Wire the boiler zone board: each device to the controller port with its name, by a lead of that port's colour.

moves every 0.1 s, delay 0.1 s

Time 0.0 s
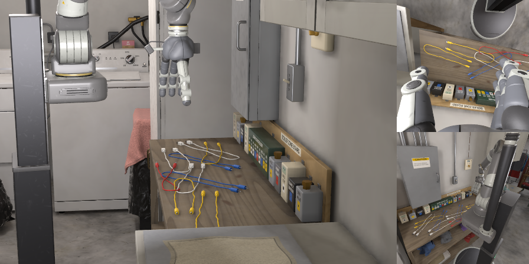C512 R487571736500600500473500596152t500408676i530590678m500590678r470590678e410451773

hold
Ri500503499r500503499
Ri500513494r500513494
Ri500520490r500520490
Ri500528482r500528482
Ri500522485r500522485
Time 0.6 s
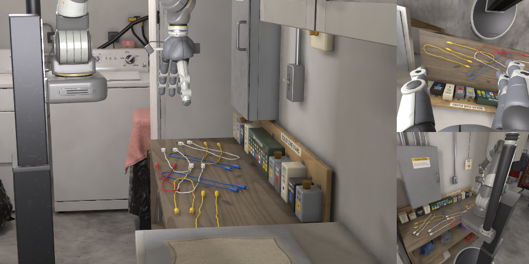C512 R486571736500600500473500596152t500408676i530605672m500590678r470605672e410451773

Ri500515489r500515489
Ri500508494r500508494
hold
Rt500501500m500499500
Rt500509500m500491500
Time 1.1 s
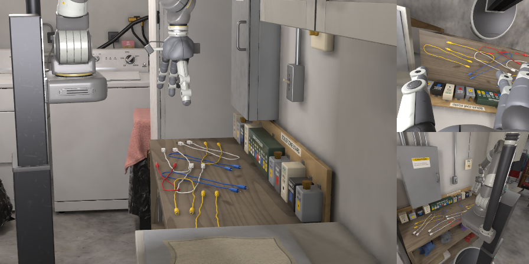C512 R486571736500600500473500596152t500407676i530624658m500590678r470624658e410451773

Rt500512500m500488500
Rt500511500m500489500
Rt500509499m500490499
Rt500508499m500489499
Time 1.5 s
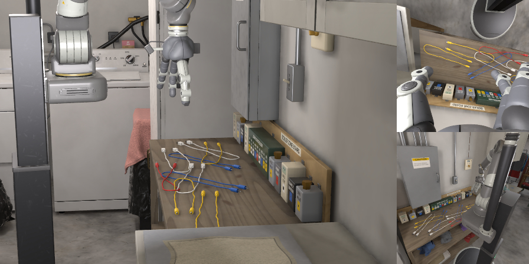C512 R486571736500600500473500596135t500419676i530623658m500577679r470623658e410451773

Rt500507500m500489500
Rt500507500m500488500
Rt500507500m500488500
Rt500507500m500488500
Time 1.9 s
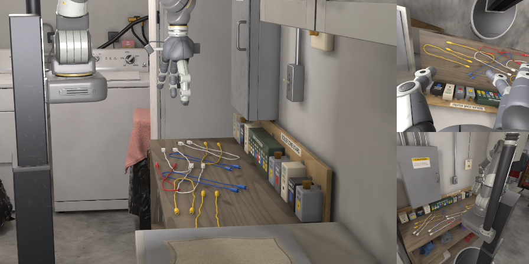C512 R486571736500600500473500596113t500427676i530623658m500564678r470623658e410451773

Rt500508500m500488500
Rt500508499m500488499
Rt500509500m500488495
Rt500510500m500488489
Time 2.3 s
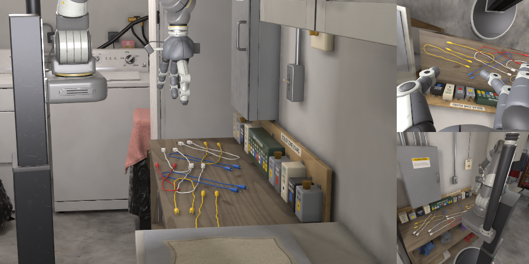C512 R486571736500600500473500596090t500436676i530623658m500549678r470623658e410451773

Rt500510500m500486483
Rt500510500m500489487
Rt500509499m500490492
Rt500511493m500490498
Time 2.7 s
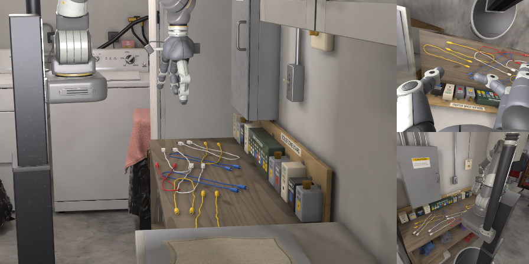C512 R486571736500600500473500596064t500446676i530623658m500533661r470623658e410451773

Rt500512488m500487499
Rt500512485m500489500
Rt500513487m500495500
Rt500510492m500497500
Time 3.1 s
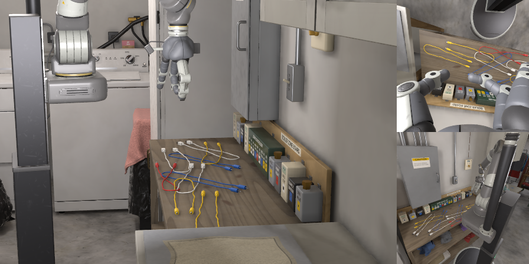C512 R486571736500600500473500596036t500461664i530623658m500520660r470623658e410451773

Rt500508496
Rt500505499
Rt500505501
Rt500507501
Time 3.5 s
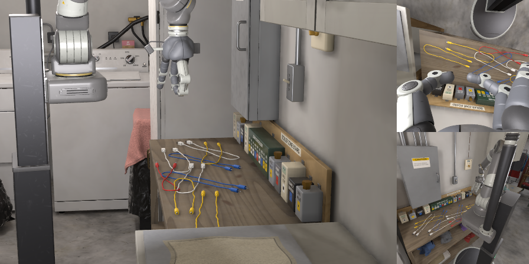C512 R486571736500600500473500596025t500470657i530623658m500519660r470623658e410451773

hold
Rt500506500
Rt500505500
Rt500501499i500501499m500496499r500501499
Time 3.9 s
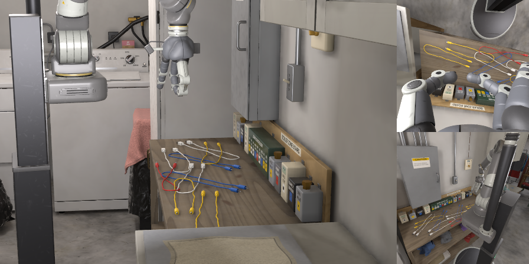C512 R486571736500600500473500596019t500477658i530623658m500518660r470623658e410451773

Rt500505497i500498502m500489495r500498502
Rt500501499i500501499m500497499r500501499
Rt500501500i500502498m500503501r500502498
Rt500500501
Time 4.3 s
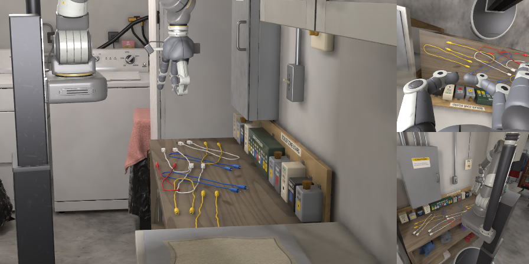C512 R486571736500600500473500596009t500480657i530622659m500512657r470622659e410451773

Rt500500501i500503497r500503497
Rm500502501
B500500498
B499500491
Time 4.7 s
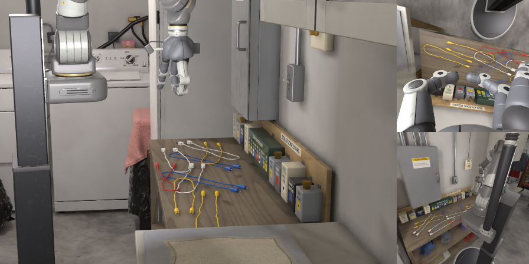C512 R486571736500600500473500596015t500480658i530622659m500518660r470622659e410451773

B499500481
B498500472
R499500499 B498500464
B497500456
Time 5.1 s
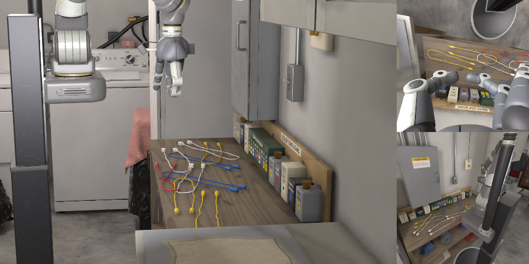C512 R481571729500600500479500598015t500480658i530622659m500518660r470622659e408451771

B496500448
B496500442
R499499499 B496500436
B495500431
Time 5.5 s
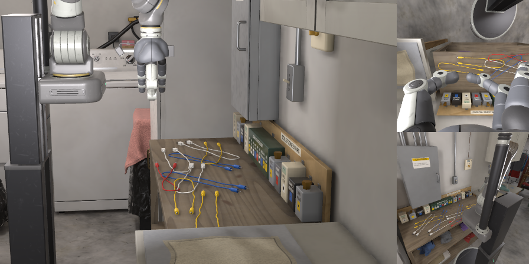C512 R465571713500600500495500600015t500480658i530622659m500518660r470622659e401451767

R500500500 B495500426
B495500423
B495500421
R500500500 B494500420
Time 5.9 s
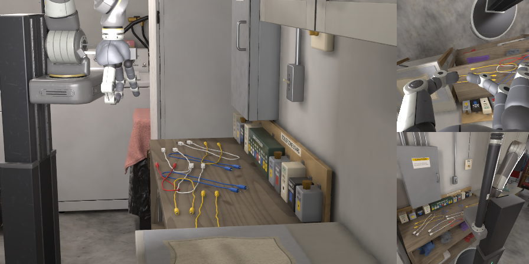C512 R440571695500600500518500598015t500480658i530622659m500518660r470622659e390451763

B494500420
B494500420
B495500422
B495500425
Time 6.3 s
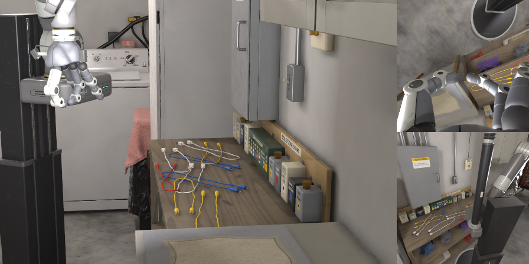C512 R409571683500600500542500591015t500480658i530622659m500518660r470622659e377451761

B495500430
B495500435
B496500440
B497500447
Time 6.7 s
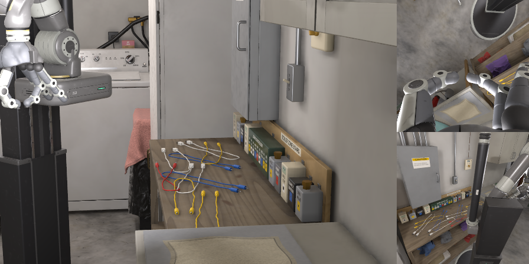C512 R380571680500600500560500580015t500480658i530622659m500518660r470622659e365451763

R501500500 B497500454
B497500462
R501500501 B497500471
B498500480
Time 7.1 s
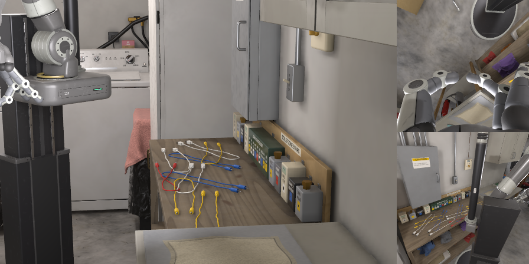C512 R362571680500600500570500571015t500480658i530622659m500518660r470622659e358451765

B499500488
R502500499 B503500496
B514500500
R501500499 B529500501
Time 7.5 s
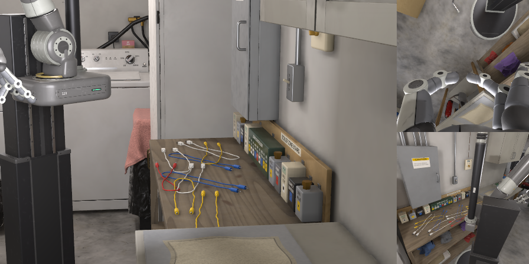C512 R359571680500600500572500569015t500480658i530622659m500518660r470622659e356451765

B541500502
B546500503
B542500502
B529500501
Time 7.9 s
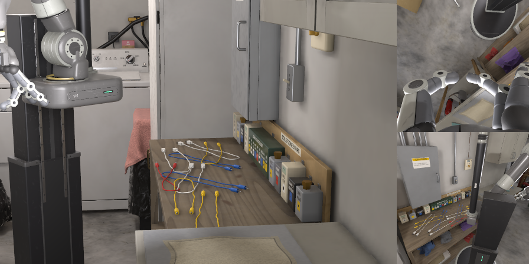C512 R372571667500600500572500569015t500480658i530622659m500518660r470622659e367451754

B512500502
B501500505
B499500510
B500500517
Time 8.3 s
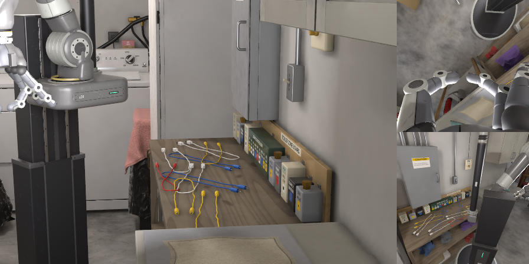C512 R377571664500600500571500570015t500480658i530622659m500518660r470622659e373451748

B500500525
R502500500 B500500534
B500500541
B500500548
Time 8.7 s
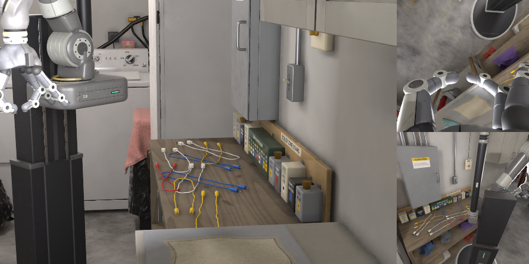C512 R388571663500600500565500576015t500480658i530622659m500518660r470622659e376451747

B500500554
B500500560
B500500565
B500500570
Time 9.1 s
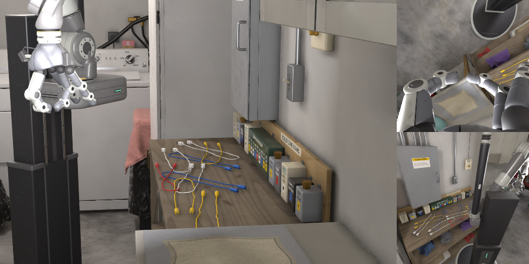C512 R410571665500600500551500586015t500480658i530622659m500518660r470622659e383451746

R501500500 B500500573
B500500576
B500500579
B501500581
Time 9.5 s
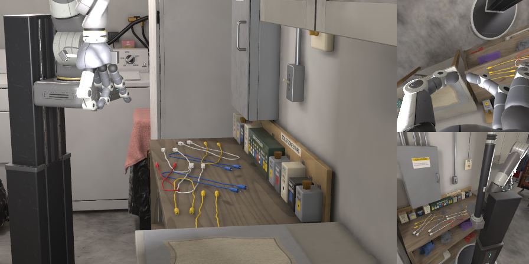C512 R438571674500600500530500595015t500480658i530622659m500518660r470622659e393451746

B501500582
B500500582
B500500581
B500500579
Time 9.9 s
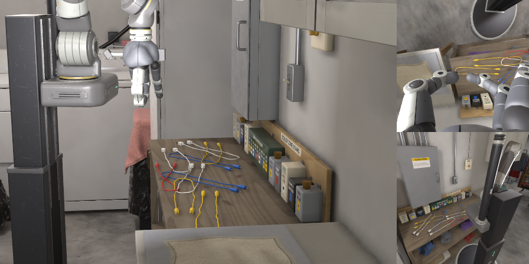C512 R466571691500600500505500600015t500480658i530622659m500518660r470622659e404451750

B500500578
B500500575
B500500571
B500500566
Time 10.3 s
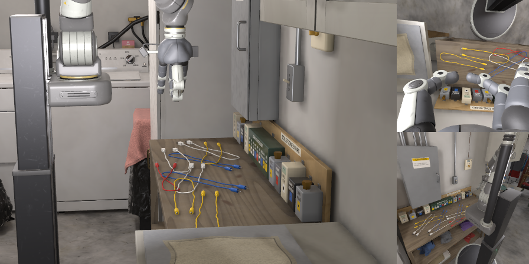C512 R487571712500600500481500598015t500480658i530622659m500518660r470622659e413451755

B500500562
B500500556
B500500550
B501500544
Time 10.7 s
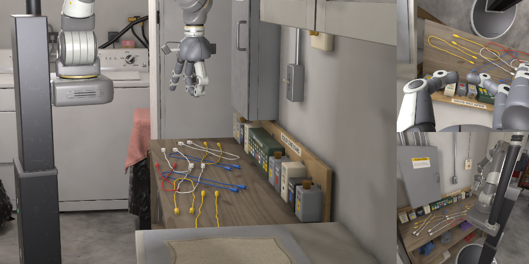C512 R500571732500600500464500593015t500480658i530622659m500518660r470622659e420451761

B501500537
R500500499 B500500529
B500500522
B500500514
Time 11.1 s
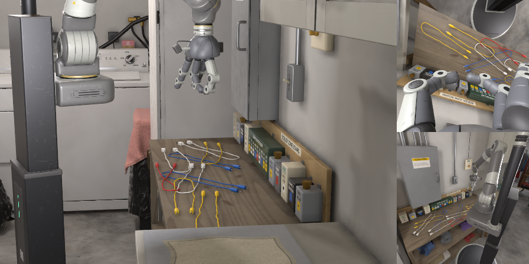C512 R505571744500600500454500589015t500480658i530622659m500518660r470622659e423451765

R499500499 B500500506
hold
hold
hold
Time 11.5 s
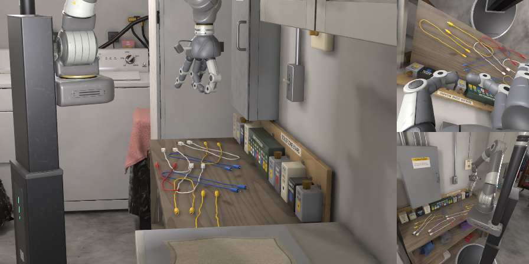C512 R506571746500600500452500588015t500480658i530622659m500518660r470622659e423451766

hold
R500501500
R500507500e500507500
R500515500e500515500
R500518500e499519501
R500515500e499516501
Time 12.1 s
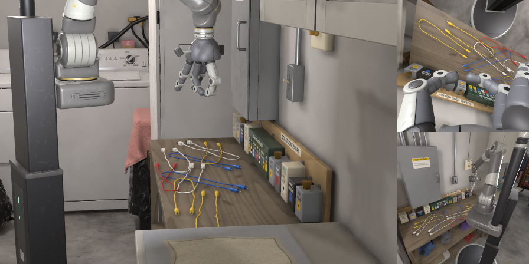C512 R506575746500600500453500588015t500480658i530622659m500518660r470622659e424454766

R500508500e499509501
hold
hold
hold
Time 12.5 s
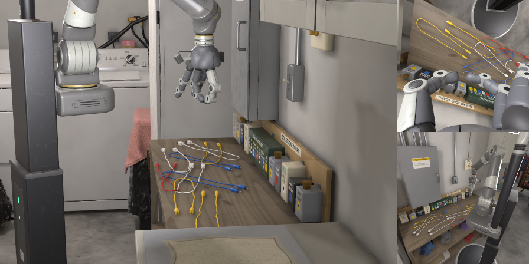C512 R506579746500600500453500588015t500480658i530622659m500518660r470622659e423459766

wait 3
R500501500
R500502499499501500500
R500503499499502500500
R500504499499502500500
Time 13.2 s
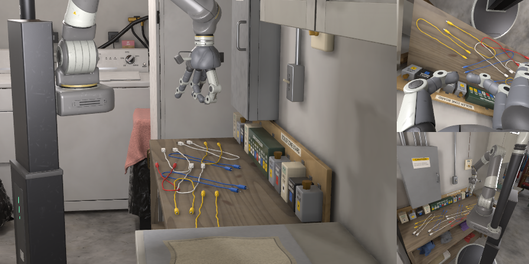C512 R506579746500600499453501588015t500480658i530622659m500518660r470622659e424459766

R501505499498502500500
R501505499498502500500
R501506499498503501500
R501507498498503501500
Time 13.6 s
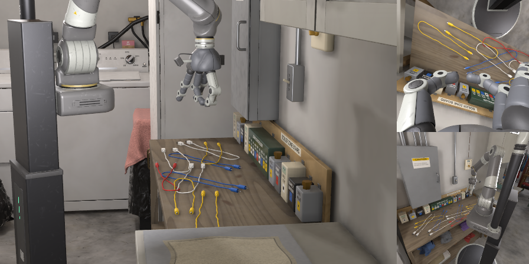C512 R506581745500600497456502590015t500480658i530622659m500518660r470622659e425459766

R501508498497503500500e507500504
R501509498497504500500e507500506
R502509498496504500500
R502510497496504500500
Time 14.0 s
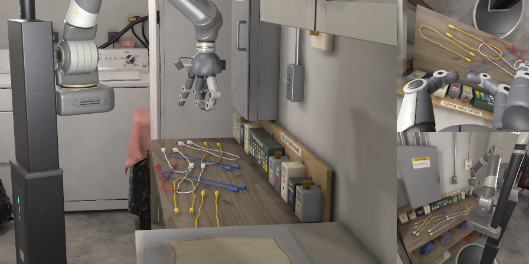C512 R507585744499600493461506592015t500480658i530622659m500518660r470622659e428460766

R502511497496505499500
R502511498496505499500e509501505
R502511499496505499500e510501506
R502511498495505499500e510502505
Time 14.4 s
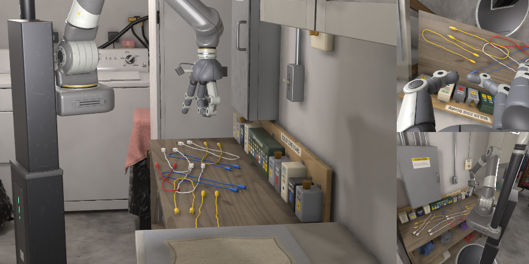C512 R508590743499599488468511594015t500480658i530622659m500518660r470622659e432461767

R502512497495505499500e510502505
R503512498495505498500e511503506
R503512499495505498500e511503507
R503512500495505498500e512503508
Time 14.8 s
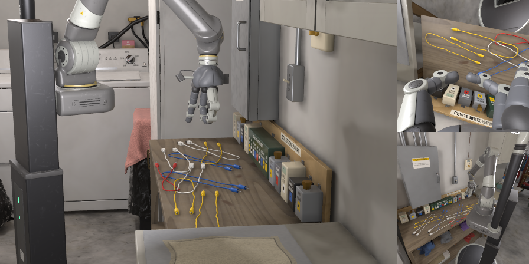C512 R509595741499598481476519595015t500480658i530622659m500518660r470622659e436462769

R504512499495505497500e512503508
R504513499495505497500e512503509
R504512500495505497500e512503510
R504511500495505496500e512503512
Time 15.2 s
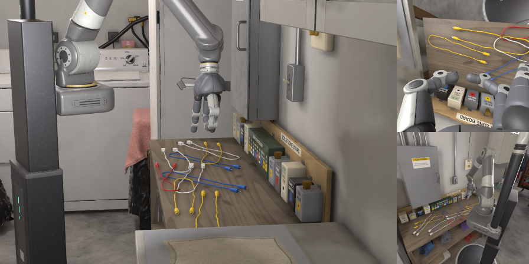C512 R510601741501596473484526595015t500480658i530622659m500518660r470622659e442464773

R504511501495505495500e512503513
R504511502495505495500e512504513
R505511502495504495500e512504514
R506510502496504495500e512504516
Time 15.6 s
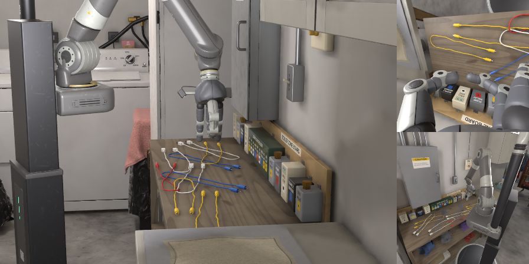C512 R512606741504594466494534594015t500480658i530622659m500518660r470622659e447465778

R505509503496504495500e511504517
R505508504496504494500e510503518
R505507505497504494500e510503519
R505506505497503494500e509504520
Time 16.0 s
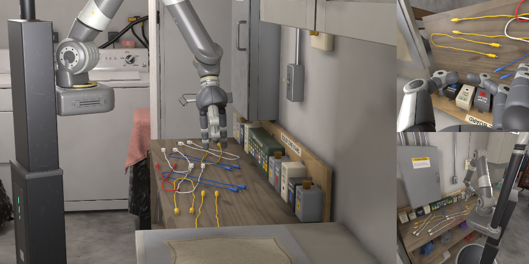C512 R515610742510591460503540592015t500480658i530622659m500518660r470622659e452467785

R505506505497503494500e508504520
R505505506498503494500e508504521
R506504508499503493500e507504523
R506504508499503493500e505504524
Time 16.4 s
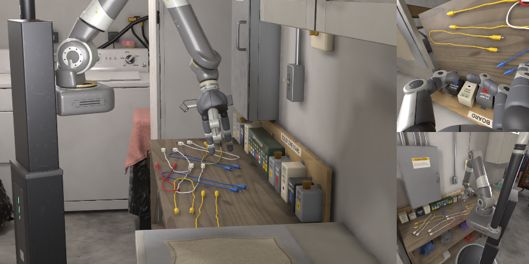C512 R517613744516588456511543590015t500480658i530622659m500518660r470622659e456469794

R505502509499503493500e504504524
R505501509500502493500e503503524
R505500510500502494500e502504525
R504500510500503494500
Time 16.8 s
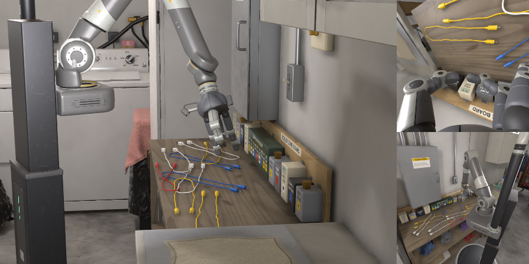C512 R520614748523586455520541589015t500480658i530622659m500518660r470622659e458470804

R504499511501503494500
R503497512502502494500
R503497512502502494500
R504497516503502494500
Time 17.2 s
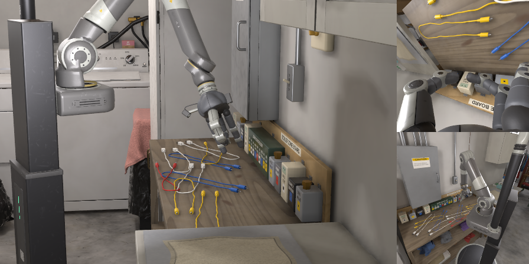C512 R522613753529584455527538589015t500480658i530622659m500518660r470622659e458472814

R505498523505501495500
R503500528508499496500e492502524
R500501530509499496500e491503527
R498500533509499498500e489503525
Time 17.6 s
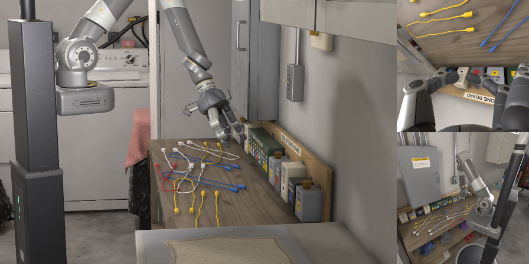C512 R524612762535585462531528591015t500480658i530622659m500518660r470622659e455473825

R497500533510500499500e488502522
R492500531510501500500e488502521
R490500530510501501500e487501519
R488499529509501502500e487502518
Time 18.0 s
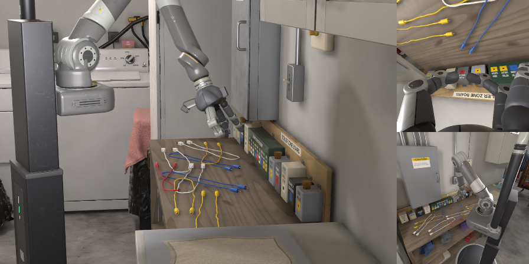C512 R522613777537589474531514594015t500480658i530622659m500518660r470622659e450474836

R486499527508502503500e486502517
R485499525508502504500e487502517
R484498523508502505500e487503516
R483497522507503505500e486502515
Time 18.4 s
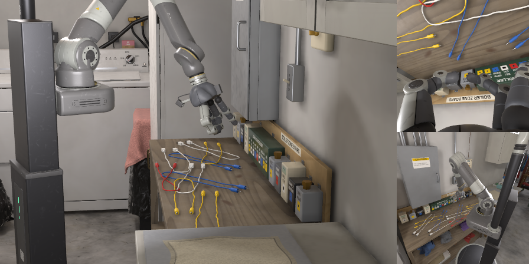C512 R516612790533593485533503594015t500480658i530622659m500518660r470622659e444474844

R481497521506503505500e485501513
R481497519505503506500e486501512
R481497517505503506500e487502512
R481497515504503506500e487502511
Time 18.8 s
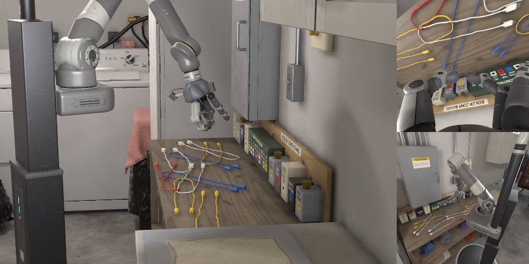C512 R508611799526596493538497593015t500480658i530622659m500518660r470622659e437475850

R481496513504504506500e487502510
R481496512503504506500e487502509
R482496511503503506500e487501508
R483495510502503506500e488501507
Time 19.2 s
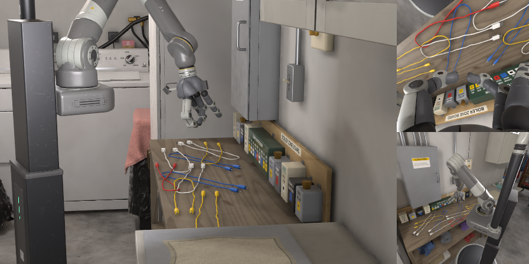C512 R499609806517598497543495590015t500480658i530622659m500518660r470622659e431475854

R484495508501503505500e489501507
R484496507501503505500e490501506
R485497506501503505500e491501505
R487496505501503504500e492501504
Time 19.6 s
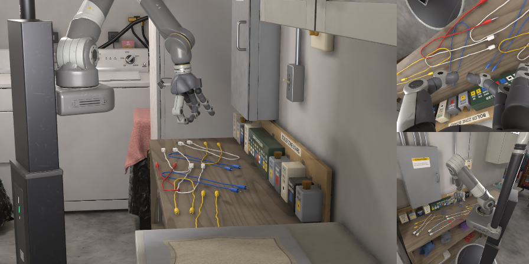C512 R492607810509600499548496588015t500480658i530622659m500518660r470622659e425475857

R488496505501503504500e493500504
R489497504500502504500e494501503
R491498503500502503500e494501502
R492498502500501503500e495501502
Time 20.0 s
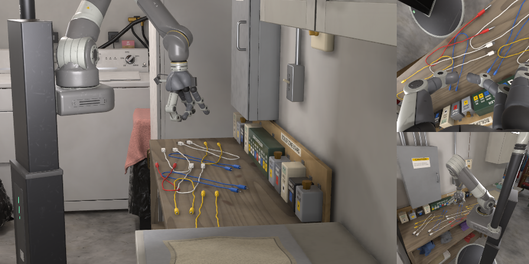C512 R486605812504600500551498586015t500480658i530622659m500518660r470622659e422476859

R494497501500501502500e496500502
R496498502e497500501
R497499502500501501500e499501500
Re500501500
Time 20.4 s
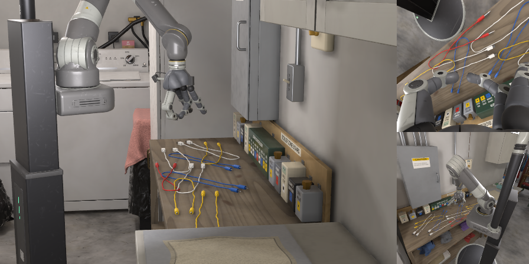C512 R483604813501600500553500585015t500480658i530622659m500518660r470622659e419476860

hold
hold
R509508506500500498500
R520517513498500496500
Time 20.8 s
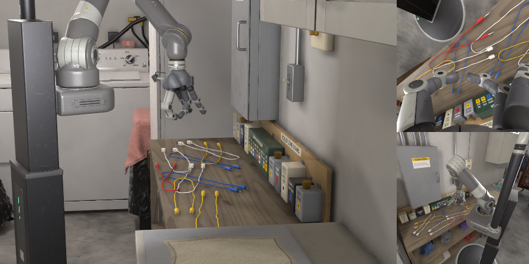C512 R483605813501600500554500584015t500480658i530622659m500518660r470622659e419476860

R531526519497500494500
R538531524497500493500
R541533525496500492500
R541534526496499491500
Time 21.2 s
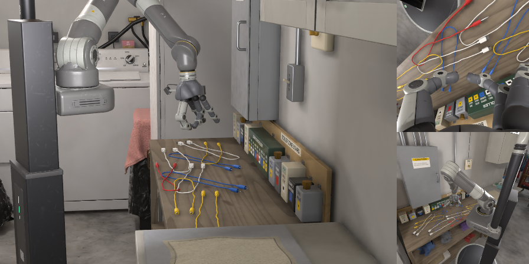C512 R498617822509599495554500584015t500480658i530622659m500518660r470622659e426485867

R541534527497499491500e513537522
R540533526497500491500
R536530523497500491500
R530525520498500493500
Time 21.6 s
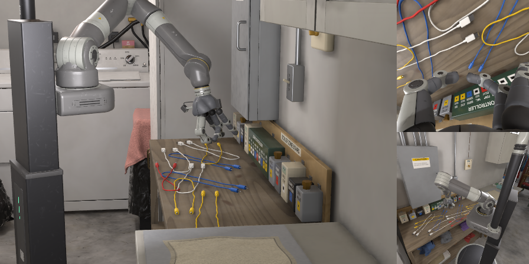C512 R516632833521597489553498584015t500480658i530622659m500518660r470622659e433501876

R522517514499500495500
R515511509499499496500
R507505504
R502501502
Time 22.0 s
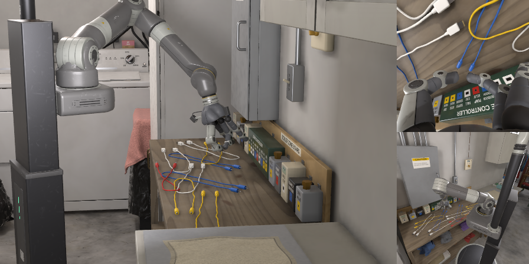C512 R525639838527595486553497585015t500480658i530622659m500518660r470622659e436512880

R501499500500500499500
hold
hold
hold
R500506500
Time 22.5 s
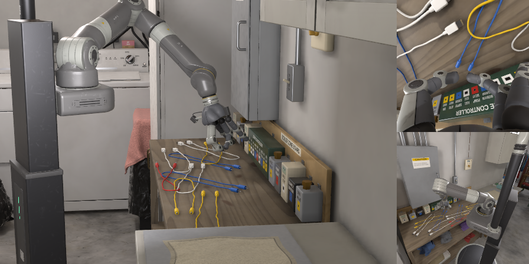C512 R525639838527595486553497585015t500480658i530622659m500518660r470622659e436512881

R500514499500501500500
R500522499
R499526500500501500500
R500527499500501499500e507520504
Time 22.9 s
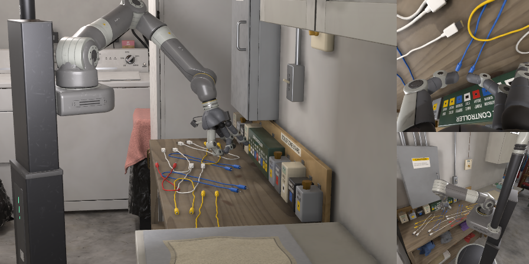C512 R525645838527595486554497584015t500480658i530622659m500518660r470622659e438516881

R500526500
R500519500
R500511500
R500505500i500502498
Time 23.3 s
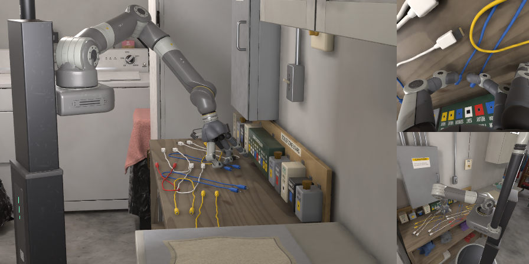C512 R525655838528595485555497584015t500480658i530622659m500518660r470622659e441523882

Ri500502498
Ri500502498
Ri500503497
hold
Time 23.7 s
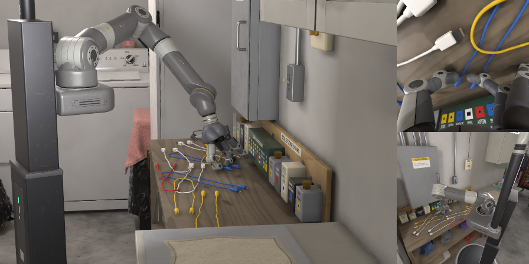C512 R525656838528595486554496584015t500480657i530624658m500518660r470622659e442524882

hold
Rt500504501i500502498m500495500r500503498
Ri500501499
Rt500504501m500495500
Rt500504500m500495500
Rm500495500
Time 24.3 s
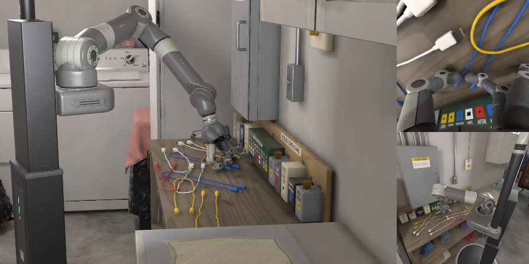C512 R525656838528595486555496584006t500484658i530623658m500513660r470624657e442524882

Rt500503500m500495500
Rt500504500m500495500
Rm500495500
Rt500499500m500495499
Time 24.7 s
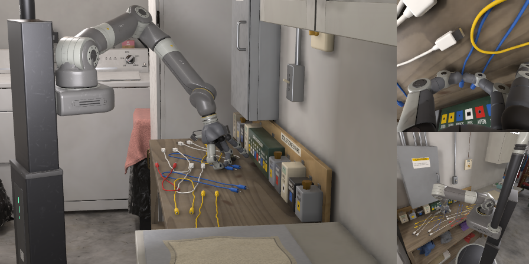C512 R525656838528595486555496584000t500487658i530623658m500509661r470625657e442524882

Rt500501499m500496498
Rt500506496i500498501m500489493r500495505
Rt500511494i500494505m500483489r500493506
Rt500512493i500491507m500481487r500493506
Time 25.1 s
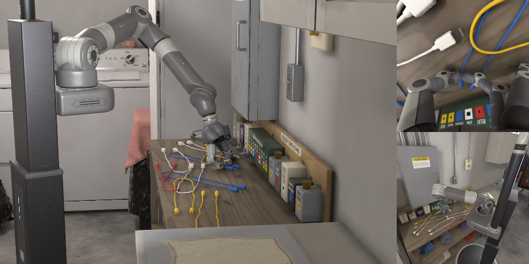C512 R525656838528595486554496584000t500486657i530623659m500507660r470623658e442524882

Ri500489508r500491508
R499499499i500489508r500493505
R498496498i500490508r500495504
R498490498r500494504
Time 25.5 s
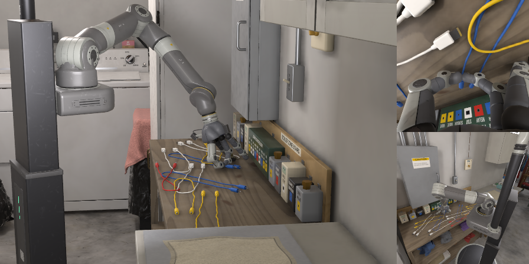C512 R526655839529595488554494584000t500487657i530614666m500507660r470611668e442522881

R499483498i500495503r500494504
R500473499t500510494m500483489
R500464499t500507496i500498501m500489493r500497502e484479500
R499467500t500506497i500495503m500490494r500498501e485483500
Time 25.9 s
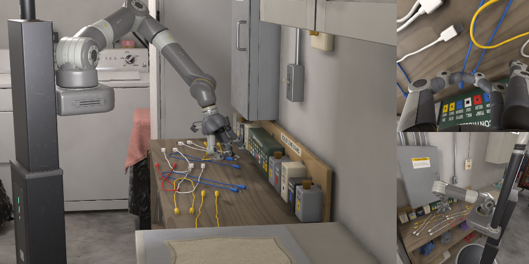C512 R525646838528595486554496584000t500487657i530607670m500507660r470606672e439517881

R499481500t500507496i500494504m500488492
R500492500t500508495i500495503m500486491
Rt500508496m500487492r500498501
Rt500506497m500491494r500497501
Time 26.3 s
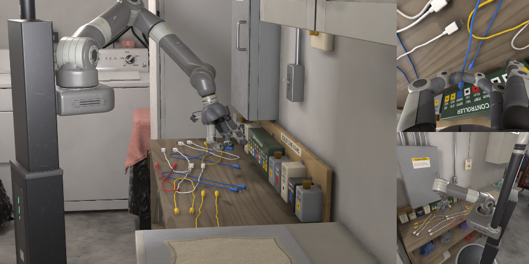C512 R525638838528595486554497584000t500487658i530602674m500507660r470604673e435512881

hold
Ri500499500r500497501
R499496506500498500500r500496502
R496490518501495500500r500495502
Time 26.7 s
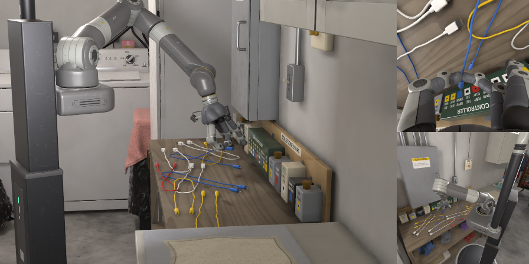C512 R525638838528595486554497584000t500487658i530601674m500507661r470600674e435512881

R492486533502491500500i500497501
R488485546502487499500r500497501
R486489555502485499500i500496501
R486495558502484500500i500496501
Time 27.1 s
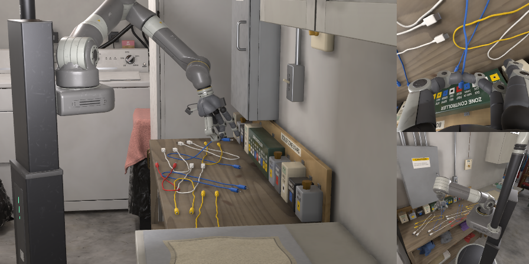C512 R521632855530595493540494591000t500487658i530597675m500508661r470595676e427506881

R486498558503483500500e480497503
R486500557503483500500
R486500558503484500500t500507496m500488493
R486501558503484501500t500506497m500490494
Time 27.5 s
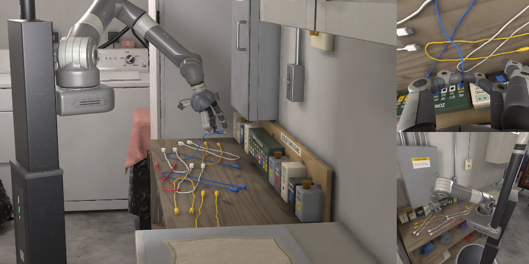C512 R515631881531595504516491598000t500487658i530594676m500508661r470595676e417505883

R490508555503484501500
R497519551503484501500t500507496i500501500m500489493
R507528540502487501500t500508496m500487492
R517532523502491500500t500509495m500485491
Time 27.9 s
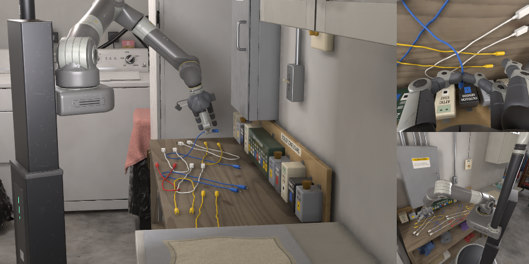C512 R512637905527595514492488599000t500487658i530595676m500507661r470595676e416508885

R522526510502495500500t500510494m500483489e525525504
R523512503t500511493m500481487
R519503501t500512493
R513500500t500510494i500499500m500483489r500499500
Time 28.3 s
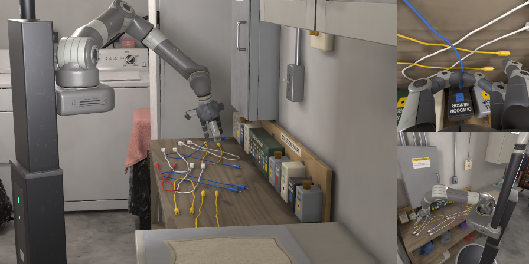C512 R521645910526595517486487598000t500487658i530595676m500507661r470595676e425518887

R507500500t500507496i500498501m500488493r500498501
Rt500505497m500490494
Rr500500501
Rt500506497i500501500r500501500
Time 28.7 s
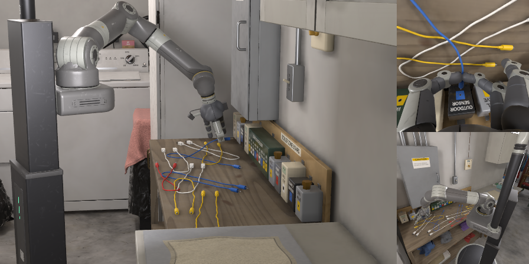C512 R524645910526595517486486598000t500487658i530593677m500507661r470593677e428520886

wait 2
R504500501
R508499501
R512499501
R514498503
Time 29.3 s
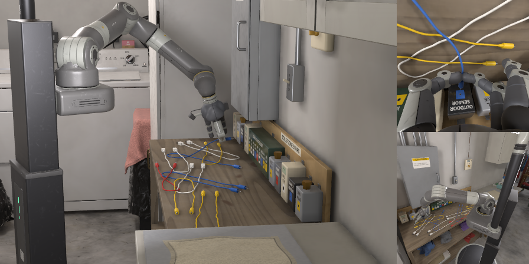C512 R525645910526595517486486598000t500487658i530595676m500507661r470594677e429520886

R513499502
R510499502500501500500
R507501501
R506502500
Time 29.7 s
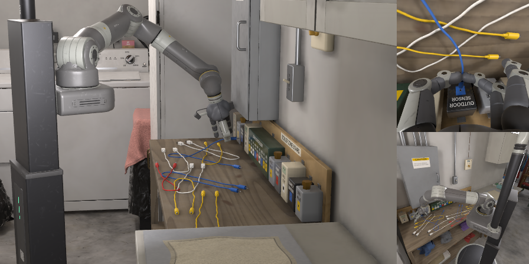C512 R531645911526595517487486598000t500487658i530595676m500507661r470594677e433523886

R506503500
R506502501
R506499501
R507497500
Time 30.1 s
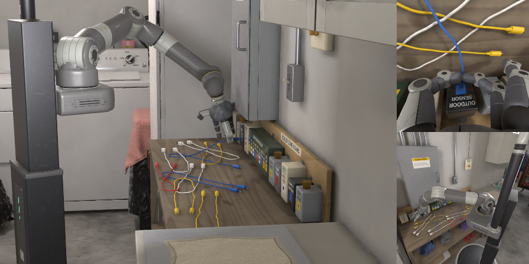C512 R533646911526595517487486598000t500487658i530595676m500507661r470594677e435525885

R508497500501499497500t500507496m500488493
R509498499501497494500t500508495m500486491
R509499499501497494500t500509494m500484490
R511498500501498495500t500511494m500483489
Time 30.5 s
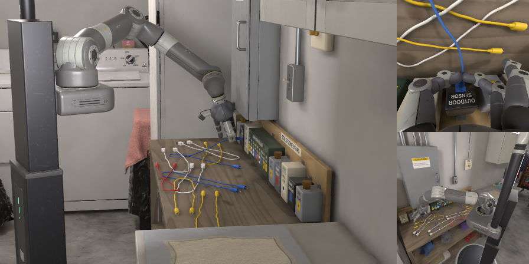C512 R535646911529594518484486598000t500487658i530595676m500508661r470594677e435525885

R513498500501499496500t500512493m500481487
R515497500m500480487
R514498500
R517498501
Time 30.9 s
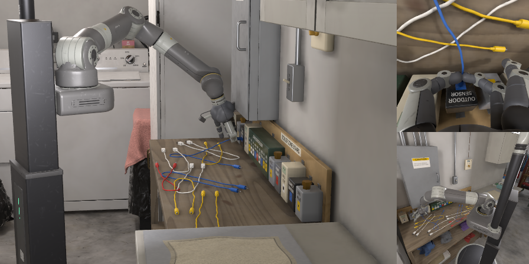C512 R537645911533592519481486597000t500487658i530595676m500508661r470594677e435525885

hold
hold
R510498500
R505499500
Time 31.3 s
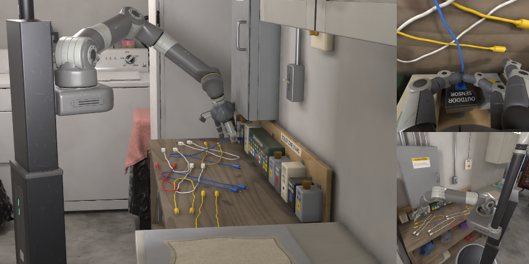C512 R537645911533592519481486597000t500487658i530595676m500508660r470594677e435525885

R501499499
R499499499
R498500499
R497500500
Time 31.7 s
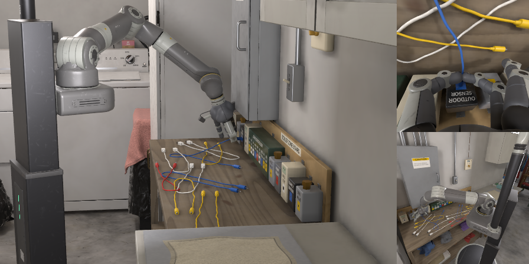C512 R537645911534592520481486597000t500487658i530595676m500508661r470594677e434524885

R497500500
Rm500482488
Rt500512493m500480487
hold
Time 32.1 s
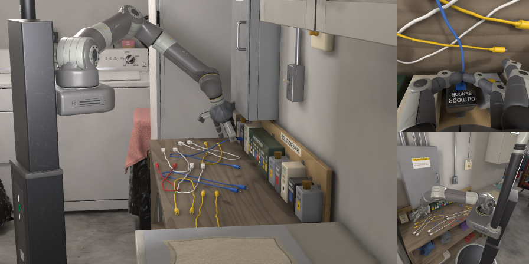C512 R536645911534592519482486597000t500488658i530595676m500507661r470594677e433524886

Rr500500499
Rt500507494i500508496m500487490r500508496
Rt500499498i500517491m500501496r500520489
Rt500493500i500528482m500510499r500527483
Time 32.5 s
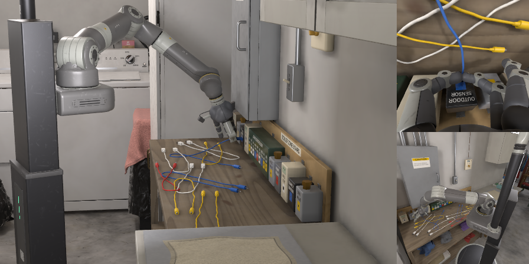C512 R536645911534592519481486597000t500487658i530596676m500507661r470595676e433524886

Rt500492500m500511499r500522485
Rt500492500i500512491m500511501
R501499499t500496500i500506495m500505501r500506495
Rt500499500
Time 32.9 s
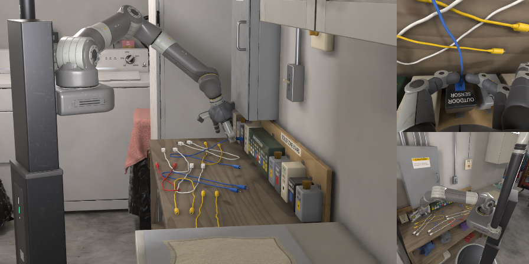C512 R535645912534592520481486597013t500481658i530622659m500517660r470622659e433523886

Rm500499500
Rm500499500
R499498500
R496489499500500501500
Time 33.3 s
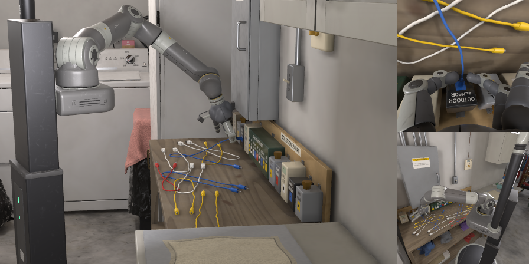C512 R535645911534592520481486597016t500479658i530623658m500518660r470625657e433523886

R491478497
R484475485500502503500
R480478472499504504500
R488487458498507503500e491481495
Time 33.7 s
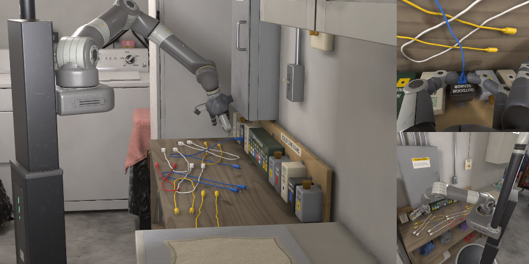C512 R530637907532593519484485598015t500480658i530623658m500518660r470625657e430516884

R498496450497509502500
R503501447497510501500
R505501446497511500500
R504503446497510501500
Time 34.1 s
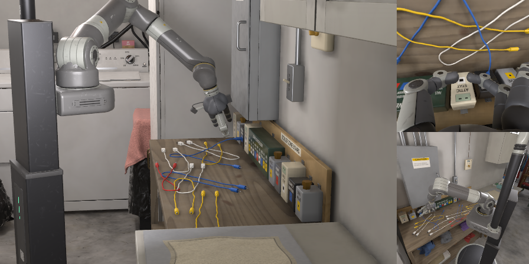C512 R529635885532594512497488599015t500480658i530623658m500518660r470625657e429509882

R505505447496510501500
R506506448496510501500e512505498
R506507448496510501500e513507498
R506506454497509500500e514506497
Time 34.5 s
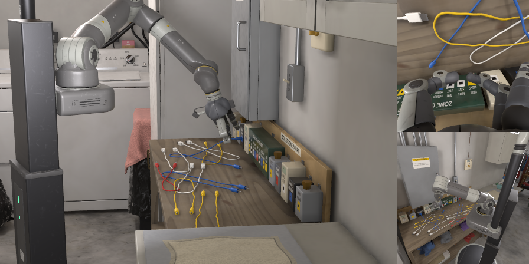C512 R531637862532595502513493599015t500480658i530623658m500518660r470625657e434508880

R506505462498507500500e514505496
R505504473498505501500
R503503482498504501500
R501501491
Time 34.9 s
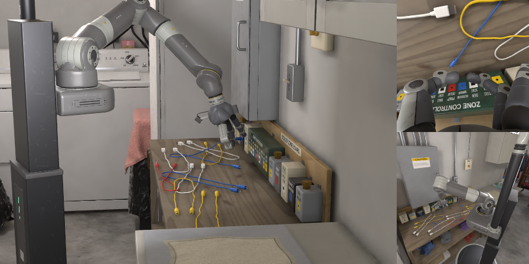C512 R533639846531595496522496597015t500480658i530623658m500518660r470625657e440510878

R500500497
hold
hold
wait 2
R499506500500501500500
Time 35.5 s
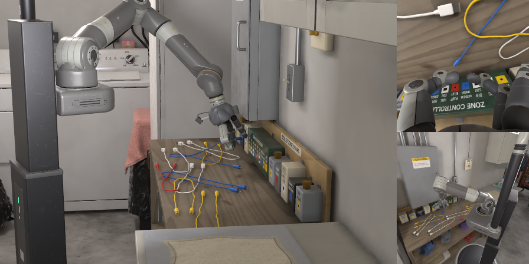C512 R533639845531595495523497597015t500480658i530623658m500518660r470625657e441511878

R499514500501502500500
R499521500501503500500
R499526500500503500500
R499528500
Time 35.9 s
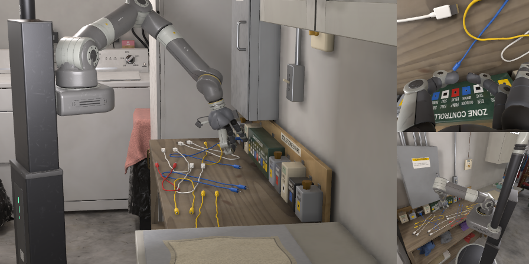C512 R533644845531595495526496596015t500480658i530623658m500518660r470625657e443514878

R500526500500501500500e506520504
R500519500
R500511500
R500505500
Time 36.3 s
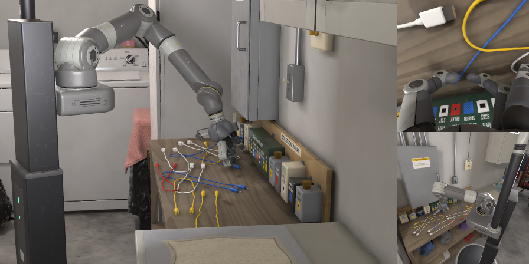C512 R533655845530595494528497596015t500480658i530623658m500518660r470625657e446522879

Ri500498501
R499502500
Ri500498502
Ri500497502
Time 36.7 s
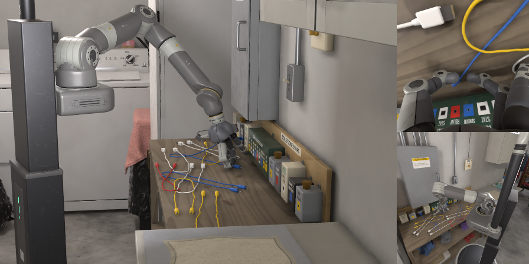C512 R533656845530595495528496596015t500480657i530623659m500518660r470625657e447523879

hold
Ri500500499
Rt500503501i500502498m500496500
Rt500504501m500495500
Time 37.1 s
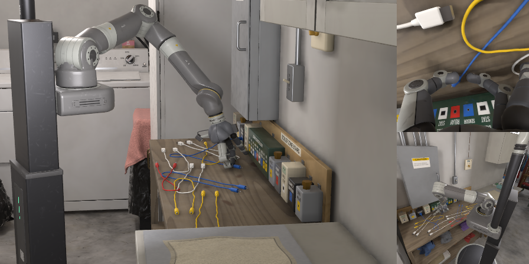C512 R533656845530595495528496596015t500480657i530623658m500518660r470625657e447523879

Rt500504501m500495500
Rt500504501m500495500
Rm500495500
Rt500503501m500495500
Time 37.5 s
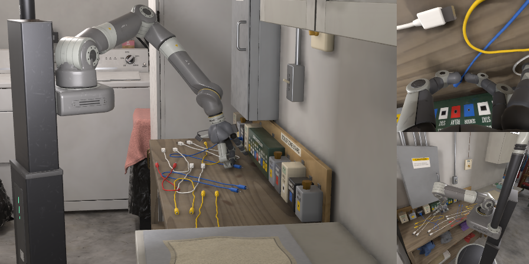C512 R533656845530595494528497596006t500484657i530625656m500513660r470625657e446523879

Rt500503501m500495500
Rt500501500m500495500
Rt500498500m500495500
Rm500494499
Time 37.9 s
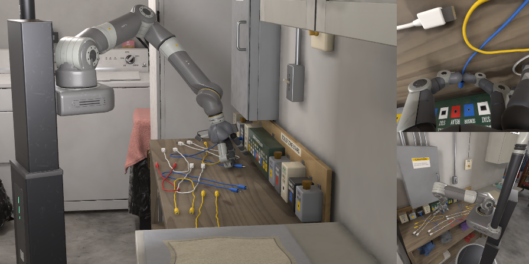C512 R533656845530595494528497596000t500486658i530625656m500509661r470625657e446523879

R500502500t500503499i500499502m500496497
Rt500508496i500495504m500490493r500496503
Rt500512494i500493506m500484489r500493506
Rt500512494i500493506m500482488r500492507
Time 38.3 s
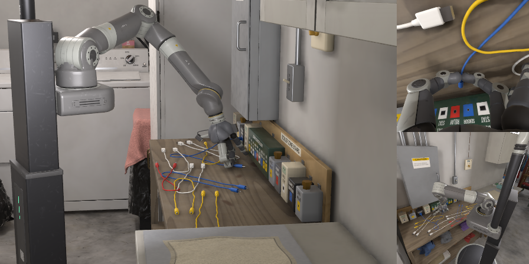C512 R533656845530595494528497596000t500486657i530625657m500507660r470624658e446523879

Ri500492506r500492506
Rr500492506
Rt500511494i500492506r500492506
Ri500492506r500492505
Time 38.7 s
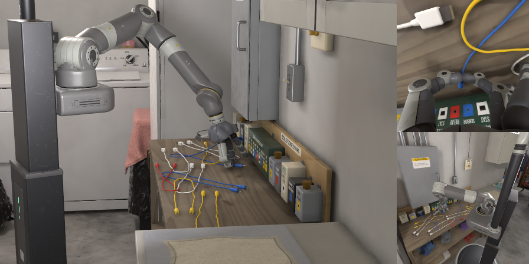C512 R533656845530595495528496596000t500487657i530622659m500507660r470614666e447523879

Rr500493505
Rr500497502
R499501499i500492506r500496502
R499497499m500481488r500501499
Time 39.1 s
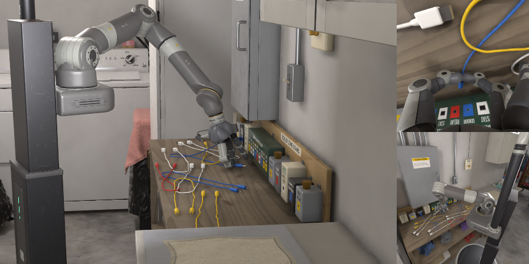C512 R533656845531595496528495596000t500487657i530621660m500507660r470607671e447522879

R499492498t500512493
R499485499i500492506
R500477500t500511494i500492505m500483489
R500468500t500507496i500492505m500488493r500505497
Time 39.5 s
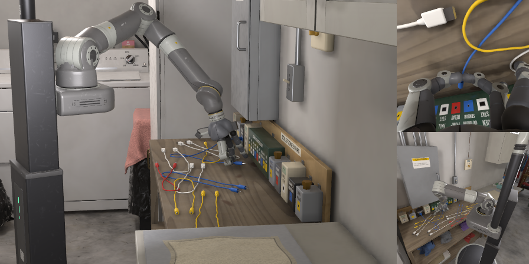C512 R532653845530595495528496596000t500487658i530614665m500507660r470603674e445520879

R500464500t500506497i500492505m500491494
R500473499i500493504m500490494e489485499
R500486499t500508495i500493504m500488492
Rt500509495i500493504m500486491
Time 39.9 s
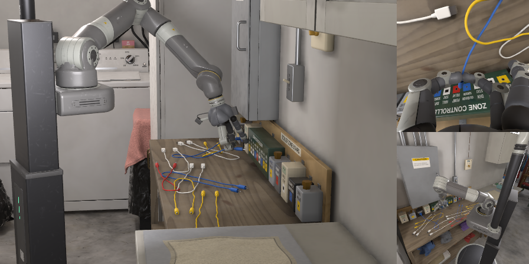C512 R533639845531595495528496596000t500487658i530605671m500507661r470607671e441511878

Rt500506497i500494503m500490494
Ri500494503
hold
R500500500500499500500i500497502
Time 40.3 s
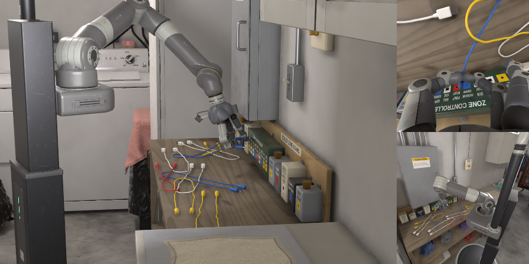C512 R533638845530595494528497596000t500487658i530597675m500507661r470607671e440510878

R499502498501495499500
R497505496503491499500
R495508494504486499500
R494509493505482500500t500507496m500488493e517498490
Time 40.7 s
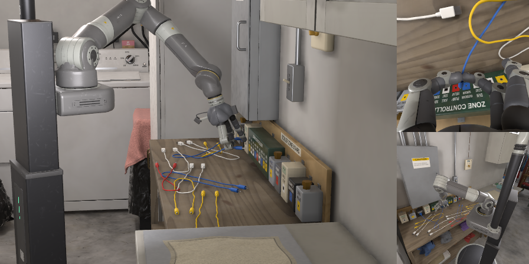C512 R532639844531595498521495598000t500487658i530594676m500507661r470607671e442509876

R494510492505480500500t500508495m500486491
R496510492505480499500t500510494m500485490
R499508494504486499500t500511494m500483489
R502505497502492500500t500512493m500481487
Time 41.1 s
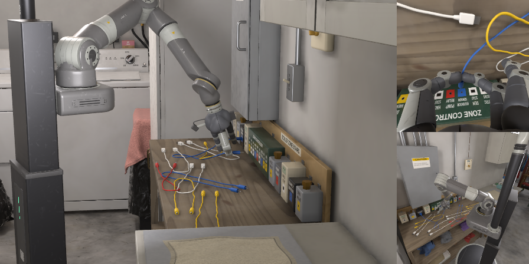C512 R530643841531594514492488599000t500487658i530594677m500507661r470607671e450509872

R503503500t500511493m500482488
R503501500t500507496i500499500m500487492
Rt500506497m500490494
hold
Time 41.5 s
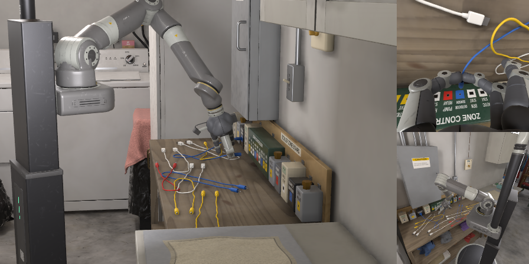C512 R531645841529594518485486598000t500487658i530594677m500507661r470607671e453511870

Ri500501500
hold
hold
R504500501
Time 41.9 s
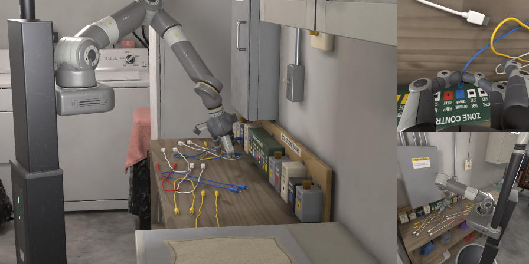C512 R531645841529594518486486598000t500487658i530594677m500507661r470607671e453511870

R509499502500500501500
R513499502
R515499502500501501500
R514499503500501501500
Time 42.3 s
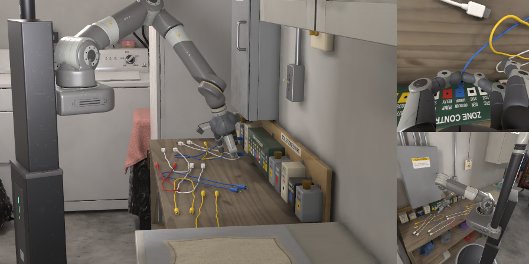C512 R534645841529594518486486598000t500487658i530594677m500507661r470607671e455511869

R512498503
R508500501
R506502500
R506503501
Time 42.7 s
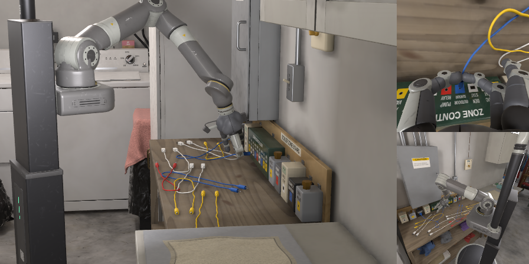C512 R539645842528595517487486598000t500487658i530594677m500507661r470607671e457512868

R506502501e502507501
R506501501
R506499501
R508499501501499498500t500507495m500488492
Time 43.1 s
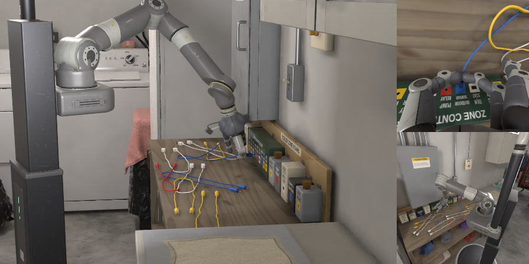C512 R542646843528595517487486598000t500487658i530594677m500507661r470607671e458515868

R509499500501498496500t500508495m500486491
R509499500501497495500t500510494m500484490
R511498501501497495500t500511494m500482489
R513498501t500512493m500481487
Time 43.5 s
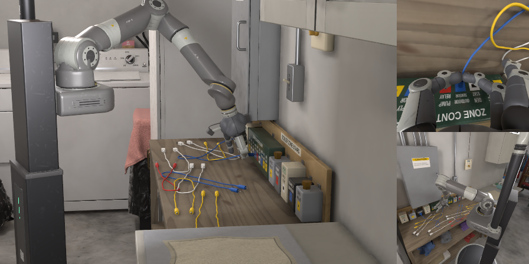C512 R543646843531593519483486598000t500487658i530594677m500507661r470607671e459515867

R513499501t500512492m500480486
R514498502
R516498503
R517498503m500480487
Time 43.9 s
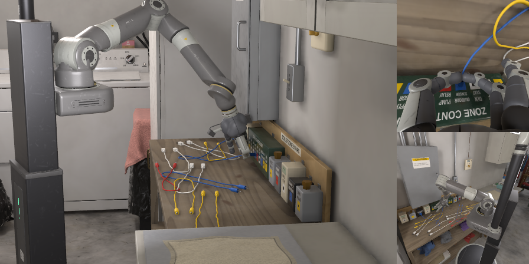C512 R545646843532593520482486597000t500487658i530594677m500507661r470607671e460516867

Rt500512493
R516497503
hold
R515497503
R510498502
R505498501
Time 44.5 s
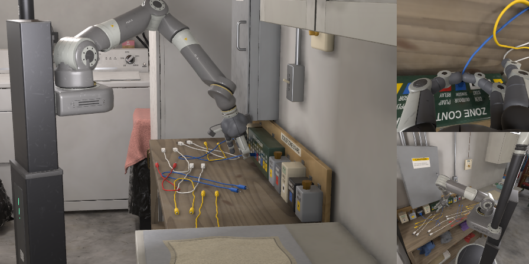C512 R545646843532593520482486597000t500487658i530594677m500507660r470607671e460516867

R502499501
R499499500
R498499501
R497500501
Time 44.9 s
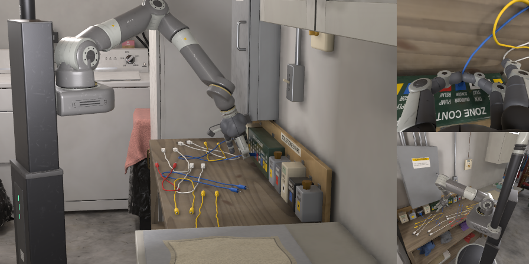C512 R544645842533592520482486597000t500487658i530594677m500507661r470607671e459515867

hold
hold
Ri500501499
Rt500508495i500508496m500488491r500505497
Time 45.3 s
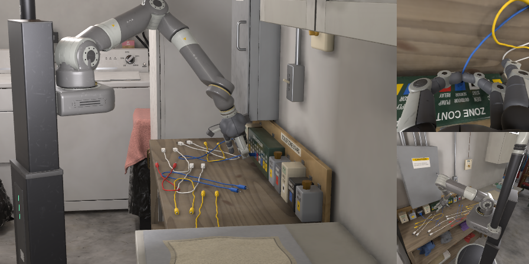C512 R544645843533592520482486597000t500487658i530594677m500507661r470607671e459515867

Rt500499498i500517491m500501496r500510493
Rt500493500i500522487m500510499r500516487
Rt500492500i500519487m500511499
R499500499t500492500i500514489m500511501
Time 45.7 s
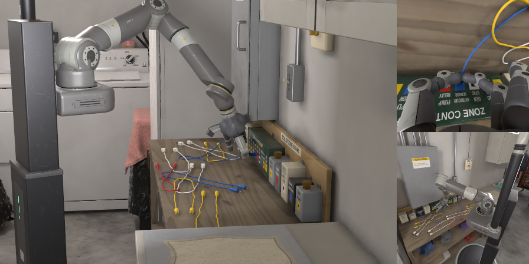C512 R544646843533592520482486597000t500486657i530609669m500509659r470614666e459515867

Rt500496500i500510492m500505501r500509492
Rt500499500
Rr500505496
Rr500504497
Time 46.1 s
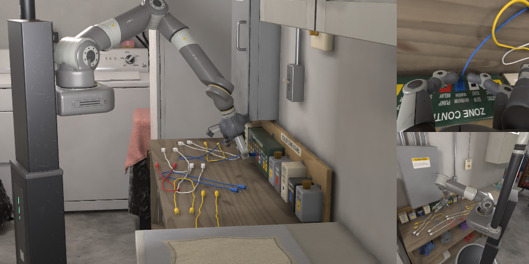C512 R543646843533592520482486597017t500479657i530625657m500519660r470622659e459515867

R499497499500500499500m500499500r500502498
R495487499501500496500
R489477501501500494500e482483506
R479474512500494499500e478479506
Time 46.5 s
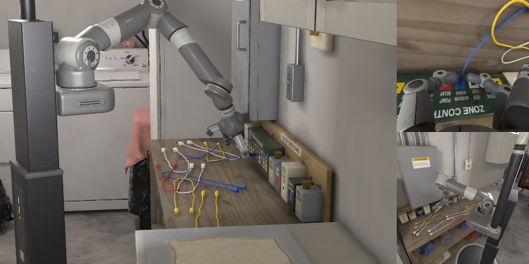C512 R543643842536591520481486597016t500479658i530625657m500518660r470624658e457512867

R473479527498486505500e478479504
R478488541497480505500e480488506
R485496551496476503500e481499511
R488500556496475501500e483505513
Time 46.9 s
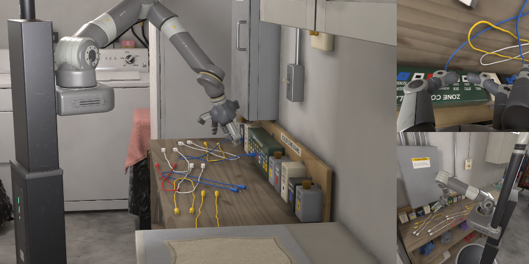C512 R533634853530592525464487592015t500479658i530625657m500518660r470623659e448504870

R489501557497475499500e484506513
R489501556497475498500e485508512
R490502556497475498500e487510511
R490504556498475498500e489512511
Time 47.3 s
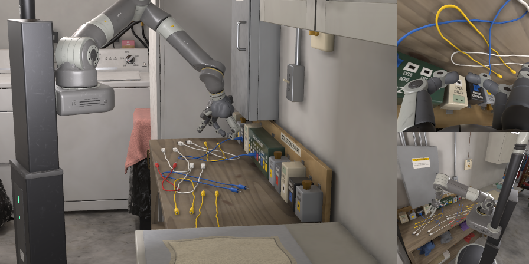C512 R528634878520594529432492572015t500479658i530625657m500518660r470623659e440507876

R490505556498475498500e491514511
R491505556499475497500e494517510
R493505555499475497500
R496505550499478497500
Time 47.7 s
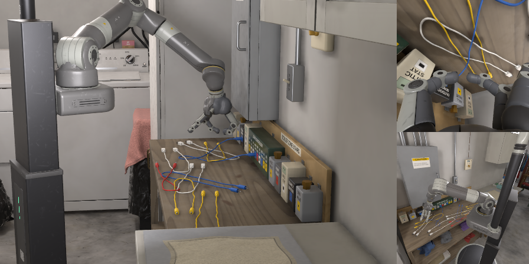C512 R524636903511594531409497541015t500479658i530625657m500518660r470623659e436514881

R498504542500482498500
R499503529500487498500
R500501519500491499500
R500500510
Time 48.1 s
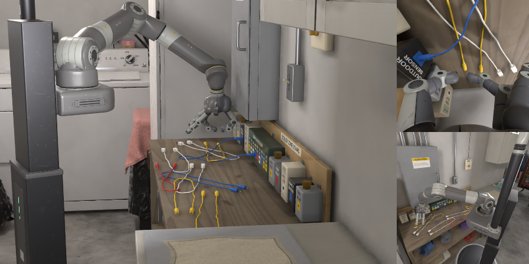C512 R523638922505595532401501514015t500479658i530625657m500518660r470623659e437521883

hold
hold
hold
hold
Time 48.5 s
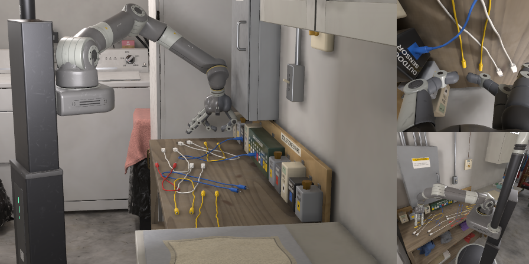C512 R523639924504595532401501510015t500479658i530625657m500518660r470623659e437522883

R500507500
R500514500500500499500
R500522500500499499500
R500526500
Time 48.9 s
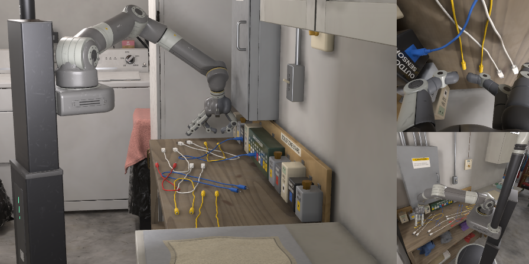C512 R523642924505595532401502510015t500479658i530625657m500518660r470623659e438524884

R501529499
R501527499
R499520500
R499511500
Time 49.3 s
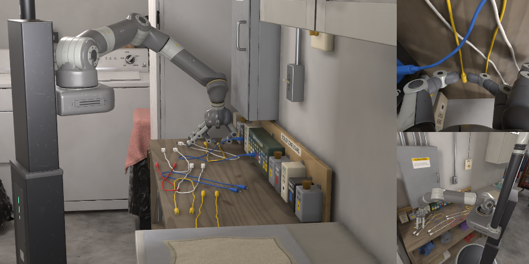C512 R523654924505595532400502509015t500479658i530625657m500518660r470623659e441532884

R500506499
hold
hold
Ri500496504
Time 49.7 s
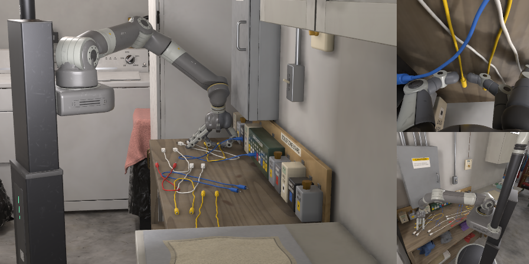C512 R523656924503595532400500510015t500479658i530628654m500518660r470623659e442534884

Ri500495504
hold
hold
Rt500504500m500496500r500502498
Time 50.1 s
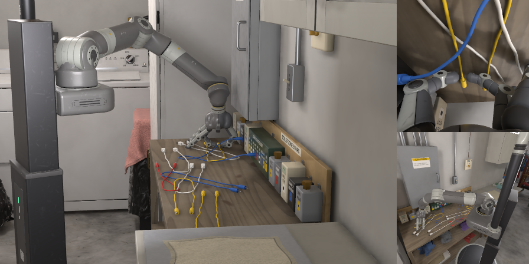C512 R523656924503595532400500510015t500479658i530628653m500518660r470623659e442534884

Rt500505500i500496504m500495500
hold
Rt500504500m500495500
Rt500503500i500496504m500495500
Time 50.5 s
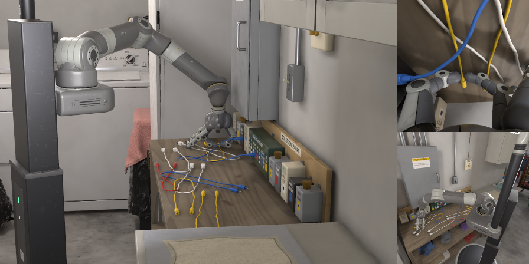C512 R523656924503595532400500510007t500484657i530628653m500513660r470622659e442534884

Rt500503500m500495500
Rt500504500m500495500
Rt500504500m500495500
Rt500504500m500495500
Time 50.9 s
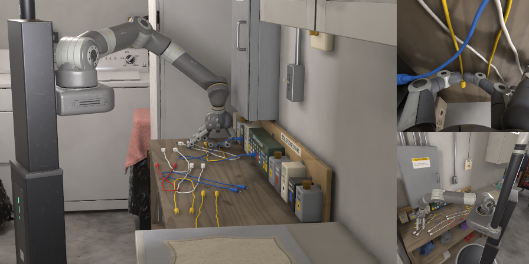C512 R523656924503595532400500510000t500487658i530628653m500509660r470622659e442534884

Rt500505500m500494499
Rt500504497i500494506m500492495r500501499
Rt500509494i500493506m500485490r500498502
Rt500512492m500479486r500494505
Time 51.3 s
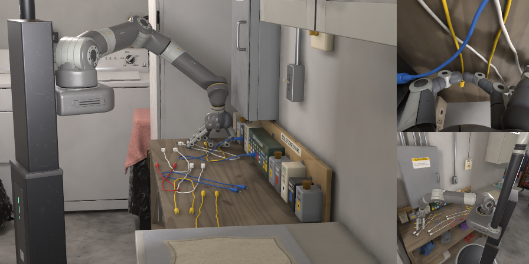C512 R523656924504595532400501510000t500487659i530628654m500508661r470622660e442533884

Ri500492507r500491507
Rr500491507
Rr500494504
Rr500497502
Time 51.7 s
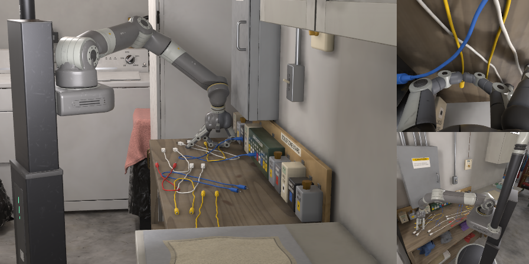C512 R523656924503595532400500510000t500488658i530627654m500507661r470611668e442533884

hold
R500502500r500496503
R500498500e494499503
R500493500r500497502e491495503
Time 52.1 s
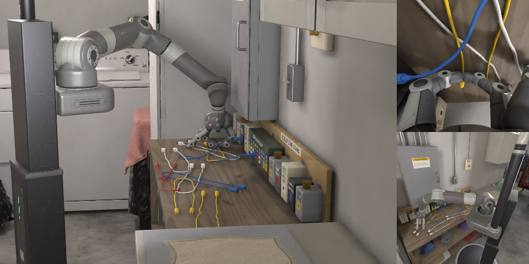C512 R523656924503595532400500510000t500488658i530627655m500507661r470609670e442533884

R501485500i500493506r500499500e491490502
R501477500t500512492i500493506e491485501
R500468500t500509494i500492506m500485490r500499500
R500463500t500506497i500492506m500490494r500495503
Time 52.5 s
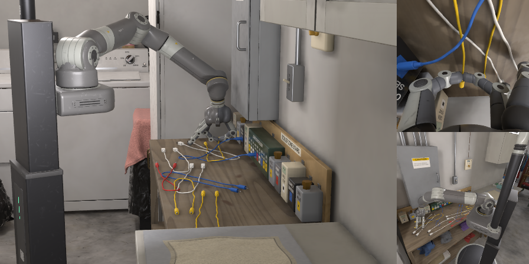C512 R523648924505594532400502509000t500488658i530619662m500507661r470606671e440530884

R500473499i500492506r500493504
R500486500t500507496i500492505m500489493
R500496500t500506496i500492505
Ri500492505r500498501
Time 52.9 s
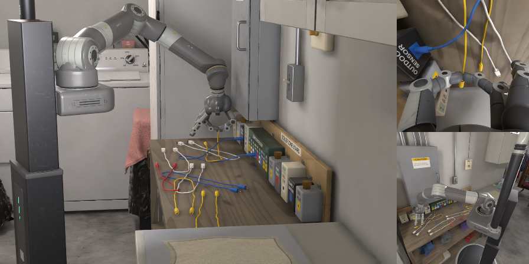C512 R523638924505594532400502509000t500488659i530609669m500508661r470600674e437522884

Ri500492505
Ri500492505
R500500500500501500500i500494503r500499500
R497499501501506501500
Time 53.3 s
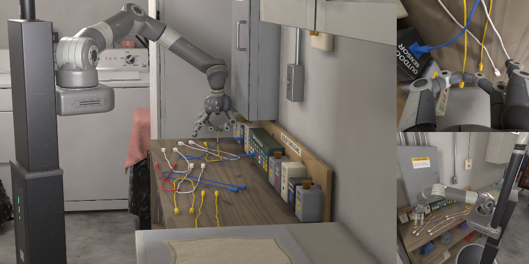C512 R523638924505595532400502510000t500487659i530600675m500508661r470599675e437522884

R494498503501512501500r500499500
R491498505501518502500t500507496i500498500r500497501
R488499505501522502500t500508495i500498501m500487492
R487499506501524502500t500509494i500498501m500485490
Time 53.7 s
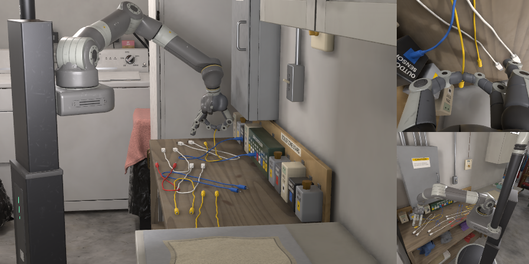C512 R520638926510594532405499531000t500487659i530596676m500508661r470597676e433520885

R487498506502525502500t500510494m500483489
R488498506502525502500t500511493m500482488
R488499506502524502500t500512492m500480486e476500506
R487499506502524502500r500499500e475502506
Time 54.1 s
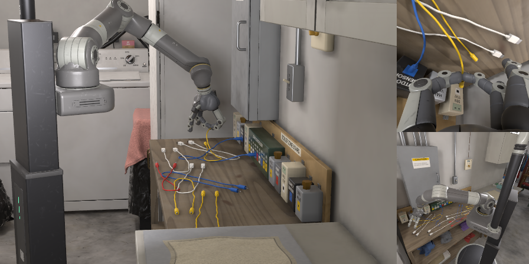C512 R515637928519594530423495564000t500488658i530595676m500507661r470595676e423518887

R487499506502525502500
R488499505503525501500
R490501506503524501500
R495507506503524501500
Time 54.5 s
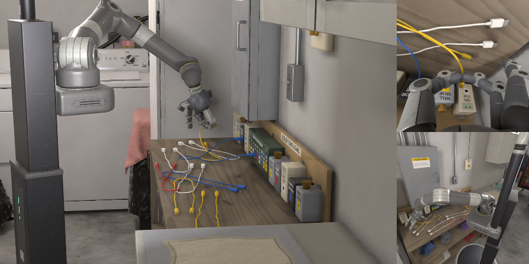C512 R509637931527593525453490587000t500488658i530595676m500507661r470594676e413518889

R501513506503524500500
R512520506502519500500
R522522506501512500500
R525516503501506500500
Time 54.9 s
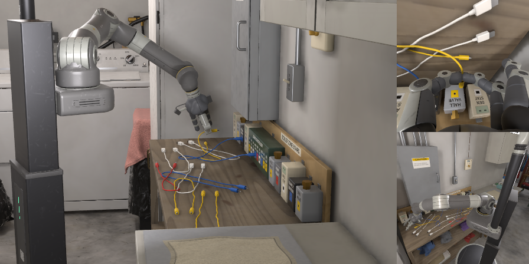C512 R512643934533592519482487598000t500488658i530595676m500507661r470594676e409526892

R521506502501502500500
R514499502
R509498502t500509494i500499500m500485490r500499501
Rt500506497i500498500m500490494
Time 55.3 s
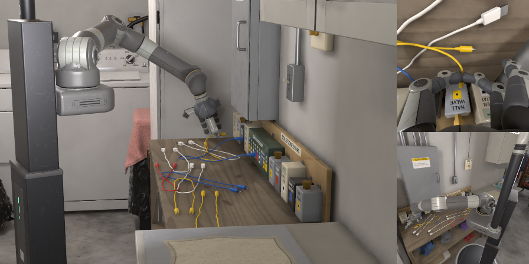C512 R520646935534592518486486598000t500488658i530595676m500507661r470594676e417533892

R502500500i500499500
hold
Ri500501500
Rr500501500
hold
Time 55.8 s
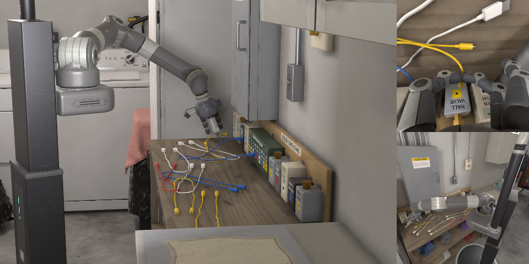C512 R521646935534592518485486598000t500487659i530594677m500507661r470595677e418533892

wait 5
R504499498
R508498497500501500500
R511497496
R513498496
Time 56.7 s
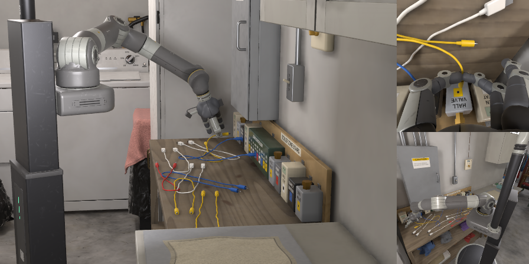C512 R523645934534592518486486598000t500487659i530594677m500507661r470595677e419533892

R512498498
R509499500
R507500500
R506500500
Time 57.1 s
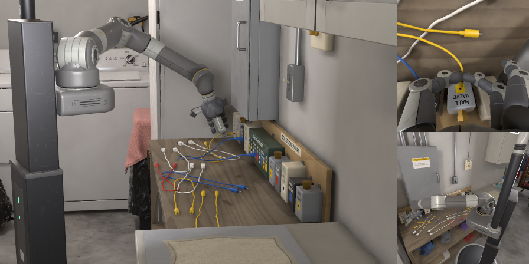C512 R528645933534592518486486598000t500487659i530594677m500507661r470595677e423534891

R506501501
R505502501
R505503501
R505502500
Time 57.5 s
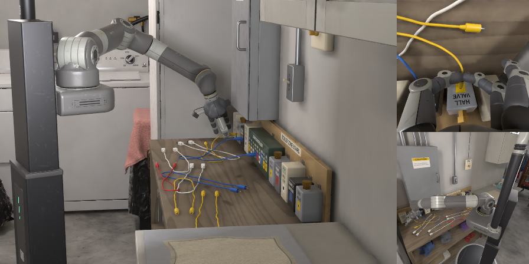C512 R531646934534592518486486598000t500487659i530594677m500507661r470595677e425536891

R506500499500500498500
R506497499501500495500
R506497500502499491500t500507496m500489493r500500499
R507498500502498489500t500508495m500487492
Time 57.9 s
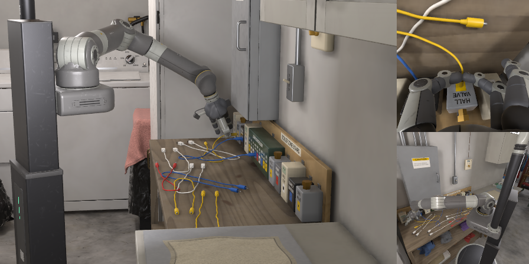C512 R532646934538590519485486598000t500487659i530594677m500508661r470595677e425536891

R509499499501499490500t500509494m500485490
R511499499501500493500t500511493m500483489
R511499500t500512493m500481488e500505500
R512498500t500513492m500480486e503507500
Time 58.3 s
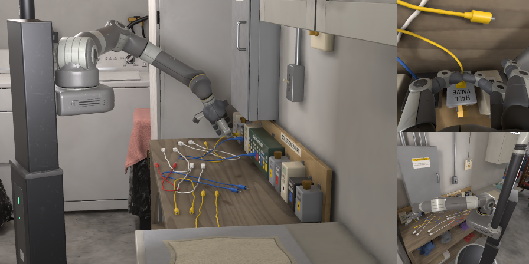C512 R534646934548585521482486597000t500487658i530594677m500508661r470595676e420538892

R514497500e506504499
R516497501
R516497501m500480487
hold
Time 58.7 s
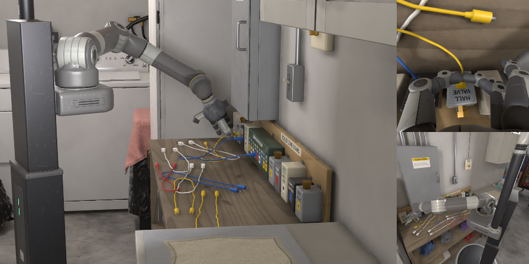C512 R534646934548585521481487597000t500488658i530594677m500508660r470595676e420539892

hold
R510497500
R504498500
R501499499
R498499499
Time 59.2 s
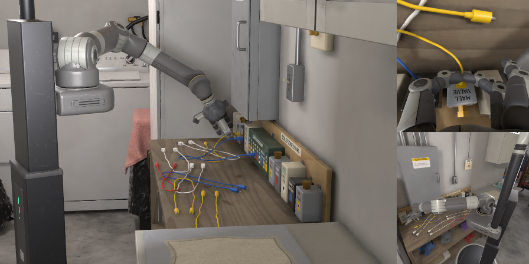C512 R534646934548585521482486597000t500488658i530594677m500508661r470595676e419538892

R497499499
R496500500
R496500500
hold
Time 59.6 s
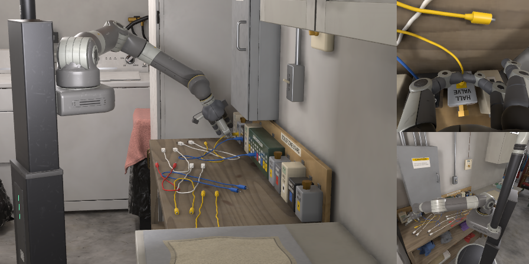C512 R533646933549585521482486597000t500488658i530594677m500508661r470595676e418538893

hold
Rt500510493i500503498m500482488r500503499
Rt500503496i500515492m500493493r500514493
Rt500495499i500521488m500506498r500518490
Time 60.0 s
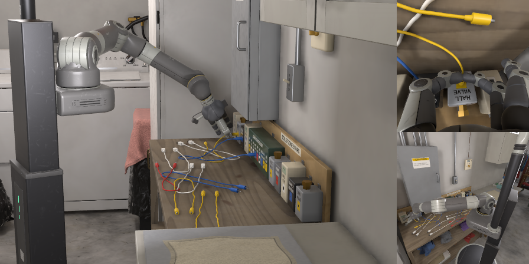C512 R533646933549585521482486597000t500488658i530594676m500508661r470595676e418538893

Rt500492500i500520488m500510499r500522486
R497500500t500492500i500516489m500512500r500519487
Ri500512490m500508501r500512491
R501500499t500497500m500503500r500507494
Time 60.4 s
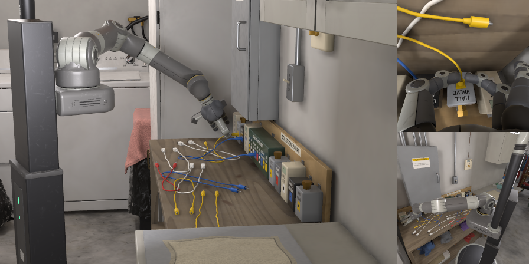C512 R532646934549585521482486597010t500482658i530617663m500515660r470618662e417537893

Rt500499500i500504496
hold
hold
R498493499500500501500
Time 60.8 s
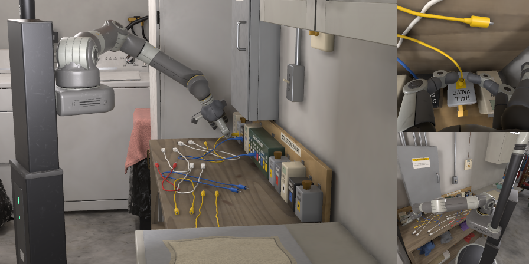C512 R532646933549585521482486597016t500479658i530624657m500519660r470625657e417537893

R493481499500500502500t500501500
R482474495499496504500
R466475489498489507500
R457483484497483507500e484462493
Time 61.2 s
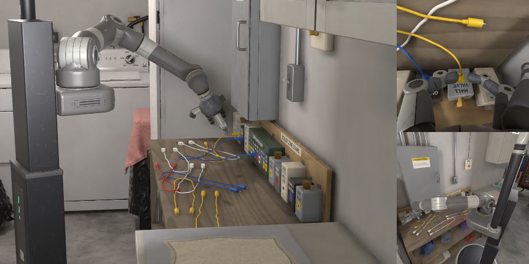C512 R528639932545586522480486597016t500480658i530624657m500519660r470625657e415530892

R457491481497478504500e482471494
R460498480497476501500
R461501479497475499500
R460502478497474499500e484484495
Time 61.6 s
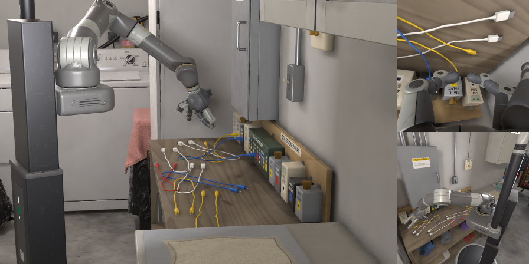C512 R510634925532590530452488587015t500480658i530624657m500519660r470625656e408515889

R460502478497474499500e483489496
R460503479497475498500e483493497
R461505479498475498500e484495498
R461505478498474498500
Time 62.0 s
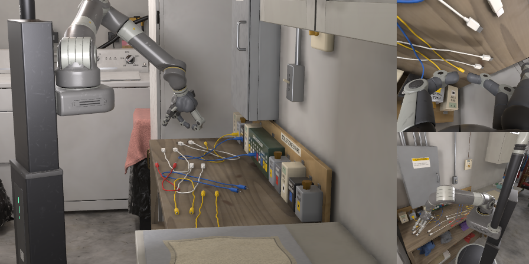C512 R492635916522590537422493562015t500480658i530624657m500519660r470625656e400510887

R461506478498474498500
R463506480499476498500e487502500
R468506482499479498500
R474505486499484498500
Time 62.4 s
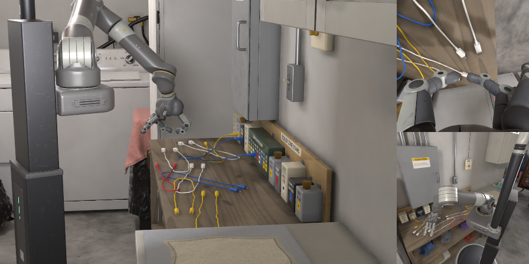C512 R474637907510590541404498528015t500480658i530624657m500519660r470625656e394509886

R482503491500489499500
R489502494500493500500
R496501497
hold
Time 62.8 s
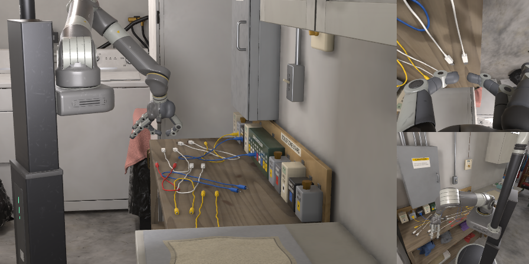C512 R465639903505590542400501510015t500480658i530624657m500519660r470625656e391509886

hold
hold
hold
R500506500
R500514500500501500500
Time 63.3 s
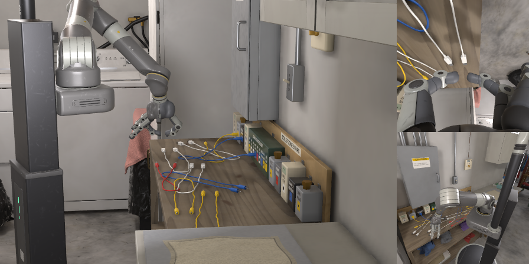C512 R465639903504591542400500509015t500480658i530624657m500519660r470625656e391509886

R501522499500502500500
R501526500e504523509
R500527500500501500500
R500526500
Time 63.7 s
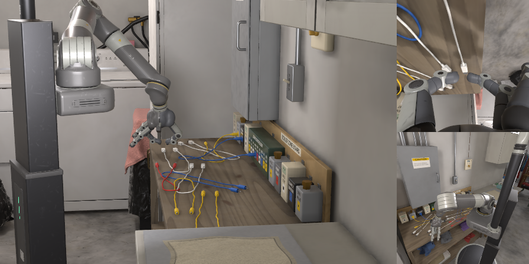C512 R465649903505591542401500511015t500480658i530624657m500519660r470625656e393516889

R500519499500501500500
R500511500
R500505500
hold
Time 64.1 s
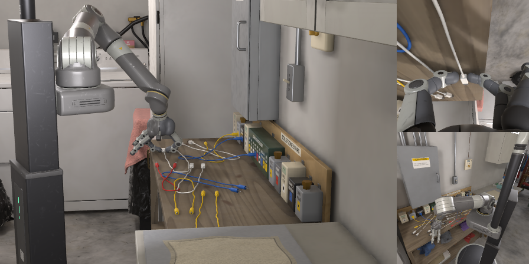C512 R466656903505591542401500512015t500480657i530624657m500519660r470625656e395523891

Rt500499501
Rm500499501
R499501499
hold
Rt500503501m500496501
Rt500504501m500495501
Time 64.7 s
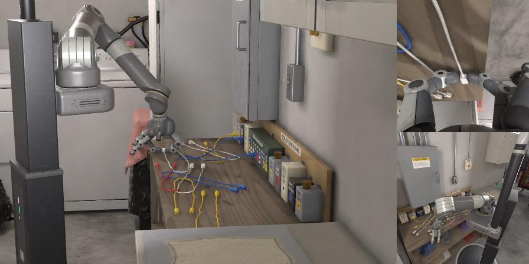C512 R465656903505591542401500512014t500480657i530624657m500518660r470625656e395523891

Rm500495500
Rt500504500m500495500
Rt500501499i500500501m500496498r500499501
Rt500505497i500496504m500489494r500494505
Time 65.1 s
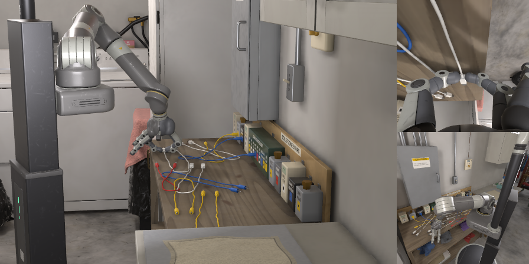C512 R466656903505591542401500512008t500483658i530624657m500514661r470625656e395523891

Rt500509494i500493506m500483489r500493506
Rt500510494i500493506m500482489r500493506
Rt500511494i500492506m500481489r500492506
Ri500492506r500492506
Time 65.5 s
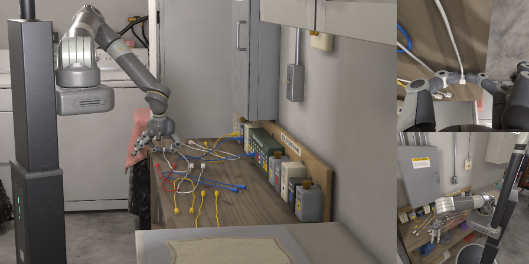C512 R466656903505591542401500512008t500483657i530618662m500514660r470618662e395523891

Ri500492506r500492506
Ri500492505r500492505
Ri500492505r500492505
Ri500492505r500492505
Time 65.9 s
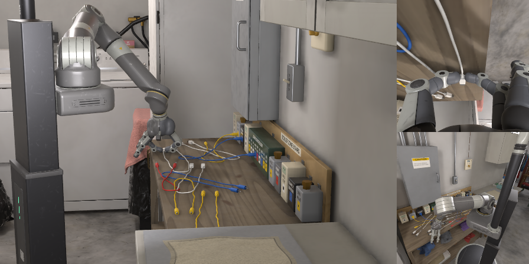C512 R465656903505591542401500512008t500483657i530609669m500514660r470608669e395523891

Ri500492505r500492505
R499498500i500493504r500492504
R499492500
R500484499t500510495m500483490e496488496
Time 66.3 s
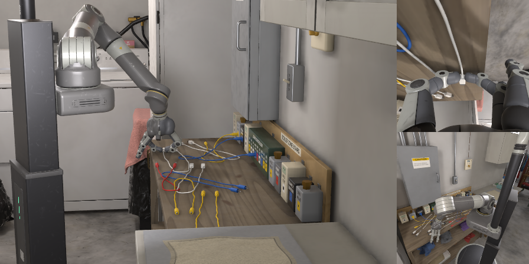C512 R465655903505591542401500512007t500483658i530600674m500513660r470599675e395523891

R501476499t500507496i500497501m500489493r500496501e494483494
R500467500t500505497m500491495e491476491
R500464500
R500473500t500506497i500497501m500490495
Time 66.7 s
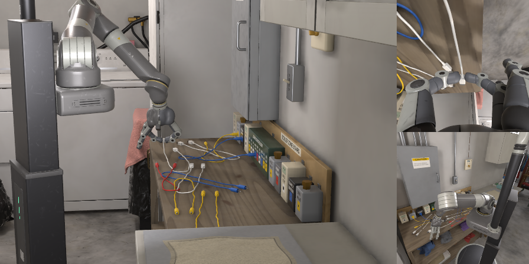C512 R465643902505591542401500512007t500483658i530596676m500513660r470594676e392515889

R500487500t500507496i500498501m500488493r500501500
R501496501t500506496i500498501m500490494r500500501
Rt500505497i500499500m500491495
R500499500r500499500
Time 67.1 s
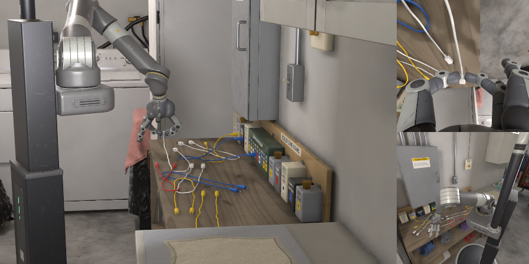C512 R465638903505591542401500512007t500483658i530594677m500513660r470595676e390508886

hold
R501499498500501500500i500501500
R509494492500505500500
R518488483500511500500
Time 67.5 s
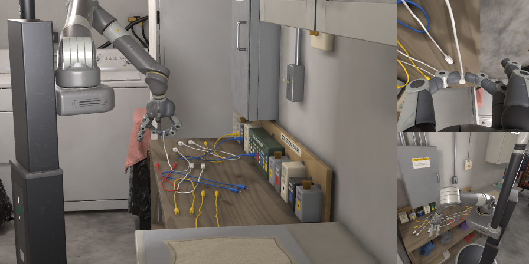C512 R466637902506591542401500514007t500483658i530594676m500513661r470593676e390508886

R528486473500518499500e508491496
R535487466500523499500e511493497
R537492464500525499500t500507497m500489494r500501500e515496499
R539496463500526499500t500508496m500487493e517500502
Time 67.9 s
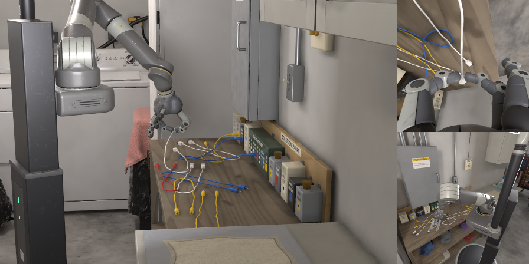C512 R479632889518591538409501542007t500483658i530595677m500513661r470594676e395504884

R538499463499526499500t500509495m500486491
R538500463499526498500t500510494m500484490
R538500463499525498500t500511493m500482489e522504501
R539500463499525499500t500512493m500481488e523505501
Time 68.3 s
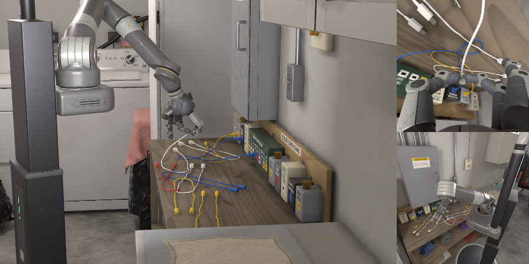C512 R496631872533590528433502574007t500483658i530595677m500513661r470595676e404504884

R539501464499526499500t500513493m500480488e525506500
R538504465499525499500e527507500
R537514468498524499500
R537524474498523499500
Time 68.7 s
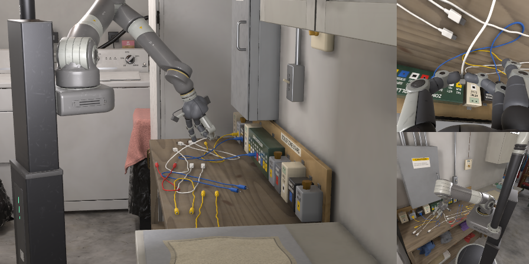C512 R514633856542590512465503594007t500483658i530595677m500513661r470595676e416507884

R532529485499517499500
R526528493499510499500e524527503
R522517499500505499500e518520501
R519506503
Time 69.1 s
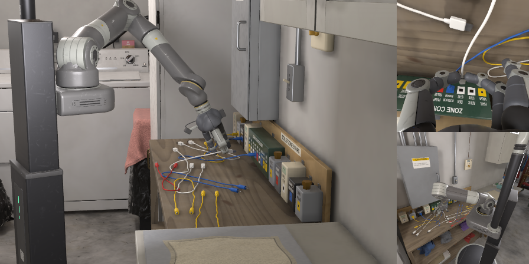C512 R527645849544590501488505599007t500483659i530595677m500513661r470595676e430517884

R514501503
R509500502t500509494i500499500m500485491r500499500
R504500501t500506496m500490494
hold
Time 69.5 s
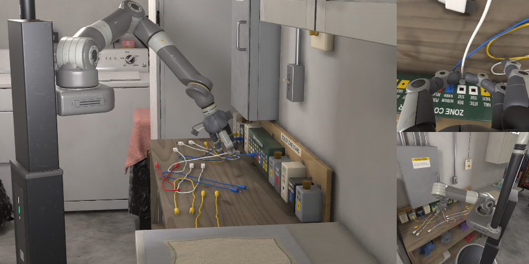C512 R533645850544590501488505599007t500483658i530594677m500513661r470594676e435519883

R500500500
Ri500501500
hold
hold
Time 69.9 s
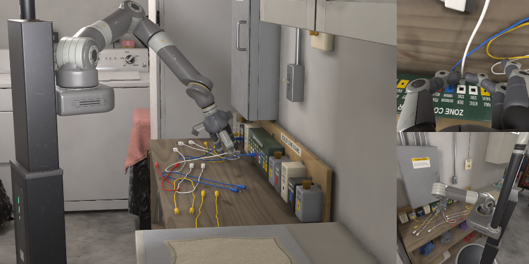C512 R533645850544590501488505599007t500483658i530594677m500514661r470594676e435519883

hold
hold
R504499500499500499500
R508499501499500498500
R512499501499500497500
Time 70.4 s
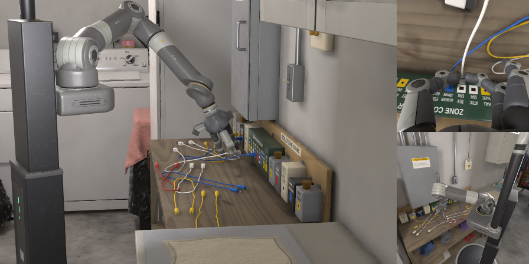C512 R534645850545589500488506599007t500483658i530595677m500514661r470594676e435519883

R515499500498500497500
R514499501498500497500
R511499501499500497500
R508500501e501509502
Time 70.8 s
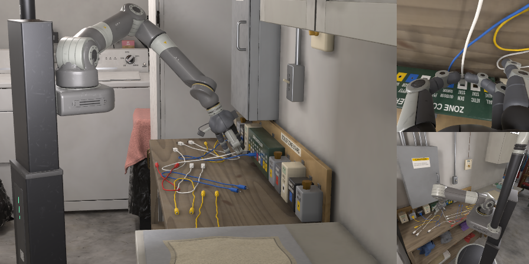C512 R540645851549587498489509599007t500483658i530595677m500514661r470594676e436522884

R506502500
R506503501
R506503501
R505501501
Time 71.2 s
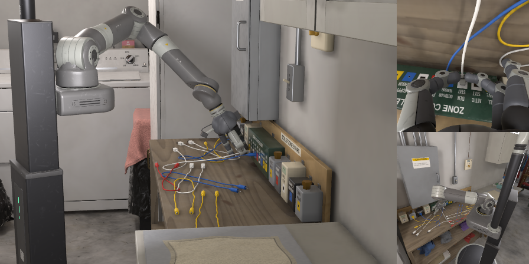C512 R543646851550587498489509599007t500483658i530595677m500514661r470594676e437524884

R505499502t500507496m500488493r500501500
R507499502500500499500t500508496m500486493
R508499502t500509495m500485492
R510499502500499499500t500510494m500483490
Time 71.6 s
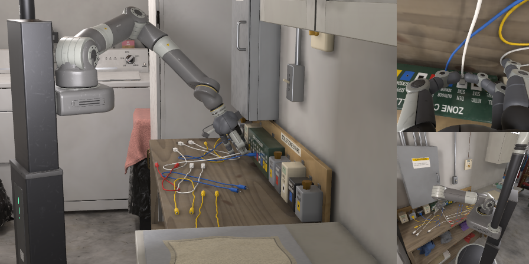C512 R544646851550587498487509599007t500483658i530595677m500513661r470593677e438525884

R512499502500498499500t500512493m500481489
R512499501501498499500t500513492m500480487
R513500502501498500500
hold
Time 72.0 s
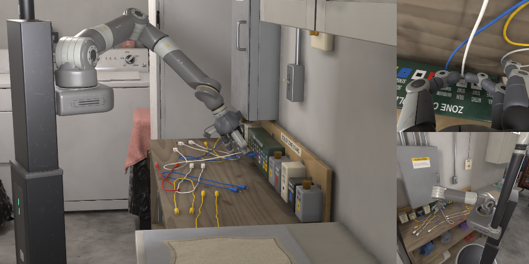C512 R545645851550586501482510598008t500483658i530595677m500514661r470593677e439526884

R510500503501501499500t500512493
hold
hold
hold
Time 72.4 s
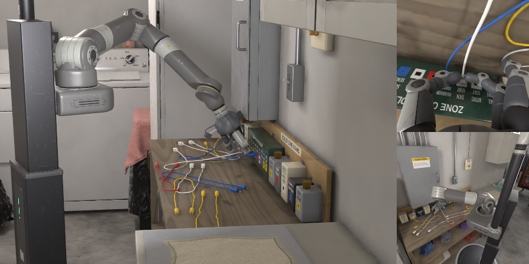C512 R546645851551586502480510597008t500483657i530595677m500515661r470593677e440526884

hold
R509500503
hold
hold
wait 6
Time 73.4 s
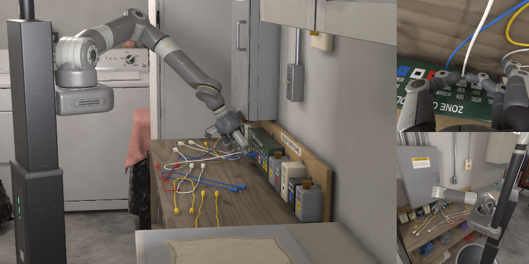C512 R546645851550586502479510597008t500483658i530595677m500515661r470593677e440527884

hold
hold
hold
hold
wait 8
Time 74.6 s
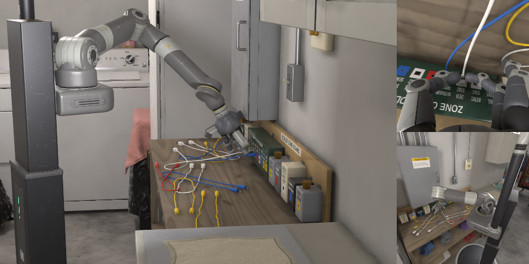C512 R546645851550586502479510597008t500483658i530595677m500514661r470593677e440527884

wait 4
R503501502501507500500t500510494m500481489
R498501502501510500500t500504498m500492496r500501500
R496501502501509502500t500499500m500501500r500499500
R497500501500506504500t500498499m500503500
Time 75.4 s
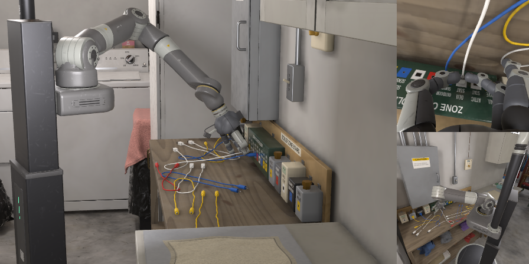C512 R545645851550586500483510598007t500483658i530595677m500514661r470593677e439525884

R497501501500504505500t500497500m500506501
R496501501499503504500
R497500501499502503500
hold
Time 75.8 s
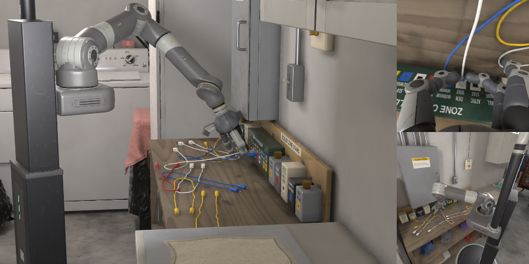C512 R543646852545589498487509599012t500481658i530595677m500517661r470592677e441521882

R499500499i500515492r500513494
R499500499500501500500i500520488r500522488
R500500499i500521487m500500499r500519489
Rt500505500i500519486m500495499r500522485
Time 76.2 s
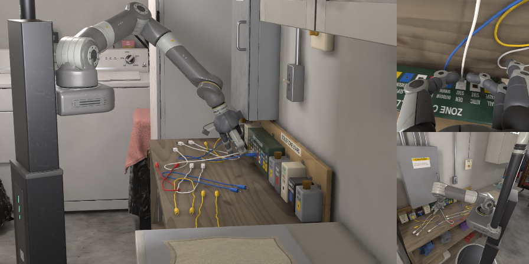C512 R543646852544590497488509599013t500481658i530605671m500517661r470602672e441520881

Ri500513490m500494499r500515489
Rm500495500
Rt500504500m500495500
Rt500503500m500495500
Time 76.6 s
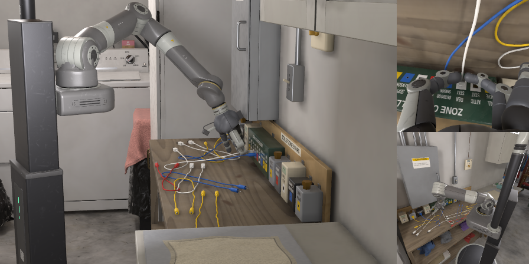C512 R543646852544590497488509599005t500485658i530624658m500513660r470623658e441520881

Rt500504500m500495500
Rt500504500m500495500
Rt500504500m500494500
Rt500500499m500497499
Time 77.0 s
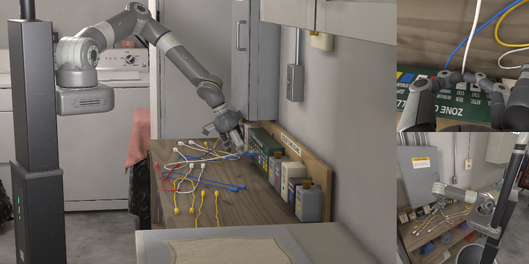C512 R543646852544590497488509599000t500487659i530624657m500509661r470624657e441520881

Rt500505497i500498502m500491495r500498502
R501500500t500510494i500494505m500484490r500493506
R503499500500499499500t500514492i500493506m500480486
R505498500500498498500i500493506r500492506
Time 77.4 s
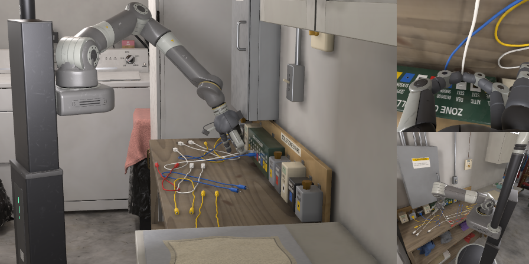C512 R543646852544590497488509599000t500488659i530621660m500508661r470621660e441520881

R507499500501496497500i500492506r500492506
R510499500501495496500i500492506r500492506
R511499500501496496500i500492506r500492505
R513497501i500492505r500492505
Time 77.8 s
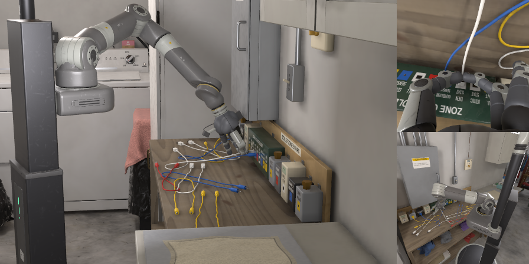C512 R544646851548588500483509598000t500488658i530612667m500508661r470612667e441522882

R516497502500499498500r500492505
R518497502i500497502r500492505
Ri500496502r500492504
hold
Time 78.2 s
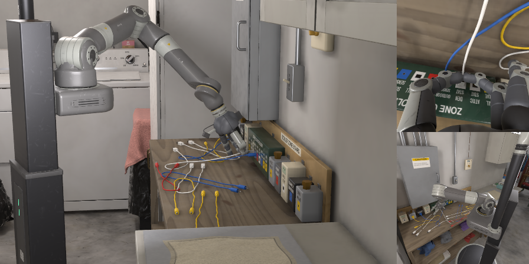C512 R544646851549587501481510598000t500489658i530606671m500509660r470602673e441524882

hold
R511497502i500497501r500496502
R505498501i500496502
R502499500
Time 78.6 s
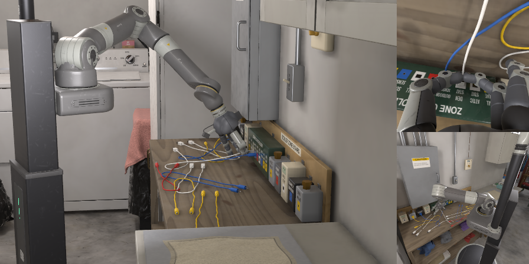C512 R544646851550587501481510598000t500489658i530601674m500509660r470597676e440524883

R499499499i500496502
R497500500
R497500500e497502502
R497500500t500509495i500497501m500484491r500499500
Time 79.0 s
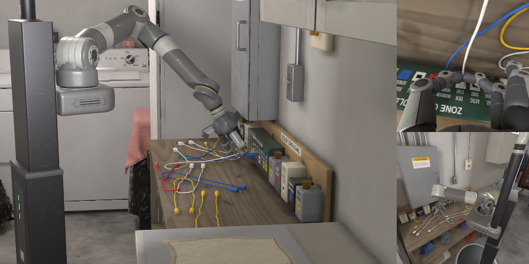C512 R543646851550587501482510598000t500489658i530597676m500508661r470595677e439524883

Rt500510494m500483490
Rt500511493m500481488
Rt500512491m500479486r500501500
Ri500501500m500480486r500501499
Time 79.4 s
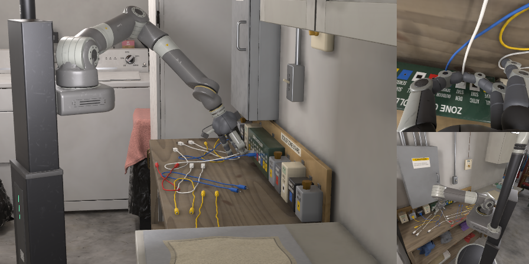C512 R543646851550587501482509598000t500489659i530594677m500508661r470593677e439524884

Rt500507494i500508496m500487490r500509496
Rt500498497i500519490m500500496r500519490
Rt500492500i500528482m500509499r500521488
R498500499t500491500m500510499r500516489
Rt500491500i500513489m500511500r500511491
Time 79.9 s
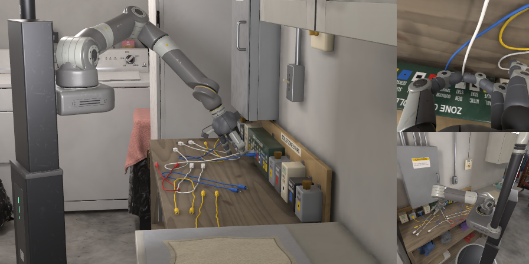C512 R543646851550587501482509598001t500486657i530612668m500510659r470610669e439524884

Rt500496500m500505501r500511491
Rt500499500m500501501
hold
Rm500499500
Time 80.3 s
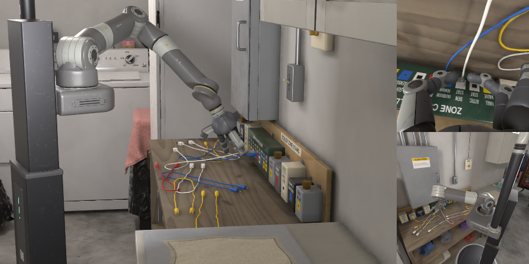C512 R542646851550587501481509598017t500479658i530624657m500519660r470624658e438524884

R499498499501500501500
R496488499503500502500
R491477499505500503500
R482475503510497508500
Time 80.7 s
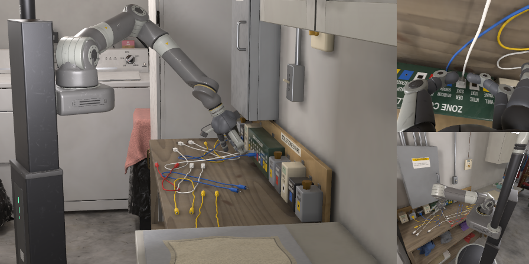C512 R542644851549587503481507598016t500479658i530624657m500518660r470625657e439521883

R475480509514493512500e514460475
R472487523511485510500e505473484
R470494537505478506500e493485496
R469498545500474502500e485493504
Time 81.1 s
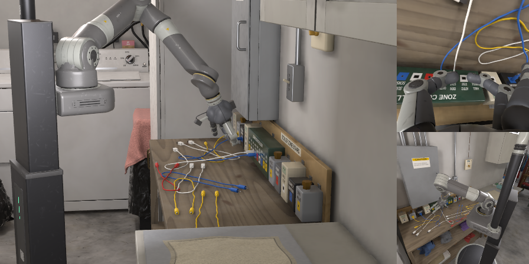C512 R532635856536591522470489595016t500479658i530624657m500518660r470625657e441506875

R471500546498474500500e481498508
R474500544498474500500e480501509
R474500544499474499500e481502508
R473501545499474499500e482502508
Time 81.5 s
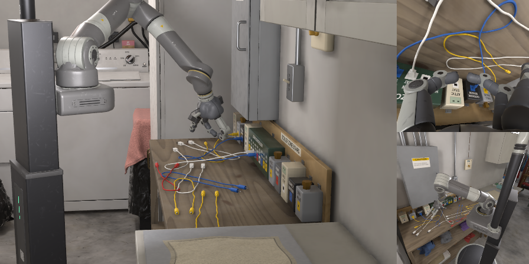C512 R519634877524592532436490576016t500479658i530624657m500518660r470625657e433504878

R473502545499475499500e483503508
R473503544499475498500e484504507
R473504544499474498500e485507507
R474504544499474498500e486509508
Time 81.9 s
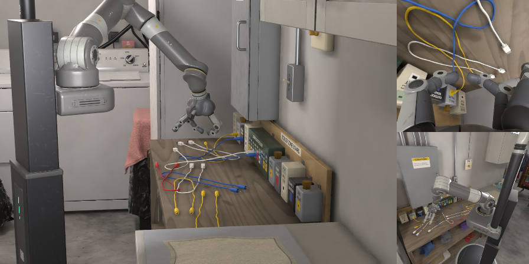C512 R507635897512592537411493546016t500479658i530624657m500518660r470625657e425506882

R473505544500475498500e487510508
R473505545500475498500e488510507
R474505543500475498500e490510506
R477504539501478498500e492511506
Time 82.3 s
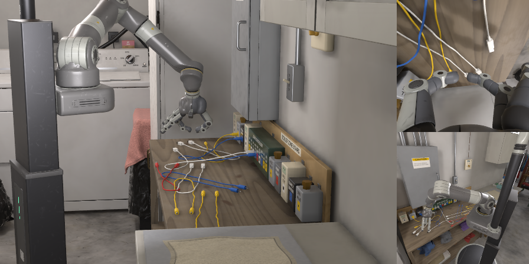C512 R495637917500592538400497508016t500479658i530624657m500518660r470625657e419510885

R481503532501482499500e494510505
R486502523501487499500
R491502515500491499500
R496501507500495500500
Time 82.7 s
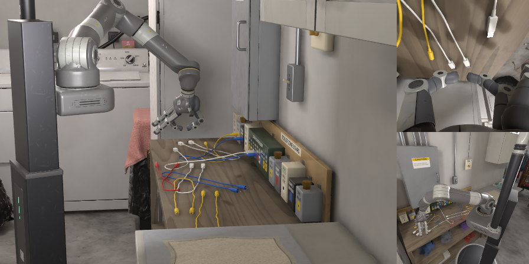C512 R486639931492592538402499479016t500479658i530624657m500518660r470625657e416514887

R499499502
hold
hold
hold
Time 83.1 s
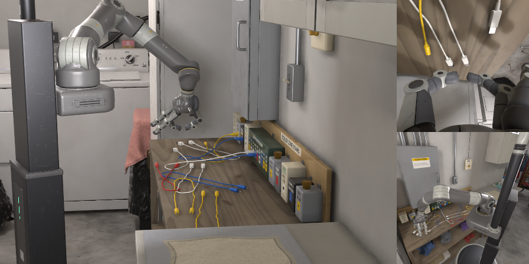C512 R485639933490592537403500475016t500479658i530624657m500518660r470625657e416515888

R500507500
R500514500501499500500
R500521500501498500500
R500526501
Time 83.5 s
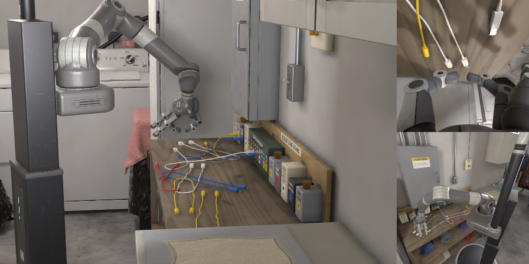C512 R485642933490592537403500474016t500479658i530624657m500518660r470625657e417517888

R500528501500499500500
R500527499
R500518499
R499510500e499508502
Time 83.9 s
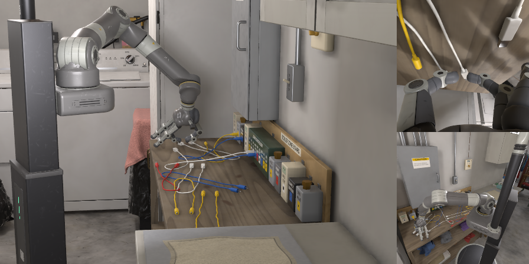C512 R485654933489592537404499472016t500479658i530624657m500518660r470625657e420525890

R499506500e497506502
Ri500498502
hold
hold
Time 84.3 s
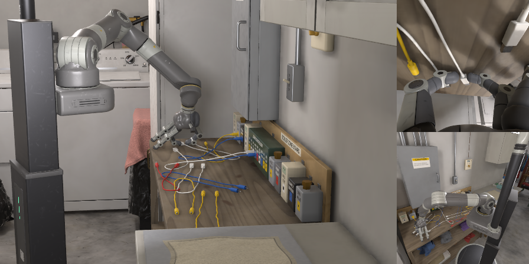C512 R485656933488592537404498473015t500480658i530628654m500518660r470625657e421527890

Ri500496504
hold
Rt500504501m500495500
Ri500497503
Rt500504500m500495500
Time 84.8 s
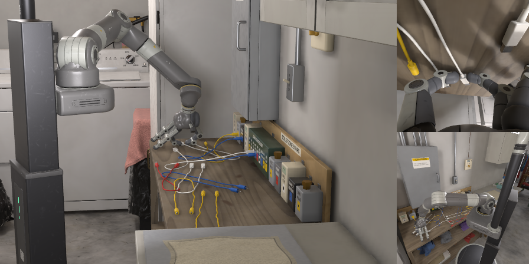C512 R485656933488592537404498473012t500481658i530628654m500516660r470625657e421527890

Rt500504500m500495500
Rt500501499i500496504m500495498r500499501
Rt500506496i500493506m500488493r500496504
Rt500510494i500492507m500482489r500492507
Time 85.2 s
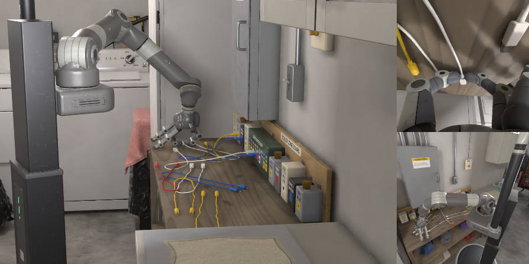C512 R485656933488592537404498473008t500483658i530628654m500514661r470625657e421527890

Rt500511493m500482488r500491507
Rt500512494m500481488r500492507
Rm500480488r500492506
Rr500492505
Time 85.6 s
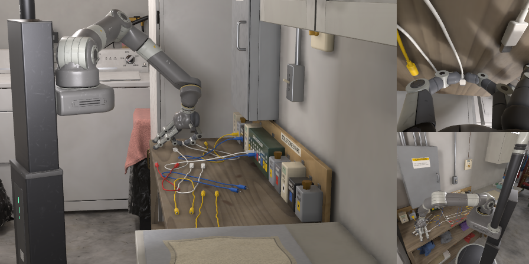C512 R485656933487592536404498472007t500483658i530627655m500514660r470615665e421527890

Rr500492505
Rr500493505
Rr500492505
R500501500
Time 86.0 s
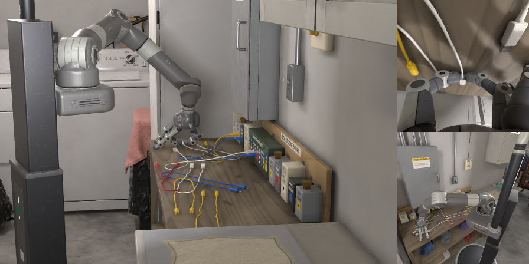C512 R485656933487592537404498473007t500483658i530627655m500514661r470607671e421527890

R500497500r500499500
R500489500t500512493r500500499
R500480501i500493506r500499500
R500472500t500511493i500492506m500483490r500496502
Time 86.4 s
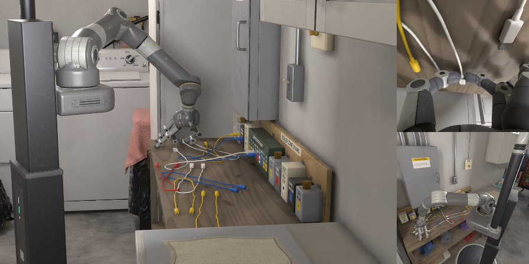C512 R485653933488592537404499473007t500483659i530621660m500513661r470602673e420525890

R500464500t500507495i500492506m500488493r500494503
R500467500t500506496i500492506m500491495
R500480499i500492505m500490494e494489497
R500492500i500492505m500491495r500497501
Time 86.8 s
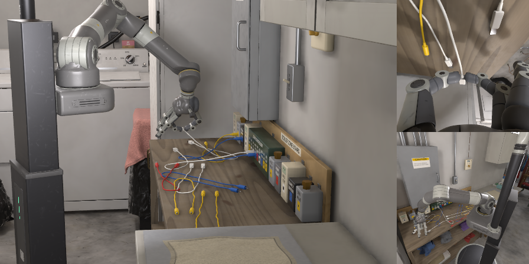C512 R484639933489592538404500473007t500483658i530612667m500513661r470597676e417515888

R500498501500499500500i500492505
Ri500492505
Ri500492505
Ri500492504
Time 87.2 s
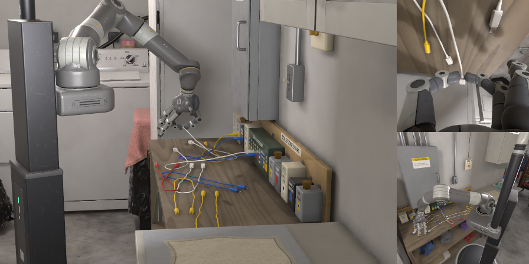C512 R485638933489592538404500472007t500483658i530603672m500513661r470594677e416515887

hold
R502497494500503500500
R506491485501509500500i500497501
R510487475501516499500
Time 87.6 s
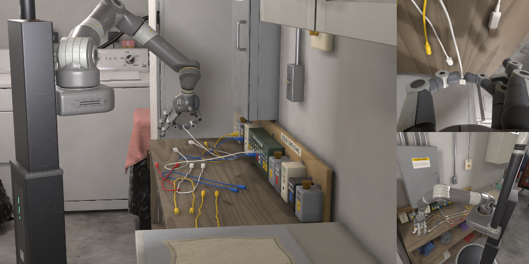C512 R485637932490592538403500475007t500483658i530596676m500513661r470594677e416514887

R514486466500521499500m500490495
R516489461500524500500t500508495m500488493e494482493
R517493460500525500500t500509494m500486492e495488495
R518497460500525499500t500510494m500485491e496491496
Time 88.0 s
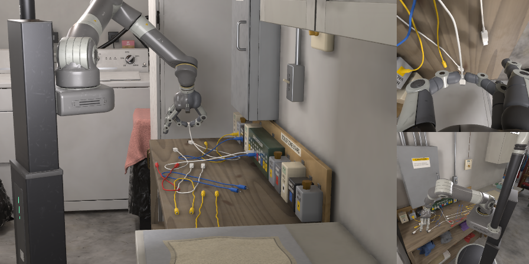C512 R492632916504592540400501508007t500483658i530594676m500513661r470594677e414506884

R517499460500525499500t500511493m500483490e498493497
R517500459500525499500t500512492m500481488e499495498
R518500459500525499500e500496498
R517501460499525499500e501497498
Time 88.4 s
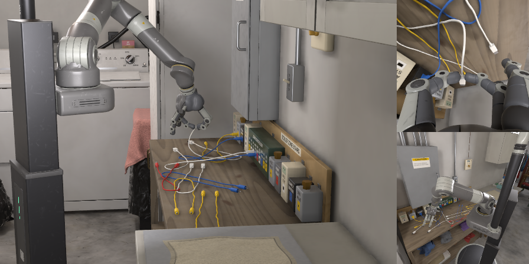C512 R500631898520591536411502545007t500483658i530594676m500513661r470594677e413502883

R517500460499525499500e502498498
R517500460499525499500e504499499
R517500460499525499500e506499499
R518501461499525499500e508501499
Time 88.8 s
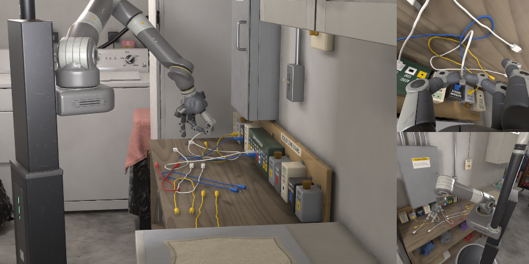C512 R507631880533591525435503576007t500483658i530594676m500513661r470594677e415501882

R518503462499525499500e510503499
R519510464499525499500e515508501
R522520469499525499500e520516504
R524527478499521499500
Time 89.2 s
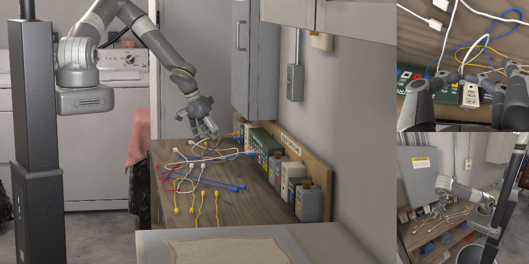C512 R516635863541591510469504595007t500483658i530594676m500513661r470594677e420503881

R525529489499515499500
R523522496500509500500
R521511500500504500500
R517502502
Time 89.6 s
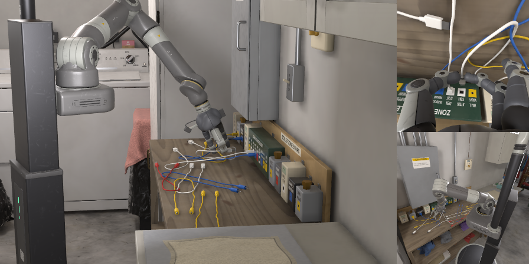C512 R527645858542591501489505599007t500483658i530594676m500513661r470594677e431512882

R512499503t500511493m500482489
R507499502t500508496i500499501m500487493r500499500
Rt500506497m500490495
hold
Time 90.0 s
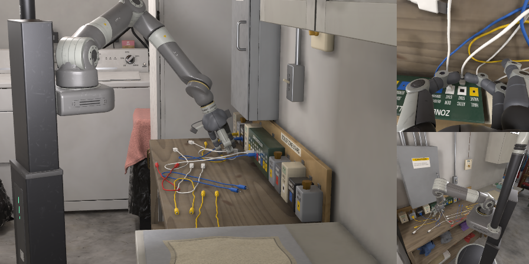C512 R531646859542591500489505599007t500483658i530594677m500513661r470593677e436513881

Rr500501500
Ri500501499
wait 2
R504499500500500499500e499504502
R509499501e501505502
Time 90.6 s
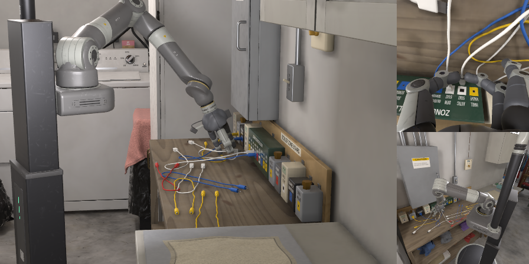C512 R531646859542591500489505599007t500483658i530594676m500513661r470594677e436513881

R514498502499500499500
R516498501499500498500
R514498501499499498500
R511498501499499498500
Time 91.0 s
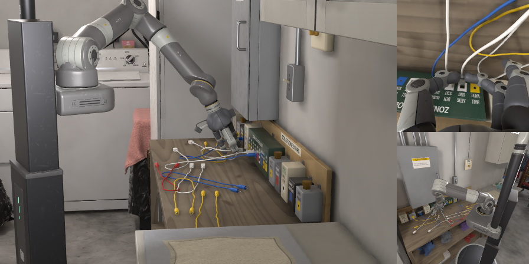C512 R537645860544590500489506599007t500483658i530595676m500513661r470594677e438515881

R509500502
R507502501
R506503500
R505503501
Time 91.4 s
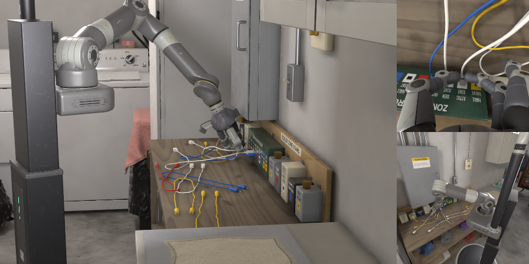C512 R541645860546589499488507599007t500483658i530595676m500513661r470594677e440516881

R505501502500500498500
R506500502501500496500t500507496m500489494
R507499502501500496500t500508496m500487493
R508498502501500497500t500510495m500485492
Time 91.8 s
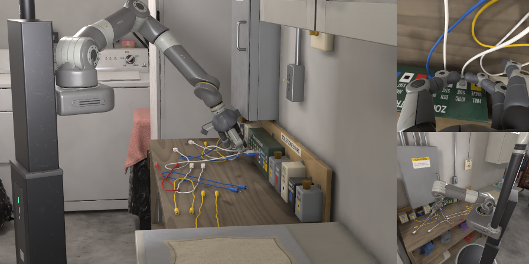C512 R542646861548588500488507599007t500483658i530595676m500513661r470594677e440518881

R510498502501499498500t500511494m500483490
R512498501501498498500t500512493m500482489
R513498502501498499500t500513492m500480487
R513499502501498499500
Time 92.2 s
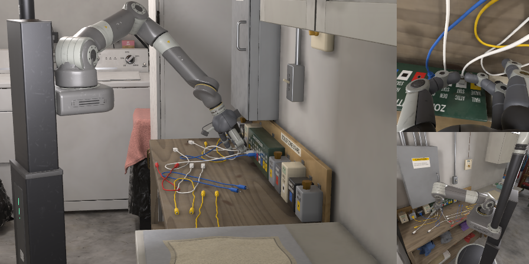C512 R543645861550587501484508598007t500483658i530595676m500513661r470593677e439520882

R512499502
hold
hold
R504500502501504501500t500511494i500503499m500481489r500504498
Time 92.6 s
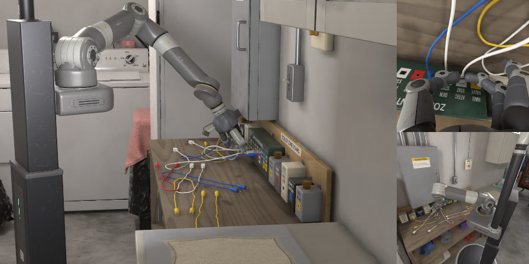C512 R544645861550586502481508598007t500483658i530595676m500514661r470593677e439521882

R498501502501508502500t500506497i500514493m500490494r500509496
R495501501501507503500t500500499i500522488m500500498r500517491e502491496
R496501501500504503500t500498499i500521487m500504499r500521488
R494502501500502503500i500515489r500519488
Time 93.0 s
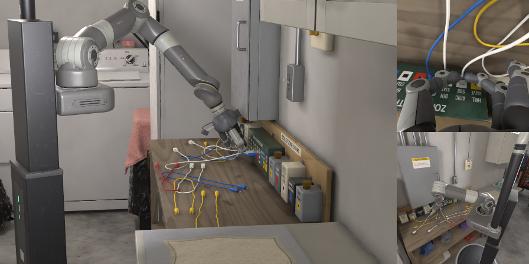C512 R543645861548588500486507599007t500483658i530607671m500513660r470601674e440518881

R494501500500502503500t500498500r500516488
R496501500r500511491
Rt500499500i500505496
R500500499500500501500
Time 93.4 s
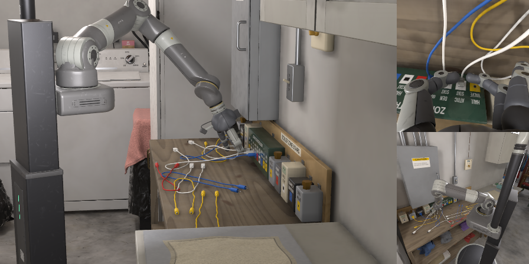C512 R541646861545589499488507599013t500481658i530617663m500517660r470622659e440516880

R500500499i500505496
R500500499i500505496
R500500499t500504500m500496500
Rt500505500m500495500
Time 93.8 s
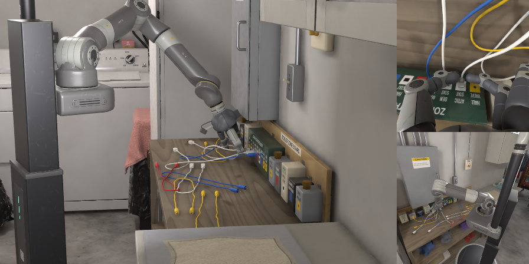C512 R541646861544590499488507599013t500481657i530622659m500517660r470625657e441516880

hold
Rt500504500m500495500
Rt500504500m500495500
Rm500495500
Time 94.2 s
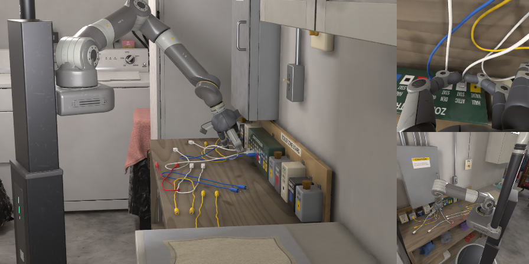C512 R541646861544590499488507599004t500485658i530623659m500512660r470625657e441516880

Rt500504500m500495500
Rt500505500m500495500
Rt500500499m500499499
Rt500505497i500500499m500491495r500498501
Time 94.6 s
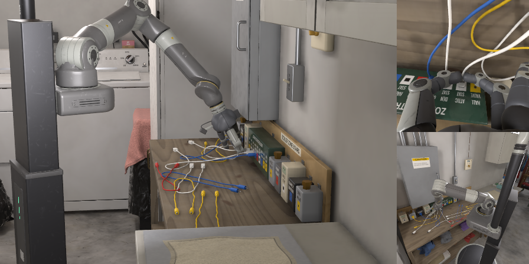C512 R541646861544590499488507599000t500487659i530623659m500509661r470625657e441516880

Ri500498501m500492495r500496503
Ri500497503m500491495r500495504
Rt500504498i500499501m500494497r500492506
Ri500500499
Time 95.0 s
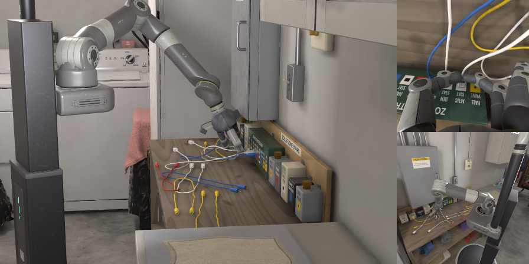C512 R541646861544590499488507599000t500487658i530617663m500509661r470621660e441516880

R501500500i500499501r500493505
R504498500500499499500r500494504
R508496501500498498500i500495503
R510497501501497497500i500499501
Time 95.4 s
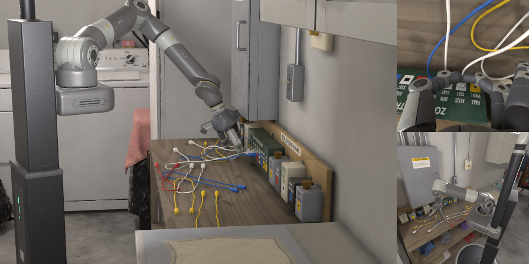C512 R541646861545589499488507599000t500487658i530618663m500509660r470613666e441516880

R511498500501495496500r500500501
R513498500501496496500i500505496r500502499
R515499501501498497500i500504496
R517499501t500505498m500492497
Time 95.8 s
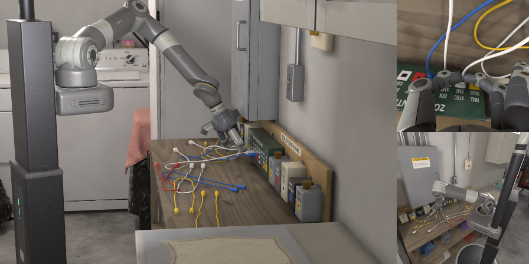C512 R542645861549587503482507598000t500487658i530615665m500509660r470612667e440518881

R518497501m500491497
Ri500504497m500490496r500499500
Rt500506497i500504497r500498501
Rm500489495r500498502
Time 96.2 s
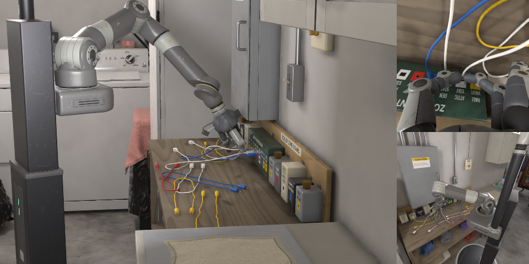C512 R543645861549587503482507598000t500487658i530613667m500510660r470612666e441519881

hold
R514497501t500507496i500501499m500487494r500497502
R509498501
R504498500t500508496i500500499m500486493
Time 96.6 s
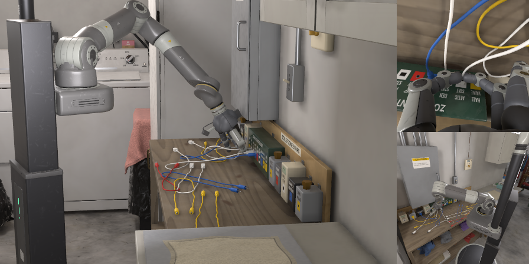C512 R543645861549587503482507598000t500487658i530614666m500509660r470610668e441519881

R501499500t500509495i500501499r500497502
R499499499500499500500i500501499m500485492r500496502
R497499500
R496500500t500510494i500502498m500484490r500496502
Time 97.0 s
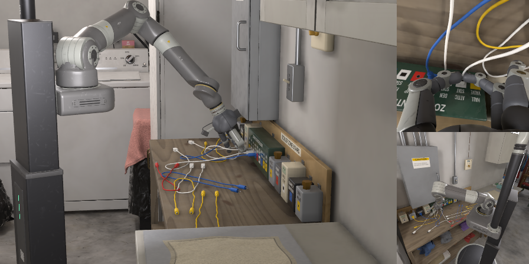C512 R543645861550587503482507598000t500487658i530610669m500509660r470606670e439519882

Ri500502498m500483490r500497502
Rt500511493r500496502
Ri500503498m500483489r500496502
Rt500512492m500482488r500496502
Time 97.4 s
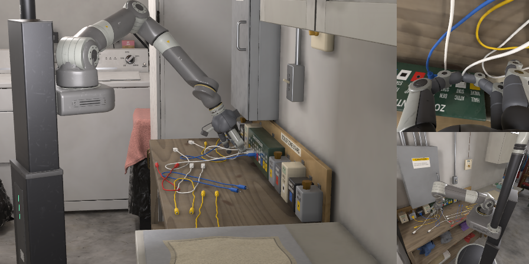C512 R543645861550587503481507598000t500487658i530606672m500508660r470602673e439519882

Ri500504498r500497502
Ri500504497
Rt500508494i500505496m500488491r500505497
Rt500499498i500512491m500500497r500516490
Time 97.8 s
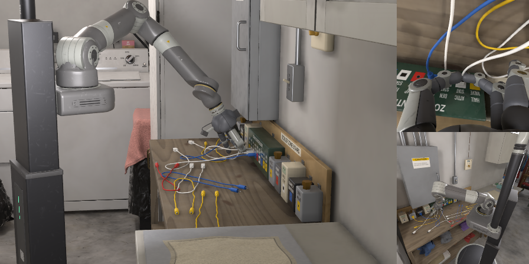C512 R543645861550587503481507598000t500487658i530608670m500508660r470598675e439519882

R498499499t500493500i500515488m500509500r500521486
Rt500492500m500511500
Rt500492500i500507494m500510500r500511492
Rt500496500m500505500r500507495
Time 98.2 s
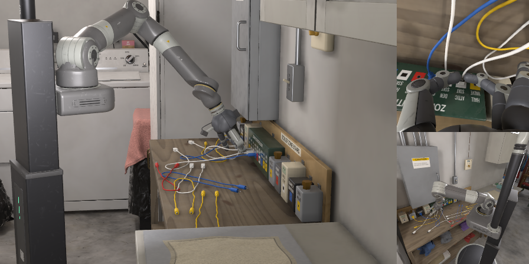C512 R542645860550587503481507598008t500483658i530621660m500514660r470616663e439518882

Rt500499500m500501500r500505496
Rr500503497
hold
R499498500
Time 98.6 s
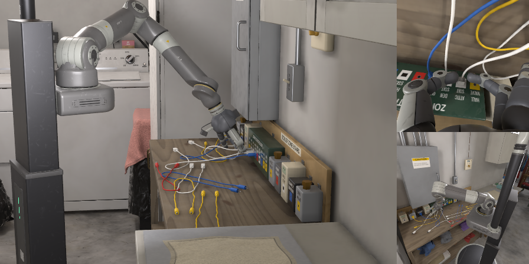C512 R542645860550587503481507598017t500479658i530625657m500519660r470623658e439518882

R495488500502500502500
R490477500505500504500
R483475504510497508500
R477481512514492511500e512465476
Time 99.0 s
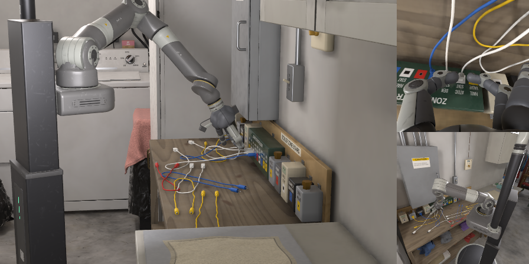C512 R540640861547588506481503598016t500479658i530625657m500519660r470624657e439512879

R476488527509484510500e506478484
R477495542503477506500e497491496
R479499550499474503500e492499504
R481500549498473501500e490504507
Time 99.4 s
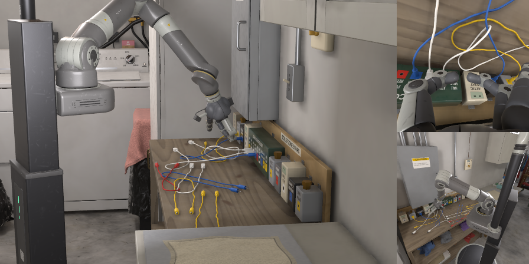C512 R529634873532591526460488591016t500479658i530625657m500518660r470624657e440501873

R482501549498473500500
R483502549498474499500
R482504549498474499500
R482505549498474499500
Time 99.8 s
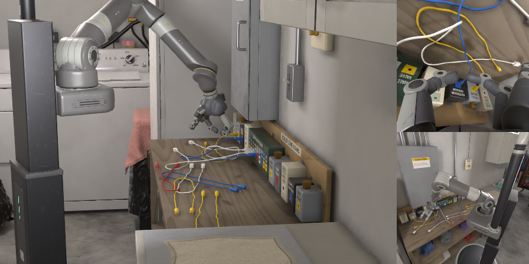C512 R521635895520592533427491568016t500479658i530625657m500518660r470624657e436504876

R483505549498475498500e492515511
R483506548499475498500e493517511
R484506542499478498500e496515509
R487504535499481499500e498512506
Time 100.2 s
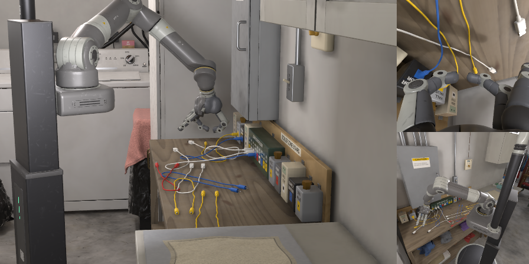C512 R513637917508593536406495534016t500479658i530625657m500518660r470624657e432510881

R491503526500486499500e500510504
R495502517501491499500e500506502
R497500508
R499500501500499500500
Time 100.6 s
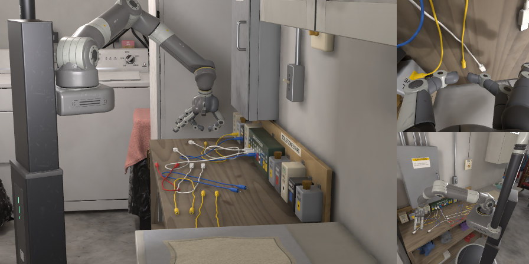C512 R509639929502593536401497512016t500479658i530625657m500518660r470624657e432515883

hold
hold
hold
hold
R501506500500504500500
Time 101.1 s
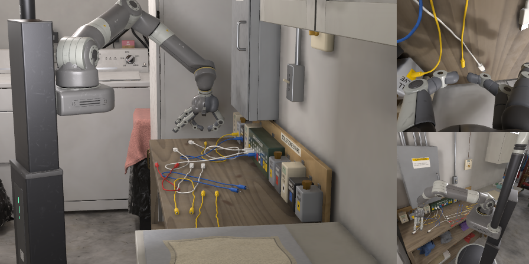C512 R509639929501593536401497511016t500479658i530625657m500518660r470624657e432515883

R501514500501508501500
R501521500501512501500
R502525500500513501500
R500528500500509500500
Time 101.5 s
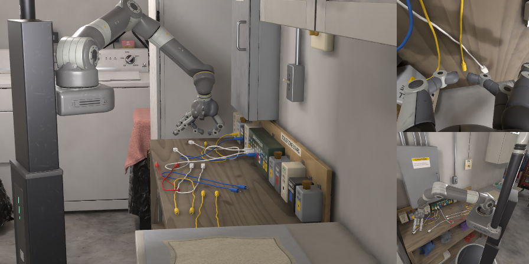C512 R509644929504593536403496522016t500479658i530625657m500518660r470624657e432518884

R501526500501505500500
R500519499
R500511499
hold
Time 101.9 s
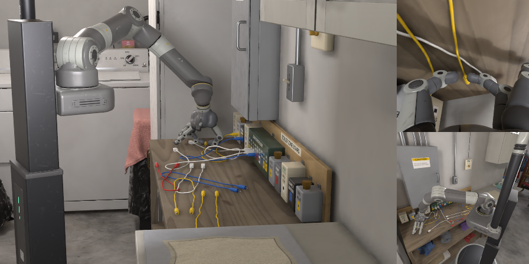C512 R510655929507593536405495531016t500479658i530625657m500518660r470624657e434525886

R499502500i500501499
hold
hold
Rt500504501i500499500m500495500
Ri500499501
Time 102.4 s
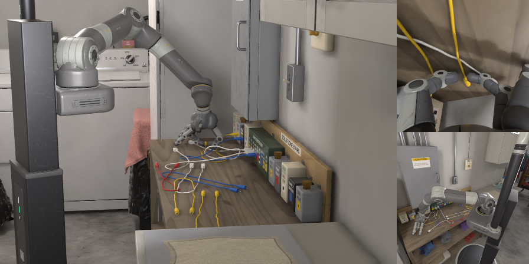C512 R510656929507593536405495532015t500480657i530626656m500518660r470624657e434525886

Rm500495500
Rt500503500m500495500
Rt500503500m500495500
Rm500495500
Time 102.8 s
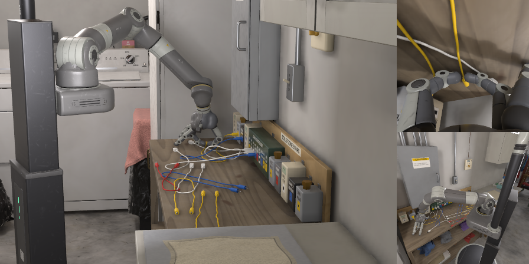C512 R510656929508593536405495532005t500484657i530625656m500512660r470624657e434525886

Rt500503501m500495500
Rt500503501m500495500
Rt500504501m500495500
Rt500504500m500494499
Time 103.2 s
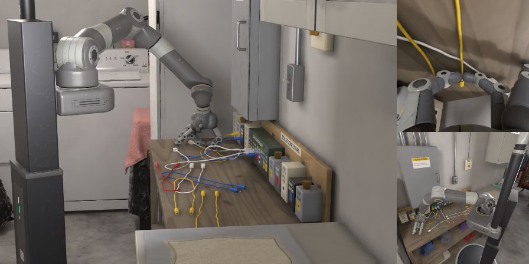C512 R510656929507593536405495532000t500486658i530625657m500508661r470624657e434525886

Rt500500499m500498499
Rt500504497i500498502m500491495r500499502
Rt500509495i500495505m500484490r500496503
Rt500512493i500492507m500480487r500493506
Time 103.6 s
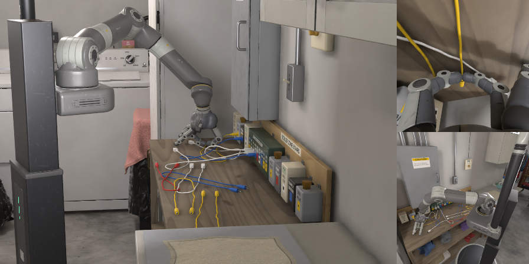C512 R510656929507593536405495531000t500487658i530625657m500507661r470625657e434525886

Ri500491507r500493506
Ri500492507r500492506
Ri500491507r500492506
Ri500492506r500492506
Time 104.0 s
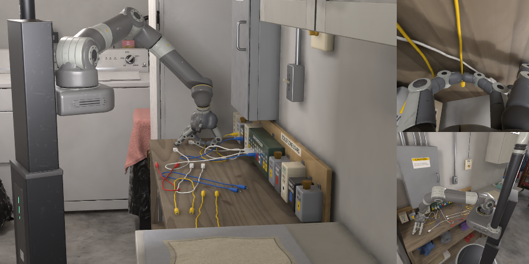C512 R509656929506593536405494531000t500487657i530622659m500507660r470616664e434525886

Rr500492505
Ri500492506r500492505
R501500500r500492505
R501495500r500492505
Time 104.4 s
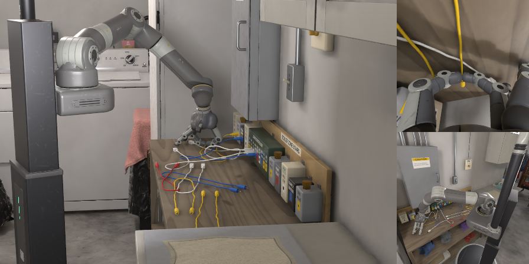C512 R509656929506593536405494531000t500487658i530621660m500507660r470606670e435525886

R501488500i500492506r500491504
R500480500i500492506r500494503e489489501
R500472500t500509495i500492505m500486491r500496502e488483499
R499465500t500505497i500492505m500491494r500496502
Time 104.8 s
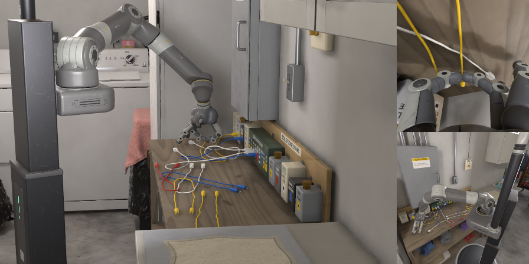C512 R509650929507593536405495531000t500487658i530612667m500507660r470597675e432522885

R501467499t500506497i500492505m500490494r500497501
R500480499i500492505
R500492500499500500500t500506497i500492505m500490494
Ri500494503
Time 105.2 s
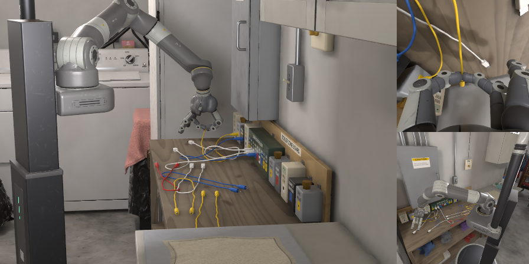C512 R509638929507593536405495531000t500487658i530603673m500507661r470594677e429514884

hold
hold
R501493488500506499500i500498501
R502487475500513498500i500497501
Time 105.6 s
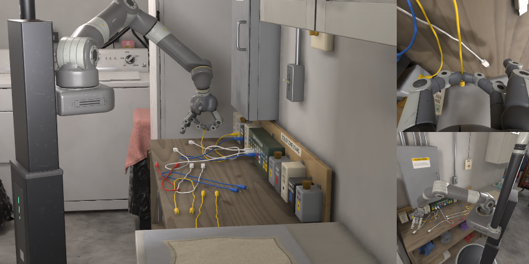C512 R510638929508593535406496532000t500487658i530598675m500507661r470594676e429513884

R502484462500519498500m500489494
R503487453499524497500t500508496m500487492r500501500
R504492450498526497500t500509495m500486491e480486498
R503497450497526498500t500510494m500484489e482492500
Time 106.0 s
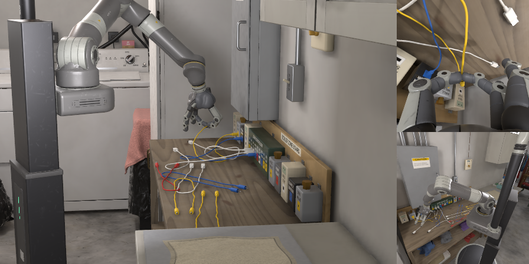C512 R511632911522593530420499560000t500487658i530595676m500507661r470595676e422504881

R503499449497526498500t500511493m500482488e486495500
R504501449497526497500t500512493m500480487
R505502450497526497500
R505504452497525498500
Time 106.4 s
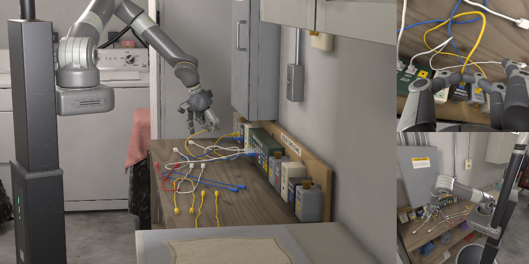C512 R513631888535593515450504587000t500487658i530595676m500507661r470595676e416501881

R510514455496525499500e503516508
R515525461496523499500e510529513
R520531477497517499500
R524530491498510499500
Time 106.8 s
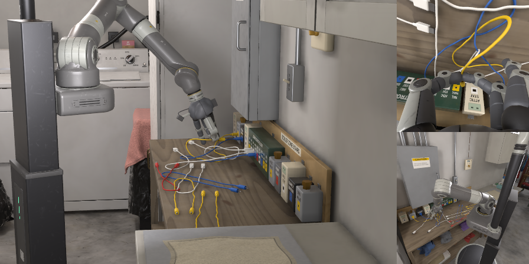C512 R518639869539592498484509598000t500487658i530595676m500507661r470595676e418507884

R523519499499504500500
R520506502500501500500
R515500502t500511493m500482488r500499500
R509499501t500507496i500499501m500488492r500498500
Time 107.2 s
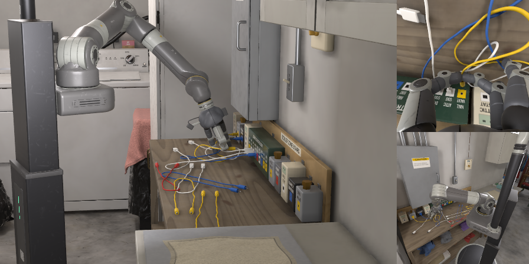C512 R528646869539592494490510599000t500487658i530595676m500507661r470595676e426518886

R505499500t500506497m500490494
Ri500499500
Rr500501500
hold
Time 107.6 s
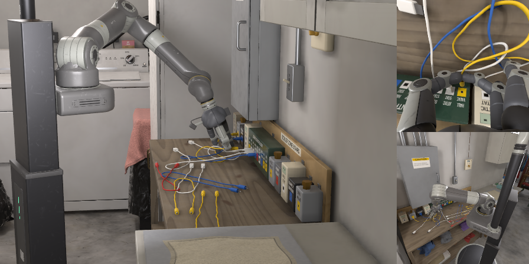C512 R529646869539592494490510599000t500487658i530593677m500507661r470593677e428518886

Ri500501500
Ri500501500
hold
R503499501
R508499501
R512498501
R514498501500500499500
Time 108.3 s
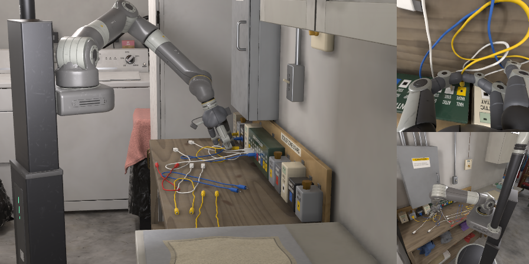C512 R531645869539592495490510599000t500487658i530594677m500507661r470594677e429519886

R513497501
R510498501
R508500502
R507502501
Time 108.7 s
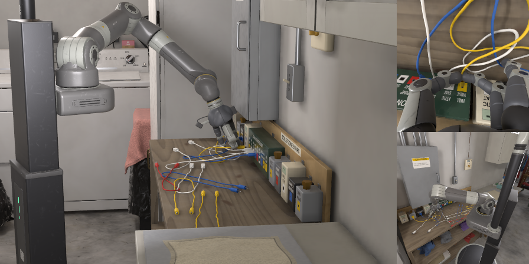C512 R536644870540592494490510599000t500487658i530594677m500507661r470594677e432520885

R506503500500500499500
R505503501500500498500
R505502501500498497500
R506500502501497495500
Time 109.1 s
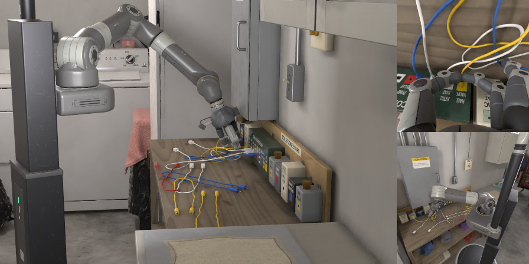C512 R539646870541591494490511599000t500487658i530594677m500507661r470594677e433522885

R507499501502495494500t500507496m500488493
R508498500501494494500t500509495m500486491r500501500
R510498499500495495500t500510494m500484489
R511498501501497496500t500511493m500482488
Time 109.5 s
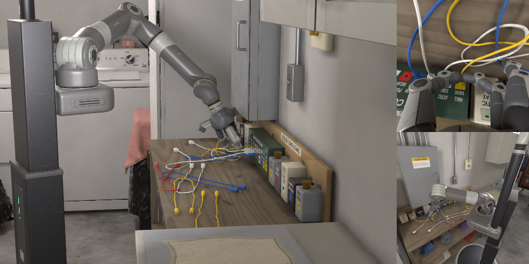C512 R540646870547588498484510598000t500487658i530594677m500507661r470594676e434521884

R512499501t500512493m500481487
R512498501t500512492m500480486r500499500
R514497501
R516497502
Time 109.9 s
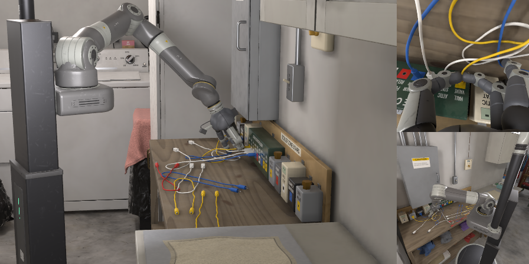C512 R541646870550587500482510598000t500487658i530594677m500507661r470595677e434521885

R517497502500500499500t500512493
hold
hold
R510497501
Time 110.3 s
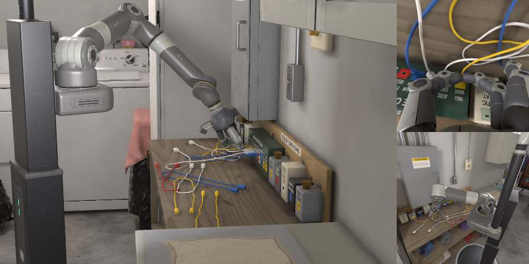C512 R542646870549587500481511598000t500487658i530595676m500508660r470594676e435521884

R505498501
R501499500
R498499499
R497499500
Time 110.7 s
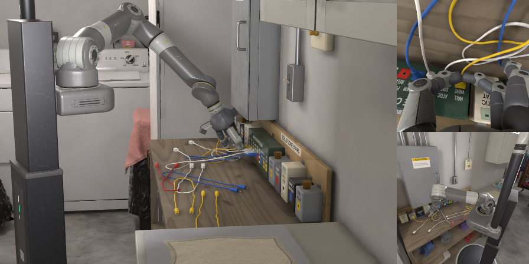C512 R541646870550586500482511598000t500487658i530595676m500507661r470594676e434521885

R496500500m500480487
hold
R497500501
hold
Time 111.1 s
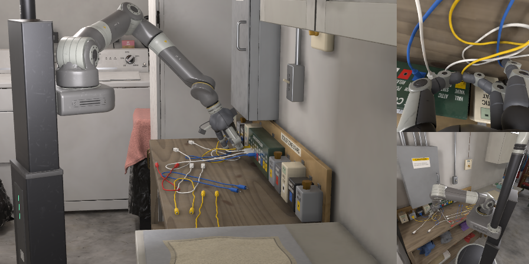C512 R541646870550586500482511598000t500487658i530594676m500507661r470594676e433521885

hold
Ri500501500r500501500
R498500500t500508494i500508496m500487490r500508496
Rt500499498i500518490m500501496r500519489
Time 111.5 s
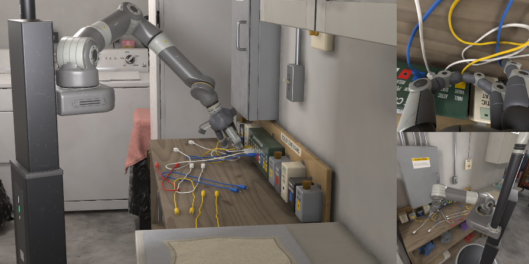C512 R541646870550586500482511598000t500487658i530594677m500507661r470594676e433521885

Rt500493500i500528482m500510499r500522486
R498500500t500492500i500524484m500511499r500520487
Rt500492500i500518485m500511500r500513491
Rt500496500i500508493m500505500r500509493
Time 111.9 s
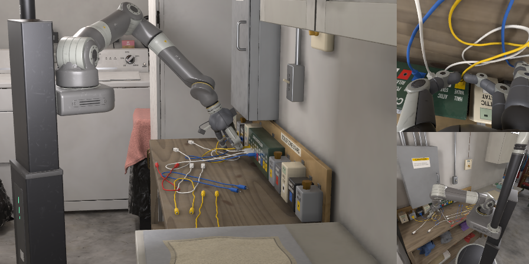C512 R540646870550586500482511598008t500483658i530619662m500514659r470616664e433521885

Rt500499500i500503497
hold
Ri500501499
R499498499
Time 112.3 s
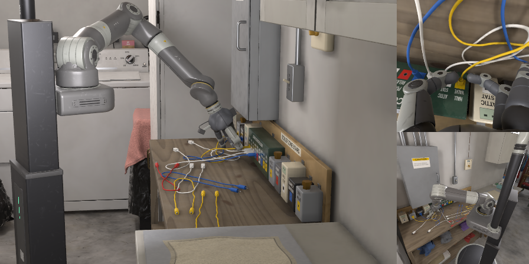C512 R540646870550586500482511598016t500479658i530624658m500519659r470624657e433521885

R496488499502500502500e497488497
R491477499505500504500
R483476501511497508500m500499501
R478480505515493511500
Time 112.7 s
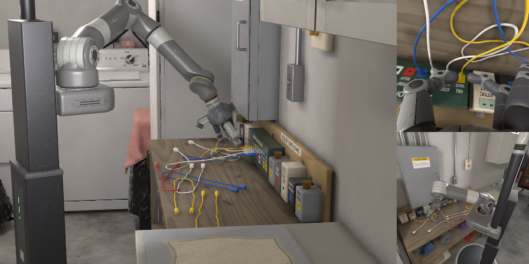C512 R537639870547588505481504598016t500479658i530624658m500519659r470625657e432515883

R478487516512486510500
R478493527507479507500e506486490
R479497533503475504500e500496498
R481500534500474501500
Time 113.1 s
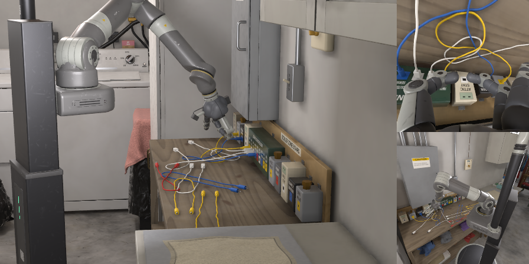C512 R527634879531591528458487590015t500479658i530624658m500518660r470625657e436503876

R482501533499474500500
R482501533499474500500
R482500534499474500500
R483501534500475500500e497507505
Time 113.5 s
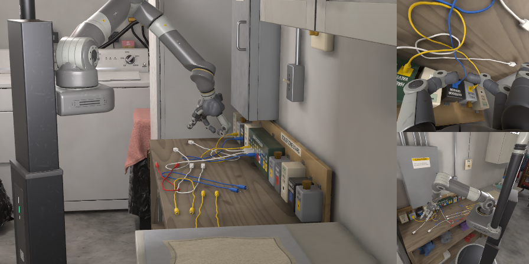C512 R519634895518591537426488566015t500479658i530624658m500518660r470625657e435503877

R483502534500475499500
R483502533500474499500
R482503533500474499500
R483503533500475499500
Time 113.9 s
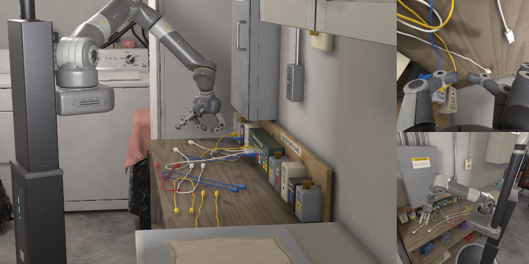C512 R511635910504591540406490532015t500479658i530624658m500518660r470625657e433507879

R483503534500475499500
R483504534500475499500
R483505533500475499500e501517507
R483504532500475499500e501518507
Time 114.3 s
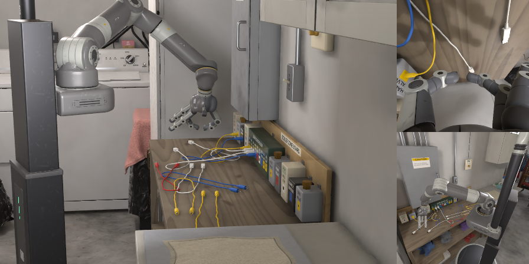C512 R503637925490592539400492494015t500479658i530624658m500518660r470625657e434512881

R485504529500478499500e502516505
R487503524501482500500e503514504
R491502517501487500500
R494501511501491500500
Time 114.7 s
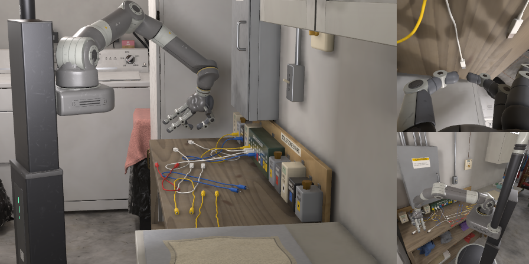C512 R496639937479592534407493463015t500479658i530624658m500518660r470625657e434519884

R497501505
R500500501500499500500
hold
R500499500
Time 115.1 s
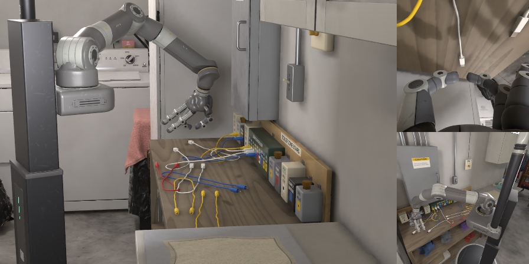C512 R495639939478592532410493458015t500479658i530624658m500518660r470625657e435521884

hold
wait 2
R500507500
R499514501500499500500
R499522501500498500500
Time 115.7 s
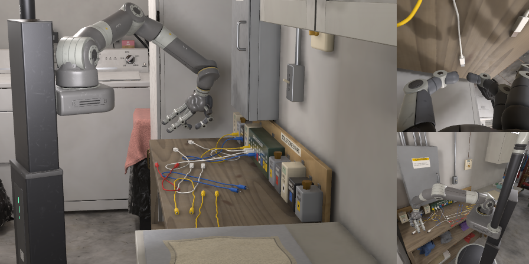C512 R495640939478592533410493458015t500479658i530624658m500518660r470625657e435522884

R499526501
R499528501500499500500
R499526501
R500520500
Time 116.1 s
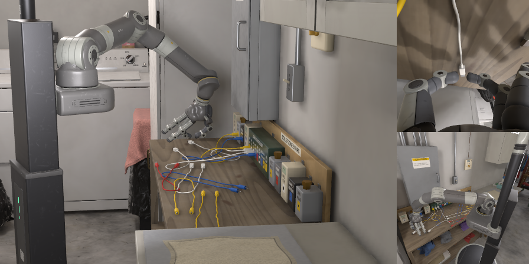C512 R495651939477592532411493456015t500479658i530624658m500518660r470625657e437529885

R500511499
R500504499
hold
hold
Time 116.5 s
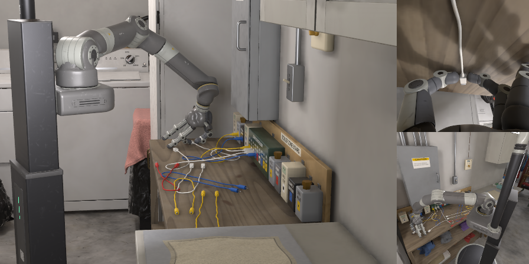C512 R495656940477592532411493456015t500480657i530624658m500518660r470625657e438533886

Rt500504501i500501499m500495500
hold
Rm500494500
R499503499t500500499m500497498
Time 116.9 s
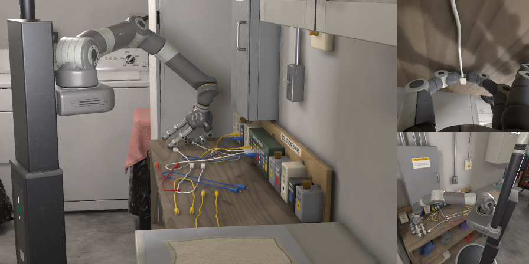C512 R495656940477592532411493456010t500482657i530623658m500516661r470625657e438533886

Rt500504497i500498501m500490493r500495504
Rt500508495i500495505m500483489r500493506
Rt500510495i500491507m500483490r500493506
Rt500511495i500490508m500483491r500492506
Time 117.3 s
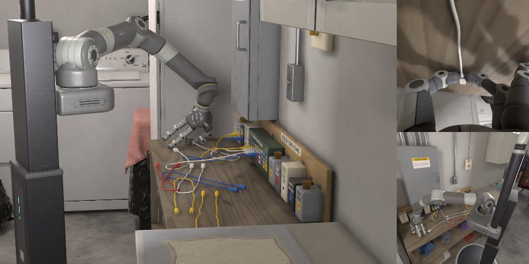C512 R495656940477592532411493456008t500482656i530622660m500513659r470621660e438533886

Ri500492506r500492506
Rr500492506
Rt500511494i500492506m500483490r500492505
Rr500492505
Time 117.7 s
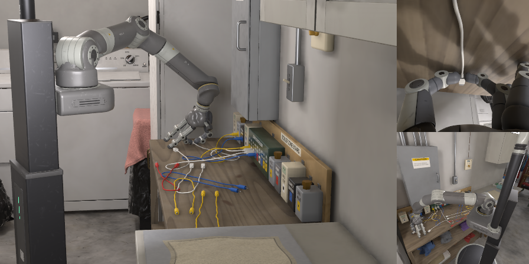C512 R495656939476592531411492456008t500482657i530619662m500513660r470612667e439534886

R500501500r500492505
R500496500i500492506r500492505
R500489500
R500481500i500492506r500497502
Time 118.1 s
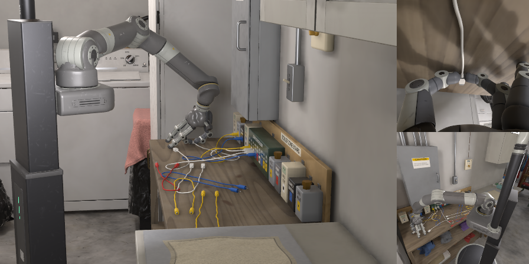C512 R495655939476592531411492456008t500482657i530617664m500513660r470603673e439533885

R499472500t500508495i500492505m500487493r500499500
R500463500t500505498i500492505m500493497
R500467499
R500480500t500506497i500494503m500492496r500498501
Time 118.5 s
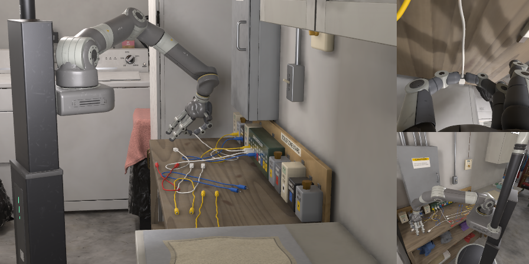C512 R495644939477592532410493456008t500482657i530606671m500513660r470599675e436524885

R500492500t500507496m500490494r500497501
Rt500505497i500495502m500492496r500496502
Ri500496502r500497501
R500500500i500495502r500498501
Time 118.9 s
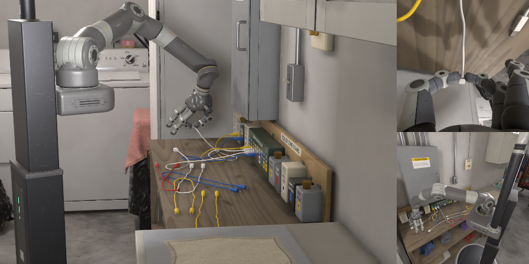C512 R495638939477592532411493456008t500483657i530599674m500513660r470596676e435520884

hold
hold
R502496493501506500500
R505492486501513500500
R507488478500520500500t500506497i500499500e487480497
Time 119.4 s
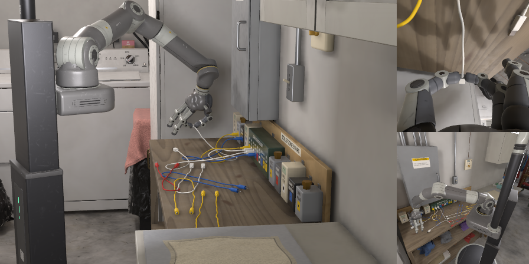C512 R496637938479592534408493462008t500483657i530595676m500513660r470595677e435519884

R509487474500525500500t500507496m500490495e485478497
R509489473501527500500t500508495m500488493e486478496
R510492472501527500500t500509494m500486492
R509496472500527500500t500510494m500484491
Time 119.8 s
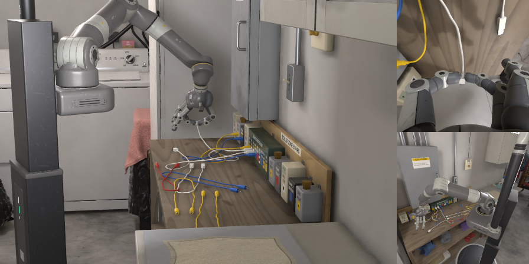C512 R500632926493591541400493499008t500483657i530594676m500513660r470595677e429509882

R510498472500527500500t500511493m500483490
R509499473500526500500
R509500472500526500500t500512493m500481490
R510500472500527500500e489494500
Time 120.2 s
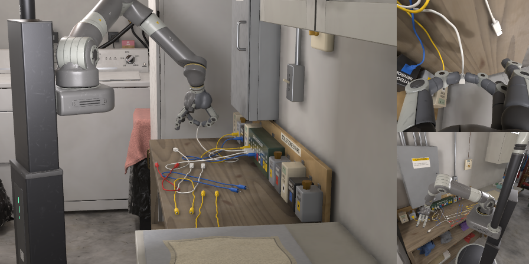C512 R504631914510591541408493539008t500483657i530594676m500513660r470595677e425503880

R509500473500527499500e488496501
R509500473500526499500e489495500
R510500473500526499500e492496499
R511502473500527499500e493499500
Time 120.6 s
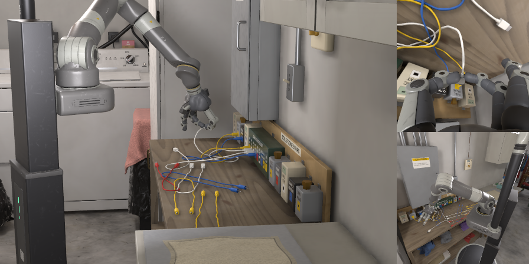C512 R509631902526590534431493572007t500483658i530594676m500513661r470595677e420500880

R511505473500527499500e496502502
R514513476500527499500e501509505
R517522479500526499500e508517507
R521528486500520500500e516524508
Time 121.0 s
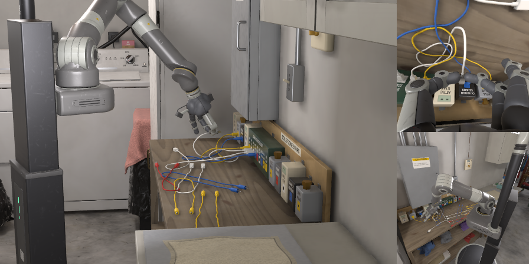C512 R515636890539590521467493594007t500483658i530594676m500513661r470595677e419501880

R524529493500514500500
R524519499500508500500
R521506501
R515500501500500499500
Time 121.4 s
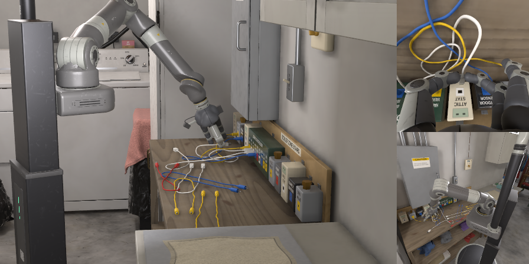C512 R525645887542590513485493599007t500483658i530594676m500513661r470595677e428510883

R509500501m500484490
R505499502t500508495i500499501m500489494r500499500
Rt500507497
hold
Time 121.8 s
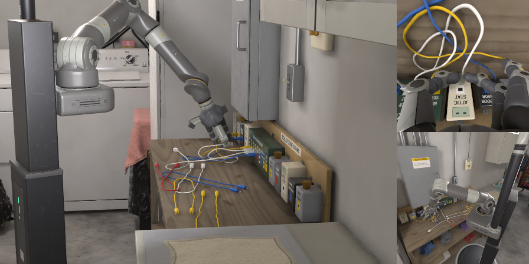C512 R529645888542590513485493599007t500483658i530594676m500513661r470594677e431512882

Ri500501500m500490494
Rr500501500
hold
hold
R504500500
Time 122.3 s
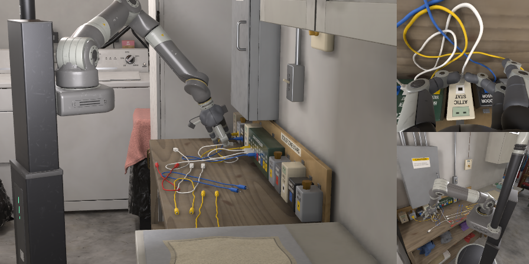C512 R529645888542590513485493599007t500483658i530595676m500513661r470595677e431512882

R508499501502500500500
R513498501503500500500
R516498501503500499500
R514498501503500499500e508505499
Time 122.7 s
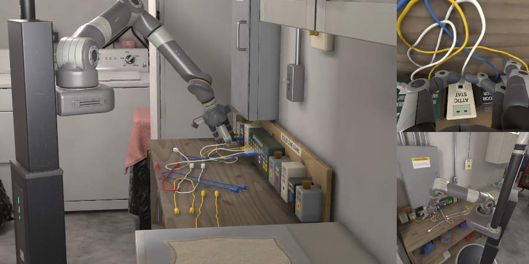C512 R533645888542589515485490598007t500483658i530595676m500513661r470595677e434512881

R511499502503499499500
R508500501
R507502500
R506503501
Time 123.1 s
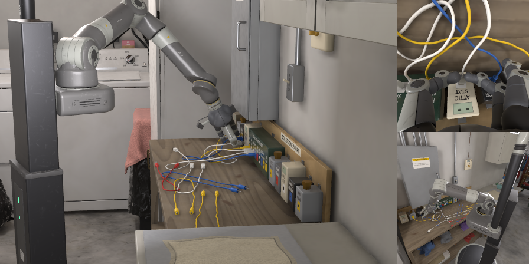C512 R538645889543588518484487598007t500483658i530595676m500513661r470595677e437514881

R505503501500501499500
R505502501501501497500
R506500501501501495500m500488493
R508499500501501496500t500508496m500486493
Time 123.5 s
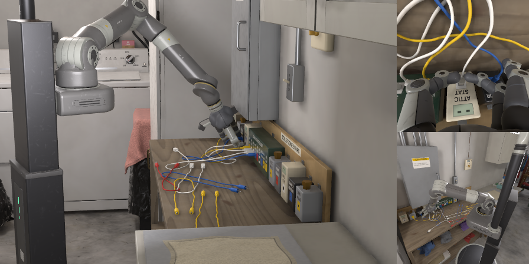C512 R539646889546587519484487598007t500483658i530595676m500513661r470595677e438516881

R509499500500500497500t500509495m500485491
R510498499500499498500t500511494m500483490
R510498500501499499500t500512494m500481489
R511499500501499500500t500513493m500479488
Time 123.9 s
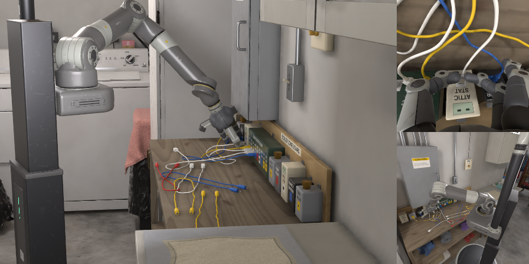C512 R541645889548585520482488598008t500483658i530595676m500514661r470595676e436518883

R512498500501499500500
R512498500
hold
hold
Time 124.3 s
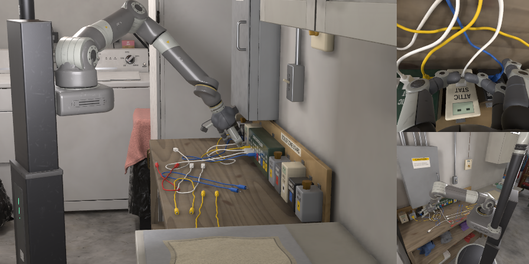C512 R542645889548585522478488597008t500483658i530595676m500514661r470595676e438519882

hold
R503499501501505500500m500480488
R497500500501508501500t500509495i500507496m500485491r500505498
R495500500502508503500t500503497i500517491m500495496r500511494
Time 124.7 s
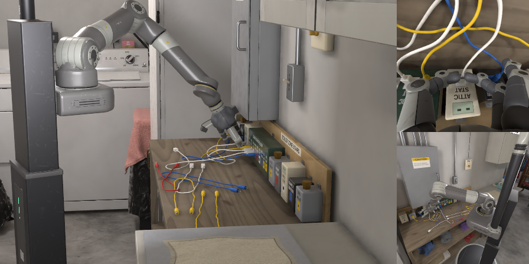C512 R541645889548585521479488597007t500483659i530595676m500513661r470595676e437519882

R495500500504506506500t500499499i500528482m500503499r500521487
R493500500505504507500t500498499m500504499r500521487
R493500500505503506500i500514489r500519486
R495500500503502504500r500513490
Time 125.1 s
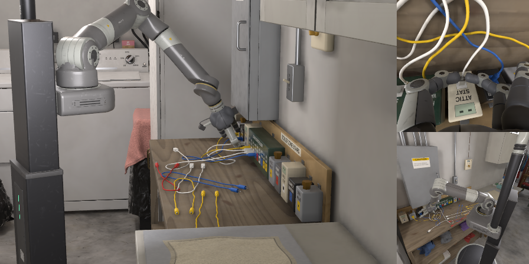C512 R539646889543587523487481597010t500482657i530621660m500515660r470616664e440514880

Rr500507494
hold
hold
Rt500505501m500495500
R501500499
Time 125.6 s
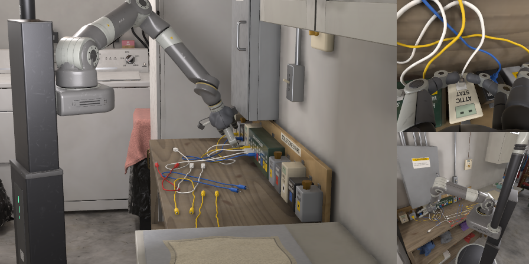C512 R538646889541588524489479597013t500481657i530624657m500517660r470625657e442513878

Rm500495500
Rt500504500m500495500
Rt500504500m500495500
Rt500504500m500495500
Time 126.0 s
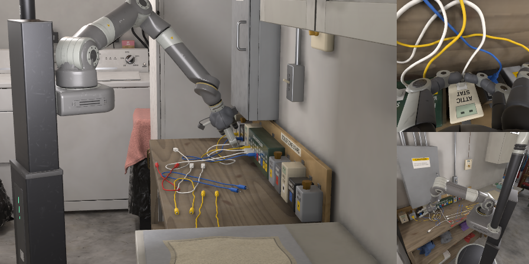C512 R538646889541588524489479597003t500486658i530624657m500512660r470625657e442513878

Rt500505499m500494499
Rt500505499m500494499
Rt500502498m500496498r500499501
Rt500507495i500497502m500488493r500496504
R502500500t500512492i500493506m500482488r500493506
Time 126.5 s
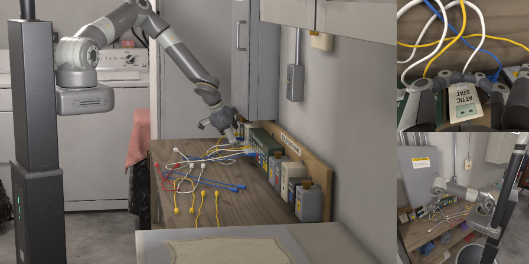C512 R538646889541588524489479597000t500488659i530624657m500509661r470625657e442513878

R504499500500499499500t500513491i500490508m500480486r500492507
R506498500500498497500t500511493i500492506m500483489r500490508
R509498500501497496500t500508495m500487492
R511498499501497496500t500506497i500501499m500491495r500497502
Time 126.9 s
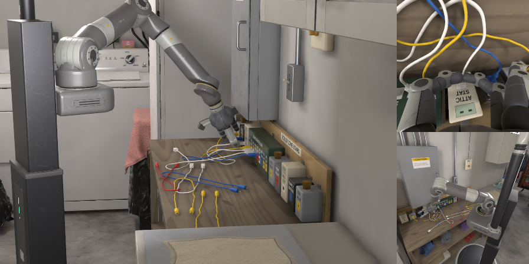C512 R538645889543587525486480597000t500489658i530610669m500508660r470615666e442514878

R513498499500498497500t500503498i500506496m500494497r500501499
R515498499500499498500i500509494r500504497
R517497500i500509493r500503497e506505499
R518496500
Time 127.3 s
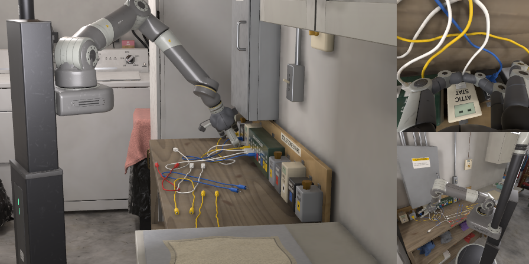C512 R539646889544586527481480596000t500488658i530613667m500508660r470615665e441516879

Rt500505498m500492497r500501499
Rt500507497i500498501m500491496r500498501
Ri500496503m500490496r500497502
Ri500495504m500489495r500495503
Rt500508497i500495503m500488495r500496503
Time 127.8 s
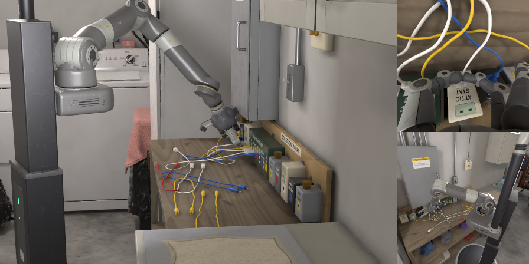C512 R540646889544586526482480596000t500487658i530615665m500510660r470613666e441516880

R511497500
R506498499t500509496i500497502m500487494r500497502
R502499499t500509495i500497502m500486493r500496502
R500499499i500496503m500485492r500496502
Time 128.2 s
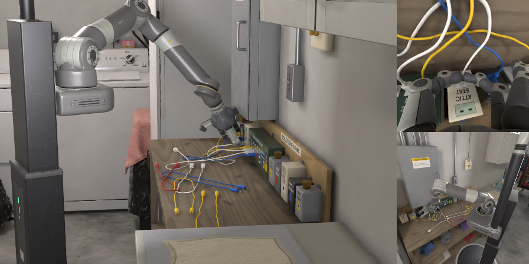C512 R540645889545586526482480596000t500487659i530610668m500510661r470610668e441516880

R498500499
R497500499t500510494i500496502m500484491r500497502
R497500499t500511493i500497502m500483490r500496503
R497500499i500496502r500495503
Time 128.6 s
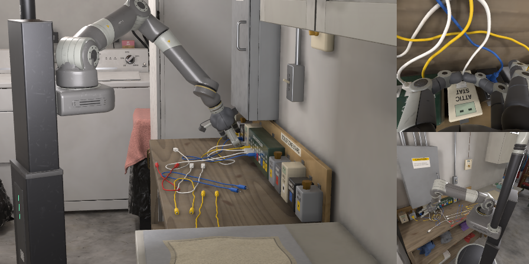C512 R540645889545585526482480596000t500488659i530606671m500509661r470606670e440516880

Rt500512493i500496502m500482489r500495502
Rt500512492r500496502
Ri500496502m500481488r500497501
Rt500510492i500500499m500484489r500501500
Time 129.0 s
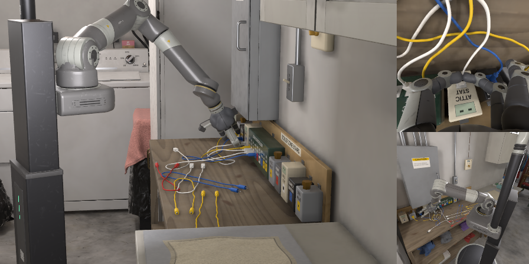C512 R539646889545585526482480596000t500488659i530601673m500509661r470600674e440516880

Rt500503495i500510494m500494494r500512494
Rt500495498i500520488m500505498r500520488
Rt500492499i500520487m500509499r500522484
Rt500492500i500515488m500511500
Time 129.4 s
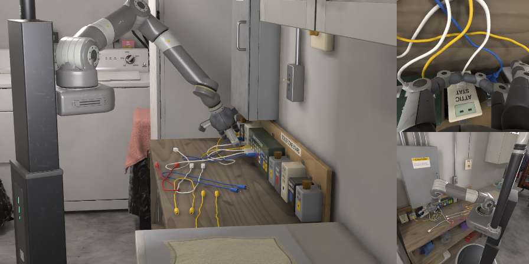C512 R539646889545585526482480596001t500486657i530614666m500510659r470613666e440516880

R500499499i500506495m500508501
Rt500498500m500503501
Ri500505496
R500500500i500504497m500499500
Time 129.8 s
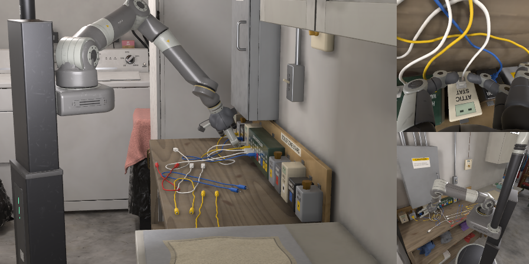C512 R539645889545585526482480596016t500480658i530622659m500519660r470624657e440516880

hold
R497493500
R493481499499499502500
R483474499497495504500e491471491
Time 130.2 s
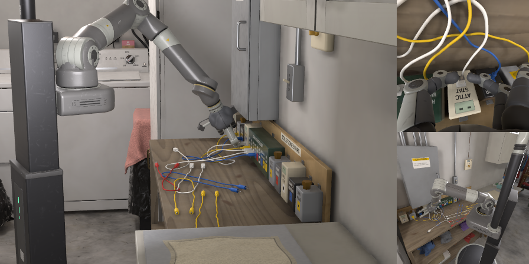C512 R538643889545586526482480596016t500480658i530624658m500518660r470624657e439514880

R471476500494488507500e487470491
R465484503493482507500e488476492
R467493506494477504500
R471499507496474502500
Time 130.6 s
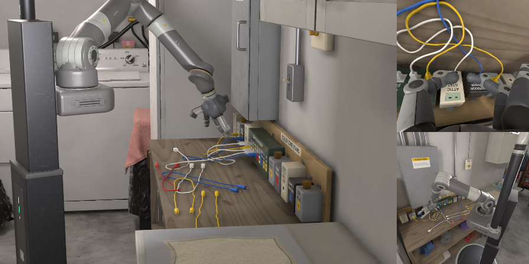C512 R525634890532591527464485592016t500480658i530624658m500518660r470625657e434502876

R473500508498474502500
R473500507498474502500
R473500508498474501500
R473501508498474500500e496500502
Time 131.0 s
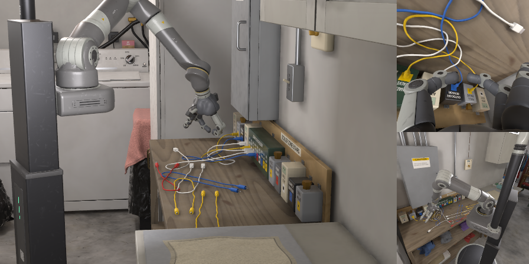C512 R513634893518592534430488571016t500480658i530624658m500518660r470625657e433499875

R474502508498474500500e496502503
R474503508498474501500e496502503
R474503508498474500500
R474504507499475500500
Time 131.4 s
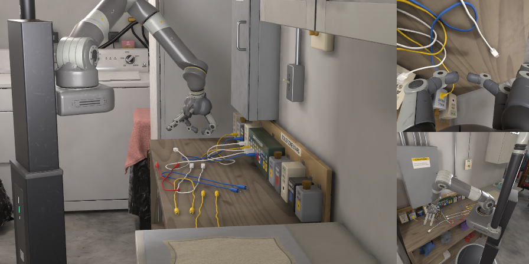C512 R501635897504593535408490538016t500480658i530624658m500518660r470625657e430499876

R473504508499475500500
R474504508498474499500
R474504508498474499500
R476504507499476499500e490506507
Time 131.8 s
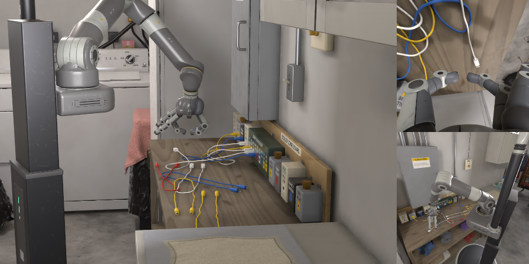C512 R489637901492594532400492499016t500480658i530624658m500518660r470625657e427500877

R479504506499480499500
R484504505499484500500
R488502504500489500500
R494501502500494500500
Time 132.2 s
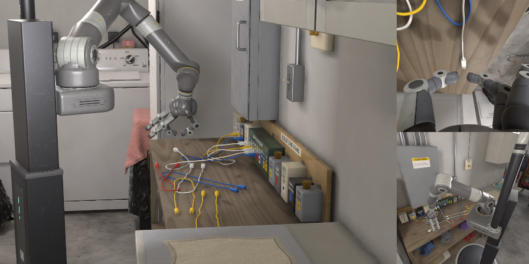C512 R480639903484595527405493471016t500480658i530624658m500518660r470625657e423502880

hold
hold
R500500499500500500500
hold
R500499500
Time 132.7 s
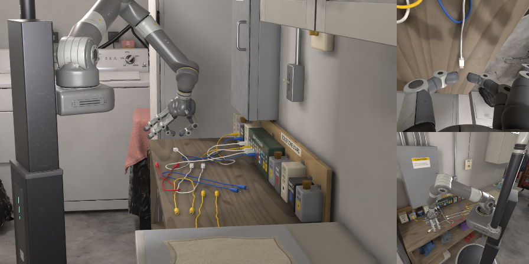C512 R479639903483595527406493467016t500480658i530624658m500518660r470625657e423502880

hold
hold
hold
R500507500
R500514500500499500500
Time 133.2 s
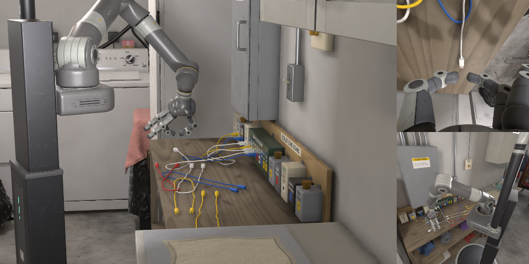C512 R479639904483595527406493467016t500480658i530624658m500518660r470625657e423502880

R500522501500498500500
R499526501
R499528500
R500526500501500500500
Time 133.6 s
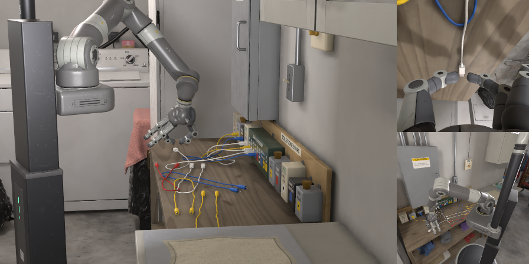C512 R479649904483595526406492466016t500480658i530624658m500518660r470625657e425508883

R500519500
R500511500e500510504
R500505500
hold
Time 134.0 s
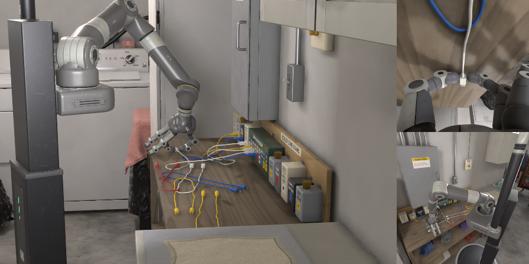C512 R479656904483595527406493465015t500480657i530624658m500518660r470625657e428514885

hold
Rt500503501m500495500
hold
Rm500495500
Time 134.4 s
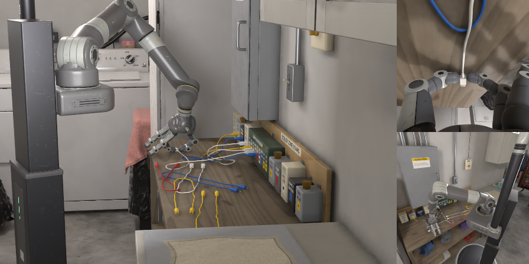C512 R479656904483595527406493465012t500481656i530624658m500517660r470625657e428515885

Rt500499501m500497499
Rt500503498i500498502m500491494r500495504
Rt500508496i500494505m500484490r500493506
Rt500510495i500490508m500483490r500493506
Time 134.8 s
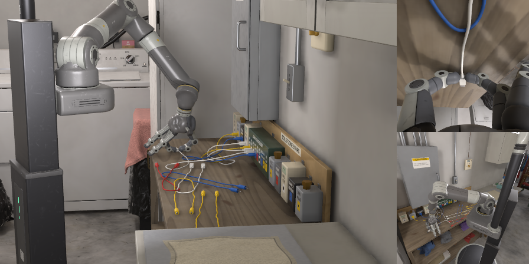C512 R479656904483595527406493465009t500482656i530623659m500514659r470622658e428515885

Rt500511495i500491507r500492506
Ri500492506m500483491r500492506
Ri500492506r500492506
Rm500482490r500492505
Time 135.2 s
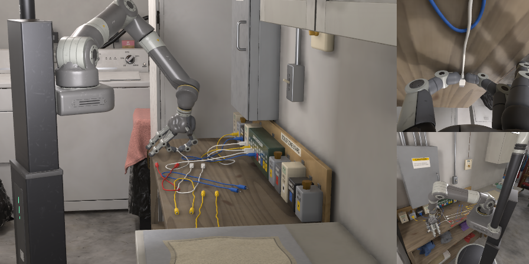C512 R479656904483595527406493466008t500483657i530618663m500514660r470613666e428515885

Ri500492506r500492505
R500500500r500492505
R500496500r500492505
R500488500t500511494i500492506r500492504
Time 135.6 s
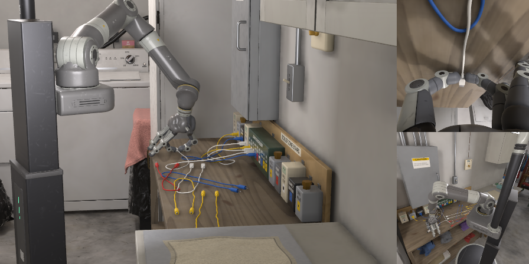C512 R479656904482595526406492466008t500483657i530616665m500513660r470604672e428515885

R500480500i500492505
R500472500t500510495i500495503m500485491r500496502
R500465499t500506497i500497502m500490495r500495502
R500468500i500495503m500492495
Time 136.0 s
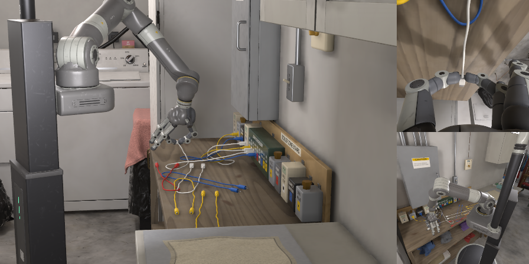C512 R479646904483595527406493466008t500483657i530607671m500514660r470597675e426508883

R500480500r500498501
R500491500t500507496i500498501m500490494
Rt500505497i500498501m500492496
Ri500498501
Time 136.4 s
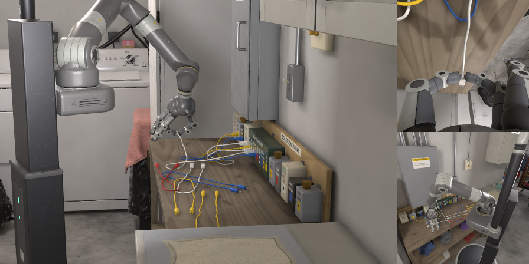C512 R479638904483595527406493466008t500483657i530603673m500514660r470594677e423501880

hold
hold
R498499509500506500500
R495498519500513500500e487500503
R492497528500519500500i500499500e482499503
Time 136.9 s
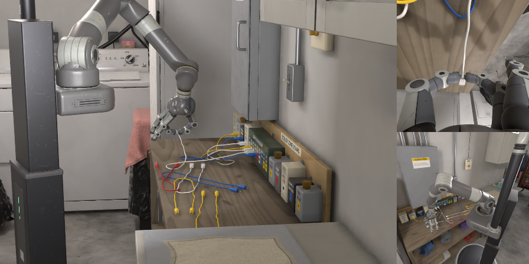C512 R479638907484595528404493472008t500483657i530601674m500514660r470595677e422501880

R491496534501523501500t500507496m500490494e480497502
R494495537501525501500t500508496i500498500m500488494
R497495536501526500500t500509495i500497501m500486492
R502495534501526500500t500510494i500496502m500484491
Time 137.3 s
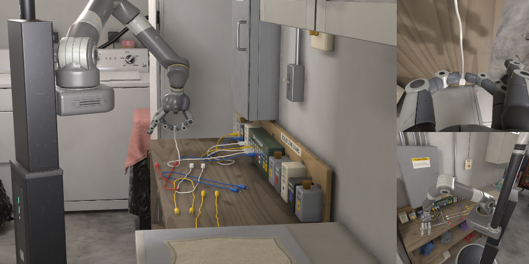C512 R476636922494594532401491507008t500483657i530599674m500514660r470594677e414500881

R506494532501526500500t500511494i500496502m500482490
R512494530501526500500
R515494529501525500500t500512493
R519495527501525500500
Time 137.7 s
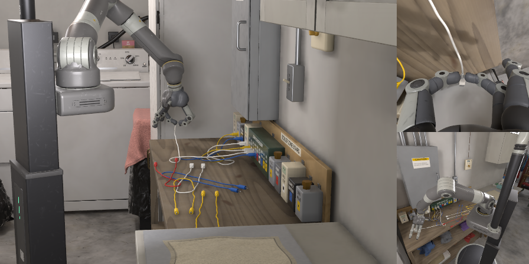C512 R480634936507594533411491545007t500483657i530595676m500514660r470594677e408502883

R523496524502526500500
R527496520502527499500
R530497516501526499500
R531500514501526500500
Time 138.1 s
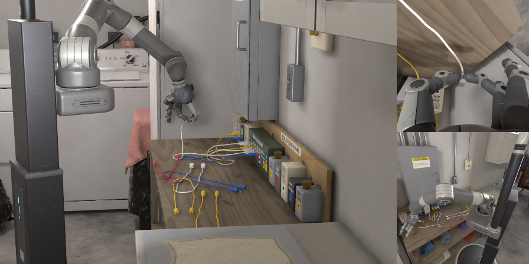C512 R491632945520594529436490576007t500483657i530595676m500514661r470594677e406510887

R533504513502526500500
R534513513502526499500
R533522512501525499500
R529529511501520499500
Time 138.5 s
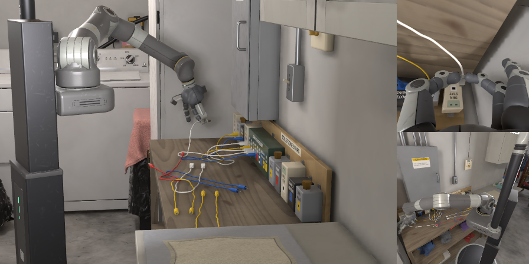C512 R506636951530593520470489595007t500483657i530595676m500514661r470594677e409524891

R525529510501513499500
R522519506501507499500
R520507503
R515500502t500511494i500499500m500484491
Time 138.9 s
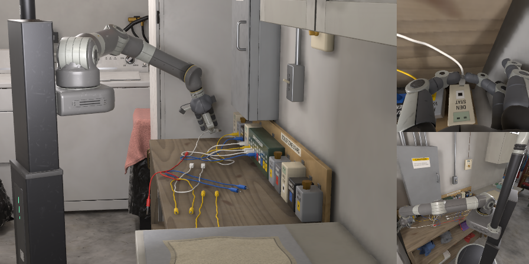C512 R517646955534593515487489599007t500483657i530595676m500514661r470594677e418541893

R509500501t500508496i500498501m500489495r500499500
R505500500t500506497m500492496
hold
Ri500501500r500501500
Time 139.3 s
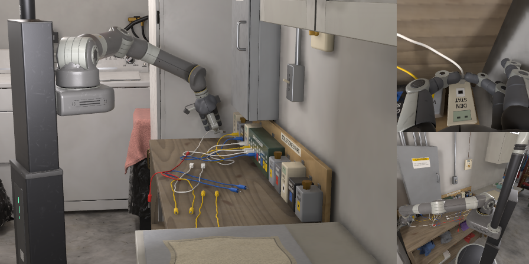C512 R521646955534593515487489598007t500483658i530593677m500514661r470593677e422544892

Rm500491495
hold
hold
hold
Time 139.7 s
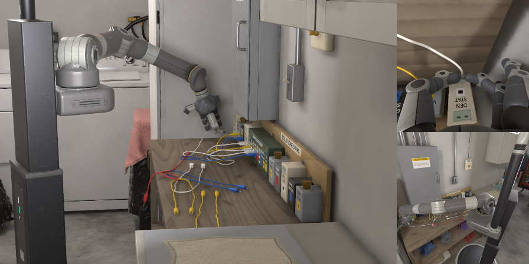C512 R521646955534593516486488598007t500483658i530595677m500514661r470595677e422543892

hold
hold
hold
hold
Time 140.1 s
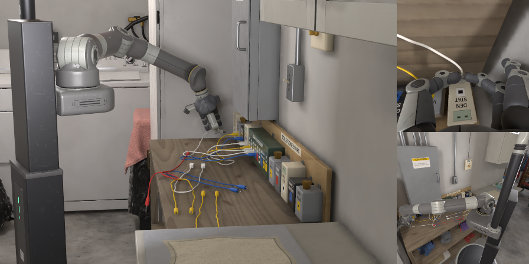C512 R521646955534593516486488598007t500483658i530595677m500514661r470595677e422543892

hold
hold
hold
hold
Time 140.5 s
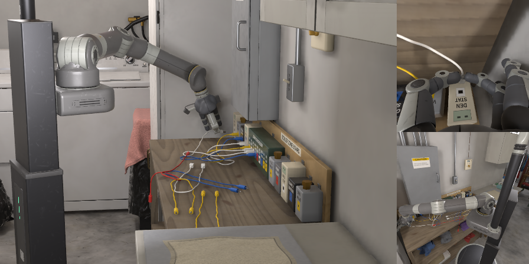C512 R521646955534593516487488598007t500483658i530595677m500514661r470595677e422543892

hold
hold
hold
hold
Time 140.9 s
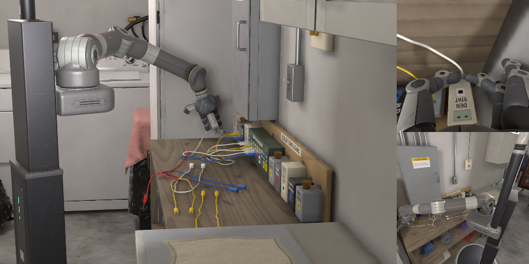C512 R521646955534593516486488598007t500483658i530595677m500514661r470595677e422543892

hold
hold
hold
hold
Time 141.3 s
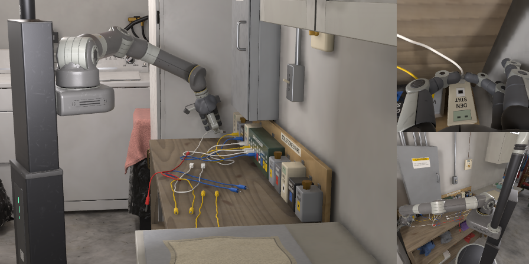C512 R521646955534593516486488598007t500483658i530595677m500514661r470595677e422543892

hold
hold
hold
hold
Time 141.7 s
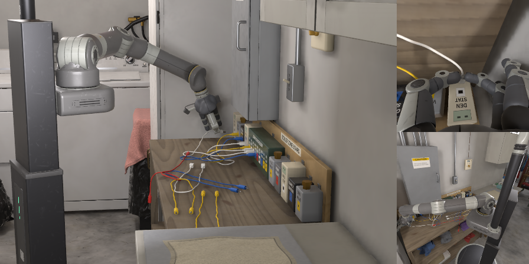C512 R521646955534593516487488598007t500483658i530595677m500514661r470595677e422543892

hold
hold
hold
hold
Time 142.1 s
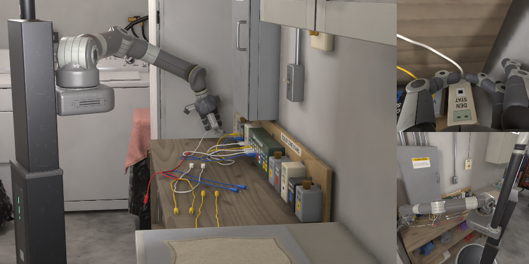C512 R521646955534593516486488598007t500483658i530595677m500514661r470595677e422543892

hold
hold
hold
hold
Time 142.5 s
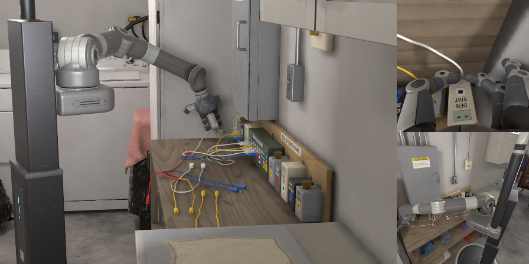C512 R521646955534593516487488598007t500483658i530595677m500514661r470595677e422543892

hold
hold
hold
hold
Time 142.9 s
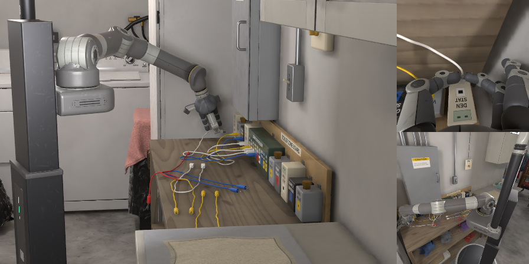C512 R521646955534593516486488598007t500483658i530595677m500514661r470595677e422543892

hold
hold
hold
hold
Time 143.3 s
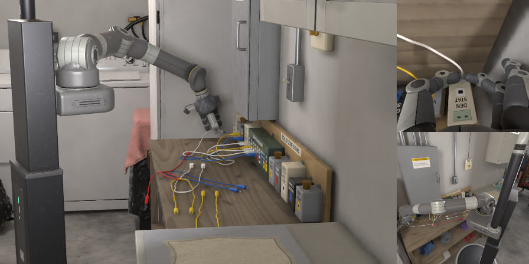C512 R521646955534593516486488598007t500483658i530595677m500514661r470595677e422543892

hold
hold
hold
hold
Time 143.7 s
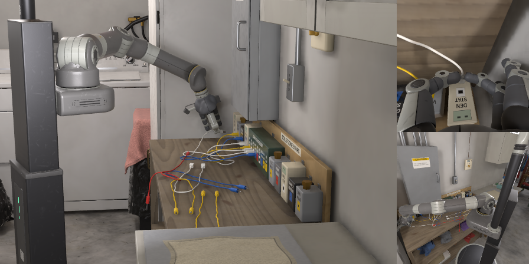C512 R521646955534593516486488598007t500483658i530595677m500514661r470595677e422543892

hold
hold
hold
hold
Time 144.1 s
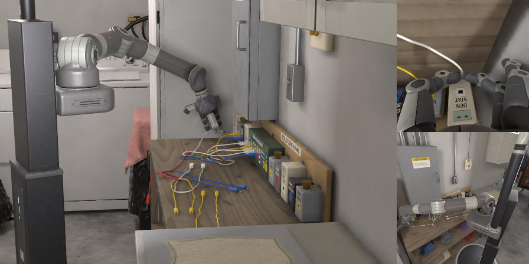C512 R521646955534593516486488598007t500483658i530595677m500514661r470595677e422543892

hold
hold
Rt500506496m500492496
hold
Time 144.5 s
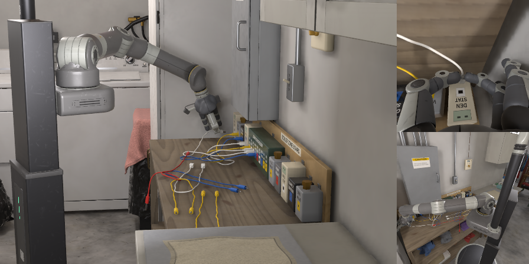C512 R521646955534593516486488598007t500483658i530595677m500514661r470595677e422543892

hold
hold
hold
hold
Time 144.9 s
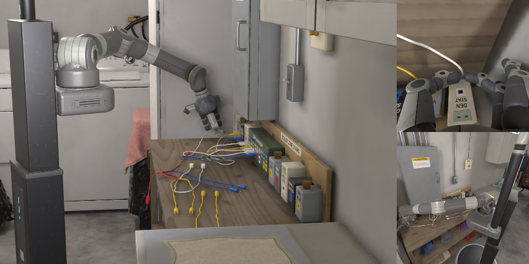C512 R521646955534593516486488598007t500483657i530595677m500514661r470595677e422543892

hold
hold
hold
hold
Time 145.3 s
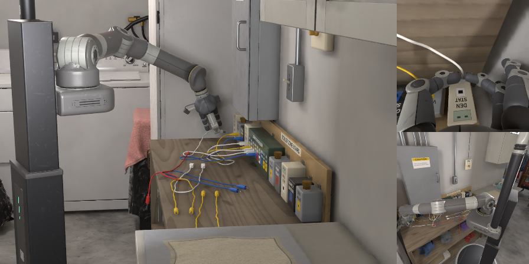C512 R521646955534593516486488598007t500483657i530595677m500514661r470595677e422543892

hold
R501500500500501498500
R503500500500501495500
R504500501499501493500
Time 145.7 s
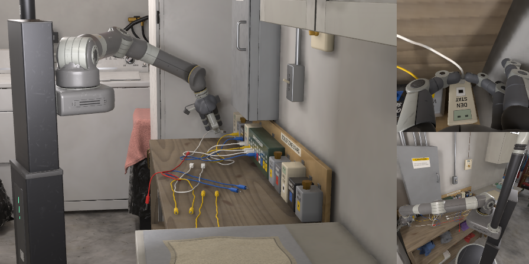C512 R521646955536592515487489599007t500483657i530595677m500514661r470595677e422544892

R505500501499502492500
R506500501500502491500
R506500500500501490500
R505500500499501492500
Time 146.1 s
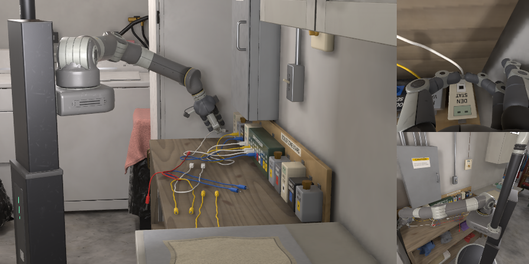C512 R524646955548587514488491599007t500483657i530595677m500514661r470595677e416548893

R504500501499501494500t500507496i500500499m500490495
Rt500506496m500492496
hold
hold
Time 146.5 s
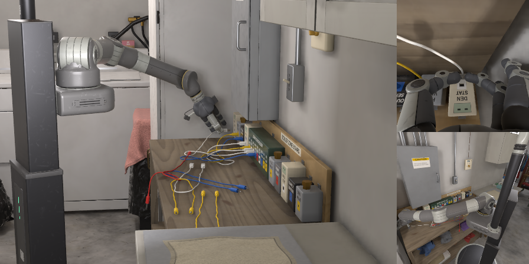C512 R526646955554583512489493599007t500483657i530594676m500514661r470595677e413553894

hold
R503499500
R506498500
R508498500500500499500
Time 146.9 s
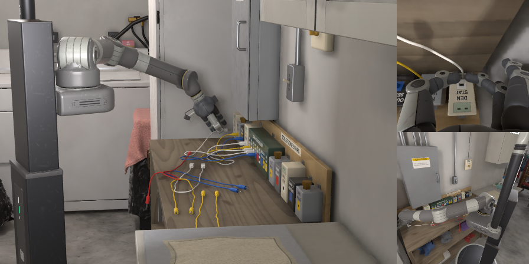C512 R526645955554583512489493599007t500484657i530595676m500514661r470595677e413553894

R508498500
R508500500
R507502500
R506503501
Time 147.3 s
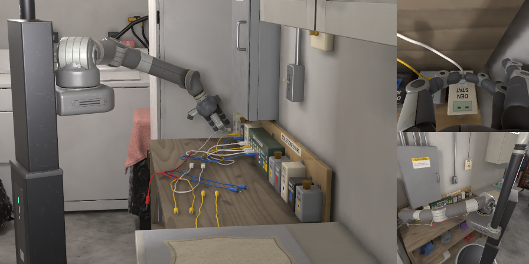C512 R530645955555583512489493599007t500484657i530595676m500514661r470595677e416554893

R505502501
R505501501
R506499500
R507498500m500490495
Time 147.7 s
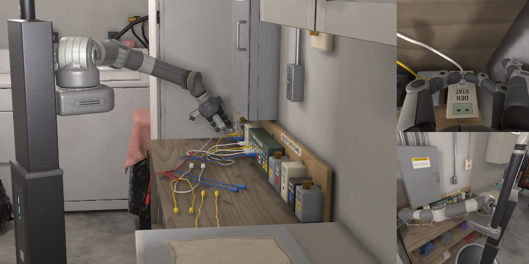C512 R532646956555583512488493599007t500484657i530595676m500514661r470595677e419555893

R507499500501499500500t500507496m500488494
R507500500501498500500t500508495m500486493
R508499499500497500500t500510494m500484491
R509499499500496500500m500483490
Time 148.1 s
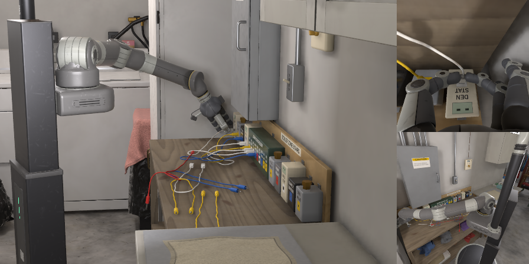C512 R533646956554583514486493599008t500484657i530595676m500514661r470595677e420555892

R510499499500496500500t500512493m500481489
hold
R506500499500499500500
Rt500511494m500480488
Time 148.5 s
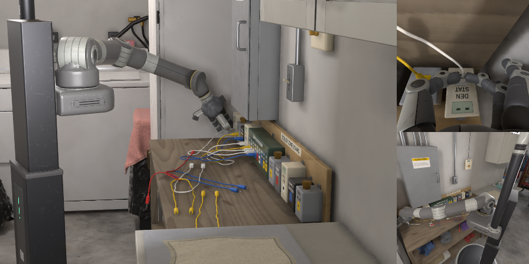C512 R535645956554583516482493598008t500484657i530595676m500514661r470595677e422554892

hold
R505500500500501500500t500508496m500484491
R500500500500504500500t500503499m500494498
R496501500501506501500t500499500m500501500
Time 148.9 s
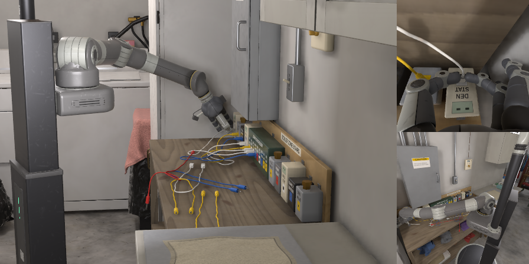C512 R534645956554583515483493598008t500483657i530595676m500514661r470595677e422554892

R494501499503504503500t500498500m500502500
R495500499506501505500t500497500m500503500
R495498500507500506500t500498500
R495499500507499506500i500513493r500514493
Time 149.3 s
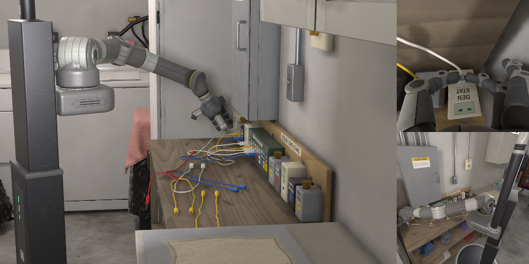C512 R533646956551584518488486598011t500481658i530595676m500516661r470595677e421552892

R495499500508499505500i500517491r500520488
R497499499508499505500i500522487m500500499r500521486
R498499499i500517489r500517487
Rr500512491
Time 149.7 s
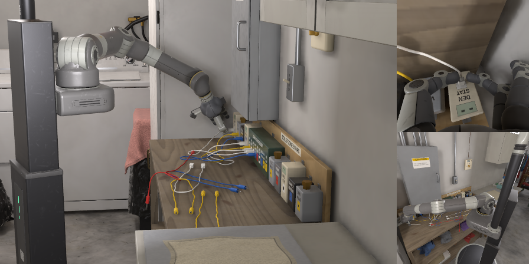C512 R531645956544585528489474596012t500481657i530611667m500517660r470614665e423543892

Ri500511492r500507495
R499499502
Rt500504501i500513489m500496500r500503498
Rt500505501i500511490m500495500
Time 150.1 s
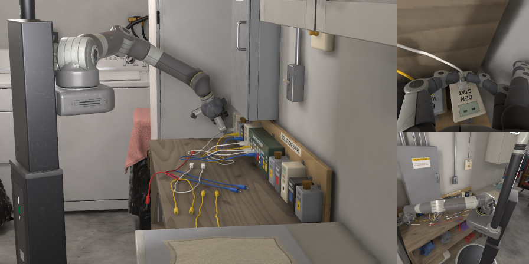C512 R531646955544585528488475596012t500481657i530614666m500517660r470623658e424543892

Ri500510491m500495500
Rt500504500m500495500
Rt500504500m500495500
Rt500504500m500495500
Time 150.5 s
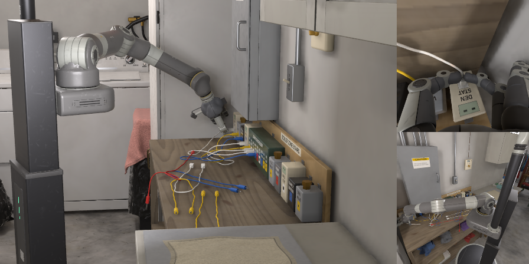C512 R531645955544585528488475596003t500486658i530614666m500512661r470623659e424543892

Rt500504499m500500499
R499499502t500505500
hold
Rt500505499
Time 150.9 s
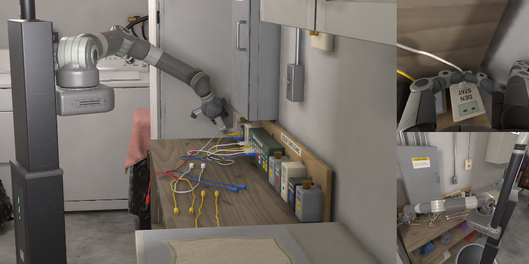C512 R531645955544585528488475596000t500490659i530614666m500512661r470622659e424542892

R499499503t500500499
R501499503t500504497i500509493m500491496r500501499
R504498503501499501500t500508494i500505496m500485491r500497502
R506498503501497500500t500512492i500501499m500480488r500493506
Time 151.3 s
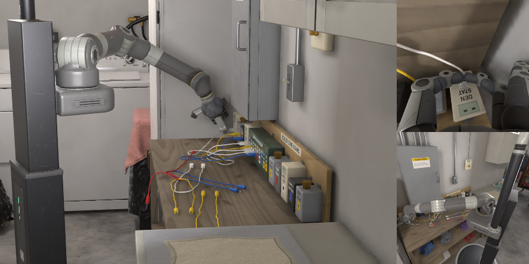C512 R531645955544585528488474596000t500490658i530615665m500512661r470622659e424543891

R508498502500496500500i500497502r500491507
R510496502500496500500i500493505r500493505
R512496502i500492505r500494504
R514496502i500493505r500495504
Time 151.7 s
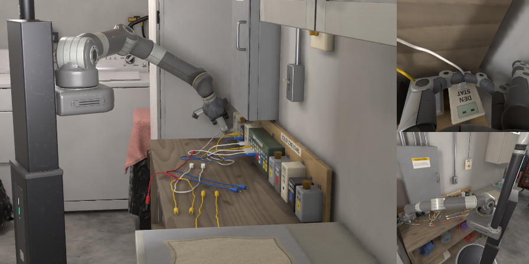C512 R531646956541586531482474595000t500490658i530611668m500511660r470611668e427541891

R516495502i500495503r500494504
R517495502i500495503
R517495501i500498501
Ri500498501
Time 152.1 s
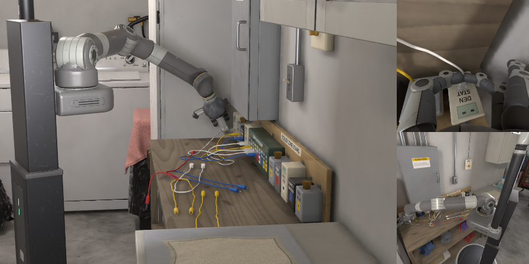C512 R532646956540586531482474595000t500490658i530604673m500511660r470605672e428542890

Ri500498501
hold
R517494502
R517493502i500497501
R518493502
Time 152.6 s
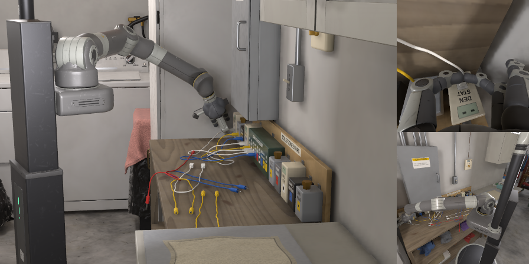C512 R532646956540586531482474595000t500490658i530602673m500511660r470605672e428542890

R518492503
Ri500496501
R519491503
Ri500496502
R519491503
hold
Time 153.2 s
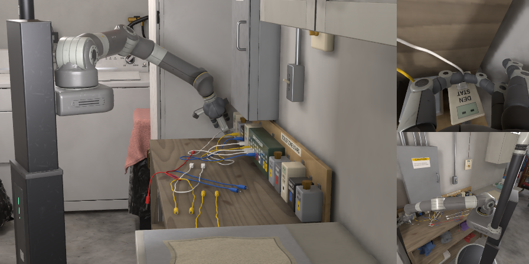C512 R532646956540586531482475595000t500490658i530595676m500510660r470605672e428542890

hold
R519491503
R519490504
R520490504
R520489504
R520489504
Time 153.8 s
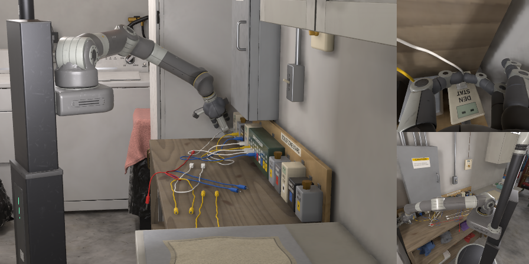C512 R532646956540586531482475595000t500489658i530595677m500510660r470605672e429542890

R520489504
hold
R520488505
hold
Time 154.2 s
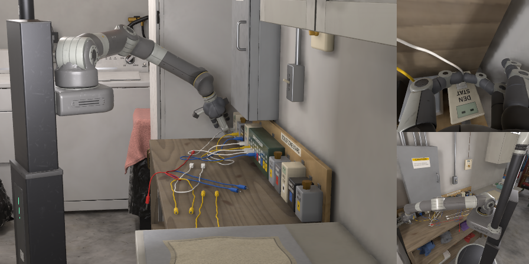C512 R532646956540586530482475595000t500489658i530594677m500510660r470605672e429542890

hold
R513491503
R506494501
R502496501
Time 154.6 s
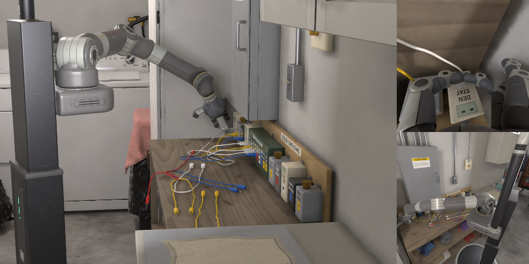C512 R532645956541586531482474595000t500489658i530594677m500510660r470605672e428542890

R499497500
R497498500500499499500
R496498501m500482488
Rt500511493m500484490r500499500
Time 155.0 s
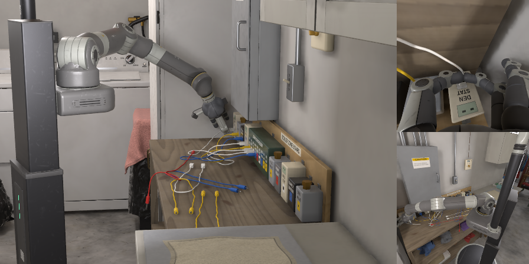C512 R531645956542585531482474595000t500490658i530594677m500510660r470605672e426540891

Rt500510494i500499500m500486491
R497499501t500511493m500484490r500499501
Rt500512492m500483489r500496502
R497499501t500513492i500501499m500482488
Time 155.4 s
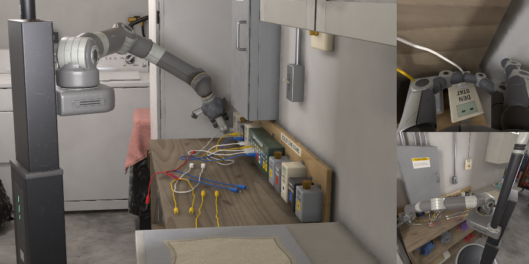C512 R531645956542585531482474595000t500490659i530593677m500510660r470605672e426540891

Rt500507494i500509496m500488491r500503498
R498499501t500497498i500517491m500499497r500513492
Rt500491499i500523486m500507499r500523484
R498499500t500490500i500520487m500509500
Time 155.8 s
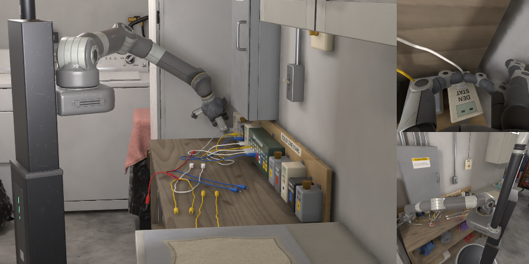C512 R531645956542585531482474595000t500488658i530604671m500510659r470609670e426540891

Rt500490500i500514490m500509501r500512490
R500500499t500495500i500509493m500504501r500503497
R500499501t500499500r500503497
Ri500508493r500506495
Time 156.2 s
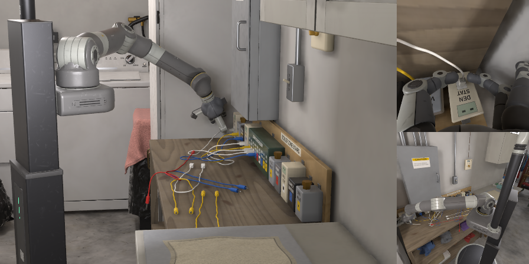C512 R530645955542585531482474595016t500479658i530617663m500518660r470620662e425540891

R500497501i500509492r500505495
R499495499i500510491r500505496
R495485495500500501500i500510492r500504496
R489476488498500503500
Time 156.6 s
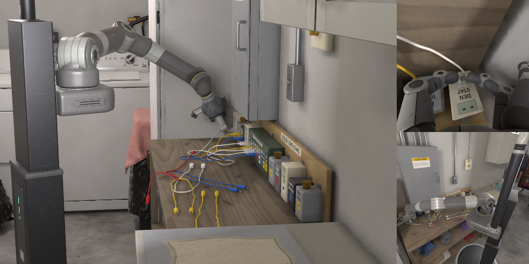C512 R530644954541585531481474595016t500480658i530621659m500518660r470621661e425539891

R483476473494496505500i500507494
R479482458490491506500i500501499r500505496
R483489450492487504500i500497503
R488494448495484503500r500503497
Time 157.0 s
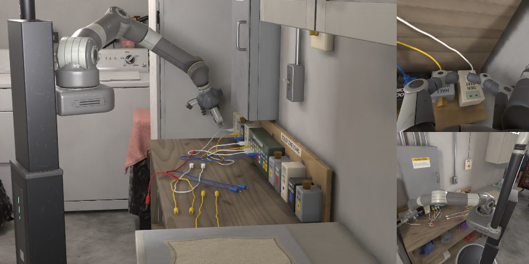C512 R522635941533590527473482595015t500480658i530628653m500518660r470623658e421525890

R491498446496482502500e511467486
R492499445497482501500
R492500444497482501500
R492499442497481501500
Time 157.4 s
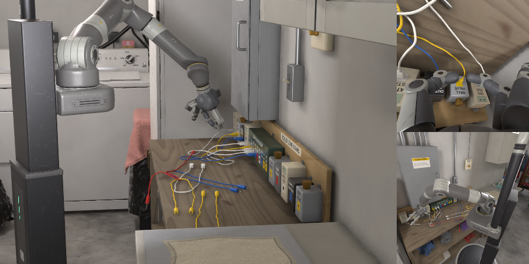C512 R518634918525592531449485585015t500480658i530625657m500518660r470625657e425509883

R493500440497480501500e518482484
R492501440498479500500e518487485
R491502440498480500500e519491486
R492503440497480500500e521495487
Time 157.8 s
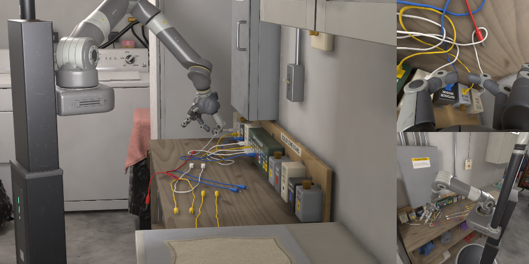C512 R513634892515593534426488566015t500480658i530625657m500518660r470625657e432500876

R493505440497480500500e523499489
R492507441498480500500e525502489
R492507441498480500500e525505489
R492506441498480499500e525507489
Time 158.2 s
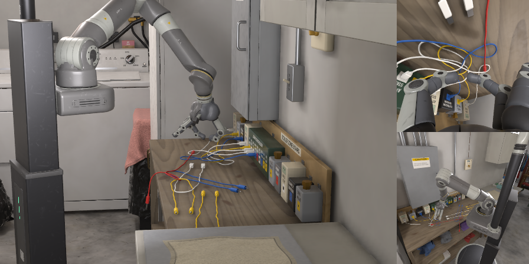C512 R509636866505594534409491540015t500480658i530625657m500518660r470625657e442499871

R492506445498482499500e524508490
R494505452498485500500e522509491
R495504464499488500500
R496503475499491500500
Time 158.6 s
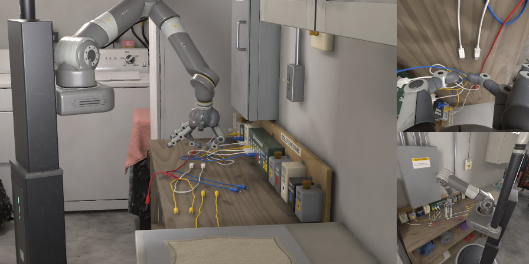C512 R506638844498595533401493516015t500480658i530625657m500518660r470625657e452502866

R498502485499495500500
R500501494499498500500
R500500499
hold
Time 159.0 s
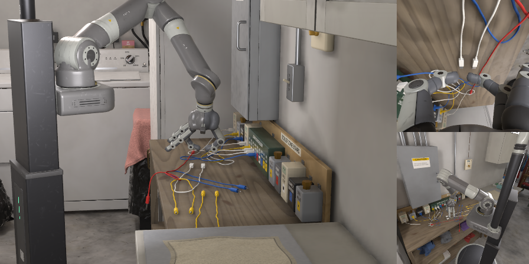C512 R505639838496595532401493509015t500480658i530625657m500518660r470625657e456504864

hold
hold
R500507501500498500500
R501514501500496500500
R501521500500494501500
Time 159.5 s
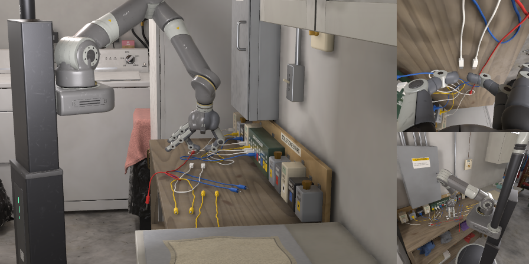C512 R505640838496595531401493507015t500480658i530625657m500518660r470625657e457505864

R501525500500493501500
R500527501500495500500
R500526500e508524504
R500519500e505518503
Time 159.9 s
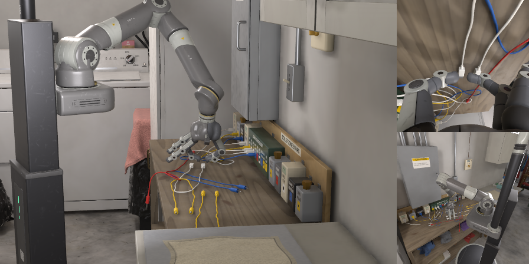C512 R505651839492595531400492499015t500480658i530625657m500518660r470625657e462514864

R501511500
hold
hold
hold
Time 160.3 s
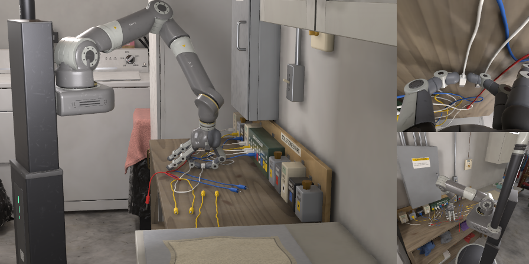C512 R506656839492595531400493498014t500481657i530625657m500518660r470625657e463519865

Rt500503501m500495500
hold
Rt500503501m500495500
R498502500t500503501m500495500
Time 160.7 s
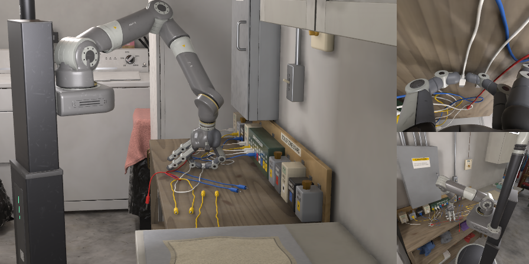C512 R506656839493595531400493498009t500483657i530625657m500515660r470625657e463519865

Rt500499500i500499500m500497498r500499501
Rt500504498i500497503m500490494r500494505
Rt500508495i500494505m500484489r500493506
Rt500511495i500492506m500481489r500493506
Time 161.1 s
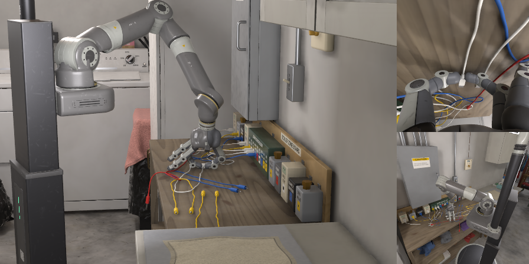C512 R506656839493595531400493499008t500483657i530622660m500514660r470622659e463519865

Ri500491507r500492506
Rr500492506
Ri500492506m500480488r500492506
Rt500512494r500492505
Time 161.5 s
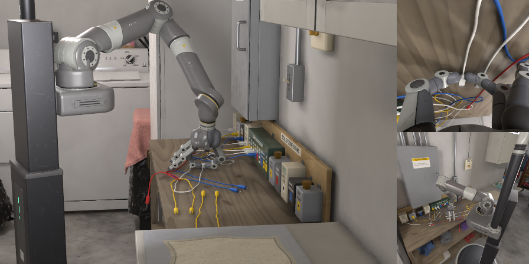C512 R505656838492595531400492499007t500483657i530619662m500514661r470613666e463519865

Ri500492506r500492505
Rr500492505
R500500500i500492506r500492505
R500496500
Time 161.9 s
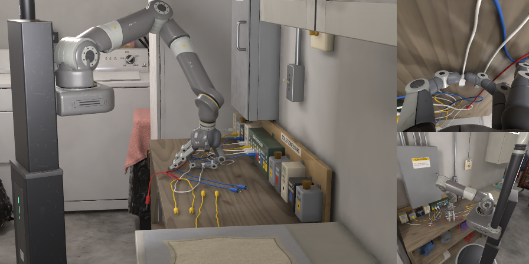C512 R505656838492595530400492499007t500483657i530617663m500514661r470604672e463519865

R500489501
R500480501i500492505r500499500
R500472500t500511494i500493504m500481489r500499500
R500464499t500507497i500493504m500487493r500499500
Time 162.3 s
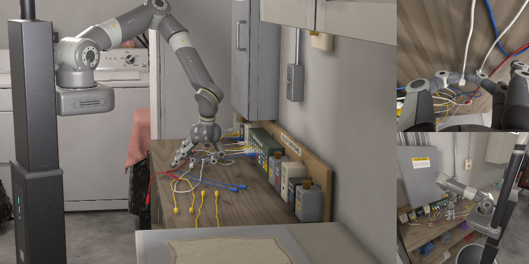C512 R505650839492595531400492499007t500483658i530608670m500514661r470599675e461514865

R500468500t500506497i500493504m500489494r500497501
R499480501t500507497i500493504m500488493r500497501
R500492500t500508496m500486492r500497501e496497502
Rt500506497m500490494r500497501
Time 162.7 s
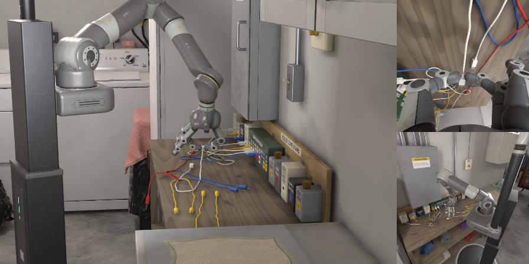C512 R505638839493595531400493499007t500483658i530600674m500513661r470596676e456504864

R500500500r500499500
Ri500499500
hold
R502499499500503500500
R504498496500509500500i500498501
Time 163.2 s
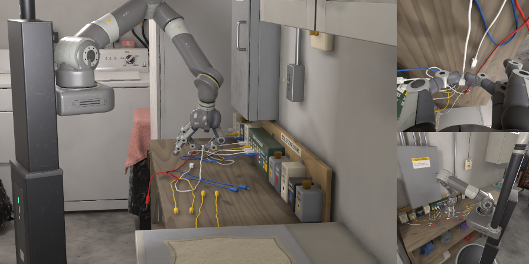C512 R505638839492595531400492499007t500483658i530598675m500513661r470594676e456505864

R506496492501516501500
R509495489502522501500t500507496i500497501m500489493
R510494488501525500500t500508495m500487492
R510494489501526500500t500509495m500485491
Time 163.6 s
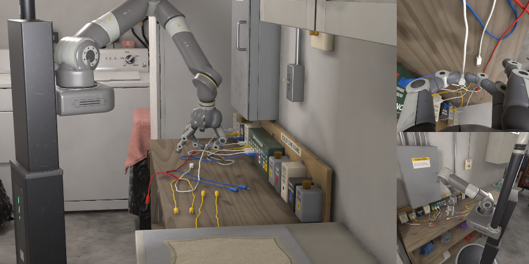C512 R509636835500594533404491526007t500483658i530595676m500513661r470594676e458502861

R509495489502526500500t500510494m500483490e501492493
R510497488502526500500t500511493m500481488e501494495
R511497488501527500500t500513492m500480487e499494496
R510498489501526500500
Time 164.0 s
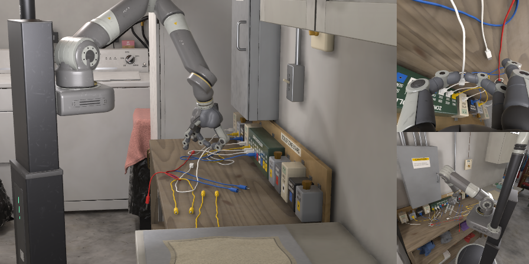C512 R513634830514594533422490562007t500483658i530594676m500513661r470594676e458498858

R510499489501526500500
R511501488501526499500
R513505488501526499500
R515512490501526499500e505509503
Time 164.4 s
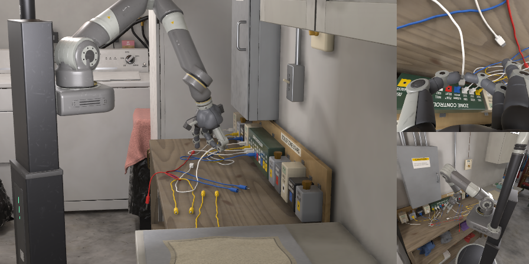C512 R519635824526593526453489587007t500483658i530595676m500513661r470594676e458496856

R519520493501523499500e509517505
R524526497500517499500e514524504
R526522500500510499500e514522502
R524511502e511514499
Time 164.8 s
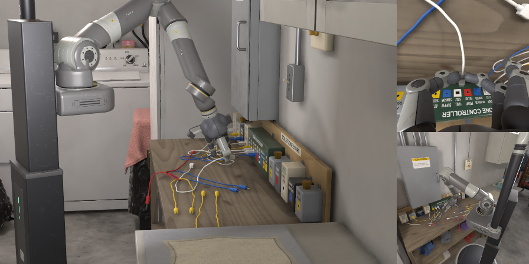C512 R528644822534592518482488598007t500483658i530595676m500513661r470594676e462502857

R518502502500501500500e506507498
R512500502500500500500t500511493m500482489
R507500501t500508495i500499501m500487493r500499501
Rt500506496m500490494
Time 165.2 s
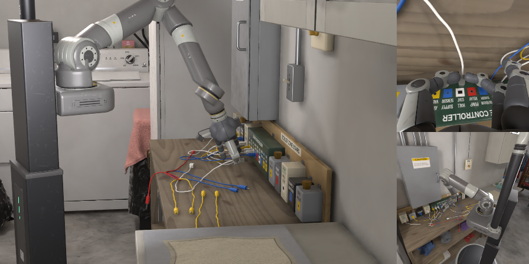C512 R535645822534592517484488598007t500483658i530595676m500513661r470594676e466507856

Ri500499500
hold
Rr500501500
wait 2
R504499501
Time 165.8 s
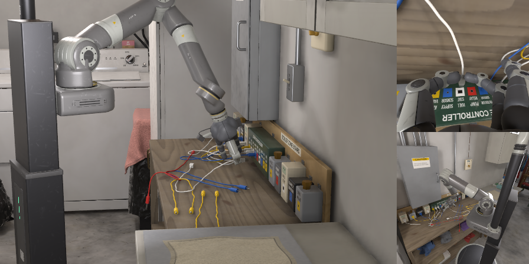C512 R536645822535592517484488598007t500483658i530593676m500513661r470595677e466507856

R509498501501500500500
R514498501
R516498501501500500500
R514498502
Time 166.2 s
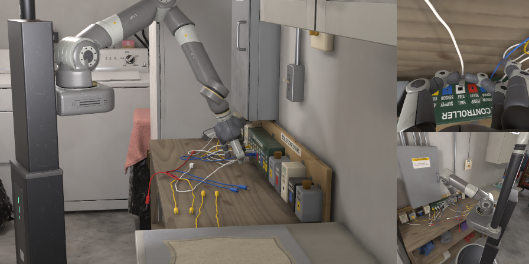C512 R540645823534592518483487598007t500483658i530593676m500513661r470595677e467507855

R512499502501500499500
R509501501501500499500
R507502500
R505503500
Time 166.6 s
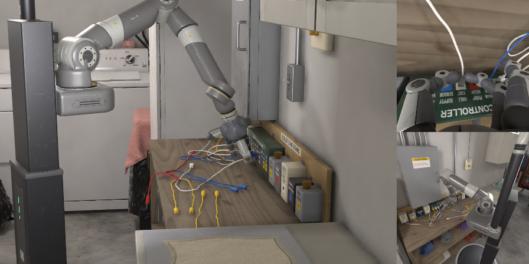C512 R545645823535592519483486598007t500483658i530593676m500513661r470595677e469508853

R505503501
R505501501
R506499501
R508499502t500507497i500501500m500487493r500500499
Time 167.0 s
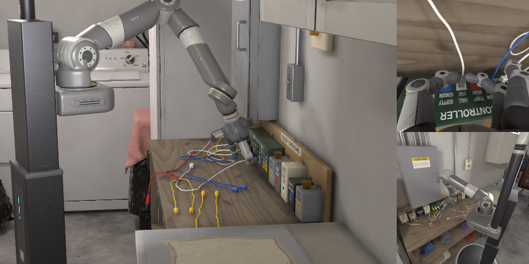C512 R547645824535592520483486598007t500483658i530594676m500514661r470595677e471509852

R507499501t500508496m500485492
R507499501500499500500t500510495m500483490
R509499501t500511494m500482489
R510498501t500512493m500480488
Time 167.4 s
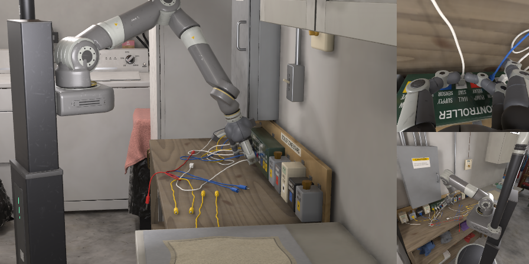C512 R548645824534592520482486597007t500483658i530595676m500514661r470595676e471510852

R511498501501499500500t500513493m500479487r500499501
hold
R509498502
hold
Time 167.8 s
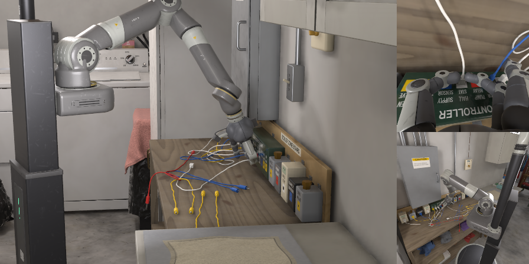C512 R549645824533592521479486597007t500483658i530595676m500514661r470595676e472510851

hold
R503499502500504499500t500511493i500503499m500481488r500502499e497501505
R497499501501505500500t500506496i500514492m500489493r500509496e495499506
R495500501502506503500t500500499i500524485m500500498r500517490
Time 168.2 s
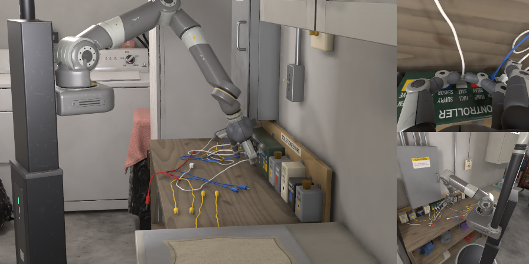C512 R549645824535592520480486597007t500483658i530596676m500513661r470596676e472510851

R494500501504505505500t500498500i500522486m500503499r500526483
R493500500505504506500i500515489m500504499r500523483
R494499500505503505500t500498500i500510492
R496500500503502503500i500506495m500502500
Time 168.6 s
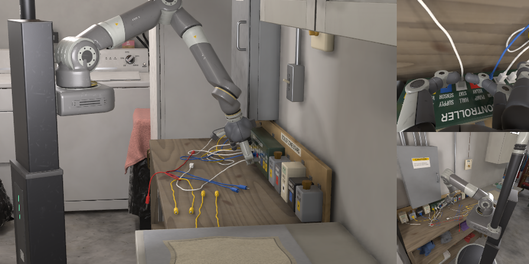C512 R546645824530592524487479597011t500482658i530620661m500516660r470621660e472509850

R498500499r500502499
hold
hold
Rt500505500m500496500
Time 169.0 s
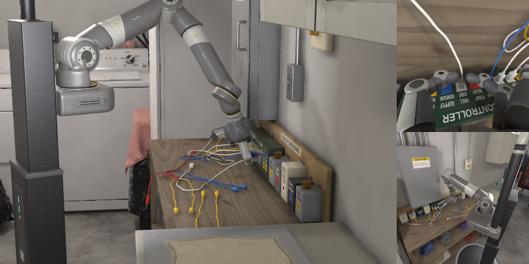C512 R545645824528593525489477597013t500481658i530625657m500517660r470625656e473508848

Rm500495500
Rt500505500m500495500
Rt500504500m500495500
Rt500504500m500495500
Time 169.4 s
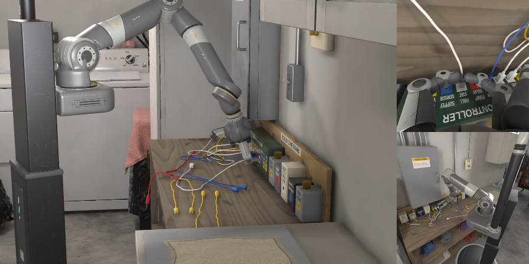C512 R545645824528593525489477597004t500485658i530625657m500512660r470625657e473508848

Rt500504500m500495500
Rt500504500m500495500
Rt500505500m500494500
Rt500500499m500494499
Rt500503497i500499501m500494496
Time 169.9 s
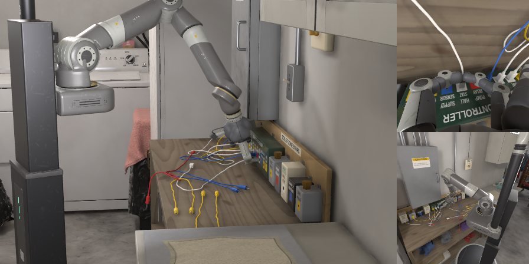C512 R545645824528593525489477597000t500488659i530625657m500509662r470625657e473508848

R501500500t500508494i500494505m500487491r500496503
R503500500t500513492i500493506m500481487r500493506
R505499500500498500500t500514492i500493506m500480486r500493506
R507498501500496500500t500512493i500492506m500481488r500492506
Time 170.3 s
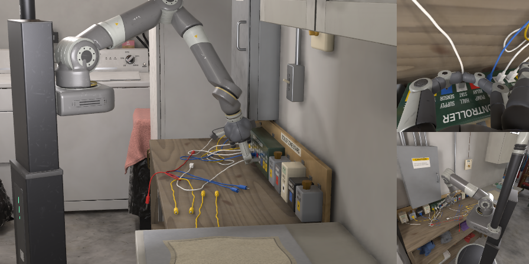C512 R546645824528593525488477597000t500488658i530621660m500508661r470621660e473509848

R509498500500495500500t500513492i500492506m500480486r500492506
R511499500i500492506r500492506
R513498501500498499500t500510494i500492505m500483489r500492505
R515497503t500508495i500493505m500487492r500493505
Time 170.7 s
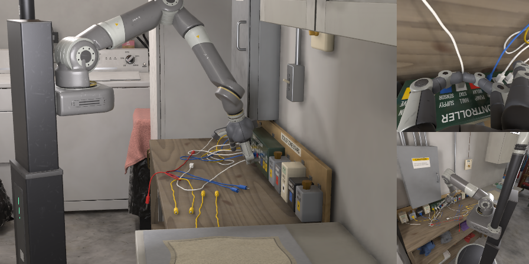C512 R546645824526593526483478596000t500489658i530612667m500508661r470612667e475510847

R517497503t500506497i500497502m500491495r500497501
R518497503t500504498i500500499m500493496
Ri500505496r500504497
Ri500506495r500506496
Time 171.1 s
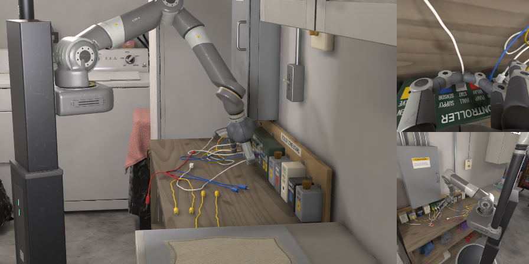C512 R547645824525593527481478596000t500489658i530606671m500509661r470606671e475510846

hold
Rt500507496m500490495
hold
Rt500508496i500499501m500488495r500499500
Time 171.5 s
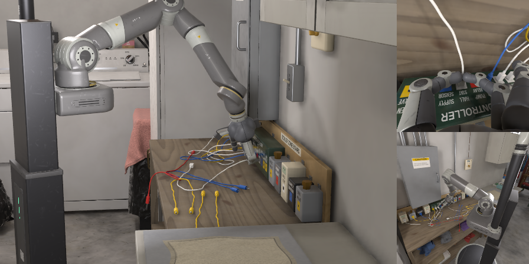C512 R548645824526593526482478596000t500487659i530612666m500510661r470612667e475510846

hold
R510498502t500509495i500497502m500487494r500498502
R506499501i500497502m500486493r500498502
R502499501i500496503m500485492r500497503
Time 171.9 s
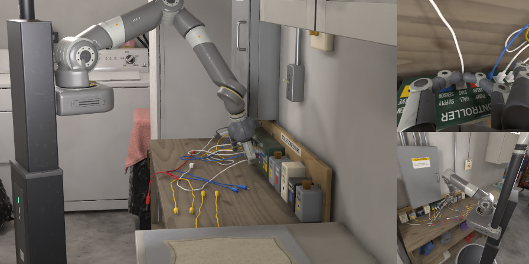C512 R548645824526593526482478596000t500487659i530610667m500509661r470611667e475510846

R499499500t500510494r500496502
R498500500i500496502m500484491r500497502
R497500500t500511493i500496502r500497501
R496500499t500510494i500493504m500486492r500494503
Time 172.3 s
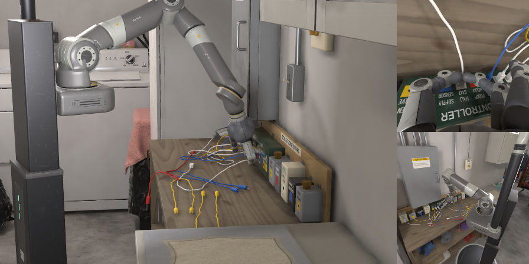C512 R548645824527593527482478596000t500487660i530606670m500509661r470607670e475509846

R496500500t500511493i500493504m500485491r500493504
Rt500512492i500493504m500483489r500492504
R497500499t500513491i500494503m500481488r500493503
hold
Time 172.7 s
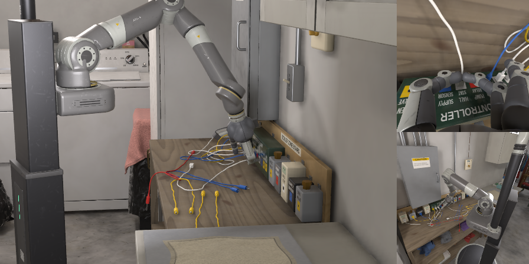C512 R547645824527593527482478596000t500487660i530599674m500508661r470599674e475509846

Rt500514491i500498501m500480487r500498501
Rt500514490
Rt500515490i500499500m500479486
Rt500513491i500502499m500482488r500502499
Rt500505494i500514493m500492493r500514493
Rt500496498i500521488m500505498r500521488
Rt500492499i500522486m500510499
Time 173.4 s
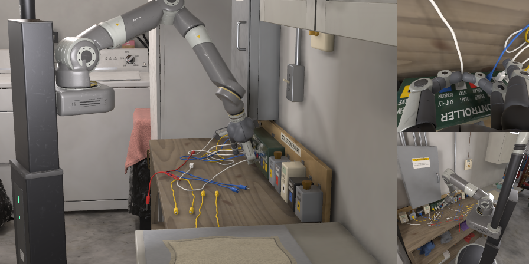C512 R547645824527593527482478596000t500487660i530599674m500508661r470599674e475509846

Rt500492499i500518487m500511500r500515489
Rt500494500m500508501r500511491
Rt500498499m500503500
hold
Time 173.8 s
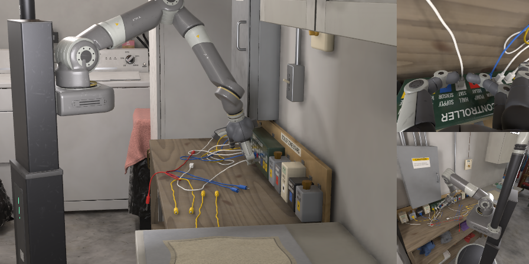C512 R547645824527593527482478596015t500480658i530623659m500518660r470620661e474509846

Rm500499500
hold
R497493500
R493481499499500500500
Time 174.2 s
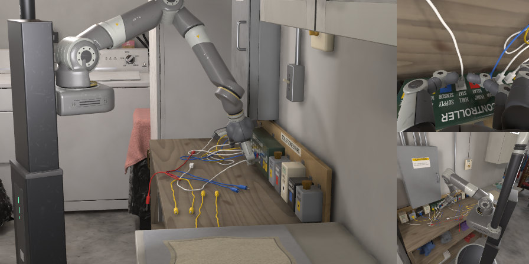C512 R546645824527593527482478596015t500480657i530623658m500518660r470624657e474509846

R485474491497504499500
R476477477494511498500e476477512
R475485464493518499500
R482494456494523500500
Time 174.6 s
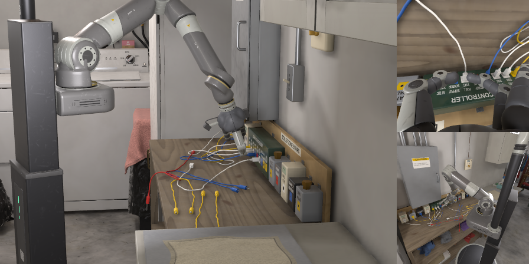C512 R539635817531593518492484598015t500480657i530623658m500518660r470624657e467500849

R488500452495525501500
R490503450496525501500
R490505451496525502500e508507497
R489507451496526502500
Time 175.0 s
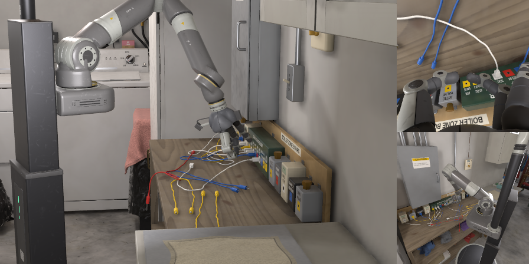C512 R533635795533594499530490595015t500480657i530623658m500518660r470624657e466498848

R491507456496524502500
R492506461497520502500
R494505469498516501500
R496504479499511501500
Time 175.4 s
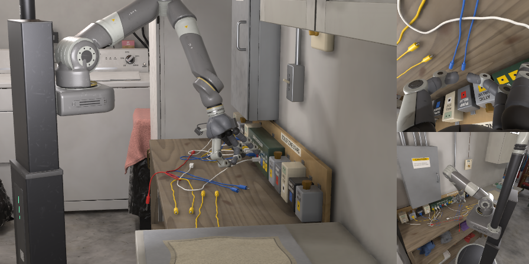C512 R529638776527595485560495580015t500480657i530623658m500518660r470624657e471501845

R497502488499506501500
R499501495499503501500
hold
hold
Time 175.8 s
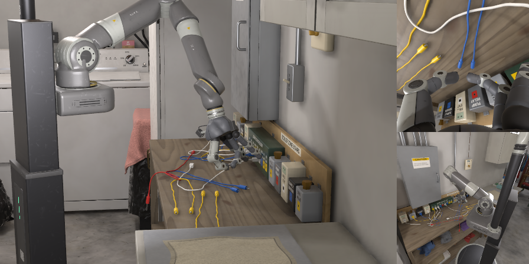C512 R528639771525595482567497574015t500480657i530623658m500518660r470624657e473503843

hold
hold
R499506500500500499500e503507501
R499514500501500499500e506511501
R499521500501500499500
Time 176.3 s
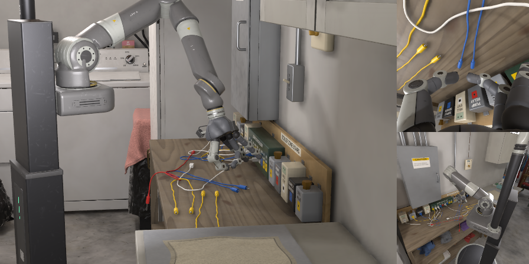C512 R527640771525595482567497574015t500480657i530623658m500518660r470624657e474504844

R500525500501500498500
R500527500
R499527500501500499500
R499520500
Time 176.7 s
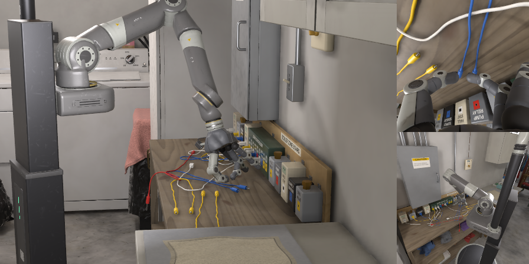C512 R527650772527595483567494574015t500480657i530623658m500518660r470624657e478512843

R500511500
R500504500500500500500
Rt500500501
hold
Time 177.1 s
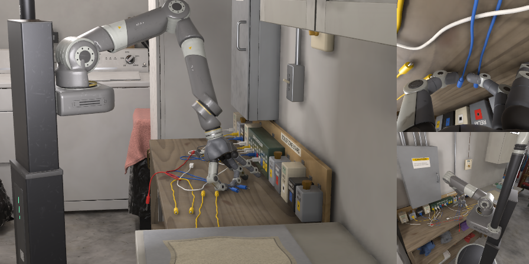C512 R527656771527595483567494574015t500480657i530623658m500518660r470624657e480517842

R500501501t500499502
hold
hold
Rt500499502
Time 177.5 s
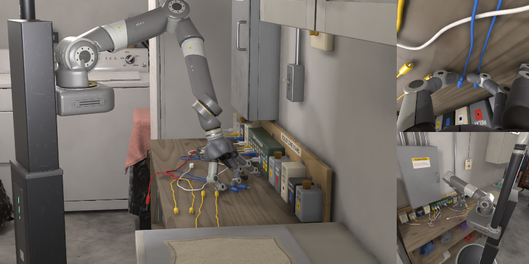C512 R527656771527595483567494574014t500480657i530623658m500518660r470624657e480517842

hold
Rt500504501m500495500
hold
Rm500495500
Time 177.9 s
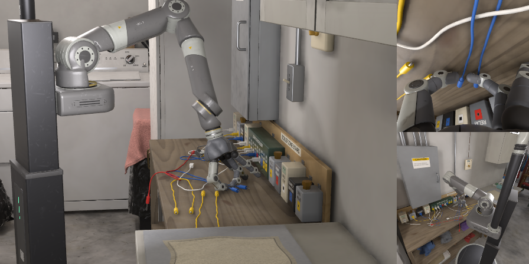C512 R527656771527595483567494574013t500481657i530623658m500517660r470624657e480517842

Rt500503501m500495500
Rt500503501m500495500
Rt500503501m500495500
Rt500504500m500495500
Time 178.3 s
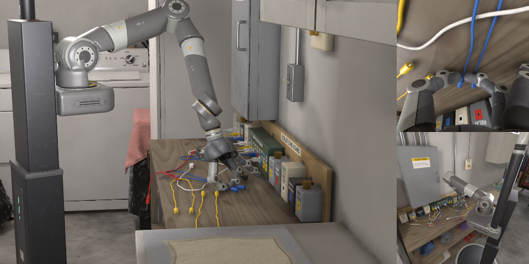C512 R527656771527595483567494574003t500485658i530623658m500511660r470624657e480517842

Rt500504500m500495500
Rt500504500m500494499
Rt500501500m500499499
R501502501t500504497i500499500m500492495r500498502
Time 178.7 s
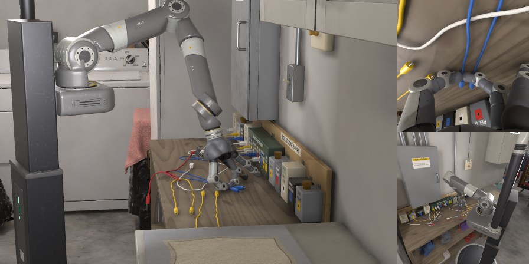C512 R527656771527595483567494574000t500487658i530623658m500508661r470624657e480516842

Rt500508495i500496503m500485491r500494505
Rt500512493i500493506m500480487r500493506
Ri500492506r500492506
R500499500i500491507r500492506
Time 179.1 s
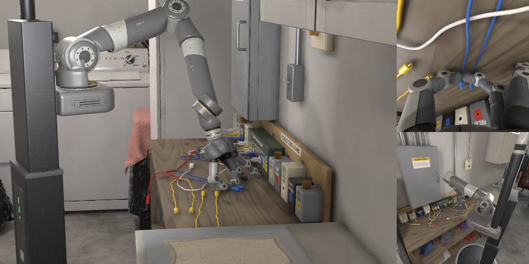C512 R527656772527595484567493574000t500487658i530619662m500507661r470620661e480517842

R500495499i500491507r500492506e497498504
R499488499m500480487r500492505
R499481500i500493505r500492505
R500473500t500508495m500485490r500492505
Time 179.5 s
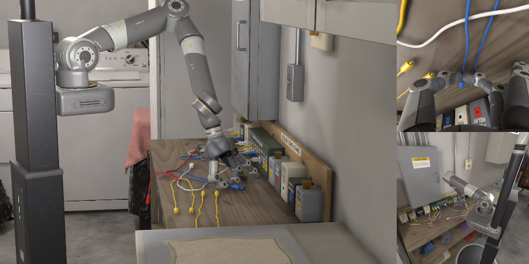C512 R527654772527595484567493574000t500488658i530612668m500507661r470611668e479515843

R500465499t500505497i500497502m500490494r500492505e486470499
R500467500t500506496m500489493r500492504e486474500
R499480501t500507496m500487492r500495502
R500492500t500509495m500485491r500497501
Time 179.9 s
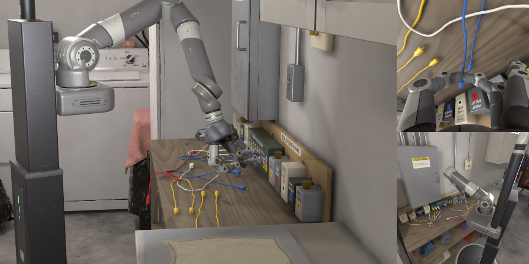C512 R527640772527595483567493574000t500487658i530608670m500507661r470601674e474503842

Rt500508496m500486492r500496502
Rt500506497m500490494r500495502
hold
Rr500498501
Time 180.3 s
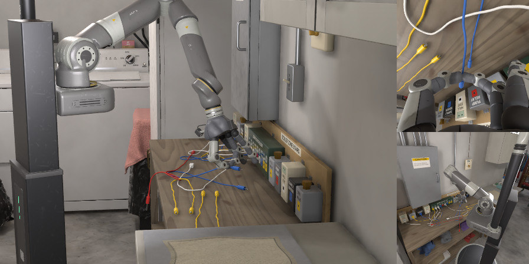C512 R527638772527595483567494574000t500487658i530608670m500507661r470596676e473502842

R499497505500497500500
R497492514501491499500r500501500
R495488524503485499500
R493486532504480499500t500507496m500489493
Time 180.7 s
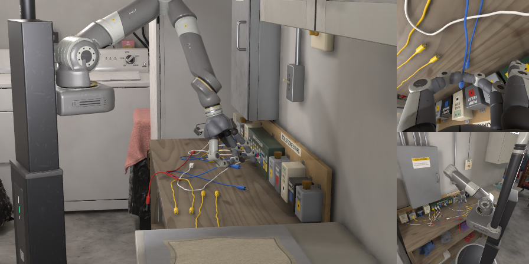C512 R527636775529595486562493578000t500487658i530608671m500507661r470594677e471499843

R493488538504477499500t500508496m500487492e484485506
R492493540504475500500t500509494m500485490e487490506
R492498539504475501500t500510494m500483489e492493503
R494501538505476501500t500511493m500482487e496496501
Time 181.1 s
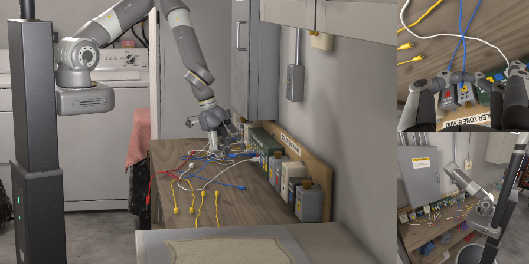C512 R524631791532595501532488594000t500487658i530608671m500507661r470595677e465493845

R497509537505476501500t500512492m500480486e503504501
R503520535504477501500e512516502
R511527527504482501500e519524501
R519530516503489501500
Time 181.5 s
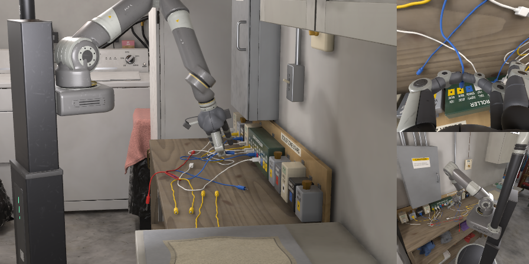C512 R523636808527595518497482598000t500488658i530608671m500507661r470595677e466495846

R522523508501495500500
R521511504
R517502502
R512499501t500511493m500482488r500499500
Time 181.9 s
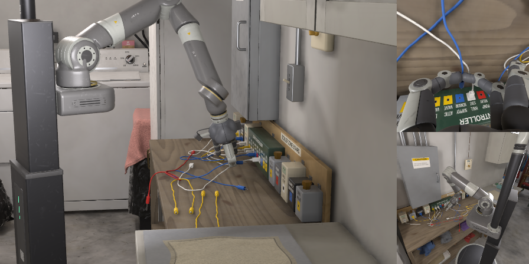C512 R532645813524594523486480597000t500488658i530608671m500507661r470595677e473505846

R507499500t500507496m500487492
Rt500506497m500490494
hold
hold
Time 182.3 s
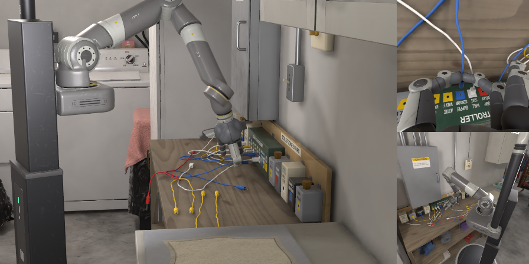C512 R535645813524594523487480597000t500487658i530608671m500507661r470594677e474506845

Rr500501500
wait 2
R503500500
R507499501501500500500
R511499501501499499500
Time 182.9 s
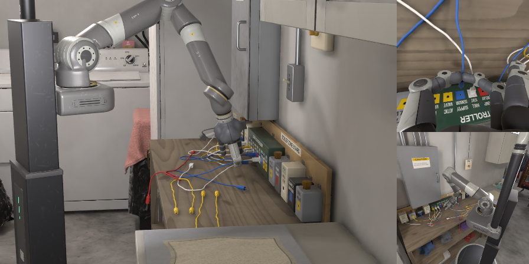C512 R536645813524594523487480597000t500487658i530608671m500507661r470595677e474506845

R513498501
R512498501
R510499501500500499500
R508501501
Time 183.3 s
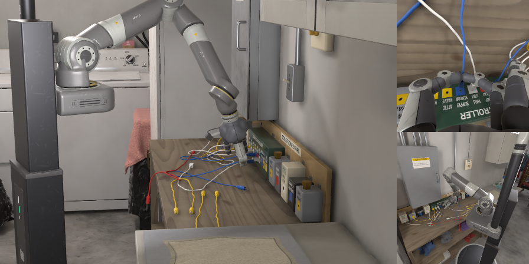C512 R541644814525594524485479597000t500487658i530608671m500507661r470595677e475507844

R506502501
R506502501
R506502501
R506501501
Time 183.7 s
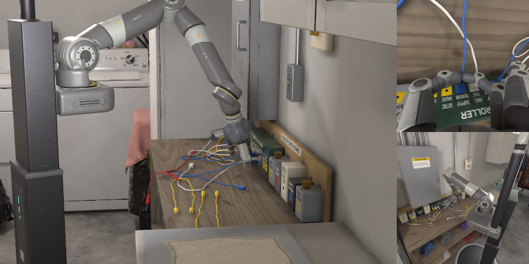C512 R544645814526594524485479597000t500487658i530608671m500507661r470595677e476508843

R506500501
R508499501502499500500t500507496m500488493e503504498
R509499501503498500500t500508495m500487491
R510499500502498500500t500509494m500485490
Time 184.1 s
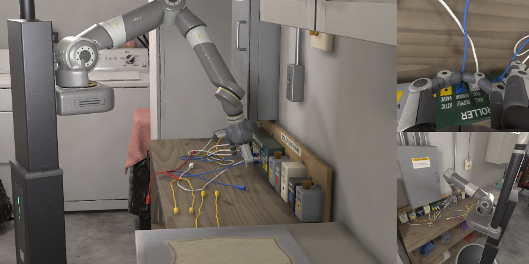C512 R546645814525593525485478596000t500487658i530608671m500507661r470595677e477510843

R511498501502498500500t500510494m500483489
R513497502t500511493m500481488
R515498502t500512492m500480486
R515498502
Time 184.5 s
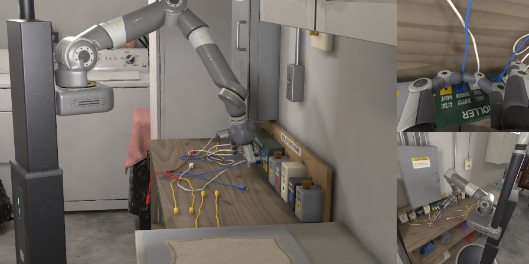C512 R547645814524593528482476595000t500487658i530608671m500507661r470595677e479511840

R516498502
R516498502
hold
hold
R510498501
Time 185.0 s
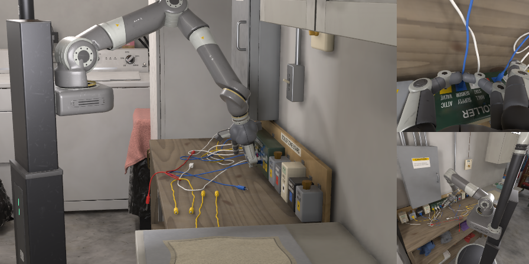C512 R548645814523593528482475595000t500488658i530608671m500508661r470595677e479511840

R504499501
R501499500
R498499500
R497499500
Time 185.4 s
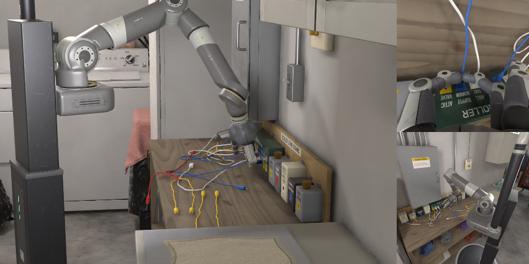C512 R548645814524593528482476595000t500488658i530608671m500507661r470595677e479510840

R497500500
R497500500t500509495m500484491r500499500
Rt500508496m500487492
Rt500509495m500485491
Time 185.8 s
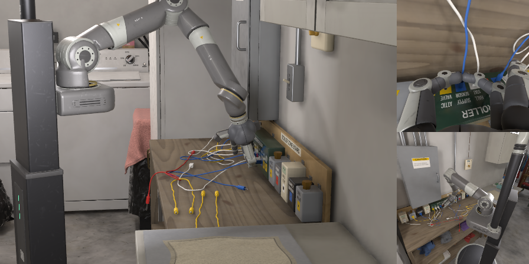C512 R547645815524593528482475595000t500487658i530608671m500507661r470594677e479510840

Rt500510494m500483489
Rt500511493m500483488r500501499
Rt500506495i500504497m500489492r500509496
Rt500498498i500508494m500501496r500520489
Rt500493500i500515488m500510499r500520488
Rt500492500i500514489m500511499r500519487
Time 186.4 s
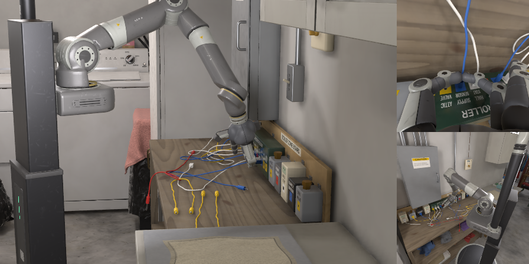C512 R547645815524593528482475595000t500487658i530610669m500507661r470602673e479510840

Ri500510491m500511501r500514489
Rt500497500m500505501r500509493
Ri500501499r500506495
Ri500505496
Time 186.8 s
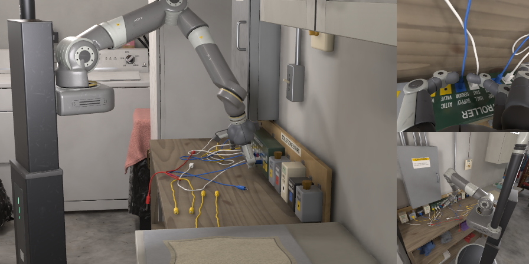C512 R546645814524593528482475595016t500480658i530622659m500519660r470621659e479510840

Ri500505496m500499500
R499498500i500503497
R495487499499500499500
R488475496498498498500
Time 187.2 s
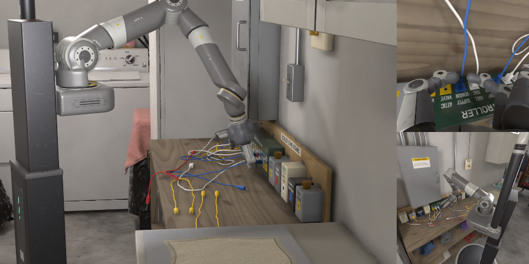C512 R546645814524593528482475595015t500480658i530625657m500518660r470624657e478509840

R476474483495493497500i500503498
R466481468493486496500e488483502
R466491457494479496500i500502498
R471498450496475498500
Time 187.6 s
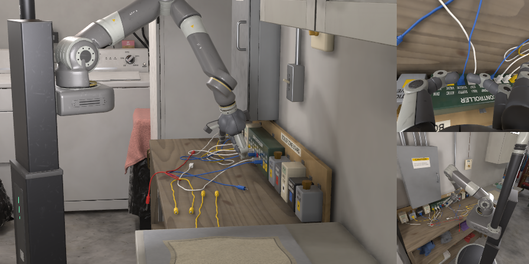C512 R536635807526593525470483594015t500480658i530624658m500518660r470624657e472500842

R474501446497474499500
R474502446498473500500
R474503448498473500500e522516469
R475505449498474499500e521519470
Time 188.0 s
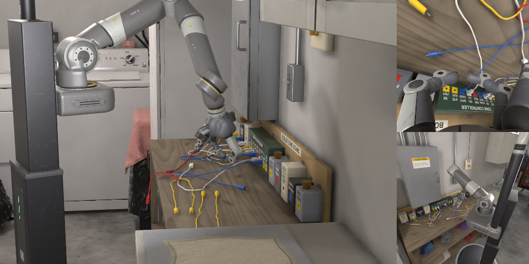C512 R524635785518594529436489576015t500480658i530625657m500518660r470624657e480502830

R475506448498474498500e519519468
R475507449498474498500e517520467
R477506454499477499500e514518470
R481505463499481499500e511516475
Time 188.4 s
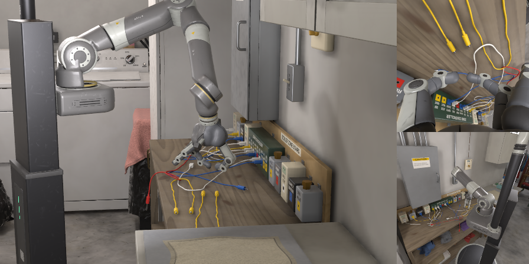C512 R512637762508595532411493544015t500480658i530625657m500518660r470624657e488510815

R487504473499486499500
R491503482499491499500
R496501491
hold
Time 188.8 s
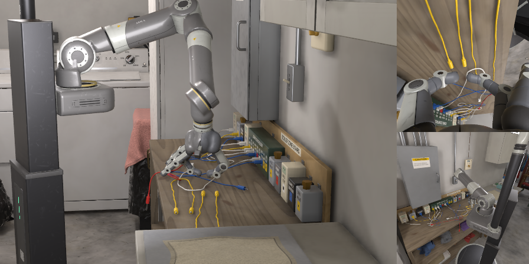C512 R505639749502595532403495522015t500480658i530625657m500518660r470624657e491516806

R500500501
hold
hold
hold
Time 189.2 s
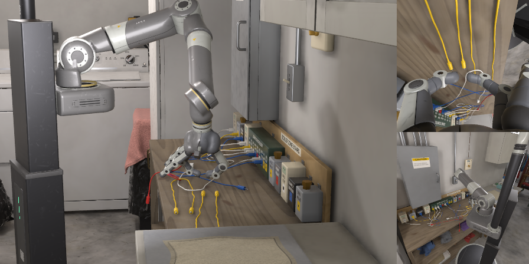C512 R505639749502595532403495522015t500480658i530625657m500518660r470624657e491516806

R500507500
R500514500499501500500
R500521501499502500500
R500525501
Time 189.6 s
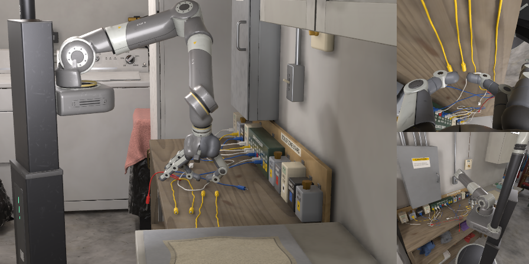C512 R505643749502595531403495523015t500480658i530625657m500518660r470624657e492518806

R500528500500501500500
R500526500
R500519500500501499500
R500511500
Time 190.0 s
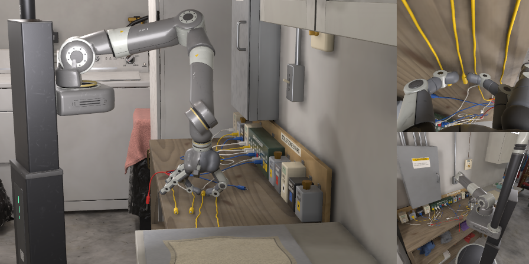C512 R505655749503595531403495525015t500480658i530625657m500518660r470624657e494526803

hold
hold
hold
Rt500504501m500495500
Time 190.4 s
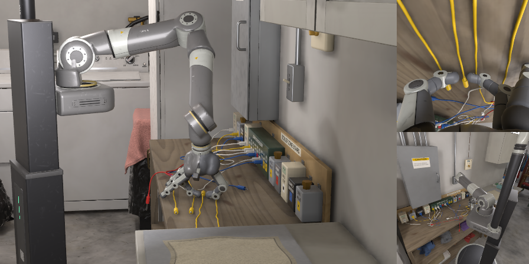C512 R505656749504595531403496525014t500480657i530625657m500518660r470624657e495527803

hold
Rm500495500
R499502501t500503501m500495500
Rt500503501m500495500
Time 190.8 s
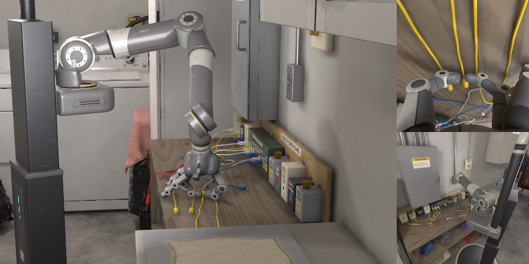C512 R505656749504595531403496525006t500484657i530625657m500513660r470624657e495527803

R499502501500500501500t500503501m500495500
Rt500503501m500495500
Rt500504501m500495500
Rm500495500
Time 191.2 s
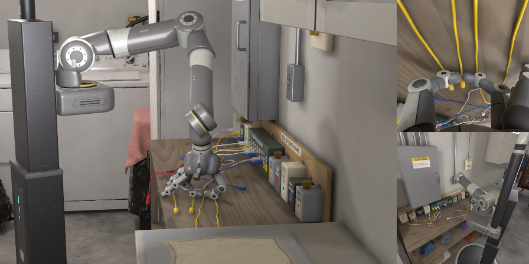C512 R505656749504595531403496525000t500486658i530625657m500508661r470624657e495527803

Rt500501500m500498499
Rt500504497i500497502m500492495r500498502
Rt500508495i500493506m500485491r500495505
Rt500512493i500493506m500480487r500493506
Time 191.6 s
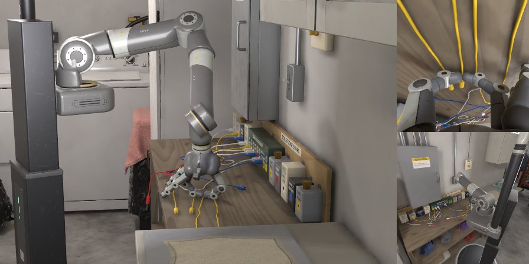C512 R505656749503595531403495525000t500487658i530623658m500508661r470624658e495527803

Ri500492506r500492506
Ri500492506r500492506
Rr500492506
Ri500492506r500492505
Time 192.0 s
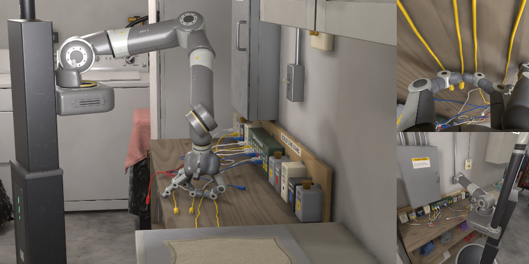C512 R505656749503595531403495525000t500487657i530620660m500507660r470615665e495527803

Rr500492505
Rr500492505
Rr500492505
R500500501i500492506r500492505
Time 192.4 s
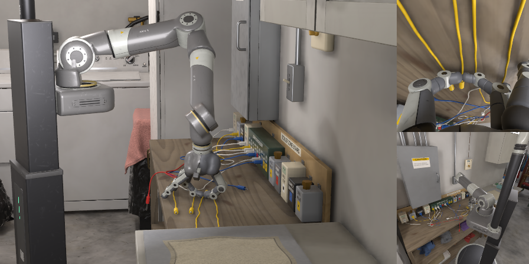C512 R505656749502595531403494525000t500487657i530620661m500507660r470605671e495527803

R500496501r500493503e499497503
R500488500i500492506e498493505
R500480500i500492505r500497501
R500472500t500508495i500492505m500485491r500496501
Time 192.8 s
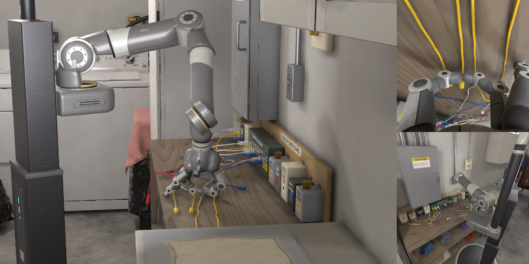C512 R505653749503595531403495525000t500487658i530612666m500507661r470597675e494526804

R499465500t500505497i500492505m500490494r500496502
R500467500i500492505r500498501
R500480501t500506497i500492505m500489494
R500492500t500507496i500491504m500487492
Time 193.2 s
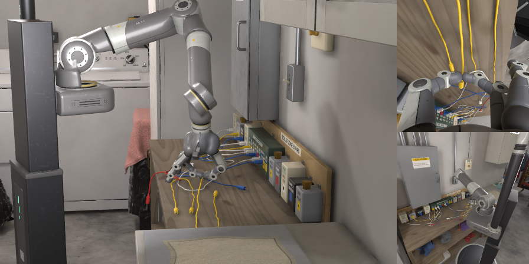C512 R505639749504595531403496525000t500487658i530603672m500507661r470594677e491516807

R500498500t500506497i500493504m500490494
Ri500495502
hold
hold
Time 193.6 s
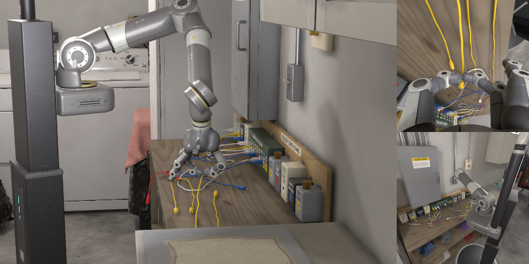C512 R505638749503595531403495525000t500487658i530595676m500507661r470594676e491515807

hold
hold
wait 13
R506493489500506500500
R512486476500513501500
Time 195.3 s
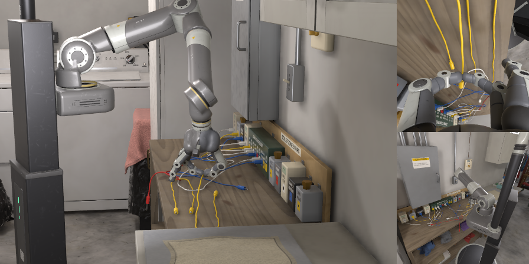C512 R505638749503595531404495526000t500487658i530595676m500507661r470594676e491515807

R518485462500519502500m500489493e501498474
R523487454500524502500t500508496m500487492e502503467
R525492450500526502500t500509495m500485491
R525496449500526502500t500510494m500484489
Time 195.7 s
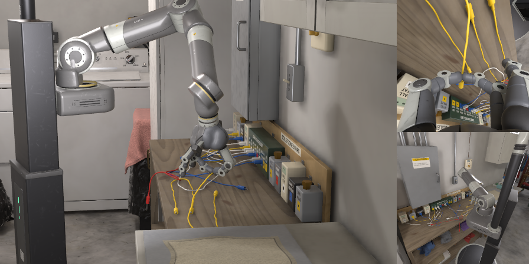C512 R514632731510595529417492555000t500487658i530595676m500507661r470594676e491514796

R525499450500526502500t500511494m500482488
R525500450500527501500t500512493m500480487
R525501450500527501500
R526504451501526501500
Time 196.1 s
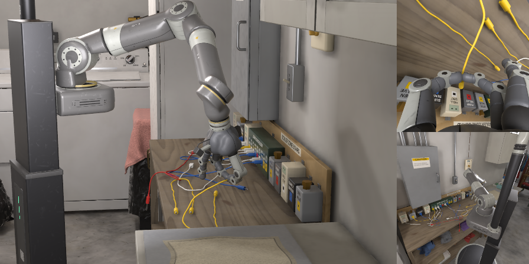C512 R525631708517596524445489583000t500488658i530595676m500507661r470594676e490518778

R528514456501526500500m500480486
R529523462501524500500
R529529477500518500500
R527530491499511500500
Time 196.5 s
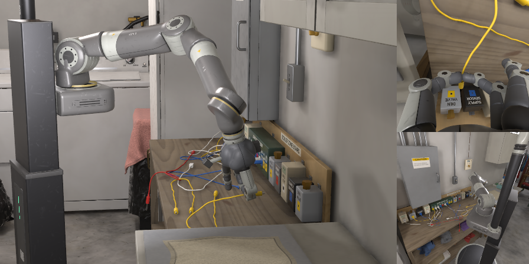C512 R537638690523595519479486597000t500487658i530595676m500507661r470594676e488529761

R525520501499505499500
R522508503
R515501502
R509500502t500509495i500499500m500484490
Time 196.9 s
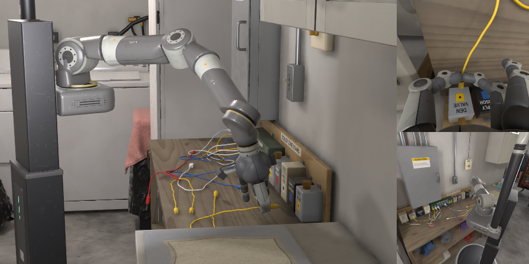C512 R547645689524596517486486598000t500487658i530595676m500507661r470594676e488539757

R505500502t500506497i500499501m500489494r500499500
hold
Rr500501500
Rr500501500
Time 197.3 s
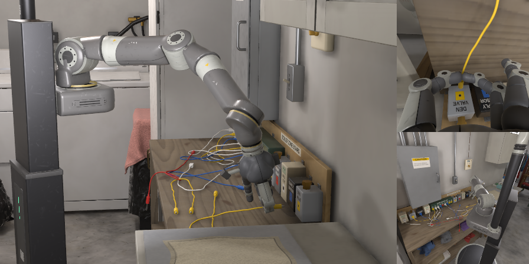C512 R549645690524596517486486598000t500487658i530594677m500507662r470593677e488540757

Ri500500499
hold
hold
R504499501i500501500
R509499501500500501500
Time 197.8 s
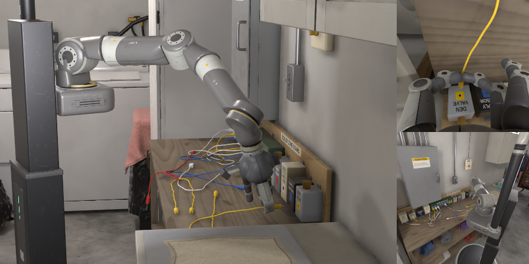C512 R549645690525595517486487598000t500487658i530594676m500507662r470594676e488540757

R513499502
R516498502500499501500
R515497502500499501500
R511499502
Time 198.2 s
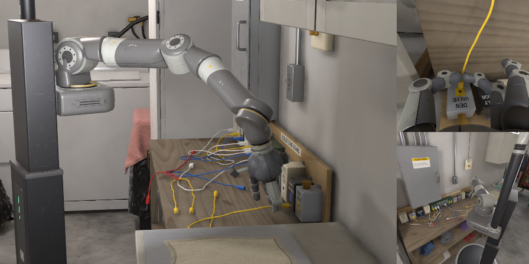C512 R556644690523596517485486598000t500487658i530594676m500507662r470594676e487543755

R508501501
R507501501
R506502501
R506503501
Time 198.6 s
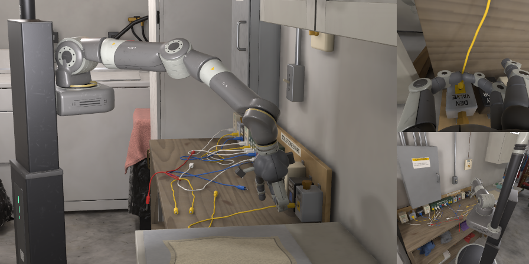C512 R559645691522596517485486598000t500487658i530594676m500507662r470594676e486546753

R505502501500499499500
R506499501501499497500
R508498502501499495500t500507496m500487492
R509498503501499494500t500509495m500485491
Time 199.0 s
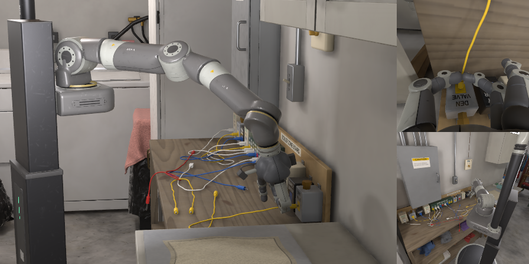C512 R561646691524595518484486598000t500487659i530594676m500507662r470594676e486548752

R510498504501499495500t500510494m500484489
R511498504500499496500t500511493m500482488
R513498505t500512492m500480486
R513498506m500479486
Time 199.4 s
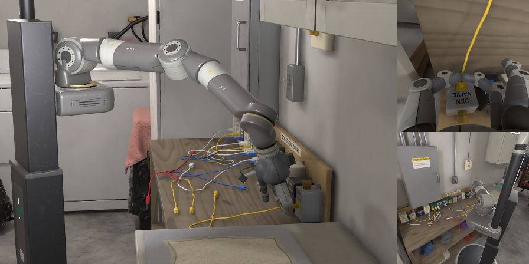C512 R562645691529594519482486597000t500487658i530594676m500507661r470594676e486547752

R514498506
R516498506
R516498506
R516498506
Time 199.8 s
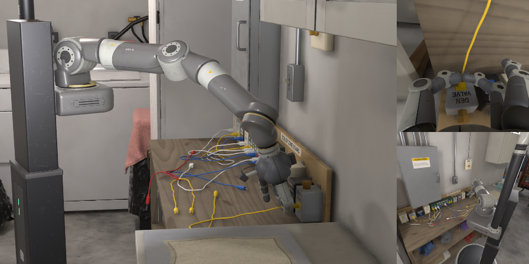C512 R562645691529594518483486597000t500487658i530594677m500507661r470594676e485548751

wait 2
R510498505
R505499504
R501499502
R499499502
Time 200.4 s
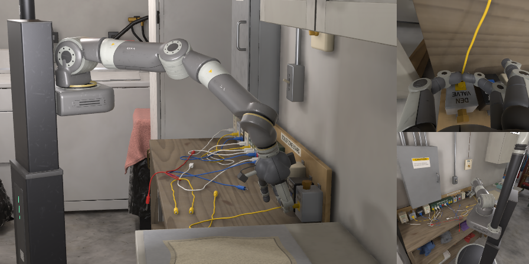C512 R562645691530594518482486597000t500487658i530594677m500507661r470594676e486547752

R497500501t500513492m500480486
R497500500t500511493i500501500m500482488r500501500
Rt500509495i500503498m500486491r500503498
R498499500t500506497i500506497m500490494r500506497
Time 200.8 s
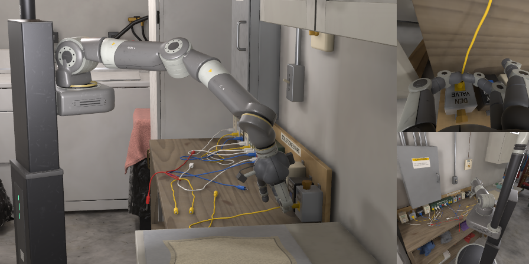C512 R562645691530594519482486597000t500487658i530595676m500507661r470595676e486546753

Rt500504498i500510495m500493496r500510495
Ri500512493r500512493
Rt500505497i500510494r500510494
Rt500502498i500510494m500497496r500510494
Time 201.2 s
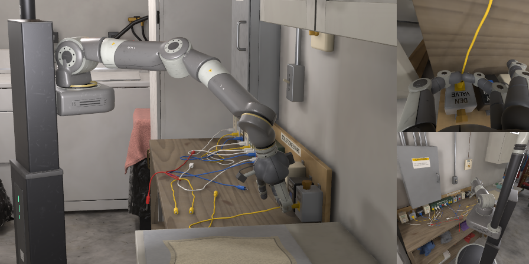C512 R562645691530594519482486597000t500487659i530605671m500507662r470605671e486546753

Rt500497499i500512492m500505498r500512492
Rt500493499i500513490m500510498r500515489
Ri500511491m500511500
Rr500507494
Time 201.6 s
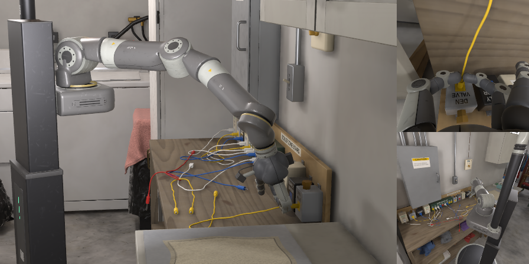C512 R561645691530594519482486597006t500483658i530619661m500513660r470621661e486546753

Ri500504497m500504500
R501500501m500501500
Rr500502498
R500500501
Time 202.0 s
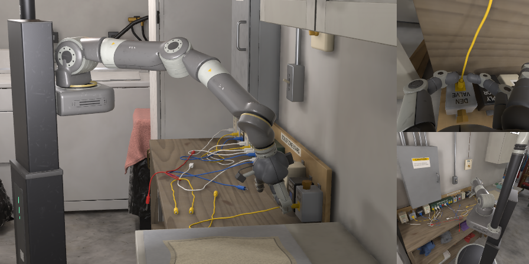C512 R561645691530594519482486597015t500480657i530625657m500518660r470622659e486545753

R499498500
R495487500501500500500
R489476501
R483476509500503501500e508470522
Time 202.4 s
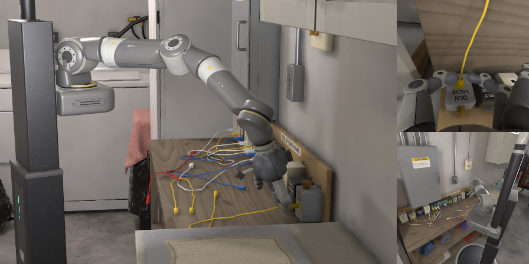C512 R560642691530593519482486597016t500480658i530625657m500518660r470622659e486543754

R479483520500505501500e511469535
R479488528500506501500
R481493537499509501500
R485497546498511501500
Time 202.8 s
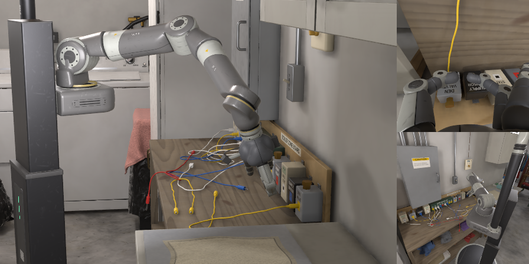C512 R551634700531594516490486599016t500480658i530625657m500518660r470622659e490529767

R487500554498512501500
R486500558498513501500
R485501559498513502500e495480565
R484502560498513502500e491485565
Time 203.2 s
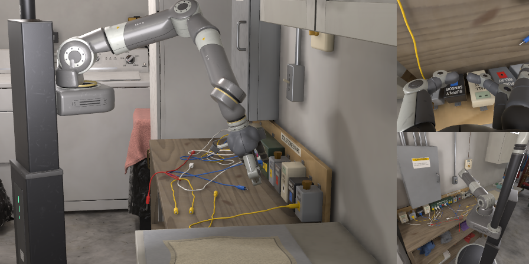C512 R545634724534594507510489599016t500480658i530625657m500518660r470622659e492517793

R485504560498513502500
R486505559498513502500
R486505558498514502500
R485506559498514502500e476493557
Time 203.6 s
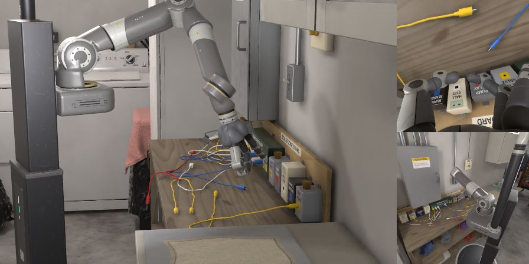C512 R539636750532595497530493595016t500480658i530625657m500518660r470622659e487510820

R486506554498512501500
R489505546498510501500
R492503534499508501500
R494503523499505501500
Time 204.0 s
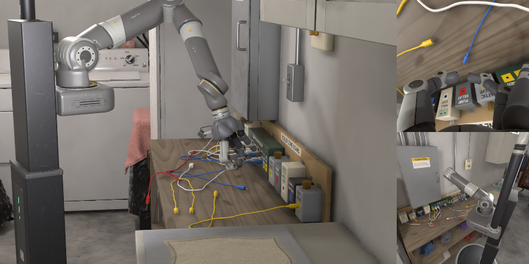C512 R533638772530595489547496588016t500480658i530625657m500518660r470622659e476507842

R497502513500502501500
hold
hold
hold
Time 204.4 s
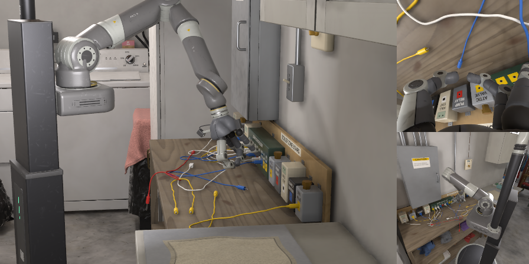C512 R532639777528595487550497587016t500480658i530625657m500518660r470622659e473506847

hold
R500507501
R500514500e505513503
R500521499
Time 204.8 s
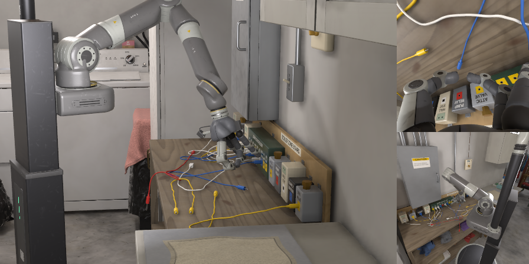C512 R532641777528595488550496587016t500480658i530625657m500518660r470622659e473507847

R500526500499500500500
R500528500
R500527500
R500520500
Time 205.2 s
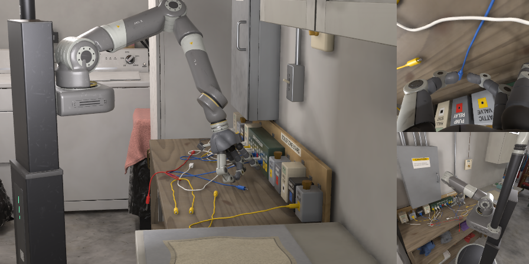C512 R532652777528595487550498587016t500480658i530625657m500518660r470622659e477516847

R500511500
R499504500
Ri500501499
hold
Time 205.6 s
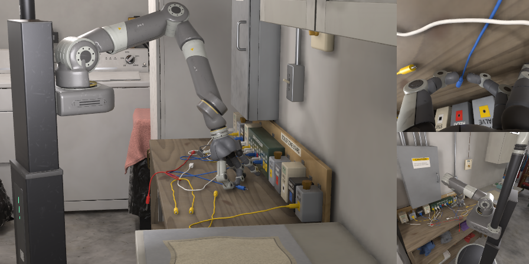C512 R532656777528595487550497587015t500480657i530626656m500518660r470622659e479520846

Rt500500501
hold
Ri500499501
Rt500503501i500498501m500496500r500502498
Rt500504501m500495500
Rm500495500
Rt500504500m500495500
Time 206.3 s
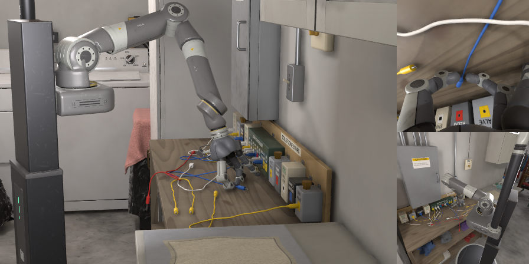C512 R532656777528595487550497587009t500483658i530625656m500515660r470622660e479520847

Rt500503500m500495500
Rt500503500m500495500
Rt500503500m500495500
Rt500503501m500495500
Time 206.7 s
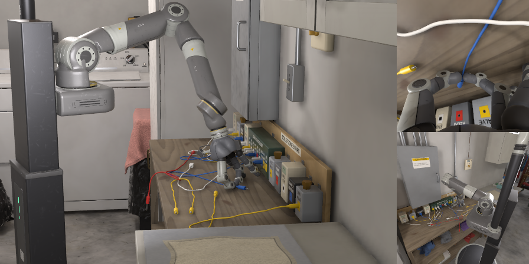C512 R532656777528595487550497587001t500486657i530625656m500510660r470621660e479520847

Rt500504501m500495500
Rt500499500m500494499
Rt500502499m500496498
Rt500506496i500498503m500488493r500500499
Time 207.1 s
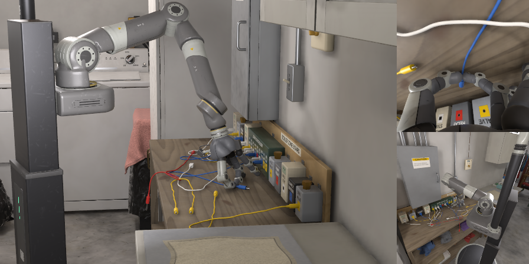C512 R532656777528595487550497587000t500486658i530625656m500508661r470621660e479520847

Rt500511493i500495505m500483488r500496503
Rt500512493i500493506m500481487r500493506
Rt500512493i500491507r500494505
Ri500488510r500495503
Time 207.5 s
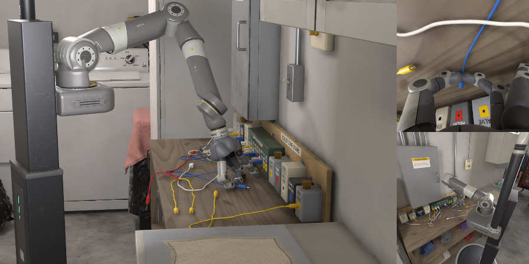C512 R532656777529595488550496587000t500487657i530622659m500507660r470614666e479520846

Ri500488510r500495503
Ri500488509m500481487r500497502
hold
Ri500490507
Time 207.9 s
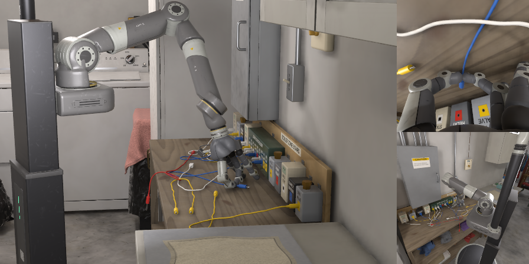C512 R532656777529595489550495587000t500487658i530619662m500507661r470605672e480519845

Ri500492506r500503498
R499498498
R499493499e495498507
R499485500i500492506e492492508
R499477500i500492505e490484505
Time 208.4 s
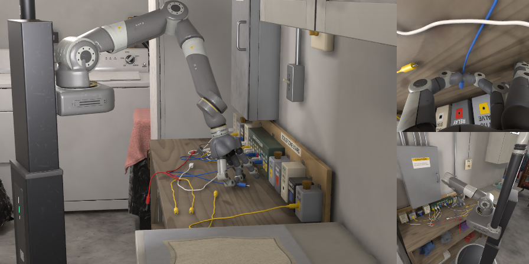C512 R532654777528595488550496587000t500487658i530614666m500507661r470605672e479519846

R500468500t500508495i500492505m500485491e488476502
R500464500t500505497i500492505m500490494r500502499e486473502
R500473500t500506497i500492505
R500486501t500507496i500494503m500487492
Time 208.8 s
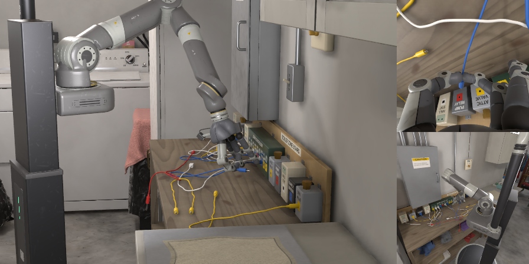C512 R532640777528595487550497587000t500487658i530605672m500508661r470606672e474509847

Rm500489493
R500499499t500506497m500490494
R500500499i500497501
Ri500496502
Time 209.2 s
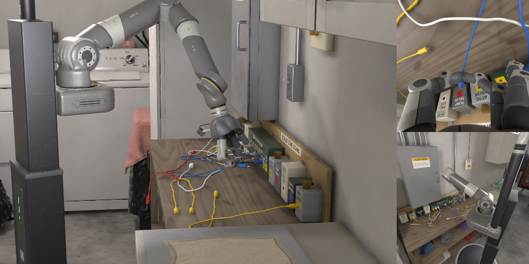C512 R532638777528595487550497587000t500487658i530600674m500508661r470607671e472506848

R501500498r500501499
R503499487501496500500i500497501
R506497473502492500500
R510496457502488500500m500489493r500497502
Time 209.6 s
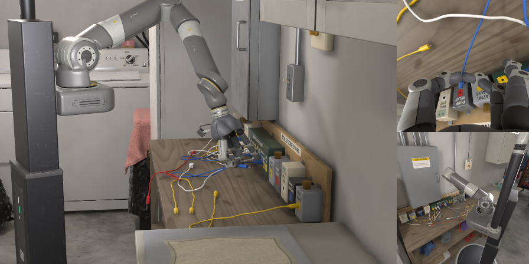C512 R533638773528595489546497589000t500487658i530595676m500508661r470607671e474506845

R512496447503486500500t500508496m500487492r500496502e527508454
R509496443503485500500t500509495m500486491e526509449
R506495442503486500500t500510494m500484489e523509445
R503495442503486500500t500511494m500482488r500497502
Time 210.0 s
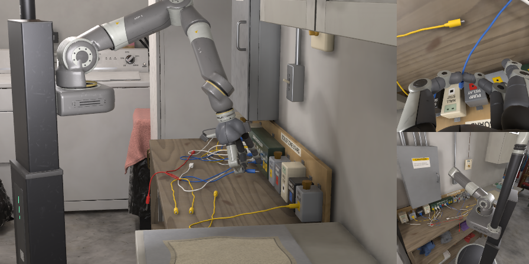C512 R537636750529596498526493596000t500487658i530595676m500508661r470603673e484509826

R499495443502486500500t500512493m500480487r500495502
R494494444502486500500r500496502
R490494445503486500500
R494506450503485500500r500497501
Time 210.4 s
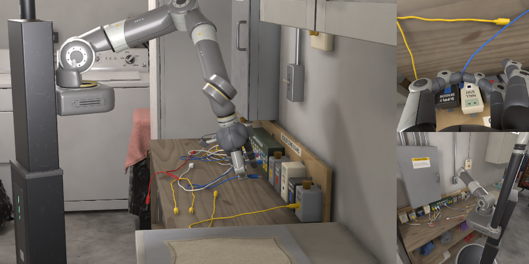C512 R536633725528596509505490599000t500488658i530595676m500507661r470599675e490513801

R502519458502486500500
R514527475501490500500
R521527491500494500500r500498501e506533482
R522517500
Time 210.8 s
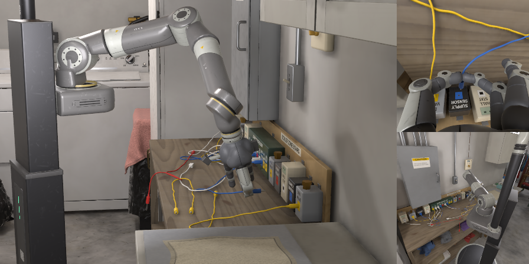C512 R538642710525595517486486598000t500488658i530595676m500507661r470596676e492523779

R521506503
R516500502
R509499502500500500500t500509495i500499500m500485490r500499500
R504499501t500506497i500499501m500490494r500498500
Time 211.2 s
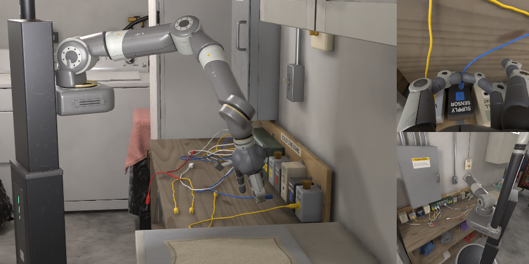C512 R546645711525595517485487598000t500488658i530595676m500507661r470595676e493530777

Rr500499500
hold
Rr500501500
Ri500500499
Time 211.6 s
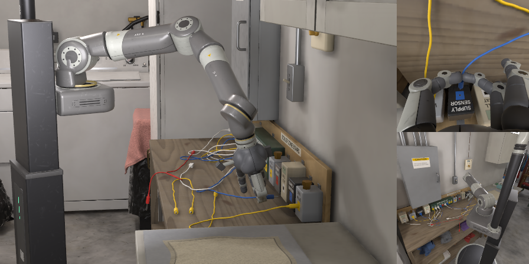C512 R546645711524595517485486598000t500487658i530594677m500508661r470593676e493530777

hold
R501500500
R504500501
R508499501i500501500
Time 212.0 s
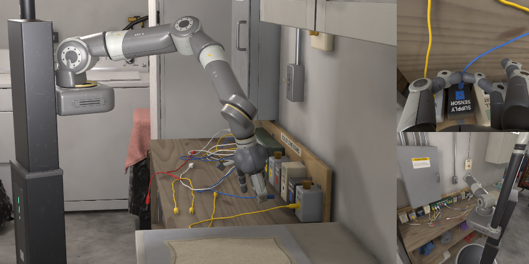C512 R547645711525595517485486598000t500487658i530594676m500508661r470594676e493530777

R512499502500499501500
R514499502
R513499502500499500500
R511499501500499500500
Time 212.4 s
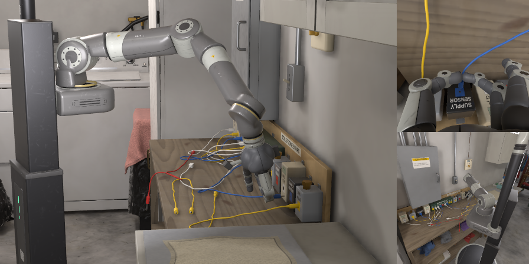C512 R552645712523596517484486598000t500487658i530595676m500508661r470594677e494532776

R508500501
R506502501
R505503501
R505503501
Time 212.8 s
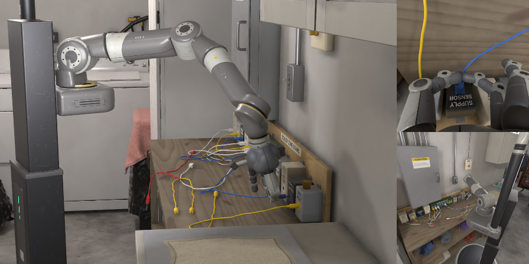C512 R556645712523596518484486598000t500487658i530595676m500508661r470594677e494534775

R506501501
R507499501
R508498501500499500500m500488493
R508499502t500508495m500487491
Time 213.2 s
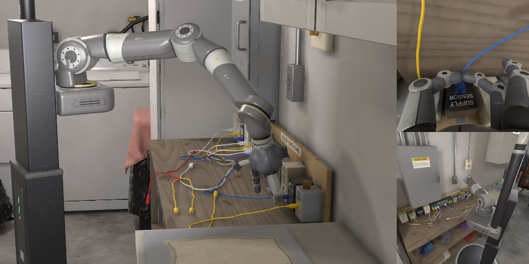C512 R558645712523596518484486598000t500487658i530595676m500508661r470594677e494536775

R509499503500498499500t500509494m500485490
R511498504t500510494m500483489
R512498504t500511493m500481488
R512499504t500512492m500480486
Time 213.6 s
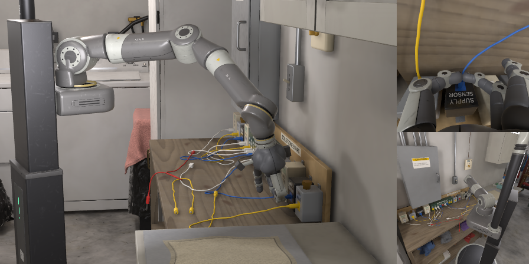C512 R560645713523596518482486597000t500487658i530595676m500508661r470594677e493537774

R514498505
R516498506
R517498506
hold
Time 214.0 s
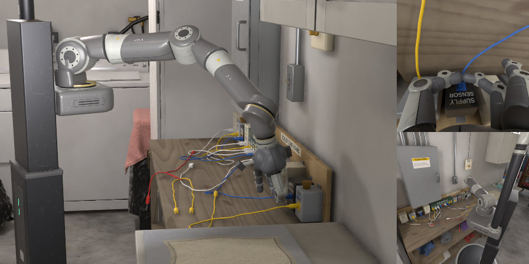C512 R560645712522596518482486597000t500488658i530595676m500508661r470594677e493538773

hold
R510498505500499499500
R505499503
R502499502
R499499502
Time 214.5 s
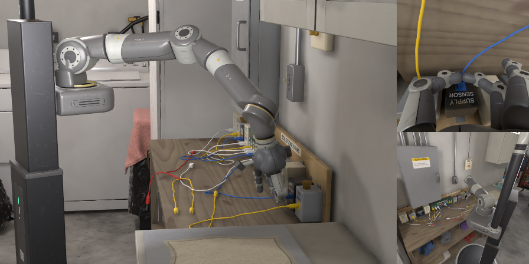C512 R560645712522596518482486597000t500487658i530595676m500508661r470594677e493537773

R498499501
R497500500t500511494m500482489r500501500
R498500500500500500500t500508495i500503499m500486491r500503498
Rt500506497i500505498m500490494r500505497
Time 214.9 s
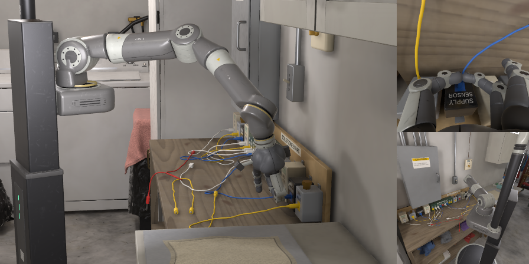C512 R559645713523596518481486597000t500488658i530595676m500507661r470594676e494536774

Rt500504498i500508496m500493496r500508496
Ri500510494r500511494
Rt500504498i500510494m500494496r500510495
R498500500t500501498i500511493m500497497r500511494
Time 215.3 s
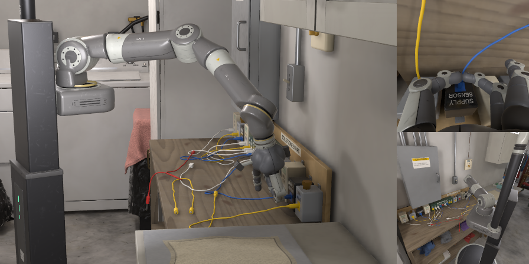C512 R559645713523596518481486597000t500487658i530602673m500508661r470602673e494536774

Rt500496499i500512492m500505498r500514490
Rt500493500i500513491m500510499r500515489
Rt500493500i500511492m500511500r500512490
R500499500i500508493m500507500
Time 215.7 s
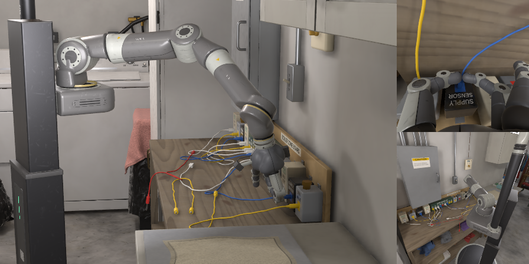C512 R559645712523596518481486597003t500485658i530616664m500511659r470617663e493536774

Ri500505496m500503500
Rt500499500r500504496
R500500501r500505496
hold
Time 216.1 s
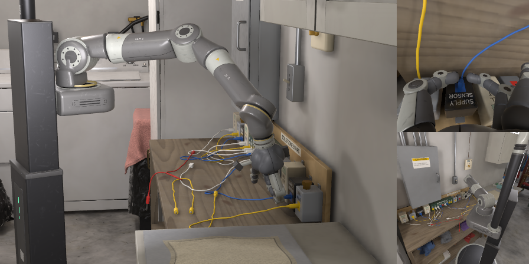C512 R559645712523596518482486597015t500480658i530625657m500518660r470620661e493536774

R500497500
R495486499500500499500r500501499
R488476499501501498500
R475476499501507497500
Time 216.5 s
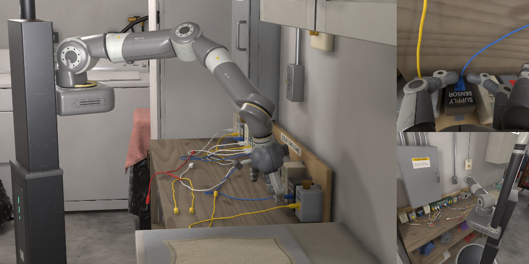C512 R558643712523596518481486597015t500479658i530625657m500518660r470625657e493534775

R463483500501514496500
R459489502500519496500
R459494504499523498500e497476529
R460498506498525500500
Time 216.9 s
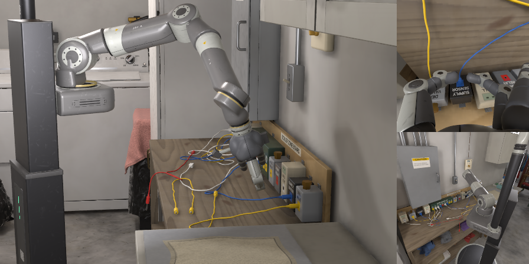C512 R544635712532594513499486599016t500479658i530625657m500518660r470625657e492519782

R461500506498526502500
R461501505498526502500
R461502505498526502500
R462502506499526502500
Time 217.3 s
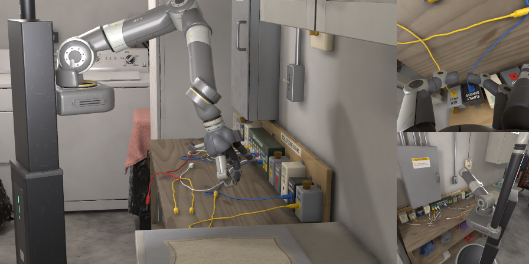C512 R527634715534594497538489592015t500479658i530625657m500518660r470625657e490511795

R462503506499526502500
R462504505498526502500e497498524
R462505505498526503500
R462505506499526503500
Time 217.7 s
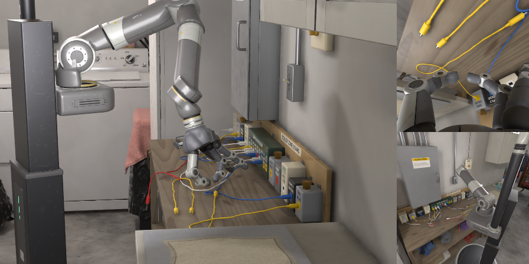C512 R509636717528594483571491570016t500479658i530625657m500518660r470625657e488507805

R462505505499526503500
R465505504499524502500
R470504504500521502500e498498507
R477503504500516502500
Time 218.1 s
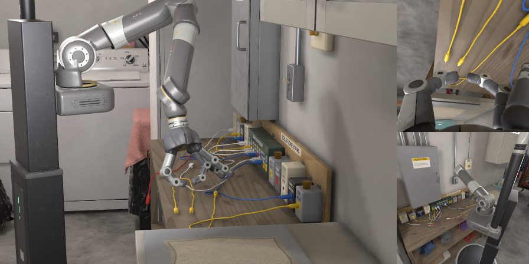C512 R493638719516595472593495537016t500479658i530625657m500518660r470625657e487506811

R484503502500511502500
R491502501500506501500
hold
hold
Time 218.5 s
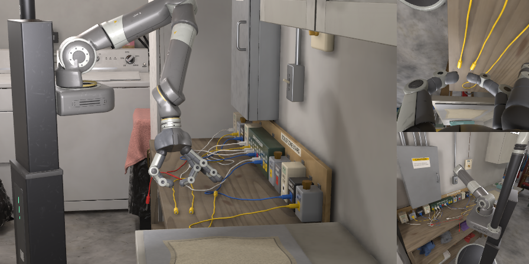C512 R485639720509595470598496519016t500479658i530625657m500518660r470625657e486505812

hold
hold
R499506500
R499514500
R500521500
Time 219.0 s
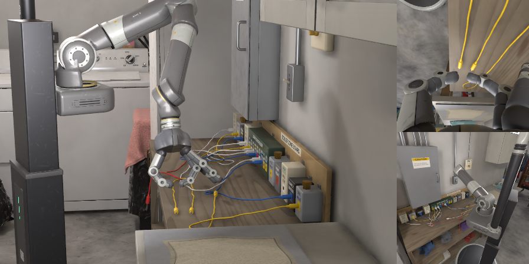C512 R485640720509595470598497519016t500479658i530625657m500518660r470625657e487506812

R500525500500501500500e510524497
R500527500e511526499
R499526501e509525497
R499519500e506518497
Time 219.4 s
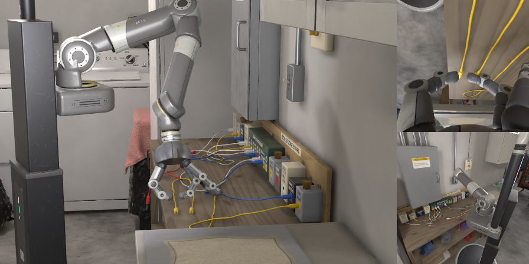C512 R485651720508595470598497518016t500479658i530625657m500518660r470625657e491516810

R500511500e503511498
R500505500e502505500
hold
R501502501
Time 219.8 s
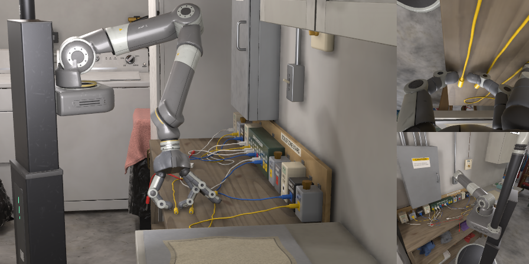C512 R484656720510595470598496518015t500480658i530626656m500518660r470625657e493521809

Ri500498502
Ri500497502
hold
Rt500504500i500498502m500496500
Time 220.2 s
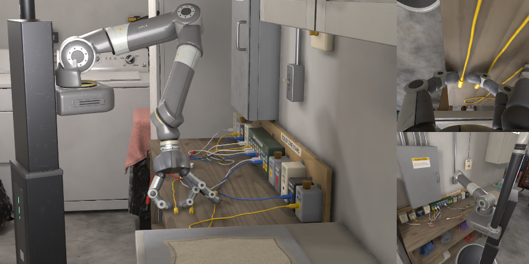C512 R484656720510595470598495518015t500480658i530626656m500518660r470625657e493521809

Ri500498502m500495500
Rt500504500i500498502
Rt500504500m500495500
Rm500495500
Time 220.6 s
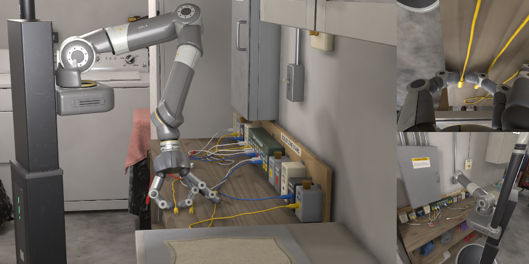C512 R484656720510595471598495518007t500483657i530625656m500514660r470625657e493521809

Rt500503500m500495500
Rt500504500m500495500
Rt500504500m500495500
Rt500504500m500495500
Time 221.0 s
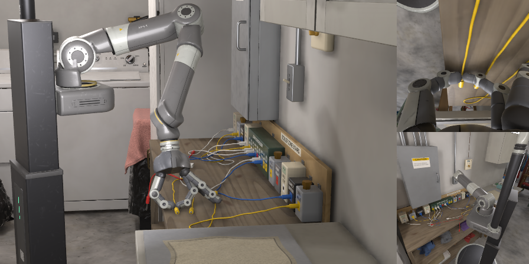C512 R484656720511595471598495518000t500487658i530625657m500509660r470625657e493521809

Rt500499500m500494500
Rt500502498m500495497r500499501
Rt500507495i500496503m500488492r500495504
Rt500513493i500493506m500482487r500493506
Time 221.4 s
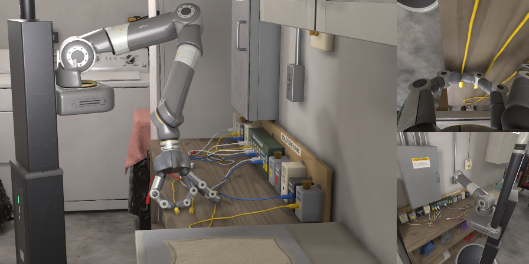C512 R485656720510595471598495518000t500486658i530625657m500507661r470625657e493521809

Rt500513493i500489509m500481487r500493506
R499501500499500503500i500488510r500492506
R498498500i500487510r500492506
R498493500i500487510r500492506
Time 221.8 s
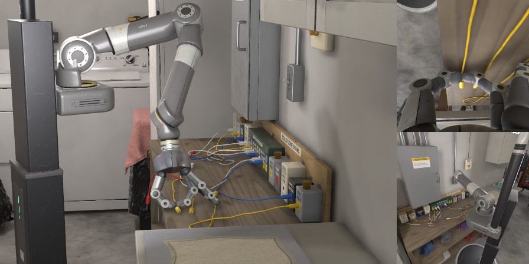C512 R485655720511595471598494518000t500487658i530621660m500507661r470615665e493520809

R497486500r500492505
R498479500i500493505r500492505
R500469500t500511493m500482488r500493504e488472507
R500464500t500508496i500502499m500488493r500492504e485469508
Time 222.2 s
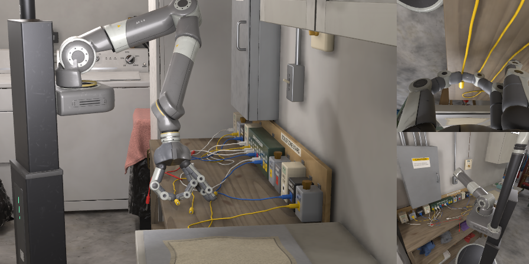C512 R485648720509595470598496519000t500487658i530605672m500507661r470606671e490514810

R499473500t500507496m500489493e489478506
R499486500m500490494r500494503e494488502
R500495499t500507496r500495502e498495500
Rr500495502
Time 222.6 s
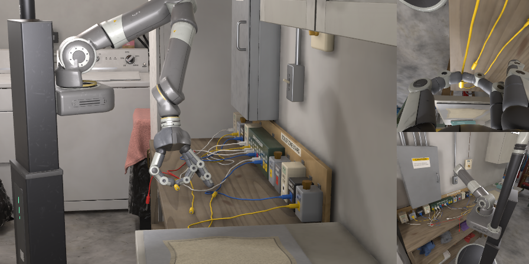C512 R484638720509595470598497518000t500487658i530607671m500507661r470599675e486504812

hold
hold
R505494511500494499500
R511487523501488499500
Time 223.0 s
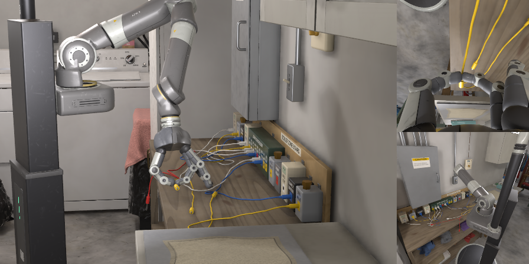C512 R485638721509595470598497519000t500487659i530607671m500507661r470595676e486504812

R517485537501483498500m500489493e483483527
R520487545501478498500t500508495m500487492e481485533
R523492549502475498500t500507496m500489493e483490531
R523496550502475497500t500508495m500487492
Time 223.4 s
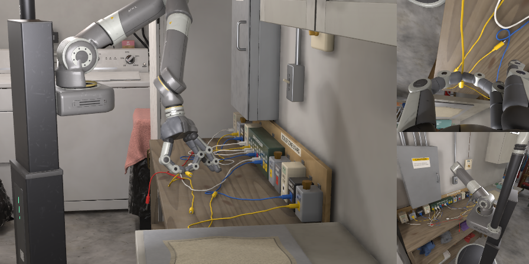C512 R493632738519595476588494547000t500487659i530607671m500507661r470595676e479497823

R522499549502475497500t500510494m500485490
R523500550503475498500t500511493m500483489
R523500550503475499500t500512493m500482488e488497519
R523500550503475498500t500513492m500480486e489500518
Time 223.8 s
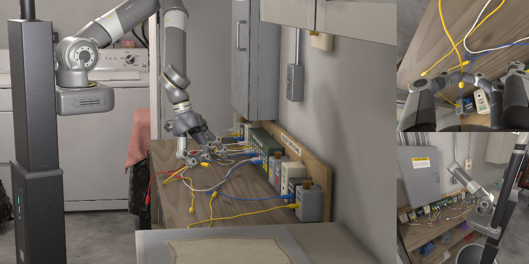C512 R504631760530595489564489576000t500487658i530607671m500507661r470595676e472494834

R523501550503475498500e490499514
R523501549504475499500e493500511
R524501548504475499500
R524504548504475499500
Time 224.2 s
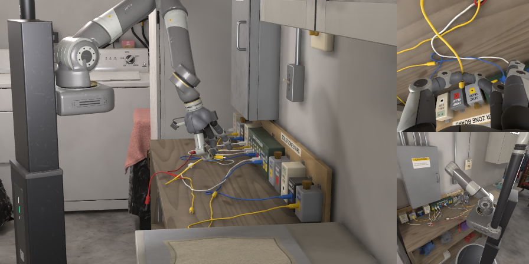C512 R514631782533594505530485594000t500487658i530607671m500507661r470595676e468494842

R524514544503476500500t500511493m500482488
R525524536503478500500t500512492m500481487
R525529524503483500500t500513492m500480486e521530499
R524528513502489500500e520530498
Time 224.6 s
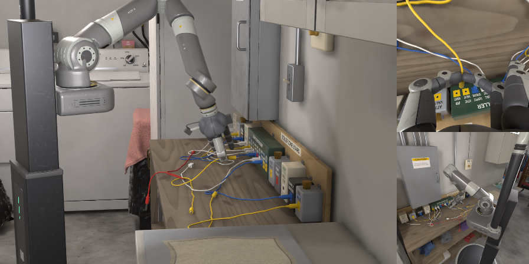C512 R525639801528594520495481598000t500487658i530607671m500507661r470595676e470499844

R522517506501495500500e514520496
R519506503501498499500e508510496
R515500501
R509499500t500510494m500484490
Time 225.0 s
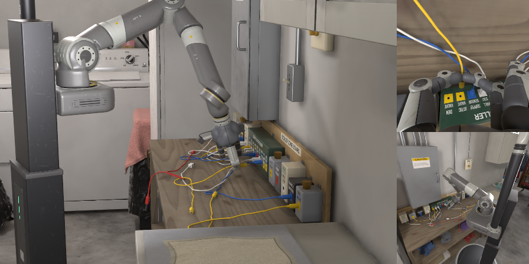C512 R534645804526594523488479597000t500488658i530607671m500507661r470595676e476508843

R504499500t500506496m500489494r500499501
hold
R500500500
hold
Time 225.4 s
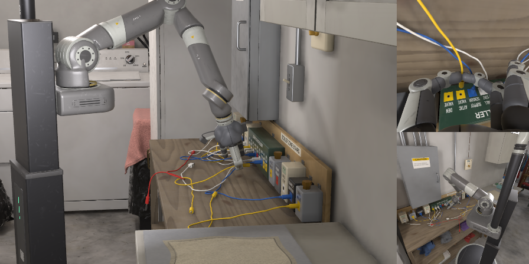C512 R536645804527593523488479597000t500487659i530607671m500508661r470594677e477509842

Rr500500499
hold
R501500500
R504499500
R509499501500500501500r500501500
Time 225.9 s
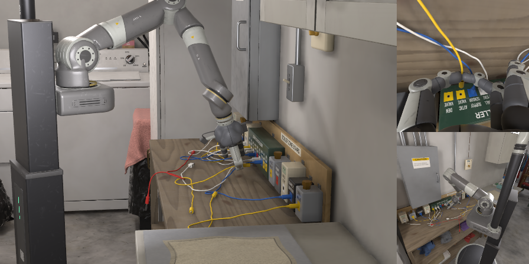C512 R536645804527593523488479597000t500487659i530607671m500508661r470594676e477509842

R513498502
R516498502500500501500
R515498502500500501500
R512499501500500501500
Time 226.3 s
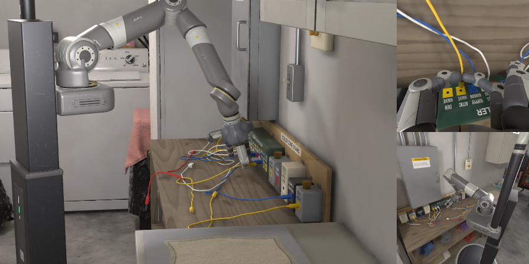C512 R542644804525594523488479597000t500487659i530607671m500508661r470595676e478510841

R508501501
R506502501
R506503501
R505503501
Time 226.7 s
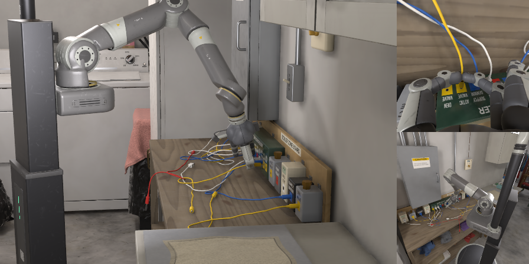C512 R546645805525594523488479597000t500487659i530607671m500508661r470595676e479512841

R506501501500499500500
R507499501501498500500t500507496m500488493
R508498500502497500500t500509495m500487492
R509498500502496500500t500510494m500485490
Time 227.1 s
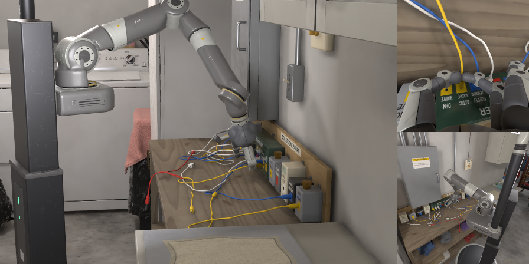C512 R547645805523594525486478597000t500487659i530607671m500508661r470595676e480513840

R510498501502497499500t500511493m500483489
R512498502501498499500t500512492m500481487
R514498503t500513492m500480486
R514498503
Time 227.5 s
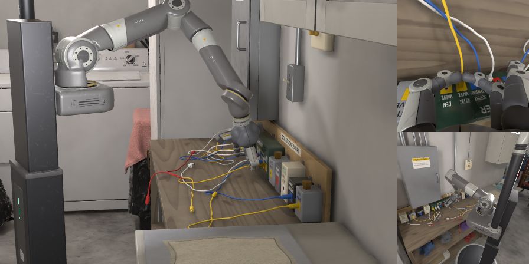C512 R549645805522594527482476595000t500487659i530607671m500508661r470595676e482514837

R514498503
R516498502
R517498502
hold
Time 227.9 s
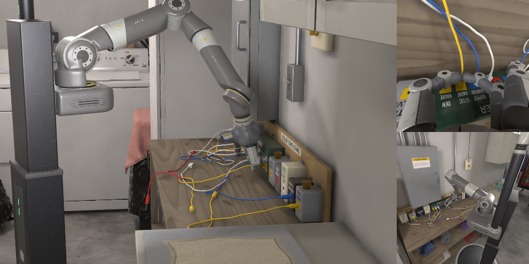C512 R549645805521594527482476595000t500487658i530607671m500508661r470595676e482514837

hold
R510499501
R505499500e499500502
R501499500e499501502
R499500500e499500501
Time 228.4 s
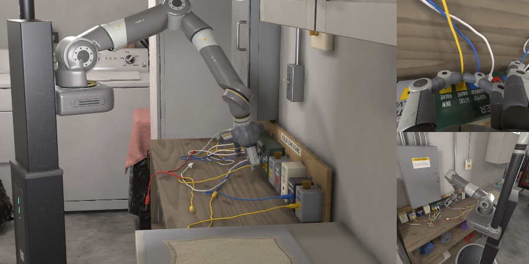C512 R549645805522593528482476595000t500487658i530607671m500508661r470595676e482514837

R497500499e500499500
R497500499e500499500
Rt500511493m500482488
Rt500510494m500483490r500499500
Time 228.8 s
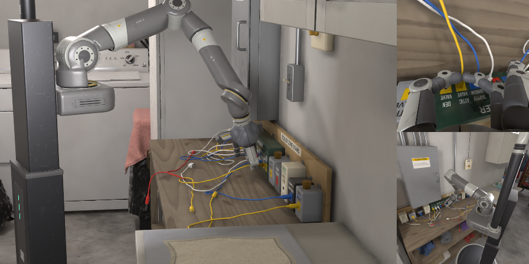C512 R548645805523593528482476595000t500488658i530607671m500508661r470595676e482513838

Rt500511493m500482488
Rt500512492m500480487
R498500500i500501499r500501500
Rt500508494i500505496m500487490r500509496
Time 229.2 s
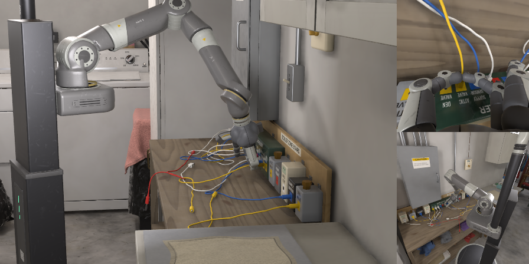C512 R548645805523593528482476595000t500488658i530607671m500508661r470593676e482513838

Rt500499497i500506496m500500496r500520489
Rt500493500i500515489m500509499r500523487
Rt500492500m500511499r500521486
Rt500492501i500509493m500511501r500514489
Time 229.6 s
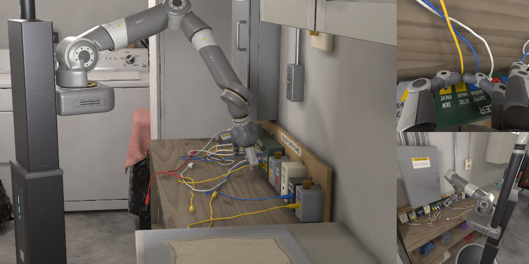C512 R548645805523593527482476595003t500485657i530614666m500511659r470614666e481513838

Rt500496500i500505496m500505501
Ri500505495
Rm500499500
Ri500504496
R499498500
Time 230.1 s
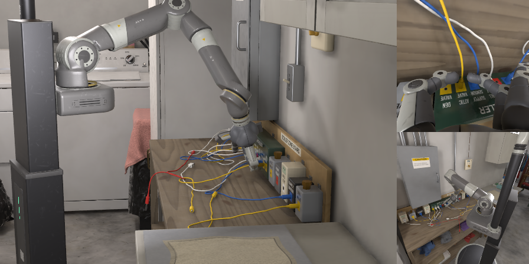C512 R548645805523593527482476595016t500479657i530620661m500519660r470624657e481513838

R496487499
R490477497499499499500
R478475486495495496500
R469480474493489494500e486482507
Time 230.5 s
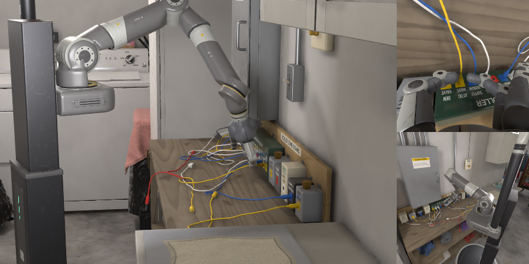C512 R546640804523593527482477596016t500479658i530620661m500518660r470624657e479509838

R470489463494482495500e499493495
R475497456496477498500e512502481
R478501452497476499500i500505496e518508473
R478502452497476499500
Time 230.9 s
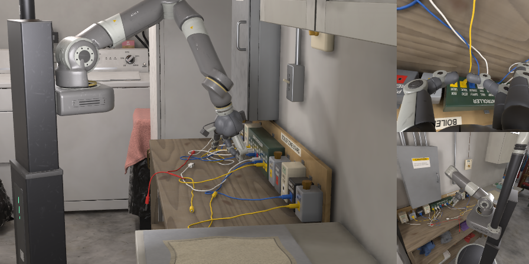C512 R533634790524594525456488589016t500479658i530620661m500518660r470624657e478504836

R478503454497476499500
R479504454498476499500
R479506453498476499500
R480506454498477498500
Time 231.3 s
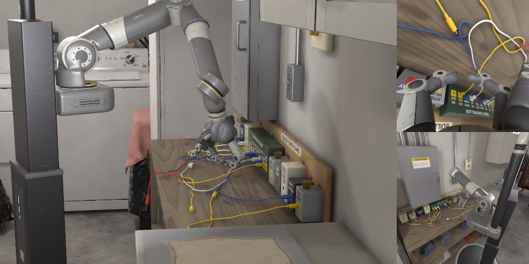C512 R523636769516595528427492567016t500479658i530625657m500518660r470624657e486509822

R481506459498479498500e513519472
R484505466498483498500e510517479
R489504476499488499500
R493502484499492500500
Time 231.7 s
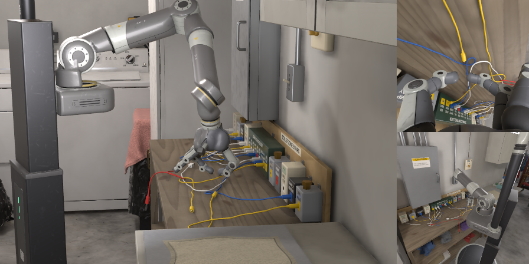C512 R514638751509595530409496541016t500479658i530625657m500518660r470624657e491517810

R496501492499496500500
hold
hold
hold
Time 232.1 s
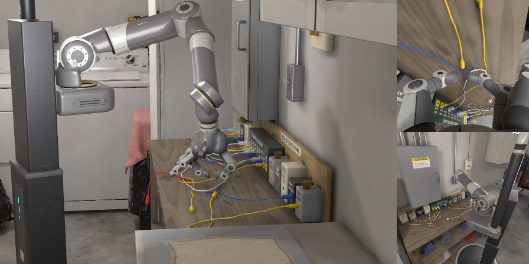C512 R512639746507595530406497533016t500479658i530625657m500518660r470624657e492519807

hold
R500506500
R500514501
R501522501
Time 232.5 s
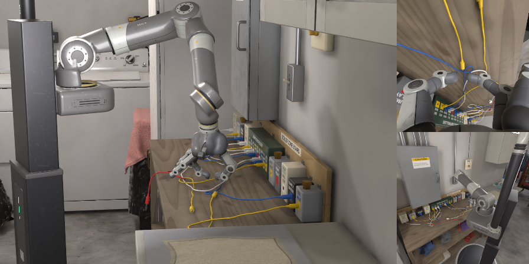C512 R512641747507595530406496534016t500479658i530625657m500518660r470624657e492519807

R501526500
R500528500
R500526500
R500519500500500499500
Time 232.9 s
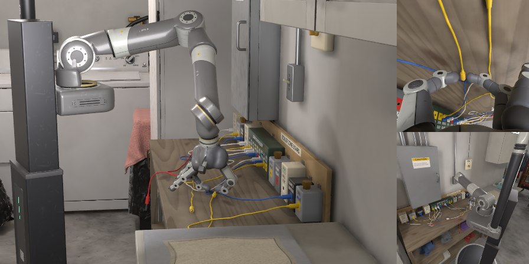C512 R513652747507595530406496534016t500479658i530625657m500518660r470624657e495526804

R500511500
R500505501
hold
Rt500500501
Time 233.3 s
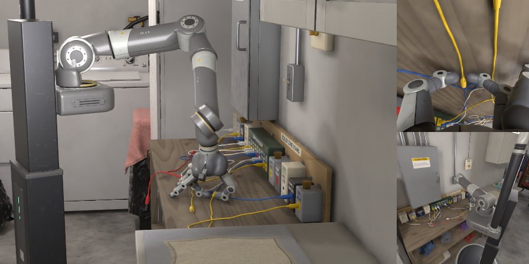C512 R513656747508595530406497533015t500480657i530626656m500518660r470624657e495530803

Ri500499501
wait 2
Rt500504501m500495500
hold
Rt500504501
Rt500503501m500495500
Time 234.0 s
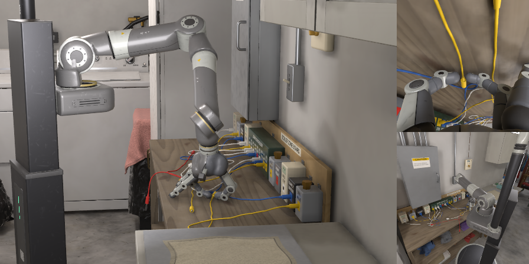C512 R513656747508595530406497533010t500482657i530626656m500515660r470624657e495530803

Rt500503501m500495500
Rm500495500
Rt500503500m500495500
Rt500504500m500495500
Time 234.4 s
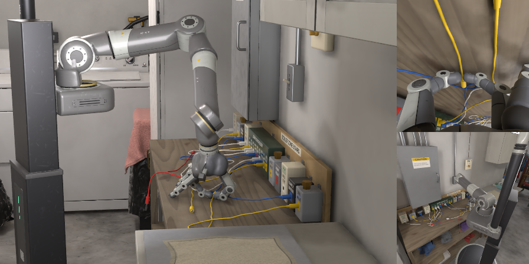C512 R513656747508595530406497533001t500485657i530626656m500510660r470624657e495530803

Rm500499500
hold
Rt500502499m500495497r500499501
Rt500506496i500495504m500488493r500495504
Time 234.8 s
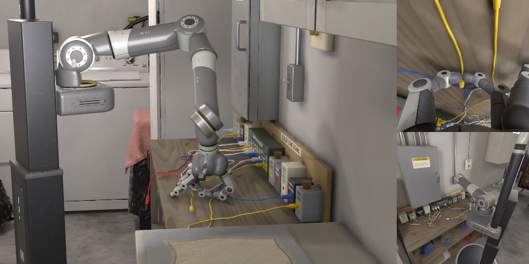C512 R513656747508595530406497533000t500487658i530626656m500509661r470624657e495530803

Rt500509494i500492507m500481489r500493506
Rt500510494m500480488r500492506
R500499500m500481488r500492506
R500495500t500511494i500493506r500492506e499498504
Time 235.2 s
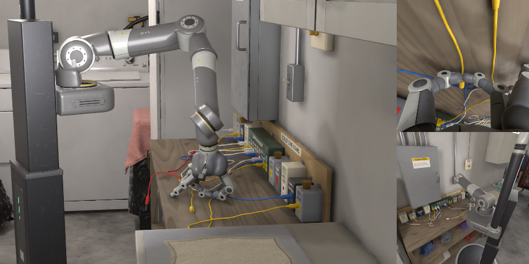C512 R512656747507595530406497533000t500487657i530624658m500507660r470618662e495530803

R500489499t500511493i500492506m500481487r500492505
R499482497i500492506r500492505
R498473495t500508495i500492506m500485491r500492505
R498464497t500505497i500492505m500490494r500492505
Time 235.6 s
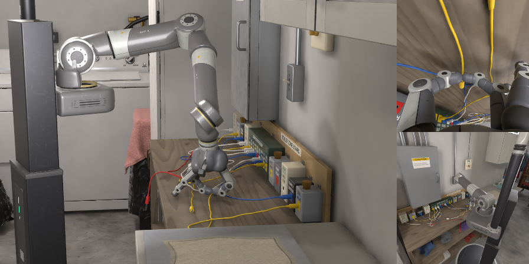C512 R512652746508595530406497533000t500487658i530615665m500507660r470609668e495527804

R500466500i500492505r500492504
R500479500t500506497i500492505m500489494r500491504
R500491500t500507496i500492505m500487492r500493504
Rt500506497i500492504m500490494r500495503
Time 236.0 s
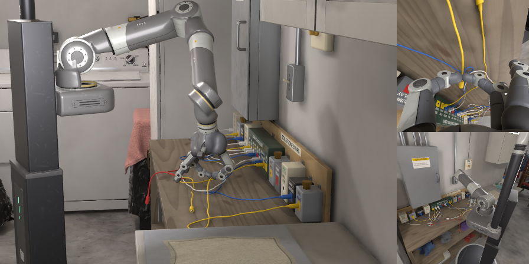C512 R512639745508595530406497534000t500487658i530606671m500507661r470599674e492518805

Ri500495503
Ri500497501
Ri500497501
R502497505500503501500i500498501
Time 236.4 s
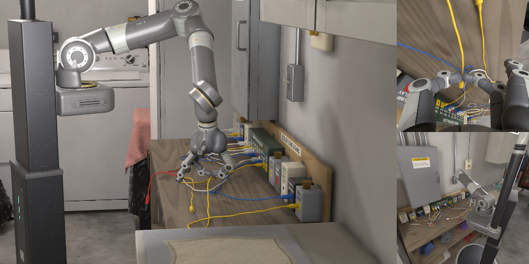C512 R512638745508595530406497533000t500487658i530598675m500507661r470595676e492518805

R503492514500508502500i500497501
R505488524500515502500e492486523
R507487533501521503500t500507496m500488493e489483530
R509488539502524504500t500508496m500486492
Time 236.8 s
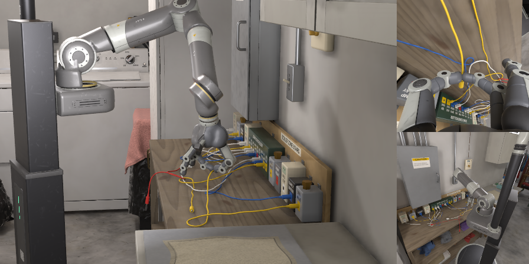C512 R514634753510595529413495549000t500487658i530595676m500507661r470595676e490514811

R508492540502524505500t500509495m500485490
R508496539502524504500t500510494m500483489
R509498539502524503500t500512493m500481487
R509500539503524503500
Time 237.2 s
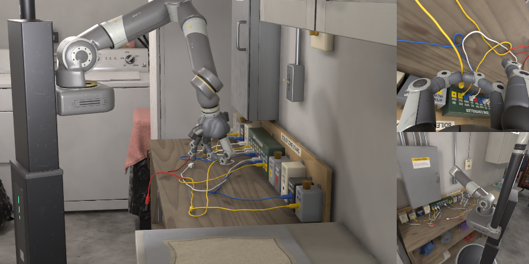C512 R518631770515595527438488577000t500487658i530595676m500507661r470594676e484506824

R509503539503524503500m500480487
R512509538503524503500e488498523
R515519536503523503500e494507520
R519526528503519502500e502514512
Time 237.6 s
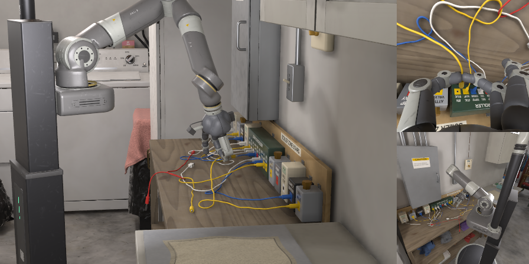C512 R523634787520595524471482594000t500487658i530595676m500507661r470594676e477502835

R523529517502512501500t500512492m500480486e509520504
R523523508501507500500e510519500
R521511504e507512498
R516501503e503506499
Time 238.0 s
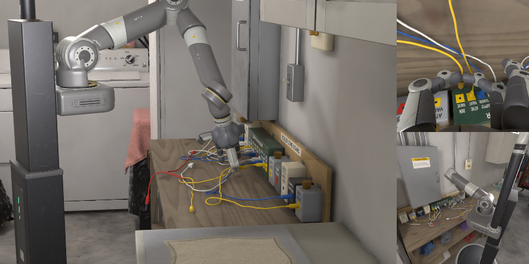C512 R533645794522595523488479597000t500487658i530595676m500507661r470594676e480510838

R511499501t500511493i500499500m500482488
R507500500t500508496i500498501m500487492r500499500
Rt500506497i500499500m500490494
hold
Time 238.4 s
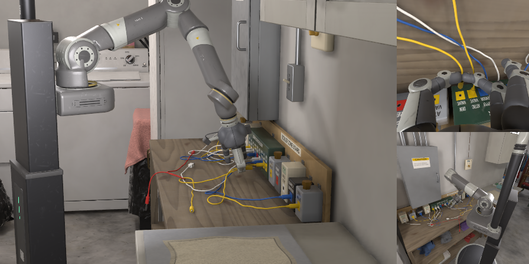C512 R538645795523595523488479597000t500487658i530594677m500507661r470594677e481512838

Ri500501500r500501500
hold
hold
R504499501501499500500
R509498501
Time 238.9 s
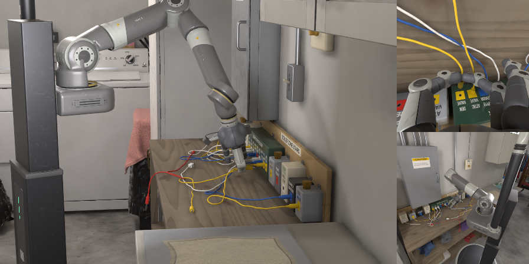C512 R537645795523595523487479597000t500487659i530595676m500507661r470595677e481512838

R513498501501498500500
R515498502
R513499502501498500500
R511499501
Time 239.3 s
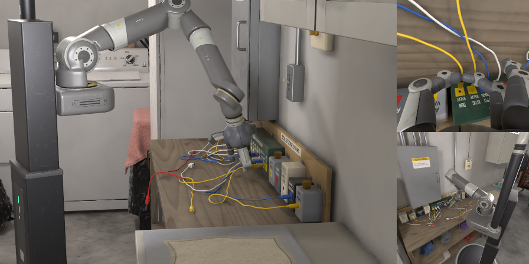C512 R543644795522594525485478596000t500487659i530595677m500507661r470595677e482512836

R508500500
R506502501
R506503502
R506503501
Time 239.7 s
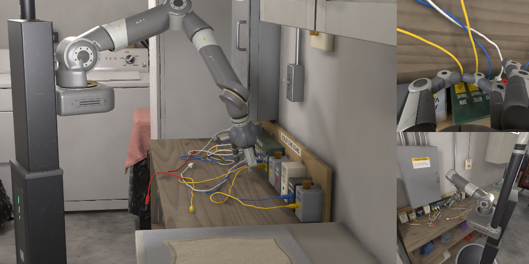C512 R547644796522594526484477596000t500487659i530595677m500507661r470595677e483514834

R505501500
R506499501501499500500t500507496m500488493
R508498501t500508495m500487491
R509498501501499500500t500510494m500485490
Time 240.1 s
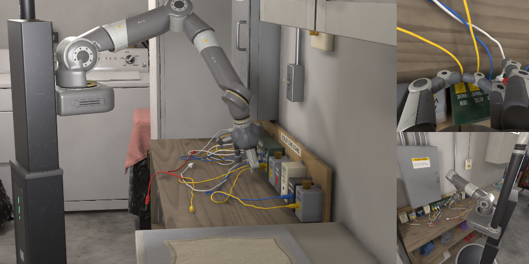C512 R548645796521594526483477596000t500487659i530595677m500507661r470595677e484515833

R510498501t500511494m500483489
R512498502501499499500t500512493m500481488
R513498502t500513492m500480486
R512498502
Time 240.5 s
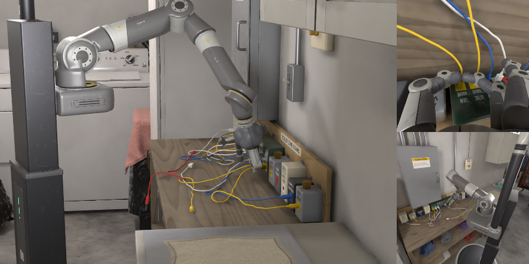C512 R550645796520594528482476595000t500487659i530595677m500507661r470595677e485516832

R514498503
R516498504
R516498503
R516498504
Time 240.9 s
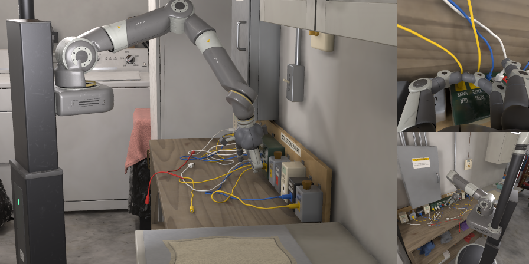C512 R550645796520594528482475595000t500487659i530595677m500507661r470595677e485516831

hold
hold
R510498503
R505498502
R501499501
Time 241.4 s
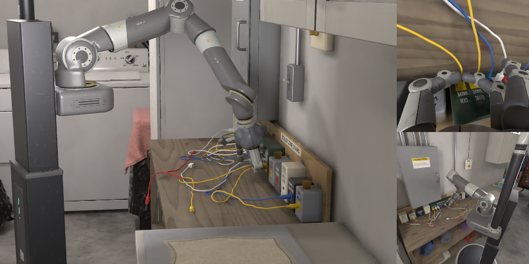C512 R550645796521594528482475595000t500487659i530595677m500507661r470595677e485516831

R499499501
R498499500
R498499500
hold
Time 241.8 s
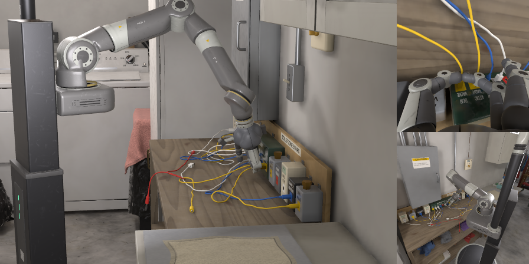C512 R550645796521594528482475595000t500487659i530595677m500507661r470595677e485515832

Rt500510494i500499500m500484490r500499500
Rt500508495m500487492
Rt500509494m500485490
Rt500510494i500501499m500484490r500501499
Rt500506495i500509496m500490492r500509496
Rt500499498i500517491m500502497r500517491
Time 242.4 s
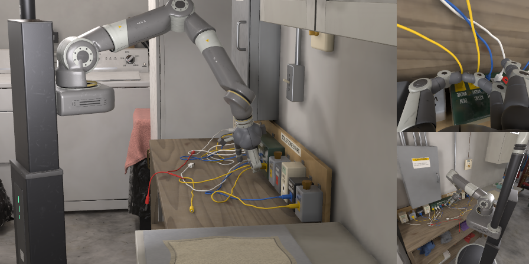C512 R549645796521594528482475595000t500487659i530593677m500507661r470593677e485515831

Rt500493500i500523487m500510499r500523487
Rt500493500i500520487m500511499r500520487
Rt500493500i500515488m500510501r500515488
R500500500t500497500i500509492m500505501
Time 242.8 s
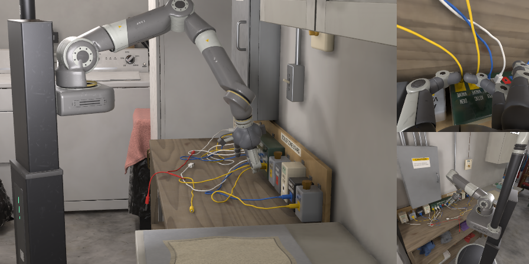C512 R549645796521594528482475595008t500483658i530616665m500514660r470616664e485515831

hold
Rm500499500
Rm500499500r500505496
R499498500
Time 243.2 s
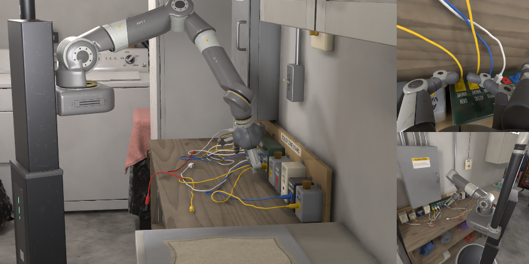C512 R549645796521594528482475595016t500480658i530624657m500518660r470619662e485515832

R494487499499500499500e493491508
R488475496497502498500r500504496
R476475486495509496500
R466482474493517494500
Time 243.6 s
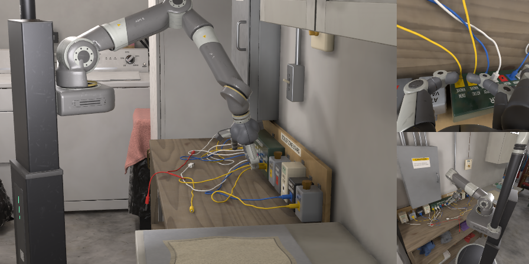C512 R547639795523594526483478596015t500480658i530624657m500518660r470623659e482510835

R465490464494522496500r500504496e485484512
R470496460496525499500
R475500459497527501500
R475501458497527501500
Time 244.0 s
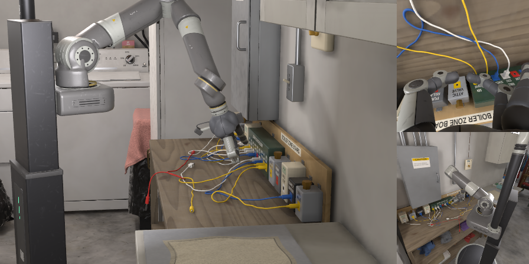C512 R532634781534594509512486598015t500480658i530624657m500518660r470621660e475502839

R475501458497527501500e502500496
R475502459498527502500e504502494
R475503459498526502500e506503491
R475503459498526502500e507502489
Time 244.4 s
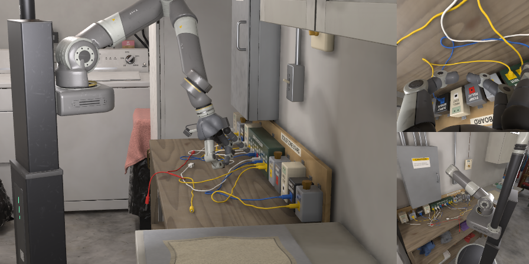C512 R521634762533594492552489585015t500480658i530624657m500518660r470621660e476502836

R475504459499527502500e509504487
R475505459499527502500
R475505459498526503500
R475505460499525503500
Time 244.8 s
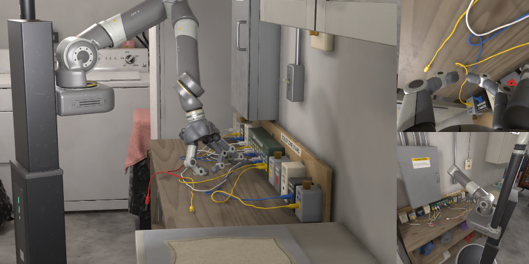C512 R510636743524595479582492557015t500480658i530624657m500518660r470621660e480503829

R478505465499523502500e511508480
R482504470499520502500e509509485
R487503478499514501500e507507488
R491501486500509501500e504504492
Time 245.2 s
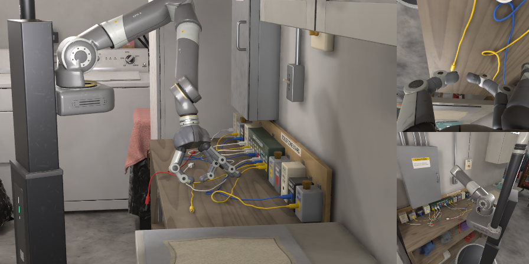C512 R499639727511595471597496525015t500480658i530624657m500518660r470621660e485506820

R495500493
hold
R500500501499500500500
hold
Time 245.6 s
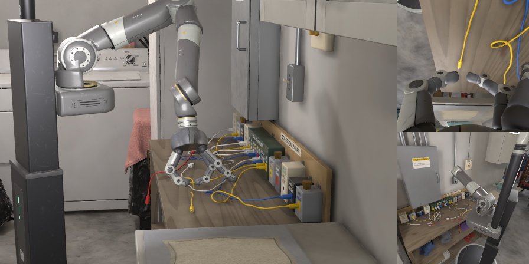C512 R497639723508595471598497517015t500480658i530624657m500518660r470621660e486507817

hold
hold
R500507500
R499514500
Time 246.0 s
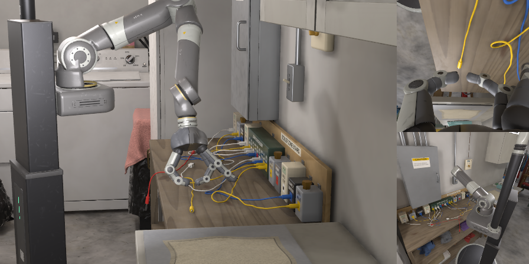C512 R497639724508595470598497517015t500480658i530624657m500518660r470621660e486507818

R499521500
R500525499
R500528500
R500526500e509523496
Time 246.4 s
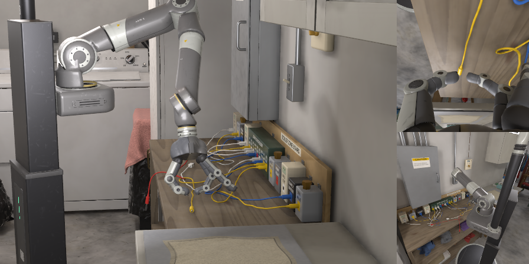C512 R497648724508595470598497517015t500480658i530624657m500518660r470621660e489513816

R500519500e506517499
R500511501e503510499
R499505501e501504500
Re501503501
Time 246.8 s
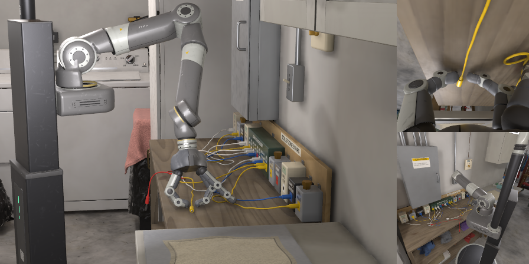C512 R497656723509595470598496517015t500480658i530626655m500518660r470621660e492521814

Ri500498502
Ri500497503
hold
R501502501
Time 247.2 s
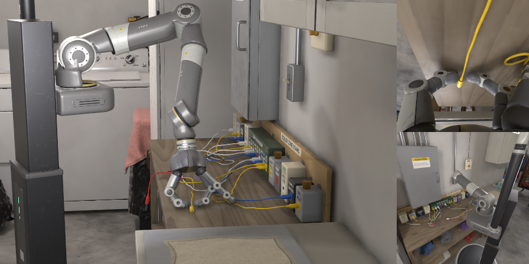C512 R496656723509595470598495517014t500480657i530626655m500518660r470621660e492521814

Rt500503501m500496500r500503497
Rt500504501i500498502m500495500
Ri500499501m500495500
Rt500504500m500495500
Rt500504500m500495500
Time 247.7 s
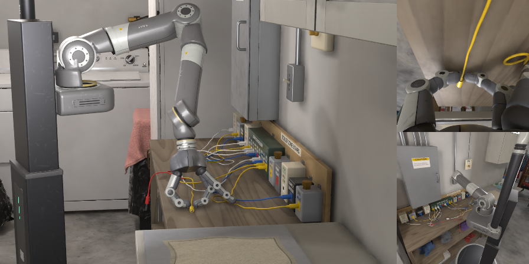C512 R496656724510595470598495517006t500483658i530626656m500513660r470620661e492521814

Rm500495500
Rt500504501m500495500
Rt500499500m500495499
Rm500494499
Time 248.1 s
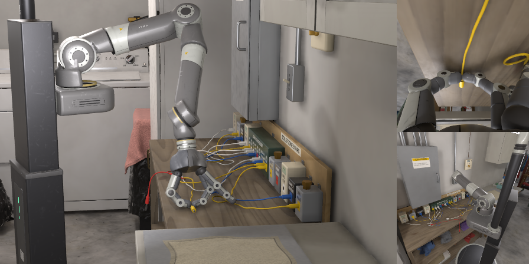C512 R497656724510595470598495517000t500487658i530626655m500509661r470620661e492521814

Rt500501499i500498502m500496498
Rt500507497i500494506m500490494r500501499
R499502500t500511494i500493506m500484489r500497502
Rt500512493i500492507m500482487r500494505
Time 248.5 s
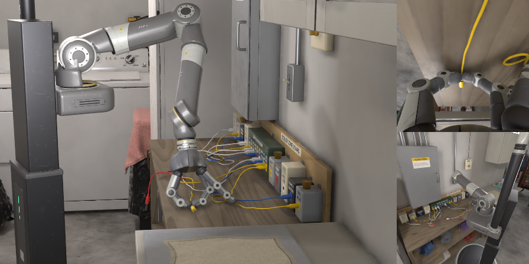C512 R497656724510595470598495517000t500486658i530626656m500507661r470619662e492521814

Rt500512493i500489509r500493505
Ri500488510r500495503
Ri500488510m500481487r500496503
Ri500487510r500494504
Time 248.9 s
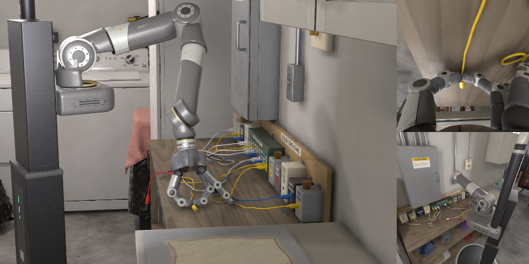C512 R498656724511595471598494517000t500487657i530622659m500507660r470610668e492520814

Rt500512493i500488509r500493504
R496503499499500504500i500489508r500497502
R496499499i500492507r500498501
R496493500i500492506r500497501
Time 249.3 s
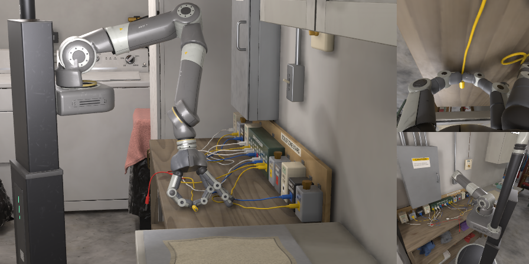C512 R497656724511595471598494518000t500487658i530622659m500507661r470605672e492520814

R497485500i500492506r500498501
R499477500i500492506r500497501
R500468500t500510494i500492505m500483489r500496502e489476508
R500464500t500507497i500492505m500488493e487474510
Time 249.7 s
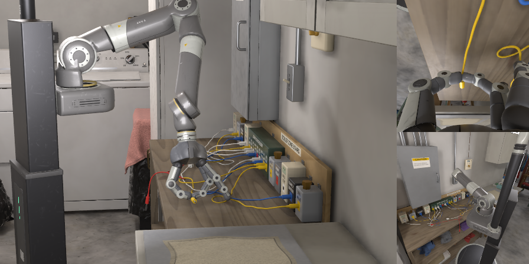C512 R497648724509595470598496518000t500487658i530613666m500507661r470602673e490514814

R500473500t500506497i500492505m500490494r500495502
R500486500t500508496i500492505m500487492
Rt500509495i500492505m500486491r500497501
Rt500510494i500493504m500484489r500498501
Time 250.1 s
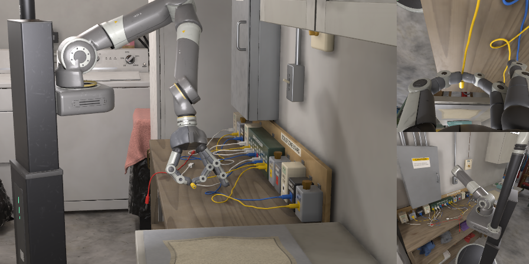C512 R497638724508595470598497518000t500487658i530603672m500507661r470596676e485506817

Rt500509495m500485490r500498501
Rt500506497i500497501m500490494r500498501
hold
Ri500498500
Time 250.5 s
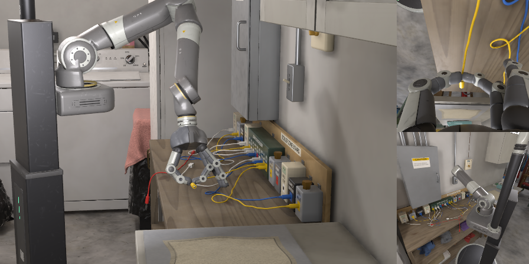C512 R497638724508595470598497518000t500487658i530597676m500507661r470594677e485506817

Ri500498501
Ri500498501
hold
hold
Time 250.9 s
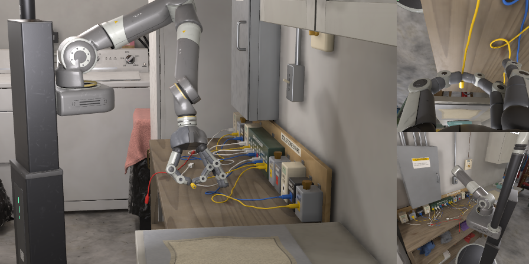C512 R497638724508595470598497518000t500487658i530595676m500507661r470594677e485506817

R504495507500494499500
R508490515501488498500
R513487523501482498500t500507496m500489493r500501499
R516487527501477498500t500508496m500487492e488487514
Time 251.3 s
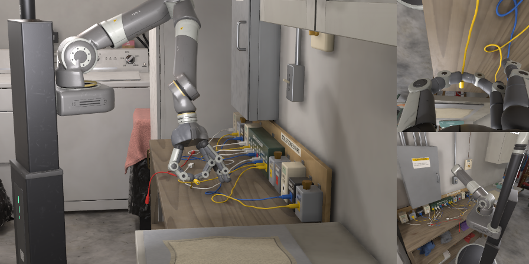C512 R499635728514595472595495530000t500487658i530595676m500507661r470594677e484503819

R517490529502475498500t500509495m500485491e490490513
R517494530502475498500t500510494m500484489
R517497529502476498500t500511493m500482487
R518498529503476498500t500512492m500480486
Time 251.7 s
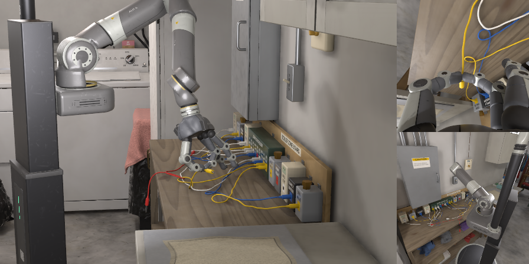C512 R507631741525595482577492563000t500487658i530595676m500507661r470595676e479498825

R518499530504475498500
R517500529503475498500e499500502
R517500529503476499500e500502503
R517501530503476499500e501502500
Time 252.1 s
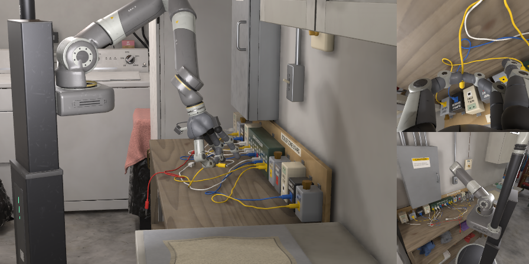C512 R515631755532595497548487587000t500487658i530595676m500507661r470595676e478497826

R518502529504476499500e503503498
R518506528504476500500
R520515527503476500500
R522523524503477500500
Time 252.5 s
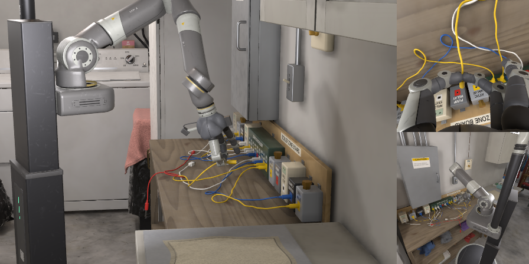C512 R523633768530594513513482598000t500487658i530595676m500507661r470595676e479499826

R523527518503482500500
R523527511502489500500
R522517506501495500500
R519505503
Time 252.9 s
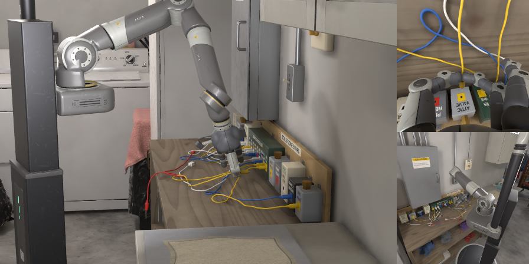C512 R533645775525594523490479597000t500487658i530595676m500507661r470595676e485509823

R514499502
R509499501t500509495i500499500m500485490r500499501
R505500500t500506497i500498500m500490494r500498501
Ri500499500r500499501
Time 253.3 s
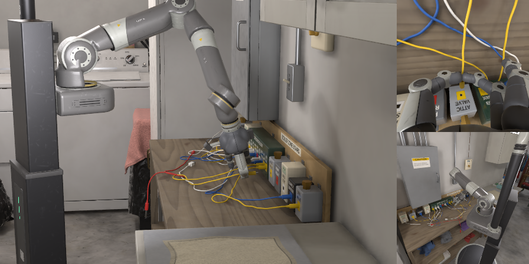C512 R539645776525594523490479597000t500487658i530594677m500507661r470595676e487512822

hold
Ri500501500
hold
hold
R504499501e501504503
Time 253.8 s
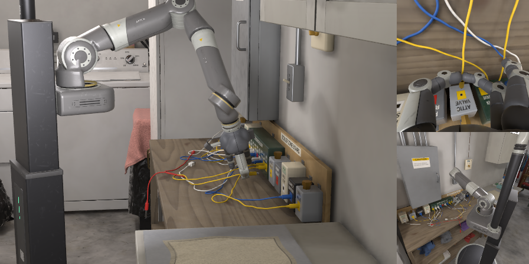C512 R539645776525594523490479597000t500487658i530594677m500507661r470594677e487512822

R509499501500499500500
R514499502
R516498502500499501500
R514498502
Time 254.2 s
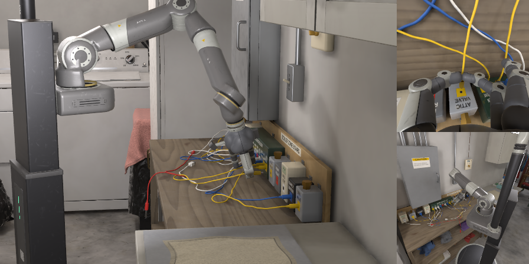C512 R544644776525594523489479597000t500487658i530594677m500507661r470594677e487513823

R511499502499499501500
R508501501
R507502501500500500500
R506503501
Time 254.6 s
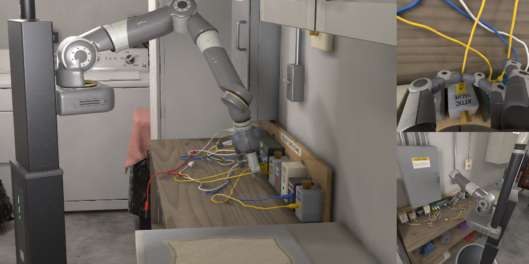C512 R548645777523595523488480597000t500487658i530594677m500507661r470594677e488515822

R505502500
R505501500500499500500
R506499501501498500500t500507496m500489493r500501499
R508498501502497500500t500508495i500501500m500487491
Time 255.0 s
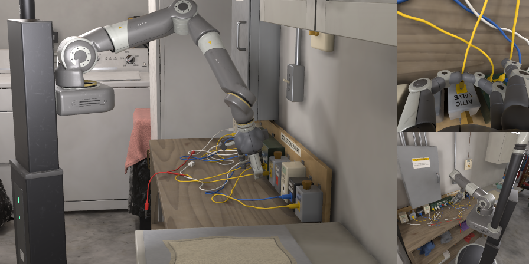C512 R550645777522595523487479597000t500487658i530594677m500507661r470594677e489517822

R509498501502496500500t500509494m500485490
R510499501502496499500t500510494m500483489
R512499503502497499500t500511493m500481488
R513498504t500512492m500480486
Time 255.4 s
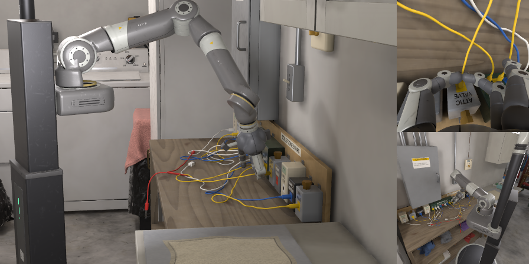C512 R551645777521594527482476596000t500487658i530595676m500508661r470595676e490518818

R514498505
R514498504i500499500
R516497504
hold
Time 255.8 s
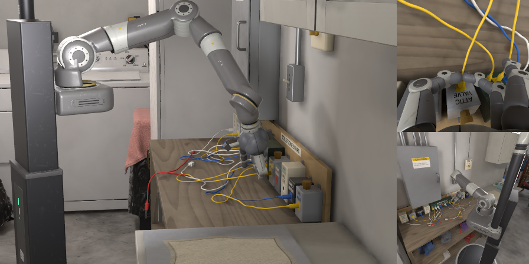C512 R553645777520594528482476595000t500487658i530594677m500508661r470595676e490518817

hold
R510498503
R504498502
R501499501
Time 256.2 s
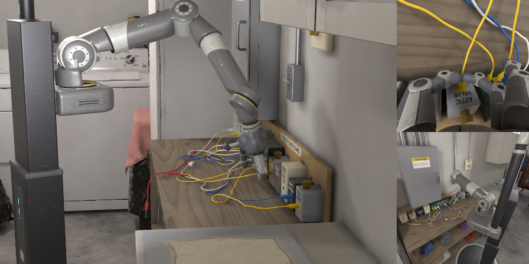C512 R553645777521594528482476595000t500487658i530594677m500508661r470595676e490518817

R498499501
R497499500
R497499500
Rt500510494i500501499m500483489r500501500
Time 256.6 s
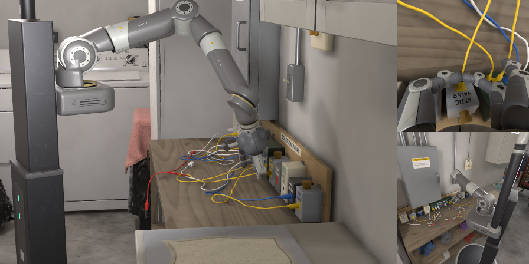C512 R552645777521594528482476595000t500487658i530594677m500507661r470595676e490517818

R498500500t500508496i500503498m500487492r500502499
Rt500506497i500507497m500491494r500506497
Rt500504498i500511495m500494496r500510495
Ri500511494r500511494
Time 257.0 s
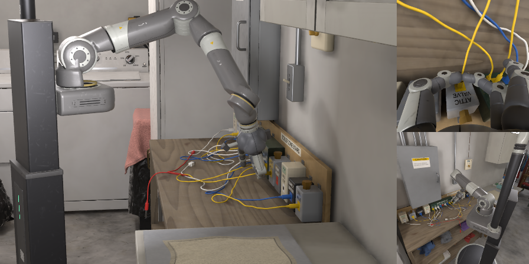C512 R552645777521594528481476595000t500487659i530599674m500508661r470598674e490517818

Rt500501498i500512493m500497497r500512493
Rt500497499i500515490m500505498r500514491
Rt500493500i500515489m500510499r500517488
Rt500493500i500513490m500511500
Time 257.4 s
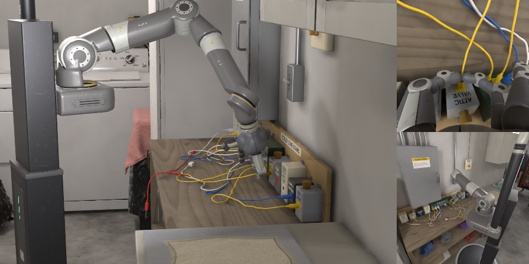C512 R551645777521594528481476595000t500486658i530614665m500509660r470614665e490517818

Rr500508493
Rm500503500r500503497
Rt500499500
hold
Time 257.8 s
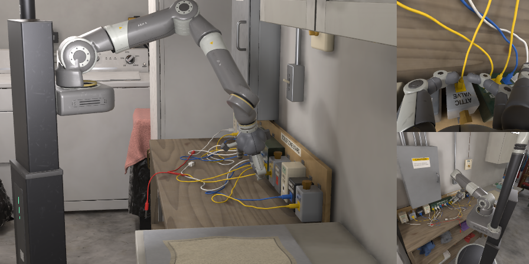C512 R551645777521594528481476595016t500480658i530625657m500518660r470624657e490517818

hold
R499498500
R495487499499500499500
R489476501498500498500
R477475513495497495500e481474527
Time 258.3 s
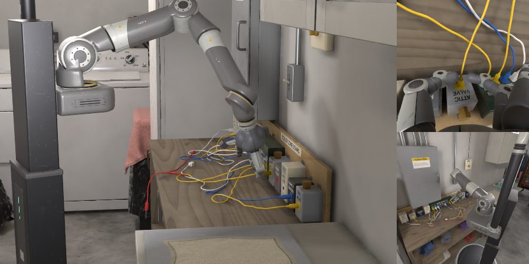C512 R550641777522594527481477595016t500479658i530625657m500518660r470625657e489515818

R468481525493493493500e474473539
R468489540495488495500e474478538
R473496548497485498500e476485534
R476500551498484500500e477490532
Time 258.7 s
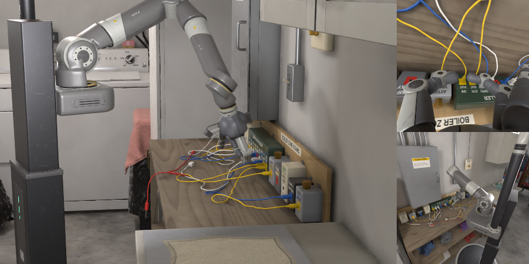C512 R537634790527594523467486593016t500479658i530625657m500518660r470625657e479503832

R476501552498483500500e477491530
R477500553499483500500e476492529
R477500552499484500500
R477501552499484500500
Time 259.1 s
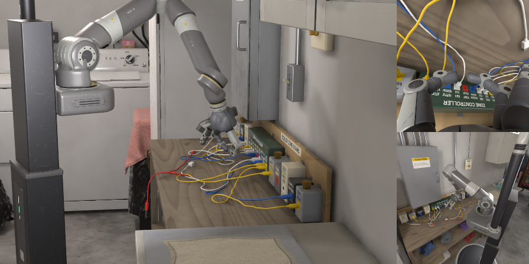C512 R527634814521594527445489582016t500479658i530625657m500518660r470625657e469499846

R477501553499484499500
R476502552499484499500e472496525
R476502552499484500500e472498524
R477503552499484500500e473498521
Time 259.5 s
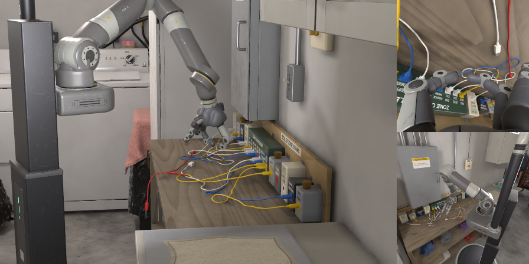C512 R516635837515594529426492567016t500479658i530625657m500518660r470625657e456496858

R478504552499483499500e473499520
R477504552499483499500e472500519
R476504552499484499500e473501517
R477504552500484498500e473501516
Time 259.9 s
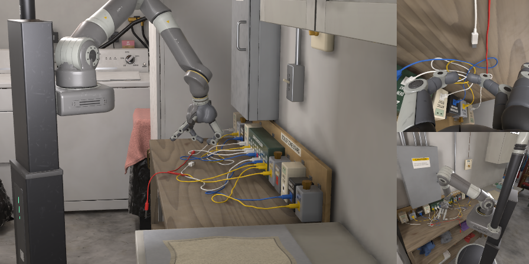C512 R506637860509595530411494546016t500479658i530625657m500518660r470625657e444496867

R478504551500484498500e475503515
R480504545500486499500e478503512
R483503537500488499500e482503509
R488502527500492499500
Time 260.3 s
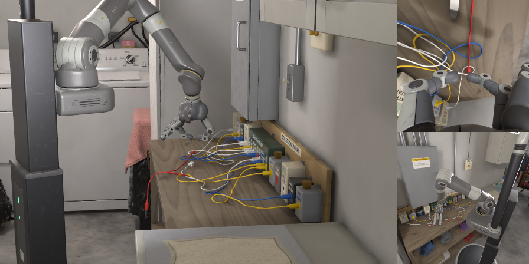C512 R497639881504595531403497524016t500479658i530625657m500518660r470625657e433497874

R492501518500495500500
R496501509500497500500
R499500502
hold
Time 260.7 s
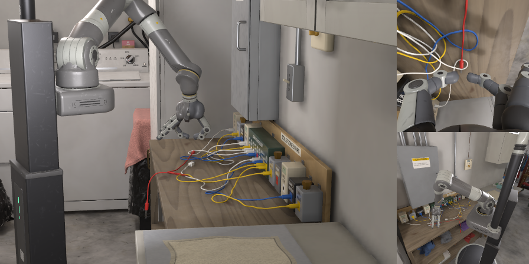C512 R494639888503595530402497517016t500479658i530625657m500518660r470625657e429498876

hold
hold
R500507500
R500514500
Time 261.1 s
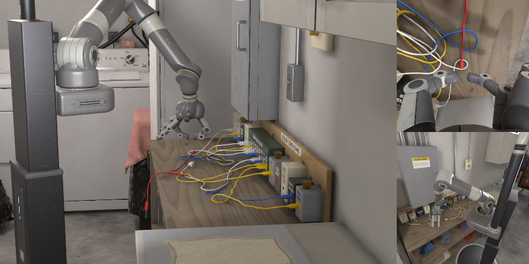C512 R494639888503595531402497518016t500479658i530625657m500518660r470625657e429498876

R501521500
R501526500501500501500
R501528499
R501526499e508522508
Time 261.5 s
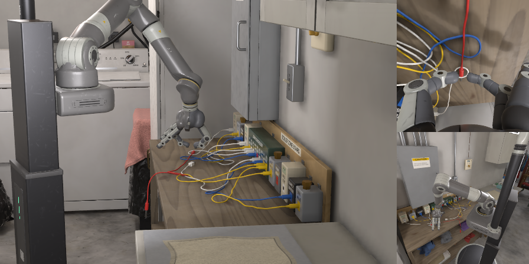C512 R494649888502595531402496518016t500479658i530625657m500518660r470625657e433504878

R500519500
R499511501
R500504500
Ri500501499
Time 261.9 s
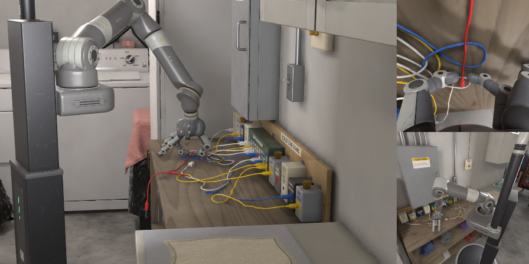C512 R495656888502595531402496517015t500480657i530625657m500518660r470625657e436511880

Ri500500499
Ri500501499
Ri500499500
hold
Rt500503501i500499501m500496500
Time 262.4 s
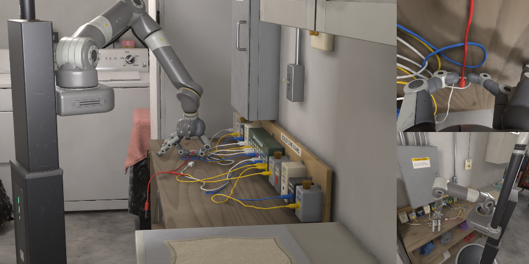C512 R495656888502595531402497517015t500480657i530625656m500518660r470625657e436511880

Rt500504501m500495500
hold
Rt500503501m500495500
Rt500503501m500495500
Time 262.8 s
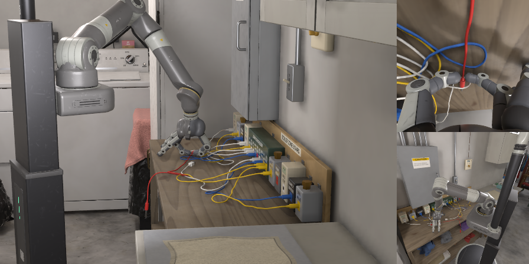C512 R495656888502595531402497517007t500483657i530625656m500514660r470625657e436511880

Rt500503501m500495500
Rt500503500m500495500
Rt500503500m500495500
Rt500504500m500495500
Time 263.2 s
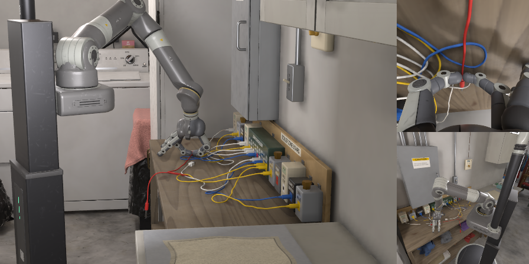C512 R495656888502595531402497518000t500486657i530625656m500509660r470625657e436511880

Rm500495500
Rt500499500m500499499
Rt500503498i500497503m500494496r500497502
R499503500i500494505r500495505
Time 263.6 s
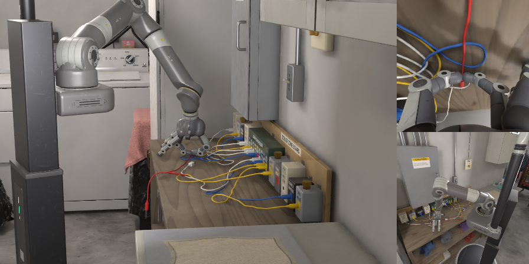C512 R495656888502595531402496517000t500486658i530625656m500508661r470625657e436511880

Ri500493506r500494505
Ri500495505m500493497r500494505
Rt500504499i500493506r500497502
Rt500504498m500492496r500502499
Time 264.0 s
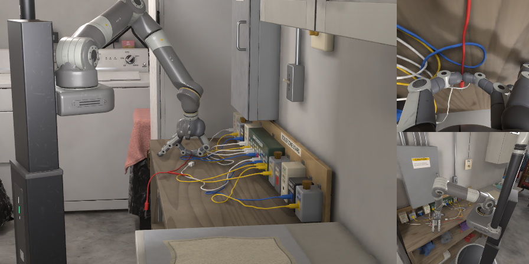C512 R494656888501595531402496517000t500486657i530623658m500508660r470614666e436511880

Rt500505498i500495504m500491495r500504497
R500502500i500495504
R500498500t500506497m500490494r500500499
R500494499499500498500i500495504r500499501
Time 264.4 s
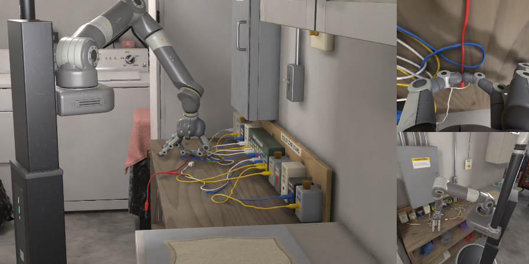C512 R494656888500595531402495517000t500487657i530620661m500507660r470617664e436511880

R500491492495500499500t500507497i500496503m500489494r500497502
R498490483489500500500t500507496i500498502m500488493r500494504
R496489475484499502500i500499500m500487492r500496503
R495486471483499502500t500508496i500499500r500499500
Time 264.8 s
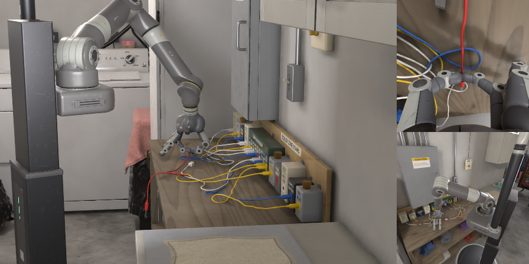C512 R493652883500598520402496518000t500487658i530612667m500507660r470610669e433509880

R497480476493500500500t500509495m500486491r500503498
R498475484505501499500i500494504m500485491
R499476491513501498500i500492505m500484490e510472481
R500481497515500498500t500510494i500492505r500502499e513476481
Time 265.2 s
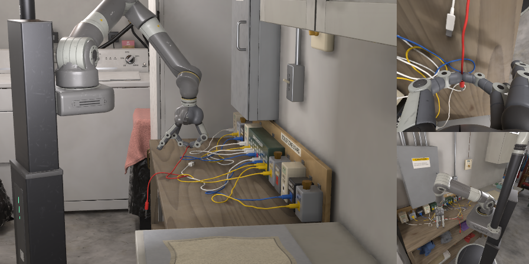C512 R492643874500599517402497518000t500487658i530609669m500507660r470609670e429502878

R500487500511500498500t500508495i500494504m500487492r500499500
R501492500506500499500t500506497i500494503m500490495
Ri500496502r500498501
R499500500501500500500i500498501r500494503
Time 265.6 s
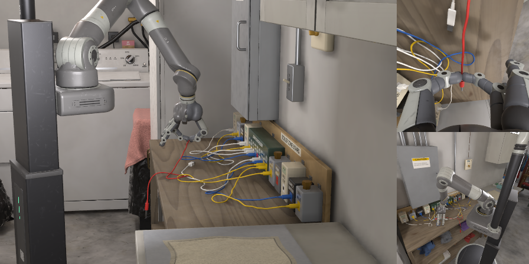C512 R492638874502595531402497518000t500487658i530600674m500507661r470608670e433495872

Ri500498501m500490494r500493504
R500500500
Rr500494503
Ri500498500
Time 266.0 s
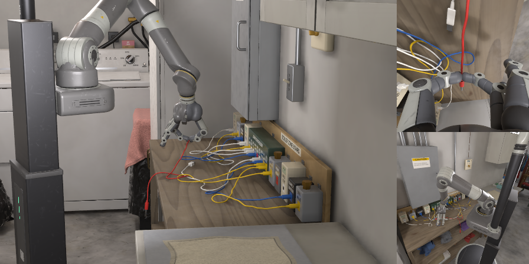C512 R492638874502595531402497518000t500486658i530598675m500507661r470601674e433495872

hold
Ri500498500r500497501
Ri500498501r500497501
R499499498500501500500r500497501
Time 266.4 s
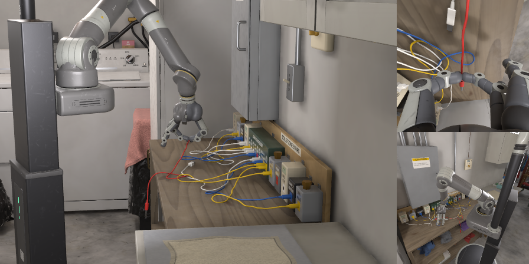C512 R492638874502595531402497518000t500486658i530596675m500507661r470597676e433495872

R498493488500506501500
R496487475500511502500
R495481462501517502500
R494477452502521503500
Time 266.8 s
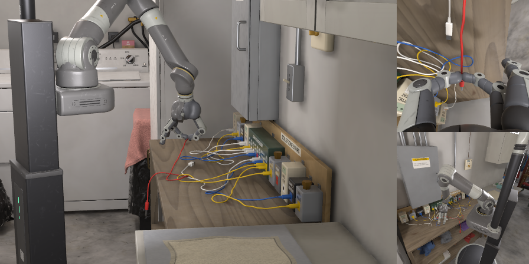C512 R491634866504595531404495529000t500486658i530594676m500507661r470595676e433491869

R496479447502522503500t500507496m500489494e506478477
R500484444501520503500t500508495m500487492
R505491444501518503500t500509495m500486491
R509495444501516502500t500510494m500484490
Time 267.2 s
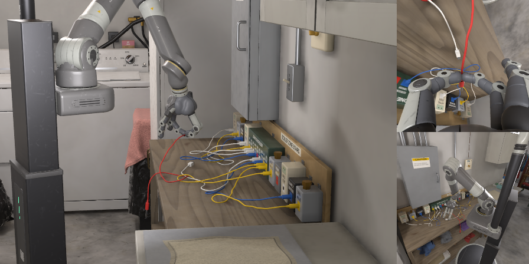C512 R490626843511594531419490558000t500486658i530594676m500507661r470595676e436481859

R511498443501515502500m500485490e530504482
R511499443501514502500t500506496i500499500m500490494r500499501e532507482
R513500444501514501500r500499500e534508479
R516501445501513501500e535509476
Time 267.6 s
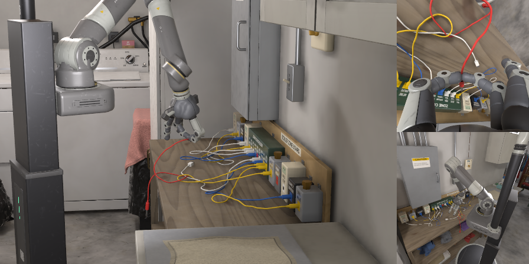C512 R494625818516594531434487574000t500487658i530594677m500507661r470594676e449482849

R519503446500513501500i500501500e534512474
R523504447500512501500r500501500e534514472
R525505449501512501500e534517471
R527507450501512501500e532518469
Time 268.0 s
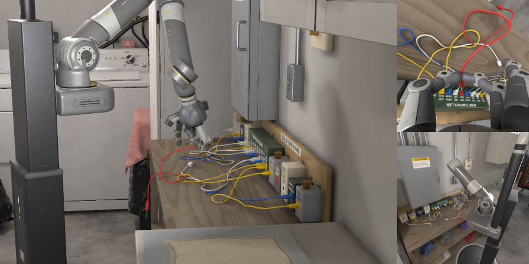C512 R503626794520594529450484585000t500486658i530595676m500507661r470594676e465487837

R528507450501511500500t500507496m500489494e529518468
R528507450501511500500m500490494e526519467
R528508451501511500500m500489494e524519466
R528511453501512500500e522520466
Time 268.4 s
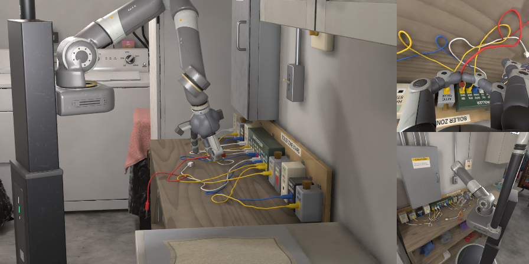C512 R515630771523593527466482592000t500486658i530594677m500507661r470594677e478495823

R528520459501513500500t500508495m500487492e521525469
R529528466501513499500t500509495m500486491e520530473
R528531480501511499500t500511494m500484490
R526529493500509499500t500512493m500482488
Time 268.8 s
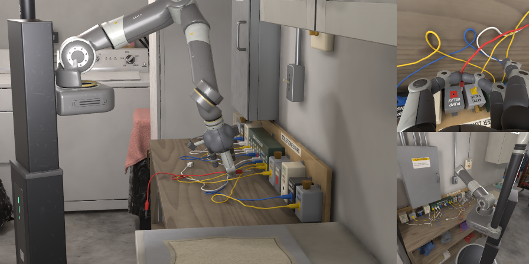C512 R528639754528593525484479596000t500487658i530594677m500507661r470594677e487507808

R523517501500505499500t500513492m500480487
R520506503
R514500502
R509500502499501500500t500509494i500499500m500485490r500499500
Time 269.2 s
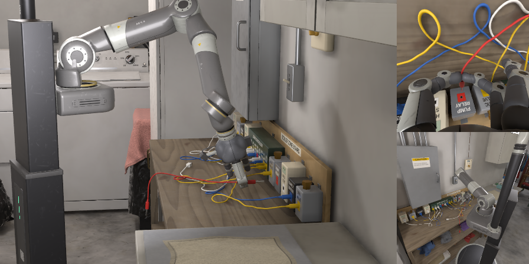C512 R537646754530592524490478597000t500487658i530594677m500507661r470594677e491514805

R505499502t500506496m500490494
hold
hold
R500500500i500501500r500501500
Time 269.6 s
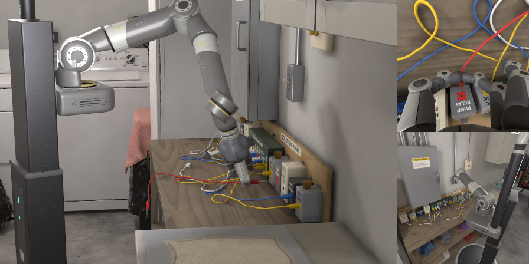C512 R539646754530593523491479597000t500487659i530593677m500507661r470593677e491515806

hold
hold
hold
R503499500
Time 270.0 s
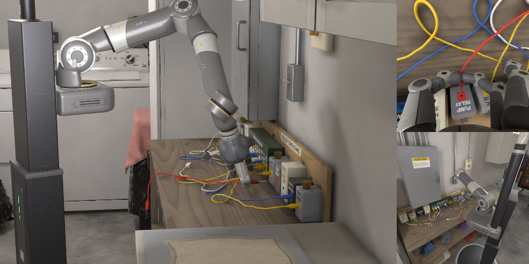C512 R539646754530593523491479597000t500487659i530594677m500507661r470594677e491515806

R506498501501500499500
R509498501
R512497501501500498500
R511497501
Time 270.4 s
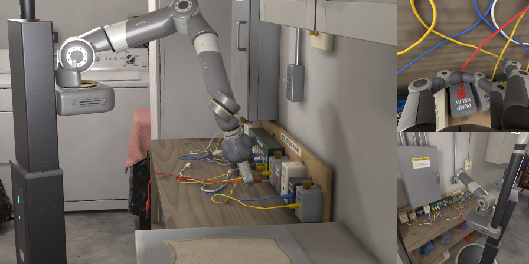C512 R542645754531592524490478597000t500487659i530594677m500507661r470594677e491515805

R509498501501500499500
R507500501
R506502500
R505503501
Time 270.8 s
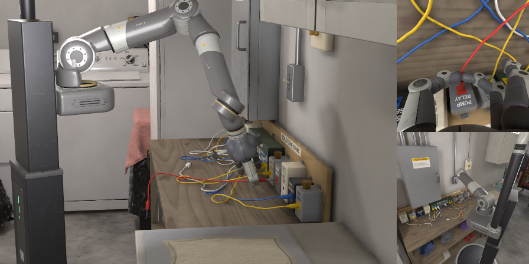C512 R546645755532591525490477597000t500487659i530594677m500507661r470594677e491515804

R505502501
R506500502
R506499502
R506499502
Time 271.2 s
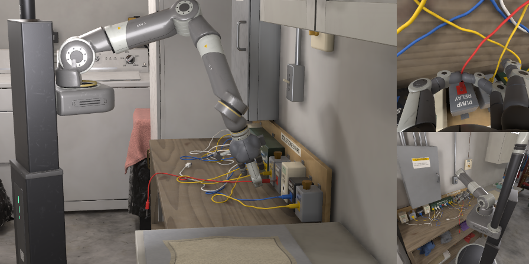C512 R549645755532591525490477597000t500487659i530594677m500507661r470594677e492517804

R506500502
R507500502
R507499502t500507496m500489493
R507499501t500508495m500487492
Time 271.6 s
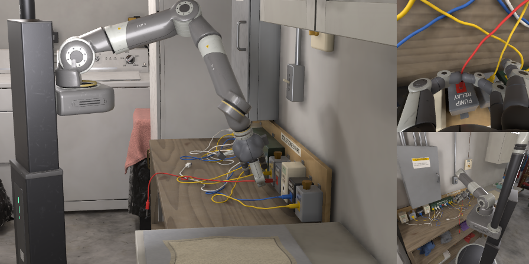C512 R551645756532591525490477597000t500487659i530594677m500507661r470594677e492517804

R508499501500499500500t500510495m500485491
R509499502502497500500t500511493m500483489
R511499503504494500500t500512493m500482488
R512499502504494500500t500513492m500480487
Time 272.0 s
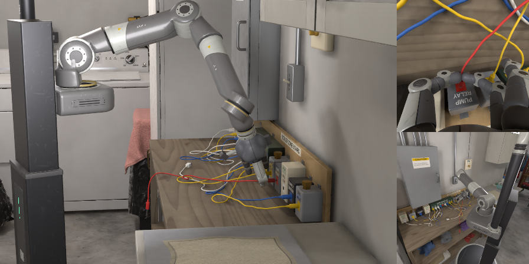C512 R553645756531591527487475596000t500487658i530594677m500507661r470594677e492518802

R511498502503495500500
R510498503
R512498504
R515498505
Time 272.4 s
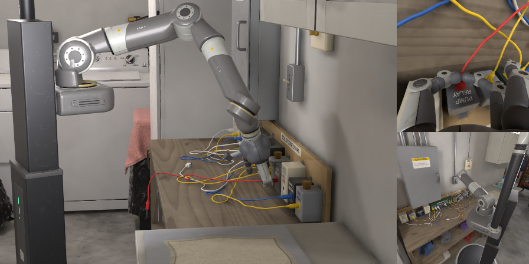C512 R555645756528591532482472594000t500487658i530594677m500507661r470594677e493520798

R517497505t500511493i500501499m500483489r500501499
Rt500509495i500503498m500486492r500503498
Rt500507496i500507497m500490494r500507497
R516497505t500504498i500510495m500493497r500510495
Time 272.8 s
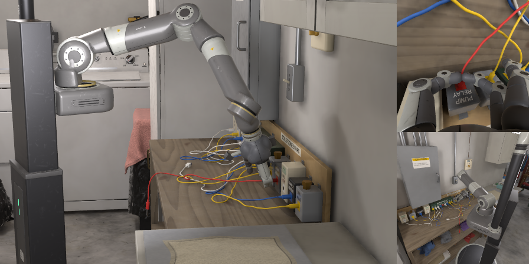C512 R555645756528591532483472594000t500487658i530596676m500507661r470596676e493521798

Ri500512494m500493496r500512493
Rt500506497i500510494m500492496r500510494
hold
R512497504500499498500t500507496m500490495
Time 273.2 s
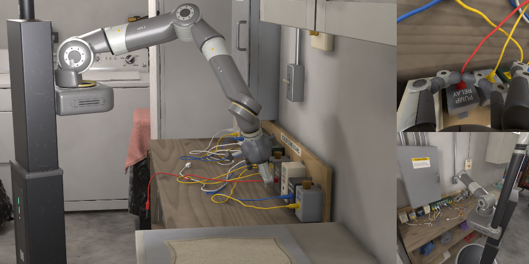C512 R556645756528591532483472594000t500486659i530608669m500507660r470608669e493521798

R508498504e500501504
R504498503t500508496i500499500m500489494r500499500
R501499501i500498501m500488494r500498501
R498499501t500509495m500488493
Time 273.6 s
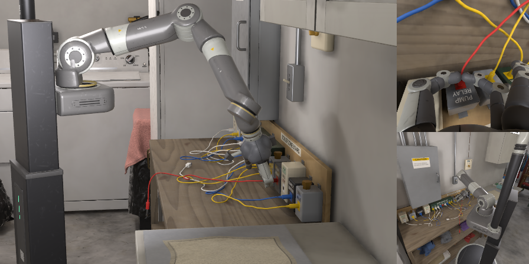C512 R556645756529590532482472594000t500485659i530609668m500507660r470609668e493521799

R497499501t500510495i500498502m500487493r500498502
R497500501
R497500500t500511493i500496502m500486491r500496502
Ri500496502m500485490r500496502
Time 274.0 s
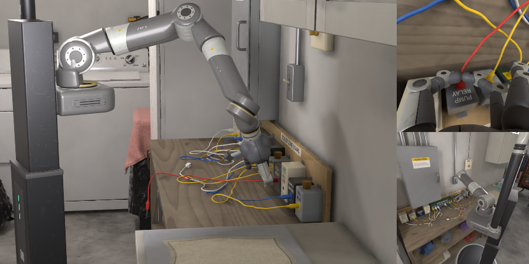C512 R555645756529590532482472594000t500485660i530607670m500507661r470607670e493520799

Rt500512493i500496502r500496502
Ri500497502m500484489r500497502
R497500500
Rt500508494i500504498m500490492r500504498
Rt500500497i500515490m500503497r500515490
Rt500494498i500521485m500511499r500516489
Rt500493499i500516489m500513499r500516489
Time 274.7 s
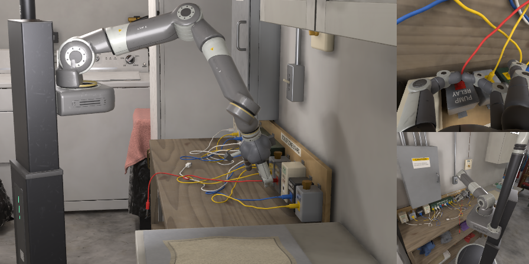C512 R555645756529590532481472594000t500485659i530607670m500507660r470607670e493520798

Rt500493500i500510492m500511501r500511491
Rt500496500m500505501
Rt500499500
Ri500503497
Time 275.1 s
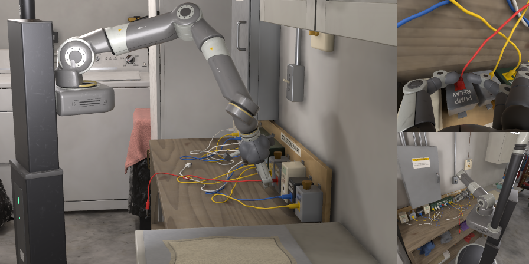C512 R555645756529590532481472594017t500479658i530623659m500519660r470623658e493520798

hold
R499498500
R495487500499500500500
R488476500497499500500
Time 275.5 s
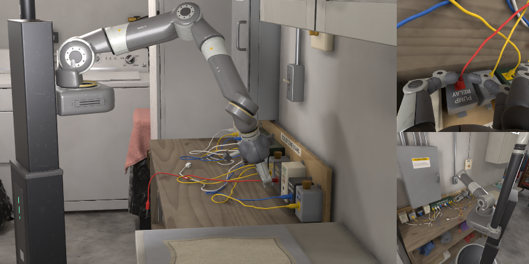C512 R554644756529590532481472594018t500479658i530622659m500520660r470624657e493520798

R475475505493493499500
R463482511490485499500
R461490518491480499500
R464496522495476500500e492490524
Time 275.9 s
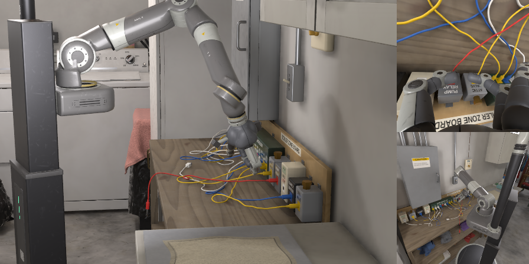C512 R542635759526593526467484593018t500479658i530622659m500520660r470624657e489509808

R467499523498474500500e494495518
R469500523499474500500
R468500524499474500500
R468501524499474500500
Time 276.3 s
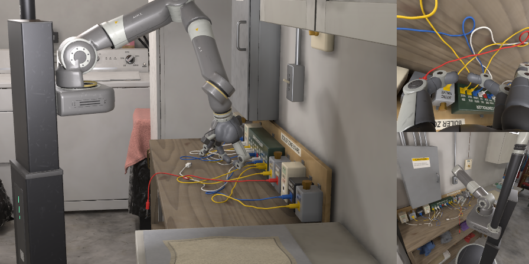C512 R527634770517594530434488574018t500479658i530622659m500520660r470624657e485506817

R469501523499475500500
R469501523499475500500
R468501524500475499500e492499522
R469501524500475499500
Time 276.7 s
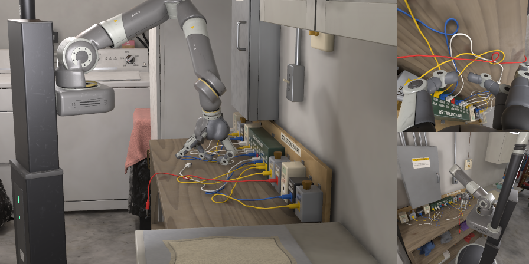C512 R513634780505594533410490543018t500479658i530622659m500520660r470625657e482503824

R469503524499474499500
R469503524499474499500
R468504524500475500500
R469505523500475500500
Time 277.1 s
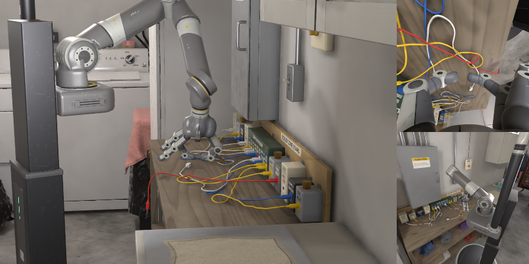C512 R499636791495595532400493505018t500479658i530622659m500520660r470625657e477503835

R469506523500475499500e486504528
R469506523500475499500e484505530
R469506524500475499500e482505528
R469506524500475499500e479503528
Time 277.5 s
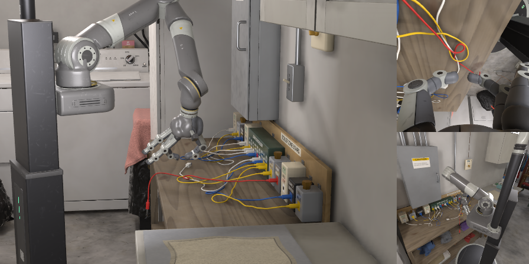C512 R485638801485595528406494467018t500479658i530622659m500520660r470625657e471504847

R469505523501475499500e477502528
R469505523501475499500
R473505520500478500500
R478504517500482500500
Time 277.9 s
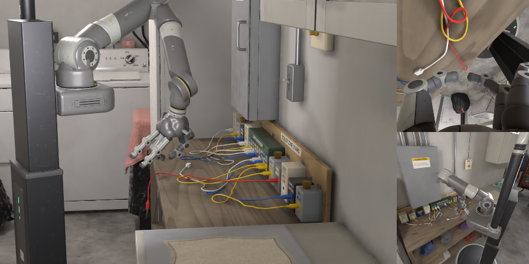C512 R471641812477595521425497434018t500479658i530622659m500520660r470625657e461505860

R484503513501487500500
R489502508501491500500
R494501504
R498500501500499500500
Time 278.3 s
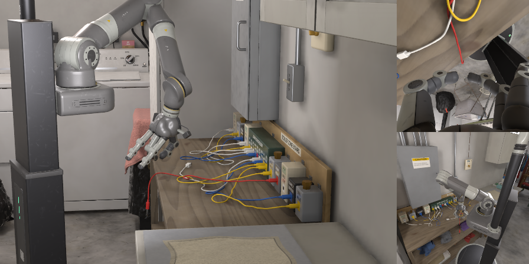C512 R465642817474595517438497421018t500479658i530622659m500520660r470625657e453505867

hold
hold
hold
R501509501500499500500
R501518502
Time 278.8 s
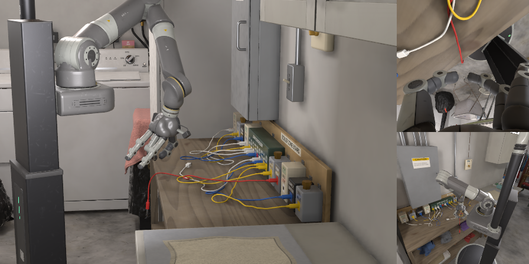C512 R465642817474595517439497421018t500479658i530622659m500520660r470625657e453505867

R501526501499498501500e511525504
R501530500e512529505
R501524500e510522502
R500514500e506512500
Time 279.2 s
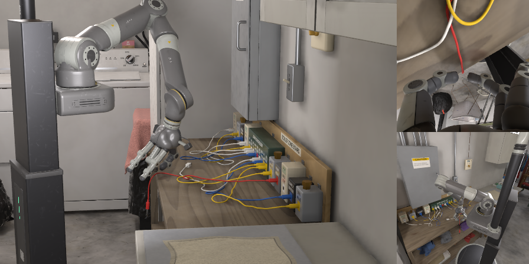C512 R465654817472595515441496420018t500479658i530622659m500520660r470625657e458515869

R500506500e502505500
Re500501500
hold
hold
Rt500503501i500503498m500496500
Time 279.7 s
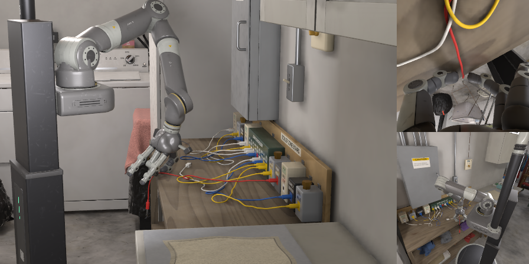C512 R465656817473595516441496420017t500479657i530622659m500520660r470625657e459518869

R499500500500500500500t500504501m500495500
Rm500495500
Rt500504501m500495500
Rt500503500m500495500
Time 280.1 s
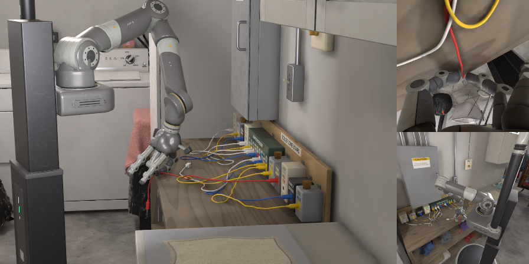C512 R465656817473595516441497420009t500482658i530624657m500515660r470625657e459518869

Rt500503500m500495500
Rt500503500m500495500
Rt500504500m500495500
Rm500495500
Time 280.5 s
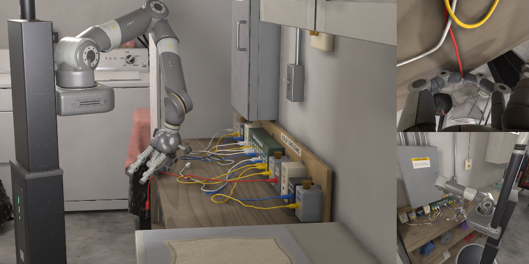C512 R465656817473595516441496420001t500486658i530625657m500510660r470625657e459518869

Rt500504500m500494499
Rt500504500m500494499
Rt500502499m500496498r500500501
Rt500506496i500495505m500488493r500496503
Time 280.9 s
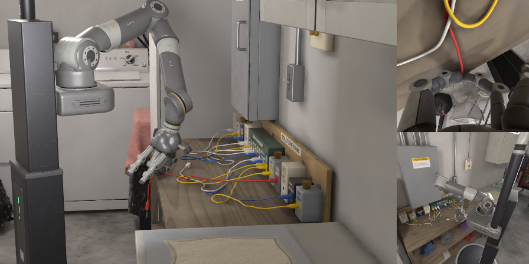C512 R465656817473595516441496420000t500487658i530625657m500508661r470625657e459518869

Rt500510493i500493506m500482488r500493506
Rt500512492i500493506m500480486r500493506
Ri500490508r500492506
Rt500511493i500493505r500492506
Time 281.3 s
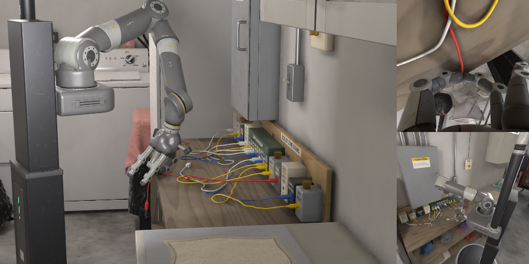C512 R465656817473595516441496420000t500488658i530615665m500507660r470619662e459518869

R501498500i500495503m500481487r500492506
R501493500r500492505
R499486500t500510494i500501500m500483489r500492505
R498479500499500501500t500506496i500503498m500488493r500492505
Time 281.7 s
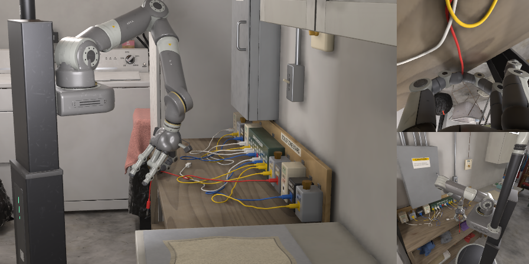C512 R465654817473595516441496420000t500488658i530604673m500507660r470609669e459517869

R499471501498500502500t500505497i500503498m500490494r500492505
R499465501498500503500m500489494r500492504e480475502
R498462501498500503500t500507496i500498501m500487492r500494503e478474501
R498462500498500503500t500508495m500486491r500495502e477473499
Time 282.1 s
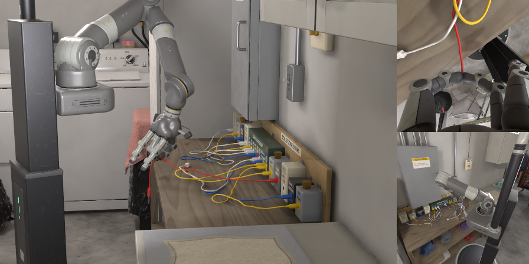C512 R465640817470595513441493420000t500488658i530607671m500507661r470599674e452507869

R499463500498502504500t500510494m500484489r500496502e479474497
R499463501497504504500i500498501m500482488e479476496
R500462502497505505500t500512493i500497501m500481487e480477495
R500463503497507506500
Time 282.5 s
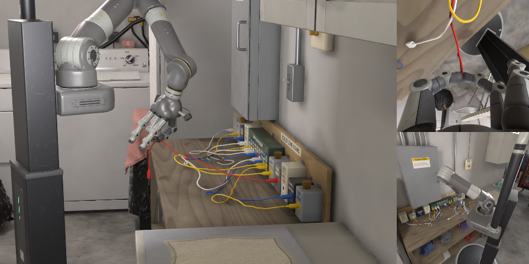C512 R464624818466594511438487423000t500488658i530604672m500507661r470595676e442495868

R502467504497510506500i500497502
R503474507498514505500i500495502
R504485509499517503500
R505494510499519502500i500498501
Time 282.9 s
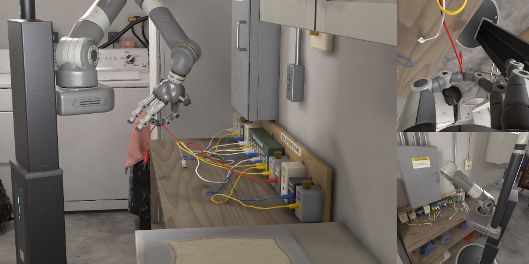C512 R465611820462591514426479436000t500488658i530599675m500507661r470594677e435486864

R505498511500519501500i500497501
R505500511500519501500
R504500510500519501500e501497496
R505499510500518500500
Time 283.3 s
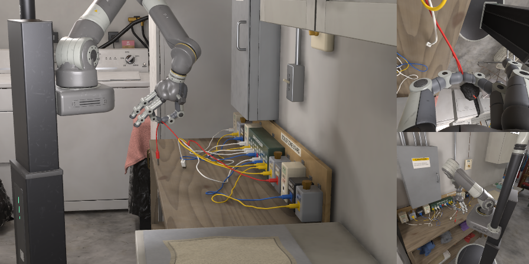C512 R467610825466591524411477460000t500488658i530595676m500507661r470594677e436483861

R504499510500516500500
R503500508500514500500
R502500505501510500500
R502499503501506500500
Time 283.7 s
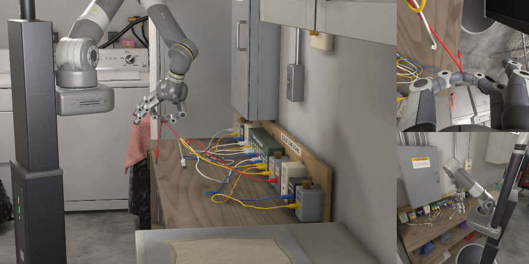C512 R469610829472591531404477482000t500488658i530595676m500507661r470594677e435481859

Rt500510494i500499500m500482489
R500500501t500507496i500498501m500488492r500499500
Rt500505497i500499501m500490494
hold
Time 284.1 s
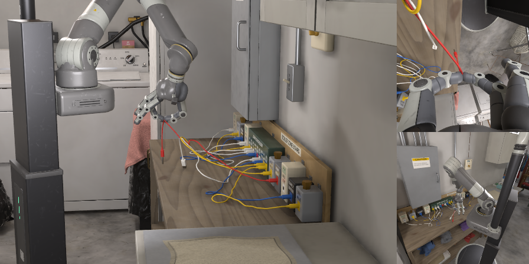C512 R469610830474591533404477485000t500488658i530594677m500507661r470594677e435480858

Ri500501500r500501500
hold
hold
hold
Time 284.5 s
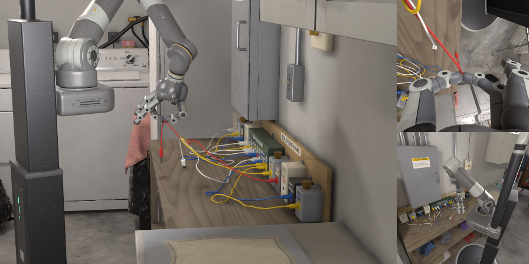C512 R469610830473591533404477485000t500488658i530594677m500507661r470595677e435480858

hold
hold
hold
hold
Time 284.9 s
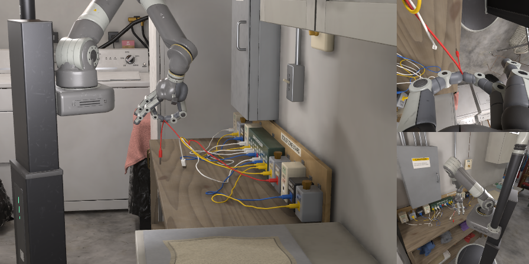C512 R469610830473591533404477485000t500488658i530594677m500507661r470595677e435480858

hold
hold
hold
hold
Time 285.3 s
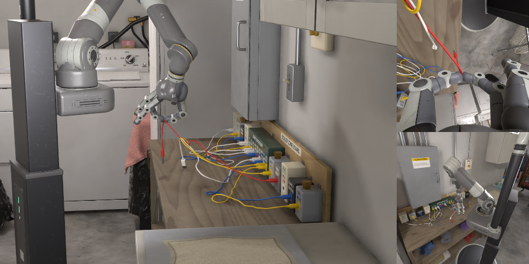C512 R469610830473591533404477485000t500488658i530594677m500507661r470595677e435480858

hold
hold
hold
hold
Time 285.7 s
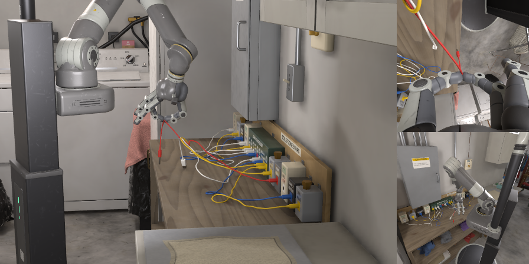C512 R469610830473591533404477485000t500488658i530594677m500507661r470595677e435480858

hold
hold
hold
hold
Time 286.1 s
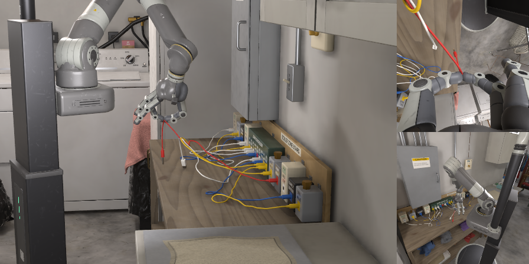C512 R469610830473591533404477485000t500488658i530594677m500507661r470595677e435480858

hold
hold
hold
hold
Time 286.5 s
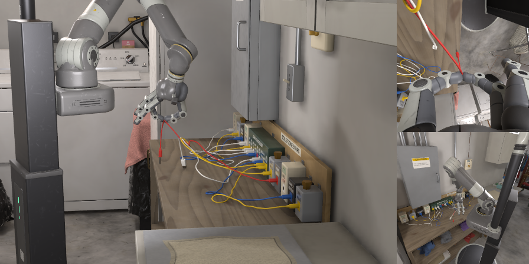C512 R469610830473591533404477485000t500488658i530594677m500507661r470595677e435480858

hold
hold
hold
hold
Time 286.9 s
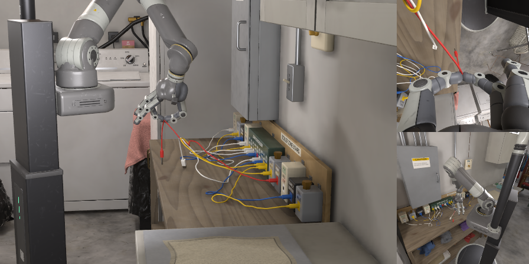C512 R469610830473591533404477485000t500488658i530594677m500507661r470595677e435480858

hold
hold
hold
hold
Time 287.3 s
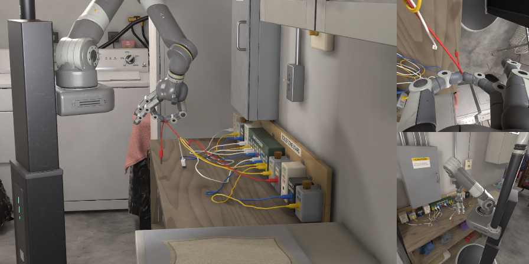C512 R469610830473591533404477485000t500488658i530594677m500507661r470595677e435480858

hold
hold
hold
hold
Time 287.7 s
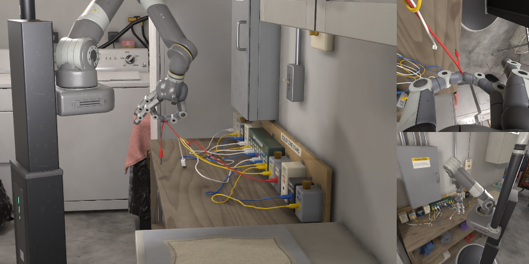C512 R469610830473591533404477485000t500488658i530594677m500507661r470595677e435480858

hold
hold
hold
hold
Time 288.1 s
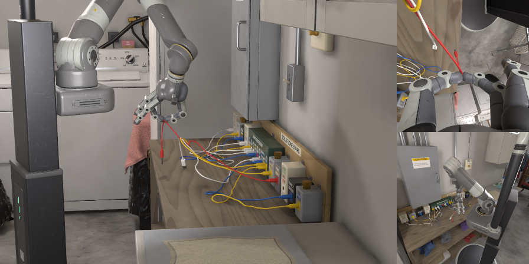C512 R469610830473591533404477485000t500488658i530594677m500507661r470595677e435480858

hold
hold
hold
hold
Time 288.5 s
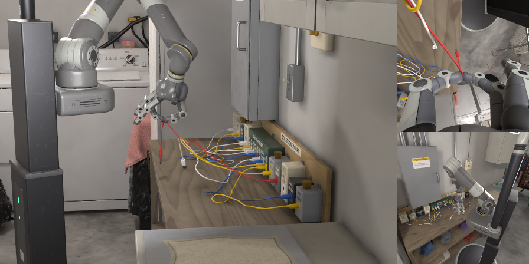C512 R469610830473591533404477485000t500488658i530594677m500507661r470595677e435480858

hold
hold
hold
hold
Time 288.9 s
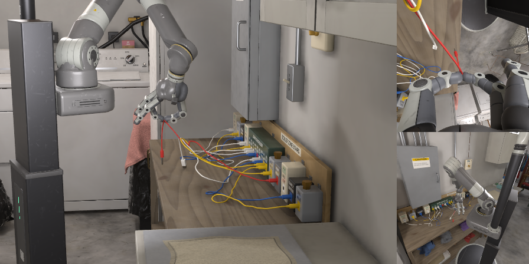C512 R469610830473591533404477485000t500488658i530594677m500507661r470595677e435480858

hold
hold
hold
hold
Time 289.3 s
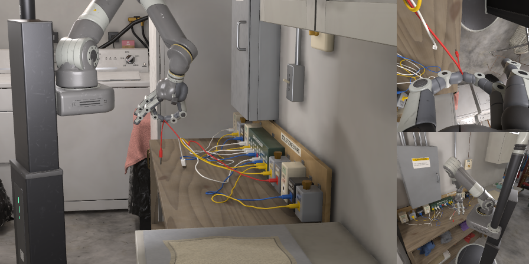C512 R469610830473591533404477485000t500488658i530594677m500507661r470595677e435480858

hold
hold
hold
hold
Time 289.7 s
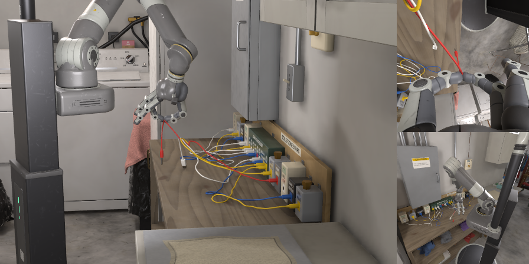C512 R469610830473591533404477485000t500488658i530594677m500507661r470595677e435480858

hold
hold
R503500499
R507501499
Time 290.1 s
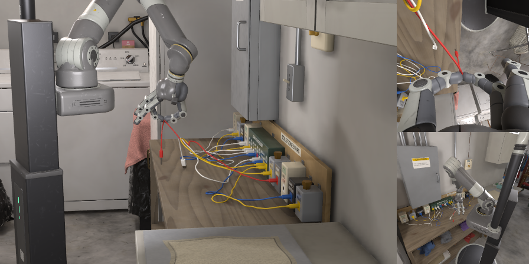C512 R469610830473591533404477485000t500488658i530594677m500507661r470595677e435480858

R511502499
R513503499
R512505497
R510508495
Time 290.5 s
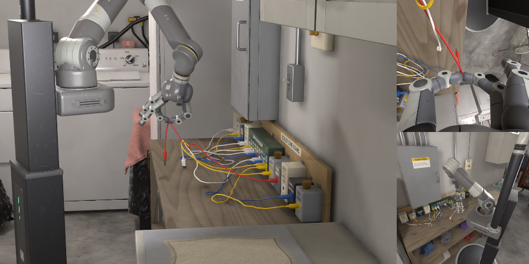C512 R474611829473591532404477485000t500488658i530594677m500507661r470595677e439482858

R507514492500500499500
R504520488500501498500e518517505
R503526482499500497500
R502531478498500496500t500507496m500489493
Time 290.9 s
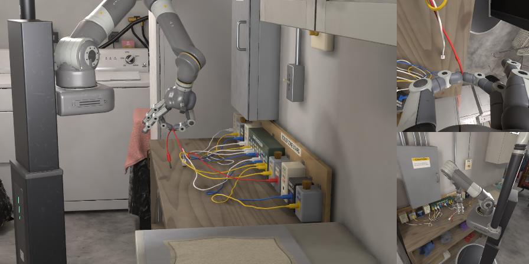C512 R477618825475591533403479485000t500488658i530594677m500507661r470595677e446488858

R502535475498500496500
R501537474498500495500t500508496m500487492
R501538475498500495500t500509495m500485491e529533498
R500537476498500495500t500510494m500483489e527534497
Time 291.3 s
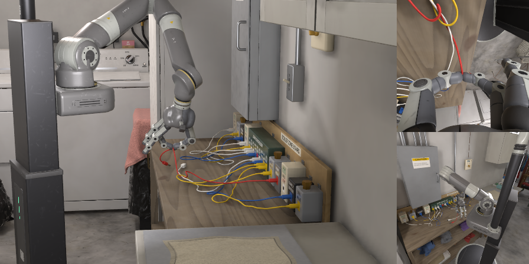C512 R478634814480593530402484485000t500488658i530594677m500507661r470595677e459500858

R501534479499500495500t500511493m500482488e525531494
R501531482500500495500t500512493m500480487e523528491
R500523487500500496500
R499515492500500497500
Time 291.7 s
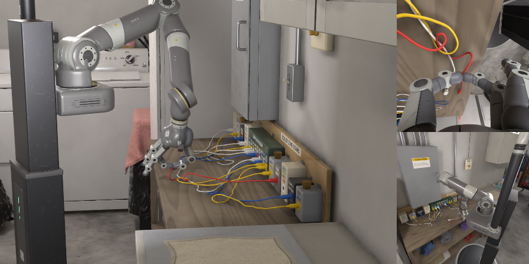C512 R478649805487595530402491485000t500488658i530594677m500507661r470594677e471514855

R499507496t500510493m500482488
Rt500507496i500499500m500487492r500499500
R501500500t500506497m500490494
hold
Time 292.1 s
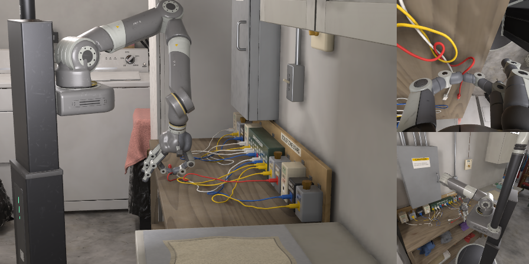C512 R478652804488595530401493485000t500488658i530594677m500507661r470594677e474518853

Ri500501499
Rr500501500
R498500495500502499500
R495500485500506499500
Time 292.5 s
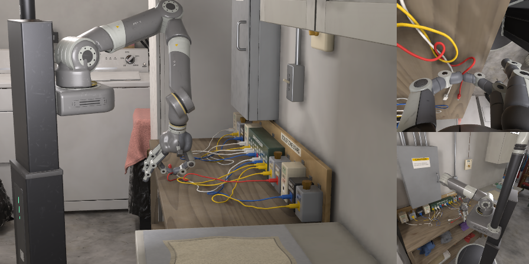C512 R478652804489595530401493485000t500488658i530594676m500507661r470594677e474518853

R492500477500509499500
R492499473500510498500
R492499475500509498500
R494500481500507499500
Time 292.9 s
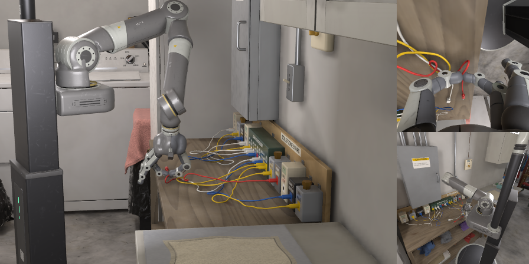C512 R475652794495595531400495499000t500488658i530594676m500507661r470594677e479518846

R496500489500504499500
R498500496
hold
hold
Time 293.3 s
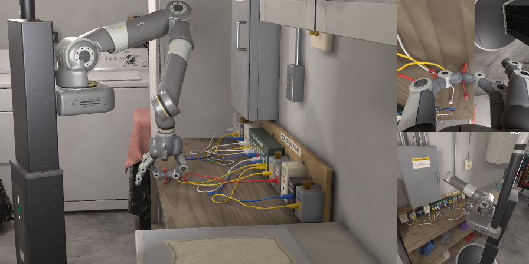C512 R473652790498595531400497504000t500488658i530594676m500507661r470594677e482519840

hold
R507499495500496500500
R513497491500493500500e502506500
R514497490500492501500
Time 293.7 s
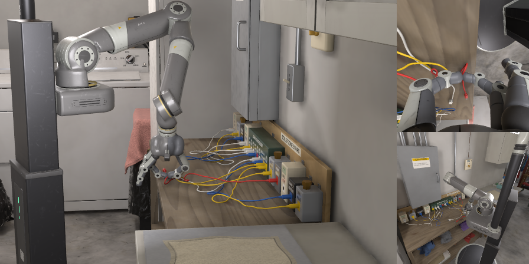C512 R475651788497595531400497500000t500488658i530594676m500507661r470594677e482519840

R511498493500493501500
R506499496
hold
hold
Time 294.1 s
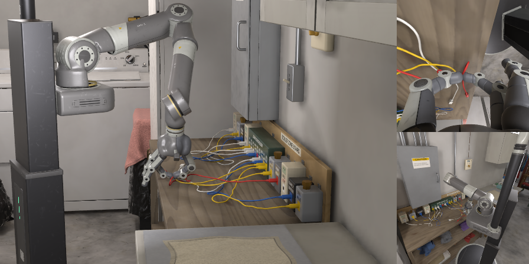C512 R479650785493595530400496492000t500488658i530594676m500507661r470594677e483521840

hold
hold
Ri500501500r500500499
Rt500503497i500508496m500494495r500508496
Rt500497499i500517491m500504498r500520488
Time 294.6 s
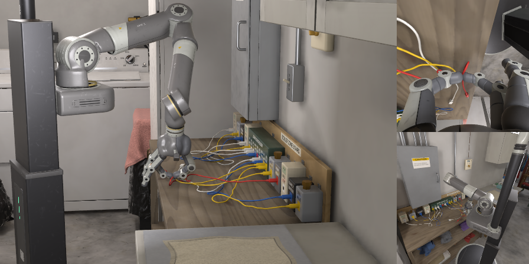C512 R479650785494595530400496492000t500488658i530595676m500507661r470594677e483521840

Rt500492500i500523487m500510499r500528482
Rt500492500i500518489m500511499r500522485
Rt500493500i500515489m500509500r500514490
Rt500497500i500509493m500504500
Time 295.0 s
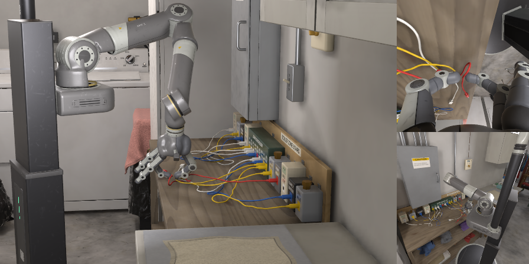C512 R479650786494595530400496492012t500481658i530618663m500517660r470621660e483521840

Rm500501500
Rm500499500
Rr500502498
R500498501r500502498
R501486503
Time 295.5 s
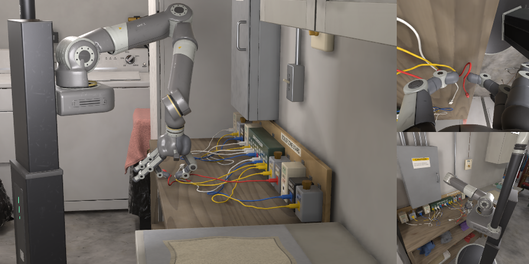C512 R479650786494595530400496492016t500479658i530623658m500518660r470623659e483521840

R501474508500501500500
R503471526500504500500
R505475546500507501500r500503497e462466532
R507482558500508501500i500502498e456469535
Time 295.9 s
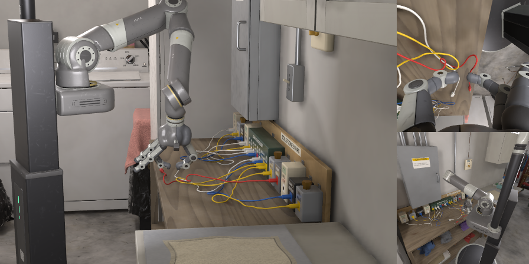C512 R480641791495595531400496495016t500479658i530623658m500518660r470623659e477511845

R508489561500508501500e457473531
R507496560500509501500e460479525
R507502559501509501500e465486521
R507505553501508501500e472492517
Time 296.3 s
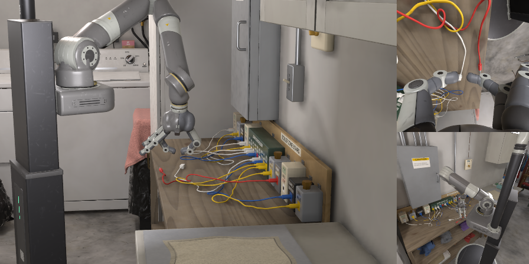C512 R483636817497595530401494509016t500479658i530623659m500518660r470622659e458499859

R506506544501506501500e480495513
R504505531501504500500
R503503521501503500500
R501502510
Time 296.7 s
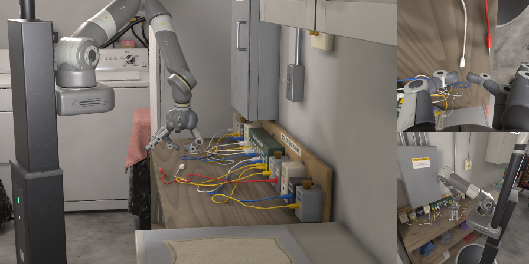C512 R486638837499595531402493518015t500479658i530623659m500518660r470622659e448497865

hold
hold
hold
hold
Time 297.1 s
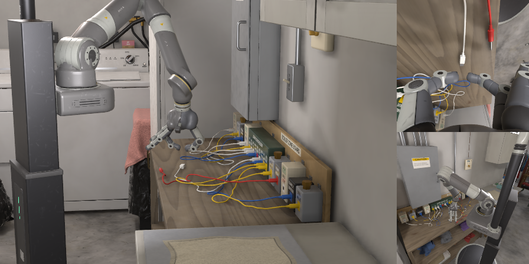C512 R486639839499595532402492520015t500479658i530623659m500518660r470622659e447497866

R499506499500501500500
R498513497
R497521496499502499500
R497525495
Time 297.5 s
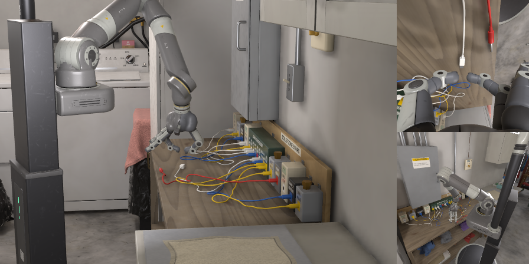C512 R486642839499595532402492520015t500479658i530623659m500518660r470622659e449499866

R497527496500501500500e514526506
R498526498
R499520499500501500500
R499511499
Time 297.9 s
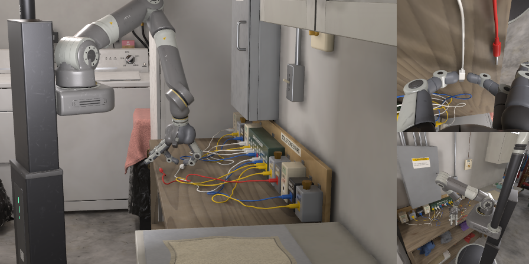C512 R485653837500595531403493522015t500479658i530623659m500518660r470622659e455510868

R500504500
hold
hold
Rt500504501i500502498m500495500r500502498
hold
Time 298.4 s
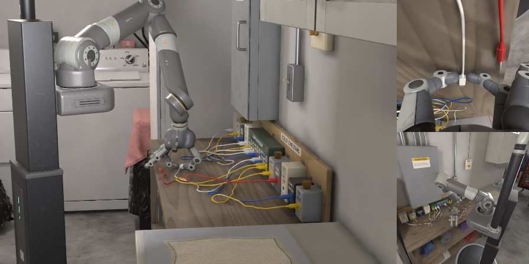C512 R485656837501595531403493523015t500480657i530623659m500518660r470622659e456512868

Rm500495500
R499502500t500503501m500495500
Rt500500499m500497499
Rt500504497i500499500m500490494r500500499
R499502500t500508495i500496503m500484489r500496503
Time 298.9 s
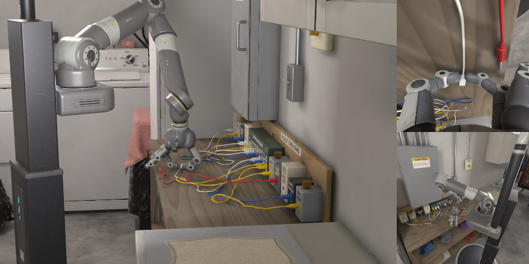C512 R485656837501595531403494523008t500483658i530622659m500514661r470621660e456512868

Rt500510494i500493506m500482488r500493505
Rt500511495i500494505m500481489r500494505
Ri500495503r500496503
Ri500495503m500481488r500498501
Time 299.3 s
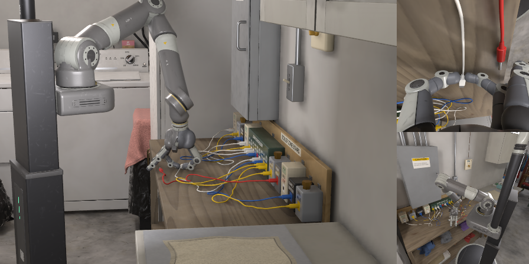C512 R485656837501595531403493523008t500483657i530614666m500514660r470611668e456512868

Ri500497502r500498501
hold
Rr500495503
R499499500
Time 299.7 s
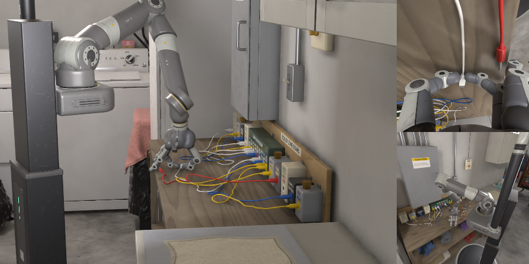C512 R485656837501595531403493523007t500483657i530606672m500514660r470608670e456512868

R499495500
R500488500t500510495i500502499m500483490r500496502
R500480500t500506496i500501499m500488493r500496502
R500472500t500505497m500491495
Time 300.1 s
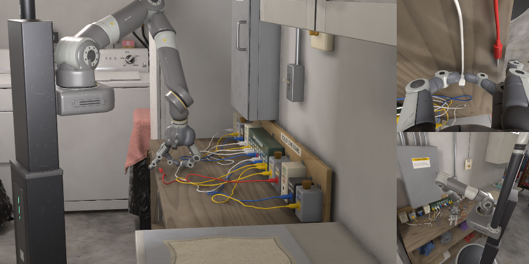C512 R485653837501595531403493523007t500483658i530606671m500513660r470603673e455509868

R500464500i500501499r500497501e481470494
R500468500t500506497i500498501m500490494r500497501e481474495
R500480500t500507496i500496502m500488493r500497501e488484497
R501491500t500508496m500486492r500496501
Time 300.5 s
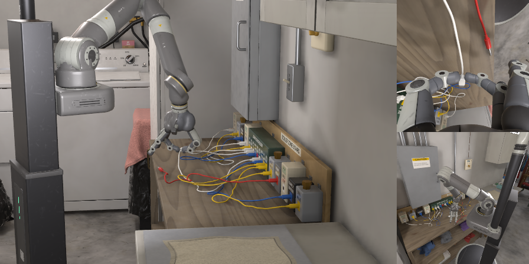C512 R485639837501595531403493523007t500483658i530606671m500513660r470598675e448498866

Rt500509495i500496502m500485491r500496501
Rt500510494i500496502m500483489
Rt500512493i500496502m500481488
hold
R500500493500502500500t500513493i500497501
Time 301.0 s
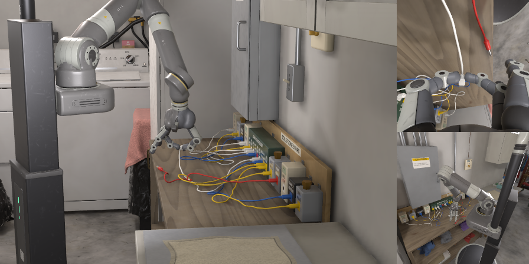C512 R485638837501595531403493523007t500483658i530600674m500513660r470594676e446496865

R500498479500505500500
R500497462501509500500i500497501m500480488
R501496449501513500500
R501496442500515500500t500509495i500497501m500485491r500500501e533505474
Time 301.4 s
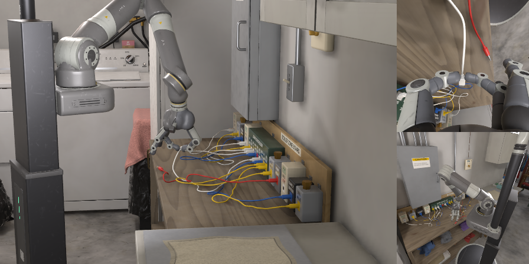C512 R485637828503595531405493530007t500483658i530597675m500513661r470594676e452496861

R501496440500515500500t500506496i500497501m500490494r500499501e534507471
R503496441500515500500i500498501r500499501e534508467
R508496440500515500500e533506463
R512497442500514500500t500506497e531507460
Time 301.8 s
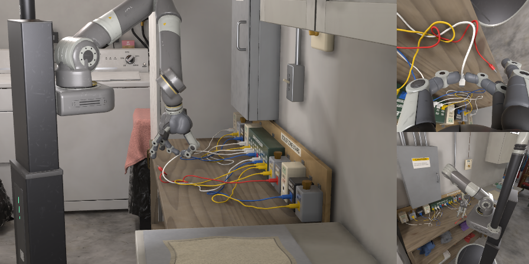C512 R486635802510595530415493551007t500483658i530594676m500513661r470594677e467498848

R515497442500514500500e528508460
R518496443500514500500e524508460
R520496444500514500500i500501500r500501499e521508460
R523497446500514500500e518507462
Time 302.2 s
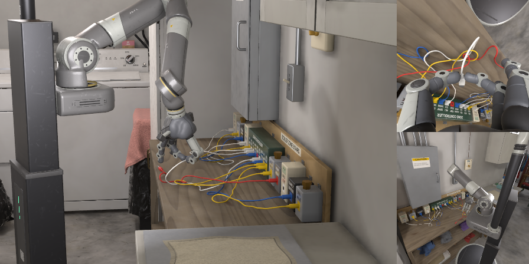C512 R492634776517594528428492569007t500483658i530594677m500513661r470593677e479501829

R527497448500515499500t500507496m500489494e514507464
R533497452499516499500m500487493e510507469
R539497458499516500500t500509495m500485492e508507475
R546497464500517500500t500510494m500484490e507507479
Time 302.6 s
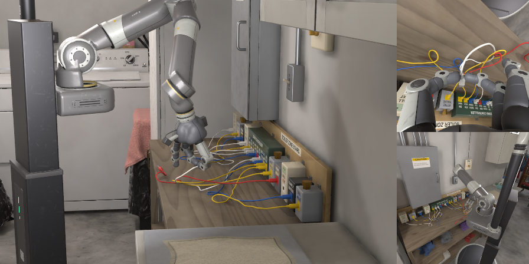C512 R504632753523594524445492583007t500483658i530595677m500513661r470594676e486504813

R550498468500517499500t500511493m500482489e507510482
R549505471499517499500t500512492m500480487e508515485
R547517475499517499500e511523486
R542525482499516498500e511527488
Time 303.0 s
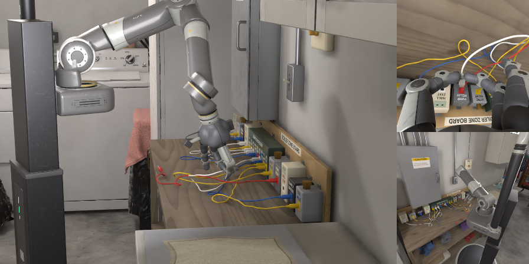C512 R525633738528594518468491594007t500483658i530595677m500513661r470594676e489509803

R533530491500512498500e510527492
R525524497500507499500
R522512502
R518503503499501499500
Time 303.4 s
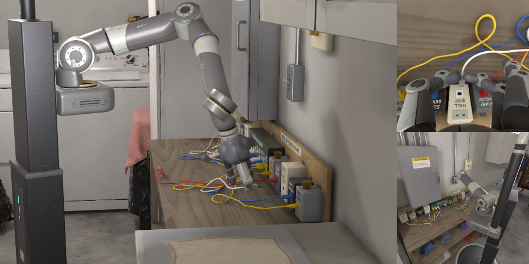C512 R540644732531594513486491599007t500483658i530595677m500513661r470594676e493521799

R512500503t500511493m500482489
R507500502t500508496i500499500m500488493r500499501
Rt500506496m500490494
hold
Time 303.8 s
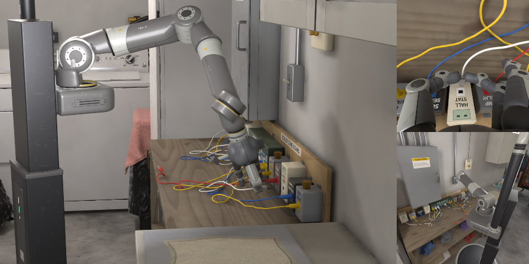C512 R546645733532594512487492599007t500483658i530595677m500513661r470594676e494523799

hold
Rr500501500
hold
R500500500
R504500500500500499500
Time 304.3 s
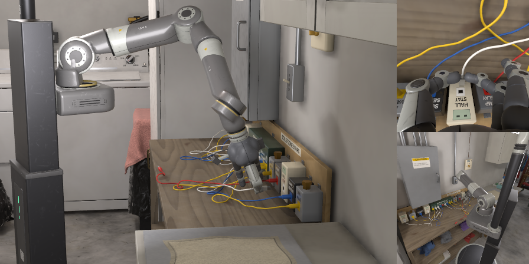C512 R546645733532594512487492599007t500483658i530594677m500513661r470595677e494523799

R508500501501500499500
R513500502502500498500
R516500502502500497500
R514500502502500498500
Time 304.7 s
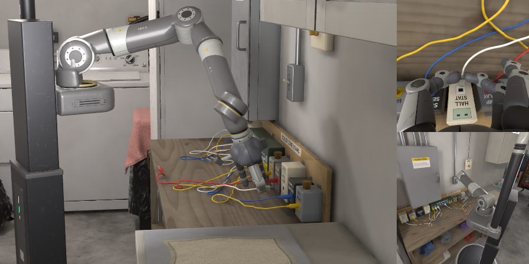C512 R550645733534593514486490599007t500483658i530594677m500513661r470595677e494523798

R511500502502500498500
R508501501t500507497i500501500m500488494
R507502500m500489494
R506503501t500508496m500488493
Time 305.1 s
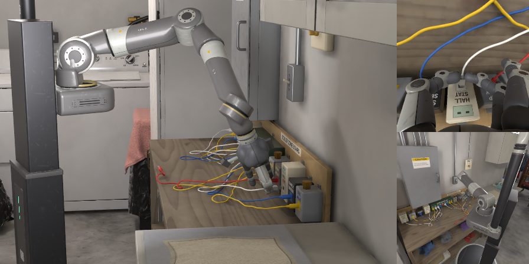C512 R555645734536592516486488598007t500483658i530594677m500513661r470595677e494524795

R506503501t500509495m500486492
R506501501500501500500t500510494m500484490r500499500
R506498501t500511493m500482489
R508497502t500512493m500480488
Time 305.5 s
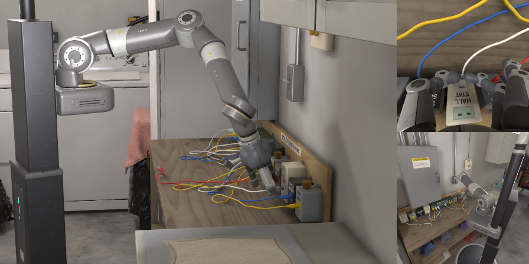C512 R557646734536592516486488598007t500483658i530595676m500513661r470597676e495526794

R510497503t500513492m500479487
R510498503500499500500i500499500
R511499503501497499500
R512499503501497499500
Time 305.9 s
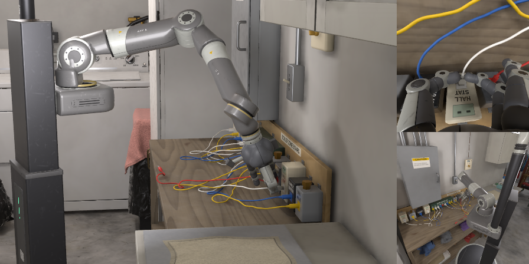C512 R558645734536592517485488598007t500483659i530596676m500513661r470595676e495526794

R512499503501498499500
R511498504501499499500
hold
hold
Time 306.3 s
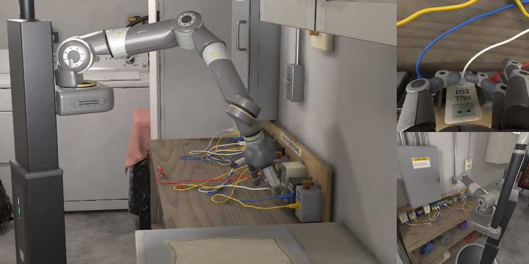C512 R559645734536591519479488597007t500483659i530595676m500514661r470595676e495527792

hold
hold
hold
hold
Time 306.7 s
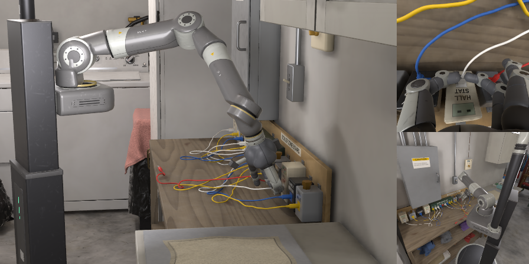C512 R560645734536591520478488597007t500483659i530596676m500514661r470595676e495527792

R502499504500506501500m500479487
R497500503500509501500t500509494i500507497m500484490r500506497
R495500502503509501500t500503497i500519489m500495495r500513493
R495500501505506502500t500498499i500520488m500503498r500522487
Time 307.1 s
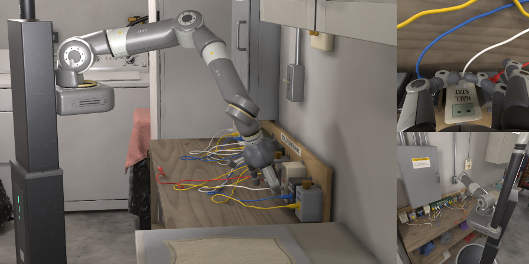C512 R559645734536591518483487598004t500484658i530598675m500511660r470596676e495526793

R495500501507504502500i500518488m500506500r500526483
R494500500507503501500i500520484m500507502r500521484
Ri500519484r500511491
Ri500516485
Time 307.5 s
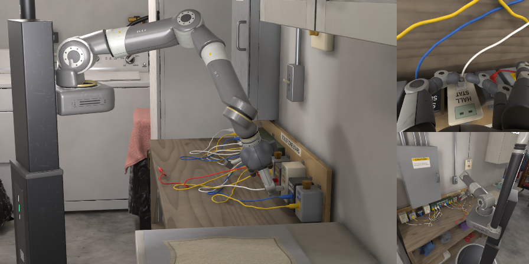C512 R556645734536590524488479597011t500482658i530621660m500516660r470623658e494525789

Ri500510490r500501500
R499500501i500505495m500499500
R499500500501500500500i500502498
Ri500499501
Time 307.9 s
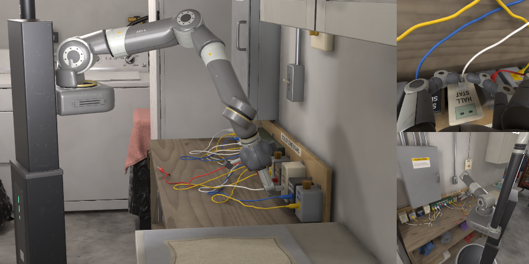C512 R556645734536590525488478597013t500481657i530632649m500517660r470625657e494525788

Ri500497503
Rt500504500i500495505m500496500
Rt500505500i500495505m500495500
Ri500495505m500495500
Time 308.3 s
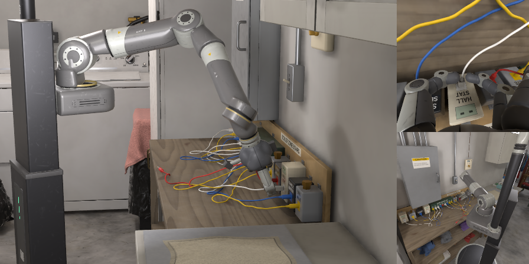C512 R556645734536590525488478597009t500482658i530629653m500515660r470623659e494525788

Rt500504500m500495500
Rt500504500m500495500
Rm500495500
Rt500501500m500495500
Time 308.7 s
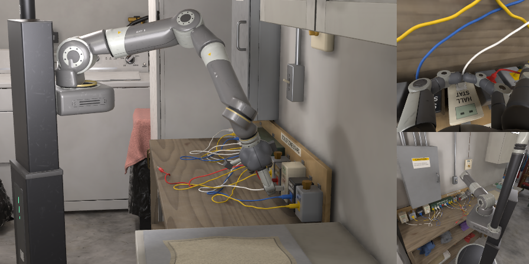C512 R556645734536590525488478597000t500487658i530625657m500509661r470623659e494525788

Rt500499500m500494500
Rt500500499m500498499
Rt500506497i500497503m500492495r500499500
Rt500511494i500493506m500486490r500496503
R502499501t500514492m500481486r500493506
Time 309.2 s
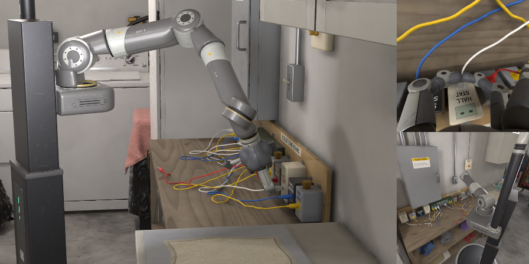C512 R556645734536590525488478597000t500486658i530625657m500507661r470622659e494525788

R504498501500499500500t500511494i500493506m500483489r500493505
R507498501500496500500t500511493i500492506m500482488r500495504
R509499502500495499500t500512493i500492506m500480487r500495503
R511499503500496499500i500492506r500494504
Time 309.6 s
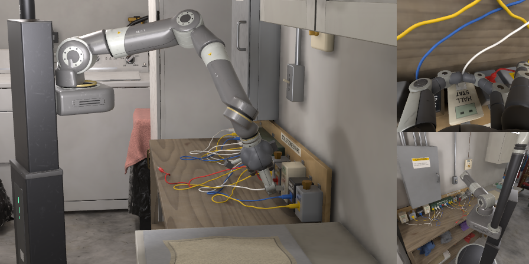C512 R557645734535590526486478596000t500488658i530617663m500507661r470612667e494526787

R513498504i500492505
R515497505500499499500i500492505r500494504e501505503
R517497506i500495503
R517497506i500494503
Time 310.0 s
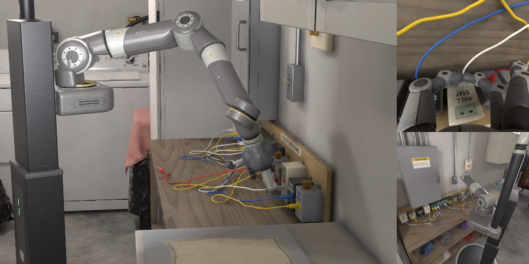C512 R557645734533590527482478596000t500488658i530607670m500507661r470606671e494527786

Ri500494503r500499500
hold
Ri500494503
Ri500494503r500497501
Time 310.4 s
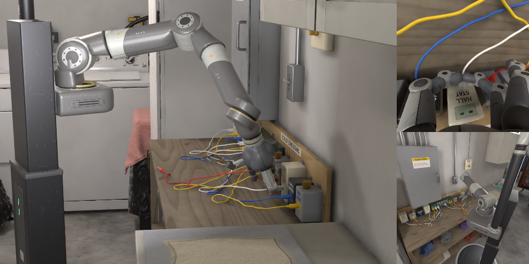C512 R557645734533590527482478596000t500488658i530602673m500508661r470603673e494528786

R516497506r500496502
R511497504i500496502r500495502
R505498503i500497501r500495502
R501499502
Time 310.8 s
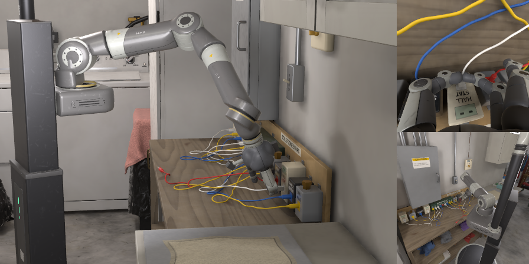C512 R557645734534590527482478596000t500488658i530597676m500507661r470599675e494527786

R498499501r500497501
R497499501r500498501
R497499501m500482488
Ri500501500m500481487r500501500
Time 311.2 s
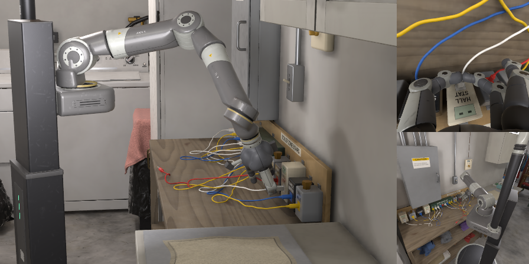C512 R556645734535590527482478596000t500488658i530594676m500507661r470595676e494526787

R498500500t500513492m500480486r500501500
Rr500499500
Ri500499500r500499500
Ri500499500
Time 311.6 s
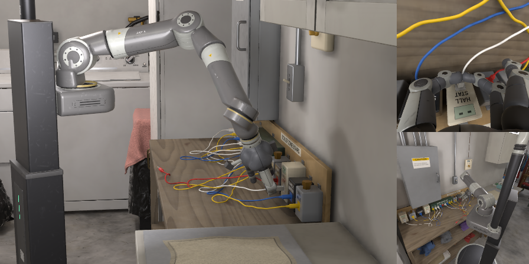C512 R556645734535590527481478596000t500488658i530595676m500507661r470595676e494526787

Rt500508494i500507496m500487490r500508496
Rt500499498i500517491m500500496r500517491
Rt500492500i500527483m500510499r500523487
Rt500491500m500511499r500517489
Rt500492500i500515488m500512500r500514489
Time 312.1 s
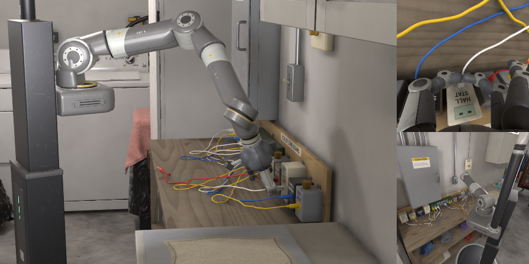C512 R556645734535590527481478596000t500486657i530609669m500509659r470610668e494526786

Rt500496500i500507494m500505500r500505495
Rt500499500r500505496
R500500501
Rm500499500
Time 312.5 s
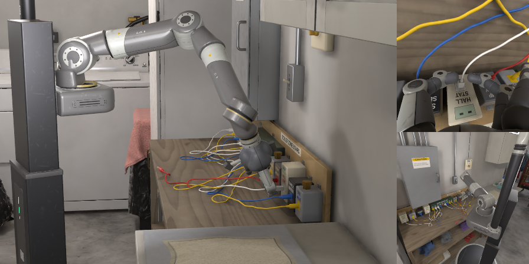C512 R556645734535590527482478596017t500479658i530624657m500519660r470618663e494526786

R500498500499500500500r500505496
R498492499495500500500r500504496
R495485496490500500500
R492477489486500500500r500504496
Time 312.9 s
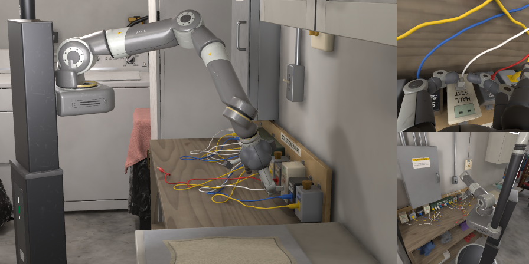C512 R555644734535591525482481596016t500479658i530625657m500518660r470622660e494525789

R488472483485499501500r500503497
R482472483487496502500
R478475487490494502500
R479481493494494502500r500503497e496490512
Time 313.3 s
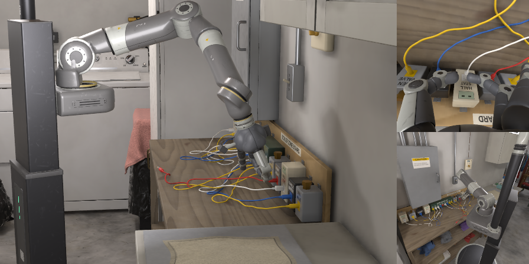C512 R550633727533594507479501598016t500479658i530625657m500518660r470620661e492518801

R484487497498494501500
R491494499r500503497
R497499500500499501500r500503497
Rr500503497
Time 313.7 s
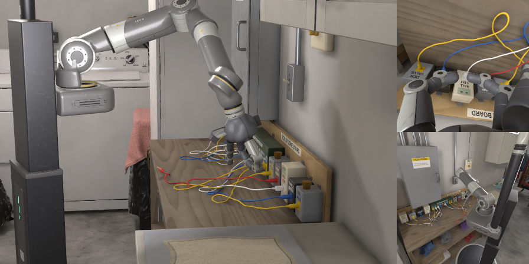C512 R543627725532595504471505596016t500479658i530625657m500518660r470619662e491514804

Rr500503497
R499500501r500503497
R491501510500495500500
R483502522501489500500r500505496
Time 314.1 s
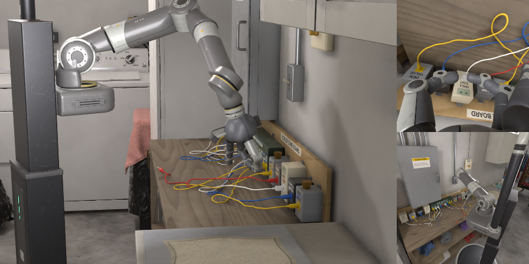C512 R543627726531595504471505595016t500479658i530625657m500518660r470616664e491514804

R475504534501483500500
R468505541501479501500e493490521
R465506544501477501500r500505496e493492523
R465506545501477501500r500504496e492492522
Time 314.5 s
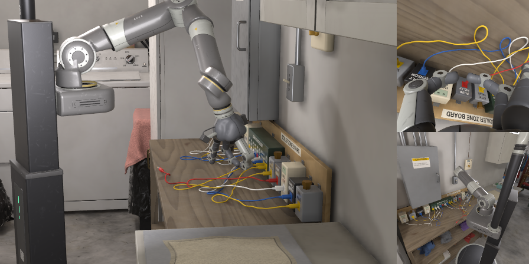C512 R532629739529595512449505586016t500479658i530625657m500518659r470620661e488509811

R465506545501477501500e491491523
R465505545502477502500r500504496e491494523
R465506545502477502500r500503497e491496525
R466506545501477502500e489496527
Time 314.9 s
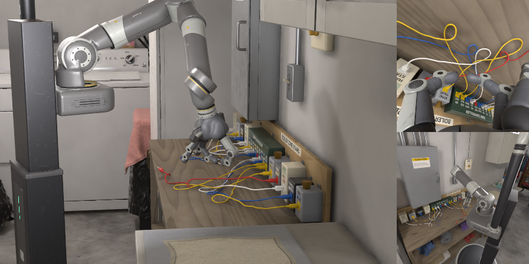C512 R517631760522595522422503563016t500479658i530625657m500518659r470621661e484506821

R465505544501477502500e488497529
R465505545501477502500r500503497e486499530
R465506545501477502500e484500532
R465506545501477502500r500503497e482500533
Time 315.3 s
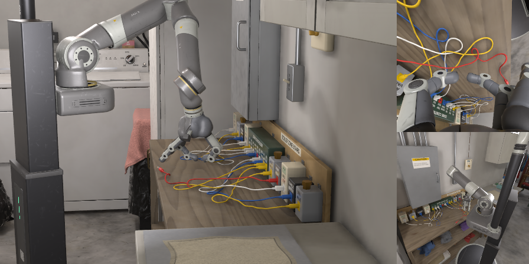C512 R501634780511595528405501532016t500479658i530625657m500518659r470620661e479505835

R465506544500477502500r500503497e479500534
R465506544500477502500r500503497e475500535
R465505545501477502500r500503497e471500536
R466505544501477502500r500503497e469501535
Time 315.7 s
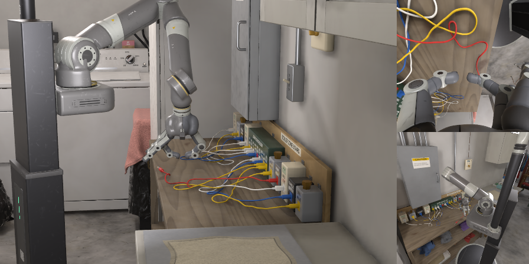C512 R485636800498595530400499497016t500479658i530625657m500518659r470617663e469504850

R470505539500480501500
R475504533500483501500r500505496
R481503524500488501500r500506495
R488502515500492501500
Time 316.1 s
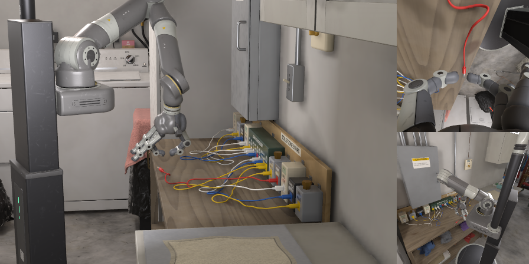C512 R472638817488595528406498466016t500479658i530625657m500518659r470616665e455504865

R494501507r500505496
Rr500505496
Rr500505496
R501500500r500503497
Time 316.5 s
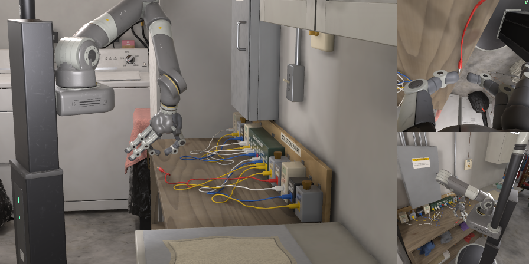C512 R468639822485595526409497459016t500479658i530625657m500518659r470621660e451504867

hold
R500500500500499500500r500502498
hold
hold
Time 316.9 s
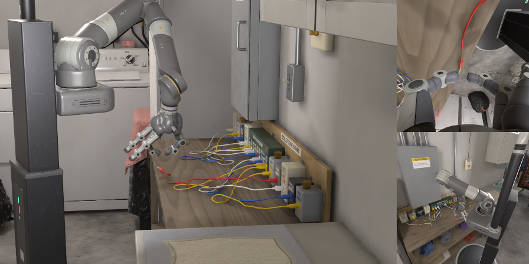C512 R469639822485595527409497459016t500479658i530625657m500518659r470624658e451504867

R500506500500501500500
R501514500
R502521501500502500500e512519502
R501525501501502500500e515523501
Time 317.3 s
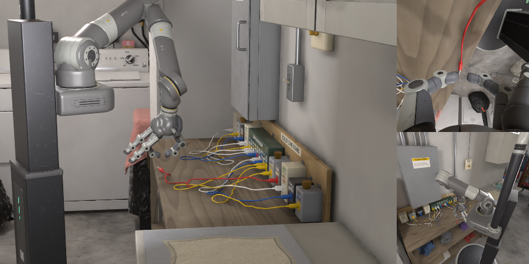C512 R469642822485595527409497459016t500479658i530625657m500518659r470625657e453506867

R500527500501502500500e516524500
R500526500500501500500
R501519500
R500511500
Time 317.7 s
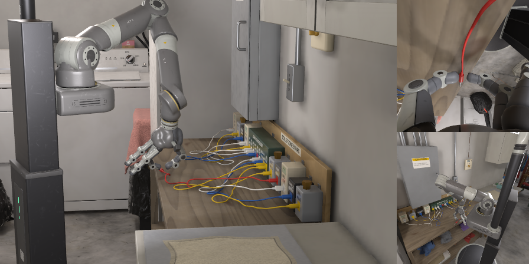C512 R469654822485595528408497462016t500479658i530625657m500518659r470625657e459516868

hold
hold
hold
Rt500503501m500497501
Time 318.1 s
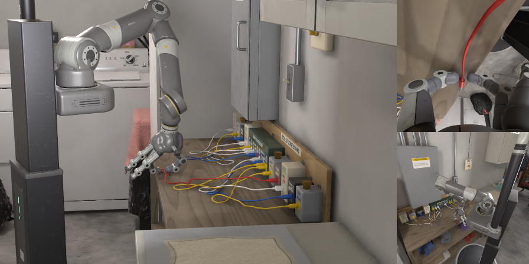C512 R469656822486595528408497462015t500480657i530625657m500518659r470625657e461518868

Rt500504501m500496501
Rm500495501
Rt500503501m500495500
Rt500503501m500495500
Rt500503501m500495500
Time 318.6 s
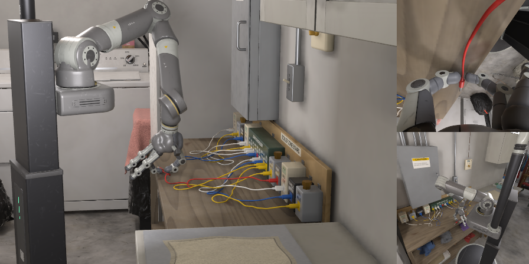C512 R469656822486595528408497462007t500484657i530625657m500514660r470625657e460518868

Rt500503500m500495500
R499501500t500504500m500495500
Rm500495500
Rt500504501m500495500
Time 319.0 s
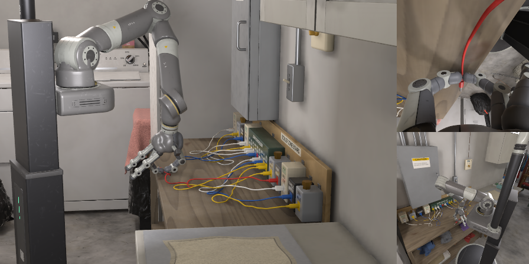C512 R469656822486595528408497462000t500486658i530625657m500509660r470625657e460518868

Rt500499500m500498499
Rt500504497i500497503m500491495r500497503
Rt500509494i500493506m500484490r500493506
Rt500512493i500493506m500480487
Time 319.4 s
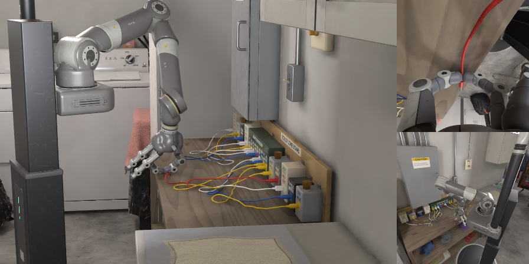C512 R469656822486595528408497462000t500487658i530624657m500508661r470625657e460518868

Ri500492506r500492506
Ri500492506r500492506
Ri500492506r500492506
Ri500492505r500492505
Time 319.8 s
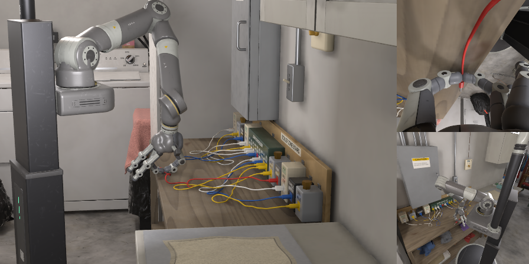C512 R469656822486595528408497462000t500487657i530615664m500507660r470615665e460518868

Ri500492505r500492505
Ri500492505r500492505
Ri500492505r500492505
R500497500i500492504r500492504
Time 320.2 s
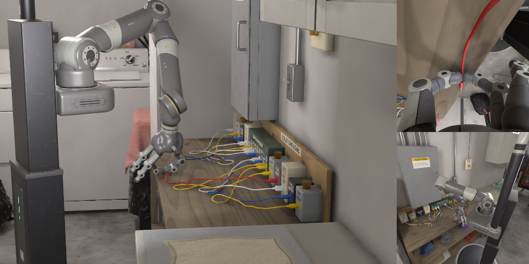C512 R469656822486595528408497462000t500487657i530606671m500507660r470606671e460518868

R500491500r500495502
R499483500t500510494i500496502m500483489r500497501
R499476500t500507496i500495502m500488493r500495502
R500468500t500505498m500491495e484474499
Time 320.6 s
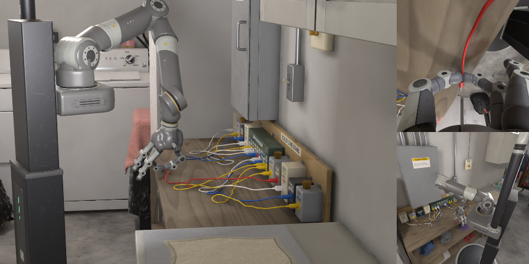C512 R469652822485595528408497462000t500487658i530598675m500507660r470598675e459515868

R500465500t500506497i500497501m500490494e481471499
R500474500r500499500e486478497
R500486500t500508496m500487492e492489498
R501495500t500509495m500486491
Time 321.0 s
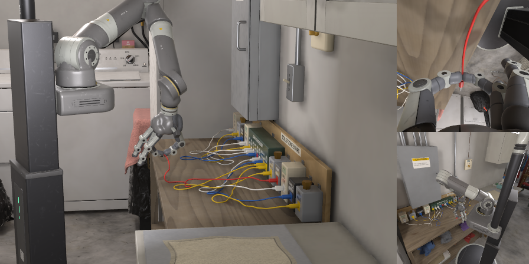C512 R469639822486595528408497462000t500487658i530594676m500507661r470594676e452503867

Rt500510494m500484489
Rt500511493m500482488
Rt500512493m500480487
R501500500500501500500
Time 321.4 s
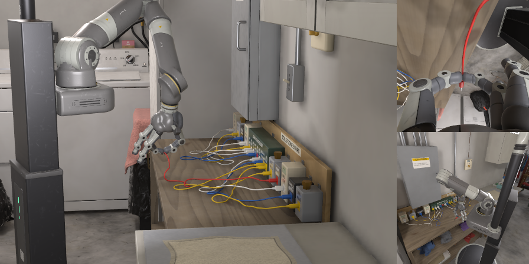C512 R469638822485595528408497462000t500487658i530594676m500507661r470594676e451502867

R506500501500506500500
R512500502500512500500
R518499503500519500500
R522499504500524500500
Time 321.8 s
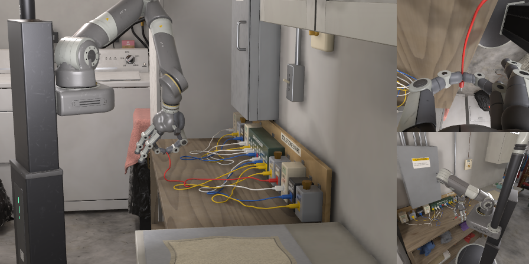C512 R472638822488595529404497471000t500487658i530594676m500507661r470594676e452501865

R523499505500526500500
R524499505500526500500e501494495
R525499505499526499500
R524500505499526499500
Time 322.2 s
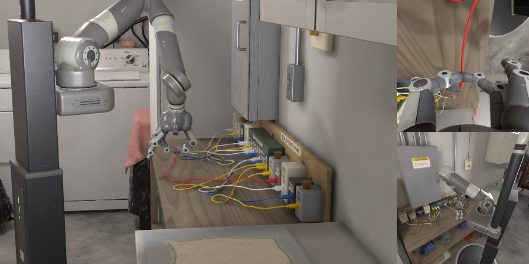C512 R482638824499595531400496509000t500487658i530594676m500507661r470594676e454498861

R523499505500526500500
R524499504500525500500
R525499505499525499500
R525499505499526499500e494497502
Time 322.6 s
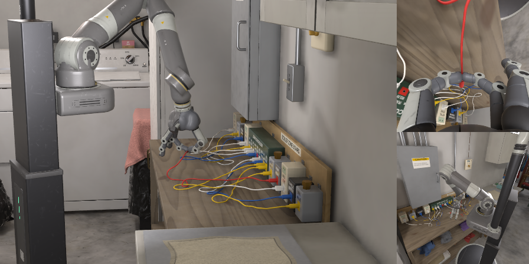C512 R493637826511595528412496547000t500487658i530594676m500507661r470594676e453495859

R524499505500526500500e494498503
R524499505500525500500e495497502
R524500504499525500500
R525501505499526500500
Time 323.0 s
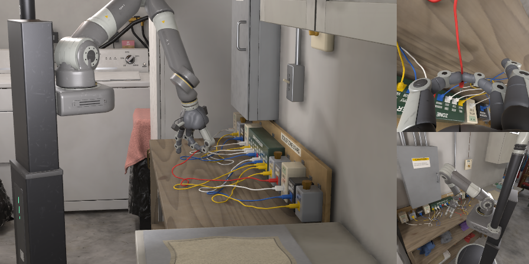C512 R505637828521595521437497578000t500487658i530594676m500507661r470594676e451493860

R525506505499526500500
R526510505499525499500
R527516504500521499500
R528519504500516500500e514520504
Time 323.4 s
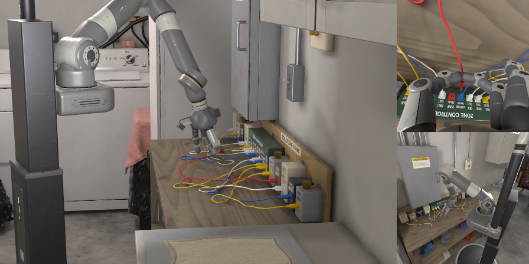C512 R516640830527596510472498596000t500487658i530594676m500507661r470594676e451495861

R526513503500510500500
R521504503
R514499502
R509500500t500509494m500485490r500499501
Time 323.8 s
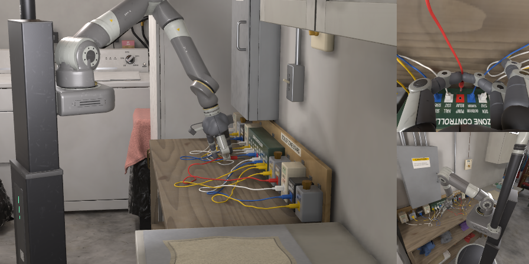C512 R527645832528596505488498599000t500487658i530594676m500507661r470594676e457501861

R505500500t500506497i500499500m500490494
hold
Ri500501500
Ri500501500r500501500
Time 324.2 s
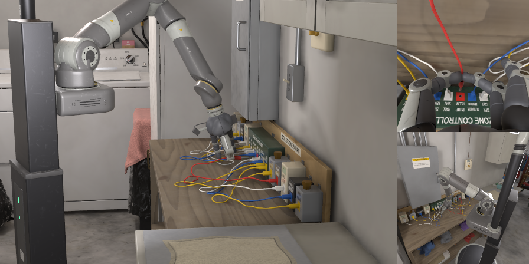C512 R530645832529596506488498599000t500487658i530593677m500507661r470594677e458502860

hold
hold
R503500501500500499500
R506499501500499498500
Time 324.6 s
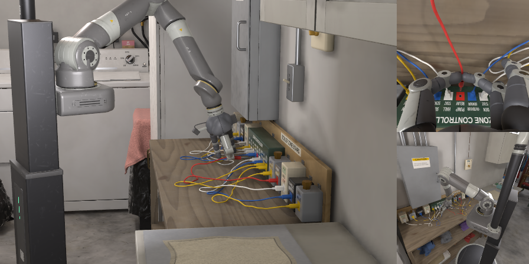C512 R530645832529596506488498599000t500487658i530594676m500507661r470595677e458502860

R509499501500498498500
R512499501500499497500
R511499501500499497500
R509499501500499498500
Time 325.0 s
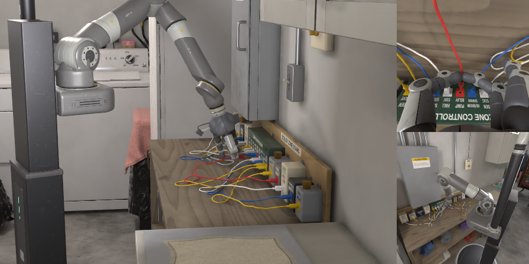C512 R534645832532594506486498599000t500487658i530594676m500507661r470595677e459503860

R507500500
R506502500
R505503501
R505503501
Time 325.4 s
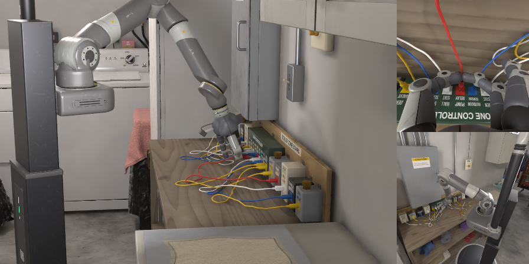C512 R538645832533594506485499599000t500487658i530594676m500507661r470595677e460504860

R506501500
R507499501500500499500
R506498501501500498500
R506499501501500497500t500507496m500489493
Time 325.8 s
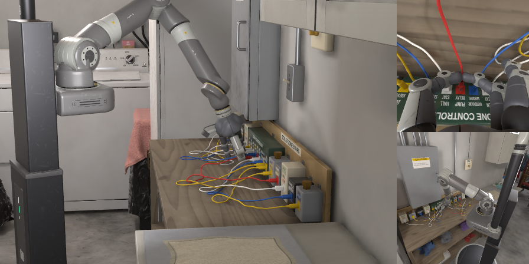C512 R540646833534594506485499599000t500487658i530594676m500507661r470594677e461505860

R509499502501500496500t500508495m500487491r500500499
R510499502501501495500t500509494m500485490
R511499502502502494500t500510494m500483489
R513499502502503494500t500511493m500482487
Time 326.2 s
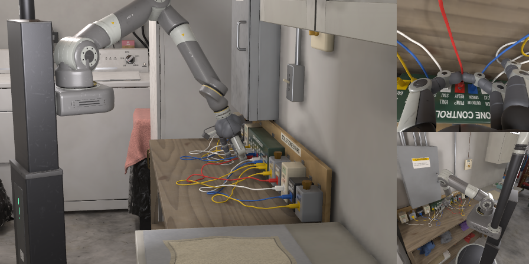C512 R541646833539592508481499598000t500487658i530594676m500507661r470594676e461506861

R515498502502504495500t500512492m500480486
R517497503502505495500
R518496503
R520496504t500512493
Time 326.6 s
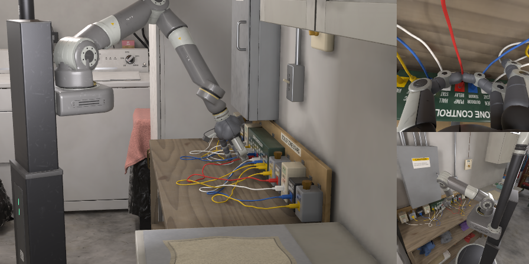C512 R542646832544589510477500597000t500487658i530594676m500507661r470595676e461509863

R522496505
R523496505
R525496506
R527496506r500499501
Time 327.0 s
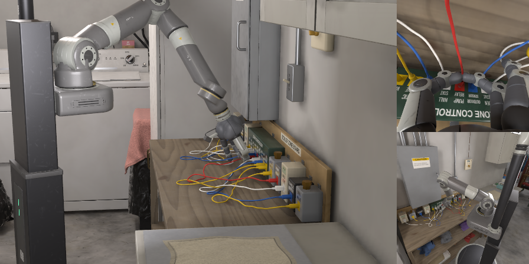C512 R543646832543590511474501596000t500488658i530594676m500507661r470595675e461510863

hold
R525496506
R503503501500500500500
hold
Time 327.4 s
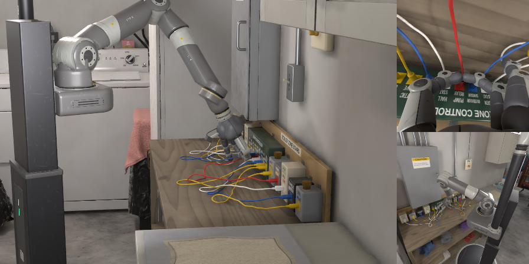C512 R544646832543589512469502595000t500488658i530594676m500508661r470595676e462510862

hold
Rt500510494i500501500m500481488
Rt500508495i500503499m500485491r500503499
R502502501t500506497i500506497m500488494r500506497
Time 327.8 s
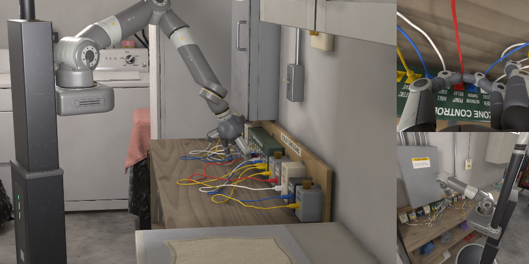C512 R544646832543590511469503595000t500488658i530595676m500508661r470594676e462510863

R501501500t500504498i500509495m500492496r500510495
Rt500503498i500512493m500493496r500514493
R500501500i500512493r500516491
Ri500510494r500517490
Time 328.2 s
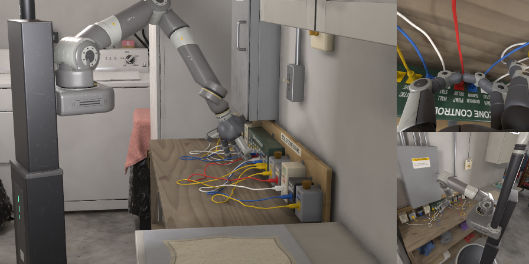C512 R544646832543590511470502595000t500488658i530605671m500508661r470597676e461510862

Rt500504498m500491496
hold
Ri500500499m500490495r500514492
R500500501500499499500t500505497i500499501m500489494
R500500501496494497500i500498501m500488494r500512493
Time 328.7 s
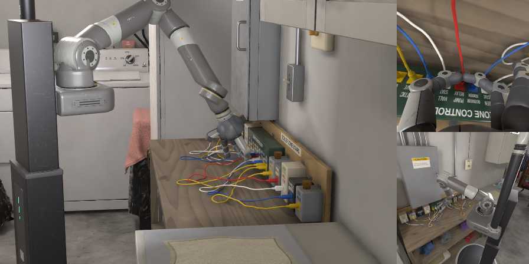C512 R544646832543590511470503595000t500488658i530612667m500509661r470598675e461510863

R499499501494491495500m500489494
R499499502494490494500i500498501m500488494r500511494
R499499501496492495500t500506496i500499501m500488493
R499499501i500498501m500487493r500505497
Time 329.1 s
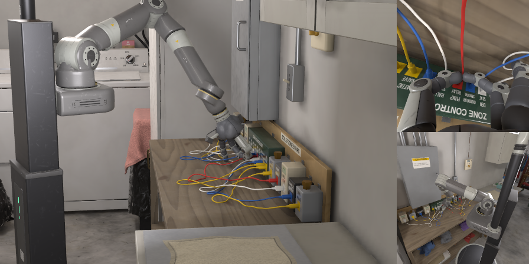C512 R544646832548587509460513591000t500488658i530610668m500508661r470605671e458513868

Rt500507496i500498502m500487492r500502499
Rt500508495i500497502m500486491r500501500
Ri500497502r500499500
Ri500497502m500485490r500499501
Rt500509494i500497502m500484490r500498501
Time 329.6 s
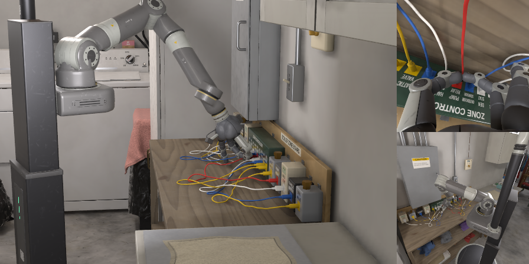C512 R544645832549587509458514590000t500488658i530607670m500508661r470606671e457515869

Rt500510494i500496502m500484489r500498501
Rm500483489r500497501
Rt500511493i500497501m500482488r500497502
Ri500497502r500497502
R502499501i500496502m500481487r500496502
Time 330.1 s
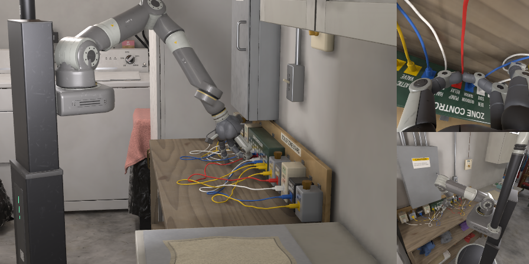C512 R544645832549587509458514590000t500488659i530602673m500507661r470602673e457515869

R506499501t500512492i500496502
R509499501i500496502m500480486r500496501
R510498501t500513492i500497501r500497501
R511498501i500497501
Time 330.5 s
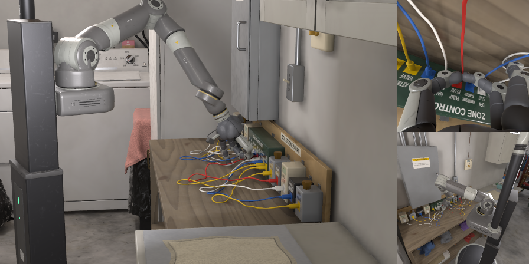C512 R545646832548587509458514590000t500488658i530598675m500507661r470597675e457515869

R512498501i500497501r500498501
R514497502
R516497502t500512492
R517497502500500499500
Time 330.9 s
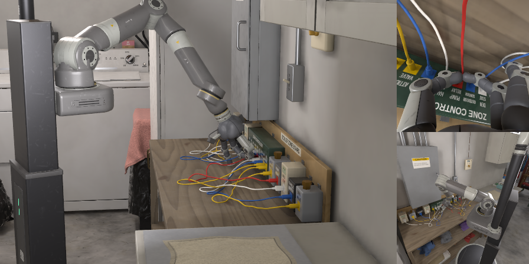C512 R546646832548587509458514590000t500488658i530596676m500508661r470595676e458515868

hold
hold
R511498502
R505499501
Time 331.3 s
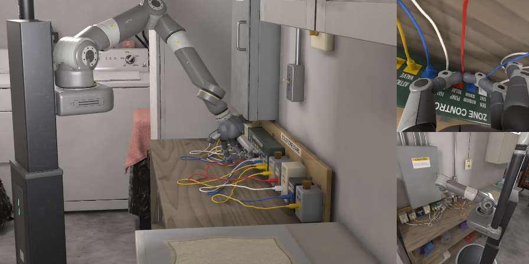C512 R546646832548587508458515590000t500489658i530596676m500509661r470595676e458515868

R501499500e498501502
R499500499e498501502
R497500499e498501502
R497500499
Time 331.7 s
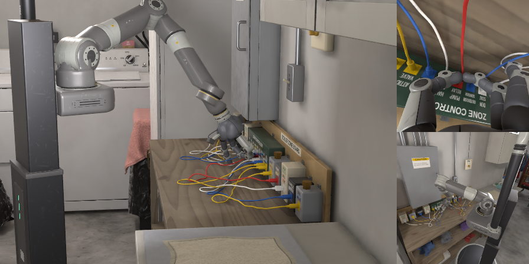C512 R545646832549587509458514590000t500488659i530595676m500508661r470595676e457515869

R497500499
hold
hold
hold
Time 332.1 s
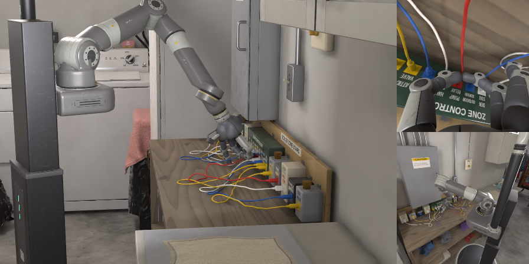C512 R545646832549587509458514590000t500488659i530595676m500508661r470595676e457515869

hold
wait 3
Rt500508494i500508497m500486490r500507497
Rt500499497i500520489m500500496r500520489
Rt500493500i500523487m500509499r500523486
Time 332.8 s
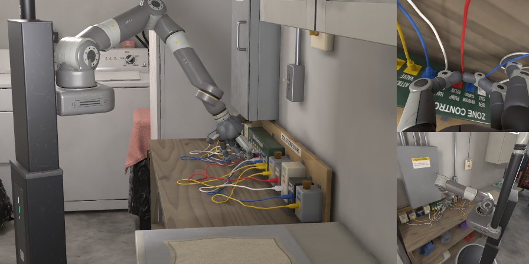C512 R545646832549587509458514590000t500488659i530596675m500508661r470596675e457515869

Rt500492499i500518488m500511499r500520487
Rt500492500i500514489m500511501r500518486
Rt500496500m500509501r500518485
Rr500514487
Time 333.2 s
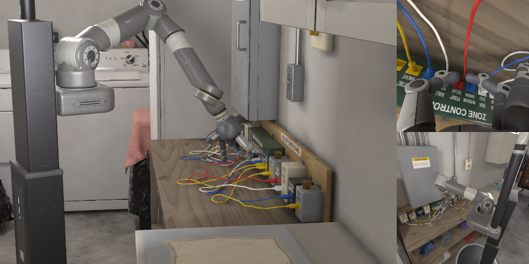C512 R545646832549587508458515590012t500481658i530620661m500517660r470617663e457515869

Rr500512488
hold
R500498500
R498491497m500499500
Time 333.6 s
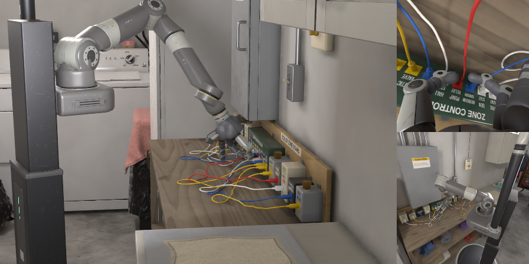C512 R544646832549587509458515590019t500479658i530625657m500521660r470629653e457515869

R496482493499501500500r500503497
R493472483498503501500m500497500r500502497
R488466474498505503500m500497500r500498502e492466487
R480466472499506505500r500495505e490462483
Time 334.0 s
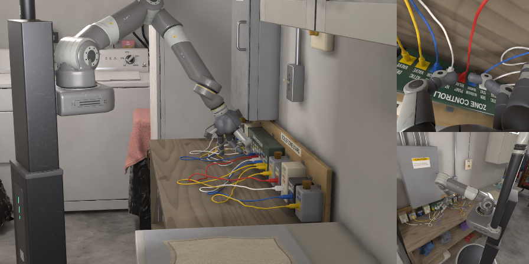C512 R543638828549587506459516590018t500479658i530625657m500521660r470630651e454508868

R471470474501506506500r500495505e487462482
R463475478502506506500
R459479481502506507500
R458480483502506507500
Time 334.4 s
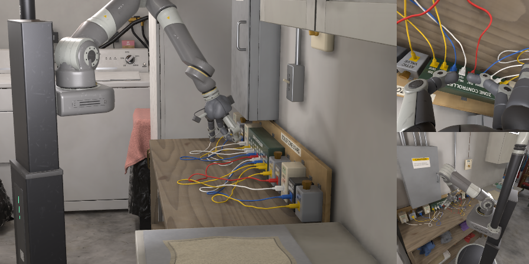C512 R530625817542590504466512593016t500479658i530625657m500518660r470625656e449492860

R458481483503506507500e480469482
R462484485503505507500e482475484
R468487488502504506500e484479486
R477490491501503504500e488485489
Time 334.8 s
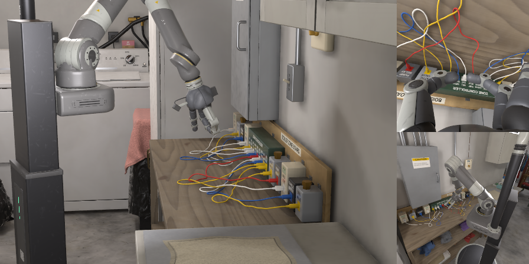C512 R512616810534594505473505596016t500479658i530625657m500518660r470625657e440478852

R485493494501502503500e492491493
R493497497
hold
hold
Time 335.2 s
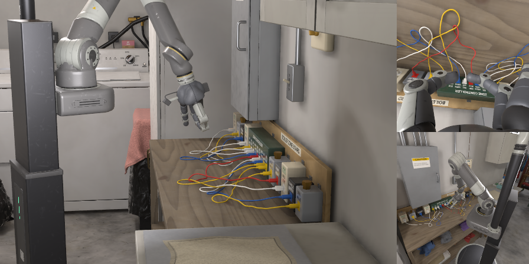C512 R505613808531595505476502597016t500479658i530625657m500518660r470625657e436473849

hold
hold
hold
hold
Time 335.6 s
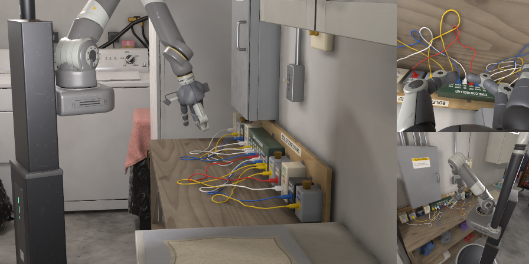C512 R505613808530595505476502597016t500479658i530625657m500518660r470625657e436473849

hold
hold
hold
hold
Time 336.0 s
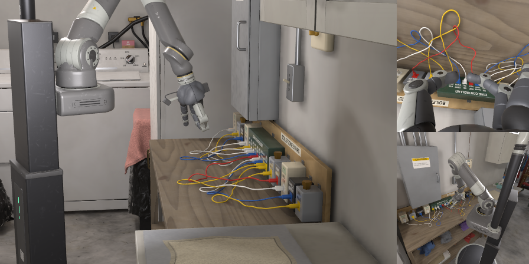C512 R505613808530595505476502597016t500479658i530625657m500518660r470625657e436474849

done
